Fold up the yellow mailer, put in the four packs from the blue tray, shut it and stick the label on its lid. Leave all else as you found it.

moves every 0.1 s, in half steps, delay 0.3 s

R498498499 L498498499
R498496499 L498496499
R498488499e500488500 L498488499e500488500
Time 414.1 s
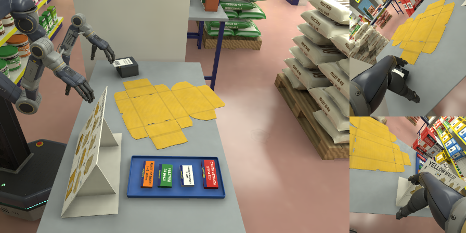C538 R406673498500600500597500477096t515488623i521606624m504606625r487607622l472604602e345689505 L406687607500600500403500523096t515512623i521394624m504394625r487393622l472396602e347702605

R497476498e498476499 L498476499e498476499
R497464498e498466499 L497464501e498464499
R496456500e502458501 L496454500e502458501
R497448501e506452501 L497446498e509454505
R498450499e507452500 L498448499e506454509
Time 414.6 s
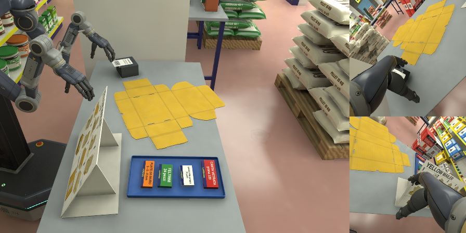C538 R406670498500600500597500477096t515488623i521606624m504606625r487607622l472604602e345686505 L407684607500600500403500523096t515512623i521394624m504394625r487393622l472396602e347700605

R498452499e504454498 L498452499e502456513
R498456499e503456499 L498456499e499458506
R498456499e500458500 L497458501e499458502
R497458498e500458500 L498458499e500458500
R497456498e500458500 L497456498e501458503
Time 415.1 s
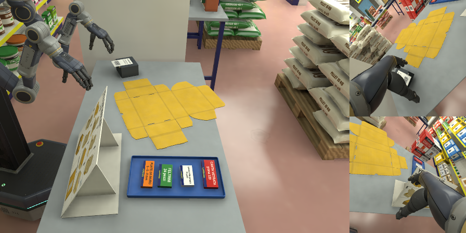C538 R406656498499600500597501477096t515488623i521606624m504606625r487607622l472604602e346674505 L407670607500600500403500523096t515512623i521394624m504394625r487393622l472396602e349687607

R498458499e500458500 L497456498e500458500
R498458499e500458500 L498458499e500458496
R497460501e500460500 L498460499e501460494
R496460500e498460499 L498460499e500460496
R497460498e498460499 L496458500e500460496
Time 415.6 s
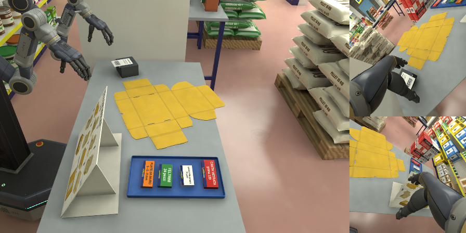C538 R406645498499600500597500477096t515488623i521606624m504606625r487607622l472604602e346662505 L406659607500600500403500523096t515512623i521394624m504394625r487393622l472396602e349676607

R498458499e500458500 L496456500e499458497
R498454499e502456501 L498454499e501456503
R497458498e500458500 L498458499e502458492
R497468498e494464499 L498468499e493462489
R498478499e491476499 L497478498e490474494
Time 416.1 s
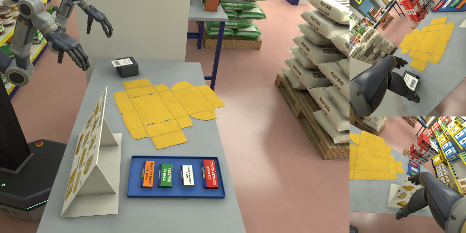C538 R406634498499600500597501477096t515488623i521606624m504606625r487607622l472604602e346651505 L406647607500600500403500523096t515512623i521394624m504394625r487393622l472396602e348664606

hold
hold
hold
hold
hold
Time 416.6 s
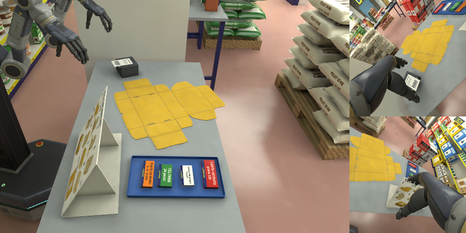C538 R406628498500600500597500477096t515488623i521606624m504606625r487607622l472604602e345643505 L406642607500600500403500523096t515512623i521394624m504394625r487393622l472396602e347656605

hold
R498498499500498500500
R507496500498494499500
R521496501497490501500e512492488
R533496504495484501500e519486481
R545496504495478501500e522482476
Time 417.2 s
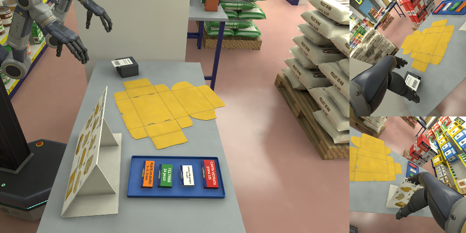C538 R407627498499600500598500478096t515488623i521606624m504606625r487607622l472604602e345643505 L406641607500600500403500523096t515512623i521394624m504394625r487393622l472396602e347656605

R553496502493472500500e525478471
R559498499493470500500e526476465
R564502495495468501500e529472457
R566504489495468504500e529466449
R564508476495468504500e527462444
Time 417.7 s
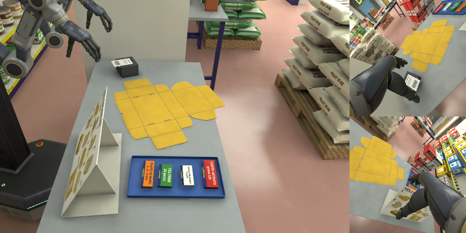C538 R419627499498600494600501498096t515488623i521606624m504606625r487607622l472604602e350639499 L407641607500600500403500523096t515512623i521394624m504394625r487393622l472396602e347656605

R562512463498470503500e522460436
R559516449500474504500e518458432
R553518436502480504500e514456431
R545520422503486502500e506456429
R535520409506492501500e502456428
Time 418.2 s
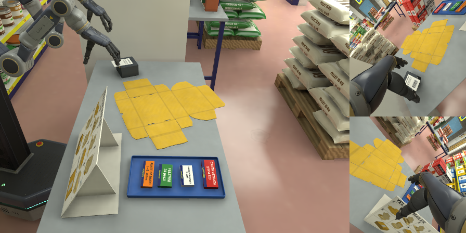C538 R437629492496599489596507527096t515488623i521606624m504606625r487607622l472604602e358629485 L407641607500600500403500523096t515512623i521394624m504394625r487393622l472396602e347656605

R525520398506496501500e497456432
R518518394507502500500e492458436
R510512391507506500500e489456442
R502510393505508499500e487460448
R497506402505510496500e487468457
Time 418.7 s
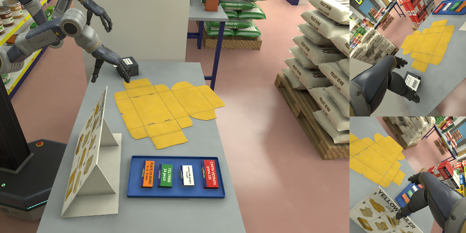C538 R447635469493599492593509536096t515488623i521606624m504606625r487607622l472604602e359617466 L406641607500600500403500523096t515512623i521394624m504394625r487393622l472396602e347656605

R493504416505510496500e486474466
R491502434502508497500e490478475
R490500454501506498500e493484484
R494500475501504498500e498490492
hold
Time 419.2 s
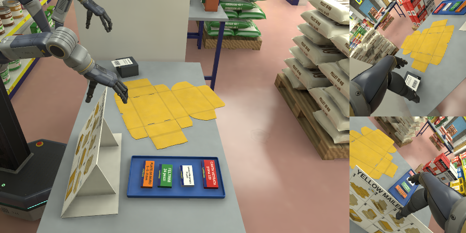C538 R448638443494600498596506529096t515488623i521606624m504606625r487607622l472604602e355607453 L406641607500600500403500523096t515512623i521394624m504394625r487393622l472396602e347656605

R497498501
hold
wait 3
R493496503
hold
hold
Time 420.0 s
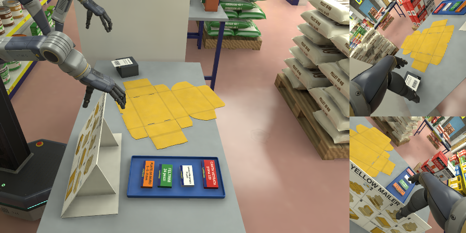C538 R447638438495600499596505527096t515488623i521606624m504606625r487607622l472604602e354606450 L406641607500600500403500523096t515512623i521394624m504394625r487393622l472396602e347656605

hold
R493536500500502500500t500504501i500496501m500495500r500495500l500497502
R489572498t500511501i500488501m500488500r500488500l500491505
R483576497i500487501m500488500r500488500
R479560496t500513500i500488500m500488500r500488500l501491504
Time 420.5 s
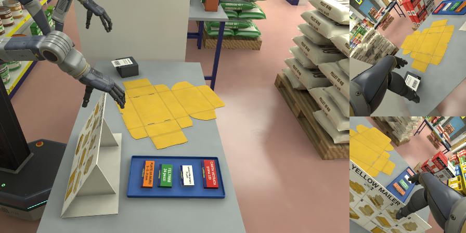C538 R447638438495600499596505527096t515488623i521606624m504606625r487607622l472604602e354606450 L406641607500600500403500523096t515512623i521394624m504394625r487393622l472396602e347656605

R476548497t500512500i500489500m500488500r500488500l501490503
R478540498t500513500i500489500m500488500r500488500l501490502
R486524501t500513500i500489500m500488500r500488500l500488501
R492512502t500512500i500489500m500488500r500488500l500488500
Rt500510500i500495500m500490500r500494500l500490500
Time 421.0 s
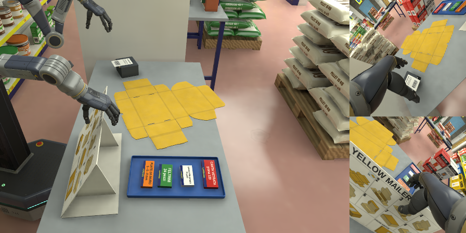C538 R442656437495600499596505526065t515506624i521586626m504587625r488587622l473589609e348618450 L406641607500600500403500523096t515512623i521394624m504394625r487393622l472396602e347656605

Rt500502500i500494500m500495500r500495500l500495500
Rt500502500m500497500r500497500l500498500
Rt500501500
Rt500502500i500496500m500497500r500497500l500497500
Rt500505500i500494500m500495500r500495500l500495500
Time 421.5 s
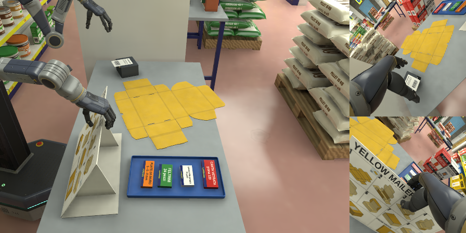C538 R441659437495600499596505526038t515520624i521574626m504573625r488574622l473575609e347621450 L406641607500600500403500523096t515512623i521394624m504394625r487393622l472396602e347656605

Ri500494500m500495500r500495500l500495500
R497500501t500505500i500494500m500495500r500495500l500495500
Rt500505500i500494500m500495500r500495500l500495500
Rt500505500i500494500m500495500r500495500l500495500
Rt500505500i500494500m500495500r500495500l500495500
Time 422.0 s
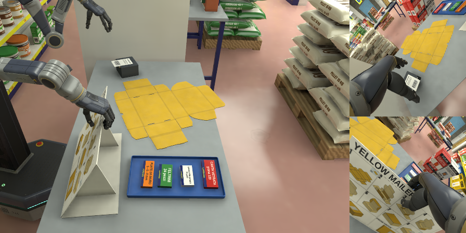C538 R441659437495600499596505526027t515524624i521566626m504567625r488568622l473570609e347621450 L406641607500600500403500523096t515512623i521394624m504394625r487393622l472396602e347656605

Rt500505500i500494500m500495500r500495500l500495500
Rt500505500i500494500m500495500r500495500l500495500
Rt500505500i500499499m500495500r500495500l500495500
Rt500505500m500495500r500495500l500495500
Rt500505500m500495500r500494500l500495500
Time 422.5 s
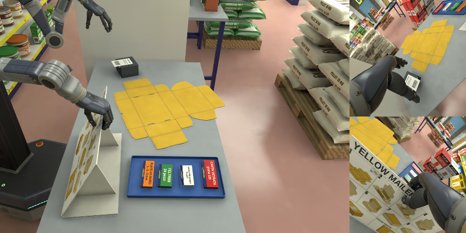C538 R441659437495600499596505526012t515531625i521558626m504559626r488560622l472562609e347621450 L406641607500600500403500523096t515512623i521394624m504394625r487393622l472396602e347656605

Rt500505500m500495500r500495500l500495500
Rt500505500l500497500
Rt500506498i500498500m500498499r500497500
Rt501515494i500493498m500496497l501498499
Rt502524489i499489496m500494496r501496498l502497499
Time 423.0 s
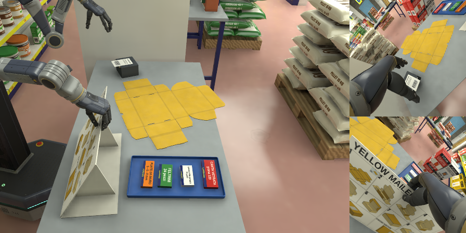C538 R441659437495600499596505526003t515537625i521558625m504553626r488552622l472555610e347621450 L406641607500600500403500523096t515512623i521394624m504394625r487393622l472396602e347656605

Rt503525488i499489495m501493496r501496498
Rt502525489i499489496m501492496r501495498
Rr500496498
Rl501498499
R497498501498502499500r501496498
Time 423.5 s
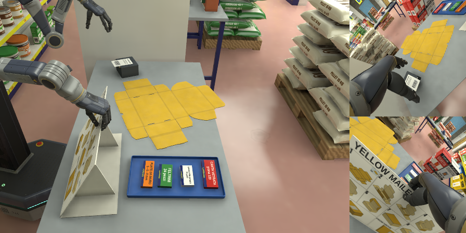C538 R441659437494600499596506526000t516540624i521555624m504552625r488551622l472554609e347620450 L406641607500600500403500523096t515512623i521394624m504394625r487393622l472396602e347656605

Rr501496498
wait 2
R472486499501500494500
R447474495502500489500
R432470492503502488500
R431470493505500489500e441538485
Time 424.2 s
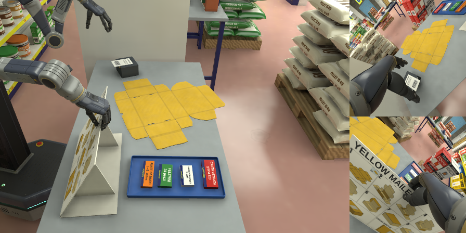C538 R441659437494600498596506526000t516540624i521555625m504552625r487551622l472554609e347620450 L406641607500600500403500523096t515512623i521394624m504394625r487393622l472396602e347656605

R433472494504500490500
R438472495502500489500
R444468496502500492500
R453458497501500494500
R471444498502500497500
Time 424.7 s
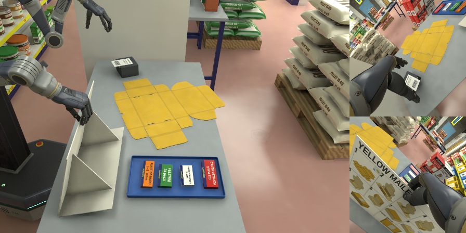C538 R425653435504600501597496526000t516541624i521555625m504552625r488550621l473553609e331632446 L406641607500600500403500523096t515512623i521394624m504394625r487393622l472396602e347656605

R487436502
R496450502t501522490i500488495r500499500
R499476502
R497492501
hold
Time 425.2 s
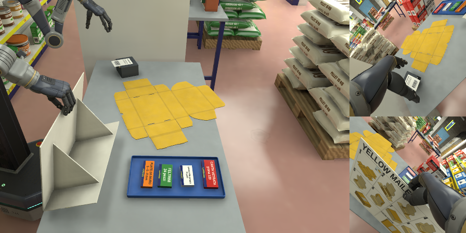C538 R416641434509600502596490525000t516541624i521556625m504551625r488549621l473552609e326634445 L406641607500600500403500523096t515512623i521394624m504394625r487393622l472396602e347656605

hold
B502500498
B507498493
B514496485
B521494478
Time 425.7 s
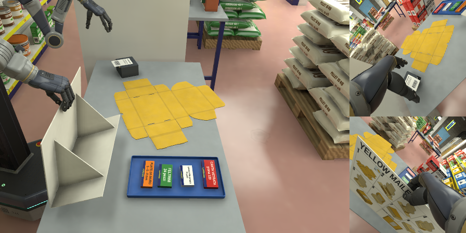C538 R416638434509600502596491526000t517541624i522555625m504551625r488549621l473552609e326633444 L406641607500600500403500523096t515512623i521394624m504394625r487393622l472396602e347656605

B528492470
B535490464
B541488458
B545486453
Rt499522490r500497499 B549485448
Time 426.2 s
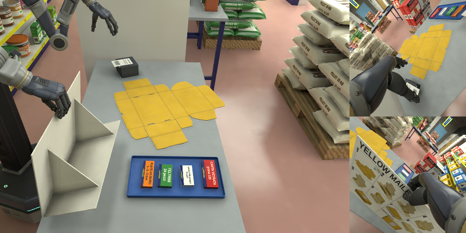C538 R415638422509600502598491519000t517541624i522555625m504551625r488549621l473552609e328632437 L418641595500600500404500529096t515512623i521394624m504394625r487393622l472396602e358656596

B552484445
B554483442
B554483441
Ri498488494r501499499 B555483442
B554483443
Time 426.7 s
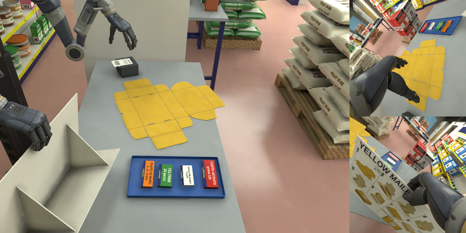C538 R412638387509600500600491501000t516541624i522555625m504551625r487549622l473552609e328632418 L446641556500600500411500546096t515512623i521394624m504394625r487393622l472396602e388656569

B552483445
B549485447
B546486451
R497494505498500499500 B541488457
B535490463
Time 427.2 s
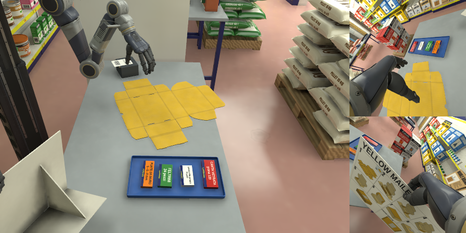C538 R399638346509600498597491479000t516541624i520556624m504551625r488549621l473552609e324633395 L470641504500600500424500565096t515512623i521394624m504394625r487393622l472396602e415656529

B529492469
R499494506 B523493476
B516496483
B508498491
hold
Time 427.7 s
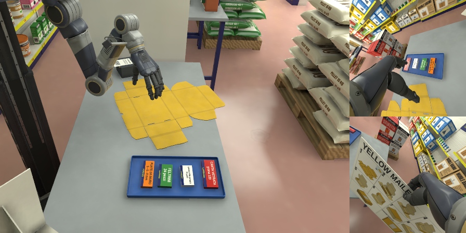C538 R384638319509600496593490464000t516541624i520556624m504551625r488549621l473552609e318633380 L479641464500600500435499576096t515512623i521394624m504394625r487393622l472396602e429656498

hold
hold
hold
hold
Rt499521491i500487495
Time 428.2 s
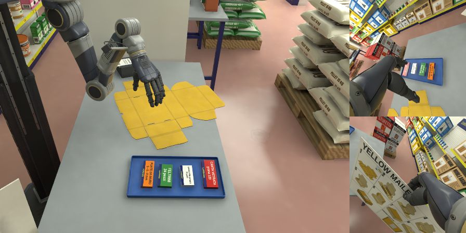C538 R381638315509600496592490461000t516541624i520556624m504551625r488549621l473552609e316633377 L479641457500600500437500578096t515512623i521394624m504394625r487393622l472396602e431656491

hold
hold
hold
hold
R531496530500510500500
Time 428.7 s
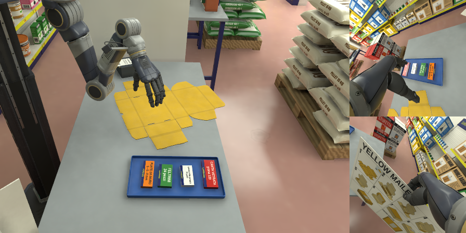C538 R381638314509600496592490461000t516541624i521556625m504551625r488549621l473552609e316633377 L480641456500600500437500578096t515512623i521394624m504394625r487393622l472396602e431656491

R562498559500522500500
R576496575498526499500
R575496574498526499500
R573496573500526500500
R572496570500526500500
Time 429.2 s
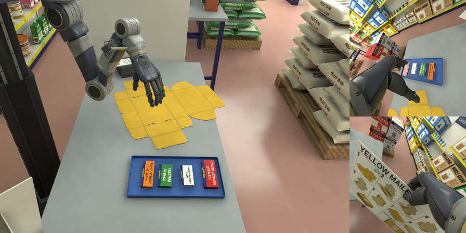C538 R387638320508600495588491454000t516541624i521556625m504551625r488549621l473552609e319635379 L479641456500600500437500578096t515512623i521394624m504394625r487393622l472396602e431656491

R570498569500526500500
R570498569499526497500e547498503
R572496570499526497500
R572496570498526499500
R572496570500526500500
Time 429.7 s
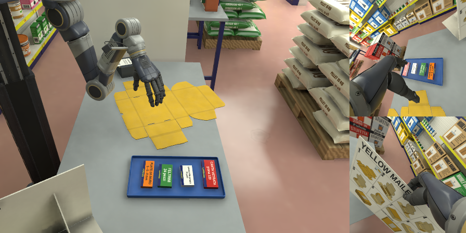C538 R408638339507600493574490433000t516541624i521556625m504552625r488549621l473552609e330640383 L480641457500600500437500578096t515512623i521394624m504394625r487393622l472396602e431656491

R570498569500524500500
R570496569500526500500
R569496571500526500500e579470516
R570496569498526499500e578466522
R569498568499526497500e579466532
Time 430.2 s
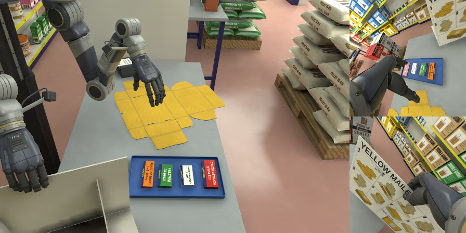C538 R428638357505599491556489418000t516541624i521556625m504552625r488549621l473552609e347637385 L480641457500600500437500578096t515512623i521394624m504394625r487393622l472396602e432656491

R564504565499524497500e573470538
R555514555500520500500
R534534533500512500500t498521490r500499500
R513550513501506498500
R500548496
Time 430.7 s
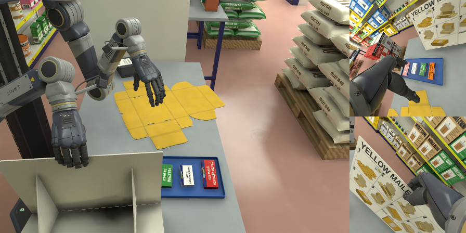C538 R448639376504599489534489407000t516541624i521556625m504552625r488549621l473552609e369628392 L480641457500600500437500578096t515512623i521394624m504394625r487393622l472396602e431656491

R497532489
R497516489502500501500
R499506495
R498500499
hold
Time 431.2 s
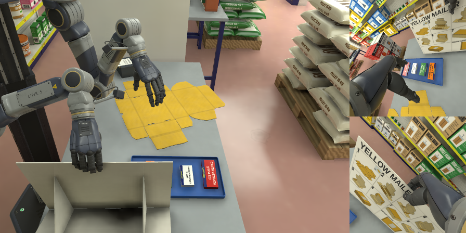C538 R453650379503599490528489405000t516541624i521556625m504552625r488549622l473552609e371630397 L480641457500600500437500578096t515512623i521394624m504394625r487393622l472396602e432656491

hold
hold
Rr500497499
hold
R494496499
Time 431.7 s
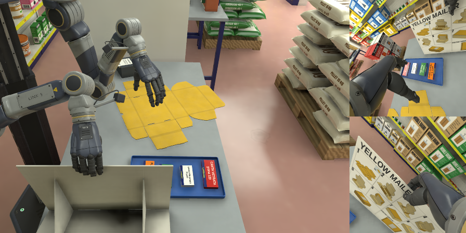C538 R453651378502600491528490404000t516541624i521556625m504552625r488549622l473552609e371630397 L480641457500600500437500578096t515512623i521394624m504394625r487393622l472396602e432656491

Rr501500500
hold
hold
R500504469504500500500t498520491r500497499
R502512440508500502500
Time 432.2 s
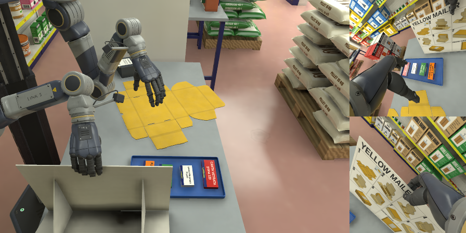C538 R453651378502600491528490404000t516541624i521556625m504552625r487549622l473552609e371631397 L480641457500600500437500578096t515512623i521394624m504394625r487393622l472396602e432656491

R501514433511500502500
R500516439511500502500r500499499
R500518446508500502500
R500518451508500502500
R499516455506500501500r501497498
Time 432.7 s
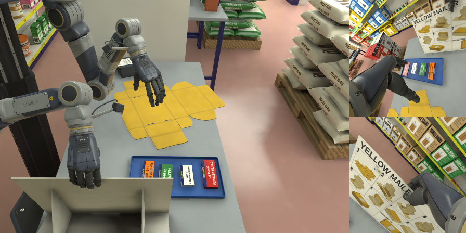C538 R453653368501600496528496404000t515541624i521556625m504552625r487549622l473552609e370629394 L480641457500600500437500578096t515512623i521394624m504394625r487393622l472396602e432656491

R501516461506500501500
R500510474
R498502487
hold
R496498500
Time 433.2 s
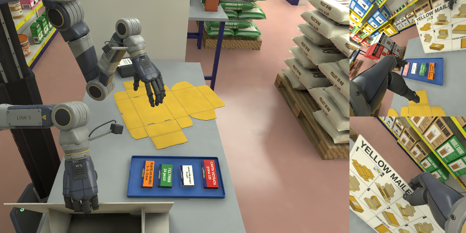C538 R454659355498600505528505404000t515541624i521556625m504552625r487550622l473553609e371625391 L480641457500600500437500578096t515512623i521394624m504394625r487393622l472396602e432656491

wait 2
R497498501t498515494i500490496m500494497r500497499
Rt499505498i500496499m500498499r500499500
R498496499t500499500i500501500m500501500r500501500l500501500
R498490496t500498500i500502500m500502500r500502500l500502500
R497468489t500497500i500503500m500503500r500504500l500502500e503480488
R497446486t500497500i500504500m500504500r500505500l500505500
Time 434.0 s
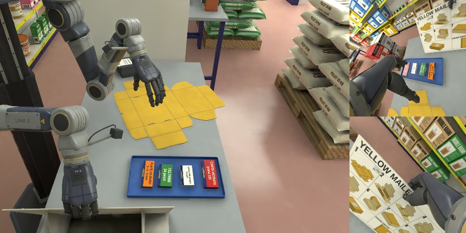C538 R454659353498600505528506404000t516540624i521556625m504552626r487550622l473553609e371624391 L480641457500600500437500578096t515512623i521394624m504394625r487393622l472396602e432656491

R495432511495500497500t499488500i500513500m500516499r501514500l500511500
R494428544490500496500t499481500i500522499m501523499r500525500l499520501
R493430566489500498500t500479500i500520500m501521499r500520500l498521501
R493434573489500498500i500510500m500513500l499517500
R494458552492500498500t500493500r500506499l501509499
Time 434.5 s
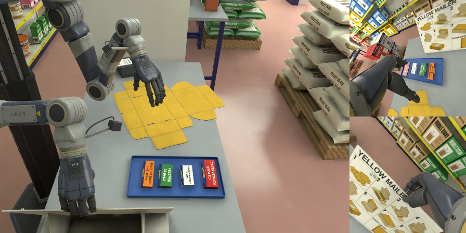C538 R454649352499600503528503404012t515534624i521563625m504559626r487557622l473559609e372620389 L480641457500600500437500578096t515512623i521394624m504394625r487393622l472396602e432656491

R496482521m499501500
hold
R497500501
hold
R496498502
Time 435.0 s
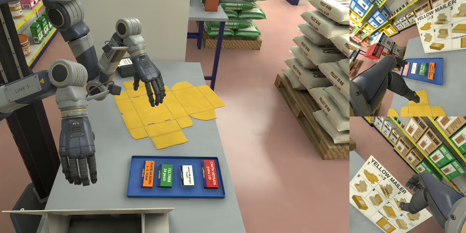C538 R453636365502600495528495404052t515514624i521581625m504581625r487580622l472583609e374620391 L480641457500600500437500578096t515512623i521394624m504394625r487393622l472396602e432656491

hold
hold
B500501502
B499503509
B497506519
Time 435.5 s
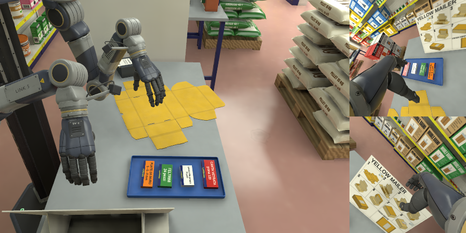C538 R453636365501600495528495404052t515514624i521581625m504580625r487581621l473583609e374620391 L480641457500600500437500578096t515512623i521394624m504394625r487393622l472396602e432656491

B495510529
B494514538
B493517547
B492519555
B491521562
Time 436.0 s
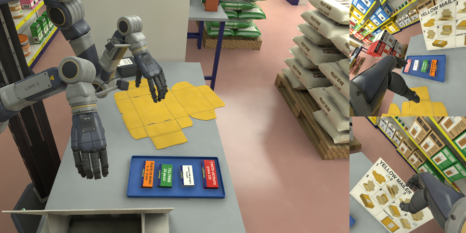C538 R460636372502600496533495406052t515514624i521581625m504580625r487581621l473583609e380620395 L482641465500600500433500574096t515512623i521394624m504394625r487393622l472396602e432656498

B489522568
B488524573
B488526576
B487527578
B487527580
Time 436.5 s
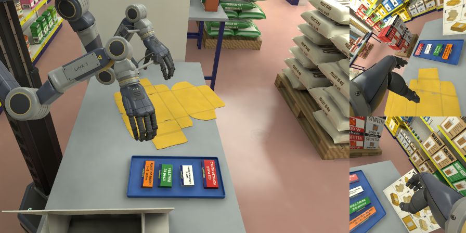C538 R487636410502600496552495415052t515514624i521581625m504580625r487581621l473583609e404620413 L488641505500600500419500558096t515512623i521394624m504394625r487393622l472396602e432656526

B487527580
B487526578
B488525575
B489524571
B490522566
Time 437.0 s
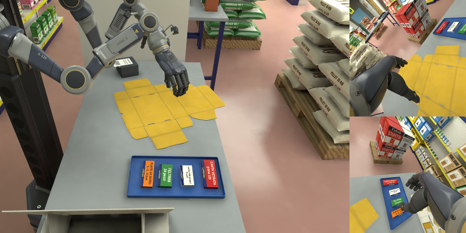C538 R509636468503600497575495434052t515514624i521581625m504580625r487581621l473583609e428620447 L482641560500600500405500532096t515512623i521394624m504394625r487393622l472396602e422656562

B490520560
B492518553
B493515544
B495512535
B496509526
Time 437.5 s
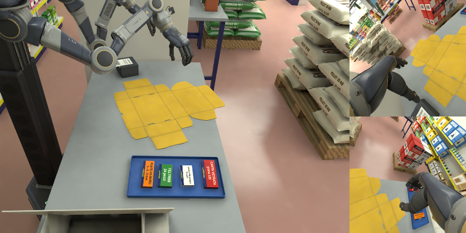C538 R513636523504600498590495456052t515514624i521581625m504580625r487581621l473583609e440620481 L463641604500600500400500506096t515512623i521394624m504394625r487393622l472396602e404656591

B498506516
B499502507
hold
hold
hold
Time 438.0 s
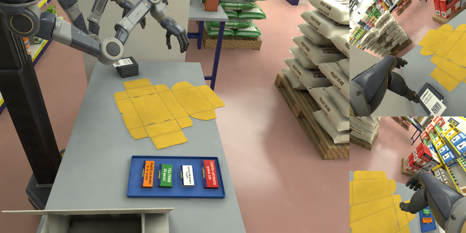C538 R509636548505600498594495467052t515514624i521581625m504580625r487581621l473583609e443620497 L450641622500600500400500493096t515512623i521394624m504394625r487393622l472396602e394656602

hold
hold
hold
hold
hold
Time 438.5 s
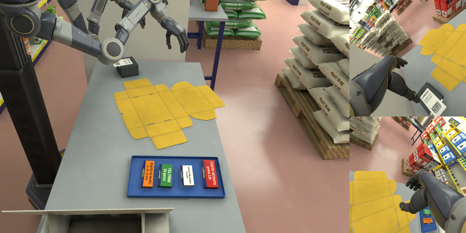C538 R510636548505600499595495468052t515514624i521581625m504580625r487581621l473583609e443620498 L450641622500600500400500493096t515512623i521394624m504394625r487393622l472396602e394656602

hold
R497506498e500506500 L497506498e500506500
R497518498e500518500 L497518498e500520500
R498532499e502532501 L498530499e502532501
R499542497e499540502 L499542497e498540499
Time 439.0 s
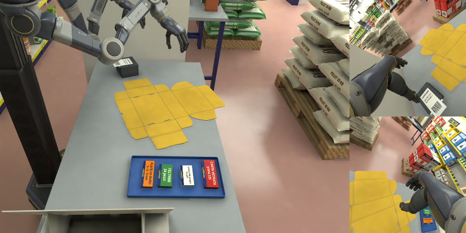C538 R510636548505600498595495468052t515514624i521581625m504580625r487581621l473583609e443620498 L450641622500600500400500493096t515512623i521394624m504394625r487393622l472396602e394656602

R499550497e497546501 L499550497e493546493
R497546498e498544499 L498546499e496544495
R497540498e500540500 L497540498e500540500
R497536498e502538501 L497536498e502540501
R497538498e502538501 L497538498e502540501
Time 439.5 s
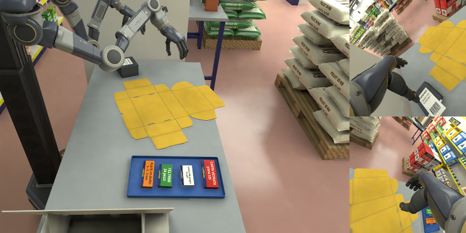C538 R510646548504600498595495468052t515514624i521581625m504580625r487581621l473583609e443629498 L450651622500600500400500493096t515512623i521394624m504394625r487393622l472396602e392665601

R497540498e500540500 L498540499e500542500
R499540497e500540500 L499540497e500540500
R499536497e501538503 L499536497e503538502
R498538496e500540500 L498538499e502540501
R497538498e500540500 L497538498e502540501
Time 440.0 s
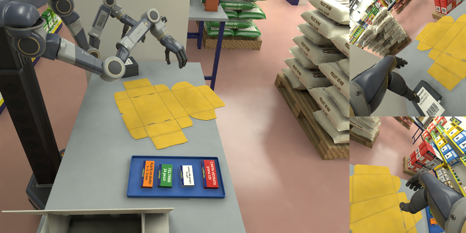C538 R509657548505600498595495468052t515514624i521581625m504580625r487581621l473583609e443641498 L450663622500600500400500493096t515512623i521394624m504394625r487393622l472396602e392677601

R498538499e502538501 L497538498e502540501
R498530499e503534502 L498530499e509536505
R498520499e503526502 L498518499e514526508
hold
hold
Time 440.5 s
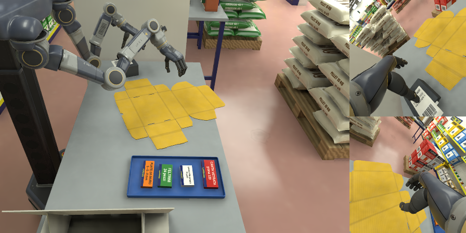C538 R509668548505600498595495468052t515514624i521581625m504580625r487581621l473583609e443652498 L450674622500600500400500493096t515512623i521394624m504394625r487393622l472396602e392688601

hold
R498500496
hold
L499500497
L502498497501500498500
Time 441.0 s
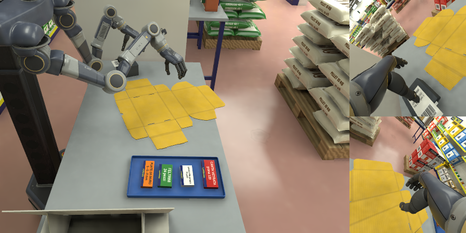C538 R509671548505600499595495468052t515514624i521581625m504580625r487581621l473583609e443655498 L450676622500600500400500493096t515512623i521394624m504394625r487393622l472396602e394691603

L507492497502502497500
L512484496504502493500
L519478495506504490500e502496515
L526472492510504487500e503494523
L531466491511506486500e504492524
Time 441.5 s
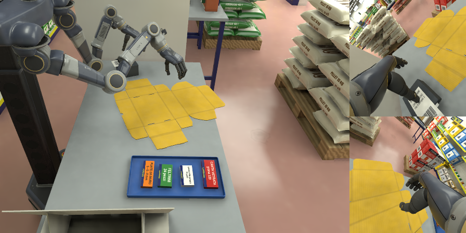C538 R510671548505600498595495468052t515514624i521581625m504580625r487581621l473583609e443655498 L451675622502600501400502494096t515512623i521394624m504394625r487393622l472396602e394691603

L534462486511508481500e506490525
L537456482513510480500e506490529
L538454476515512479500e507486535
L540452473515512479500e505482538
L538452465514514478500e501480540
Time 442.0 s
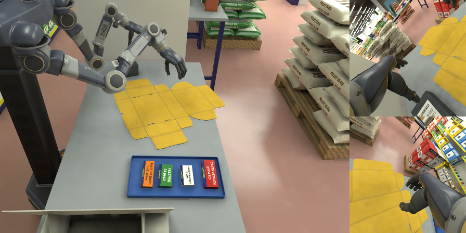C538 R510671548505600498595495468052t515514624i521581625m504580625r487581621l473583609e443655498 L460667620516598510401516501096t515512623i521394624m504394625r487393622l472396602e395689608

L536454456514518478500e499478544
L533460450515520479500e498478546
L529468445514520481500e494476548
L522480441512522484500e490472550
L515492437512524488500e485470552
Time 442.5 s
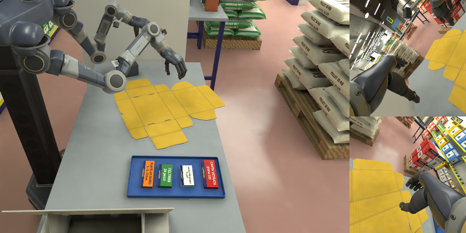C538 R510671548505600498595495468052t515514624i521581625m504580625r487581621l473583609e443655498 L472654611537591519407533518096t515512623i521394624m504394625r487393622l472396602e397684619

L508506437510526492500e482466552
L501518437508526495500e478466552
L493532439504524500500e474464550
L485546444502524504500e469462547
L477556449499522509500e467460546
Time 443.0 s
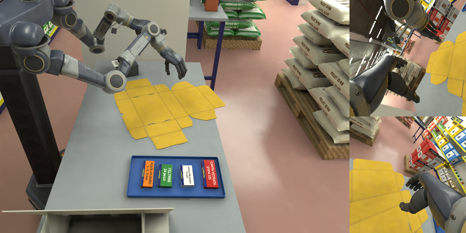C538 R510671548505600498595495468052t515514624i521581625m504580625r487581621l473583609e443655498 L477651595551584519418540541096t515512623i521394624m504394625r487393622l472396602e394675633

L469564455499520513500e469458542
L461570464497518517500e467458538
L454574472494514517500e465458535
L451572477493512519500e467460531
L448570482492510521500e470460526
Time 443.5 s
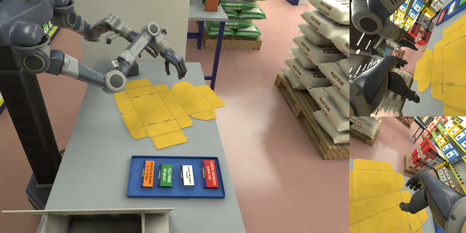C538 R510671548505600498595495468052t515514624i521581625m504580625r487581621l473583609e443655498 L472666581548587510426534558096t515512623i521394624m504394625r487393622l472396602e386665646

L445566487491506523500e470462522
L444560492491504523500e472464518
L445554494491502523500e475466518
L448546496492500521500e478470517
L454538498492500516500e481474512
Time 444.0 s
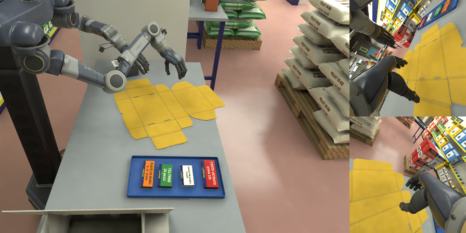C538 R510671548505600498595495468052t515514624i521581625m504580625r487581621l473583609e443655498 L457686576531595500425524562096t515512623i521394624m504394625r487393622l472396602e377654654

L461532499493500515500e483478508
L468524499494498513500e490482505
L475516499496498510500e493488503
L483510497e498492503
L492504498499500502500e501496503
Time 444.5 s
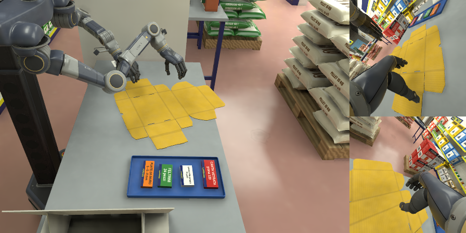C538 R510671548505600498595495468052t515514624i521581625m504580625r487581621l473583609e443655498 L445698576514599493422516561096t515512623i521394624m504394625r487393622l472396602e370647658

Le502498501
hold
hold
hold
hold
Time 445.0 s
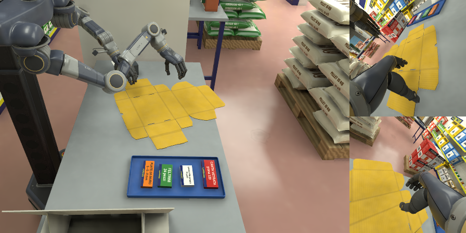C538 R510671548505600498595495468052t515514624i521581625m504580625r487581621l473583609e443655498 L442700576511599491421514560096t515512623i521394624m504394625r487393622l472396602e368645658

hold
L496498495
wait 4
R499502495499496502500
R499506486497490505500
R502510478495482509500e507498474
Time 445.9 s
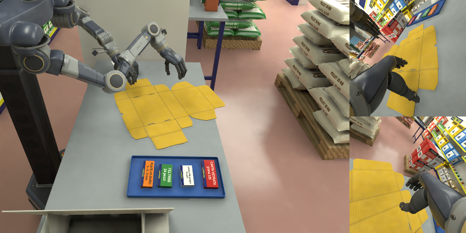C538 R510671548505600498595495468052t515514624i521581625m504580625r487581621l473583609e443655498 L442700576511599491421514560096t515512623i521394624m504394625r487393622l472396602e368645658

R503514469491476511500e510496461
R502518462490468513500e509496454
R499522455491462515500e508496444 L498498499
R497528447491456518500e506496436
R494530440490452520500e502496428
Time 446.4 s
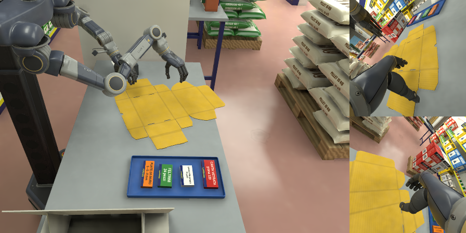C538 R510674543498600493599501483052t515514624i521581625m504580625r487581621l473583609e444655493 L442700576511599491421514560096t515512623i521394624m504394625r487393622l472396602e368646658

R489532434490448520500e498496423
R482536430493444519500e492496418
R474538428497440520500e485496413
R469536425501440517500e477496411
R463536426505440515500e470496411
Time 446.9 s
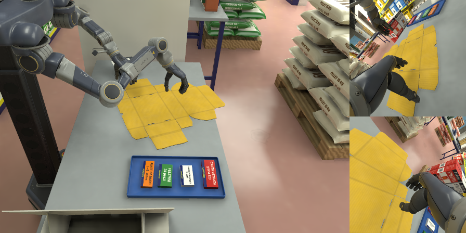C538 R508682527487597480595519527052t515514624i521581625m504580625r487581621l473583609e445654474 L442700576511599491421514560096t515512623i521394624m504394625r487393622l472396602e368645658

R458536427511440513500e464494413
R453532431514444511500e460492417
R451528438519448507500e454494422
R449524445522452502500e449494429
R450520451524458498500e445496436
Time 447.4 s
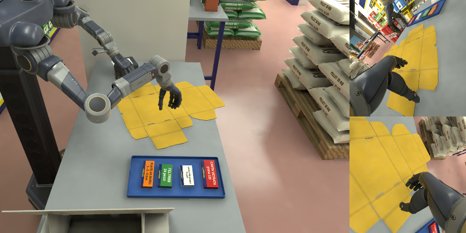C538 R498693507486596476562528574052t515514624i521581625m504580625r487581621l473583609e438653450 L442699576511599491421514560096t515512623i521394624m504394625r487393622l472396602e368645658

R451516458525466497500e447496444
R455512466525472497500e449496453
R461508472525476494500e452496459
R466504475523482493500e455496466
R472502481519488493500e460498473
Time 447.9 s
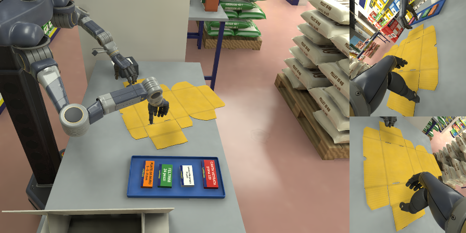C538 R485699495493600493527509596052t515514624i521581625m504580625r487581621l473583609e423652431 L442699575511599491421514560096t515512623i521394624m504394625r487393622l472396602e368645658

R479500485516490493500e469498481
R483500490513494494500e478498486
R490498494508498495500e485498491
R492498498504498498500e495500497
hold
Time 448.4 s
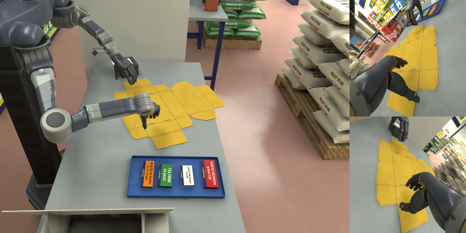C538 R478700490501599511514489598052t515514624i521581625m504580625r487581621l473583609e411651422 L442699575511599492421514560096t515512623i521394624m504394625r487393622l472396602e368645658

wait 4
R499500502
hold
hold
hold
Lm500501500
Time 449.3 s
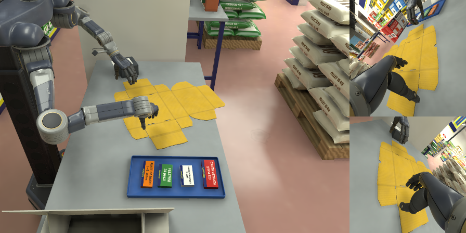C538 R477699490502599514512486598052t515514624i521581625m504580625r487581621l473583609e409651421 L442699575511599492421514560096t515512623i521394624m504394625r487393622l472396602e368645658

Li498500500m500515500r500508501l500501501
Li496500500m500547485r500538496l502520507
Li495500500m501555465r502563471l505552498
Lm502542453r502554450l507563471
Li498500500m502518464r502527451l505542452
Lr501505473
Ll500500482
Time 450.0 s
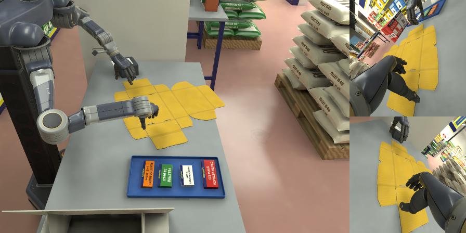C538 R477700490502599514512486598052t515514624i521581625m504580625r487581621l473583609e409651421 L442699575511599492421514560080t515512623i517394624m504438611r487433616l474419609e368645658

Lr501500498
Rt500499500i500501500m500499500 Lm500500499r500500498l501500498
Rt500494501i499507501m500490497r500494499l500499500
Rt500485501i497516501m501471480r501474487l502483498 Ll500499499
Rt500479500i495518500m502466461r502463468l506461483
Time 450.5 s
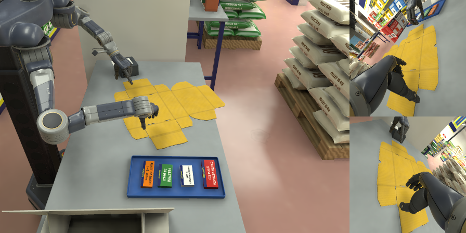C538 R477700490502599514512486598052t515514624i521581625m504580625r487581621l473583609e409651421 L442699575511599492421514560072t515512623i516395624m506456575r490460568l478462561e368645658

Rt500481498i495517498m502476456r502469452l506458462
Rm501491474r502485463l503475458
Rm501499488l500494470
Rm501500495l500502488
Ri500502499r500500495l501501494
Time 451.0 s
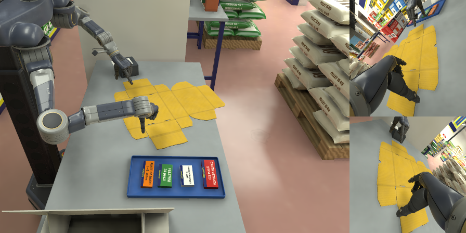C538 R477700490502599514512486598068t515491624i516603625m506544582r489541580l478539582e409651421 L442699575511599492421514560072t515512623i516394624m506456574r490460566l478461560e368645658

R499522502t500507501i500492501m500500498 L497524501t500492501i500508501
R499566502t500511501i500488501 L497566501t500488501i500511501
R497574501499500502500t500514501i500490500 L498574499t500488501i500512501
R497544501t500511497e501514510 L498542499t500489498i499513492
Rt500511491i500493489 L497514501t500489491i500514486
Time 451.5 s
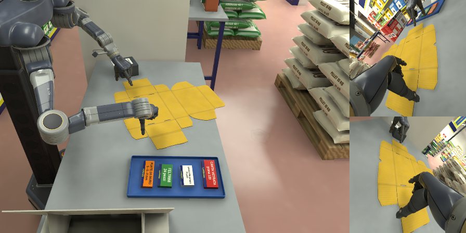C538 R478703490502599514512486598063t515492624i515597626m506544574r490540567l479539560e409652421 L441704576511599492421514560065t515508624i516400625m506456574r490460566l478461560e368647658

R498500499t501513483i500490484 Lt501487483i501512483
Rt501510486i501491485 Lt500490485i500503492
Rt499504499i500496498m500500499r500501499l500500499 Lt499496492i500502496
Rt499501497i500499496m500499500l500500501 Lt499499500
Rt500503499i500497499m500500499l500500499 Lt500496500i501507497m500500498r500499498l501500498
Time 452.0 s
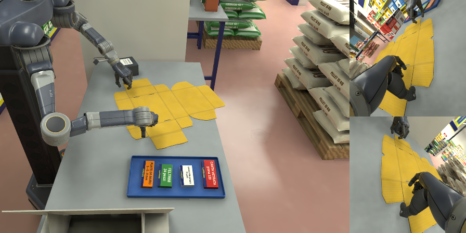C538 R477712490501599513513486598034t516513613i515580614m506544574r490540567l479539560e409656424 L441712576511599492421514560033t517487613i516421610m506456574r490460566l478461560e366652655

Rt500509496i501491496m500500497r500500497l500500498 Lt500498499i500501500m500501500r500499500l501500500
Rt500499498i500500498m500500501r500499500l501500500 L499498502t501500498i500499500m500500501
Rt500501498i500498497m500500501r500499500l501500500 Lm500500501r500500501l500500501
Rt500495499i499505499m500500502r500500502l500500502
L497500501
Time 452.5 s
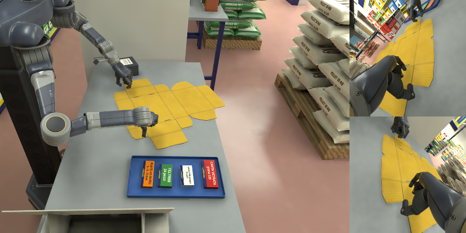C538 R477712490501599513513486598023t516521608i516573609m506544572r490540564l479539558e409656424 L441712576511599492421514560027t515482608i516425608m506457574r490459565l479461559e366652655

hold
R497504501i500501500 L497504501
R497526501 L497526501
R498548499 L496548500
R497546501 L497544498
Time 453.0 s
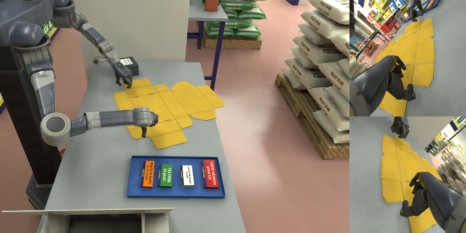C538 R477712490501599513513486598029t516516607i516578607m506544574r490540566l479539560e409656424 L441712576511599492421514560029t516484607i516422608m506457574r490460566l479461560e366652656

R497528501 L498528499
R498512499 L497514501
hold
Rt501499500
hold
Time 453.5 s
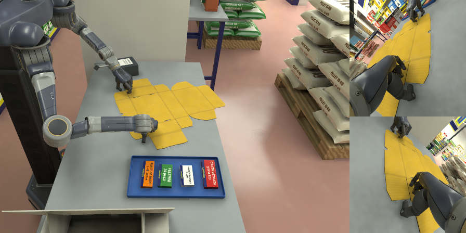C538 R477721490501599514513486598029t516516607i516578607m506544574r490540566l479539560e408661426 L441721576511599491421514560029t516484607i516422608m506457574r490460566l479461560e365656653

hold
R497502501 L499504502
R497500501 L500502500
R495500504e498498496 L501502494
R492500509e499498497 L502502489t501501500
R492500514t501499500e498500499 L504502486t501501500
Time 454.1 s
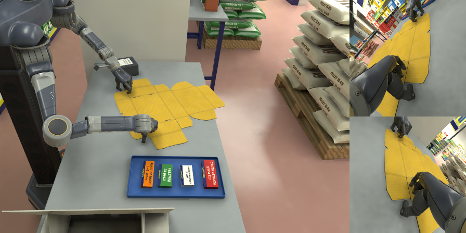C538 R477721490501599513513487598029t516517607i516578607m506544574r490540566l479539560e408661426 L441721576511599492421514560029t516483607i516422608m506457574r490460566l479461560e365656653

R492498514 L506500487
R492492514497500501500 L505494489502500504500
R493482512490500501500 L505484489505498508500
R493474515487500502500t503502499 L503474488505498510500t503497499
R491470518486500503500t503503499 L502468485507500511500t503496498
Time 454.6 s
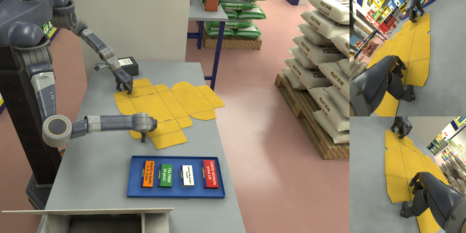C538 R476721491502599513513487598031t514514607i516578607m506544574r490540566l479539560e408660426 L442720574511599493421513560031t515486607i516422608m506457574r490460566l479461560e366658652

R488468523484500504500t504504498 L504466479511500513500
R485466528479500504500 L508464472511500516500t504495498
R482468538476500504500t505505497e548446506 L513464463512500519500t505495497
R478470547474500505500e558442517 L517468454514498523500t505494497
R472478558472500504500t505505498e564446530 L520476444518498525500t506494497
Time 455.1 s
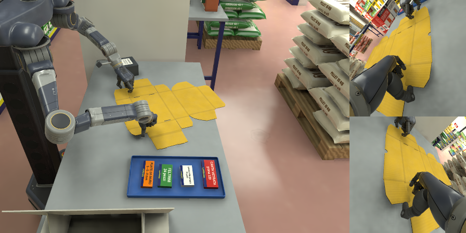C538 R476714493500600499513501599032t514513608i516578607m506544574r490540566l479539560e413653424 L443715573500600501420499561032t514487608i516422608m506457574r490460566l479461560e377658652

R469490563471500506500t505505498 L522488436518498525500t506494497
R469506563473502507500 L524502435516498524500
R474518554474502505500 L522516441517498522500t505497498
R480520532483500501500 L511520462512500515500
R490512513493502500500t501498500 L502516482506500506500t501502500
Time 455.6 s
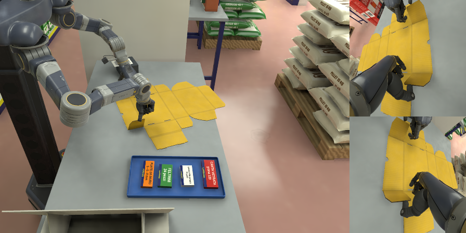C538 R471705503497596473511528595028t516517606i516578607m506544574r490540566l479539560e429637430 L446705563479596516424473559029t515483606i516422608m506457574r490460566l479461560e408656642

R491496506498502499500t500498500 Lt499503501
Rt499497500 Lt498504501
Rt498497500 Lt498504501
Rt498497500
Rt498497500 Lt498502500
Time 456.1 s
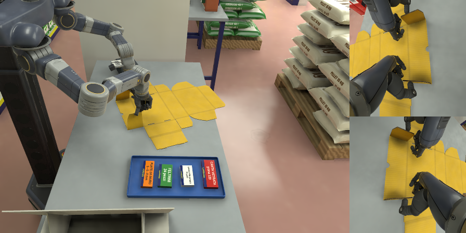C538 R468707510494591459512541590026t519519606i516578607m506544574r490540566l479539560e438634439 L449707554467591525428459555026t520480605i516422608m506457574r490460566l479461560e422655631

Rt498498500 Lt498502500
hold
hold
Rt499499500
hold
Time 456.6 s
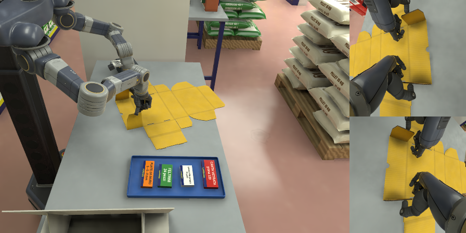C538 R467707511494591459512541590030t517516607i516578607m506544574r490540566l479539560e438634439 L449707554467591525427459555030t516484607i516422608m506457574r490460566l479461560e422655631

Lt500500499
Rt500500499
R498500496504494500500t500501500i500495500 L493500503498506496500t500500499i501505500
R495502485514484499500 L486502508492514490500t500501500e474502527
R492502479519478500500i501495500 L478504513485522486500t500501500i500505500e455506538
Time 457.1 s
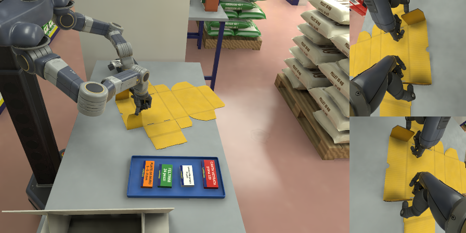C538 R467707511494591460512541591031t515515607i516578607m506544574r490540566l479539560e438634439 L449707554467591525427459555030t516485607i516422608m506457574r490460566l479461560e422655631

R491502476522476499500t501500500i501495500 L474504512483524485500i500505500e446510542
R491504476521476501500i501495500 L477502511486524484500i500505500
R493504477519478500500i500495500e468520476 L479502511488522485500i501505500
R496502484516484500500i500495500 L483502508490516489500i501505500
R496500491509490501500i500495500 L488502504493510496500i500505500
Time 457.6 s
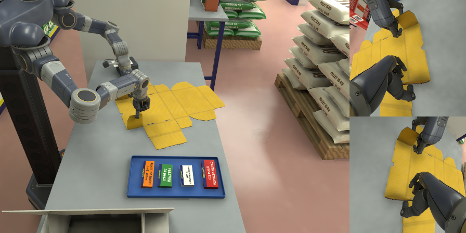C538 R466708507500596471498529596027t515516607i517572607m506544574r490540566l479539560e431639432 L446708556479596520433471568027t516485607i517428608m506457574r490460566l479461560e413656638

R498500496i501495500 L495500501497504498500i500505500
R498500499i501495500 Li500505500
Ri501495500 Li501505500
Ri500495500 Li501505500
Ri500495500 Li501505500
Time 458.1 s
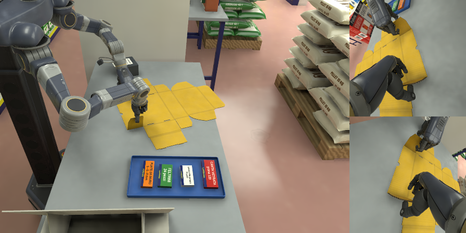C538 R466708504503598483485518597023t516515607i518564608m506544574r490540566l479539560e425642428 L443708558489598514441482579024t516485607i518436608m506457574r490460566l479461560e404657644

Ri500495500 Li500505500
Ri501495500 Li500505500
Ri501495500 Li500505500
Rt500501500i500500499 Lt500498500i500501499
Rt500504499i500499498m500500499r500500498l500500498 Lt501495499i501502497m500500498r500500498l500500499
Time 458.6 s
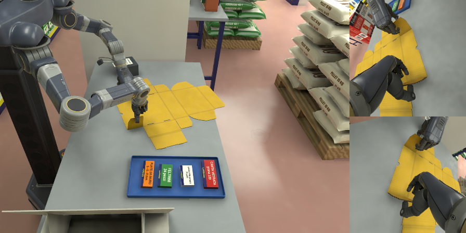C538 R466709504502598482485518597019t516515607i519556608m506544574r490540566l479539560e425642428 L443708558490598514441482579020t516485607i519443608m506457574r490460566l479461560e404657644

Rt500507499i500497497m500500497r500500497l501500497 Lt501492499i501504496m500500497r500500497l501500497
Rt500508499i501495497r500500497 Lt501492499i501505497m500500497r500500497
Rm500500497r500500497l501501497 Lt501493498i501506498m500500497r500500497l501499497
Rt501506498i501494499m500500497r500500497 Lt501494498i501506499m500500497r500500497l501500498
Rt501505498i501494499m500500497r500500497l500500498 Lt501494498i501506499m500500497r500500497l500500498
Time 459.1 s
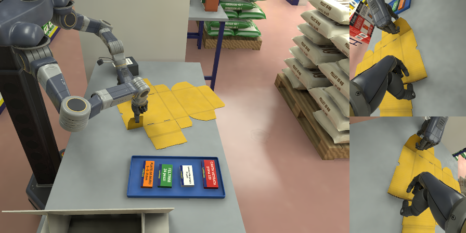C538 R466709504502598482485518597014t516519607i519552606m506544573r490540565l479539558e425642428 L443708558489598514441482579013t516481607i520448606m506457572r490460565l479461558e404657644

Rt501506498i501494499m500500497r500500497l500500498 Lt501493499i501506498m500500497r500500497l500500498
Rt501507499i501495498m500500497r500500497l500500498 Lt500494499m500500497l500500498
Rm500500497l500501498 Lt500494498m500500497r500499497l500499498
Rm500500497r500501498l500501498 L499502502m500500497l500499498
Rl500501498 Lm500499498
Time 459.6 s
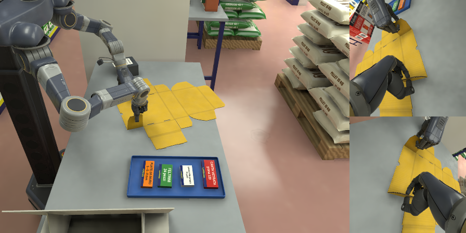C538 R466709504502598482485518597001t517528605i521545604m507543568r490540560l479540555e425642428 L443708558490598514441483579000t518471605i520455605m506457568r490460560l479460554e404657644

Rm500501498r500501498 Lt500497498m500499498r500499498l500499499
Rr499501499l500501499
hold
R495502501500504500500 L500504507500504500500r499498499l500499499
R480502506500512500500r500502499 L503504518500514500500
R468502511500520500500 L508504529500520500500
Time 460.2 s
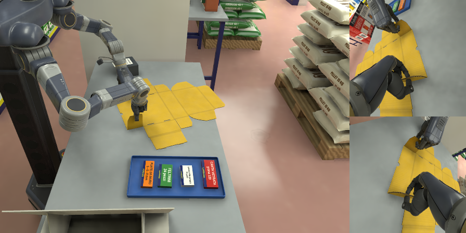C538 R465708504502598483485517597000t517531606i520546605m507544563r490541557l478541551e425642428 L443708557490599514441483579000t517469606i520453606m507456563r490458556l478459552e404657644

R465502511500522500500 L509504531502520501500
R466502514500522500500i502493495 L510502530503520499500
R467502515500522500500e493496493 L511502528500522500500
R469502516500520500500 L511504528500522500500
R473502514498520499500 L510504525500518500500
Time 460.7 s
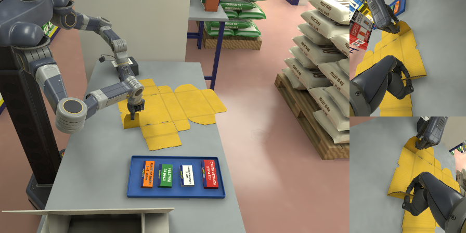C538 R460708506500599483497517598000t517531606i520546606m507545563r490543556l478542551e422643426 L444708562491599515451483586000t517469607i520453606m507456563r490457555l478458551e403654647

R478500513500516500500 L509502520502514501500
R485500509500510500500 L506502513502510501500
R491500504500506500500 L503502507
hold
hold
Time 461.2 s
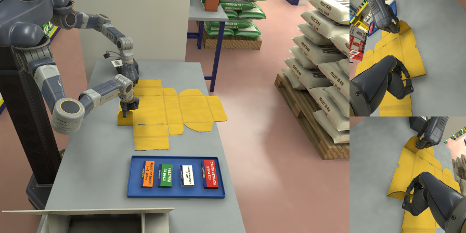C538 R453708510497598483515518597000t517531606i520546606m507545563r490543556l478542551e420642424 L447708568494599516467483593000t517469607i520453606m507456563r490457555l478458551e402650649

hold
R498498492t501501499i501496497 L500500493501500498500t501498499i501504498
R499492483t500501500i500499500 L501494487t500499500i500501500
R504470486501502498500t500499500i500501500 L504472490498500499500t500502500i500499500e514484499
R514446492504506498500t500497500i500502501 L513448501496496500500t500503500i500498500
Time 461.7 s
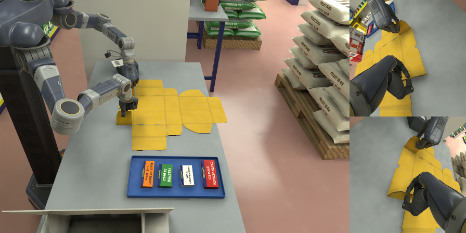C538 R452708510496598483517518597000t517531606i520546606m507545563r490543556l478542551e420643424 L448708569494598516469483594000t517469607i520453606m507456563r490457555l478458551e402650649

R542448488515514495500t500495501i499504501e484490488 L542448516487486494500t500505501i499496500
R577462481524524491500t500492500i499510501m500500502r500499502l500499501e470510484 L571462529477476488500t499507499i498490501m500500502r500501502l500501501
R602476475530530490500t499488501i497522500m500499506r500497503l501498503e469534493 L595476540472470485500t498513501i497480501m500500504r500502504l500501503
R613486473532530489500t497484509i497525500m500500505r500498506l501497504e477544503 L608486545470470484500t497516509i497478501m500501504r501504505l500501504
R615506472526524492500t498489506i497520500m500500506r500500504l501499505e500542516 L611504544477476488500t498510505i497480500m500501508r500502506l501502506
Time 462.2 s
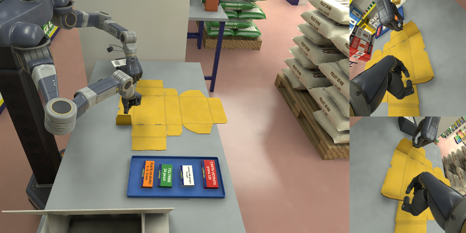C538 R459699507498600491525510596005t516527607i519550607m507545563r490543556l478542551e417640421 L455699569497600509462490592006t517473608i520450606m507456563r490457556l478458551e403647650

R613524473516516493500t500496501m499500506r500500503l500499504e523536531 L608524542486484492500t500503500m500501507l501501503
R612538475507510497500t501502495r500500502e544530543 L606540541493490496500t501497493
R611546476t500504495r500500502l500500502e556522553 L606548541t501496494i500499500m500500503r500500502l500500502
R606548476499502497500t501503496m500500501r500500502e564516560 L603548539501498498500r500500502
R595546479r500500502l501500502e560510563 L592544533t501499499r500500502
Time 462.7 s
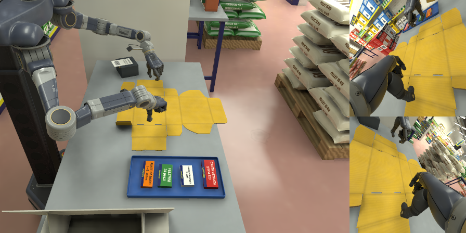C538 R490700500505599512546487588033t515512612i516577607m506544572r490541562l479539557e414649423 L485700580507599489444513581032t515488612i516423607m507457572r490460563l478460557e400654647

R559528487r500500502 L556528520r500500502
R521508496l500500501 L521510508
R500498500r500499501 Ll501501501
hold
hold
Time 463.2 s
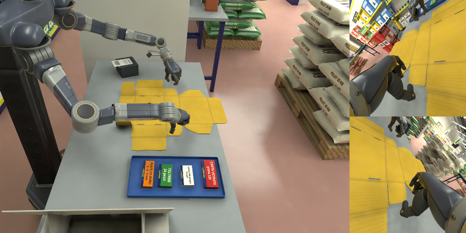C538 R514711495506599513547486587030t516516607i516578607m506544574r490541565l479539560e429653437 L508711588507599489442513580029t516484607i516422607m507457574r490460566l478460559e416656636

R500500500
hold
hold
hold
R496496500
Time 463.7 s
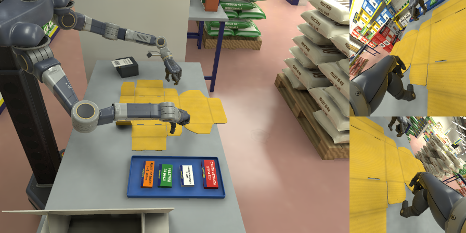C538 R514711495506599512547486587030t516516607i516578607m506544574r490540566l478539560e429653438 L508710588508599489442513581029t516484607i516422607m507457574r490460566l479461560e416656636

hold
hold
hold
R497528498500502500500 L500528496
R496554495 L502554492498500499500
R497552498 L501552494
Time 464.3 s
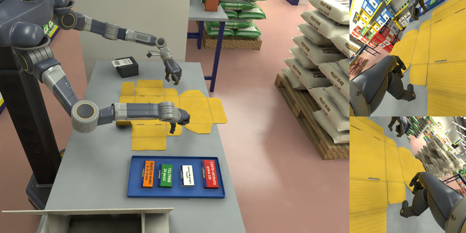C538 R514710495507599512547486587030t516516607i516578607m506544574r490540566l478539560e429653437 L508710588508599489442513581029t516484607i516422607m507457574r490460566l479461560e416656636

R500534500 L499534497
R499516506 L499514495
R495502511 L497502489
R495500516 L498502485
R498500515 L498502485
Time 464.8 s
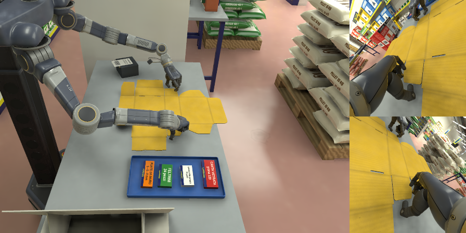C538 R514721494506599512547486587030t516516607i516578607m506544574r490540566l478539560e429658441 L508721587508599488442514580029t516484607i516422607m507457574r490460566l479461560e417661631

R498492515496500502500 L499494486503502502500
R498482515491500506500t502502499e521472501 L499484486507502507500t502498499e520474498
R497474517489500507500t503503499 L499474483511500509500t503497499e525464501
R496468518488500509500 L498468480513500510500t503496498
R494466525485500509500t504504498 L497466475513500510500t504496498
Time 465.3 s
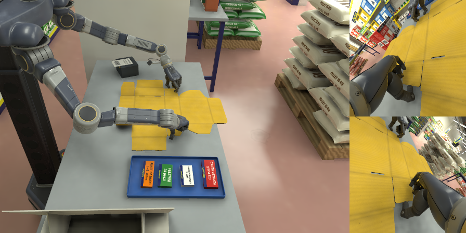C538 R513720496506599510548488587032t514514608i516578607m506544574r490540566l478539560e429658441 L508720585507599490443512581031t514486608i516423607m507457574r490460566l479461560e418660631

R495466532482500510500 L498464468516500512500t505495497
R493466542478500513500t505505497 L498466457519500514500
R493470554477500514500t506505497 L500468446523500516500
R492478563474500515500 L500478434524500519500t506496498
R491490569473502517500t506504498 L502490428525498520500
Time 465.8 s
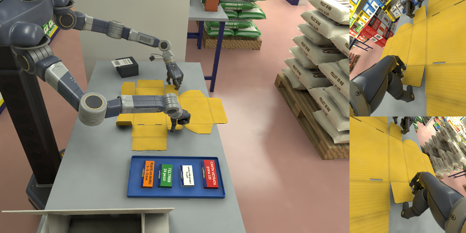C538 R513713498498600495548505588032t513514608i516578607m506544574r490540566l478539560e436647443 L508713583498600504442496582030t513485608i516423607m507457574r490460566l479461560e425650630

R491506572472502516500t506502498e544470597 L501506426525498520500t506497498e555466407
R493514566476500513500t505500499e533480595 L499514433523500516500t505499499
R493494535499500502500t503498500e510490522 L496494465502500501500t504502500
R490458501524498487500t501496501 L491460499477502484500t501503501
R470440468541490478500t499496501 L469442528462510474500t500503501
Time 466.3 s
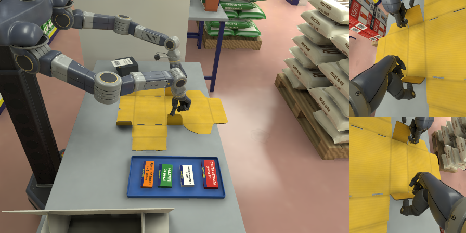C538 R512705512484595471545533583025t517521605i516578607m506544574r490540566l478539560e449635461 L509704569481595526445468577025t517480605i516423607m507457574r490460566l479461560e439637613

R451454446549480478500t497497501 L444454545454520472500t497503501
R443472428548474483500t496498501 L433472564455526475500t496502501
R443488416543470484500 L431488575459530479500e396568577
R446506408528470489500 L434506584472530488500e415550551
R447518407514472497500 L437520588489528495500e435532533
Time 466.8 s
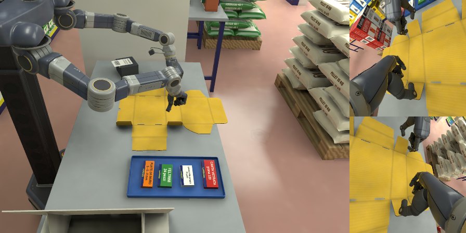C538 R507697511495600491540510591029t519517606i516578607m506544574r490540566l478539560e440637444 L503697569495600508450491586028t520483606i516423607m507457574r490460566l479461560e429641629

R448526405503472502500 L437526588496528500500e450520524
R449528403501472503500 L437526588499528502500e458512519
R451526404501474503500 L440526587501526503500e467506515
R455524412499476502500 L444526580501524503500e474502512
R471516445499484502500 L463516553501516503500e486498508
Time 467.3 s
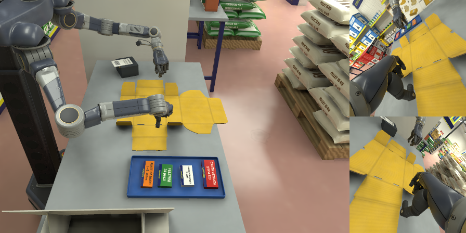C538 R492699488503599514515486598030t516516607i516578607m506544574r490540566l478539560e419651427 L486699591505599486474515596029t516484607i516423607m507457574r490460566l479461560e407654644

R486508477 L485508521
L496504507502502501500
hold
hold
R498498499
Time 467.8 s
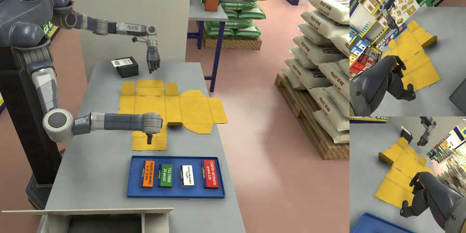C538 R483704471500599514498486599030t516516607i516578607m506544574r490540566l478539560e413652423 L475704607502599486490515598029t516484607i516423607m507457574r490460566l479461560e400655648

R498504499 L498504499
R500532500 L498532499
R500560500e507520516 L501560498
R500566500e508520517 L501566498
R498556499e507518516 L500554500
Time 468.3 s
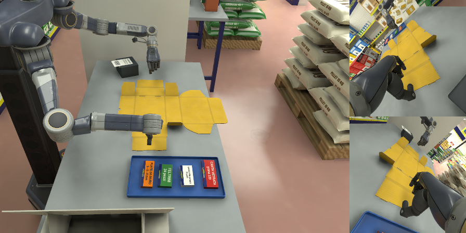C538 R483705470500599514498486599030t516516607i516578607m506544574r490540566l478539560e413652423 L475705607502599486490514599029t516484607i516423607m507457574r490460566l479461560e400655648

R498540499 L498538499
R497526501 L498526499
R497512505 L497514493
R497502512 L499502490
R498500515 L499502486
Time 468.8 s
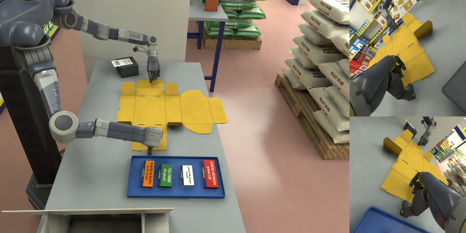C538 R483720470499599514498486599030t516516607i516578607m506544574r490540566l478539560e414657427 L476720607501599486490514599029t516484607i516423607m507457574r490460566l479461560e401660644

R498498515498500499500 L500500484
R497490512491500499500 L499494486506502501500
R497482512484498500500 L498484485515502502500t499499499e508480510
R498474515479498499500t499503498 L498474485521500501500t499497498
R496470518477500500500t499504498 L497470482522500502500
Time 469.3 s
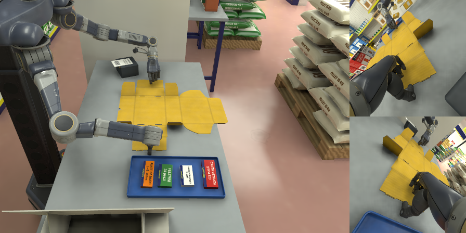C538 R483720472500599512499488599032t516514608i516578607m506544574r490540566l478539560e414658428 L476720605501599488490512599031t517486608i516423607m507457574r490460566l479461560e401661643

R494466525472500499500t499505497e523458493 L498466476527500502500
R495466532468500499500t499505497e533452499 L499466467533500504500t499495497
R496466542463500499500t499506497e546444509 L500466458537500504500
R494468552458498500500 L500468446542502504500t499494497
R494476564453498500500t499506496 L500476434545502507500
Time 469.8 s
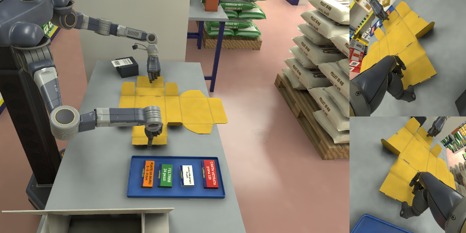C538 R483713474500599488498512599032t516513608i516578607m506544574r490540566l478539560e417650425 L476714603499599511490489599032t516487608i516423607m507457574r490460566l479461560e404654646

R494490571451500500500t499506496 L503488427550500507500e590448445
R494506579446500500500 L502506419554500507500t499493496e601454416
R492514577451498500500t499505497 L502514419550500507500e590470403
R496496549490500501500 L502496447511500502500e534490460
R499466513532502501500 L499468486467500496500
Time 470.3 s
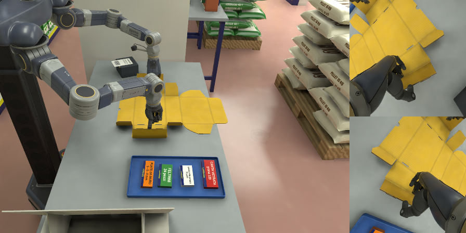C538 R482705486501585447499553585029t516516607i516578607m506544574r490540566l478539560e433635433 L477705592495585553491447584030t516485607i516423607m507457574r490460566l479461560e421639640

R496442488557502499500t500497501 L494444513443498493500t500502500
R493440473562502498500t501495502e425526412 L489442526437498492500t501505502
R498450457566504500500e419540425 L491450541435496491500
R506460445569504502500e416558442 L497458555432496492500
R508466441568506500500 L501464559432496492500
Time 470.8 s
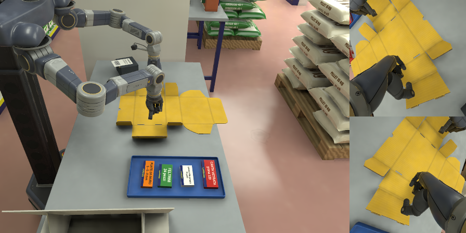C538 R482699494500591459499541591026t515520605i516578607m506544574r490540566l478539560e436633436 L477699584496591541491459591024t515479605i516423607m507457574r490460566l479461560e425637636

R506468445563506501500t500499500 L499470556439496493500t500501500
R501480463539502501500 L495482535460496497500
R499492486516500500500 L496492514482498498500
hold
hold
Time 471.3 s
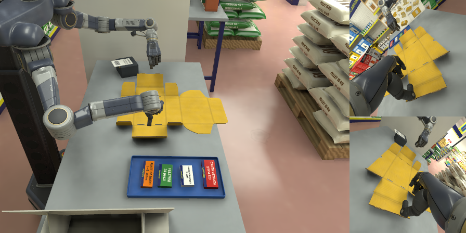C538 R483689482501599517503483598029t516516607i516578607m506544574r490540566l478539560e415647422 L477689596503599483486517597029t516484607i516423607m507457574r490460566l479461560e402652648

hold
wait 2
Rt501498504i500503506m500500505r500500501
Rt503491512i501512514m499503521r500499514l501499504
Rt499482516i502522516m498524542r498511539l501500525
Rt496477512i504523509m498554544r497541553l497523546
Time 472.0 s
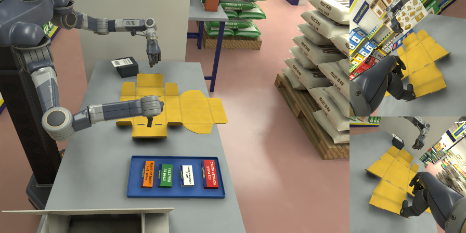C538 R483688481500598520503480598030t516516607i516578607m506544574r490540566l478539560e413649422 L477688596503598479486521597029t516484607i516423607m507457574r490460566l479461560e401654648

Rt499481505i505513503m499552529r496567539l492558540
Rt500489500m500538509r499551517l492563517
Rt500496499i502501500m500518500r501526501l497538498
Rr501510498l500515494
Rl500507496
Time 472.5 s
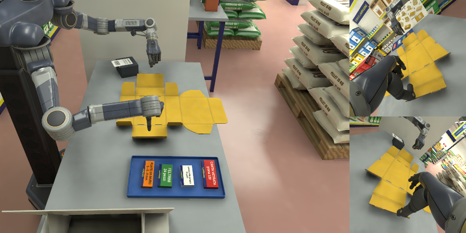C538 R483688481500598520503480598090t515492624i519605624m504589625r487576622l476561607e413649422 L477688596503598479486521597029t516484607i516423607m507457574r490460566l479461560e401654648

Lt501502504i500497506m499500504r500500501
Rl500502499 Lt503509512i500488514m499497520r500502511l500501504
Lt499518516i502478516m498476541r498487541l501499526
Lt496523512i504477510m498445545r497458553l497476546
Lt499519505i505486503m499447529r497435541l492442540
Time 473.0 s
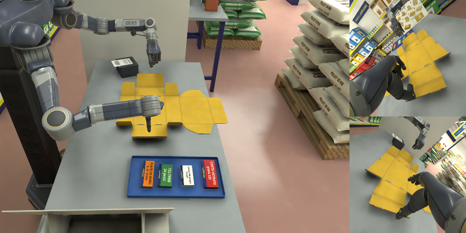C538 R483688481500598520503480598096t515488623i521604625m504606625r488606621l472603603e413649422 L477688596503598479486521597030t516484607i516422609m506457575r490460567l479461560e401654648

Lt500511500m500462510r500452517l491440518
Lt500504499i502499500m500482500r501476501l497463498
Lr500488498l501488495
R498498508500504500500t500504501i500496501m500496500r500495500l500497502 L499500502t499496501i500504501m500503499r500498498l501500500
R491490549492516502500t500510502i500495501m500490500r500494500l500493504e502490497 L498504508498502499500t500491501i500508501m500509499e502494501
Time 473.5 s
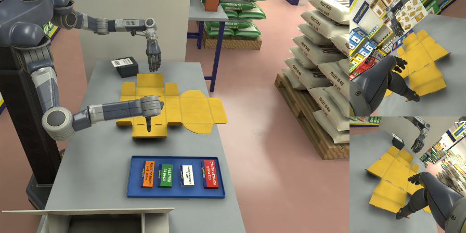C538 R483688481500598520503480598096t515488623i521604625m504606625r487607621l472604602e413649422 L477688596503598479486521597096t516511623i521395624m504402626r487405624l472412609e401654648

R483482593484528504500t500508501i500496500m500495500l500497502e511478497 L493508515497504501500m500505500r500503499l499500500
R478478616482534503500t500506500i500501499m500495500r500494500l500496502e527466502 L492510521497504501500i500505500m500504500r500504500l500501500
R480480617482536503500m500497500e545454511 L494510522496504500500t500495501r500504500
R482486611484534504500i500504498e560450525 L494510517498504499500t500499500r500503500l500499500
R483500604486532503500t500503500i500507498m500499500e564456537 L496514514498504499500m500501500l501502501
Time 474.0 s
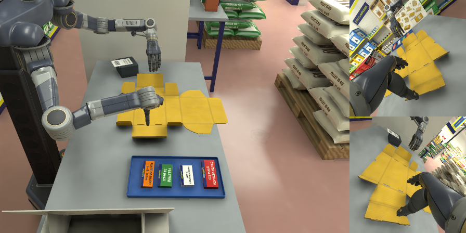C538 R482687491500599514514486598087t515496625i521596627m504599625r488601621l472599605e414647422 L476689598503598478487522597087t515504624i521402625m504402625r488400622l472403606e400654648

R487528590490524501500t500508501i500504499m500499500e557480544 L496520507500504500500l501502501
R490556574496518500500t500499500i500504498e543510545 L497524501l500501500
R494572564500514500500i500502499e533530546 L499526497504500500500
R494578560501512498500e526540546 L499526497l500499500
R493578554501510498500i500503498e521542546 L498524496503500499500l500499500
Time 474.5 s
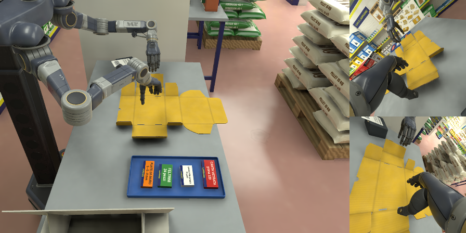C538 R478687520499600499543501590081t515501624i521597627m504596625r488597621l472596606e429636429 L475694602502597476491524597083t515502624i521404625m504404625r488403622l473404607e400655648

R493572545501508498500 L498524496503500499500
R495562527i500505498 L498522496
R498552511500502500500t500506501i500506498m500499500 L499520495
R499542502t500511501i500503499m500497500 L499518495
R498536499t500516501i501500500m500496500 L498514496
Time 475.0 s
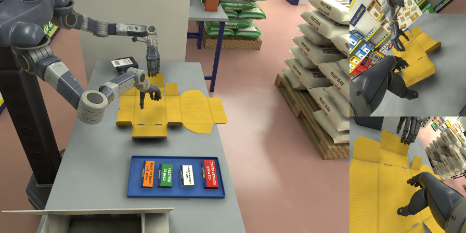C538 R477707536499600499552502585082t515498624i520595627m504596625r488597621l472596606e436646441 L476701602502598478491522597083t515502624i521404625m504404625r488403622l472403606e400657646

R499524497t500511501 L497508498
R497516493t500490499i501503498m500504501 L498504499
R498518496t500487499i500504498
R498518496t500485498i500503496m500505500
Rt500486498i501505496
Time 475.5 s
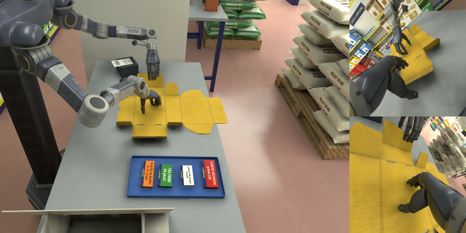C538 R477717538500600500553501585070t515508625i521594628m504593625r488597621l472596606e435652444 L475705601502598479491521597083t515502624i521404625m504404625r488403622l472403606e400659645

Rt500497500i501508497
Rt500504501i500501500m500503502
Rt500510501i500496501m500501501
Rt500511501i499493501 L499500497t500494500i500505500m500505500r500505500l500504502
L500502493
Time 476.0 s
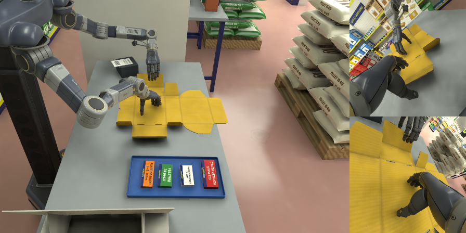C538 R477717538500600501553499585087t515493624i521598624m504593624r488597621l472596606e434653444 L475706601502598479491521597083t515502624i521404625m504404625r488403622l472403606e400660645

Rt500507501i500498501 L500502488i500505500m500505500r500505500l500504502
Rt500505501i500499501m500502502 L500502488t500495500i500505500m500505500r500505500l500504501
Rt500504501 L500502488t499495500i500505500m500505500r500505500l500504501
Rt500503500m500502501 L500502488t500495500i500505500m500505500r500505500l500505501
Rt500502500 L500502488t500495500i500505500m500505500r500505500l500502500
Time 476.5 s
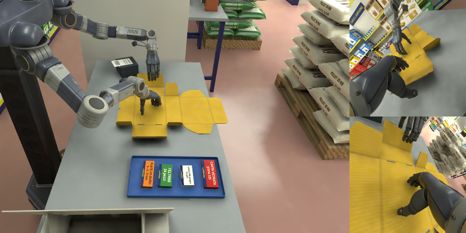C538 R477717538500600500553500585082t515497624i521596625m504593624r488597621l472596606e435652444 L475706600502598479491521597073t516497624i521409625m504408625r488408622l472407608e400660644

Ri500500499m500503501 L499502490t500495500i500505500m500505500r500505500l499500499
L501502491t500495500i500505500m500505500r500505500l499498498
L502502489t500496500i500505500m500505500r500505500l499497498
Rt500502500 L501502491t500501500i500505500m500505500r500505500
Li500505500m500505500r500505500l500503499
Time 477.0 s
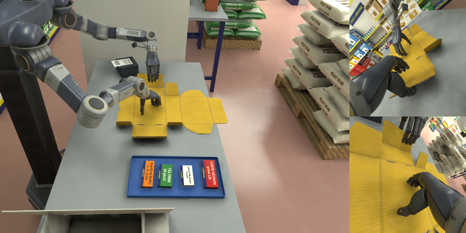C538 R477717538500600501553499585082t515497624i521596626m504593624r488597621l472596606e434653444 L476707597502598479491521597058t515490624i521417625m504416625r488416622l473417611e401661644

Li500505500m500505500r500505500l500505500
Li500505500m500505500r500505500l500506500
Li500505500m500505500r500505500l500506500
Li500505500m500505500r500505500l500506500
Li500505500m500505500r500505500l500506500
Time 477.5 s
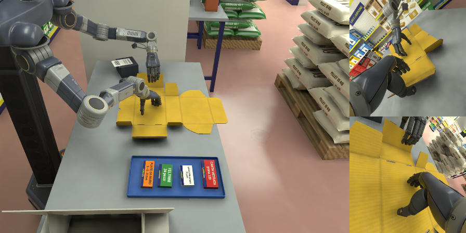C538 R477717538500600500553499585082t515497624i521596625m504593624r488597621l472596606e434653444 L476707595502598479491521597050t515489624i521424625m504424625r488423622l473418609e401661643

Li500505500m500505500r500505500l500506500
Li500505500m500505500r500505500l500505500
Li500505500m500505500r500505500l500505500
Li500505500m500505500r500505500l500505500
Li500505500m500505500r500505500l500505500
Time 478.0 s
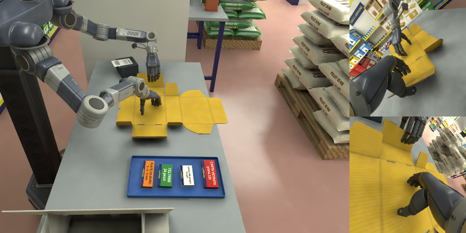C538 R477717538500600500553499585082t515497624i521596625m504593624r488597621l472596606e434653444 L476707595502598479491521597042t515489624i521432625m504432625r488431622l472428609e401661643

Li500505500m500505500r500505500l500505500
Li500506500m500505500r500505500l500505500
Li500506500m500505500r500505500l500505500
Li500506500m500505500r500505500l500505500
Li500506500m500505500r500505500l500505500
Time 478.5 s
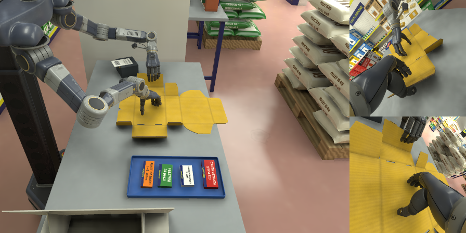C538 R477717538500600500553499585082t515497624i521596625m504593624r488597621l472596606e434653444 L476707595502598479491521597035t515490624i521440626m504439625r488439622l472435609e401661643

Lm500505500r500505500l501505500
Lt500488499i500504498m500501499r500504500l501505500
Lt501477497i499509496m500504498
Lt502468494i499512494m500506497r500505500l500506500
Lt502472493i499512495m500507497l500505500
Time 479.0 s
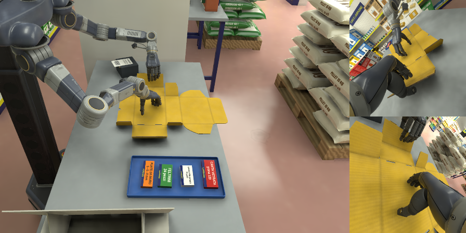C538 R477717538500600500553499585082t515497624i521596625m504593624r488597621l472596606e434653444 L476707595502598479491521597027t515490624i521448626m504447626r488447622l472443609e401661643

L499488495504500500500t502482494e503486507
L499462486509500501500t502481493i498515493m501507498e509474512
L501444479511500502500t502480493m501508498e515466514
L502442471513500501500r501505497
L501446463513500501500t502477492
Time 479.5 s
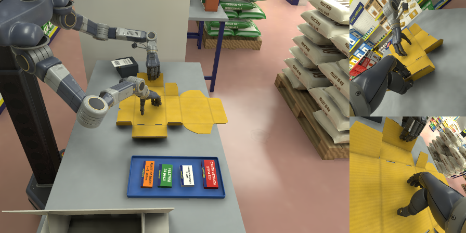C538 R477717538500600500553499585082t515497624i521596625m504593624r488597621l472596606e434652444 L476706595502598480491520597000t516468622i521455624m504453623r488452622l472451609e401660644

L501448456513500501500r500503498
L501454452513500501500
L502464450513500501500
L503470457509500501500
L501478475504500500500i498515492m499508496r501502499
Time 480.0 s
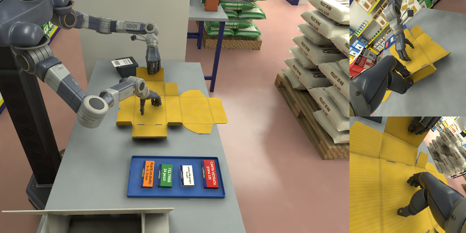C538 R477717538500600500553499585082t515497624i521596625m504593624r488597621l472596606e434652444 L476692587501600492491508599000t516468623i521456624m506455624r488454621l473451609e407651646

L499488490e507488500
hold
hold
L498506527494498499500t502481494i499512494m498508495r500501500
L495524553485498498500t501493498i500505498m499503498
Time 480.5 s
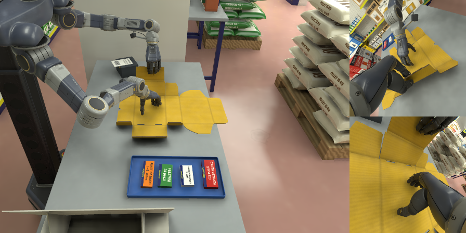C538 R477717538500600500553499585082t515497624i521596625m505593624r488597621l472596606e434652444 L477687578500600499491501600000t516468623i520455624m507455625r488453621l473451609e413646644

L495534562482500498500t500501500i500499500m501500500r500499500l500499500
R496510495 L495530553487500499500t500502499i500498500m503498500r500498500l500498500e471524506
R497498489 L497498540490500501500t500502499i500497500m501497500r500496500l500496500e483502508
R498480480496496502500e505476489 L497462528491500499500t500502500i500495501m501495500r500495500l500495500e491488511
R501446461499490502500t500499500e498458468 L495446511t500509501i501479502m501486501r500484500l500482500
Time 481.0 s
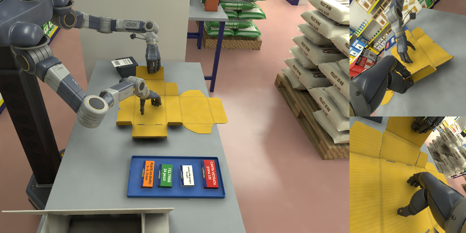C538 R477717538500600500553500585082t515498624i521596625m504593624r488597621l472596606e435652444 L476691587502599490491510599000t516469624i521455624m506454625r488453621l473451609e406652646

R500416442500486500500e488444451 L495444497t500519501i501466500m501475502r500472501l500477500
R495520511500504500500e503514514 L498512499t500524500i501463499m499471502r500471500l499476501
Lt500524501i500468500m498471500r500472500l500476499
R494530525 L501522503t499518500i499478501m497478499r500482500l500478497
Lt499509500m497484499r500486500l501485496
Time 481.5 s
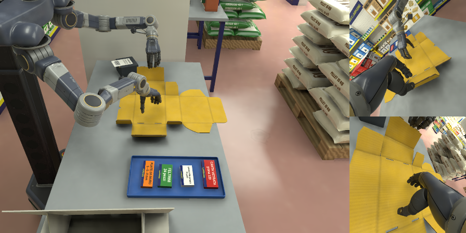C538 R477707530500600499547501588083t515498624i521596625m504596625r488597621l472596606e433644437 L476683593502599483491517598026t516480624i521440626m508439626r488436622l472434610e404650649

Lt500500499i500495500m498492499
Lt500497500l500498499
hold
hold
hold
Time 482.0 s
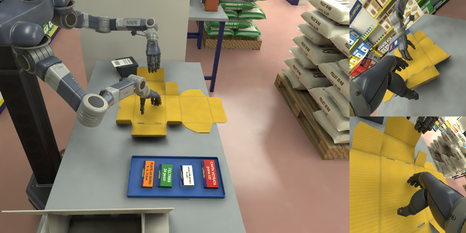C538 R477714535499600499551501586083t515498624i521596625m504596625r488597621l472596606e435649442 L476688593502599483491517598085t515505625i521405626m505405626r488405622l473406607e403652648

L498498499
R498488492500498500500 L498492499l500498499
R499450467500492500500 L498472499
R500412442500486500500 L499452497503502499500
R500398432501482498500 L500446496504500500500
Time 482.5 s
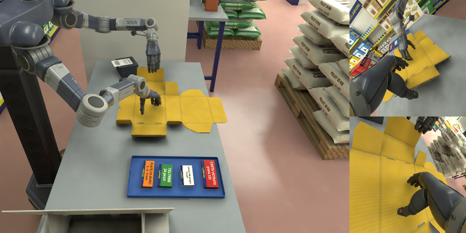C538 R477714535499600499551501586083t515498624i521596625m504596625r488597621l472596606e435649442 L476688593502599483491517598083t515502625i521404626m505404625r488404622l472405607e403652648

R499404425503480499500e467456447 L498452487504496500500
R503432411507476500500e451484446 L499466460506486501500e510476504
R508462395513470498500e436518451 L498482431510474504500e514480499
R512486381518466497500e431542463 L496496406511464505500e519484495
R514500373523464497500e441546478 L497506393511458505500e531480488
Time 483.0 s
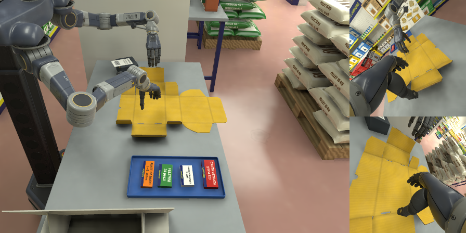C538 R477694521500600500540500592083t515498624i521596625m504596625r488597621l472596606e428639430 L476677592502599486490514598083t515502625i521404626m505404625r488404622l473405607e405647649

R513506375523464497500e463536491 L497512390512458503500e543474479
R511510390518468497500e486522501 L497520397511460502500e553474471
R508518423513478498500e499514506 L498544412506470501500e549494466
R504526458505488499500 L499568429502480501500e537518462
R502532482 L500586442500486500500e526538462
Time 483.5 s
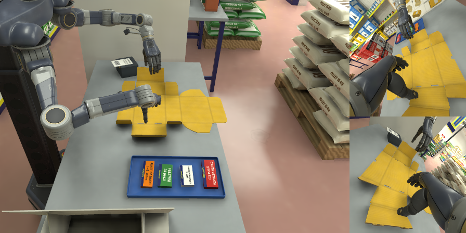C538 R480689490501599517510483598083t515498624i521596625m504596625r488597621l472596606e412647421 L476676568501600497458503591083t515502625i521404626m504404625r488404622l473405607e412640647

R499534495496498500500 L500596451500490500500e518548462
R498534499 L499598455500492500500e514550462
R497532501497500501500 L501592461501494498500e510546464
R497528501497500501500 L500576474499496497500e503540472
R498524503 L500560488
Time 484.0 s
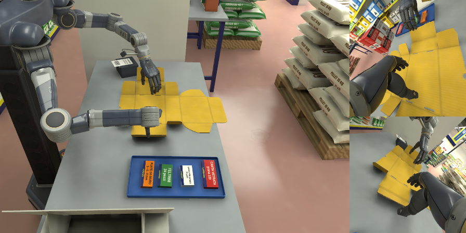C538 R482696478500597523498477597083t515498624i521596625m504596625r488597621l472596606e412651422 L476695548499600501442499581083t515502625i521404626m504404625r488404622l473405607e422645637

R497520505 L498550499
R497516505 L497540501
R498510503 L497524501
R499504502 L498516503
Lm499498501
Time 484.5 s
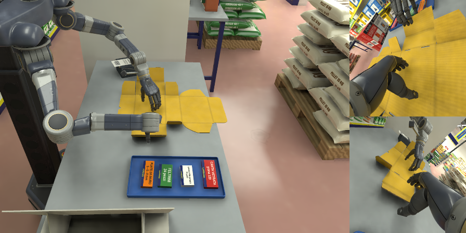C538 R482704478500598521498479598083t515498624i521596625m504596625r488597621l472596606e412654424 L477715542500600501439499579083t515502625i521404626m504404625r488404622l473405607e422655630

L497516505m499497501
hold
Lm499496501
hold
Lm499495502
R502500501 Lt500499500
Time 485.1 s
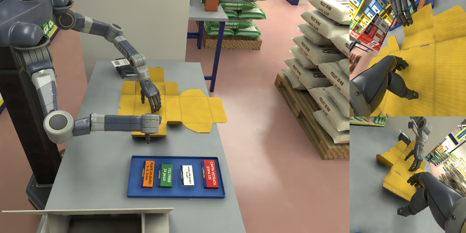C538 R482706479500598521498479598083t515498624i521596625m504596625r488597621l472596606e412654424 L477717541501600500439501579083t515503624i521404626m504406624r488404622l473405607e422656630

Lm499494502
Lt501498500
Lm499493501
hold
Rt500502500i500498500m500499500r500499500l500499501 Lm499493501
R501500503t500507500i500493500m500495500r500494500l500495502
R500500507l500496502 Lm499492501
R499500509t500506500i500493500m500495500r500494500
R499502509t500506500i500493500m500495500r500494500l500492501
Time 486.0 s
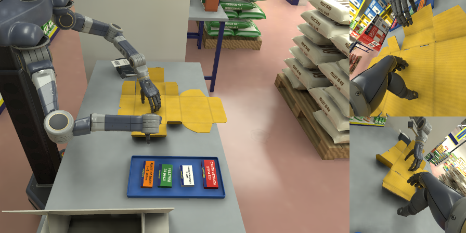C538 R482706479500598521498479598082t515498624i521595625m504596625r488596621l472596607e413654425 L477717542501600499439502579082t515502624i521404626m504406625r488404622l473405607e421656630

R499502506t500506500i500494500m500495500r500495500l500495501 Lm499491501
R499502506t500506500i500494500m500495500r500495500l500495500
R500502507t500505500i500494500m500495500r500495500l500496500
R499502509t500505500i500495500m500495500r500495500l500495500 Lm498491501
R499502509t500504500i500495500m500495500r500495500l500495500
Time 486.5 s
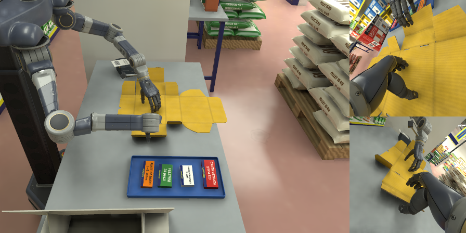C538 R482706481500598521498479598063t515508624i521584625m504588625r488587621l472586609e413655425 L477717542501600499439502579082t515502624i521404626m504405625r488404622l473405607e421656630

R500502507t500504500i500495500m500495500r500495500l500495500 Lm498490501
R500502507t500504500m500495500r500495500l500495500 Lt501499501
R499502509t500504500i500496500m500495500r500495500l500495500 Lm498490500
R499502509t500504500i500496500m500495500r500495500l500495500 Lm498490500
R499502509t500499500i500496500m500495500r500495500l500495500 Lm499490500
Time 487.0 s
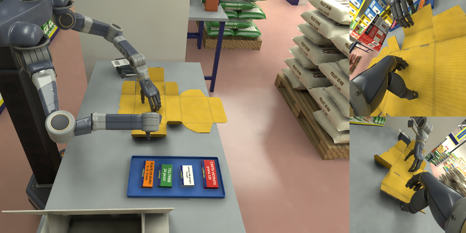C538 R482707482500598521498479598049t515514624i521576625m504580625r488579621l472579609e413655426 L477717542502600499439502579082t515502624i521404626m504405625r488404622l473405607e421656630

Ri500496500m499495500r500495500l500495500 Lm500496500
Rt500497500i500496500m499495500r500495500l500495500 Lt500492501i500504501m501502500
Ri500496500m500495500r500495500l500495500 Lt500484501i500508501m501505500
Ri500496500m500495500r500495500l500495500 Lt500480501i500509501m500506500
Ri500496500m500495500r500495500l500495500 Lt500481501
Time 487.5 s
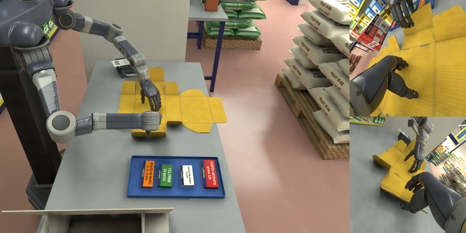C538 R482707484500598521498479598040t515516624i521570625m504572625r488572621l472572609e413656426 L477717542501600499439501579084t515502625i521404626m503402625r488404622l473405607e422656630

Ri500496500m500495500r500495500l500495500
Ri500496500m500495500r500495500l500494500 Lt501487500i500506500
Ri500496500m500495500r500495500l500494500 L498518503502500501500t500491500i500503500
Ri500496500m500495500r500495500l501494500 Lt500495500i500501500m500501501
Ri500496500m500495500r500495500l501494500 Lt500498500
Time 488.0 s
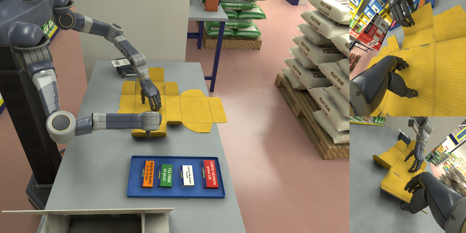C538 R482707484500598521498479598035t515514624i521564625m504565625r488564621l472564609e413656426 L477716542500600500439500579077t515498625i521407626m504405625r488404622l473405607e422656630

Ri500496500m500495500r500495500l500495500 Lt500499500i500499500m500499501
Ri500496500m500494500r500495500 Lt500501500i500498500
Ri500496500m500494500r500495500
Ri500495500 Lt500502500
Ri500495500 Li500498499
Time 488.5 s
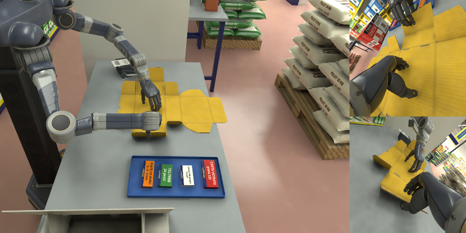C538 R482707484500598521498479598028t515514624i521558625m504557626r488556622l473555609e413656426 L477716541501600500439501579076t515498625i521408626m504406625r488404622l473404607e422656629

Rt500510500i500499499m500498499 L494516506
Rt501518498i500496498m500496498 Lt500502500
Rt502527495i499492496m501494497r500496500l500496500 Li500499500
Rt503529492i499488495m501493497
Rt502521493
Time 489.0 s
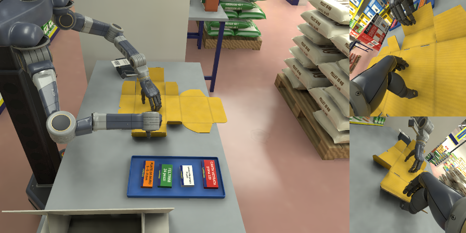C538 R482707484500598521498479598020t515516624i521551625m504551625r488551622l472553609e413656426 L477716541501600500439501579077t515499625i521406625m504407625r488404622l473404607e422656629

Rt502520493i499488496m500490497r500498500 Lm500498500
Rt502520493m500490496r501496498
R498484508496500500500t502522492i498487494r501495498e506484494
R498458515490500501500t502524491i497487494e513466489 Lm500498501
R497442524486502501500i497488494r500498499e516460489
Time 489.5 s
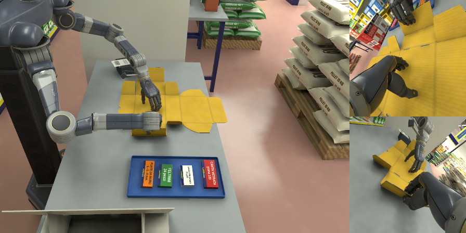C538 R482707484500598521498479598000t516534622i521547623m504547625r487548622l472549609e413656426 L477716541501600500439500579078t515499625i521405625m504407625r488404622l473404607e422656629

R496440533487502499500e520460494
R495444539487500499500
R496450545487500499500
R496458549488500500500
R496464552488500500500
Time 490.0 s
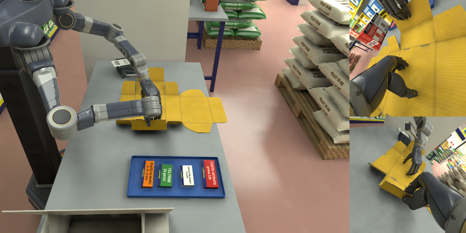C538 R481697489500599512499488599000t516533623i521545624m505546625r487547622l472549609e416648424 L477717541500600500439500579078t515499625i521405625m504406625r488404622l473404607e422656629

R497472540491502499500
R498480522496502500500i498487493m500491494e516482508
R499488509e508488502
Re504490500
hold
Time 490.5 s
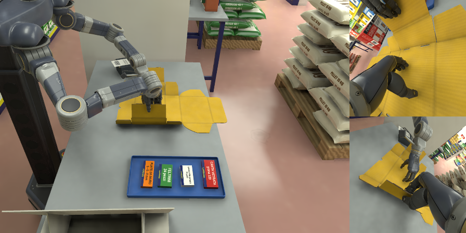C538 R481687501500600501498499600000t516533623i521545624m505546625r487547622l472549609e424640427 L477716541500600500439500579078t515499625i521405625m504406625r488404622l473404607e422656629

hold
L499500502500500500500
hold
hold
hold
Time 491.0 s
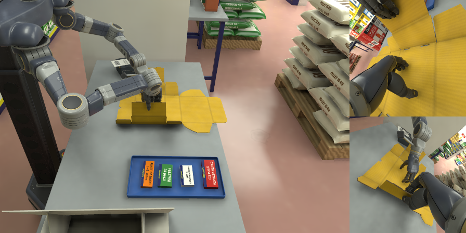C538 R481687502500600501498499600000t515533623i520546624m505547625r487547622l472549609e425638427 L477716541501600500439501579078t515499625i521405625m504407625r488404622l473404607e422656630

hold
Rt503523491m501490494 L497498501500500500500t500501500
hold
hold
hold
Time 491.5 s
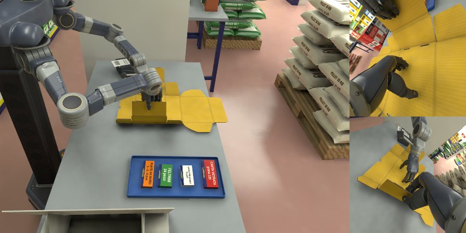C538 R481686502500600501499499600000t515533623i520546624m505546625r487547622l472549609e425638427 L477716541502600499439502579080t515501625i521405625m504406625r488404622l473404607e422656630

L497498501500500500500
hold
hold
hold
R498510480505500499500t502519494i499489495m503492495r501498499
R500524458513500498500t501507498i500496498m501497498r500499500 Lt500501500i500499500m500498500r500499500l500498499
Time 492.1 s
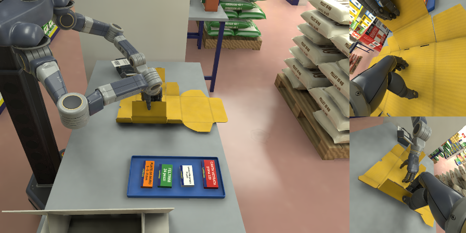C538 R481686502500600501498499600000t515533623i520545624m503546625r487547622l472549609e425638427 L477715541502600499439502579081t515502625i521405625m504405625r488404622l473404607e421656630

R501530452514500499500t500499500i500501500m500501500r500501500l500501500 Lt500503500i500497500m500497500r500497500l500497499
R499528455513500501500t500498500i498502500m500502500r500502500l500502500 L498502499t500504500i500496500m500496500r500496500l499496498
R499512460512500500500t500497500i499504500m500503500r500504500l500504500e479516492 L497512505502500501500
R500492465510500499500t500497500i500504500m499504500r500505500l499505500 L495516509504500505500
R501456472509500501500t500489500i500514501m498518501r500519501l500517500 L495494509
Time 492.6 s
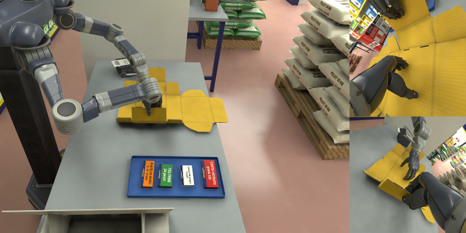C538 R481690495501600508498492600000t515532623i521546624m502547625r487547622l472549609e420644424 L477715541502600499439502579084t515503625i521403625m504403625r488403622l473404606e421656630

R499432478511500502500t500483501i500523502m498526502r499525501l500521500 L495468511
R498438487509500501500t500477501i500526501m500529501r498528501l501527500e501478491 L498428518500504500500
R498460496t500476501i500528501m501523500r500521500l500526499 L498398527500506500500
R497476501t500482501i501526500m503517500r501521499l500520498 L495384535500508500500e503438533
R497484501t500489500m503515499l501511497 L495384539500508500500e498436534
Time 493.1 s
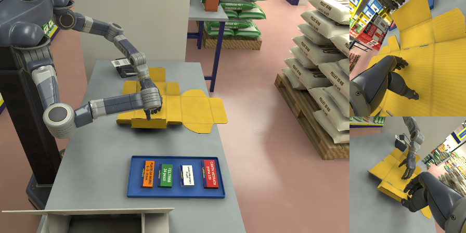C538 R482684486500598519498481598026t515521624i520561625m501564626r487565623l471566610e415645422 L477714543500600500439499579090t515506625i521401625m504400625r488400622l472401605e422655631

R500488500500502500500t500498499r501510499l501507497 L498396550498510499500
R504490500500504500500m501506499 L501414564496514500500
R511494502503508499500 L509446590490520496500
R515498502503512499500 L516474613485522493500
R517500503503514499500 L517490625481524493500e436538529
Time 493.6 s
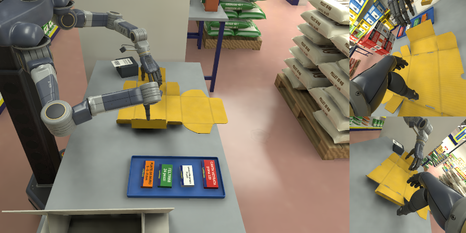C538 R482677485500598521499479598083t515496625i521595626m504594626r487595622l473593608e415642420 L476685552501600500445501583090t515506625i521401625m504400625r488400622l472400605e420641640

R518500502503514499500 L518496628481526493500e452530517
R517500499503514499500 L518498624482524491500e473522507
R516500500503512499500 L517498611484522492500e491514499
R509500501500508500500 L509498569490516496500e504502498
R503500499500504500500 L502500527
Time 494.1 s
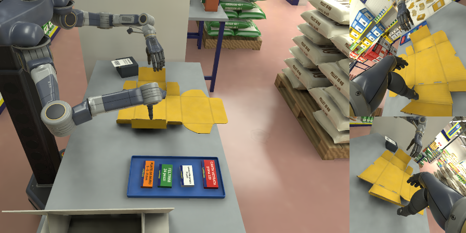C538 R486676486503597523509477597083t515497624i521596626m504596626r487596622l473596607e415642421 L481677582505599485464516592090t515506625i521401625m504400625r488400622l472400605e405647649

L500498504501502498500
R497498498
L498500499
hold
hold
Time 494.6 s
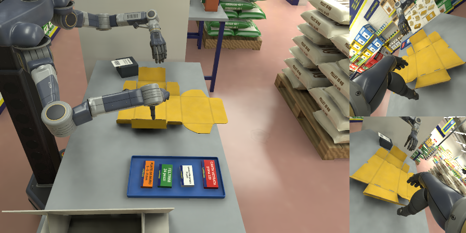C538 R489677486504597524516476596083t515497624i521596626m504596626r487596622l473596607e415643421 L483676598507597476476525594090t515506625i521401625m504400625r488400622l472400605e403648649

hold
hold
R496500500
hold
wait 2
R513500501503500499500t500509500i500493500m500492500r500492500l500492503 L517502499497500501500t500493500i500509500m500508500r500507500l501502501
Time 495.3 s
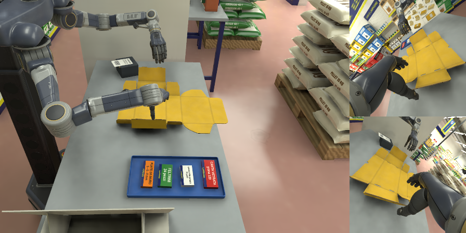C538 R489677485504597524515476596083t515497624i521596626m504596626r487596622l473596607e415643421 L484677597507597476476525594090t515506625i521401625m504400625r488400622l472400605e403648649

R528504503505502499500t500513500i500489500m500488500r500489500l500488502 L536504499496502500500t500490500i500513500m500512500r500511500l501505502
R537506504505502499500t500512500i500490500m500488500r500489500l500488502 L543506498494502499500t500490500i500512500m500512500r500511500l501505503
R537506504505502499500t500512500i500490500m500488500r500489500l500489500 L543506498495502497500t500491499i500512500m500512500r500511500l500506503
R539508505505502499500t500511500i500489500m500488500r500488500l500489500e530498523 L545508499495500497500t500491499i500512500m500512500r500511500l500512503
R544516506505502499500t500510500i500489500m500488500r500488500l500489500e534498528 L549516500t500491500i500512500m500512500r500511500l500512502
R556538504504504498500t500509500i500487500m500487500r500488500l500489500e542506539 L560538502497498498500t500489500i500512500m500512500r500512500l500512500
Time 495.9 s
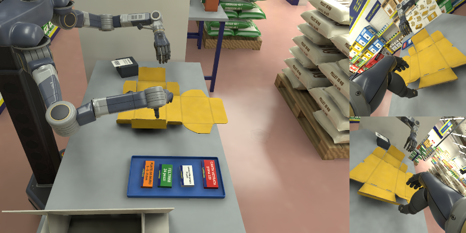C538 R494678486505596527516473595062t515508624i521586626m504585626r487586622l473584609e419644423 L490677597506596473476528593070t515497625i521412625m504411625r488410622l473404607e409648646

R563562504504506498500t500509500i500487500m500487500r500487500l500489500 L564562502497496498500t500490500i500512500m500512500r500512500l500510500
R548584501505504499500t500510500i500486500m500487500r500487500l500489500 L548584501495496497500t500490500i500512500m500513500r500513499l500511500
R523596500508502498500t500510500i500492499m500494499l500494500 L525596501492496498500t500490500i500513500m500513500r500513499l500512500
R504592500509502496500t500511500i500492499m500495499r500494499l500496500 L505592499490498496500t500490500i500506500m500506500r500512500l500511500
R497582501509502496500t500502499i500496499r500497500e509532536 L497582498491500495500t500489500i500505500m500506500r500505500l500512500
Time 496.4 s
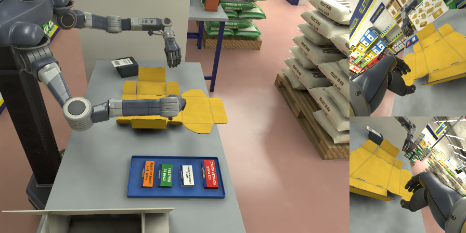C538 R509686487506595531519468593029t515523624i521568626m504566626r487568622l473567610e429646433 L506686597508595469476532592036t515482624i521431626m504430626r488427622l473422609e423647635

R496564514t501509497i499491498m500494499r500498500 L495564485t500494500m500502500r500504500l500506500
R497540536t500501499i499500500m500501500 L498540461t501494498i500506498m500505498l500505500
R496510556493500500500t501512497i500496498m500499499 L499512443506498501500t500497500i500501500m500501500e488518509
R494484567485500502500t499497502i501503501m500501501 L499484436516498505500t500495498i500503499m500502499e481510524
R493470573477500503500t499497501m500501501 L496472430522500506500t501486496i499506498m500503499e490500517
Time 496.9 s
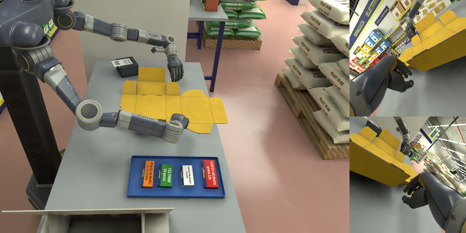C538 R512710489508592538520461590006t515534623i521556625m504556625r487558622l473559610e432656443 L509709595511592462476539589010t515468625i521442626m504442626r488442622l472439609e431652621

R495472574474500505500t500505498i500497499m500498499 L499470425525500506500t502477491i499512495m501506497e505488503
R498486576473500507500t502519492i499490496m500494497 L500484423526500507500t502483493i499508496m501504498e522478487
R498504576473500507500t502520492i499489496 L503502422528500508500t502490496i500506497m500501499
R497518566477500503500t502513495i499492497m500497499 L503520434522500506500t500508503i500496501m500494502
R497528547487500502500t502510496i499492497 L500528453512500503500m499493503
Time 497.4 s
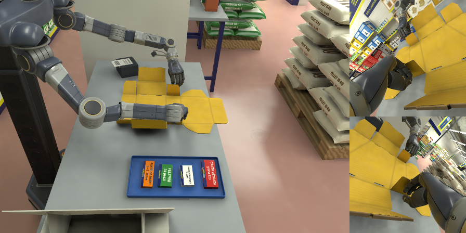C538 R511708506505597523520476595003t515538623i521555625m504556625r487557622l473559610e435653445 L510708578507597477474524593000t515457621i521448624m504448624r488443621l472441609e428653624

R497532528t500492503i500504501m500505502 L496532472t500507503m500495502
R494530517498500499500m500505502e506506520 L497530482m500499500
R496522510t500493503m500504502 L498520492501500498500i500498501m500501500
L498508496i500498501
R498484499i500504502 L497484501i500496502
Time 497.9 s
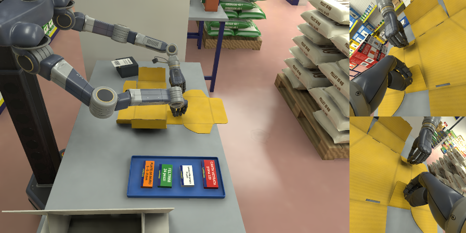C538 R511713520501600507521493598000t515544621i521553624m504552623r487557622l473559610e442650455 L510713564502600493473508596003t515462624i521445625m504443626r488443621l472441609e433651616

R498440499i500505503m500501501 L496442502
R494406494 L494406506i500497501e500460535
R483398490503500499500i500501500 L483396508498500499500i500499500e496456542
R463410480505502499500i500499499 L462408516496498500500i500501500
R436426466508502498500e462482425 L435426530491498499500i500502499
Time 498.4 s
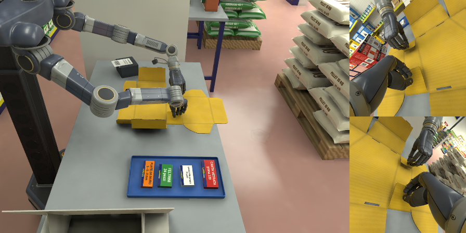C538 R511710522502600506521493598004t515537624i521557626m504556625r487557622l473559610e442647454 L511710563502600493473507596005t515463624i521443626m504443625r488443621l472441609e433650617

R416440453510502499500e438492410 L414442541489498498500
R406448447513504498500e425500412 L402448545488498497500
R401454444513502498500e414508419 L395454549488498497500
R399466443513500498500e404512427 L395466549488500497500
R399484443512498500500e399524443 L395484549487502499500
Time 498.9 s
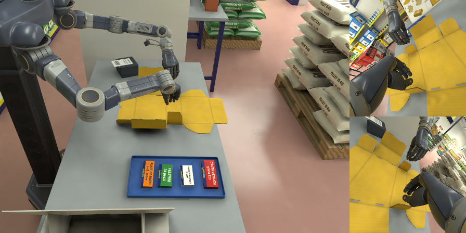C538 R499688515504599512522488597005t515537624i521557626m504557626r487557622l473559610e433640435 L498687569504599488472513595004t515463624i521444625m504443625r488443621l472441609e423645636

R398506445511494502500e393536456 L393506549488506500500
R396520444510490499500e386540468 L392522551491508499500
R394526443508490498500e379542480 L390526550491510499500
R400532446509490501500e383538492 L396530547491510499500
R411540450509492501500e391538506 L408540542491510499500
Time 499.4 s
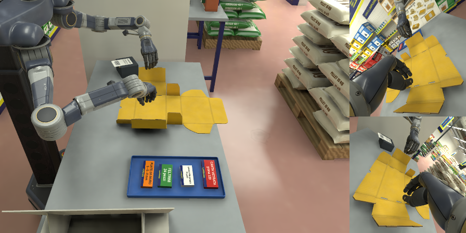C538 R472681500506597523522477595005t515537624i521557625m504557626r487557622l473559610e405645416 L470680582507597477473524593004t515463624i521444625m504443625r488443621l472441609e394653651

R436556463510494499500e412540517 L432558531489508498500
R466580479512496500500e447546526 L463580518488504500500
R488594493512496500500e474550531 L489594507488502500500
R497596501510498499500e487548532 L498596499491502499500
R498576515 L499576483494500499500
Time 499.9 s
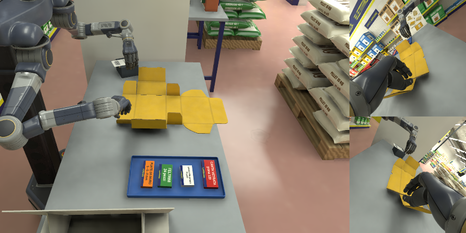C538 R447691487506595532514468594005t515537624i521557625m504557626r487557622l473559610e374656416 L444691593508595468481533593004t515463624i521444625m504443625r488443621l472441609e365665648

R497540536 L498540461500500500500
R494506555493500500500 L498506445509500501500e508504498
R495484565485500502500 L500482434515500502500e520490513
R496476568477500503500 L501474433521500504500
R497478571472500504500 L503478429527500505500
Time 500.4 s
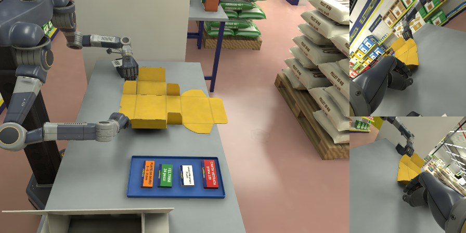C538 R446711490506592538513461591005t515537624i521557625m504557626r487557622l473559610e371667423 L443711590508592462481539590004t515463624i521444625m504444625r488443621l472441609e362674639

R497488573472500504500 L503490427529500506500
R497504573473502502500 L501504426527500505500
R496518563478502501500m500501500e587492518 L501518437520498503500
R495528546488500500500e556504523 L499528455511498502500
R497532528e525514520 L497532470504500500500
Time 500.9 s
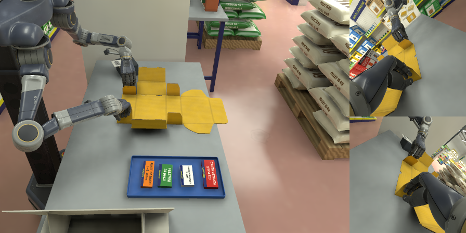C538 R445708508502598517513482598004t515537624i521557625m504556625r487557622l473559610e389661420 L444707572504598483481518596004t515463624i521444625m504444625r488443621l472441609e374670644

R497530517500502500500 L497530482i500498501
R498522508 L498522492
R497512501500500500500i501502501 Li501498501
R497490498i501504502 L499488502i501495502
R497452498i501505502 L499450502e519480514
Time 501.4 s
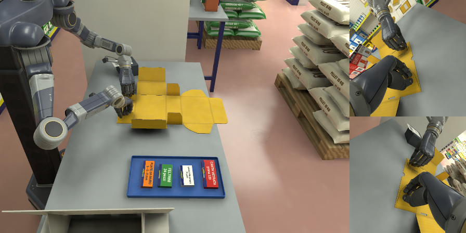C538 R445715520502600507514493599004t515537624i521555625m504557625r487557622l473559610e403662424 L444715561502600493480507598004t515463624i521445625m504444625r488443621l472441609e383672641

R498418499 L501418503i500496501e528468519
R498408496 L502410501500498500500i500498500e533466518
R496424491497498493500i500500499 L516426493502492501500i500501500
R496448484495494485500i500499499 L541452483502486501500i500502499
R498468476494494480500 L564474476503480502500
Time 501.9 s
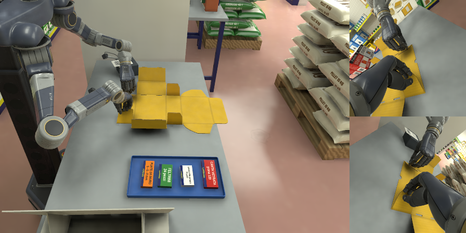C538 R445706520502600507514493599005t515537624i521558626m504557625r487557622l473559610e404659423 L444705561502600493480507598005t515463625i521442626m504444625r488443621l472441609e387669643

R497482470492492474500i500499500 L579488471503474502500
R497488470492492471500 L583494468504472500500
R494490471491492473500 L580496469504472500500e568478469
R496492476494494480500 L561496477503478499500
R498496487497496489500 L532498489501488498500
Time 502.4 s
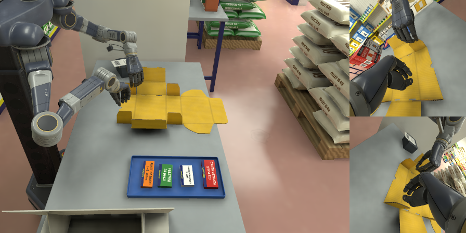C538 R445692514516599502509496600005t515537624i522557625m504557625r487557622l473559610e403652418 L457693556501600496465504594004t515463624i521443625m504444625r488443621l472441609e403663641

R498498496498498496500 L511500497
L502500501501498498500
hold
hold
hold
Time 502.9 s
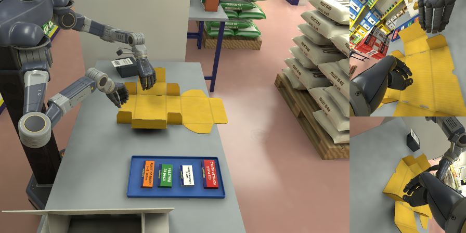C538 R445691509531595499504500600004t515537624i521556625m504557625r487557622l473559610e396650415 L471693551501600498451502587004t515463624i521443625m504444625r488443621l472441609e414659635

R502508501t500492500i500509500m500508500r500508500l500507500 L506520490500496500500t500508500i500492500m500491500r500491500l500493500
R504516500t500488500i500512500m500512500r500508499 L514542478500492500500t500517500i500483500m500488499r500485500l500485500
R504518500r500509500l501507500 L516550474502490501500t500524500i500478500m500478500r500481500l500479500
R505518499r500506500l500507500 L517548475502488501500t500527500i500476501m500476501r500479501l500477500
R504520500 L517548475502490501500t500525499i500476500m500474500r500476500l499477497
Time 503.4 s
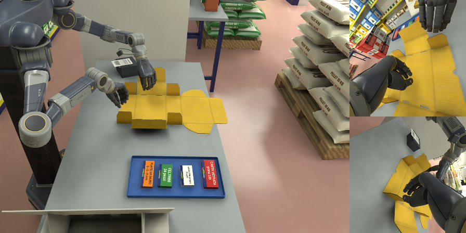C538 R446691509531595498504500600007t515536624i522558625m504558625r487559622l473561610e397650416 L472695550501600499449502586007t515464625i521442625m504442625r488442622l472440610e414660635

R504520500 L514550481502492501500t500516500m500482500r500480500l501485496e512512477
R507526500 L508550486500494500500r500488499l501492497e503512483
R509530501 L504546493
R509530501 L499544497
R507528500 L497540501
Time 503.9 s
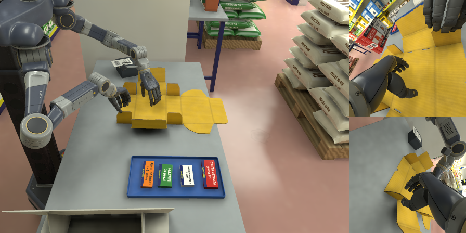C538 R447697509531595498504500600028t515525624i522568625m504568625r487569622l473571610e396653416 L477709543499600500442499581078t515500624i521407626m504407626r488408622l472406608e417665627

R504520500 L496528502
R503510499 L495528504
L497530505t501500500m501497501
hold
Lt501498500m500495502
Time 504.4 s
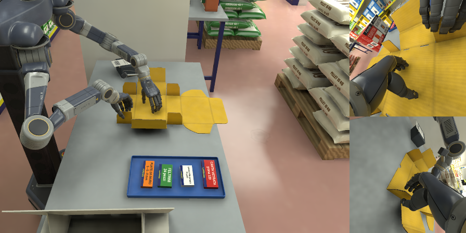C538 R450704509531595498504500600028t515525624i522568625m504569625r487569622l472571610e396655418 L478717542501600499441501580082t514503625i521404625m504406625r487403622l472403606e415668625

hold
Lm500494502
L494528506502500504500t500497500m500494502
R503500502 Lm500493502
Lm499493502
hold
Lt500497501m499493502
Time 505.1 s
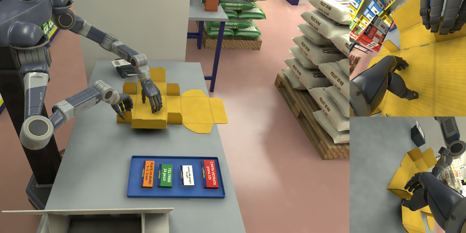C538 R450705509531595499504500600028t515525624i522568625m504569625r487569622l472571610e396656418 L478717542501600499440501580083t515503624i521404625m505406624r487403622l472403606e416668625

Lm499492502
hold
Rt500506500i499495500m500495500r500495500l500495500
Lm499491502
Rt500506500i500495500m500495500r500495500l500495500
Rt500505500i500495500m500495500r500495500l500494500
Rt500504500i500495500m500495500r500495500l500494500 Lm499490501
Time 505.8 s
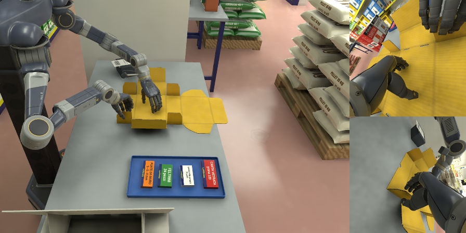C538 R450705509531595499504500600023t515528625i521566625m504566625r487566622l472569610e396656418 L478717542501600499440501580082t515503624i521404625m504406625r487403622l472403606e415668625

Rt500504500i500495500m500495500r500495500l500494500
Rt500505500i500495500m500495500r500495500l500494499
Rt500505500i500495500m500495500r500495500l500494499 Lm499489501
Rt500505500i500495500m500495500r500495500l500494500
Rt500505500i500494500m500494500r500495500
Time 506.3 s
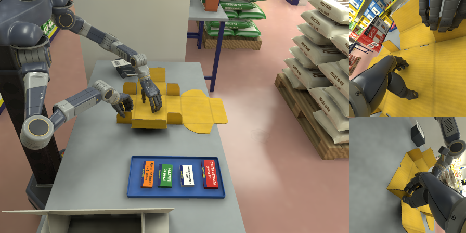C538 R450705509531595499504500600009t515535625i521558625m504559625r487559622l472560610e396656418 L478717542501600499440502580082t515502624i521404625m504405625r487403622l472403606e415668625

Rt500504498i500498499m500499499r500494500l500496500 L496530502m499488501
Rt501512495i500495497m500498498r500498499
Rt502520492i499493496m500497497r501497498
Rt503522491r501496498
Rt503520492i499492497m500496498r501496498 Lm499487500
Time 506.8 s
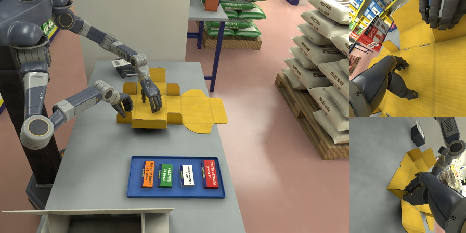C538 R450705509531595498504500600001t515537625i521552626m504553626r487553623l472552609e396656418 L478717542501600499440502580082t515502624i521404625m504405625r487403622l472403606e415668625

hold
hold
R525494501502500513500 Lm499487500
R547486500500500526500 Lm499486500
R561486500500502531500e577474519 Lt501498501
R567492501501502529500e573480526
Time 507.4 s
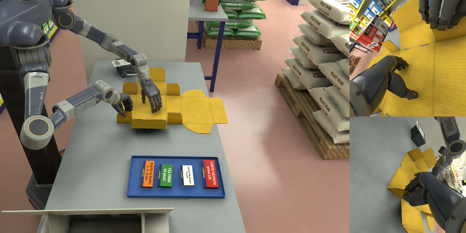C538 R450705509531595498504500600000t515540624i521552625m503554625r487554622l472551609e396656418 L478717542501600499440501580082t515502624i521404625m504405625r487403622l472403606e415668625

R567500501501502529500e569488533 Lt502499500
R566510503501502529500t499519493m501495498e563496539 Lt502500500m500493500
R564520502501502529500e560500544 Lt501495501i500503501m501500501
R558530500501502529500 Lt501490501i499506501m501504501
R551536501499500528500
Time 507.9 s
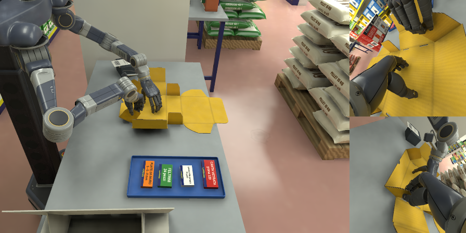C538 R462702509505600500503500600000t517540624i521552625m503554625r487554622l472551609e415650424 L478717542501600500440501580083t514501625i521404625m503400625r487403622l472403606e416668625

R539536501499500525500 Lt501488501m501504501
R526528500500502516500
R514516499500502507500 Lt501488501
Rt499517493m500493496 Lt501489501
Lt501490501i500503500m501503501
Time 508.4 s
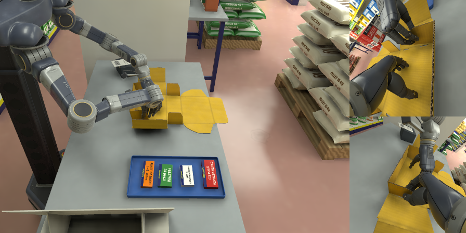C538 R474708510477597500503500600000t516541624i521553625m504555626r488550620l472551609e429651436 L478717542501600499440501580083t514502625i521406626m503401625r487403622l472403606e416668625

Lt501491501
Li500502500
Rt499513495i500494498m501494497 Lt501493501m500502501
R505502499t500504498i500498499m500498499 Lt500494501i499501500
R508494498t500499500i500501500m500501500r500501500l500501500 Lt500495501i499500500
R515462498t500498500i500502500m500502500r500503500l500503500 Lt501496500
R524428498t499497500i500503500m500504500r500504500l500504500e518460497 Lt501497500i500499500m501501501
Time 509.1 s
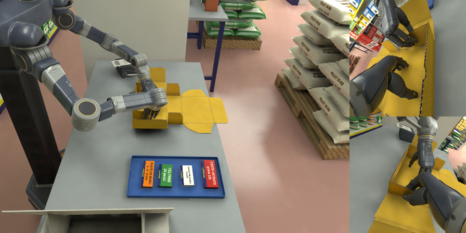C538 R476710510474597501504500600000t516541624i521553625m504555626r488550620l472551609e431652438 L478717542501600499440501580083t515502624i521406626m504402625r487403622l472403606e416668625

R531420500499500497500t500496500i500504500m500505500r500505500l500505500e526454504
R539430501499500497500t499488500i500512500m500511500r500512501l500514500e526456511
R561456504500500493500t499487500i500513500m500512499r500516501l500513500 Lt500498501
R580482504500500488500
R588498505499500486500t500495500m500504500r500508501l501508500
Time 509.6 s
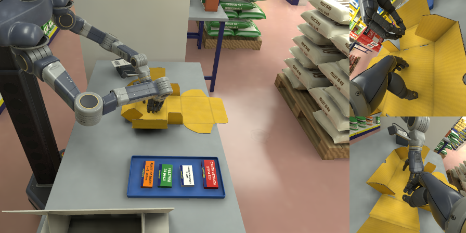C538 R482695510476597501504500600008t516536624i521557625m504560626r488555620l472556609e434645438 L478717542501600499440501580083t515503624i521406626m504402624r487403622l472403606e416668625

R591502504499500483500e536480557 Li500498500
R590504506499500483500e535480566
R581504505500500484500l500501500e533484569 Lt500497500i500499500m500502501
R552502504499500490500 Lt500496501
R523500500499500495500 Lt500494501i499500500
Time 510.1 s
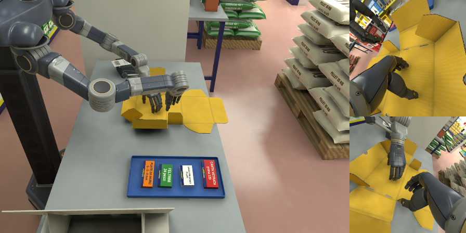C538 R504691510487599500504500600031t515524624i521569625m504570625r488570622l473572609e444639450 L478717542501600499440501580083t515503625i521407626m504402625r487403622l472403606e416668625

Lt500495501
hold
Lt501493501i500501500m501503501
hold
hold
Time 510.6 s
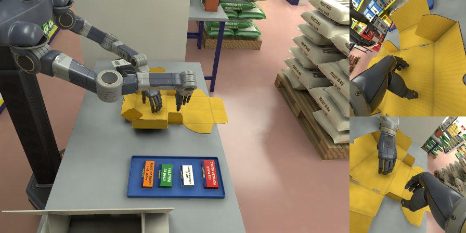C538 R514692511493600500504500600031t515524624i521569625m504570625r488570622l473572609e448636461 L478717542501600499440501580083t514502625i521407626m503402625r487403622l472403606e416668625

hold
R500502500
Lt500494501
R499502502
hold
Lt500495500
hold
R500518500t500503500i500499500m500499500r500498500l500498500
R499550502500498500500t501509498i500496499m501497499 Li499500500m500502501
R499564502t500503500i500499500m500498500 Lt500496501i500499500
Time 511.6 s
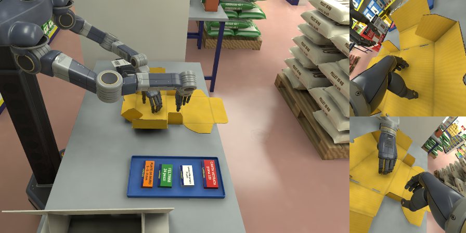C538 R514692511493600500504500600031t515524624i521569625m504570625r488570622l473572609e448636461 L478717542501600499440501580083t515503625i521407626m504402624r487403622l472403606e416668625

R499556502t501509498i500495499m500497499 Lt501497501
R497538501t500499500i500501500m500499500
R497520501t499496501i500501501 Lt501498501
R500508500m500501501 Li500498500
hold
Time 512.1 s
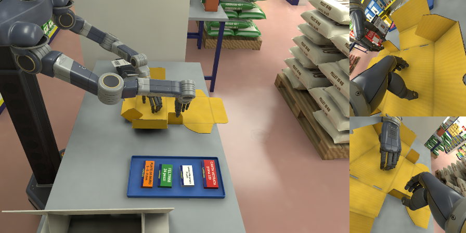C538 R514703511493600500503500600023t516530624i521567625m504568625r488569622l473571609e448641464 L478717542501600499440501580083t514503624i521406626m503402624r487403622l472403606e415668625

Li500499500
Lt501494500i499500500
Lt501492501i500502500m501503501
Rt500506500i500494500m500494500r500495500l500495500 Lt501491501
Lt501493501i500501500
Rt500506500i500493500m500494500r500494500l500495500 Lt500495501
Rt500505500i500493500m500494500r500494500l500495500 Lt500496500i499500500m500502501
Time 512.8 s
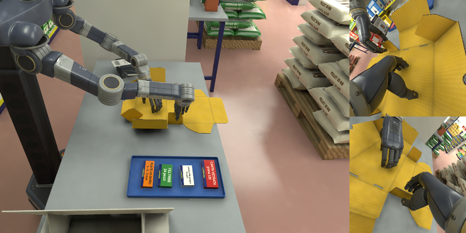C538 R514706511493600500503500600027t515526624i521568626m504568626r488569622l473571609e448643465 L478717542501600499441501580083t515503624i521406626m503402624r487403622l472403606e416668625

Rt500505500i500493500m500494500r500495500l500495500 Lt500497500i499499500
Rt500505500i500493500m500494500r500494500l500495500
Rt500505499i500493499m500494499r500494500l500495500 Lt500498501
Rt500505499m500494499r500494500l500495500
Rt500505500m500495500r500494500l500495500
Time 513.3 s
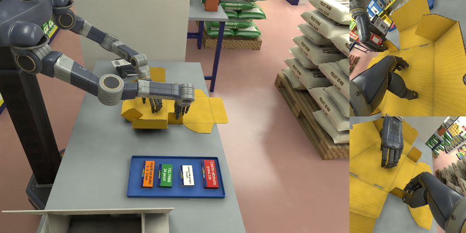C538 R514706511493600500503500600009t515534625i521558626m504559626r488560622l472563609e448643465 L478717542501600499440501580084t515503624i521406625m503402624r487403622l472403606e415668625

Rt501506498i500496499m500499499r500493500l500492500 Li500498500
Rt502515494i499493497m500498498r500497499
Rt503521491i499490496m501497497r500495498 Lt501497500i500499500
R500502500i499491496r501495497 Lt501495500i499500500
Rt502520492i499490496m501496498l500498500 Lt501494501m501503501
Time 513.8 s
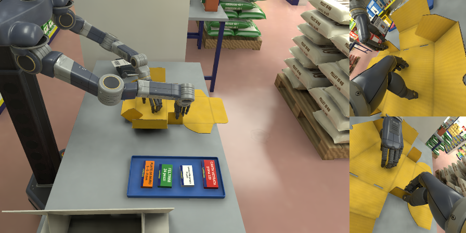C538 R514706511494600500503500600000t515537625i521552625m504553626r488553623l472554609e448643465 L478717542501600499440501580083t514503625i521406626m503402624r487403622l472403606e416668625

Lt501495501
R493496500499500497500 Lt501497501i500499500m501502501
R478488498499500490500e477506434
R462482498500500484500e466506409 Lt500498500
R450482498500500481500
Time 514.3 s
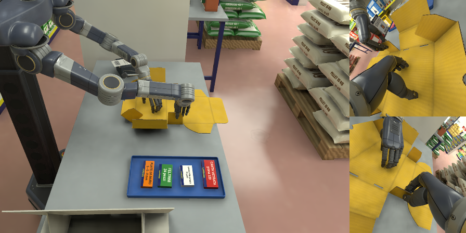C538 R514706511494600500503500600000t515538624i521551625m505553625r488553623l472549609e448643465 L478717542501600499441501580083t515503624i521406626m503402624r487403622l472403606e416668625

R441486497500500481500
R436494498501500479500 Li499498500
R433504499499500478500t506520492m500497499r500496498 Lt501498501
R433516499499500478500e446516443
R437526499500500481500t509520492
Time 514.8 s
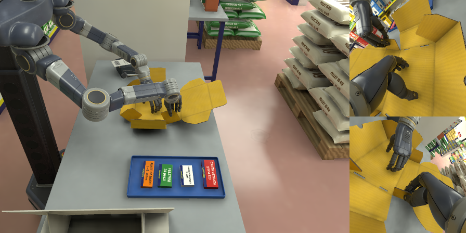C538 R504702510512599499503500600000t512538624i520551625m505552624r488552622l472548609e438645444 L477717541501600499441501581084t514504624i522407626m505402624r487403622l472403606e415668625

R444534499499500483500
R458538500499500486500 Lt501495501i499500500
R473534498499500490500 Lt501493501i499501500m499503501
R485530498499500495500l504499499 Lt501492501
R493524496t508520492r501497499l507498499 Li499502500
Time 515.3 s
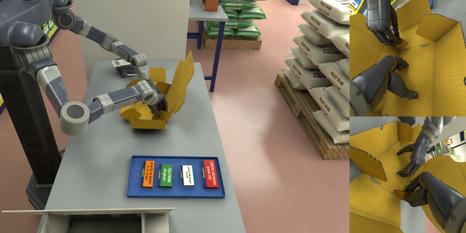C538 R490705511534594499503500600000t512539624i520551625m505552625r487552622l471548609e424650430 L477717541500600499441501581084t514503624i522406626m505402625r487403622l472403606e416668625

hold
R501514494500502504500
Rm499498499l501497499 Lt501493501i499501500
Lt501494501m500503501
hold
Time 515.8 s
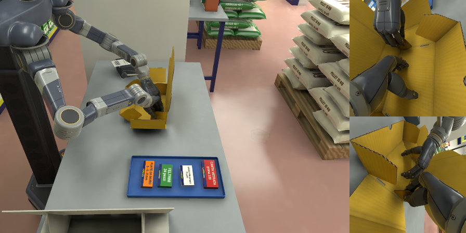C538 R487708511539592499502500600000t514539624i521552626m505552624r487552622l473551610e419653428 L477717541500600499441501581084t514503624i522406626m504402624r487403622l472403606e416668625

L498502508t501495501i499500500m500502501
L496460507503500502500t501498500i499498500m499501501r500499500l500499499
L493420507502504497500t500504500i500496500m499501501r500498500l500498499e516466519
Rt507519493i499488495m501498500l499498499 L483402513505510491500t500506499i500496500e514456530
L463408529509518482500m500499500r500498500e493462542
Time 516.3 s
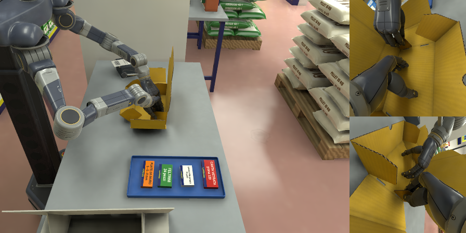C538 R487708511539592499502500600000t514539624i521552626m503552624r488552622l473550610e419653428 L477716542499600501441499581080t515499625i521406626m504402625r487403622l472403606e416668625

L445418548513528471500r500499500e467468557
L434434565516534465500e442474568
L429450574518536467500e421478571
L431476582513536471500e394484569
L435504587509536477500
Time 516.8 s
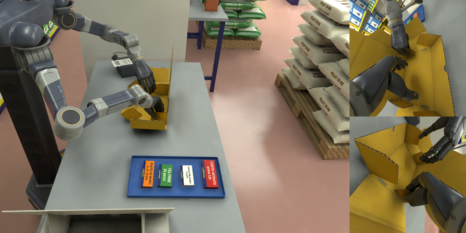C538 R487709510538592499502500600000t515540624i520552626m504552625r488551621l472549609e419653428 L469692551518598507455502590088t515505624i521402626m504402626r487401622l473403606e414659635

L452514567507528485500
L476510532
L492504509501504498500
hold
hold
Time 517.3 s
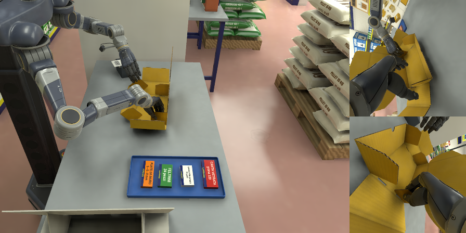C538 R487709511538592499502500600000t515540624i520553626m504552625r488551621l472549609e419653428 L455688570542591507483501599088t515505624i521402626m504402625r487401622l473403606e386656652

hold
L500502500t500498500r500501500l500501501
L506508501500502500500t500490500i500509500m500509500r500509500l500509503
L513514501500504500500t500487500i500511500m500512500r500512500l500511503
L517516503500504500500t500487500i500511500m500512500r500512500l500509502
L517516503500504500500t500488500i500511500m500512500r500512500l500512501
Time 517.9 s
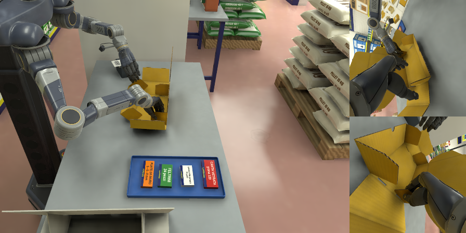C538 R487709511538592499502500600000t515540624i520553626m504552625r488551621l472549609e419653428 L454689571542590506484500599088t515504624i521402626m504402625r487401622l473403606e384655653

L515516502500504500500t500488500i500511500m500512500r500512500l500513500
L515518502500504500500t500489500i500511500m500512500r500512500l500511500
L518522502t500491500i500512500m500512500r500511500l500504500
Rt505518493i500486495r500499499l498499500 L518526502500502500500t500493500i500506500m500506500r500505500l500504500
L515530502t500498500i500506500m500504500r500504500
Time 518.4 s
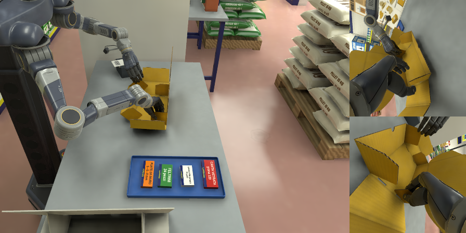C538 R487709511538592499502500600000t515540624i520553626m504552625r488551621l472549609e419653428 L459693572542591505488500599051t515486624i521419626m504420626r487420622l473422609e386656652

L512530500t500497500
L507520500t501496499i500505499m500503499
L504510500t500498500i500501500m500501500
Ri498487494r501500500l500498499
hold
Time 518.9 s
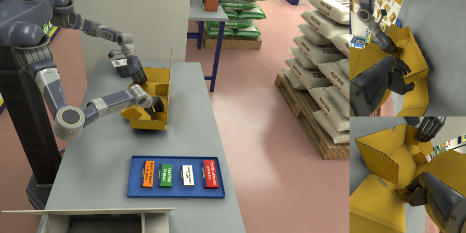C538 R487709510538592499503500600000t516540624i522553626m504552625r487551621l471549609e419653428 L464700572542591504489500599030t515477624i521431626m504431626r487430622l473429609e387659650

hold
hold
Lt500495500i500506500m500506500r500505500l500505500
L498500499
Li500507500m500506500r500505500l500505500
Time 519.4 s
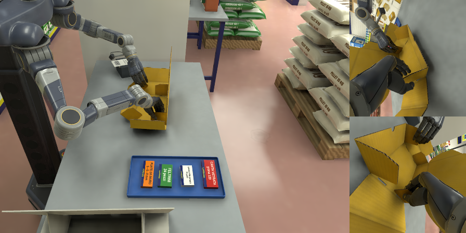C538 R487709510538592499503500600000t516540624i522553626m504552625r488551621l472549609e419653428 L464702572542591504489500599028t515475624i521432626m504432626r487431622l473429609e387659650

Rt503518493r499500500l501498500 Lt500496500i500507500m500506500r500505500l500505500
Lt500496500i500507500m500506500r500505500l500505500
Lt500496500i500507499m500506499r500505500l500505500
Lt500496500i500507499m500506499r500505500l500505500
Rr500498499l501498499 Lt500496500m500506500r500505500l500505500
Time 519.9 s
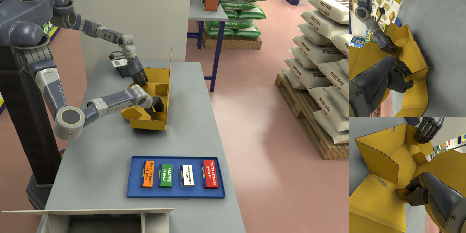C538 R487709510538592499503500600000t516540624i522553626m504552625r488552621l472549609e419653428 L464702572542591504489500599013t515469624i521441626m504440626r487438622l472436609e387660650

Lt500495500i500503500r500505500l500505500
Lt500497500m500503500r500506500l500505500
Lt501492497i500504498m500501498r500508500l500507500
Lt502484493i500508496m501503497
Lt502477490i499511495m501505496
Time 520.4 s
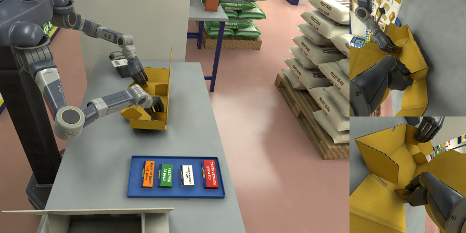C538 R487709511538592499503500600000t516540624i522553626m504552625r487551621l472549609e419653428 L464702572542591504489501599001t515464625i521449625m504448626r487446622l472444609e387660650

Lt502479491m501506497
R499506497 L498500499t502480492r501505498
hold
Rt503517493i497486494r501499500l502498499
L503500499500502504500r501504498
L518504497500510519500
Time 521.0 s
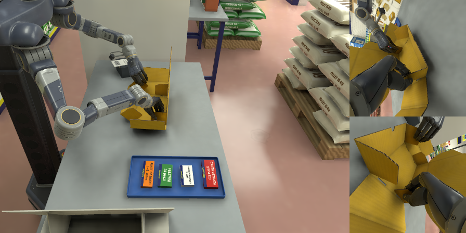C538 R487709511538592499503500600000t516540624i522553626m504552625r487551621l472549609e419653428 L464702572542591504489500599000t515462624i520450625m505448625r487451623l472450609e387660650

L532506494500518535500
L537510492499520544500
L537514492501520545500e605470459
R500506496499502497500 L536518491502520546500e603472446
R497506493499506490500 L536522491503516549500e598478431
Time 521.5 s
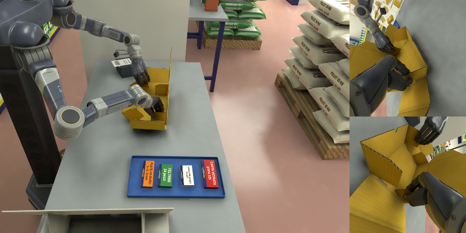C538 R487709511538592499502500600000t515540624i519553626m504552625r488551621l472549609e419653428 L467703572529596501497500600000t515462624i520450625m505448624r487453622l472450609e397656648

R494506491498510480500e477506488 L532526494503508549500e588484420
R494506491497512475500e468514487 L528528496505504545500e578488414
R495504492498508480500e474516493 L518520497504502528500
R496504495501504491500e485512498 L505512499502500513500
R498502496500504496500 L501506503502500504500
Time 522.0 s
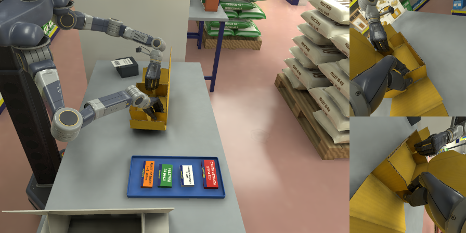C538 R487709510545589497506500600000t515540624i519552626m504553625r488552622l471550610e416654426 L476707570485599501512501599000t515461623i520449625m505448625r488455621l472450609e424649632

L498506503
L496506502
R499502497500500500500
hold
Rt504517494r500497499l504496498
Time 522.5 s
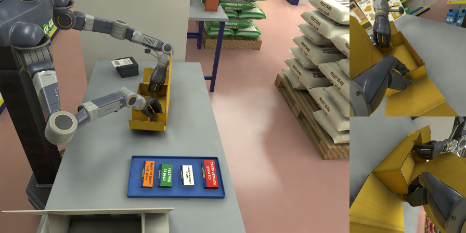C538 R486709509553585494510500599000t514539624i519552626m504553626r488552622l471550610e412656425 L478709569471596503513501599000t516461623i520449625m505448625r488455621l472450609e431648623

R499502497499502497500
R498504496499502483500
R494508494496502465500
R494508494497502456500
R494508494495502455500
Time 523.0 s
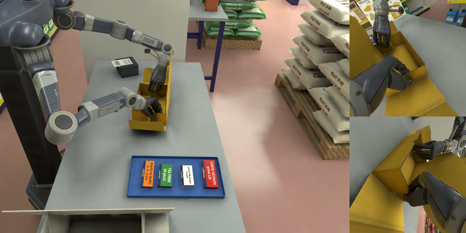C538 R486709509553585494510500599000t514539624i519552625m504553626r488552622l472550610e412656425 L478709569471596503513501599000t515461623i520449625m505448625r488455621l472450609e431648623

R496508495495504455500i501488495r501496498l502498499
R496508495497504456500t505518493l499502501
R497504501497506470500
R500502504497510489500i501490496r500495497
R500506507498510496500
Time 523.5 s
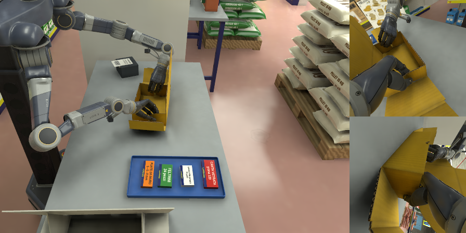C538 R486710508580559490512500599000t514538624i519551625m504553626r487553622l475547608e391674430 L478709569471596503513501599000t515461623i520449625m505448625r488455621l472450609e431648623

R500506507499512495500
Rt503518493i499492497r501496498l500499500
R500504500
hold
hold
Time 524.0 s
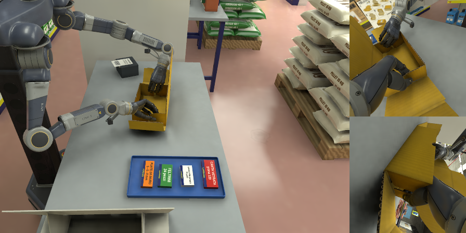C538 R486709509586548483520500598000t516538624i522550625m504553626r487552622l473549609e379685442 L478709569471596503513501599000t515461623i520449625m505448625r488455621l472450609e431648623

L496504502t501490497i500506498m500503499
L495494504t500499500i500501500m500501500
L494460506t500501500i500499500m500499500r500499500l500498500
L494422506t500502500i500498500m500497500r500497500l500497500
L494404506t500503499i500497499m500496499r500495500l500496500e499458525
L493406515498498499500t500507500i500489501m500491500r499491500l500489500e497456528
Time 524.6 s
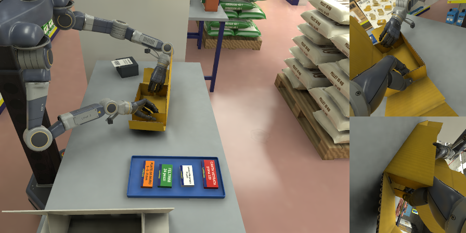C538 R486709509586548482521500598000t516538624i522551625m504553626r487553622l473548609e379685443 L478709569471596503513501599000t515462624i521448625m505448625r488455621l472450609e431648623

L494426541499494495500t500515501i500486500m500488500r499476502l499481500e480470540
L497448571496488491500t500513501i500484500m500487501r500480501l500481500e463482553
L498468595496484488500m499489500r501487500e447492559
L497480608495482485500r501493500l501494500e437498560
L496482615496480484500r500496500e438498556
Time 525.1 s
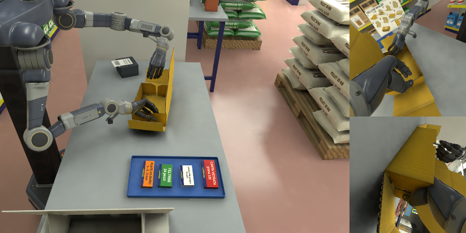C538 R486709509586548482521500598000t516538624i522551626m504553626r488552621l473548609e379686444 L477687574473596502511501599017t515470624i521438626m505439625r487444621l472438609e428639632

L497482616496480484500e439500547
L498482614496480484500e444500538
Rt501518493 L497484613495482485500e449500530
L496484610495482485500e455498524
L498484599497482486500e463498518
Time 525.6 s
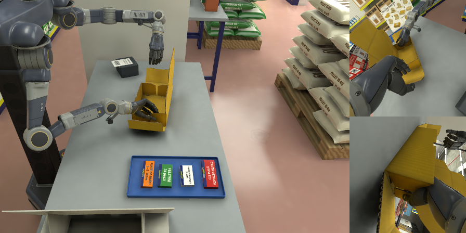C538 R486709509586548482521500598000t516538624i522551626m504553626r488552621l473548609e379686444 L477680603488599494493505600036t515479624i521428625m504428625r488428622l472425610e411638648

L499490563499488490500e479496511
L500494523
L499498502
hold
hold
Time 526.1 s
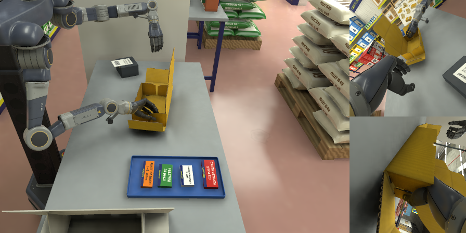C538 R486709509586548481521500598000t516538624i522551626m504553626r488552621l473548609e379686444 L478676630502599489479511597036t515479624i521428625m504428625r488427622l472425610e400638654

hold
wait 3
L499498495
hold
L499498497
hold
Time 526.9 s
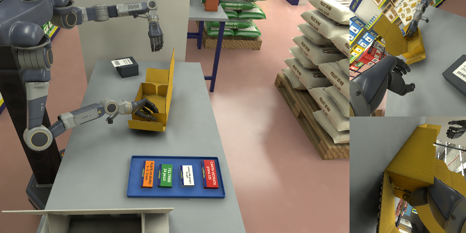C538 R486709509586548482521500598000t516538624i522551626m504553626r488552621l473548609e379686444 L478676630502599489479511597036t515479624i521428625m504428625r488427622l472425610e400637655

L498498499i500499500
Lt515494500i501489501m500495502r500499500
Lt540473492i502467496m500474504r499488501l499496499
Lt551453477i504448486m500453499r498470500l495485497
Lt536439461i505444474m501438485r496441486l490466488
Lt501438455i504462476m501451480r496443477l490461481
Lt489460469r498467482l493470481
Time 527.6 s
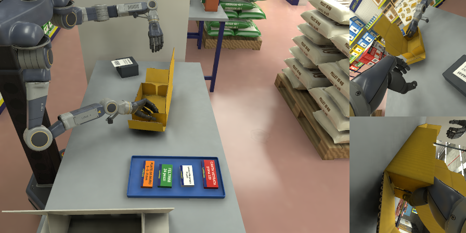C538 R486709509586548482521500598000t516538624i522551626m504553626r488552621l473548609e379686444 L478676630502599489479511597040t532472624i522415626m504420627r487424622l472425609e400637654

Lt490483486i501494493m500489491r499488490
Lt492496500m500491491r499494493l499494493
L499506497t495498500
L509540496500504500500
L519578495500508500500l500499499
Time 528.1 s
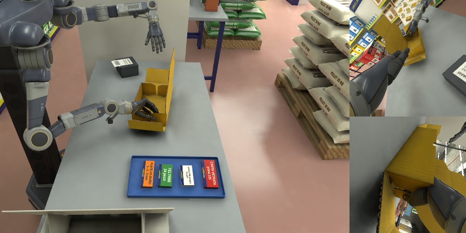C538 R486709509586548482521500598000t516538624i522551626m504553626r488552621l473548609e379686444 L478676630502599489479511597027t560398574i527358598m504354609r483361603l461380589e400637654

Rt500517493m500497498r501495498 L523596493500508500500r500499500
L521596492500508500500e538528469
L511588486e527528475
L504582479498502499500e512534477
L500578474497502498500e507538476
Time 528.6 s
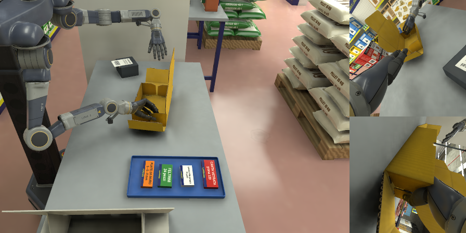C538 R486709509586548482521500598000t516538624i522551626m504553625r488552621l473548609e379686444 L482691630501599489483511598029t555396574i527357597m504347602r482355597l460377585e405643650

L496568472497500498500e505534480
L496530460498500499500
L496488449498504499500
L498468442498506499500
L498468442497506498500
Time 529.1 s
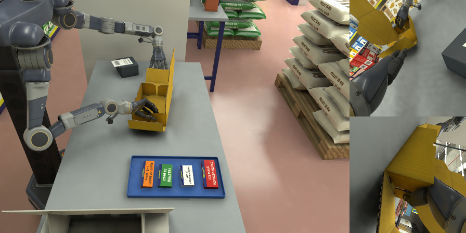C538 R486709509586548482521500598000t515538624i522551626m504552625r488552621l473548609e379686444 L483713624502599486485514598029t555396574i527357597m504347602r482355598l460377585e409652644

L499474441496506500500e503498499
L500478439494508499500
L502484436494510499500
L502490436495510501500
L501498437493510500500
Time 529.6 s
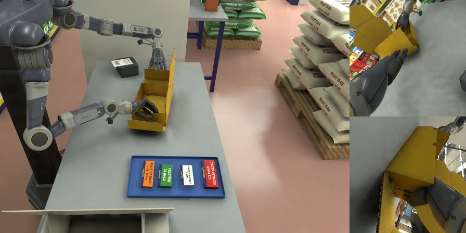C538 R486709509586548482521500598000t515538624i522551626m504552625r488552621l473548609e379686444 L483708610502599484490517598029t555396574i527357597m504346602r482355598l460377585e408653644

L500504439491508499500e516510482
L500510442487506499500e515514479
L499516443484506500500m501500500e513520475
L498520445484506500500
L498520450484506500500
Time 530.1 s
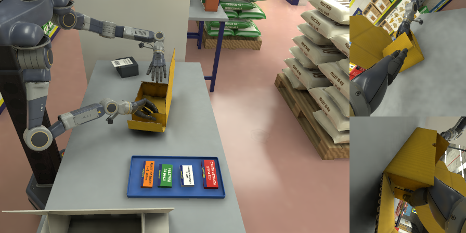C538 R486709509586548482521500598000t515539624i522551626m504552625r488551621l473548609e379686444 L483706593500597476498524597029t555396574i527357597m504346602r482355598l460377585e412656640

L504524455483506501500i500500501m501502502
Rm500498499r501495497 L508526460484506500500i500501501
L505520461491506499500i500500501r500501500
L499510460m500501501
L497506475t500501501m499500500
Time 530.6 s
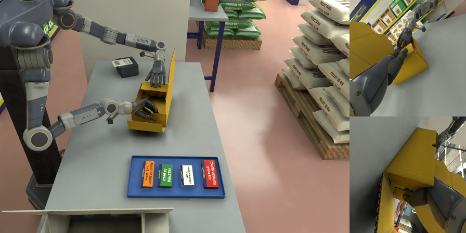C538 R486709509586548482521500598000t515539624i522551626m504552625r488551621l473548609e379686444 L484711578498592460504540591029t555396574i527356596m505346601r482355597l460377585e415662632

Rr500496498 L497506489t500501502i500499499
L498506499t500501503i500499498
Lt499501503
Lt499501503
Lt500502503i500499499
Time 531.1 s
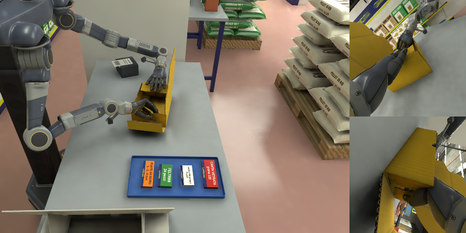C538 R486709509586548482521500598000t515539624i522551626m504552625r488551621l473548609e379686443 L484713570497589455506545589028t555395573i527356597m504347602r482356597l460377585e418664627

Lt500502503
Li500498497
Lt499501503i500498497
Li500501501m500505505r501504505
Li498510510m500512511r503511510
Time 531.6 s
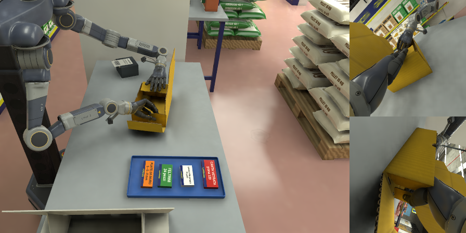C538 R486709509586548482521500598000t515539624i522551626m504552625r488551621l473548609e379686443 L484713570496589455506545589029t556396574i527356597m504347602r482356597l460377585e418664627

Li497510510m500512511r503511510
Li497511510m499512510r503512510
Li496511509m500513509r502512508
Li496512508m500512508r501512508
Li496512508m500509505r501512507
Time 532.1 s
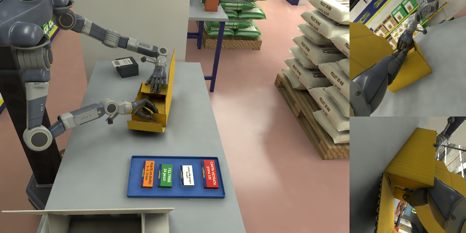C538 R486709509586548482521500598000t515539624i522551626m504552625r488551621l473548609e379686443 L484713570496589455506545589020t557396574i525366607m504357612r485365606l460377585e418664627

Li498512506m500506502r500511506
Li500508504r500512506
Rt501517494i498490496m500499500
hold
hold
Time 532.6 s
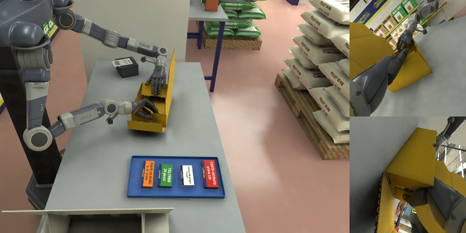C538 R486709509586548482521500598000t515539624i522551626m504552625r488551621l473548609e379686444 L484713570496589455506545589004t556396575i520382618m504373622r486381617l460377585e418664627

Li501503502m500505501r501504501
Lm500514505r501509502
Li501502501m499515505r500514504
Li501501501m499515504r497515503
Lm498515503r496515503
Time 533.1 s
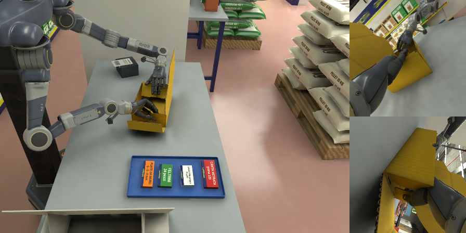C538 R486709509586548482521500598000t515539624i521552626m504553625r488551621l473548609e379686443 L484713570496589455506545589000t557397574i521389622m504377622r487390621l460377585e418664627

Lm499515502r497515502
Lm501515501r497515501
Lm501515500r497515500
Lm501515499r498515500
Lm500514498r501514499
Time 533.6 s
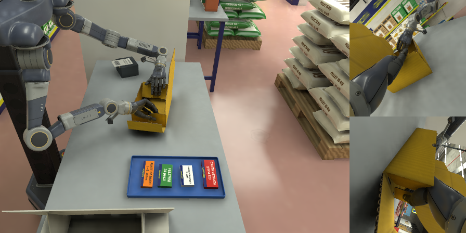C538 R486709509586548482521500598000t515539624i521552626m504553625r488551621l473548609e379686443 L484713570496589455507545589000t556396574i522392623m502403629r483408625l460377585e418664627

Lm501514498r504514499
Lm501514497r505511499
hold
hold
L501510503m500514496
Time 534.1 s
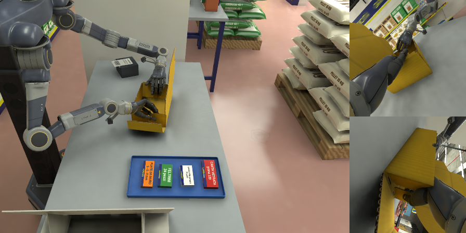C538 R486709509586548482521500598000t515539624i521552626m504553625r488551621l473548609e379686443 L484713570496589455507545589000t556396575i522392623m504422627r482422625l460377585e418664627

L502510501r501505499
L503510499t500501502m500512496r501505499
L503510499503498499500m500508497r501505499
L504510498t501502503r502505499
L504510498r502506499
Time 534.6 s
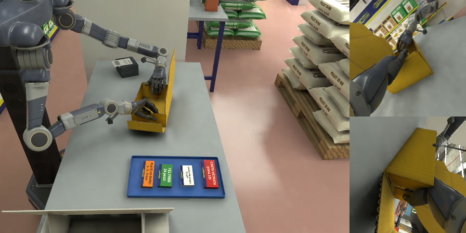C538 R486709509586548482521500598000t515539624i521552626m504553625r488551621l473548609e379686444 L484713569496589455507545589000t556396575i522392623m504429626r485428625l460377585e418664627

L502512497503500499500
hold
L502512501m500505498r501504499
Lm500506498r501506499
Lm500508497r501507498
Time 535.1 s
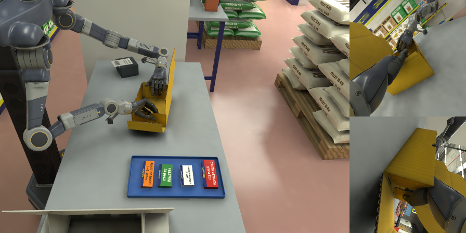C538 R486709509586548482521500598000t515539624i521552626m504553625r488551621l473548609e379686443 L484713568495589455508545589000t556397575i522392623m504433625r487433624l460377585e420664625

Lm500508497r501508498
Li499506502m500507501r500506498
Li500509503m500512494r500513495
Li500514504m500512494r501513495
Li503515503r501513495
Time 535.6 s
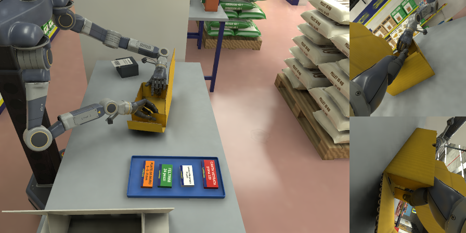C538 R486709509586548482521500598000t515539624i521552626m504553625r488551621l473548609e379686444 L484713567495589455508545589000t557397575i522392623m504437624r488437623l460377585e420663625

Rt500517494m500498499 Li503515502m501506497r502512494
Li503515501m501503499r501512494
Lt501502503i500515500r502512494
Li499515499m500503498r502512493
Lt503503502i498514498m500504498
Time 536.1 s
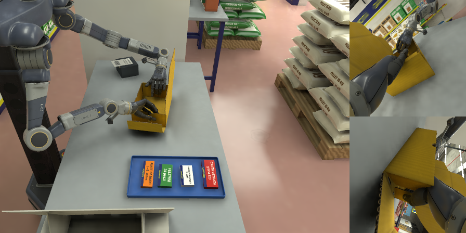C538 R486709509586548482521500598000t515539624i521552626m504553625r488551621l473548609e379686444 L484713567495589455508545589000t557397575i524413628m505445621r488445620l460377585e420663625

L500510507i498514498m500504497
Li498514497m500504498
hold
hold
Li499510497m500511492r501509494
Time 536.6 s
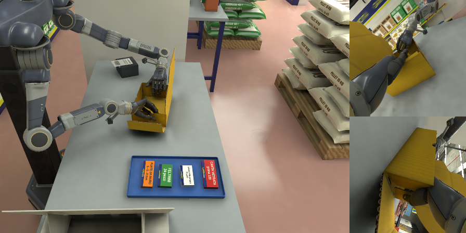C538 R486709509586548482521500598000t515539624i521552626m504553625r488551621l473548609e379686444 L485713567495589456507545589000t555397575i523436626m505448619r489449619l460377585e420663625

Li499513494r501512493
Li499513494
Li499509495m500506495r500508495
Li499509494m500504497
Li499509493r500507495
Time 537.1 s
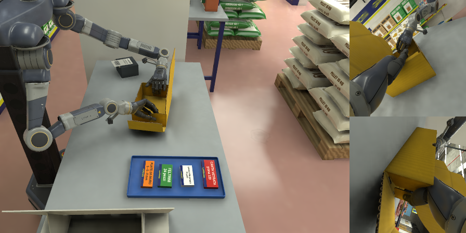C538 R486709509586548482521500598000t515539624i521552626m504553625r488552621l473548609e379686444 L485713567494590456507545589000t556397575i521453620m505453616r490453616l460377585e421663625

R500504500499500497500 Li499509494
Lt501502502i500508495r500507495
hold
hold
L499518509
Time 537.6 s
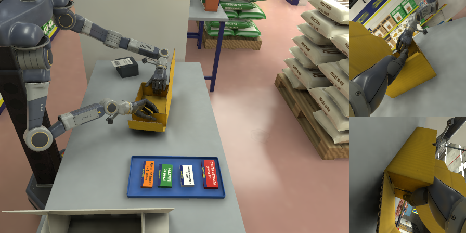C538 R486709509586548482521500598000t515539624i521551626m504553625r488552621l473548609e379686444 L485713567494589456507545589000t557398575i520458617m505455615r490456614l460377585e420663625

L499524509e496502502
L499530509
L499536509m500504497r499507495
Lm500505496
Lm500506495r499508494
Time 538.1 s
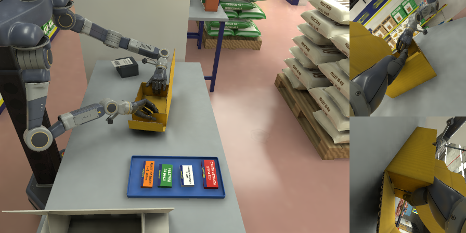C538 R486709509586548481521500598000t515538624i521551626m504553625r488552621l473548609e379686444 L485714566494589455507545589000t555397575i520459617m505456614r491457614l460377585e421663625

Lm500506495
R499504502 L500530512
hold
Rt501513495i500493497m500498499r501496498
R499502502t500505499i500498499m500499500r500499499 L500526512
R500496500500500500500t500499500i500501500m500501500r500501500l500501500 L500524512
R503474495505498522500t500498500i499502500m500502500r500502500l500502500 L500522512
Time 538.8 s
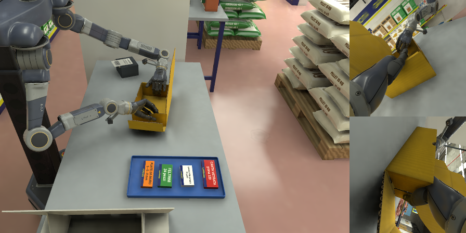C538 R486709509586548481521500598000t515538625i521551626m504553625r488552621l473548609e379686444 L485714566494589455507545589000t555397574i520460616m505458613r490458613l460377585e422663624

R505446491508494545500t500497500i500503500m500504500r500503500l500504500e601434431
R506430494511492558500t500497500i500505500m500504500r500504500l500505500e627408430
R506424494511496566500t500490500i500513500m500509500r500508500l499518501e621414459 Lr500506495
R502422492512498568500t500489499i500514500m500512499r500514500l499520500e605426485 Lr500507494
R496424484515500568500i500512500m500511500r500512500
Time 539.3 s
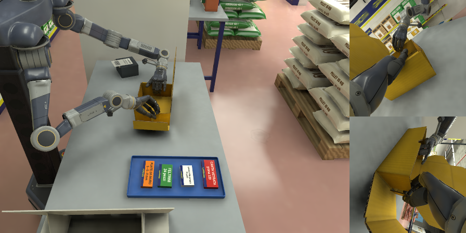C538 R486703507572568486519501598005t515535625i521554626m504556626r488555621l473551609e390679436 L485714567494589455507545589000t556397574i520461616m505459612r490461611l460377585e421663624

R488434462515502560500l501507499 Lr500508493
R477454427513506541500l501503500
R465472396511512523500 Lr500508493
R459482383511514516500l500501500e423504460
R458486381511512513500e420502465
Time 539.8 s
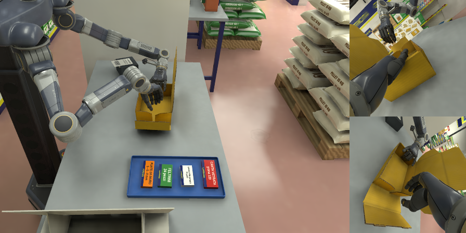C538 R483684501523597497518499598030t515524624i521570626m503569626r487570621l472571609e415658429 L485714567494589455507545589000t556397574i520462615m505460611r490463610l460377585e421663624

R460488377509514512500e423500472
R459488379509514512500e431498479
R460488382509512512500e440494482
R466490402507510511500e454492486
R481496444
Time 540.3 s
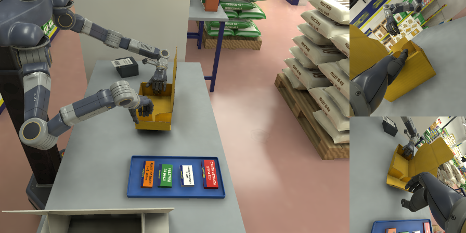C538 R471679469510599506530492595031t515523624i521570626m503570626r487570621l473572609e396658420 L485714567494589455507545589000t556397575i520462615m505461610r490463610l460377585e421663624

R493500481
R498500499499502502500
hold
hold
hold
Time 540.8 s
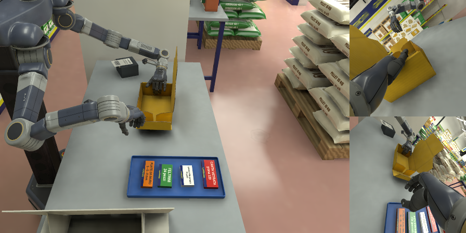C538 R465677452504599510536489593031t515523624i521570626m503570626r487570621l473572609e387657417 L485714567494589455507545589000t556397575i520462615m505461610r490464609l460377585e421663624

Rt509505501i501509501m500503500
Rt535520495i502527499m500518503r499510502l499502500
R501500503t550540481i504552488m500551498r498529501l496513499
Rt543556465i505559474m501568486r496558488l491532491
Rt510561456i504544475m501560476r496557480l490541482
Rt492544467i502520484m501529483l493533481
Rt490521482i501508492m500511491r499516488l496519485
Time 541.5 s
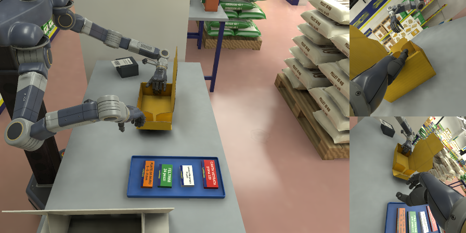C538 R465677452504599510536489593038t548541620i523598625m503591629r486582624l471576609e387657417 L485714567494589455507545589000t556397575i520462615m505461610r490464609l460377585e421663624

Rt492507495m500506493r500509491l498509491
R501502503t496502500i500503497
R513532506500502500500m500501499
R531568510500504500500t498501500m500499500
R537588513500504500500e513532522
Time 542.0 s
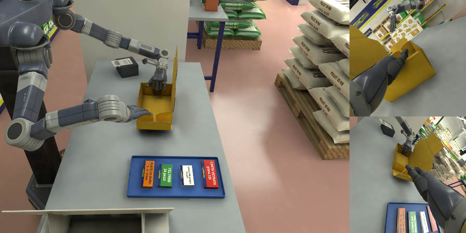C538 R465677452504599510536489593030t560601575i527642598m504651606r482641602l460621587e387657417 L485714567494589455507545589000t556397575i520462615m505461610r490464609l460377585e421663624

R535590516498504499500t498501499m500502497e511530521
R525584517501504498500t499501499m500504496e504532524
R513580522504502498500e498536527
R504578521e492536528
R500574523502500497500e493534526
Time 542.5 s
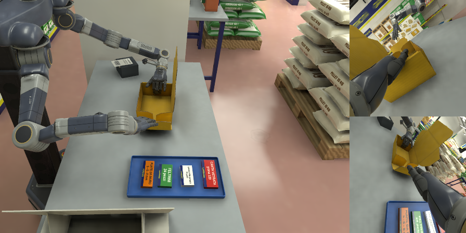C538 R472695454504599510539489591028t556603575i527643597m504650605r483644598l460623585e389663421 L485714567494589455507545589000t556397575i520462615m505461610r490464609l460377585e421663624

R502540534502498497500e501520517
R504498547501494498500
R509476555501488498500
R511472556503486499500m500499500
R513476555505484499500
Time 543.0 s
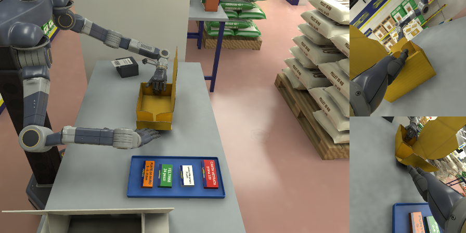C538 R474713460506599513539486591029t556604574i527643597m504654602r483644598l460623585e389672428 L485714567494589455507545589000t556397575i520462615m505461610r490464609l460377585e421663624

R515480556505482499500m501501498
R515486556505480499500m501501499
R517490557505478499500m502499501e547486508
R516498559505480499500m502499501
R514506558508482498500
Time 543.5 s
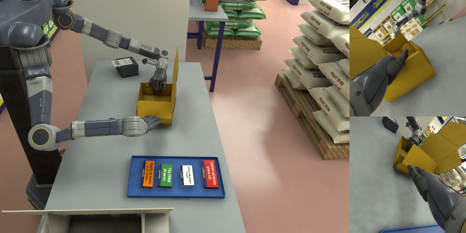C538 R478707475505598517527482595029t556604574i527643597m503653601r483644598l460623585e397671429 L485714567494589455507545589000t556397575i520462615m505461610r490464609l460377585e421663624

R511512556513486498500m502499501
R506516555514490499500m502499502
R504520554514494499500m501499502
R504520551515496498500
R509522547517494499500m500499501
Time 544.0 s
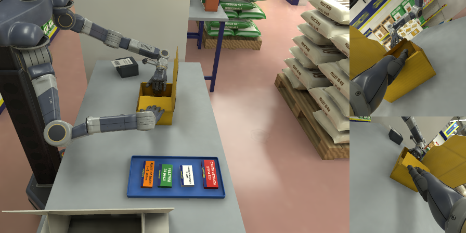C538 R482707490503596527510473596029t556604574i527643597m504653601r483644598l460623585e408670434 L485714567494589455507545589000t556397575i520463615m505461610r490464609l460377585e421663624

R513526541517492499500e524506526
R511524540510494499500e521502520
R504514540m499500501e512504515
R500508531m499500500e505504510
Rt499499502e500502504
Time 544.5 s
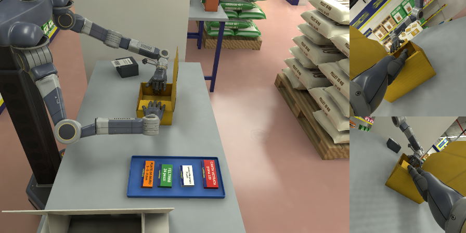C538 R484712504502590543503457590029t556604574i527644597m505653602r483645597l460623585e412674442 L485714567494589455507545589000t556397575i520462615m505461610r490464609l460377585e421663624

hold
R500508500t499499503
Rm500502496
hold
Rt499499503m499503495
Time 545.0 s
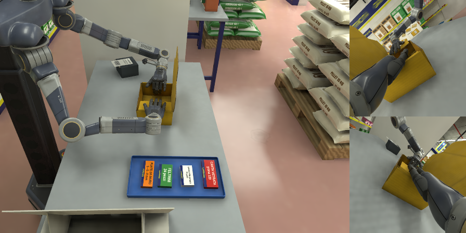C538 R484713509501589545502455589027t555605573i527644597m505651605r483645597l460623585e414675444 L485714567494589455507545589000t556397575i520463615m505461610r490464609l460377585e421663624

Rt499498503m499503495
Rt499498503i500497504m500505495r500496505
Ri498495506m500497503r502489510
Rt497500503m500490510r503489510
Ri498494506m500488511r503488510
Ri499494506m500488510r504488509
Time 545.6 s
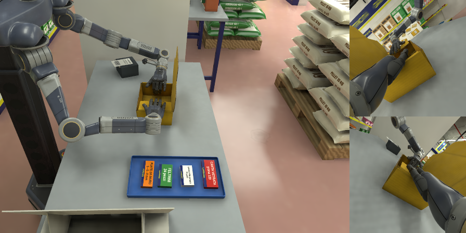C538 R484713509501589545502455589030t559603574i527643597m504652604r483644598l460623585e414675444 L485714567494589455507545589000t556397575i520463615m505461610r490464609l460377585e421663624

Ri499494506m500492506r503487508
Ri499494506m500492505r502487508
Ri499491507m500494503r501487507
Ri499491507m500495502r499486506
hold
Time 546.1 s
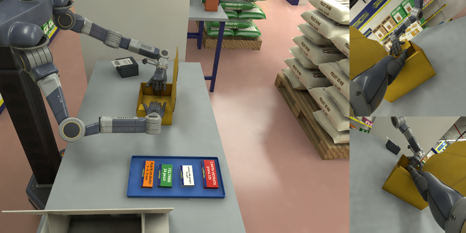C538 R484713509501590545502455589017t557603575i524634607m504638616r487628612l460623585e414674444 L485714567494589455507545589000t556397575i520463615m505461610r490464609l460377585e421663624

hold
R500510500498502499500i500496502m500497501r500495502
Ri499489506m500488506r501487504
Ri499487506m499486506r500486504
Ri500486506m499485506r500490503
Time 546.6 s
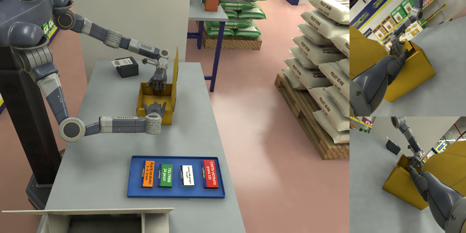C538 R484713509501590544502456590008t556604575i523623616m504631620r487614619l460623585e414674444 L485714567494589455507545589000t556397575i520463615m505461610r490464609l460377585e421663624

Ri502486505m498485504r499498500
Ri504485504m499485504r499501500
Rt500499502i505485503m500485503
Ri505485503m501485502r500494501
Ri504485502m501485501
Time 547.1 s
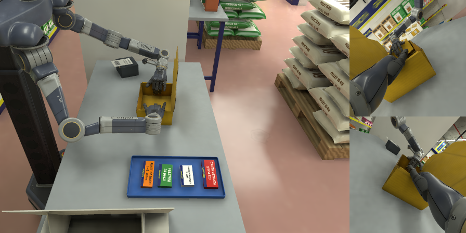C538 R484713509501589545503455589000t556604574i523604625m503612628r487604622l460623585e414675444 L485714567494589455507545589000t556397575i520463615m505461610r490464609l460377585e421663624

Ri502485501m501485500
Rm501485499
Ri499494500m500485498
hold
Rm500486497
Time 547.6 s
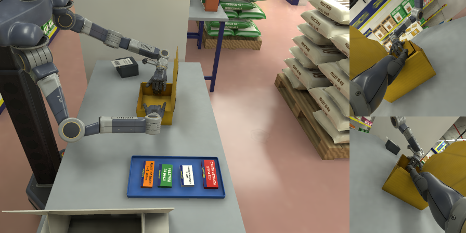C538 R484713509501589545503455589000t557603574i530585628m503588631r486599623l460623585e414675444 L485714567494589455507545589000t556397575i520463615m505461610r490464609l460377585e421663624

R501510498m501486497
Ri500499500
R503512499i500497500m501490498
R502512501i500494500
Ri500493500m500492498
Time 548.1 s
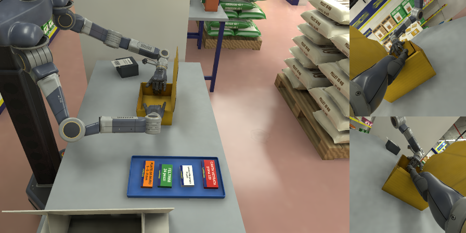C538 R484713510501589545503455589000t557603574i529580628m503577630r486598623l460623585e414675444 L485714567494589455507545589000t556397575i520463615m505461610r490464609l460377585e421663624

R502514501
R501514503
hold
hold
Ri496503499m500498498r501495499
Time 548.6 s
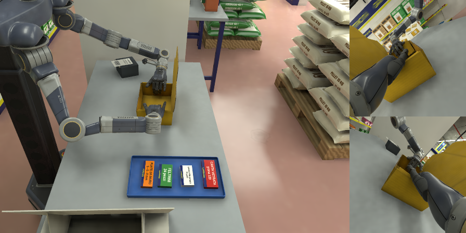C538 R484713510501589545502455589000t557603574i529575628m504575629r486598623l460623585e414675444 L485714567494589455507545589000t556397575i520463615m505461610r490464609l460377585e421663624

Ri494491499m500487496r501486501
Rr499486501
Ri497492499r497486500
Ri499498499m500493498r498486499
Rr500486498
Rt501498503r502487497
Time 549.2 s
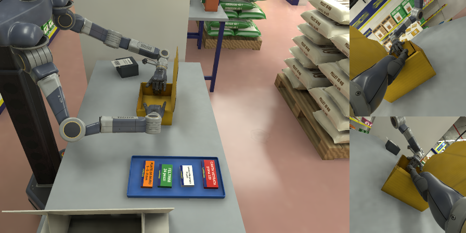C538 R484713511501589545502455589000t556604574i524570628m504570628r487587623l460623585e414675444 L485714567494589455507545589000t556397575i520463615m505461610r490464609l460377585e421663624

Ri499498500r502487497
Ri498498499r502487496
Ri498498499r501487496
Ri498495498r501487495
hold
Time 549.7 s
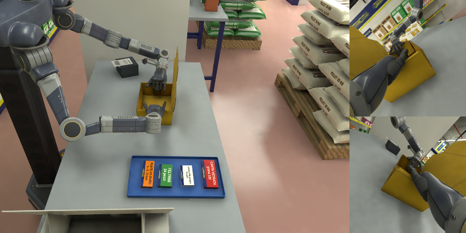C538 R484713511501589545502455589000t556604575i523569627m503568628r486569621l460623585e414675444 L485714567494589455507545589000t556397575i520463615m505461610r490464609l460377585e421663624

Rm500498499r502488495
Ri501493500m501488496r502489496
Ri501487495m501487494r502488495
Ri501487495m501487494r502490495
Ri500487495m501488493
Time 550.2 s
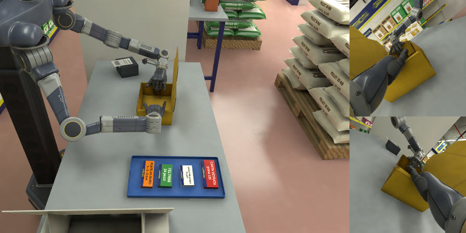C538 R484713511501589545502455589000t555604575i520564625m504564626r486563620l460623585e415675444 L485714567494589455507545589000t556397575i520462615m505461610r490464609l460377585e421663624

Ri499487494m501488493r501495498
Rt502498502i498488494m500488493r501495498
Rm500489493
Ri499492496r501496498
hold
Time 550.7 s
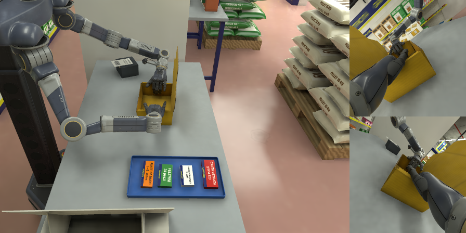C538 R485714512500590545502455589000t556603575i523552622m505553622r488556617l460623585e415675444 L485714567494589455507545589000t556397575i520462615m505461610r490464609l460377585e421663624

hold
R499516490
R499524490
R499530490
R499534490r500497498
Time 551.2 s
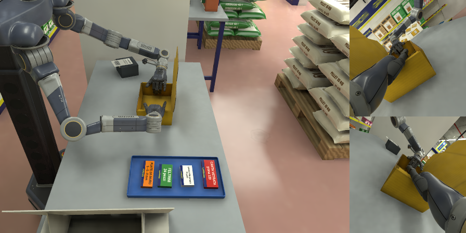C538 R485714512500590544503456590000t557603575i523549620m508549620r488552615l460623585e415675444 L485714567494589455507545589000t556397575i520462615m505461610r490464609l460377585e421663624

R499534490r501495497
Rr501494496
Rr501493496
Rr500492495
R499528490t500499501i504525507m504526511r498523509 L499522506503496495500t499498499i501473511m500470518r499478512
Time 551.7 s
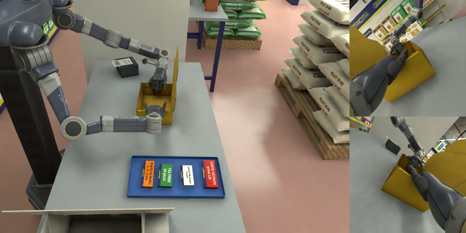C538 R485715512500589545503455589000t556604574i523548620m507548619r489551614l460623585e415675445 L485714567494589455507545589000t556397575i520462615m505461610r490464609l460377585e421663624

R499522490i505584490m499599490r493592487 L498518511503490495500t501499499i505415500m499397503r495410504
R497514493t500499501i499607451m493614465r492607458 L497512512502484497500i507393473m499382477r490380463
R497506498t503498502i497572460m492573470r495568468 L497504512500484496500t499500500i506425470m499422472r493418472
R497498498t504498503i498519483m495516487r500513488 L497496512499486497500t499501502i502474481m500480485r497477484
R496480500t504497503i502495507m501498503r501494508 L496480507499490497500t500500501i500496495m500499499r501503504
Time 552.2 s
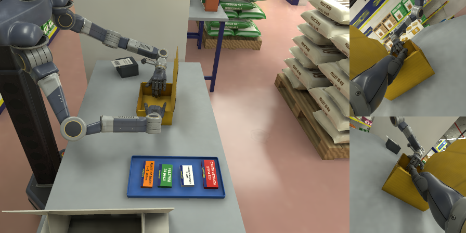C538 R485715512500590544503456590000t552606572i528602624m511610629r485609622l460623585e415675445 L484715568497590456504544590000t556395573i523408626m505395630r487409626l460377585e420663625

R496460502i503495506m501499502r501497504 L495460504t502500500i500499499
R495436492t501499501m501501498e501482479 L496436510t501501501e494478525
R496424476501504498500t499501500i501500500m500501498r500501498e497476470 L497422524500494500500t501501501e492470533
R496426457497518501500i500499500m500500499 L496426542502482501500t498500501e471478541
R496434441496534502500 L493434557503468502500
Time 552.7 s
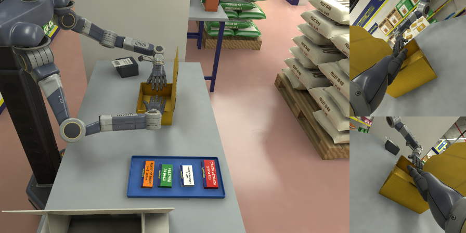C538 R484709512501590544503456590030t557603575i526642599m504654602r483645598l460623585e414675444 L484709570502590456497544590028t556395573i526357597m504347602r483355598l460377585e412666631

R494442433496546502500m500499501 L492442568505454503500t500501500
R494448429495554501500i500504495r500502497 L493448573505444503500t501500500
R495452427493558503500 L495454574507442504500e423488542
R497454425493560503500 L496454572507442504500e429478539
R497456428493558503500 L497456571506442501500e434472535
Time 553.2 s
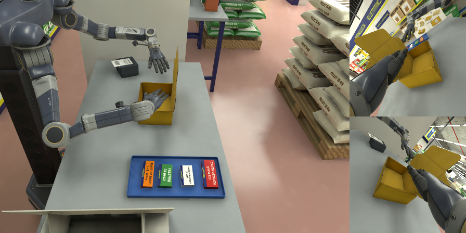C538 R484691497512591539529459587027t556604575i526638603m504653601r483643600l460623585e404673434 L484690584512591461470540587029t555396574i527356597m504346602r483355597l460377585e401661643

R497460435495552504500 L495458565506448501500
R497474458496532502500e478490486 L496472542503468502500
R499488483497514501500e492492490 L498490515502486501500
L501500503t501500500
hold
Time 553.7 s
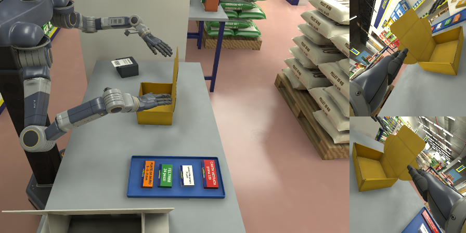C538 R484679478526594523570465563028t556604575i526640601m504653602r483642601l460623585e388673429 L484678604526594477430535562029t556396574i527356597m504346602r483355597l460377585e382655653

hold
hold
Lt498500500
hold
R498500499 L497500501t499500500
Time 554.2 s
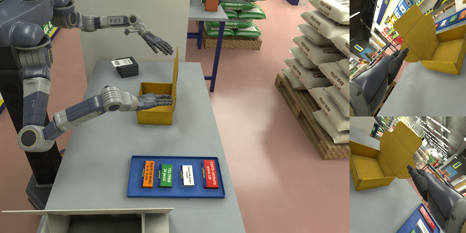C538 R484678477526594522572466561028t556604575i526640601m504653602r483642601l460623585e387672428 L484678605526594478428534560030t557396574i527356597m504346602r483355597l460377585e380654654

Lt498499500
L497500501t500499500
R496498500 Lt498499500
Lt501500500
Lt499500500
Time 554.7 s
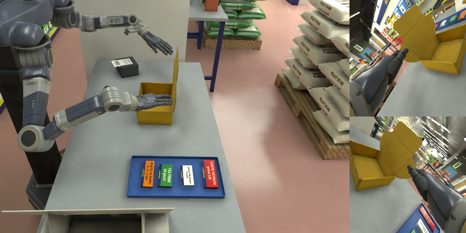C538 R484678477526594522572466561028t556604575i526640601m504653602r483642601l460623585e387672428 L484678605526594478428534560030t556396574i527356597m504346602r483355597l460377585e380654654

Rt503498501i500502498
Rt518481511i499494506m500494506r500501498 Lt499500500
Rt521453529i497480516m500479516r501495505l502497504
R498500499t500425544i495469522m500469520r503480515l506491510
Rt457410539i496477514m500469515r504474516l510485514
Rt445428522i498484508m500477509r503474512l510485513
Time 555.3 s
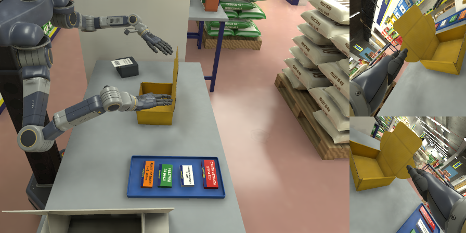C538 R484678477526594522572466561031t561600577i526640601m504652603r483642601l460623585e387672428 L484678605526594478428534560029t555396574i527356597m504346602r483355597l460377585e380654654

Rt458458505i499492503m500484504
Rt480480497i500498501m500490501
Rt493492498r500498500l501499501
Rt493497499 Lt504502501i500502502m500501500
Lt519519512i498510510m500506506r500502503
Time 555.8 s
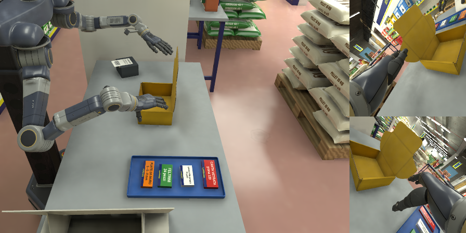C538 R484678477526594522572466561096t526495625i521605625m504612625r487609622l471605601e387672428 L484678605526594478428534560029t555396574i527356597m504346602r483355597l460377585e380654654

Rt497500500 Lt522547530i497519518m500521516r502511511l502503504
Lt500576544i495527521m500528518r503521517l504506507
Lt457590540i496526517m500535514r504527518l508513513
Lt446572522i498520511m500528509r503526513l509513512
Lt456539506m500517504
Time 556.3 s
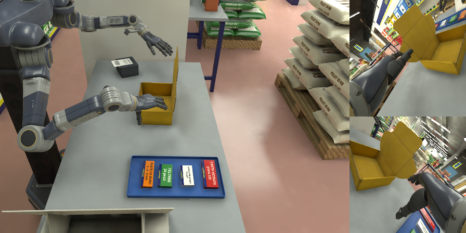C538 R484678477526594522572466561096t515488623i521606624m504606625r487607622l472604602e387672428 L484678605526594478428534560038t572413585i525365606m504354609r483358601l461378586e380654654

Lt480520497r501510503l503504503
Lt489508497l502504503
Lt494505498l501503502 B501496500
B502483500
L499498497i500498499 B505468501
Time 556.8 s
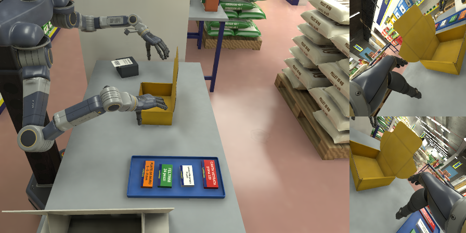C538 R484678477526594522572466561096t515488623i521606624m504606625r487607622l472604602e387672428 L484678605526594478428534560096t521507625i521396625m504393625r487392621l471393600e380654654

B506457501
B507455501
B506462501
B503477501
hold
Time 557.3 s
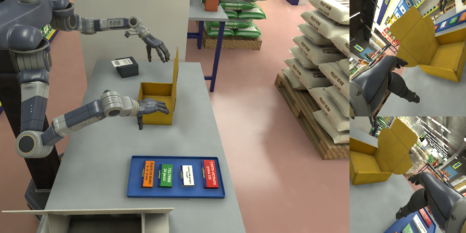C538 R486678466526594521572466561096t515488623i521606624m504606625r487607622l472604602e389672416 L486678594526594478428535560096t515512623i521397625m504393625r488393621l472398603e383654642

hold
hold
hold
hold
hold
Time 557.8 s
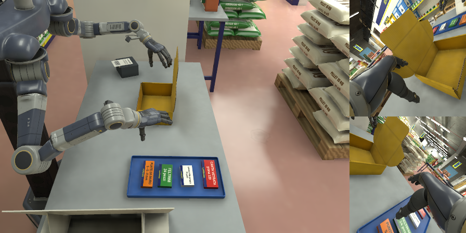C538 R489678455526594522571466561096t515488623i521606624m504606625r487607622l472604602e392672405 L488678583527594478428534560096t515512623i521398625m504393625r488393621l472398603e384654632

hold
hold
hold
hold
R543518487487512529500t500503501i500497501m500496500r500497500l500498501
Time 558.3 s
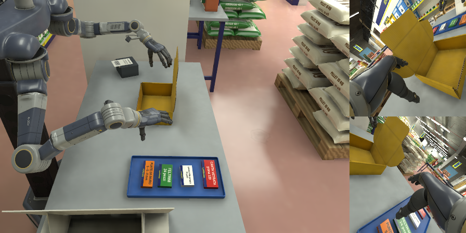C538 R489678454526594522572466561096t515488623i521606624m504606625r487607622l472604602e392672405 L489678583526594478428534560096t515512623i521398625m504393625r488393621l472397603e385654632

R589536473474526557500t500511501i500489501m500487500r500488500l501491504
R610538469472532558500t500512501i500489501m500487500r500488500
R610536469478534547500t500512500i500488500m500487500r500488500e640410527
R604536468489536526500t500509500i500491500m500494501r500495500l500494503e601442538
R601538461500540504500t500505500i500496500m500495500r500495500l500493503e564478541
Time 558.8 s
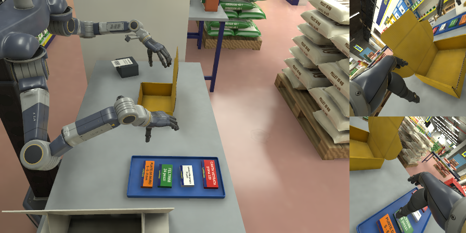C538 R497683451507599511582488556094t515492624i521601626m504601625r487602622l472601604e407662402 L488678583527594478428534560096t515512623i521398625m504393625r488393621l472397603e385654632

R599542457506542490500i500501500m500499500r500496500e543500540
R599544457509540485500t500508500i500498500m500498500r500496500l500497501
R601546458508540484500t500501500i500498500
R593542463507538485500t500507500i500496500m500497500
R557526476504524490500t500497500i500499500m499499500
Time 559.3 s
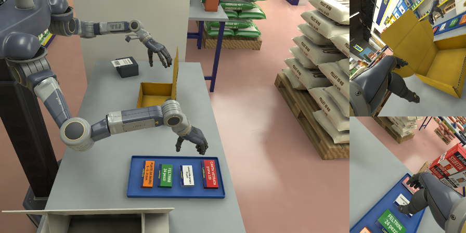C538 R526693442488599507596510525068t515505624i521589626m505588625r487589622l473590609e432649411 L488678583527594478428534560096t515512623i521398625m504393625r488393621l472397603e384654632

R521510489501510494500
hold
hold
hold
hold
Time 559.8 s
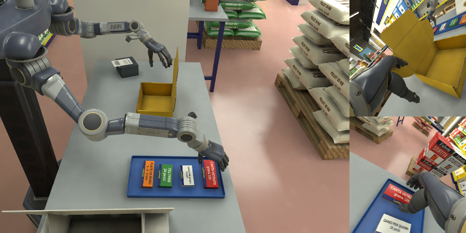C538 R545702434499599514600501500063t515508625i521586626m504586625r487587622l472589609e441649422 L489678583526594478428534560096t515512623i521398625m504393625r488393621l472397603e384654632

hold
hold
hold
hold
hold
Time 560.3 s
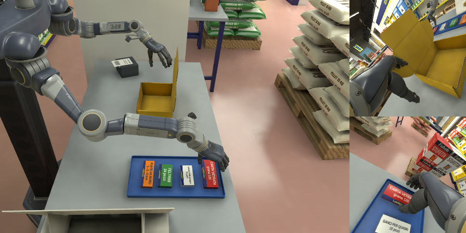C538 R545702434500599514600500500064t515507625i521586626m504586625r487587622l472589609e441649421 L489678583526594478428534560096t515512623i521398625m504393625r488393621l472397603e384654632

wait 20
R497530498t500502500i500499500m500499500r500499500l500499500
R497560498t500507500i500497500m500498500
R496562500t500502500i500499500m500499500
R497544501t500499500i500501500m500501500
R497524501
R497512501
hold
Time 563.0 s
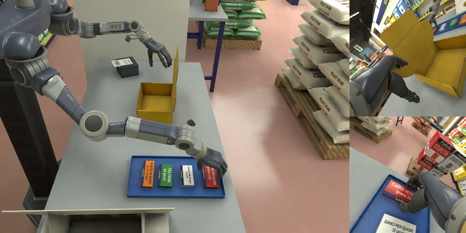C538 R545712434500599514600500500058t515511625i521584626m504585625r488587622l472588609e441652425 L489678583526594478428534560096t515512623i521397625m504393625r488393621l472397603e384654632

hold
hold
Rm500503501
Rm500504501
Rt500508500i500492500m500493501r500492500l500491500
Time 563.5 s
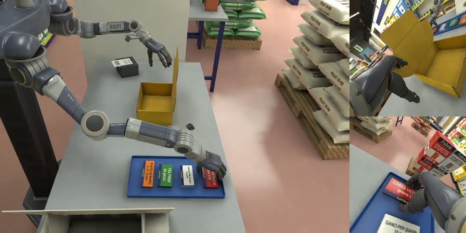C538 R545715434501599514600499500062t515508625i521586626m504584625r488587622l472588609e442653426 L488678583527594478428534560096t515512623i521397625m504393625r488393621l472397603e384654632

Rt500511500i500489500m500490500r500488500l500488500
Rt500511500i500489500m500495500
R495502501t500500499i500500499m500499500r500499500
Rt500509499i500498499m500499499r500500499
Rt500517498i500494499m500496499r500499500
Rt501522497i500490499m500494499r500498500
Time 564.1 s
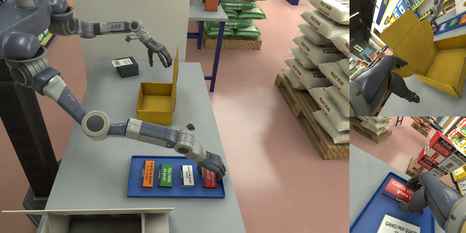C538 R546716434501599514600499500052t515511625i521578626m504579626r487578622l472577609e442653426 L489678583526594478428534560096t515512623i521397625m504393625r488393621l472397603e384654632

hold
R496502500t500521497i500488499m501492499l500498500
Rr500497499
hold
hold
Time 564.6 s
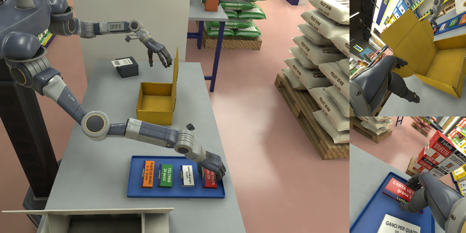C538 R545716434501599514600499500050t516514624i521580625m504580625r487579622l472576609e442654426 L488678583527594478428534560096t515512623i521397625m504393625r488393621l472397603e384654632

R495496501
R489462503e493488477
R480426509e482484456
R456426522e466494444
R433448536
R415464547
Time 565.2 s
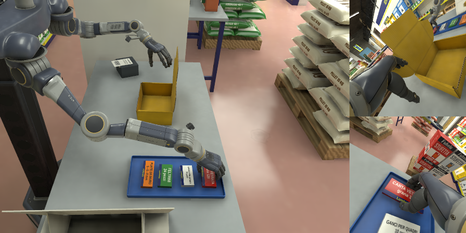C538 R545713434500599514600500500050t516514625i521579625m504579625r487579621l472575609e441653424 L489678583526594478428534560096t515512623i521396625m504393625r488393621l472397603e384654632

R399468558
R388470565
R381472568e444524473
R383472572
R390474580
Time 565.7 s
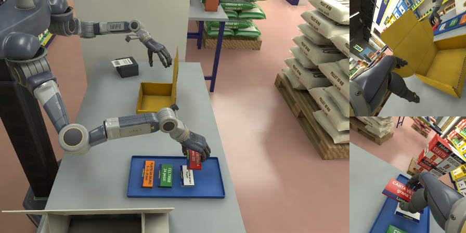C538 R526699445501599514600499500050t516514625i521579626m504579625r487579621l472575609e426657410 L488678583526594478428534560096t515512623i521396625m504393625r488393621l472397603e384654632

R405480594
R423484610e525510525
R435488622e549504539
R439490627e563504555
R445490628e570502569
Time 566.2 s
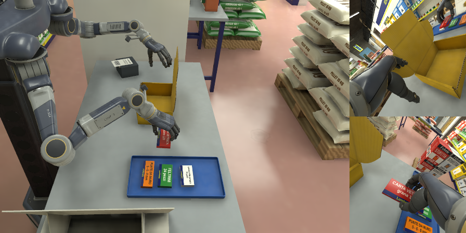C538 R497692466501599514600499499050t516514625i521579626m504579625r487579621l472574609e415664407 L488678583526594478428534560096t515512623i521396625m504393625r488393621l472397603e385654632

R457490628e577498585
R475494630e577492596
R499498633e574482609
R513502632e564478614
R517510625e547478611
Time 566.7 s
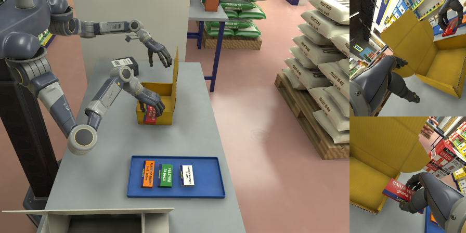C538 R482689501501599514600499500050t516514625i521579626m504579625r487579621l472574609e432665423 L489678583526594478428534560096t515512623i521396625m504393625r488393621l472397603e385654632

R515528605e525488593
R510556572e503508560
R505578541e489524533
R504588521e482528517
R503580511e483526508
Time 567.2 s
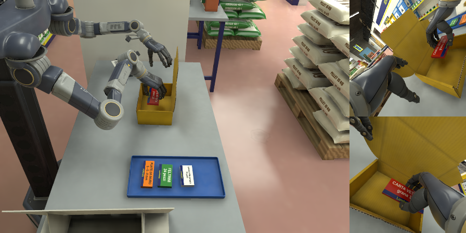C538 R485692535500599513600500500050t516514625i521579626m504579625r487579621l472574609e447660452 L489678583526594478428534560096t515512623i521396625m504393625r488393621l472397603e384654632

R500562504
R497540501
R497520498
R499508497
R500502496
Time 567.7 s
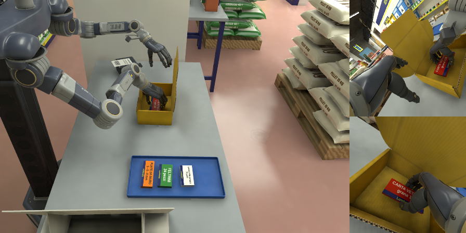C538 R487713542500599514600500500050t516514625i521579626m504579625r487579621l472574609e443666458 L489678583526594478428534560096t515512623i521396625m504393625r488393621l472397603e384654632

hold
Rt499521496r501498500
hold
hold
hold
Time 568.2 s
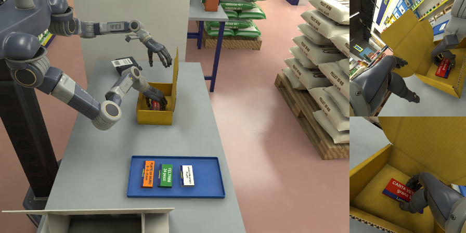C538 R487716542500599514600500500050t516514625i521579625m504579625r488579621l472574609e442668458 L488678583526594478428534560096t515512623i521396625m504393625r488393621l472397603e384654632

hold
R498498499t499514498i499493499m500495499r500498500
R498488496t500503500i500498500m500499500r500499500
R497438489t500499500i500501500m500501500r500501500l500501500
R497386475t500498500i500503500m500503500r500503500l500503500e526462481
R490378454t500497500i500504500m500504500r500504500l500504500e524460465
R486402431t500496500i500505500m500505500r500506500l500508500e511474448
R483442398t500493500i500507500m500507500r500507500l501512500e486498419
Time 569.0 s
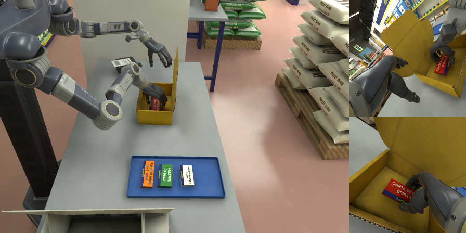C538 R486707541500599514600500500054t515511624i521580626m504580626r488580622l472575609e443666457 L489678583526594478428534560096t515512623i521396625m504393625r488393621l472397603e385654632

R479476370t500495500r500506500e460516393
R479494358e437524381
R484500354499502502500l500502500e421522384
R494504353l499502499e409516393
R505508353e401510402
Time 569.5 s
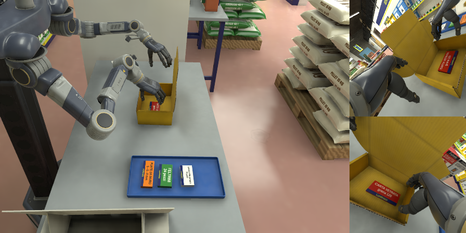C538 R482689516501599514600499500068t515505625i521588626m504588626r488588622l473589609e442663438 L489678583526594478428534560096t515512623i521396625m504393625r488393621l472397603e384654632

R514510354t500501500e397502416
R518510356500502500500e401496432
R523512359e412492448
R531518364500502500500e430490462
R547526374e456488476
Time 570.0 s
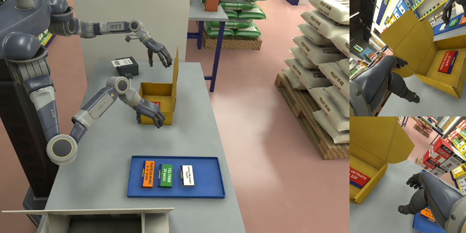C538 R483691476500599514600500499069t515504624i521588626m504589626r488589622l473588610e416667410 L488678583527594478428534560096t515512623i521396625m504393625r488393621l472397603e384654632

R559534384498502499500e483488485
R562538390e501486491
R558534402500502500500e510488495
R536520438e513492498
R513508475
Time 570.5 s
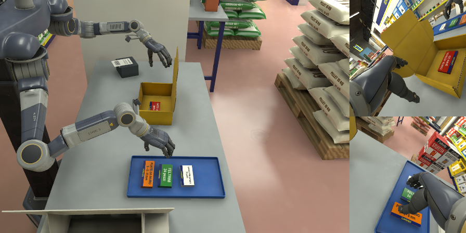C538 R495698442500599514600500497069t515505624i521588626m504589626r488589622l473588610e400664400 L488678583526594478428534560096t515512623i521396625m504393625r488393621l472397603e385654632

hold
hold
hold
R499500502
hold
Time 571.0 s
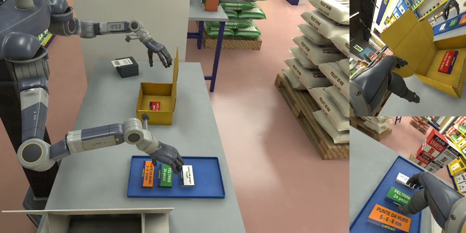C538 R502702430500599514600500497069t515505624i521589626m504589626r488589622l473588610e401662399 L488678583526594478428534560096t515512623i521396625m504393625r488393621l472397603e384654632

R499502502
R499528502
R498556503500498500500
R499560502
R499548502498498499500
R499528502
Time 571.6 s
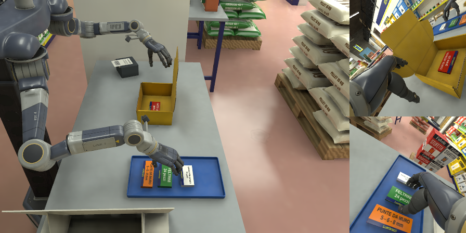C538 R502707430500599514600500497069t515505624i521589626m504589626r488589622l473588610e401663400 L488678583526594478428534560096t515512623i521396625m504393625r488393621l472397603e385654632

R498512499e500498500
hold
hold
Rm500499500
hold
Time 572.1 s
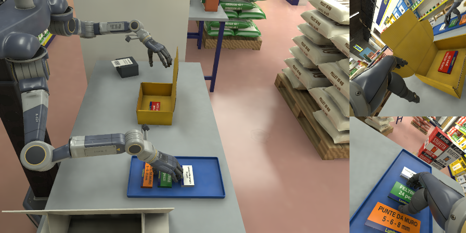C538 R502716431501599514600500498068t515505624i521589626m504589626r488589622l473588610e400667403 L488678583526594478428534560096t515512623i521396625m504393625r488393621l472397603e385654632

hold
Rt500507500i500493500m500492500r500492500l500496500
R497502501t500512500i500489500m500488500r500488500l500491500
Ri500489500m500488500r500488500
Rt500501500i500500499m500499500r500495500l499497498
Rt500507499i500498499m500500499r500499500l499500499
Rt500516498i500495499m500499499r500499500
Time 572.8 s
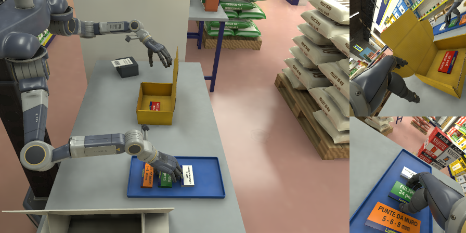C538 R502716431501599514600499498053t515513625i521581626m504581625r488580622l473580611e400667403 L488678583526594478428534560096t515512623i521396625m504393625r488393621l472397603e384654632

Rt501521497i500491500m500497500r500498500
Rt500518498m500496500
Rt500520497i500487499m500492500l500497500
Rm500492499r500497499
hold
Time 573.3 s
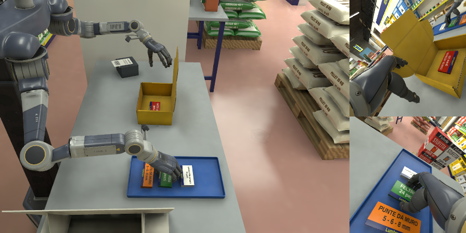C538 R502716431501599514600500498050t516515624i521580625m504580625r488579622l472579609e400667403 L488678583526594478428534560096t515512623i521396625m504393625r488393621l472397603e385654632

hold
hold
R494460506
R488420516
R470414545e500480484
R450432577e498490492
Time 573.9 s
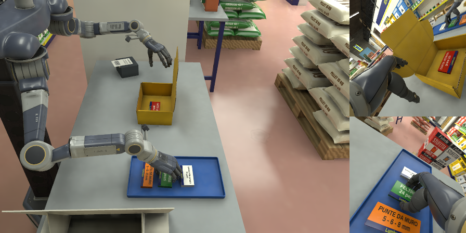C538 R502715431500599514600500498049t516515625i521579626m504579625r487579621l472576609e400667403 L489678583526594478428534560096t515512623i521396625m504393625r488393621l472397603e385654632

R438446601502498501500e502502501
R436454613e515508509
R444464623e540508520
R457472628e564506530
R470482634500498500500e584506547
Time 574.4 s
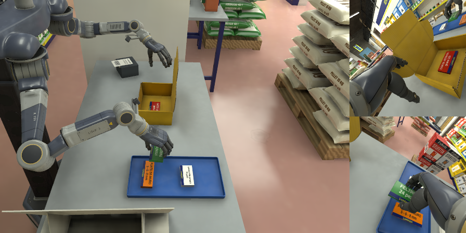C538 R491696449501599514600499498049t516515625i521579626m504579625r487579621l472576609e399664401 L488678583526594478428534560096t515512623i521396625m504393625r488393621l472397603e384654632

R478488639e596504561
R480490640e602500574
R483490639e601494588
R493492639502498501500e596488601
R504496639e585482610
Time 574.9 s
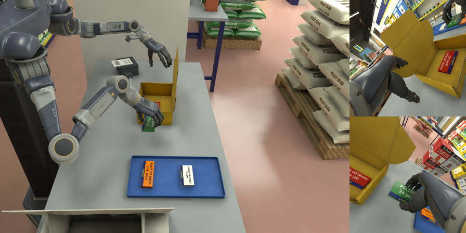C538 R482690485501599514600500499049t516515625i521579626m504579625r487579621l472576609e417666411 L489678583526594478428534560096t515512623i521396625m504393625r488393621l472397603e385654632

R514500638e573478618
R517504633e556476616
R516522613e533486600
R511544589501498498500e514498577
R507568558e496514549
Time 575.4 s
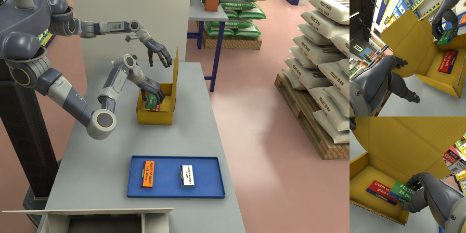C538 R483690523500599514600501499049t516515625i521579626m504579625r487579621l472576609e442662439 L489678583526594478428534560096t515512623i521396625m504393625r488393621l472397603e385654632

R505582531t499520496i499488498m500494499e484526526
R502574513e482526510
R501556503e486520503
R498534499
R498516499
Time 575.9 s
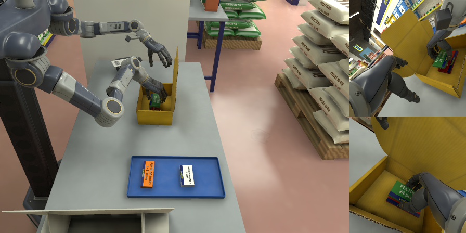C538 R486705542500599514600500500049t515515625i521579625m504579625r487579621l472576609e445663457 L488678583526594478428534560096t515512623i521396625m504393625r488393621l472397603e384654632

hold
hold
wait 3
R498498496
hold
hold
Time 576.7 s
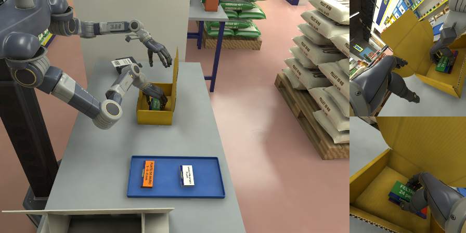C538 R487712542500599514600500500049t514515624i521579625m504579625r487579621l472576609e443666457 L488678583526594478428534560096t515512623i521396625m504393625r488393621l472397603e384654632

R499498497
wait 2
R498500499
R498504499
R498508499
R497510498
R497510498t502521496
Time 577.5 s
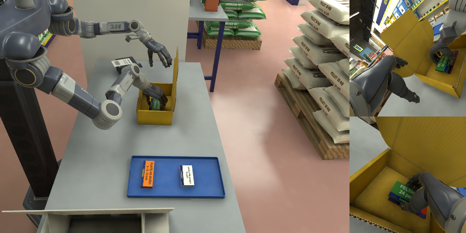C538 R487712542500599514600500500049t514515624i521579625m504579625r487579621l472576609e443666457 L488678583526594478428534560096t515512623i521396625m504393625r488393621l472397603e384654632

R499510497
R499498497
hold
hold
hold
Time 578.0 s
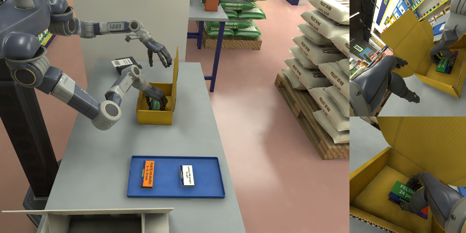C538 R487713542501599515600499500049t515515624i521579625m504579625r487579621l472576609e442667457 L488678583527594478428534560096t515512623i521396625m504393625r488393621l472397603e384654632

hold
hold
Rt500517498i500491499m500496500
R498488496t500506500i500497500m500498500r500499500
R497440486t500499500i500501500m500501500r500501500l500501500
R495394474t500498500i500502500m500502500r500502500l500502500e522468483
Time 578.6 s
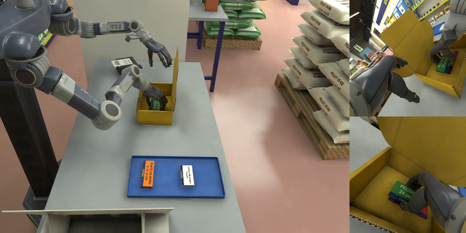C538 R487713542500599514600500500049t515515624i521579625m504579625r487579621l472576609e443667457 L488678583526594478428534560096t515512623i521396625m504393625r488393621l472397603e384654632

R490392452t500498500i500503500m500503500r500504500l500504500e519468465
R484414430t500497500i500504500m500504500r500505500l500505500e506480448
R482450400t500492500i500508500m500508500r500508500l500512499e484500422
R479480377t500493500i500506500r500507500e459518398
R477496364499502502500t500496500e438524390
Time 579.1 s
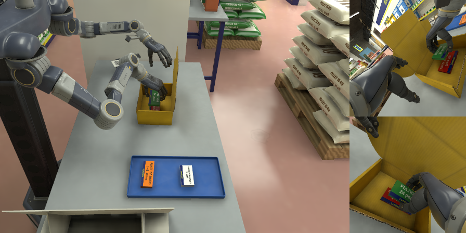C538 R485694535500599514600500500055t515511625i521582625m504581625r487581621l472579610e446662453 L488678583526594478428534560096t515512623i521396625m504393625r488393621l472397603e384654632

R480500361l500503500e424522390
R486504362e412518395
R492506364e401514405
R497508362e394508416
R499510363e391502429
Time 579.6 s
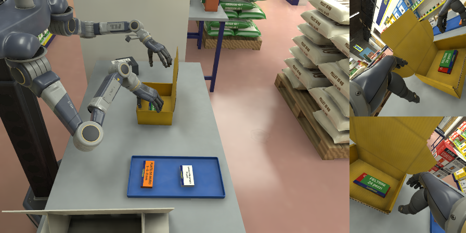C538 R480689501501599514600500499068t515505625i521588625m504589625r487589621l472591609e433666426 L488678583526594478428534560096t515512623i521396625m504393625r488393621l472397603e384654632

R501512365e394496443
R502516366e401492456
R508526371e414492468
R514536377e430492481
R515540383498502499500e445492487
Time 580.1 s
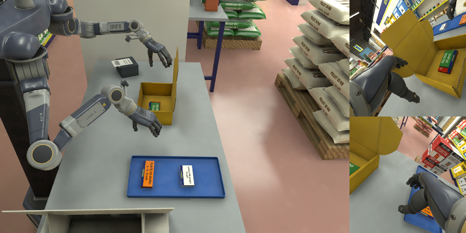C538 R480692464500599514600500499068t515505625i521588625m504589625r487589621l472591609e404668405 L488678583526594478428534560096t515512623i521396625m504393625r488393621l472397603e384654632

R514536393e461492490
R507522431
R502508473
R500500496
hold
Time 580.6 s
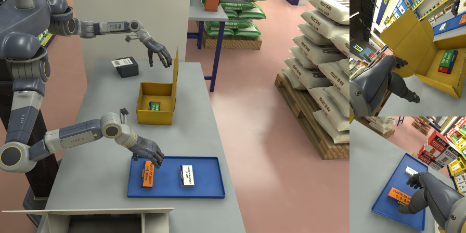C538 R483702433500599514600500499068t515505625i521588625m504589625r487589621l472591609e385666399 L489678583526594478428534560096t515512623i521396625m504393625r488393621l472397603e385654632

hold
hold
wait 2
R496500502
hold
hold
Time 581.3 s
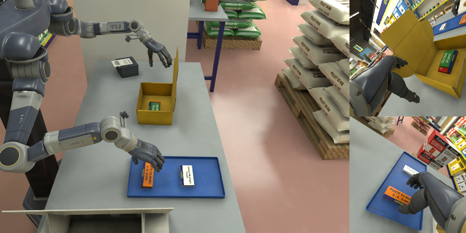C538 R484702431501599514600500499068t515505625i521588625m504589625r487589621l472591609e384666399 L488678583526594478428534560096t515512623i521396625m504393625r488393621l472397603e385654632

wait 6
R501530498r500496500l501496501
R504560498t500505500i500497500m500498500
R501562498502500501500t500503500m500497500
R498546499t500505500i500497500m500498500
R497526501t500512499i500493500m500496499
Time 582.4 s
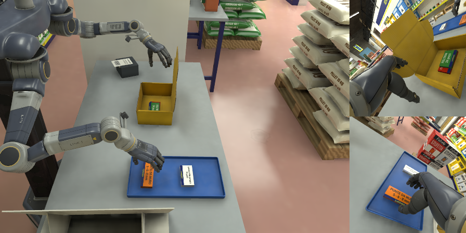C538 R484705432500599514600500499068t515505625i521588625m504589625r487589621l472590609e384667400 L488678583526594478428534560096t515512623i521396625m504393625r488393621l472397603e385654632

R498512499t500503500i500498500m500499500
Rt500497500i500501500m500499500e502496497
hold
Rt500496500
hold
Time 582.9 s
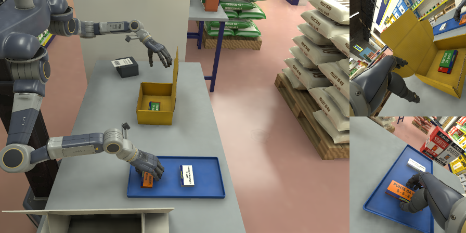C538 R484716431500599514600500499053t515515624i521582625m504585625r487585621l473587610e382671404 L488678583526594478428534560096t515512623i521396625m504393625r488393621l472397603e385654632

hold
Rt500508500i500491500m500492500r500491500l500494499
Rt500512500i500488500m500488500r500488500l500490499
Rt500512500i500488500m500488500r500488500l499490499
Rt500510500i500495500m500490500r500495500
Rt500500499i500499500m500501501r500501500l500495500
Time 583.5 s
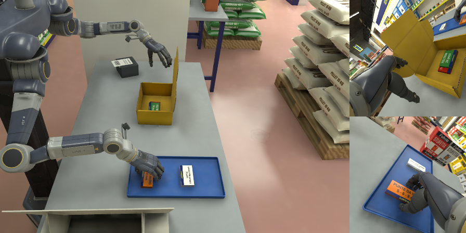C538 R484716431500599514600500499053t515512625i521580625m504581625r487581621l473583610e382670403 L488678583526594478428534560096t515512623i521396625m504393625r488393621l472397603e385654632

Rt500508498i500496499m500500499r500499500
R497502501t501516497i500492499m500498499
Rt501521496i500490498m500496499
Rt501519496r500497500
Rt501520496i500488498m500493499l500497500
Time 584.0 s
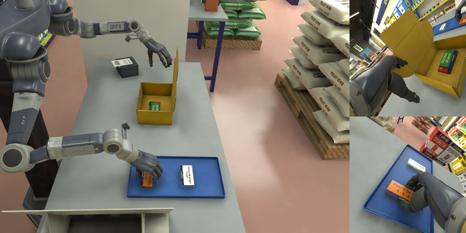C538 R484716431500599514600500499042t515518624i521574625m504575625r487575621l473573609e382670403 L488678583526594478428534560096t515512623i521396625m504393625r488393621l472397603e385654632

hold
Rr501496499
Rm500494499
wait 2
R498458508
R495416523
R491410558e531476484
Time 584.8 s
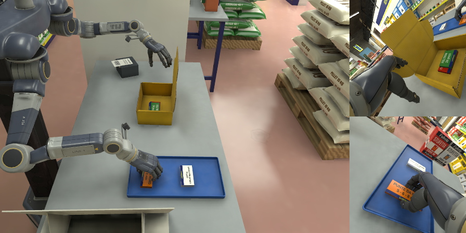C538 R484716431500599514600500499040t516519624i521574626m504574625r488574622l473570609e382671403 L488678583526594478428534560096t515512623i521396625m504393625r488393621l472397603e385654632

R484426596e545486495
R481440620e564498506
R482452632500498500500e583504518
R487466640e602504532
R492478643e613502548
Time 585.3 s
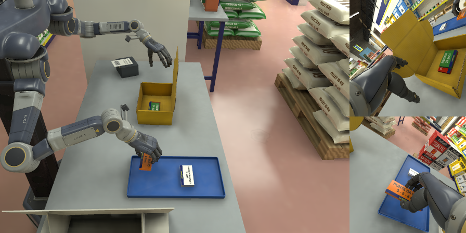C538 R482699444500599514600500499040t516519624i521573626m504574625r488574622l473570609e388667401 L488678583526594478428534560096t515512623i521396625m504393625r488393621l472397603e385654632

R496484645e619500566
R497488646e619496582
R500490645e613490595
R505492646e603484608
R512496646e590478618
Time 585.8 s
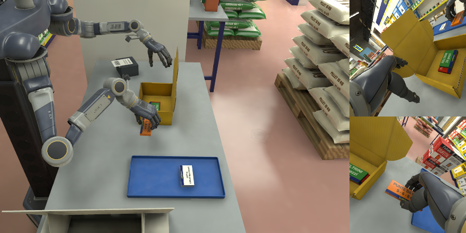C538 R480690482500599514600500499040t516519624i521573626m504574625r488574622l473570609e416668411 L489678583526594478428534560096t515512623i521396625m504393625r488393621l472397603e385654632

R516502643e571476621
R516510634e552478614
R517524618501498498500e532484601
R513552583e508502568
R506574548e491518537
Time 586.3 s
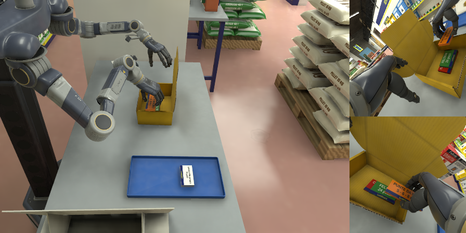C538 R483690521499599514600501499040t516519624i521573626m504574625r488574621l473570609e442663441 L489678583526594478428534560096t515512623i521396625m504393625r488393621l472397603e384654632

R501572522
R499556506
R497536501
R498516499
hold
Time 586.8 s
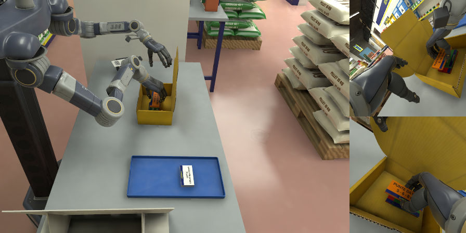C538 R487704542500599513600500499040t516519624i521573626m504574625r488574621l473570609e445664458 L488678583526594478428534560096t515512623i521396625m504393625r488393621l472397603e384654632

R499500497
hold
hold
Rt499520495i499488497r500498500
hold
hold
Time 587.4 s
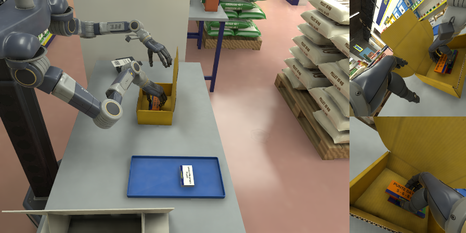C538 R487709542500599514600500500040t516519624i521573626m504574625r488574621l473570609e444666458 L488678583526594478428534560096t515512623i521396625m504393625r488393621l472397603e384654632

R498498496
hold
hold
hold
hold
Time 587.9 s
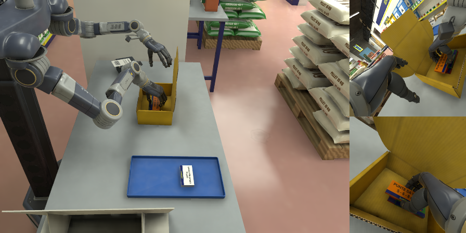C538 R487709542500599514600500500040t514519624i521573625m504574625r488574622l473570609e443666458 L488678583526594478428534560096t515512623i521396625m504393625r488393621l472397603e384654632

R498502499t501520496r500497499
R498506499
R498510499
R499510497
R498510496
R498498499
R498498499
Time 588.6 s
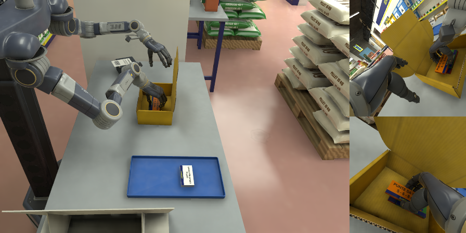C538 R487710542500599514600500500040t514518624i521573625m504574625r487574621l473570609e443666458 L488678583526594478428534560096t515512623i521396625m504393625r488393621l472397603e384654632

hold
hold
hold
hold
hold
R498498496t501513498i500493499m500497499r500499500
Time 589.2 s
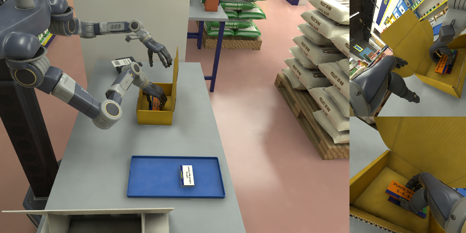C538 R487710542500599514600500500040t515518624i521573625m504574625r487574621l473570609e443666458 L488678583526594478428534560096t515512623i521396625m504393625r488393621l472397603e385654632

R497488493t500502500i500499500m500499500r500499500
R496444484t500499500i500501500m500501500r500501500l500501500
R495398469t500498500i500503500m500503500r500503500l500503500e520470479
R491400443t500497500i500504500m500504500r500504500l500505500e514472457
R486430416t500495500i500506500m500506500r500507500l500509500e499490433
R481464390499498502500t500493500i500507500m500507500r500508500l500513500e475510410
R478486372t500495500i500506500l500509500e453522394
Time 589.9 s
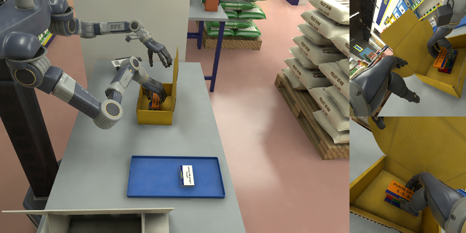C538 R486699539500599514600500500044t515516624i521575625m504575625r487575621l473571609e445664455 L489678583526594478428534560096t515512623i521396625m504393625r488393621l472397603e384654632

R481496366t500498500e436522390
R491500365500498500500l500503500e424518395
R509504367m500501500e417512405
R522508368e416506418
R531510369499498502500e421498430
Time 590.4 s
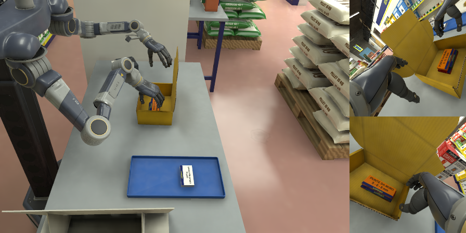C538 R482689510500599514600500500059t515510624i521583625m504583625r487584621l473584609e436666430 L489678583526594478428534560096t515512623i521396625m504393625r488393621l472397603e384654632

R534510371e429494443
R539510374e441490455
R546512378e455488466
R561518392500498500500e483484478
R576524406e511482490
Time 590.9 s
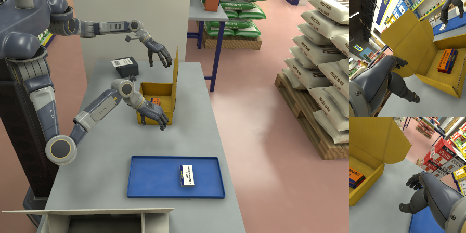C538 R488691474499599514600500502059t515510624i521584625m504584625r487584621l472586609e413667409 L488678583526594478428534560096t515512623i521396625m504393625r488393621l472397603e384654632

R587526415e532478498
R590528422e542476504
R589528423
R581524430499498497500
R550516456
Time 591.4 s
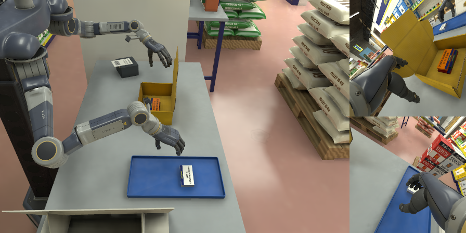C538 R506697445498599515600501503059t515510624i521584625m504584625r487584621l472586609e411663404 L489678583526594478428534560096t515512623i521396625m504393625r488393621l472397603e385654632

R518506485
R503500499
hold
hold
hold
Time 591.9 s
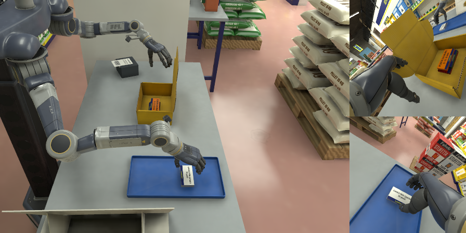C538 R523703430499599515600501504059t515510624i521584625m504584625r487584621l472586609e421658406 L489678583526594478428534560096t515512623i521396625m504393625r488393621l472397603e384654632

hold
hold
R496498502
hold
hold
hold
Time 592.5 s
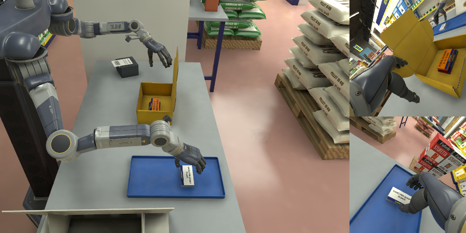C538 R523703430499599514600500504059t515510624i521584625m504584625r487584621l472586609e421658406 L489678583526594478428534560096t515512623i521396625m504393625r488393621l472397603e384654632

hold
R498530503t500497500i500503500m500503500r500503500l501501500
R498558503
R497560501
R498542499e500510507
R497524501498500499500l499501500
R497512501
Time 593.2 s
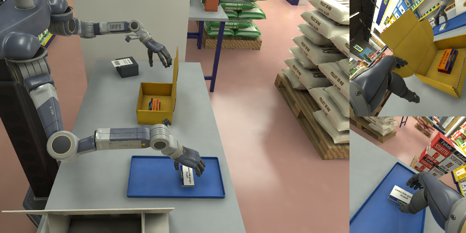C538 R523709431499599515600500504063t515508624i521586625m504586625r487586621l473587609e420661408 L488678583526594478428534560096t515512623i521396625m504393625r488393621l472397603e384654632

hold
Rl500501500
hold
hold
Rt500504500i500496500m500496500r500496500l500495500
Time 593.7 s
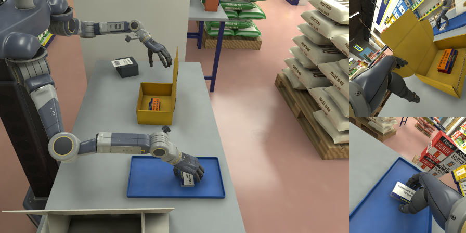C538 R523716431499599514600500504065t515507624i521586625m504587625r487587621l472589609e420663409 L488678583526594478428534560096t515512623i521396625m504393625r488393621l472397603e384654632

Rt500512500i500488500m500488500r500488500l500488500
Ri500488500r500488500l500488500
R498500499t500511500i500489500m500488500r500489500l500490500
Rt501502500i500499500m500501500r500499500l500497500
Rt501511498i500497499m500501499r500499500
Rt501520496i500493498m500500499r500498500
Rt501520496i500491498m500497499r500498500
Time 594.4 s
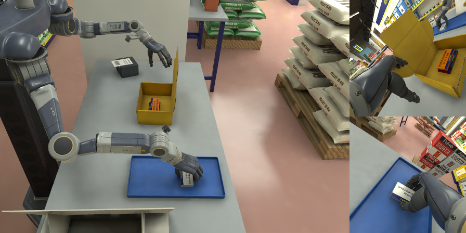C538 R523716431500599514600500504047t515514625i521576626m504576625r487576622l472576609e420663409 L488678583526594478428534560096t515512623i521396625m504393625r488393621l472397603e384654632

Rt500520496i500487498m500493499r501497499l500498500
Rl500497500
hold
R497500501
hold
hold
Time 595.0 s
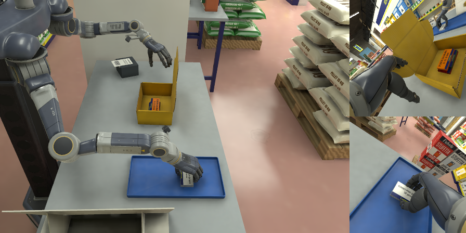C538 R523716431499599514600500504045t516517624i521577625m504577625r488576621l472573609e420663409 L489678583526594478428534560096t515512623i521396625m504393625r488393621l472397603e384654632

R492458505
R482420515
R455416536
R427436561e462500477
R407452579502502501500t499520496e458510484
R398460590e461518495
R401464597e475520503
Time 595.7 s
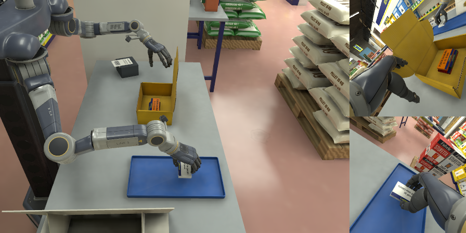C538 R518704435500599514600500504045t516517624i521577625m504577625r488576621l472573609e417661406 L489678583526594478428534560096t515512623i521396625m504393625r488393621l472397603e384654632

R411468603499500502500e497518512
R431478617499502502500e529514525
R448484630e557508537
R456488637e575504553
R460488638502500501500e585502568
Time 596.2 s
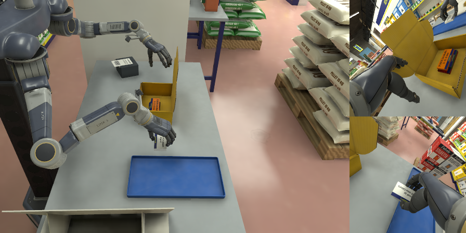C538 R493693460500599514600499503045t515517624i521577625m504577625r488577621l472573609e408666405 L488678583526594478428534560096t515512623i521396625m504393625r488393621l472397603e384654632

R467490639e588498582
R477492638e589490596
R495496638500502500500e586482609
R512500638e574476616
R516506634e557474617
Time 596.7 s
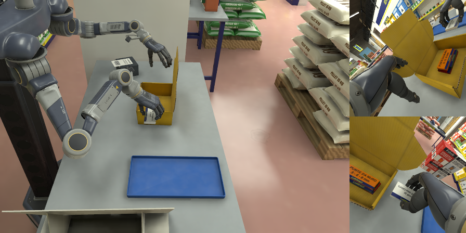C538 R482689497500599514600500501045t515517624i521577625m504577625r488577621l472573609e428667421 L489678583526594478428534560096t515512623i521396625m504393625r488393621l472397603e385654632

R516516623e539478608
R513540594e516496580
R507562561e498512550
R503564530e488518523
R501552510e489516507
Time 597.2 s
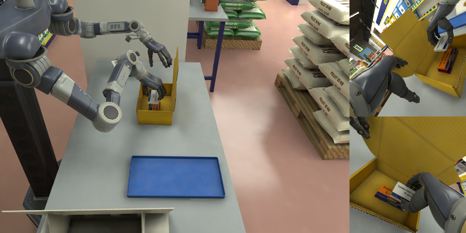C538 R485691533499599513600501500045t515517624i521577625m504577625r488577621l472573609e446661451 L489678583526594478428534560096t515512623i521396625m504393625r488393621l472397603e384654632

R499534502
R498516499
hold
hold
hold
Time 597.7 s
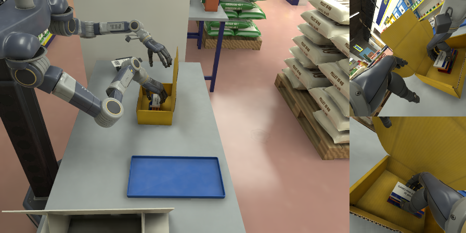C538 R486705543500599514600500500045t515517624i521577625m504577625r488577621l472573609e444664458 L488678583526594478428534560096t515512623i521396625m504393625r488393621l472397603e384654632

hold
hold
R499498497500502500500
R499498495
hold
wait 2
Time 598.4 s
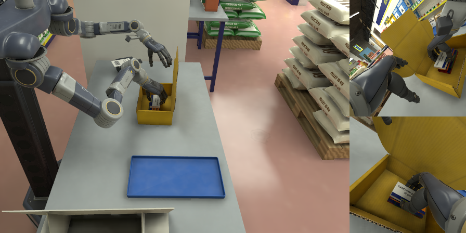C538 R487706543500599514600500500045t515517624i521577625m504577625r488577621l472573609e444665458 L488678583526594478428534560096t515512623i521396625m504393625r488393621l472397603e384654632

hold
R498504499
R498508499
R498508499
R499508497
R499510497
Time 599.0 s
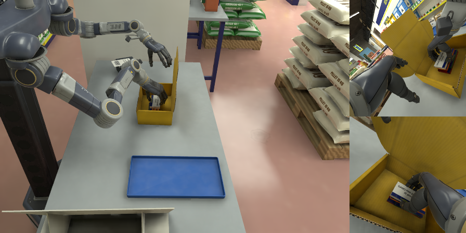C538 R487707542500599514600500500045t515517624i521577625m504577625r488577621l472573609e444665458 L488678583526594478428534560096t515512623i521396625m504393625r488393621l472397603e384654632

R498498499
hold
hold
hold
hold
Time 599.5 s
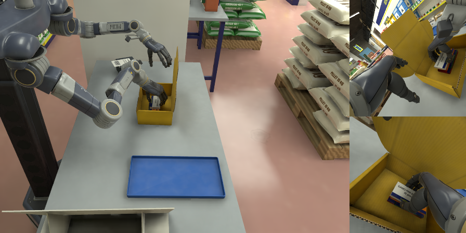C538 R487707542500599514600500500045t515517624i521576625m504577625r488576621l472573609e444666458 L488678583527594478428534560096t515512623i521396625m504393625r488393621l472397603e384654632

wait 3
R498498496t499514498i500492499m501496500r500498500
R498490496t500504500i500498500m500499500r500499500
R498454492t500499500i500501500m500501500r500501500l500501500
R497416482499500497500t500498500i500502500m500502500r500502500l500503500
R493414458497500493500t500497500i500504500m500504500r500504500l500504500e517474473
R490434433493500489500t500496500i500504500m500505500r500505500l500506500e508480453
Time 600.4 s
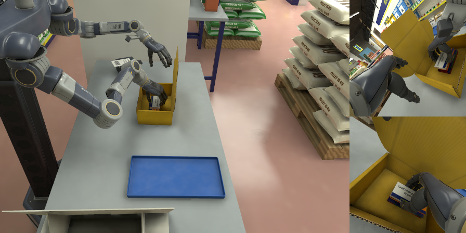C538 R487707542500599514600500500046t515516624i521577625m504577625r488577622l472573609e444666458 L489678583526594478428534560096t515512623i521396625m504393625r488393621l472397603e384654632

R487456406489500484500t500493500i500507500m500506500r500507500l501511500e493494430
R486470386486500480500t500495500m500505500r500506500e479504415
R488478378486500477500e468506403
R495478378490500475500l500502500e454504395
R507480378493496473500l499502500e434502382
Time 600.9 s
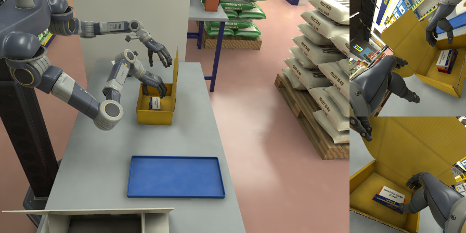C538 R485688528508599509600491500057t515511624i521582625m504583625r488583622l472580609e445661448 L488678583527594478428534560096t515512623i521396625m504393625r488393621l472397603e384654632

R516482378497492470500e410498375
R521482381501490468500l500501500e392490378
R520484390502492471500e388486396
R513490428500496481500
R505494473500498493500
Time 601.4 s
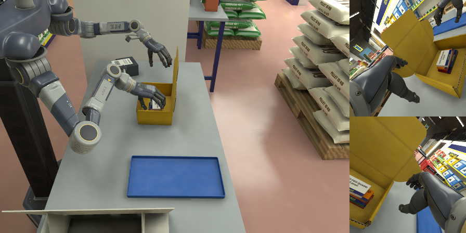C538 R487682495533594502594467504063t515508624i521586625m504586625r488586621l472588609e429662417 L489678583526594478428534560096t515512623i521396625m504393625r488393621l472397603e384654632

R501498494
hold
hold
hold
hold
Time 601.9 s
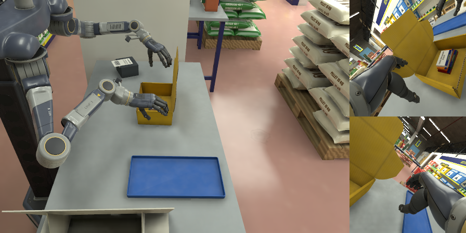C538 R490680479547588505588453508063t515507624i521586625m504586625r488586621l473588609e412660402 L488678583526594478428534560096t515512623i521396625m504393625r488393621l472397603e385654632

hold
hold
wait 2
B499502499
B494510496
B487523491
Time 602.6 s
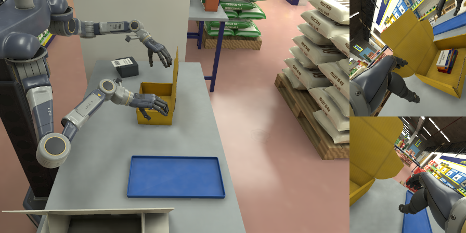C538 R490680479546588504588453508063t515507624i521586625m504586625r488586621l473588609e412660402 L489678583526594478428534560096t515512623i521396625m504393625r488393621l472397603e385654632

B480535487
B475543484
B474545484
B477541485
B483530488
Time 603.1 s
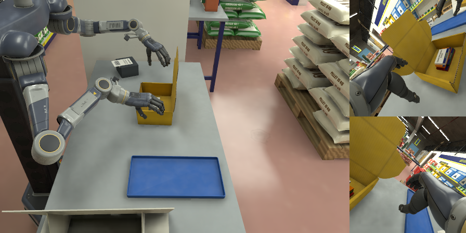C538 R484680483546589504588454505063t515507624i521586625m504586625r488586621l473588609e404660410 L485678587526594478429534562096t515512623i521396625m504393625r488393621l472397603e381654640

B490516493
hold
hold
hold
hold
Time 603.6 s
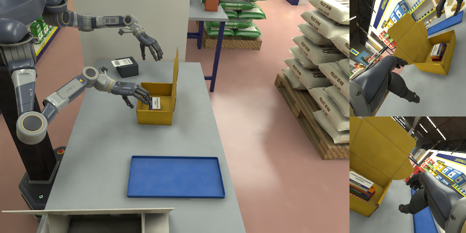C538 R470679497547588500588453501063t515507624i521586625m504586625r488586621l473588609e387660426 L476678601525594476432535565096t515512623i521396625m504393625r488393621l472397603e376654656

hold
hold
R498500499
hold
hold
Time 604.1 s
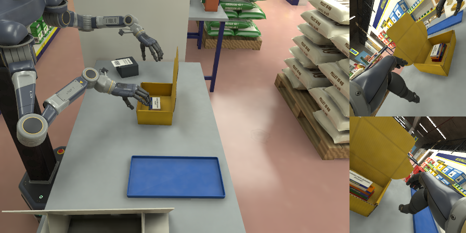C538 R471680496547588501588453501063t515507624i521586625m504586625r488586621l473588609e387660425 L476678600525594476432534565096t515512623i521396625m504393625r488393621l472397603e376654656

hold
hold
hold
hold
R495504504t500503500i500496500m500497500r500497500l500497500 L512462465499482497500t500492502i500503501m500504500r500505501l500503502
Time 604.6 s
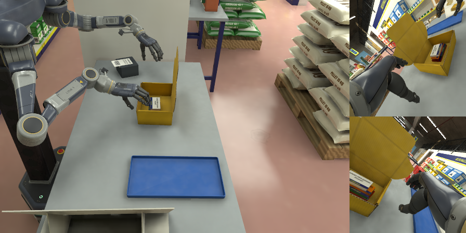C538 R471680496547588501588453501063t515507624i521586625m504586625r488586621l473588609e387660425 L476678600525594476432534565096t515512623i521396625m504393625r488393621l472397603e376654656

R492506509t500512500i500488500m500488500r500488500l500489500 L523424427497464493500t500483502i500512501m500512500r500513501l500510505e538474502
R492508509i500488500r500488500l500489500 L526410411497460489500t500484501m500512500r500513500e564502480
R492508509t500502500i500499500m500497500r500494500l500495500 L528408412497458489500t500488500i500510499m500512500r500511500l501510504e585508468
R492510509500502500500t501506499i500497500m500499500r500496500l500497500 L530406413495456490500t500490499i500508499m500512500r500511500l501511502
R491510511t500503500i500497500m500497500 L534402410496454488500t500487500i500511500m500512500r500512500l500511501
R490510513 L535402409496452488500t500486500i500512500m500512500r500512500l500512500
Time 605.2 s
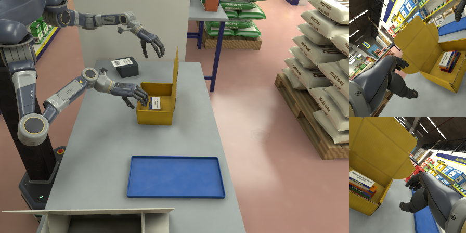C538 R470681498547588501588453501045t515516625i521576625m504576625r488577622l473579609e388661426 L481666588533593481422538550078t515498625i521407626m504403625r488405622l472405607e384652655

R491510515t500503500m500499500 L535402409496454488500i500512500m500512500r500512500l500505500
R491514527t501512498i500494499m500497499 L545418415497462493500t500498500i500505500m500506500r500505500l500505500e614422398
R488520547t500501500i499500500m500499500 L562440425498472499500t500498500i500505500m500505500r500505500l500503500
R485528566i500501500e534532551 L576468441500484504500t500498500m500501500
R486534576m500501501e538532561 L581492456501494510500t501486497i500508499m500504499
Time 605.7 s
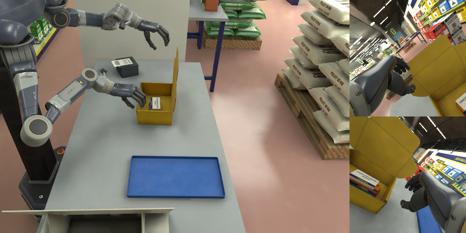C538 R468684501547588501588453501037t515521624i521572625m504573625r488573622l473576609e389664429 L491640564547588494413547512044t515481624i521422625m504421625r488422622l473422609e417642637

R488540565e524530552 L564516471501500510500t500495499i500503499m500502499
R490546539e505524531 L537540485499502506500t501487497i499508498m500505499
R495548516t500499500e493514512 L513556494t499507502i500497501m500500501
R497548505e489510503 L500560500500500500500
R497536501e490506501 L495546501
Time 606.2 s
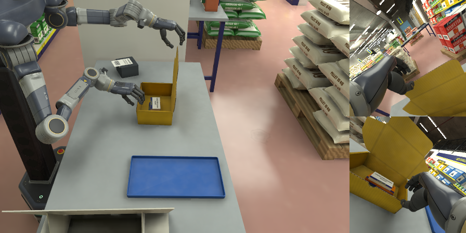C538 R465693517546589500589454501035t515522624i521572625m504572625r488573622l473576609e396673442 L510633549542591500409542500028t516472623i521430625m504427625r488427622l473424609e432629615

R498520499e496502500 L497526501t500504500
hold
L497502501
hold
hold
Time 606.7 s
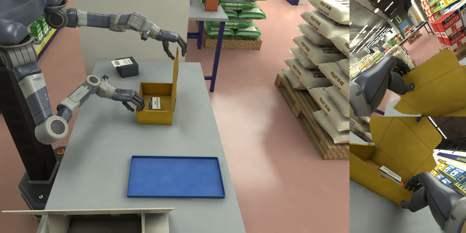C538 R465703519547588501588453501036t515521624i521572625m504573626r488573622l473576609e394675443 L511646548541591500409541500035t515478625i521428626m504428625r488427622l473424609e431635615

hold
hold
R497500501
R498500503 L499496502
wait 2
Rt500501500m500499500r500499500l500501500 Lt500499500i500502500m500501500r500501500
Rt500505500i500495500m500494500r500495500l500496500 L497500501t500495500i500506500m500505500r500505500l500505500
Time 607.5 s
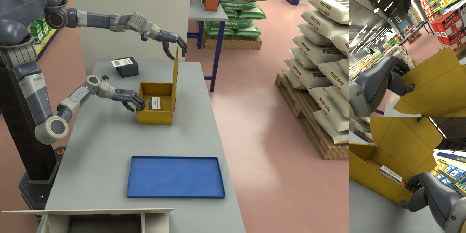C538 R465704520547588501588453501036t515521624i521572625m504573626r488573622l473576609e394675443 L511646548541591500409541500036t515479624i521428626m504428625r488427622l473424609e431636615

Li500506500r500505500
Rt500505500i500495500m500494500r500495500 Lt500496500i500506500m500505500r500505500l500505500
Rt500504500i500495500m500494500r500495500l500496500 Lt500496500i500507500m500505500r500506500l500505500
Rt500504500i500495500m500494500r500495500l500496500 Li500506500m500505500r500505500l500505500
Rt500504500i500495500m500494500r500495500l500495500 Lt500496500i500507500m500505500r500506500l500505500
Rt500504500i500495500m500494500r500495500l500495500 Lt500496500i500507500m500506500r500506500l500505500
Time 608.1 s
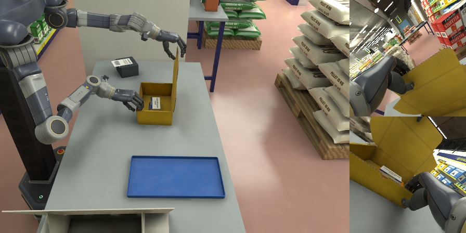C538 R465704520547588500588453501025t515527624i521567625m504566626r488567622l472573610e394675443 L511646548541591500409541500025t515474624i521435626m504433626r488433622l473430609e431636615

Rt500504500i500495500m500494500r500495500l500494500 Lt500496500i500507500m500506500r500506500l500505500
Rt500504500i500495500m500494500r500495500 Lt500496500i500507499m500506499r500506500l500505500
R497502501500502500500t500504500i500495500m500494499r500495500l501493499 Lt500496500i500506499m500506499r500506500l500505500
Rt500504500i500495500m500495499r500495500l501492499 Lt500496500m500505500r500506500l500505500
R497502501t500504500i500494500m500499500r500495500 Lt500501500i500501500m500504500l500505500
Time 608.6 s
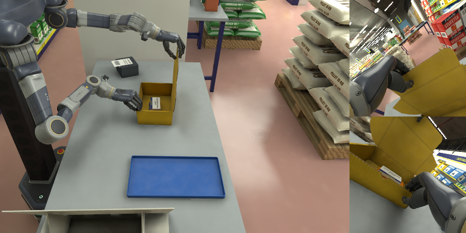C538 R465703520547588500588453501010t515532624i521559625m504556626r488559622l472569610e394675443 L511646548541591500409541500010t515468624i521445626m504442626r488442622l472438609e431636615

Rt500505500i500495500r500495500 Lt500495499i499503499m500499500r500506500l500508500
Rt500505499i500498499m500498499r500493500l501489500 Lt501486495i499507497m500501498l500503500
Rt501513495i499494497m500495498r500497499l501483500 Lt502477492i499511496m500503498l501502499
Rt502521491i499490495m500493497r501495498l501484499 Lt503475490i499510496m500504498r501505498l502503499
Rt502523490i499490495r501494497 Lt502476491r501506497l502503499
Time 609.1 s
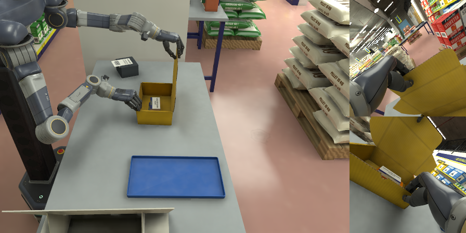C538 R465703520547588499588453501002t515536625i521553626m504553626r487553622l472566610e394675444 L511646548541591500409541500004t515468625i521449625m504447625r487450622l471445610e431636615

Rt502523491i499489496m501493497r501495497l504490498 Li499510495m500502499l501502499
R497508501t502523490i499490496l506490497 Ll501502499
Rl507490497 Li499509496
Rl508491497 Ll501501500
Rt501522491r500496498
hold
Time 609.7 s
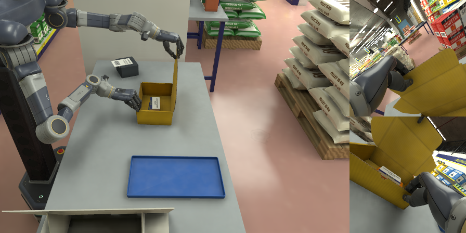C538 R465703520548588498588452502000t515537624i521551625m504551626r487552622l468559612e395675444 L511646548541591500409541500000t515465624i521451624m504450623r487451623l472445609e431636615

L487504502500498488500
L470512503501500472500
Rm500494497l509490497 L463522503500500462500
L467534503500498462500i500510496r502507497l500503499
L475546503500498462500e467560520
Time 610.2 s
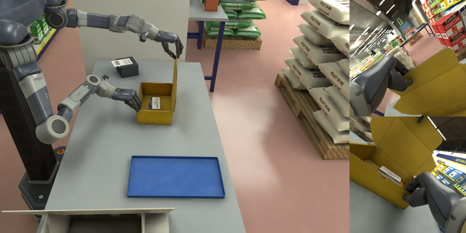C538 R465703520547588499588453501000t515538624i522551625m504551626r487552622l469560612e395675444 L510646548546589500411546500000t515464624i520451625m504449623r487450623l472445610e431637616

L479554504500498465500i499512495m500503499r501506497e466558517
Rr501495498l510490497 L486548501498498476500
L495534501498500487500
hold
hold
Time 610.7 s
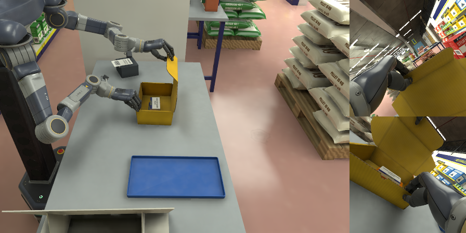C538 R465703520548588499588452501000t515538624i522551625m504551626r487552622l470559612e395675444 L502652548574567500433574501000t515461623i521448626m504448624r487449623l472447609e423650623

L498514503499498502500t502481493r502505498
L482532503t501491497i500506498m500502499r501502499
Rt500522491i498491496l511491497 L466552502t500500499i500499500m500499500r499500500
L460562501t500501500i500499500m500499500r499499500l500498500e475534506
L466570502499498509500t500501499i500498499m500500499r500498499l500496500e476530504
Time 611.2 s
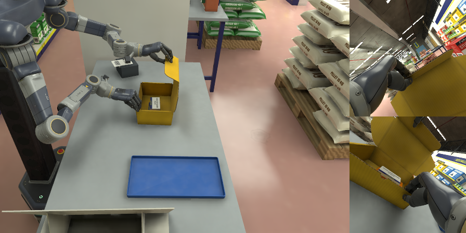C538 R465703520547588499588453501000t516538624i522551625m504551626r487552622l470559612e395675444 L501654548577563500437577501000t515462624i519449626m504448624r487449623l472448609e421654623

L482570503498498518500t500498499i499499499m500501498r500498499l500495500e484522500
L500568504497498524500t500500498i499493498m501498498r501493497l500491500e492512498
L516558505498500529500t500507498i500486498m501492497r500478499l500486501
L521536501499500528500t500521500i502478497m501479500r501477499l500480501
Rt499522491i500492496m501495497 L514518499499500521500t500526501i502471497m500477502r502478500l499472499
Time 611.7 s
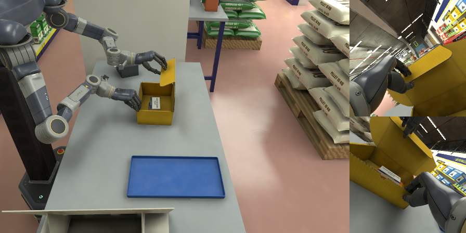C538 R465703519548588499588452501000t516538624i520551625m504551626r487552622l470560612e395675444 L493668548574567500433574500016t515470624i519439627m503440625r486443623l472443609e415661624

L505508499500500512500t500518501i503472496m500482502r502487500l500480499
Li502482497m500487500r501489499l501489499
Li501500501m500489500
Li499508503m500491500l500497499
Rt498521491i499492497 Li499509503r500499500
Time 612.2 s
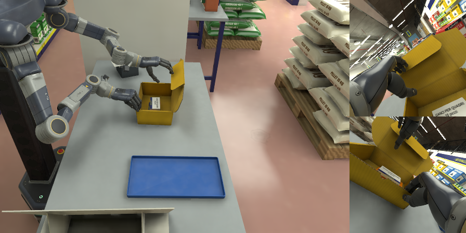C538 R465703519547588499588453501000t516538624i521551625m504551626r487552622l470560612e395675444 L496675549562579500421562500072t515496625i521402622m504416625r487413622l472411609e417660623

hold
R499506502t499511497i500496499m500497499r500497499l504494499 L493494500501500498500i500502501
R498502503t501500500i501500500m500499500r500499500l500499500 L474480500500500496500
R496498502t500499500i500501500m500502500r500502500l500502501 L462470500500500493500m500499500
R496490502t500498499i500503499m500503499r500503500 L458462500499500495500e499494509
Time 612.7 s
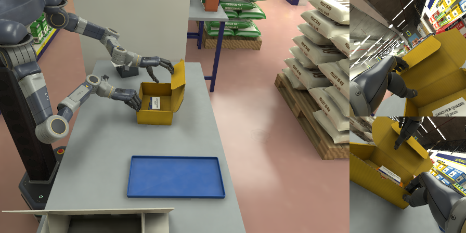C538 R465703519547588499588453501000t516538624i521552625m504551626r487552622l470560612e395675444 L496675549562578500422562500074t515497625i521409625m504407625r487409622l473409609e417660623

R497474501t500497499i500504499m500504499r500504500l502503501 L460446501500500500500m500502500e510482506
R498452499503500499500t500492500i500509500m500511500r500511500l503513500 L461424502499500509500m500503500e521470501
R508440486514504499500t500485500i500517501m500518500r501514499l501527497 L472424518487498513500m500503500e510476506
R526436465534510502500t500488501i500515501l500529495 L490444543466494514500e482500526
R547436442553518505500r500509499l501518496 L511472575445488513500m500501500e442534544
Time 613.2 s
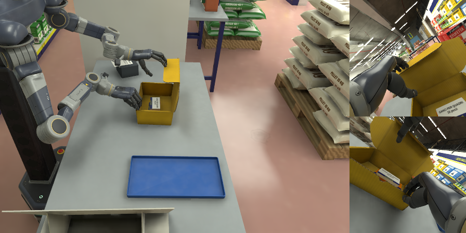C538 R465699520547588500588453500006t515534624i521555624m504555625r487556623l470563613e395675444 L487664549564577500423564500075t515497625i521409626m504406625r487409622l473409608e417659625

R563438424572522504500r500506500l502509497 L527498601427484512500e407564549
R570442412582526503500l502505498 L536512618416482512500e391576536
R571444407584526504500l501502499 L536518621412480510500e394570517
R571444407587526504500l500499500 L537518619412478510500e410556501
R571444407587528504500l500497501 L538522617412478510500e430544492
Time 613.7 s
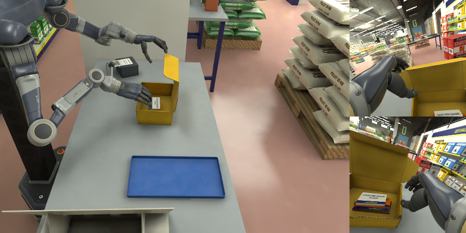C538 R476682507547582533587464467036t515521625i521572625m504572625r488572622l472593608e387674438 L488655566555577468417545466073t515497625i521409626m504409625r487409622l473409608e407664633

R570446412584526504500l500496502 L537522616415480509500e450532490
R569448418582526503500l500495502 L534522612417480510500e467520492
R550460437564520502500l500494501 L525518586435484507500e484510495
R524480468532510501500l500493500 L512508542467492503500e495504497
R505494491509504501500l500497500 L501500510490498501500
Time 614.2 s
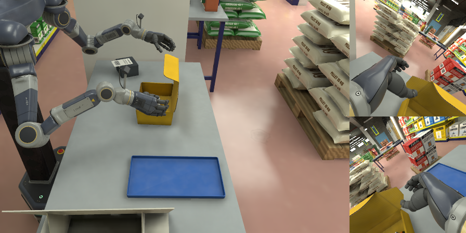C538 R497665483558539572575510434036t515521625i521572625m504572625r488573622l472591608e381674435 L500659597560538429426492433073t515497625i521409626m504409625r487409622l473409608e385678634

Rl500497500
R496500500500500500500l500494500 L497500498
R497500501l500491500
Rl500494500
Rl500497500
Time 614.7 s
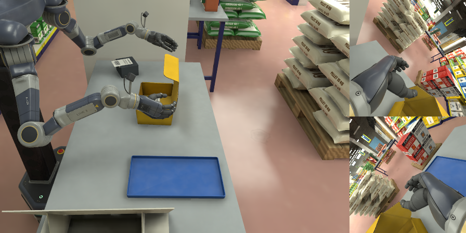C538 R502660477563523574570525433036t515521625i521572625m504572625r488573622l472583609e383674436 L502660605563522425430475433073t515497625i521409626m504409625r487409622l473409608e382679633

hold
hold
L498500499
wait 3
R511522516502490489500t500501500i500499500m500499500r500499500l500498500 L510522483497510489500t500493500i500508500m500509500r500508500l500509501
R522546532505482480500 L524546465495520481500t500489500i500511500m500512500r500512500l500512501
R528556538507480476500l500499500 L531556460495522478500t500489500i500511500m500512500r500512500l500512500
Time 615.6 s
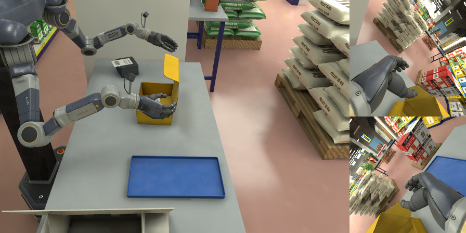C538 R502661477563523574570525433036t515521625i521572625m504572625r488573622l472576609e383674436 L503660605563523425430475433073t515497625i521409626m504409625r487409622l473409608e382679633

R525544543504484482500 L528542454495516481500t500490500i500511500m500512500r500512500l500509499
R520528552503492488500 L522526445497508486500t500491500i500505500m500505500r500505500l500503500e520502486
R514512562501496494500 L515512437499504495500t500492500i500506500m500505500r500505500l500503500
R510502560 L512504442t500497500i500504500m500503500r500503500
R506500544500500500500 L506500459i500502500m500501500
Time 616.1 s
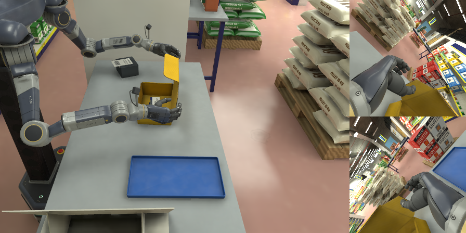C538 R508671487554511583582516445035t515522625i521571625m504572625r488572622l472574609e384673435 L509671594553510416417484446045t515484625i521424626m504425625r487424622l473424609e383681631

R502502520 L503498480t501493498i500505499m500503499
R500500504 L500498493t500498500i500501500m500501500
hold
R497498501
L497498501t500501500
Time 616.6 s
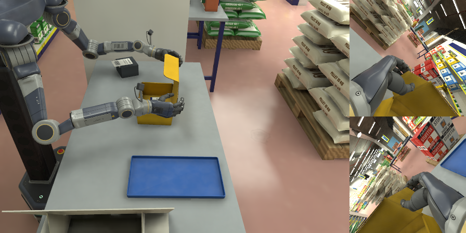C538 R511672498553509584583515446034t515522625i521571625m504572625r488572622l472574609e389679445 L512672583552509415417485447032t515476624i521430625m504429625r487428622l473426609e387681627

Rt500504500i500497500m500498500r500497500l500497500 Lt500497500i500503500m500502500r500503500l500502500
Rt500506500i500495500m500495500r500495500l500495500 Lt500494500i500506500m500505500r500505500l500505500
R497498501t499506500i500495500m500495500r500495500l500495500 L498498499r500505500
Rt499506500i500495500m500495500r500495500l500495500 Lt500495500i500506500m500505500r500505500l500505500
Rt500506500i500495500m500495500r500495500l500495500 Lt500495500i500506500m500505500r500505500l500505500
Rt500505500i500495500m500495500r500495500l501494500 Lt500495500i500506500m500505500r500505500l500505500
Rt500506500i500494500m500495500r500494500l501494500 Lt500495500i500506500m500505500r500505500l500505500
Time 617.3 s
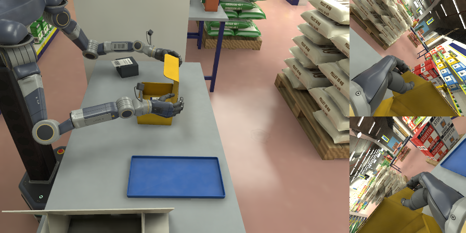C538 R511672499553509584583515446025t515527625i521567625m504567625r488568622l472570609e389679445 L512672583552510415417485447024t515473625i521434626m504433625r487432622l473430609e388682627

Rt500506500i500494500m500495500r500495500l501500500 Lt500495500i500506500m500505500r500505500l500505500
Rt500501500i500494500m500495500r500494500 Lt500500499i500506500m500505500r500505500l500499500
Rt500500499i500494500m500495500r500494500 Li500507499m500505500r500505500
Ri500494500m500495500r500494500 Lm500505500r500505500l500498500
Ri500495500m500495500r500499499 Li500502499m500505500r500505500
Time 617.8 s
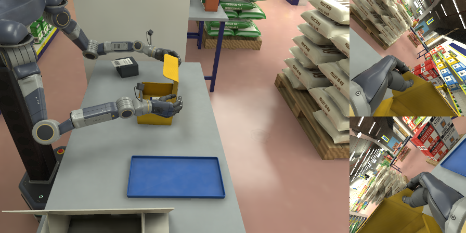C538 R511672499553509584583515446010t515534625i521559626m504560625r488560622l472564610e389679445 L512672583552510415417485447010t515467625i521443626m504440625r487440622l473436609e388682627

Rt500503499i499497499m500499499r500498499 Lt500499500i500501500m500501500r500506500
R499498502t501513496i499494497m500499498r500498499l500499500 Lt501490498i500504499m500501499r500506500l500501500
Rt502522493i499489495m500497498 Lt502482494i499509496m500502497r501504498
Rt503527490i499490495m500496498r500498499 Lt502478492i499511495m500504497r501506497l500501500
Ri499493496r500498499l500499500 Lr501506497l500502500
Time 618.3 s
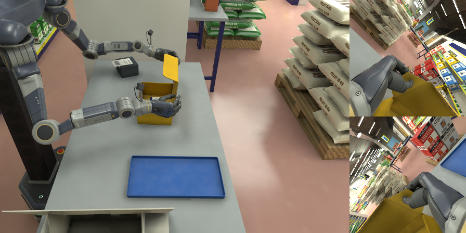C538 R511672498553509584583515446006t515532625i522553627m504553625r488555621l473565609e389679445 L512672583552510415417485447005t515468624i521448625m504447625r487446622l472434609e388682627

Rt503526490i499492496m500497499 Li499510496m500504499r501505498
Rm500498500l500499500
Rl500499500 Li499511496r501505498l501502500
Lt502480493
R496498502498504499500 L497498498500496500500
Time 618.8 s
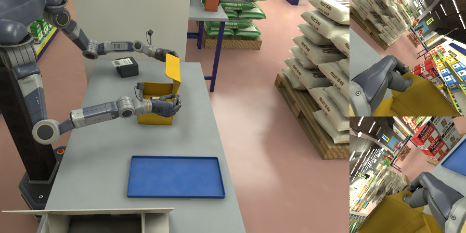C538 R511672499553509584583515447000t514534624i520549625m504550623r488552620l473564609e389679445 L512672583552509415417485447000t515464623i521450624m504448623r487448622l472436609e388681627

R490496505497514501500i499492496l500498500 L490496494502488501500
R484496504496524502500 L484496492505478503500
R481496505495530504500e474556608 L484494492505474503500i498512495l500501500e484544420
R479496508493532503500e476544605 L481496489505472503500e484540411
R473498514492534505500i500492496m500497498l500498500e478530594 L474496484507468507500e482534407
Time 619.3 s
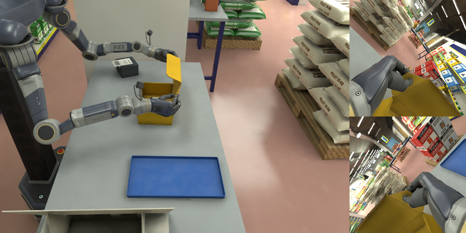C538 R510672500556510582581515443000t515535624i521549625m504550624r488551620l473563609e388683450 L511672583555510417419485444000t515464624i522451625m504449624r487449622l473438609e386684624

R468498518493536507500e482518576 L468496480508464510500e481524416
R465496526494534510500e492508551 L465496474508466510500i498511495m500504498r501506497l500502500
R467494531494528510500 L467496466507472511500
R470496538494522510500t503522491i499493497r501497499l500498500 L470496461505478510500
R473498544494518510500 L474496458505482510500
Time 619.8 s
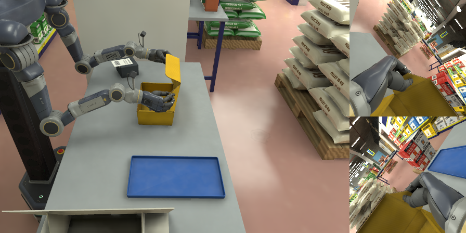C538 R505671502576518562560514421000t515536624i521548625m504551624r488553621l472560609e381693475 L506671581575518437438486423000t515464624i522452625m504449624r487447623l472439609e381693602

R475500548495514509500 L476498455504484509500m501504498l500502500
R475502545496512510500 L476502455504488509500
R466512536497506512500t502522491i499492496m501495497l500498500 L467510466504494512500r501503499
R458522526500498516500 L458520477501502517500
R452530520502494520500 L453530481499506521500i495514494m500506497l500502500
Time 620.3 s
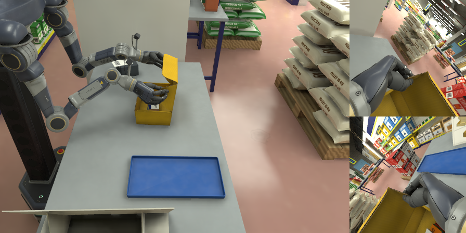C538 R498671509586529542540514409000t515537624i521549625m503551624r488551620l472558609e384693481 L499671573585529456458486410000t516464624i524451625m504449624r487450622l472442609e381694595

R456536518501494522500t502520492i499489495m501492496r500499499l501498499 L457536483499506521500
R462542516501492522500 L463540484499506521500
R466546517502492520500 L467544485499506521500t503482493i494516493r500505497l501502499
R471548517502494520500 L472546485500506519500
R476546516501494517500 L478546486498506518500t504482493i495518492m501508496
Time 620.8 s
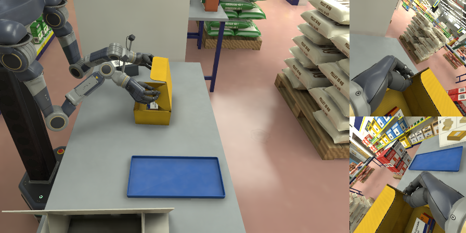C538 R488675511584540537532517407000t514538624i521551626m504553625r488552621l472555609e381694483 L488675572583540461465483408000t515463623i526449626m504447625r488448623l472444609e377695594

R486536515502494513500t505521492m500492495l500501500 L486534489i501516493r501503499
R495522516 L495520490498506508500i501514494r500501500l500499500
R499514513r500501500 L499510490i497516493r500501500
hold
hold
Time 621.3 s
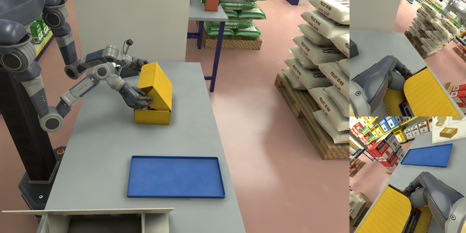C538 R480684511579549537530521407000t513537624i521551626m504553624r488552620l473554608e375695483 L481685571577549461467479408000t516464623i523448626m504448625r488452620l473446608e372696593

hold
L498504487t501486495i496514494m500505497
R502510513 L491504488t500495498i498504498m500502499
Rt506521492m501492495l500501500 L464504490t500501500i500499500m500499500r500499500l500499500
L437500492t500502500i500498500m500498500r500497500l500498500
L428492503t500503500i500498500m500497500r500496500l500496500
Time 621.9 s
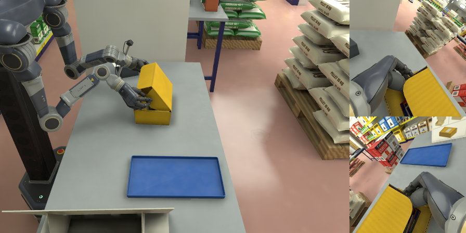C538 R480685511579550537530521407000t513537624i521551626m504552624r488553620l473555608e375695483 L481686571577550460467478408000t517464623i525448626m505448625r488453620l473445608e372696593

R496502510 L437482518t500504500i499499499m500496500r500495500l500495500
Ri500493497 L459464540t499511500i498489498m500487500r500486501l500491501
L477450556503504502500t499508500i497489497l500491501
L492440551512516507500t499504500i497491499l500491500
L501434529523532512500t499499500i498498500r500493500l500495500
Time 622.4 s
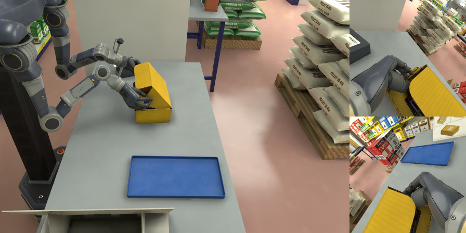C538 R480686512577550539532522408000t514536624i520549625m505552623r488553620l473556608e375695483 L467684573576551459466477409010t516468624i525442627m505444625r488449620l473442608e358696592

L507430500536548517500t500498501r500495500
L512428477546560524500i499501500
L513428468550564526500e668446547
L512436470546558524500m499500500e650430542
L507458481528538515500
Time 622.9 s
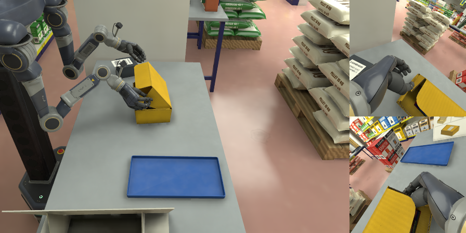C538 R480686512577550539532522408000t515536624i522549625m505552623r488553620l473556608e375695483 L465669582561564453447488416027t515474624i522432625m505433625r488433621l473431609e373696594

L501482491510516506500
hold
hold
hold
hold
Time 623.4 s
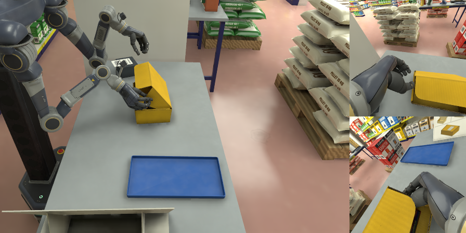C538 R480686512577550539532522408000t515536624i522549625m505551623r488553620l473556608e375695483 L466656576529586458418500443026t515473625i521433625m504433625r488432621l473430609e403683602

hold
Rt506522492i499494497m500492496l500501500 L524508465516516508500t500509499i500492500m500492500r500492500l500491500
L547516430531532519500t500513499i500487500m500487500r500488500l500489500
L557520415536536522500t500512500r500489500l500490500
L555520414536536522500l500494500
L551520416536536522500
L546520420534536521500r500499500
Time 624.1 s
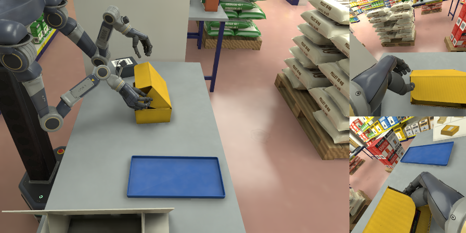C538 R480686512577550539532522408000t515536624i522549625m504552623r488553620l473557608e375695483 L471658569519592466412500453039t515480624i521426625m504426625r488425621l473423609e409679600

L527522437524528522500
L506522456513518522500
L486520477504510521500
L475518492500502519500
L479512496497500512500
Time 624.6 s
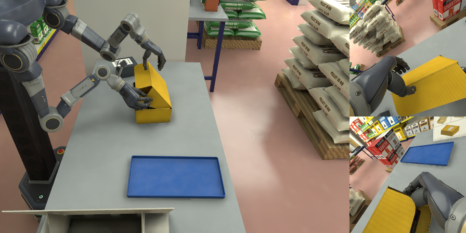C538 R480686512577550539532522408000t515536624i522549625m504551623r488553620l473557608e375695483 L482665549491599495402490482052t515487625i521420625m504420625r488420621l472417609e424664591

L487506499499500506500
hold
Ri499495498m500491495l500501500
hold
hold
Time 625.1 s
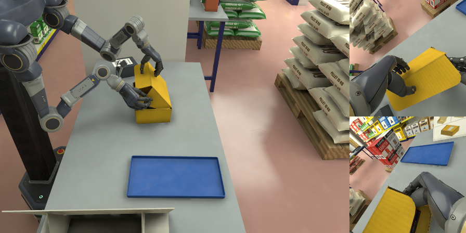C538 R480686512577550539532522408000t515536624i522549625m504552623r488553620l473557608e375695483 L478669545476597496404476486052t515487625i521420625m504420625r488419621l472417609e425663588

hold
hold
L499500502
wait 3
R497502505t503511496i500498499m501495497
R491502504t499500500i500501500m500499500
R468502499t500498500i500502501m500502500r500502500l500502500
R444500492t500498500i500503501m500503500r500503500l500503500
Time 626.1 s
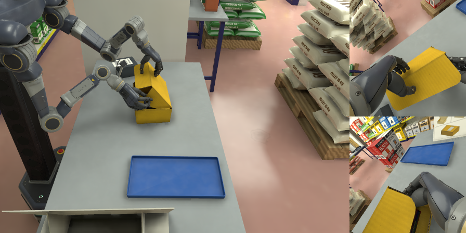C538 R480686512577550539532522408000t515536624i521549625m503552623r488553620l473558608e375695483 L478669545476597497404476486052t515487625i521420625m504420625r488419621l472417609e425663588

R435498484t500497499i500505501m499505500r500504500l500505500
R441494473t500494500i500512501m500508501r500507500l500508500
R462488451t500489500i500518501m500509501r500512501l500510501
R481482432t501492500i500515500m500509502l500507501
R491480422t500499500i500509499m500507501l500503500
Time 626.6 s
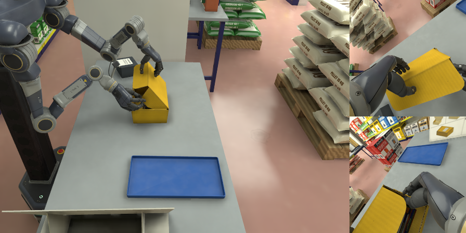C538 R470686511576551540532523408006t515531625i521550626m503554623r488555620l473561608e365697482 L478669546476597496404476486053t515488625i521420625m504420625r488419621l472417609e425663588

R494482426t500503500i500502499m501504501 Lt499499499
R496486453t500503500
R498494480m501501500
Lt500499500
hold
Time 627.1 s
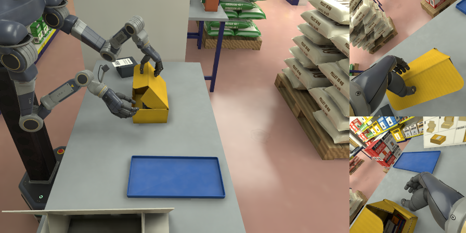C538 R465682493576551540533523408027t515525624i521567626m503566625r488567621l473570609e354696484 L478669545476597497404476486052t515487624i521420625m504420625r488419621l472417609e425663588

hold
R497498501
R500502504501496503500t500498500i500503500m500503500r499503500l500503500 Lt500499501
R511526516511480509500
R523552531520464517500t500498500
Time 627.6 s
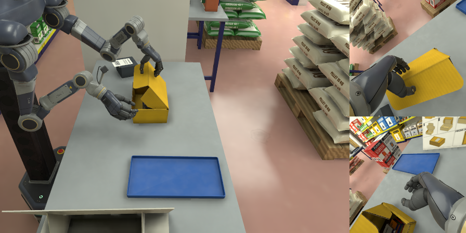C538 R465682490577551540532523408026t515526624i521567626m504567625r488567621l473570609e354696484 L478669545476597497404476486052t515487624i521420625m504420625r488419621l472417609e425663588

R527560540522460518500
R524554541521464515500
R512544538514476508500
R501534536507488504500
R496530526 Lt501500500
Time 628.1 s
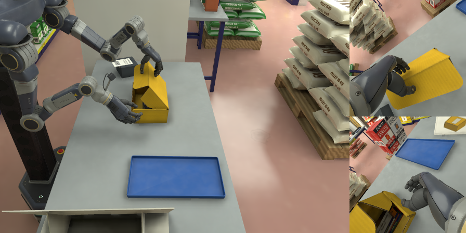C538 R469691497560552561548537421031t515524624i521570626m504570625r487570621l473573609e358696484 L478669545476597497404476486051t515486625i521420625m504420625r488419621l472417609e425663588

R497526512
R498516503
R498512503
hold
Rt497502500
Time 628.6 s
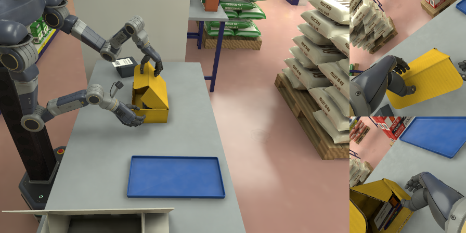C538 R470700505550549571555545430032t516523625i521570626m504570625r487570621l473573609e357696485 L478669545476597497404476486051t515486625i521420625m504420625r488419621l472417609e425663588

Rt496502500 Lt500501499
Rt495502500
L497502501500500496500
Rt494503499 L481514500502504478500e478532521
L463528499504506458500
Rt494504499 L454536498507508450500
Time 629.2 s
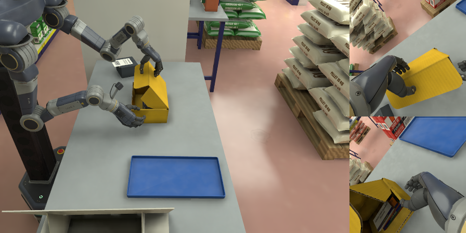C538 R470701505550549571555545430033t518522625i521570626m504570625r487570621l473573609e357696485 L478669545477597497404476486052t515487624i521420625m504420625r488419621l472417609e425663588

Rt493504499 L457538497506508448500
L462540498506504448500t499499501
L469540497506502448500m501501501
Rt493504499 L473542498504502448500
L475544499504500451500i500502500
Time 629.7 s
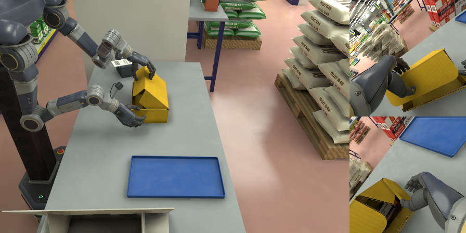C538 R470701505550549571555545430032t517523625i521570626m504570625r487570621l473573609e357696485 L470677545517599501402517491053t515487624i521419625m504419625r488419621l472417609e411678595

Rt492504499 L476544497504500463500i500502501
L477546495502500478500m500504500
L482542496501500491500t501495499i500506500m499505499r500501500l500503500
L487536494500500500500t501493499i500509500r500501500l500499500
Rt493505499 Lt501492499r500501500l500499500
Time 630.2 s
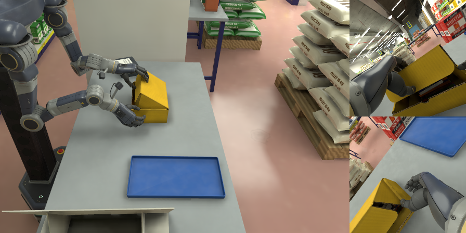C538 R470701505551549571555545430032t516523624i521570626m504570625r487570621l473573609e357696485 L466685545557582505418557493059t515487625i521412626m505412626r487414622l472417609e378694599

Li500504500l500499500
Lt500495500m501503500r500501500l500499500
Lt500496500r500501500
R498506499t494506498 L500502500500500504500t500498500
R498498496 L499504502498500522500t500499500i500501500m500501500l500501500e560490520
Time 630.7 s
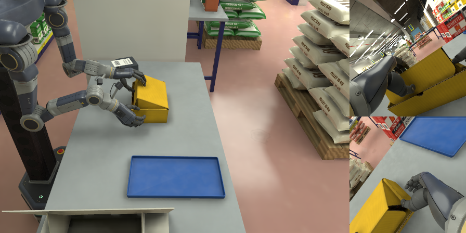C538 R470701505550549571555545430032t515523625i521570626m504570625r487570621l473573609e357696485 L464690544559581505420559493051t515483624i521417626m504417625r488417621l472417609e367696597

R498486492497498501500 L496504500496500542500t500501500i500499500m499499500r500499500l500501500
R499476486 L495504501496500552500t500503500i500497500m499497500r500497500l500498500
R500470481 L494506499498502550500i500497500m499497500r500499500l500498500
R498468476t502500500 L492506498497502543500l500499500
R499468471t505496501 L494510499497500536500
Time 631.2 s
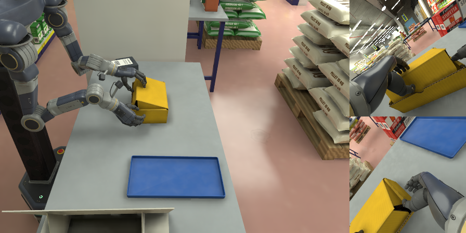C538 R470699505549550571556545430030t510525624i521570626m504570625r487570621l473573609e358697484 L463691544541591503409541492051t515482624i521417626m504416626r488417621l472417609e379694600

R501468468t506496502 L496512500497500528500
R501470468t504497501 L497512501496500521500m501503500
R502470466 L497512501497500517500i500501500
R501472468 L497514501499500513500i500503500m501504500
R500482481 L497512501m501504500
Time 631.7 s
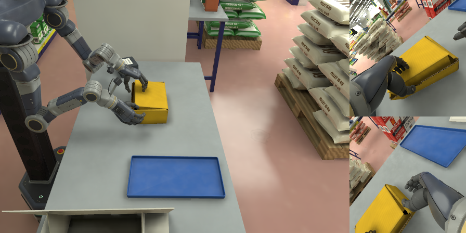C538 R470691497550550571556545430031t514524624i521570626m504570625r487570621l473573609e363697484 L461694544508600501401508492057t515485624i521414626m503411626r488416621l472415610e396688598

L498510499
L497508501m500503500
R499498502
hold
hold
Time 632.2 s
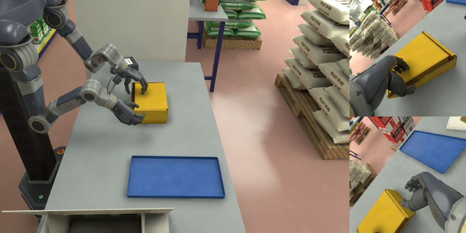C538 R471686492550550571556545430031t515524624i521570626m504570625r487570621l473573609e367696482 L460697544501600500400500492054t515485624i521417626m504414625r488416621l472415610e397687598

L501460503t500497500i500504500m500505500r500504500l500503500
L503424511501500498500t500496500i500512500m500512500r500512500l500511500e551470501
L513420532501500487500m500512500r500512500e536476515
L523438559502498478500t500497500i500506500m500507500r500505500l500504500e501494529
R497498501 L533452584503498469500t500497500i500504500m500505500r500503500l500503500e468512541
L540464599504498463500t500497500r500502500e442524544
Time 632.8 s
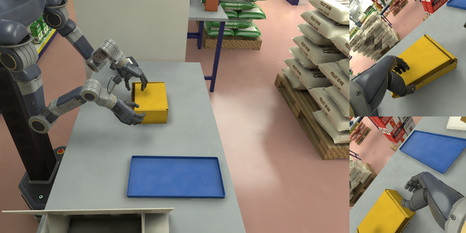C538 R471686492550550571556545430031t515524624i521570626m504570625r487570621l473573609e368696482 L461689545501600500400501492047t515483624i521421626m504420625r488421622l472419610e402684598

L542470603506496459500t500497500e425530538
L542476603504496458500i500502500e415532523
L544488604504498458500t501492499i500505499m500503500e401536505
L544502604504498458500t500498500i500499500m500501500
L543512602504498458500i500498500m500499500
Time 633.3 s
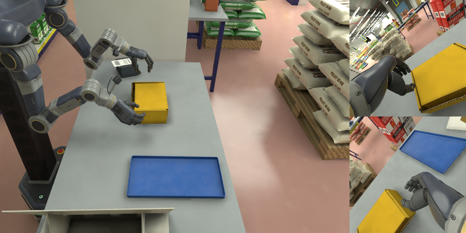C538 R471686492550550571556545430031t515524624i521570626m504570625r487570621l473573609e368696482 L472676567530595504405531490034t515479624i521430626m504430625r488429622l472427610e393687608

L540518592504496463500m500499500
L525514560503496476500m500499500
L509506524502500489500
L501502505500500496500
hold
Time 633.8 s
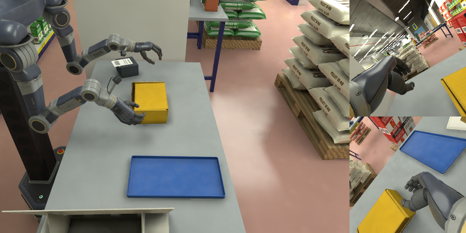C538 R471686492550550571556545430031t515524624i521570626m504570625r487570621l473573609e368696482 L485676595563578508423563490030t515476624i521430626m504430625r488430622l472427610e369695603

hold
hold
B497499502
B488497509
B476495519
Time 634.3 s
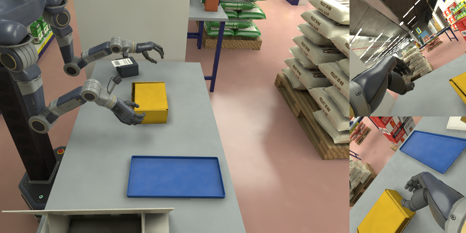C538 R471686492550550571556545430031t515524624i521570626m504570625r487570621l473573609e368696482 L487677598567574509427567490031t515476624i521430626m504430625r488430622l472427610e366696602

B463491528
B453488535
B446486540
B442485544
B440484546
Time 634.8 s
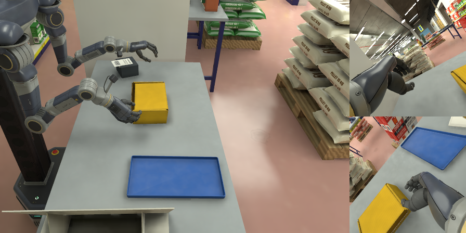C538 R464686497546550574559545433031t515524624i521570626m504570625r487570621l473573609e361696481 L475677604566574512427567486031t515476624i521430626m504430625r488430622l472427610e353696600

B441485545
B445486541
B452488536
B462490529
B473493521
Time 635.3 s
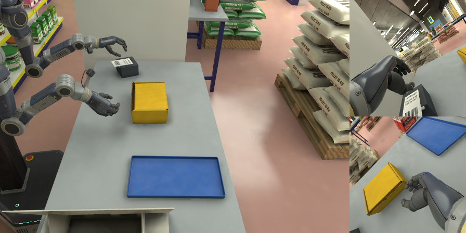C538 R437686507533550580570545444031t515524624i521570626m504570625r487570621l473573609e339696476 L430677615563574523430567475031t515476624i521430626m504430625r488430622l472427610e312696592

B486497511
hold
hold
hold
hold
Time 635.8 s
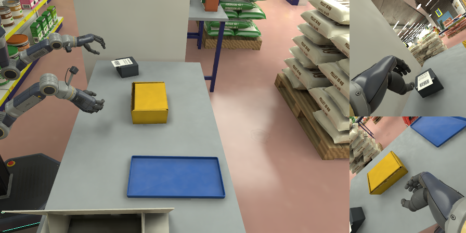C538 R421686511525550583575545451031t515524624i521570626m504570625r487570621l473573609e327696471 L403676617561574529433567468031t515476624i521430626m504430625r488430622l472427610e288696584

hold
hold
hold
hold
hold
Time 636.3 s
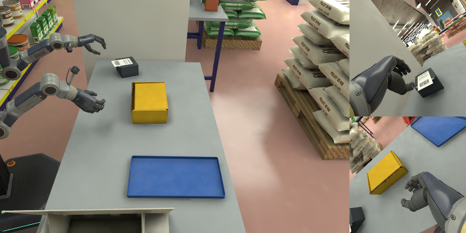C538 R422686512525550583575545451031t515524624i521570626m504570625r487570621l473573609e327696471 L404677618561574529433567468031t515476624i521430626m504430625r488430622l472427610e288696584

hold
L510538506504500493500
L523578512506500487500
L528592512507500485500
L528582512507500485500
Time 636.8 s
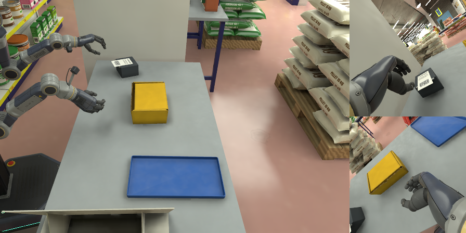C538 R422686512525550583575545451031t515524624i521570626m504570625r487570621l473573609e327696471 L404677618561574529433567468031t515476624i521430626m504430625r488430622l472427610e288696584

L530562512505500489500
L534538514
L533518515501500498500
L528510515
L520504510
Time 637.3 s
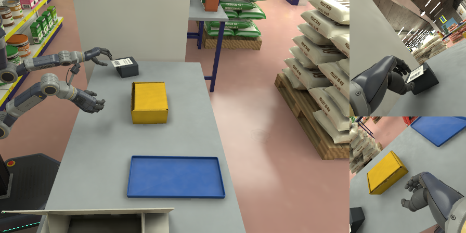C538 R422686512525550583575545451031t515524624i521570626m504570625r487570621l473573609e327696471 L412697622569565533441576472031t515476624i521430626m504430625r488430622l472427610e288696577

L509500505
L502498501
hold
hold
hold
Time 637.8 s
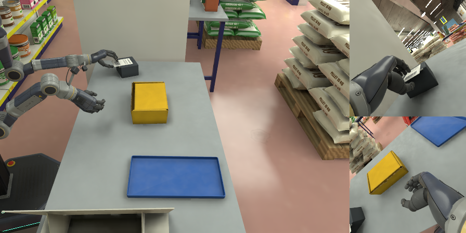C538 R422686512525550583575545451031t515524624i521570626m504570625r487570621l473573609e327696471 L419701625569564533442576472031t515476624i521430626m504430625r488430622l472427610e294696581

Lt500495500i500506500m500505500r500505500l500504500
hold
Li500506500m500505500r500505500l500505500
Lt500496500i500506500m500505500r500505500l500505500
Lt500496500i500506500m500505500r500505500l500506500
Li500506500m500505500r500505500l500506500
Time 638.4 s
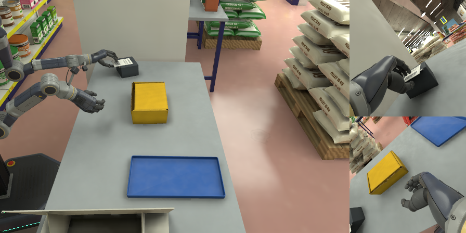C538 R422686512525550583575545451031t515524624i521570626m504570625r487570621l473573609e327696471 L420701625569564533442577472022t515472624i521435626m504434625r488434622l472431610e294696581

Lt500496500i500506500m500505500r500505500l500506500
Lt500496500i500506500m500505500r500505500l500506500
Lt500496500i500507500m500505500r500505500l500506500
Lt500496500i500504500m500506500r500505500l500506499
L499500502t500495500i500501499m500506500r500505500l500505499
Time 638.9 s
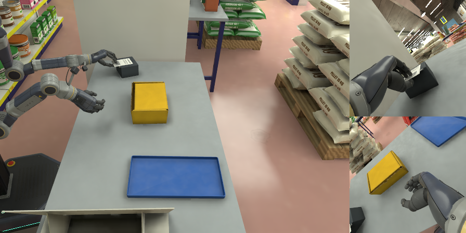C538 R422686512525550583575545451031t515524624i521570626m504570625r487570621l473573609e327696471 L420701625569564533442577472009t515467624i521444626m504441626r488441622l472439610e294696581

Lt500495498i500505498m500501499r500508500l500506500
Lt500491497i500506498m500501498r500506500
hold
Lr500502499
hold
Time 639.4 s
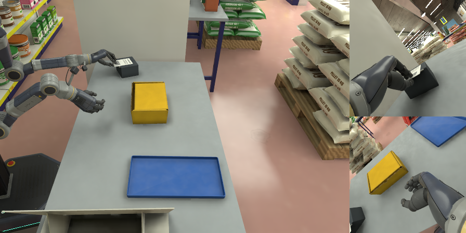C538 R422686512525550583575545451031t515524624i521570626m504570625r487570621l473573609e327696471 L420700625569564533442577472004t515466625i521448626m504446626r487450622l472448609e294696581

Lt501490497i499504498r500503499
L494500499t501489497i499505498m500501500
L484496495
L477492491
L472486485r502505497
L468470483500500500500
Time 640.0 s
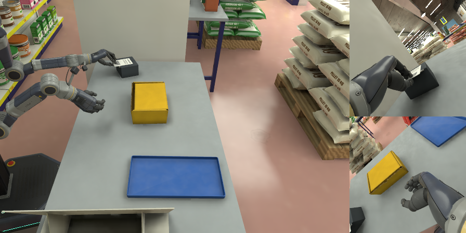C538 R422686512525550583575545451031t515524624i521570626m504570625r487570621l473573609e327696471 L420700625569564533442577473002t515465624i521449626m504447624r487451623l472450610e294696581

L475448487502500497500t501491497r501501499
L485430493502500497500
L490418496502500497500
L489414495501502494500i500500499m500501499
L488414493502502492500
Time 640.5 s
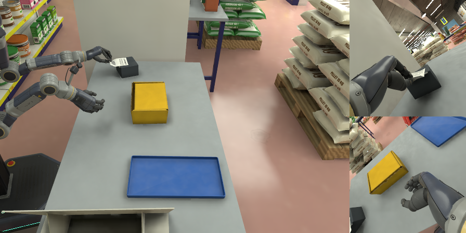C538 R421686512525550583575545451031t515524624i521570626m504570625r487570621l473573609e326696471 L414693622570563534443578473000t515463624i521453624m504447625r488454620l472450610e289696579

L489432495
L493464496
L497486501
hold
hold
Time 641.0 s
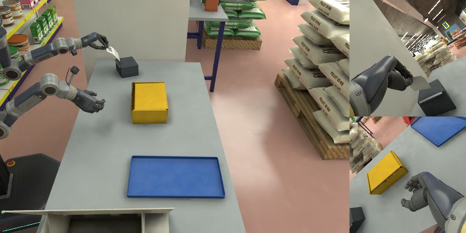C538 R422686512525550583575545451031t515524624i521570626m504570625r487570621l473573609e327696471 L411672621573559534446581475000t515462624i521452625m504447624r488453621l472450610e290696584

hold
B503500498
B511501494
B522501487
B533502480
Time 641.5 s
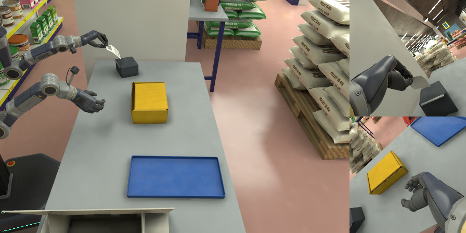C538 R422686512525550583575545451031t515524624i521570626m504570625r487570621l473573609e327696471 L411670621573559534447581475000t515462624i521452625m504447624r488453621l472450610e290695585

B542502475
B549502472
Lt503491497 B553502469
B555502467
B554502468
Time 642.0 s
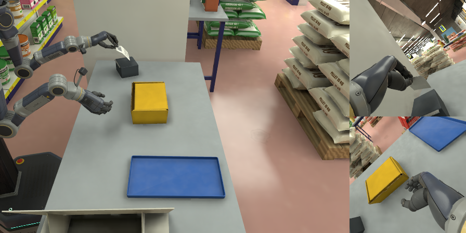C538 R434686509530550581572545446031t515524624i521570626m504570625r487570621l473573609e337696473 L429670618575559530445581478000t515462624i521452625m504447624r488453621l472450610e307695589

B550501471
B543501474
B534501479
B524502485
B513501492
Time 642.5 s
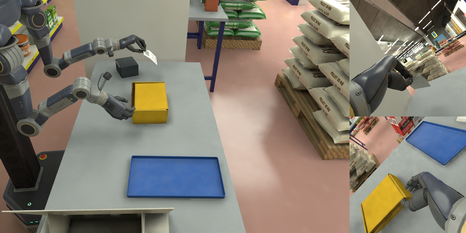C538 R460686500539550577565545438031t515524624i521570626m504570625r487570621l473573609e359696476 L469670610578559521443581484000t515462624i521452625m504447624r488453621l472450610e343695595

hold
hold
L497496498501500498500
hold
hold
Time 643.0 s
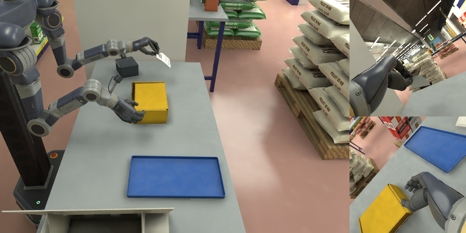C538 R470686496543550575562545435031t515524624i521570626m504570625r487570621l473573609e367696477 L484670605579559517442581487000t515462624i521452625m504447624r488453621l472450610e358695596

hold
hold
L496498500
hold
hold
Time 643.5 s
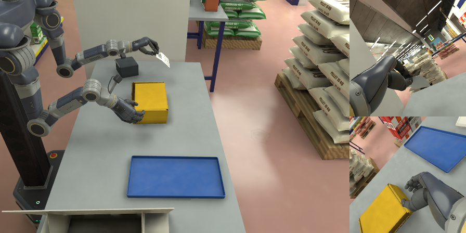C538 R470686496543550575562545435031t515524624i521570626m504570625r487570621l473573609e368696477 L484670605579559517443581487000t515462624i521452625m504447624r488453621l472450610e358695596

R508496502489478491500t500501500i500499500r500496500l500496500 L497498477
R516492508480454483500t501507499i500496499m500498500 L496498453500502500500
R521492508478446479500t500503500i500496500m500497500r500498500 L493498442500504500500
R521492508476448478500t500504499i500497499m500499499r500499500 L494496445
R520492510476448478500t501511497i500493499m500497499 L494498445500502500500
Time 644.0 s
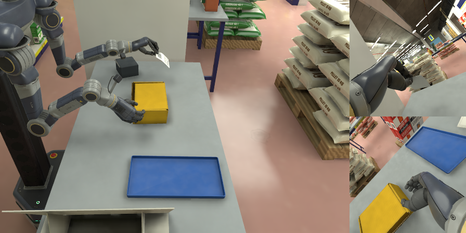C538 R470686496539551576567541438031t515524624i521570626m504570625r487569621l472572609e369696477 L483670603579559517443581488000t515462624i521452625m504447624r488453621l472450610e358696595

R519490511476446478500t500501500i500499500m500499500 L494498445500504500500
R519490511477446476500t500507499i500496500m500497500 L494498445500504500500
R519490511476448478500t499494502i500503501m500499501 L494498445500504500500
R518490513476448478500 L494498445
R518490513476448478500 L493498446500504500500t503491497i500499500m500502499
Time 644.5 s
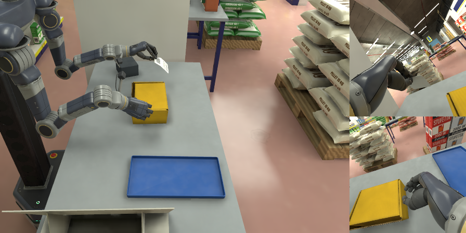C538 R475684499511564576596515475016t516534622i521563624m504567624r487566621l472569609e381694472 L482670587579559515442581489000t515462624i521452625m504447624r488453621l472450610e358696592

R518492513476448478500 L493498446
R517490515476446478500 L496498446500502500500
R517490515476446478500 L496500446500504500500
R517490515476448478500 L494500445
R514492516476448478500 L494498445498504499500
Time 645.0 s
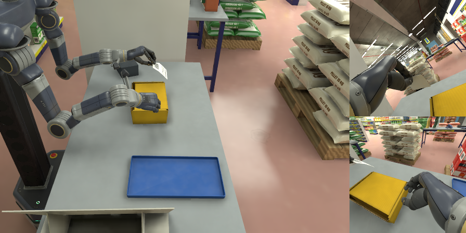C538 R480683502490580560597494524022t515529624i521565625m504566625r487566621l472569609e396687466 L481669572580559513442581491000t516462624i521452625m504447624r488453621l472450610e360696592

R513490517477448476500 L493496446e531494507
R514490516478448479500 L493498446500502500500
R514492516476448478500 L493498446500504500500
R513492517476446478500 L496498446500504500500
R514492516476446478500 L495500447
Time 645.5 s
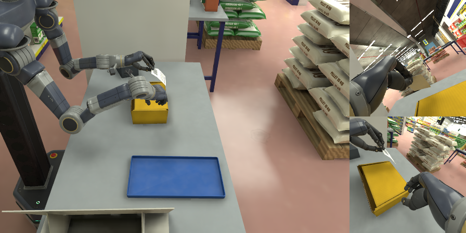C538 R485681505484593533570488570022t515528624i521565625m504566625r487566621l472569609e410676462 L480669557580559510442581492000t516462624i521451625m504447624r488453621l472450610e366695593

R512492515478450479500 L493498446500504500500
R511492513479454480500 L494498452
R504494509487470487500 L494498471
R500498504494488494500 L497498489
hold
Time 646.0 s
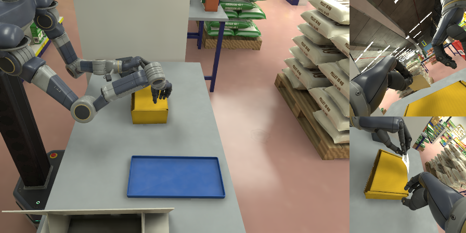C538 R489680508494600505526497597022t515528624i521565625m504566625r487566621l472569609e422663463 L479669542581559508441581494000t516462624i521451625m504447624r488453621l472450610e375693591

hold
hold
R498502515 L488520504494512499500
R498508529 L478540505485520498500
R497510536 L481546505488514500500
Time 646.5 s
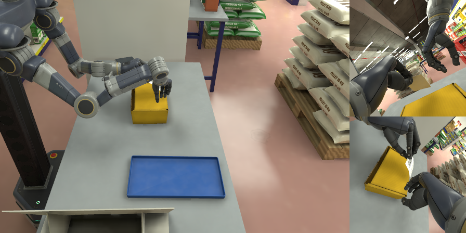C538 R490679508500600498512503599022t515528624i521565625m504566625r487566621l472569609e425660465 L478669537580559507441581495000t516462624i521451625m504447624r488453621l472450610e377692590

R498508534 L490544501496506500500
R499508537 L491540499
R497510540e503498514 L487536499
R492510544 L482530498
R492510547 L479526496t503490497i500502499m500503499l500501500
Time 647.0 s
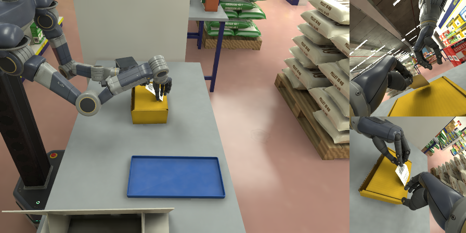C538 R491682516500600498512502599022t515528624i521565625m504566625r487566621l472569609e425660468 L475680538581559495441581495000t516462624i521451625m504447624r488453621l472450610e364695591

R492512547 L478526498
R493514542 L481526500
R490518536 L484522500500500504500
R487522529 L484518500500500507500
R484524526 L484516500499500509500
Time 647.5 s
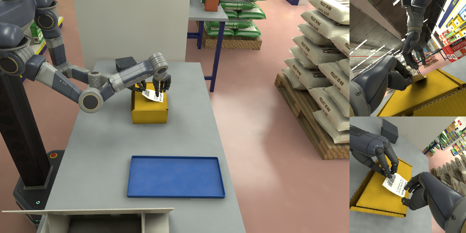C538 R490685528499600497512503599022t515528624i521565625m504566625r487566621l472569609e426661473 L471688537581558495441581495000t516462624i521451625m503448624r488453621l472451610e356696589

R486526522 L484514500499500509500
R492526514 L491508499
R495526504 L496504500
R498524499
R498524499 Lt502490497m501501500
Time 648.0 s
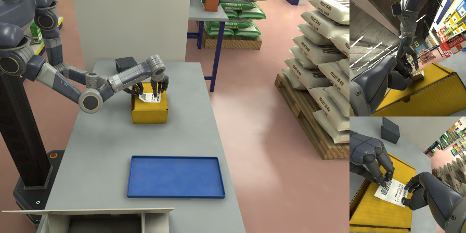C538 R487692536500600497512503599022t515528624i521565625m504566625r487566621l472569609e424664476 L467693537577564495436577495000t516462624i521451625m503448624r488453621l472451610e351697587

R498522499
R497522498
R497524498
R498526496i500502501
Ri500503501m501502501
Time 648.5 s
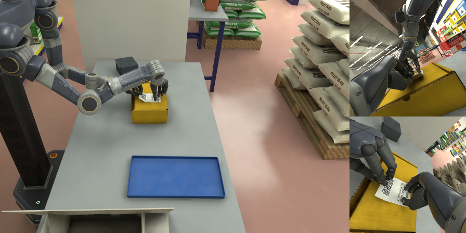C538 R487697536500600499512501599021t515528624i521564625m504564625r487566621l472569609e422666477 L466693537577564495436577494000t517462624i521451625m504449624r488452621l472451610e350697587

Rm501503501
Ri500504501
hold
Rm500503502
Ri499505502
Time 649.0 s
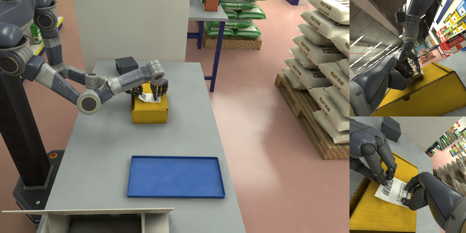C538 R487697536501600499512501599021t515528624i521564625m504564625r487566621l472569609e422666477 L466693537577564495436577494000t517462624i521451625m504449624r488453621l472451610e351697587

Rm499504502 L502500501
hold
Ri500506502 L502500501
Rt501500501i500507502m500505502
hold
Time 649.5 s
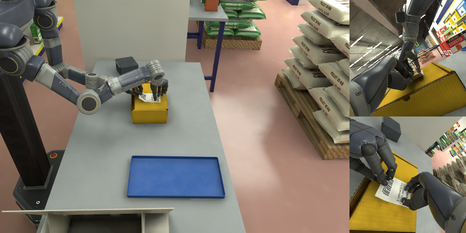C538 R487697536501600499512501599021t515528624i521564625m504564625r487566621l472569609e422666477 L466693537577564495436577495000t517462624i521451625m504449624r488453621l472451610e351697587

hold
Ri500508502 Lt500495499i500501500
Rt501498500i500508501 L500498500499500502500t501500500i500499500
Rm500505502 Lt500502500i500499501m500498500r500498500l500498500
Lt500503500i500497501m500497500r500497500l500497500
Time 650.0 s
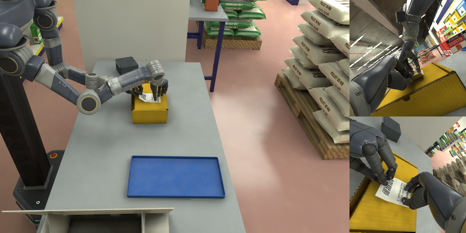C538 R487697536500600499512501599021t515529625i521564625m504565625r487566621l472569609e422666477 L466693537577564495436577495000t517462624i521451625m504449624r488453621l472451610e351697587

L502500501501500503500t500504499i500494501m500495500r500495500l499495500
Rt501498501i500508502 L502498501500500504500t500508500i500489501m500491501r500487501l500489500
Rt501497501i500509502 L506498501499500513500t499511500i500487500m500490501r500489500l500485500
L508498502498500522500t499511500
L511498502497500528500t498509500i500494499r500494500
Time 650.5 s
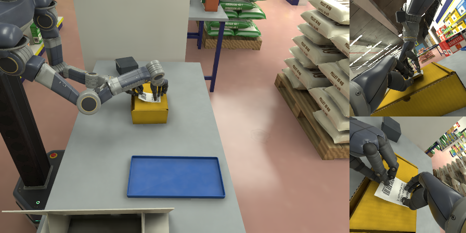C538 R487697536501600499512501599021t515529624i521565625m504566625r487566621l472569609e422666477 L466693537576565495435575494004t517466624i521447626m504445624r488449621l472447609e351697587

L511500502496500533500m500498500
L506500501497500536500e574488517
Rt501496501 L502500501497500536500t498501500
Ri501510502m499505503 L493498500498500527500
L485496498500500516500t500496500
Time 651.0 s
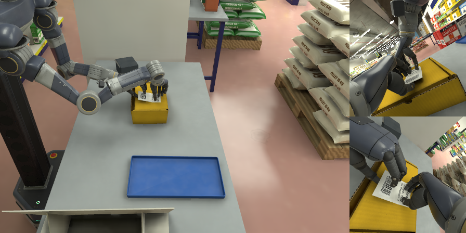C538 R487697536501600499512501599021t515529624i521565625m504566625r487566621l472569609e422666477 L468693537558581493419558492027t516478624i521435626m504436625r488436622l472433609e362696590

Rt501495501 L478494498500500504500t501493500
L471490498500500496500
Rt501495500 L465490500501500487500
L466490498502500482500
Ri500510502 L476492497500500488500
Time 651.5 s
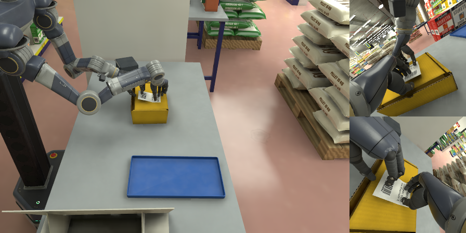C538 R487697536501600499512501599021t515529625i521565625m504565625r487566621l472569609e422666477 L464692536545589492411544492023t515474624i521435626m504435625r488435622l472433609e372694592

L488496500501500494500
Rt500499500m499506502 L497500501
R497528498496500502500t500503500i500502501m500501501
Rt500509499i500497500m500499500 L500500500
Rt500513497i500494499m500497499
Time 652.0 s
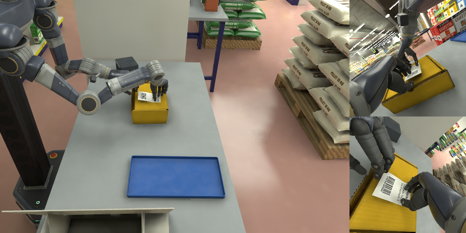C538 R487697536501600500512500599025t516525624i521565625m504565625r487566621l472569609e422666477 L458690536553584493416553493021t515472624i521435626m504435625r488435622l472433609e360696590

Rt500514497 L503500507
Rt500509498i500497499m500499500 L509500538503498495500
Rt499493502i500504501m500504501 L516498573507494488500
Ri500506502m500505502 L518498589508494486500
R498500499500500500500t499490502i500507502m500506502 L494500475498502503500
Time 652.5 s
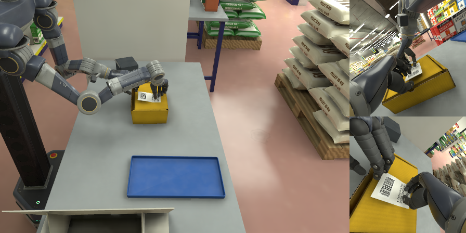C538 R487697537501600500512500599010t516536622i521561624m504562624r487566621l472569609e422667477 L458690538554584493416553493021t515472624i521435626m504435625r488435622l472433609e359696590

Rt499490502i500507502
R502502501
Rt499497501i500502501
Rm500501501
hold
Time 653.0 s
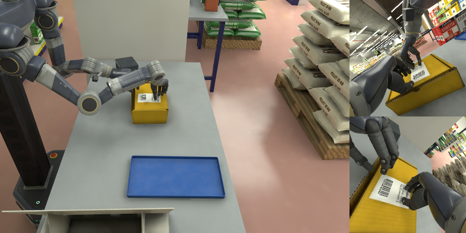C538 R487697537500600501512499599023t516528624i521567625m504566625r487566621l472569609e422667477 L460690541556583495417555493021t515472624i521435626m504435625r488435622l472433609e355697589

Rt500499500i501501500m500499500
hold
L498500499
Rt499500500i500500499m500499500
R498498499500500500500t500501500
Ri500499500
Rm500499500
Rt500501500
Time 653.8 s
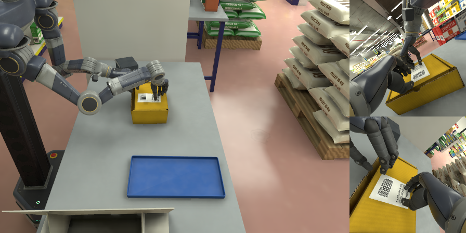C538 R487697537501600500512499599025t515526625i521567626m504567626r487566621l472569609e422667477 L459690541556583495417555493021t515472624i521435626m504435625r488435622l472433609e355697589

Rt500499500i500501500m500502500r500502500l500502500 L500498504
L506498536503498495500
R497500501t500498500 L512500576507494488500
R497502501 L515500594509494485500
R497504501 L516500592509494485500
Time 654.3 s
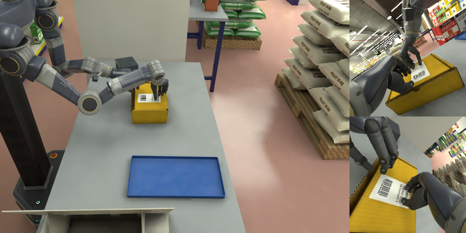C538 R487696537500600500512499599023t515527625i521566626m504566626r487567621l472569609e422667477 L459690542556583495417555493021t515472624i521435626m504435625r488435622l472433609e355697589

L514506577507494488500
R497506498497500501500 L511516558507496493500
R496510495496500502500 L505530534503498495500
R492512490496500502500 L502538513
R472514488496500502500t501499500i499500500 L499528502
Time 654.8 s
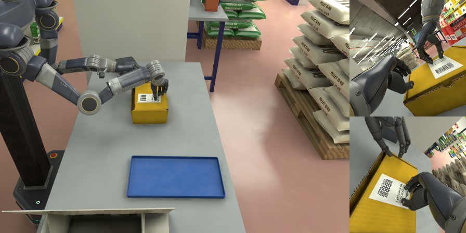C538 R487697537501600501512499599026t515526624i521567625m504567625r487568621l472571609e422667477 L464690564565576504424565493021t515472624i521435626m504435625r488435622l472433609e341696582

R449516488
R439516489 Lt499505502
R436514489 Lt500507502
R435516491496498502500t499500500i501501500m500502500 Lt500508503
R439514493 Lt500509502
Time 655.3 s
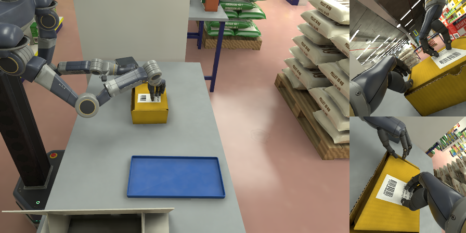C538 R482697536500600499512501599026t515525624i520567625m504567624r487568621l472571609e419670475 L465696568567574505426567493016t515466623i521435626m504435625r488435622l472433609e337695579

R454514510m501502501 Lt500510503
R480514530t501500500i501502501 Lt500511502
R510512530t503501500 Lt500512502
R536512517 Lt500513502
R553510509t502504500i500505502m499503502
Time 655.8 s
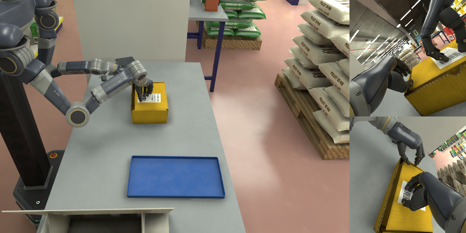C538 R468697535501600499512501599027t513525624i521566625m504568625r487568621l472571609e410679472 L465696568567574505426567493016t515466623i521435626m504435625r488435622l472433609e337695579

R557510507m499504502 Lt500514502
R556510504t500501500i500506502 Lt499515502
R555512503t499500500 Lt499516502
R553512502t499499500 Lt499516503
R548512501i499505501 Lt499517503
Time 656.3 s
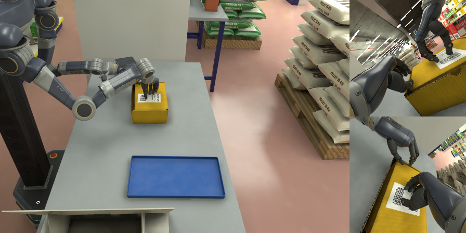C538 R477697539500600498511502599025t516526624i522566625m504567625r487568621l472571609e417672476 L465695568567574505427567493017t515467624i521435626m504435625r488435622l472433609e337695579

R535512500i499505500m499503501
R519514500 Lt499518502
Ri499505500 Lt499518502
Lt499519502
Ri499504501
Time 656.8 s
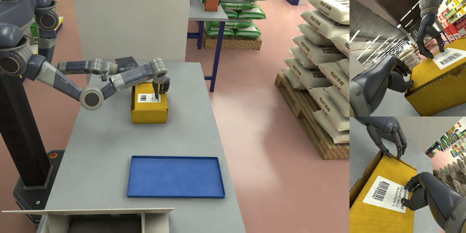C538 R489696540499600499511501599027t515526624i522568626m504568625r487568621l472571609e424663481 L465695568567574505427568493018t515468624i521435626m504435625r488435622l472433609e338695579

Lt499520502
R502508497t499495500i499507501m500506501r500504500l500504500 L498508499t499524501i500497499m500497500r500496500l500496500
R501478491497502501500t499485500i499517500m500514501r500512500l501509500 L499484502t499534500i500488500m500488501r500490500l501488500
R499442483500506500500t500487500i499519500m500516501r500512500 L499458506t499540498i500485500m500485500r500489500l500485500
R488428455504512498500t500492500i500508500m500509500l500506500 L497450520501500503500t499535496r500489500
R477442423508518498500i501498500m500501499l499505500e478526440 L495454532500500504500r500492500
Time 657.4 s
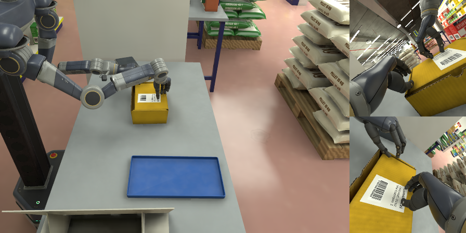C538 R490696540500600498511502599033t515524624i521572626m504571626r487570621l472573609e425662481 L465694568567574505427568493023t515472624i521434625m504434625r488433622l472431610e338695579

R473458399511522497500i501494500m500497499 L495458539500500504500t501494500
R473464390512526496500l500502500 L497464543500500504500t501481503r500498500
R475466388511526497500 L498468546500500504500t501480503
R475466388511526497500 L499470548500500504500t500486501
R473468390511526497500 L498470546501500503500t499493500
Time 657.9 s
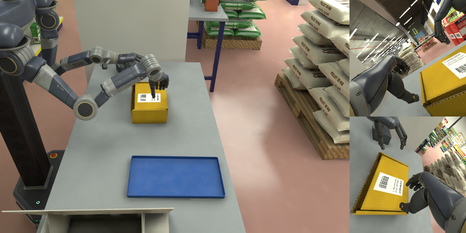C538 R486681522503600505526495596053t515513625i521581626m504581625r487581621l472583609e421667470 L465683576564576505424565493070t516505623i521420625m504420625r488419622l472418609e342696582

R474470397511524497500 L497472543501500503500t499496500
R482480433507514500500 L497482528501500503500
R492492471502506501500 L499492513
R499498495500502500500
hold
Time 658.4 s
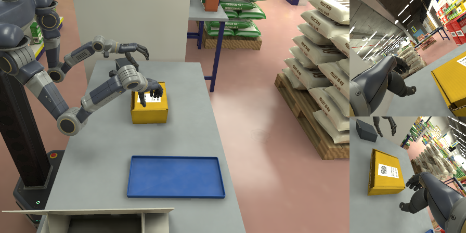C538 R480673494509599514548483586052t515513625i521580625m504580625r487581621l472583609e409676458 L465675588562578505422562493052t515487625i521420625m504420625r488419622l472418609e349697585

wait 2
R497500501
hold
L496500500
R497500501
L496498500
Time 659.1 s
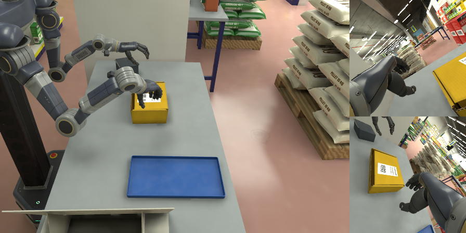C538 R480672492509599515549483586052t515513625i521580625m504580625r487581621l472583609e408676457 L465675589561579506422562493052t515487625i521420625m504420625r488419622l472418609e350697585

L497498501
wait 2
R497494501 L497492501
R497482501e500480496 L497482501e504484505
R499466502e500464496 L497468501e501466503
R497454501e503456499 L499456502e503458502
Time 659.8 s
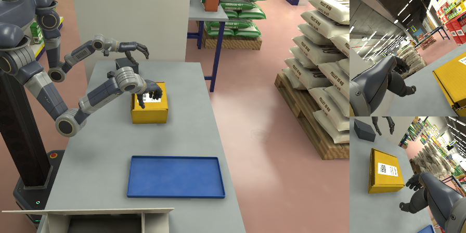C538 R480673492509599515549483586052t515513625i521580625m504580625r487581621l472583609e408676457 L465675589561579506421562493052t515487625i521420625m504420625r488419622l472418609e350697585

R497448501e505454499 L498448499e510458506
R497450501e505454499 L497448501e510458506
R497456501e503456499 L496456502e505460503
R497462501e502460501 L497464501e500460500
R498462499e502460501 L497462501e500460500
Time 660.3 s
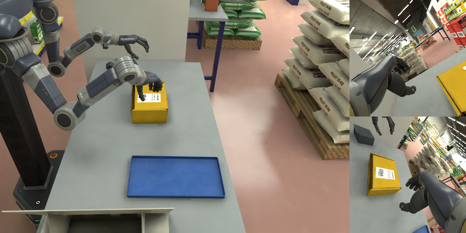C538 R480661492509599515549483586052t515513625i521580625m504580625r487581621l472583609e409667456 L465664589562579505422562493052t515487625i521420625m504420625r488419622l472418609e351689586

R497460501e502460501 L498460499e503460499
R497460501e502460501 L498460499e504460500
R497460501e502460501 L499462502e502460501
R497460501e502458501 L498460503e502460501
R497458501e503458499 L497458501e503460502
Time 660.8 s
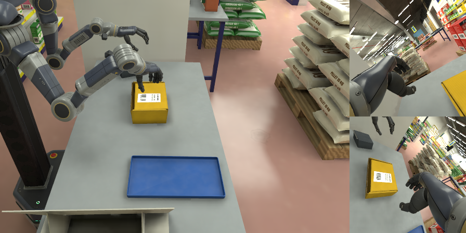C538 R480651492509599515549483586052t515513625i521580625m504580625r487581621l472583609e409656456 L465653589561579505422562493052t515487625i521420625m504420625r488419622l472418609e351678586

R497460501e502460501 L497460498e502460501
R497462501e500460500 L497464501e498460499
R497470501e495464501 L497472501e493460496
R497484501e496476502 L497484501e493472496
hold
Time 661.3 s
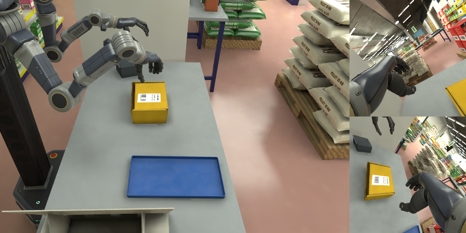C538 R480640492509599515549483586052t515513625i521580625m504580625r487581621l472583609e409645456 L465642589561579505422562493052t515487625i521420625m504420625r488419622l472418609e352667586

hold
R500498500
hold
hold
R487498445501526503500
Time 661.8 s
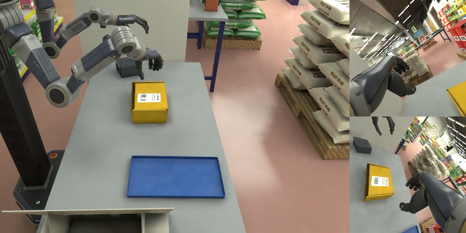C538 R480637492509599515549483586052t515513625i521580625m504580625r487581621l472583609e408641456 L465639589561579506421562493052t515487625i521420625m504420625r488419622l472418609e350661585

R477498388500554507500
R472498366502564508500
R474498367502564508500
R475500368500564507500
R477500369500564507500
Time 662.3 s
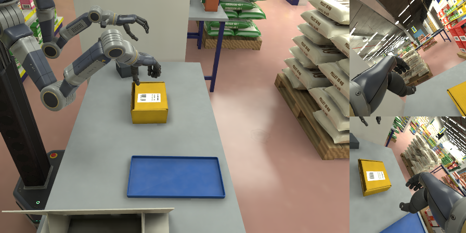C538 R477637477509599513570485570052t515513625i521580625m504580625r487581621l473583609e403643454 L465639589561579505422562493052t515487625i521420625m504420625r488419622l472418609e350661585

R475500368500562507500
R475498368499562509500
R475498368499564509500
R475498368500564507500
R474498369500564507500e494486468
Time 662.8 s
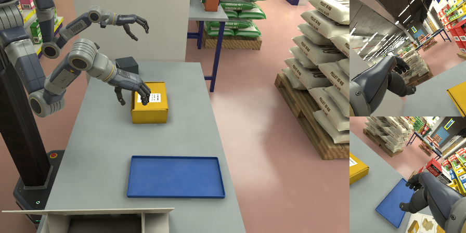C538 R470637440509599509598490518052t515513625i521580625m504580625r487581621l473583609e395646449 L465639589561579505422562493052t515487625i521420625m504420625r488419622l472418609e350661585

R476498370500564507500
R477498369499564509500
R477498369499562509500
R477498369500562507500
R477498369499564506500
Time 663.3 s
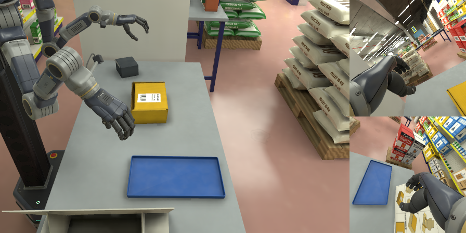C538 R464638404506600507591497459052t515513625i521580625m504580625r487581621l473583609e393643441 L465639589561579506422562493052t515487625i521420625m504420625r488419622l472418609e350661585

R475498368498564508500
R476498370499564509500
R478498372499562506500
R480498383499556506500
R486496428497536505500
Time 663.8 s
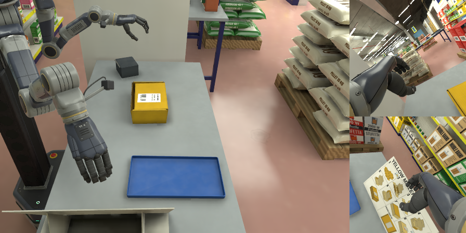C538 R457638367501600506552504415052t515513625i521580625m504580625r487581621l473583609e397633431 L465639589561579506422562493052t515487625i521420625m504420625r488419622l472418609e350661585

R493494473496516502500
hold
hold
hold
hold
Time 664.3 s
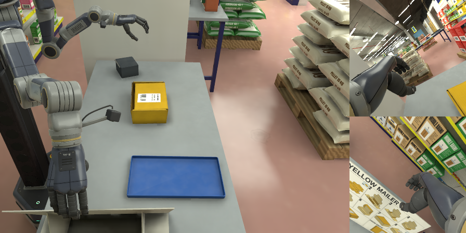C538 R453638346499600506519506402052t515513625i521580625m504580625r487581621l473583609e401617423 L465639588561579506422562493052t515487625i521420625m504420625r488419622l472418609e350661585

hold
hold
hold
R498496503
R498496503
hold
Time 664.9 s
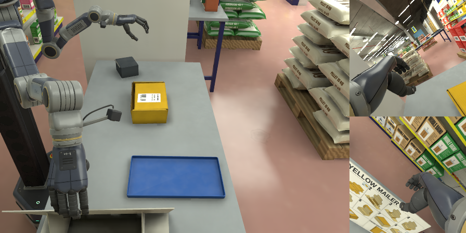C538 R454638346499600505519505402052t515513625i521580625m504580625r487581621l473583609e401617423 L465639589561579506422562493052t515487625i521420625m504420625r488419622l472418609e350661585

hold
R501534505t500505500i500495500m500495500r500495500l500494500
R505570510e487534513
R503576518500498500500t500505500i500495500m500495500r500495500l500494500
R497560520t500505500i500495500m500495500r500495500l500496500
R498548522t500504500
R496538521t500501500i500499500m500499500
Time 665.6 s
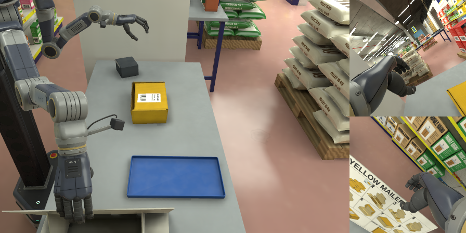C538 R455648348498600505519505402044t515517625i521576625m504576625r487577621l472577609e400621424 L465639589561579506422562493052t515487625i521420625m504420625r488419622l472418609e350661585

R497524517t501509498i500495499m500497499
R498510508t500503500i500498500m500499500
R498502503t501509498i500495499m500497499
Rt500497501i500502501m500501501
Ri500502500
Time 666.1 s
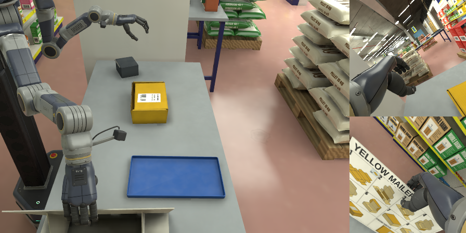C538 R455659352499600505520505402032t515524624i521570625m504571625r487572621l472574609e397630429 L465639589561579506422562493052t515487625i521420625m504420625r488419622l472418609e350661585

Rt499495501
Rt500503500i500495500m500496500r500496500l500495500
Rt500505500i500496500m500494500
Rt500505500i500495500r500496500l500495500
Rt500504500i500495500m500494500r500496500l500495500
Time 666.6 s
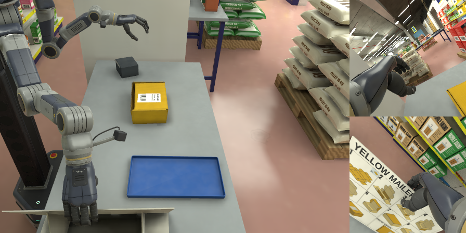C538 R455659352499600505520505402033t515523625i521571625m504572626r487572621l472574609e397630429 L465639589561579506422562493052t515487625i521420625m504420625r488419622l472418609e350661585

Rt500504500i500495500m500494500r500496500l500495500
Rt500504500i500495500m500494500r500496500l500495500
Rt500504500i500495500m500494500r500496500l500495500
Rt499504500i500495500m500494500r500496500l500495500
Rt499504500i500495500m500494500r500496500l500495500
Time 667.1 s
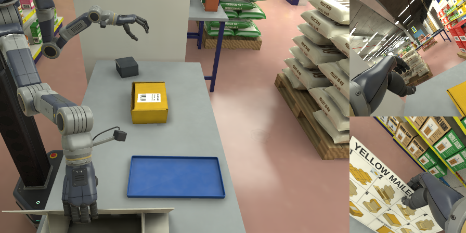C538 R455659352499600505520505402017t516530624i521563625m504562626r487565621l472566609e397630429 L465639589561579506422562493052t515487625i521420625m504420625r488419622l472418609e350661585

Rt500505500i500494500m500494500r500496500l500495500
Rt500505500i500499500m500495500r500496500l500495500
Rt500505500r500496500l500495500
Rt501506498i500495498m501498498r500490500l501493500
Rt502514494i499489496m501495497r500490500
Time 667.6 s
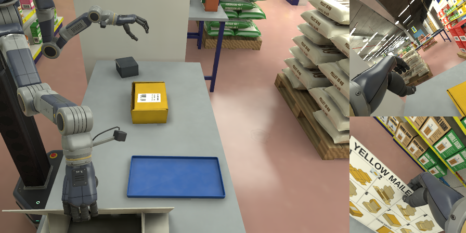C538 R455659352499600505520505402004t515536625i521556626m504553626r487559621l472558609e397630429 L465639588561579506422562493052t515487625i521420625m504420625r488419622l472418609e350661585

Rt503523489i499485494m501493495l501498499
Rt503525489l501498499
Rm500494497r501496498
Rt502524490r502495498
hold
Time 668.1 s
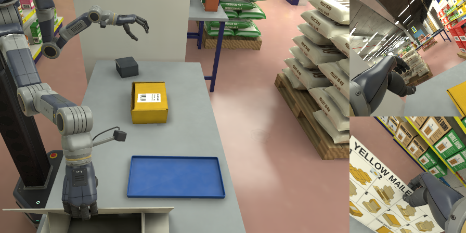C538 R455659352498600506520506402000t515538624i521553625m504551625r487550622l472553609e397630429 L465639589561579506422562493052t515487625i521420625m504420625r488419622l472418609e350661585

Rr501496498l502498499
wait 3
R495486527494502499500
R494474555489502498500
R494470567489500498500
R494472567489500498500
R494474567489500498500i499489496r501496498l499500500
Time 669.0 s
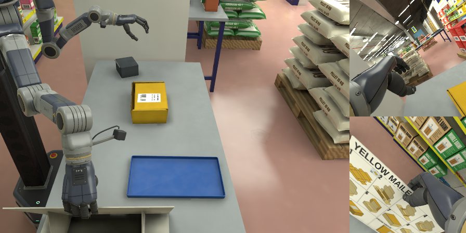C538 R454658354499600504520504402000t515538624i521553625m504551625r487549622l472553609e397632430 L465639588561579506422562493052t515487625i521420625m504420625r488419622l472418609e350661585

R495472565489500498500
R495466558491500499500
R494458548494500499500t501522490i499487494l501500500
R495444532t501522490i499485494m501494497
R498434515498500499500
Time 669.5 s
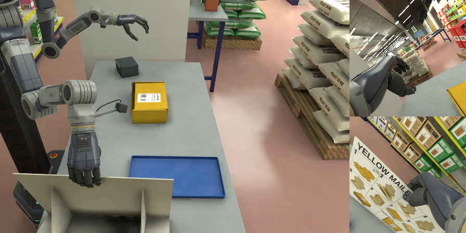C538 R454651371501600494520494402000t516540624i521554625m504550625r487548621l472552609e393642440 L465639589561579506421562493052t515487625i521420625m504420625r488419622l472418609e350661585

R499450506
R496478502
R497492501
hold
hold
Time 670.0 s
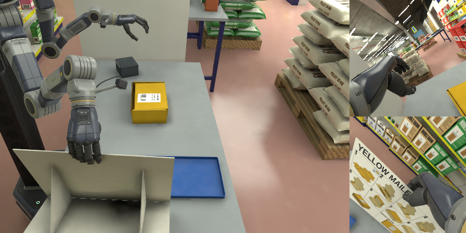C538 R454638378502599490520490403000t516540624i522553626m504550625r488548621l473552609e396640440 L465639589561579506422562493052t515487625i521420625m504420625r488419622l472418609e350661585

hold
B497498498
B488494493
B475488485
R486496496500500500500 B462483478
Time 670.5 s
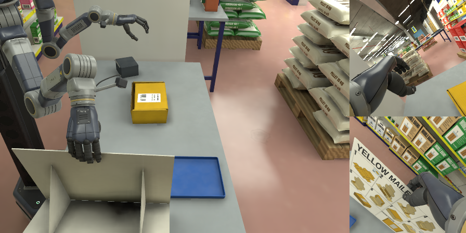C538 R454638378502600490520490402000t516540624i522553626m504550625r488548621l473552609e396640439 L465639589561579506422562493052t515487625i521420625m504420625r488419622l472418609e350661585

B453479472
B448476469
Rt499523490m500494497 B447475468
R507496504 B449477469
Re499496495 B455480473
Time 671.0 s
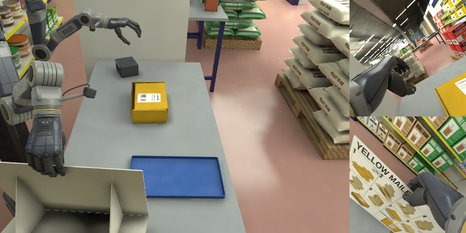C538 R429638363501600490514490401000t516540624i522553625m504550625r487548621l473552609e375640428 L454639572562579501421562498052t515487625i521420625m504420625r488419622l472418609e338661576

B464484479
B476489485
B489495492
L507504504499500502500
hold
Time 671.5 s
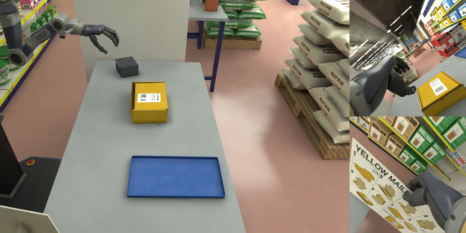C538 R385638340500600490503490401000t516539624i522553625m503550625r488548621l473552609e339640410 L432639545562579495422562507052t515487625i521420625m504420625r488419622l472418609e319661562

hold
hold
hold
hold
hold
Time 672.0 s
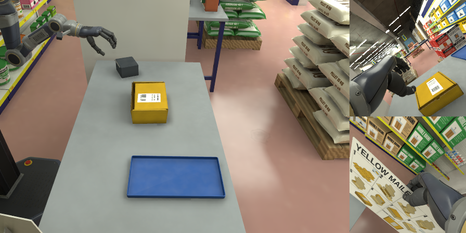C538 R382638338500599490502490401000t516539624i522553625m503550625r487548621l473552609e335640409 L432640543561579494421561507052t515487625i521420625m504420625r488419622l472418609e317661561

hold
hold
R509496536500482500500
R517496564500466500500
R521496576500460500500
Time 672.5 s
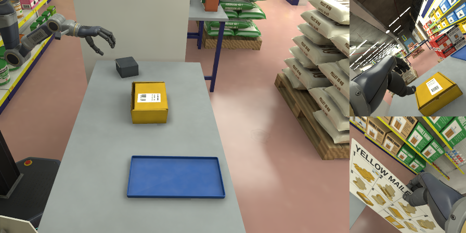C538 R380638338500600490502490400000t516539624i522553625m503550625r487548621l473552609e334640408 L430639543561579494421561508052t515487625i521420625m504420625r488419622l472418609e317661561

R523496577500458500500
R525496578500458500500
R526496577500458500500
R524496576500460500500
R522498575501460498500
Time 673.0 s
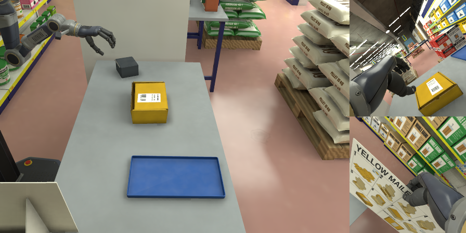C538 R385638353503599490530490405000t516539624i522553625m503550625r488548621l473552609e332645414 L430639543561579494421561507052t515487625i521420625m504420625r488419622l472418609e317661561

R522496575501458498500e490510513
R524496576500458500500e492508509
R524496576500460500500
R524498576500460500500
R524496576500460500500
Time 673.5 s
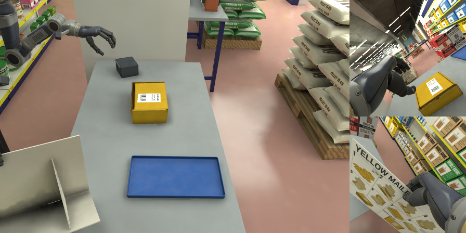C538 R393638373507599492564490424000t516539624i522553625m503550625r487548621l473552609e330649420 L430639543561579494421561508052t515487625i521420625m504420625r488419622l472418609e317661561

R522496575502460501500
R522496575501458498500
R524498576501458498500
R524498576500460500500
R524496576500460500500
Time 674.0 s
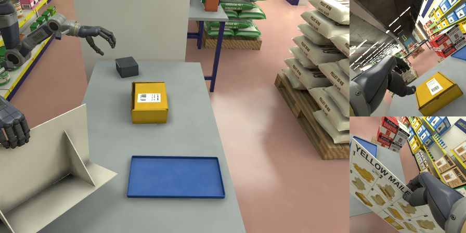C538 R400638393508600495588490453000t516539624i522553625m503550625r487548621l473552609e330651423 L430639543561579494421561508052t515487625i521420625m504420625r488419622l472418609e317661561

R523496573500460500500
R523496573500460500500
R524498576501458498500e515492495
R525498574501460498500
R522502567501462498500
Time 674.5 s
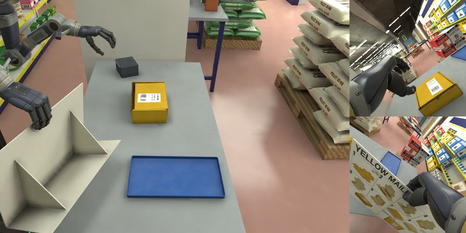C538 R408638414510600498599490490000t516539624i522553625m503550625r487548621l473552609e333651424 L430639543561579494421561507052t515487625i521420625m504420625r488419622l472418609e317661561

R519514561500466500500
R513536541500478500500
R507550519500490500500
R507546507
R510532504500500500500
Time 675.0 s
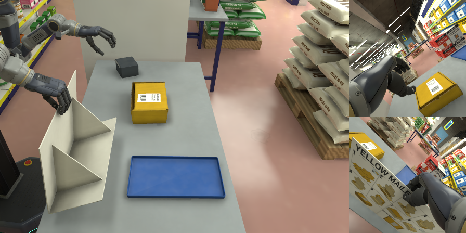C538 R415640433510600502596490527000t516539624i522553625m503550625r487548621l473552609e336649425 L430639543561579494421561507052t515487625i521420625m504420625r488419622l472418609e317661561

R508518502
R503508502
hold
hold
hold
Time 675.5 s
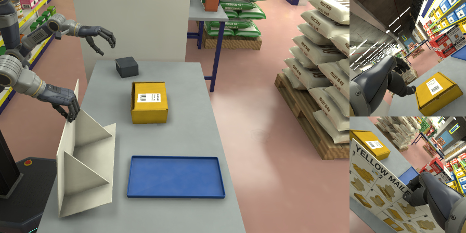C538 R418650435509600503595491531000t516539624i522553625m503550625r487548621l473552609e333653429 L430639543561579494421561507052t515487625i521420625m504420625r488419622l472418609e317661561

Rt499523489i497485493m501495498r501496498
hold
R497498498
Rt500522490i501486494
hold
hold
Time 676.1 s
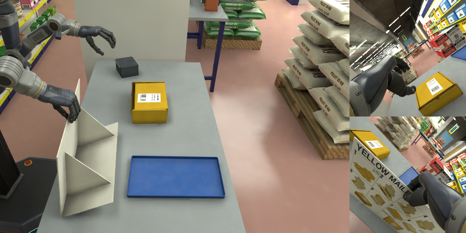C538 R418651435509600503595491531000t515540624i519553625m504551626r488548621l473552609e333653429 L430639543561579494421561507052t515487625i521420625m504420625r488419622l472418609e317661561

R526504504497500505500
R553510509496500510500
R562514510496500510500
R558516509498500508500
R550520510498500508500
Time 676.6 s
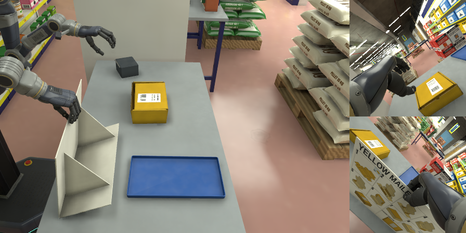C538 R420651435507600502595492531000t515540623i521554626m504550626r488548621l473552609e334652428 L430639543561579494421561507052t515487625i521420625m504420625r488419622l472418609e317661561

R544520508496500507500
R540518508497500505500
R535516507498500503500
R523512505499500502500
R511506505
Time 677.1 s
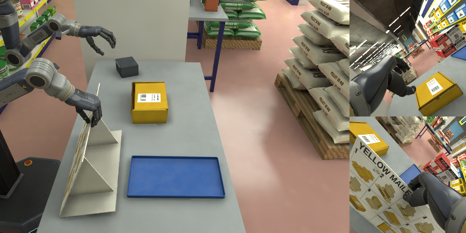C538 R435656437498600499595502531000t515540624i521554626m504550626r488548621l473552609e347644426 L430639543561579494421561507052t515487625i521420625m504420625r488419622l472418609e317661561

hold
R499500502499498497500
hold
hold
R499498502t499517493i499488495m500496498r501497498
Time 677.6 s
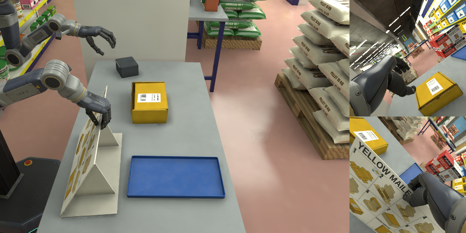C538 R441659438494600499595506531000t515539624i521554625m504550626r488548621l473552609e352641426 L430639543561579494421561507052t515487625i521420625m504420625r488419622l472418609e317661561

Rt500506498i500496498m500499499r500499499
R500496500t500499500i500501500m500501500r500501500l500501500
R502490501t500498500i500502500m500502500r500502500l500502500
R511468502t500497500i500503500m500503500r500503500l500502500
R512446503500500496500t500497500i500504500m500504500r500504500l500505500
R487432499501500494500t500488500i500512500m500514500r500512500l500513500
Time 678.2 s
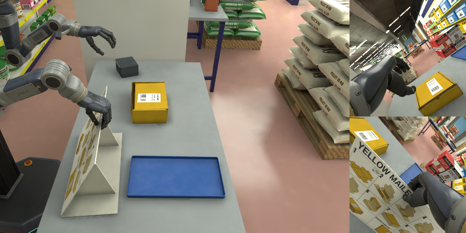C538 R441659438494600498595506531001t516537624i521556626m504551626r487550622l473553609e352641426 L430639543561579494421561507052t515487625i521420625m504420625r488419622l472418609e317661561

R455428496502500492500t500481501i500519500m500518500r500523500l500518501e488500481
R432428492505500489500t499480501i500519500m500519500r500526500l499519501 L496498500
R424434491505500489500t500487500i500513500m500513499l500515500
R448458494m500510500l500511499
R478484498501500498500m500505500
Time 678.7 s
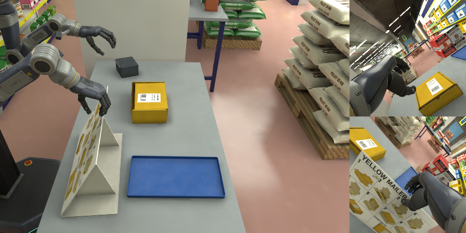C538 R438643437500600500595500531032t515522624i521571626m504568626r487568622l473569610e354638423 L430639543561579494421561507052t515487625i521420625m504420625r488419622l472418609e317661561

hold
hold
hold
hold
hold
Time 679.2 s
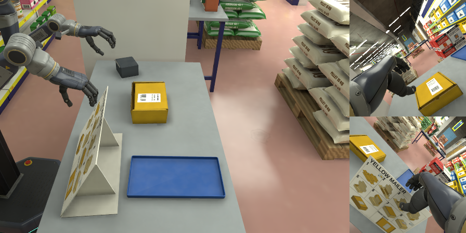C538 R429636436505600501595495531052t515513624i521580626m504580626r487581622l473582609e349640422 L430639543561579494421561507052t515487625i521420625m504420625r488419622l472418609e317661561

hold
hold
hold
hold
hold
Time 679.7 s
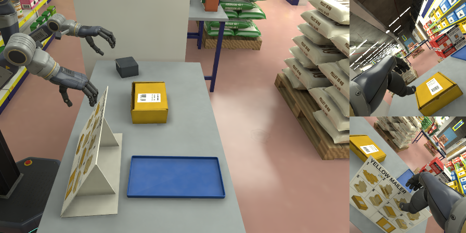C538 R429636436504600502595495531052t515513624i521580626m504580626r487581622l473582609e349640422 L430639543561579494421561507052t515487625i521420625m504420625r488419622l472418609e317661561

hold
hold
hold
hold
hold
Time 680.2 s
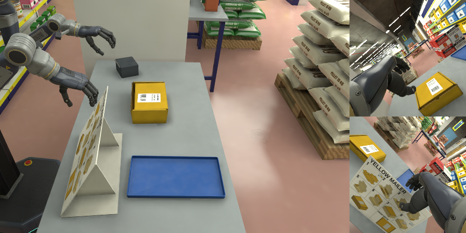C538 R429636436504600502595495531052t515513624i521580626m504580626r487581622l473582609e349640422 L430639543561579494421561507052t515487625i521420625m504420625r488419622l472418609e317661561

done
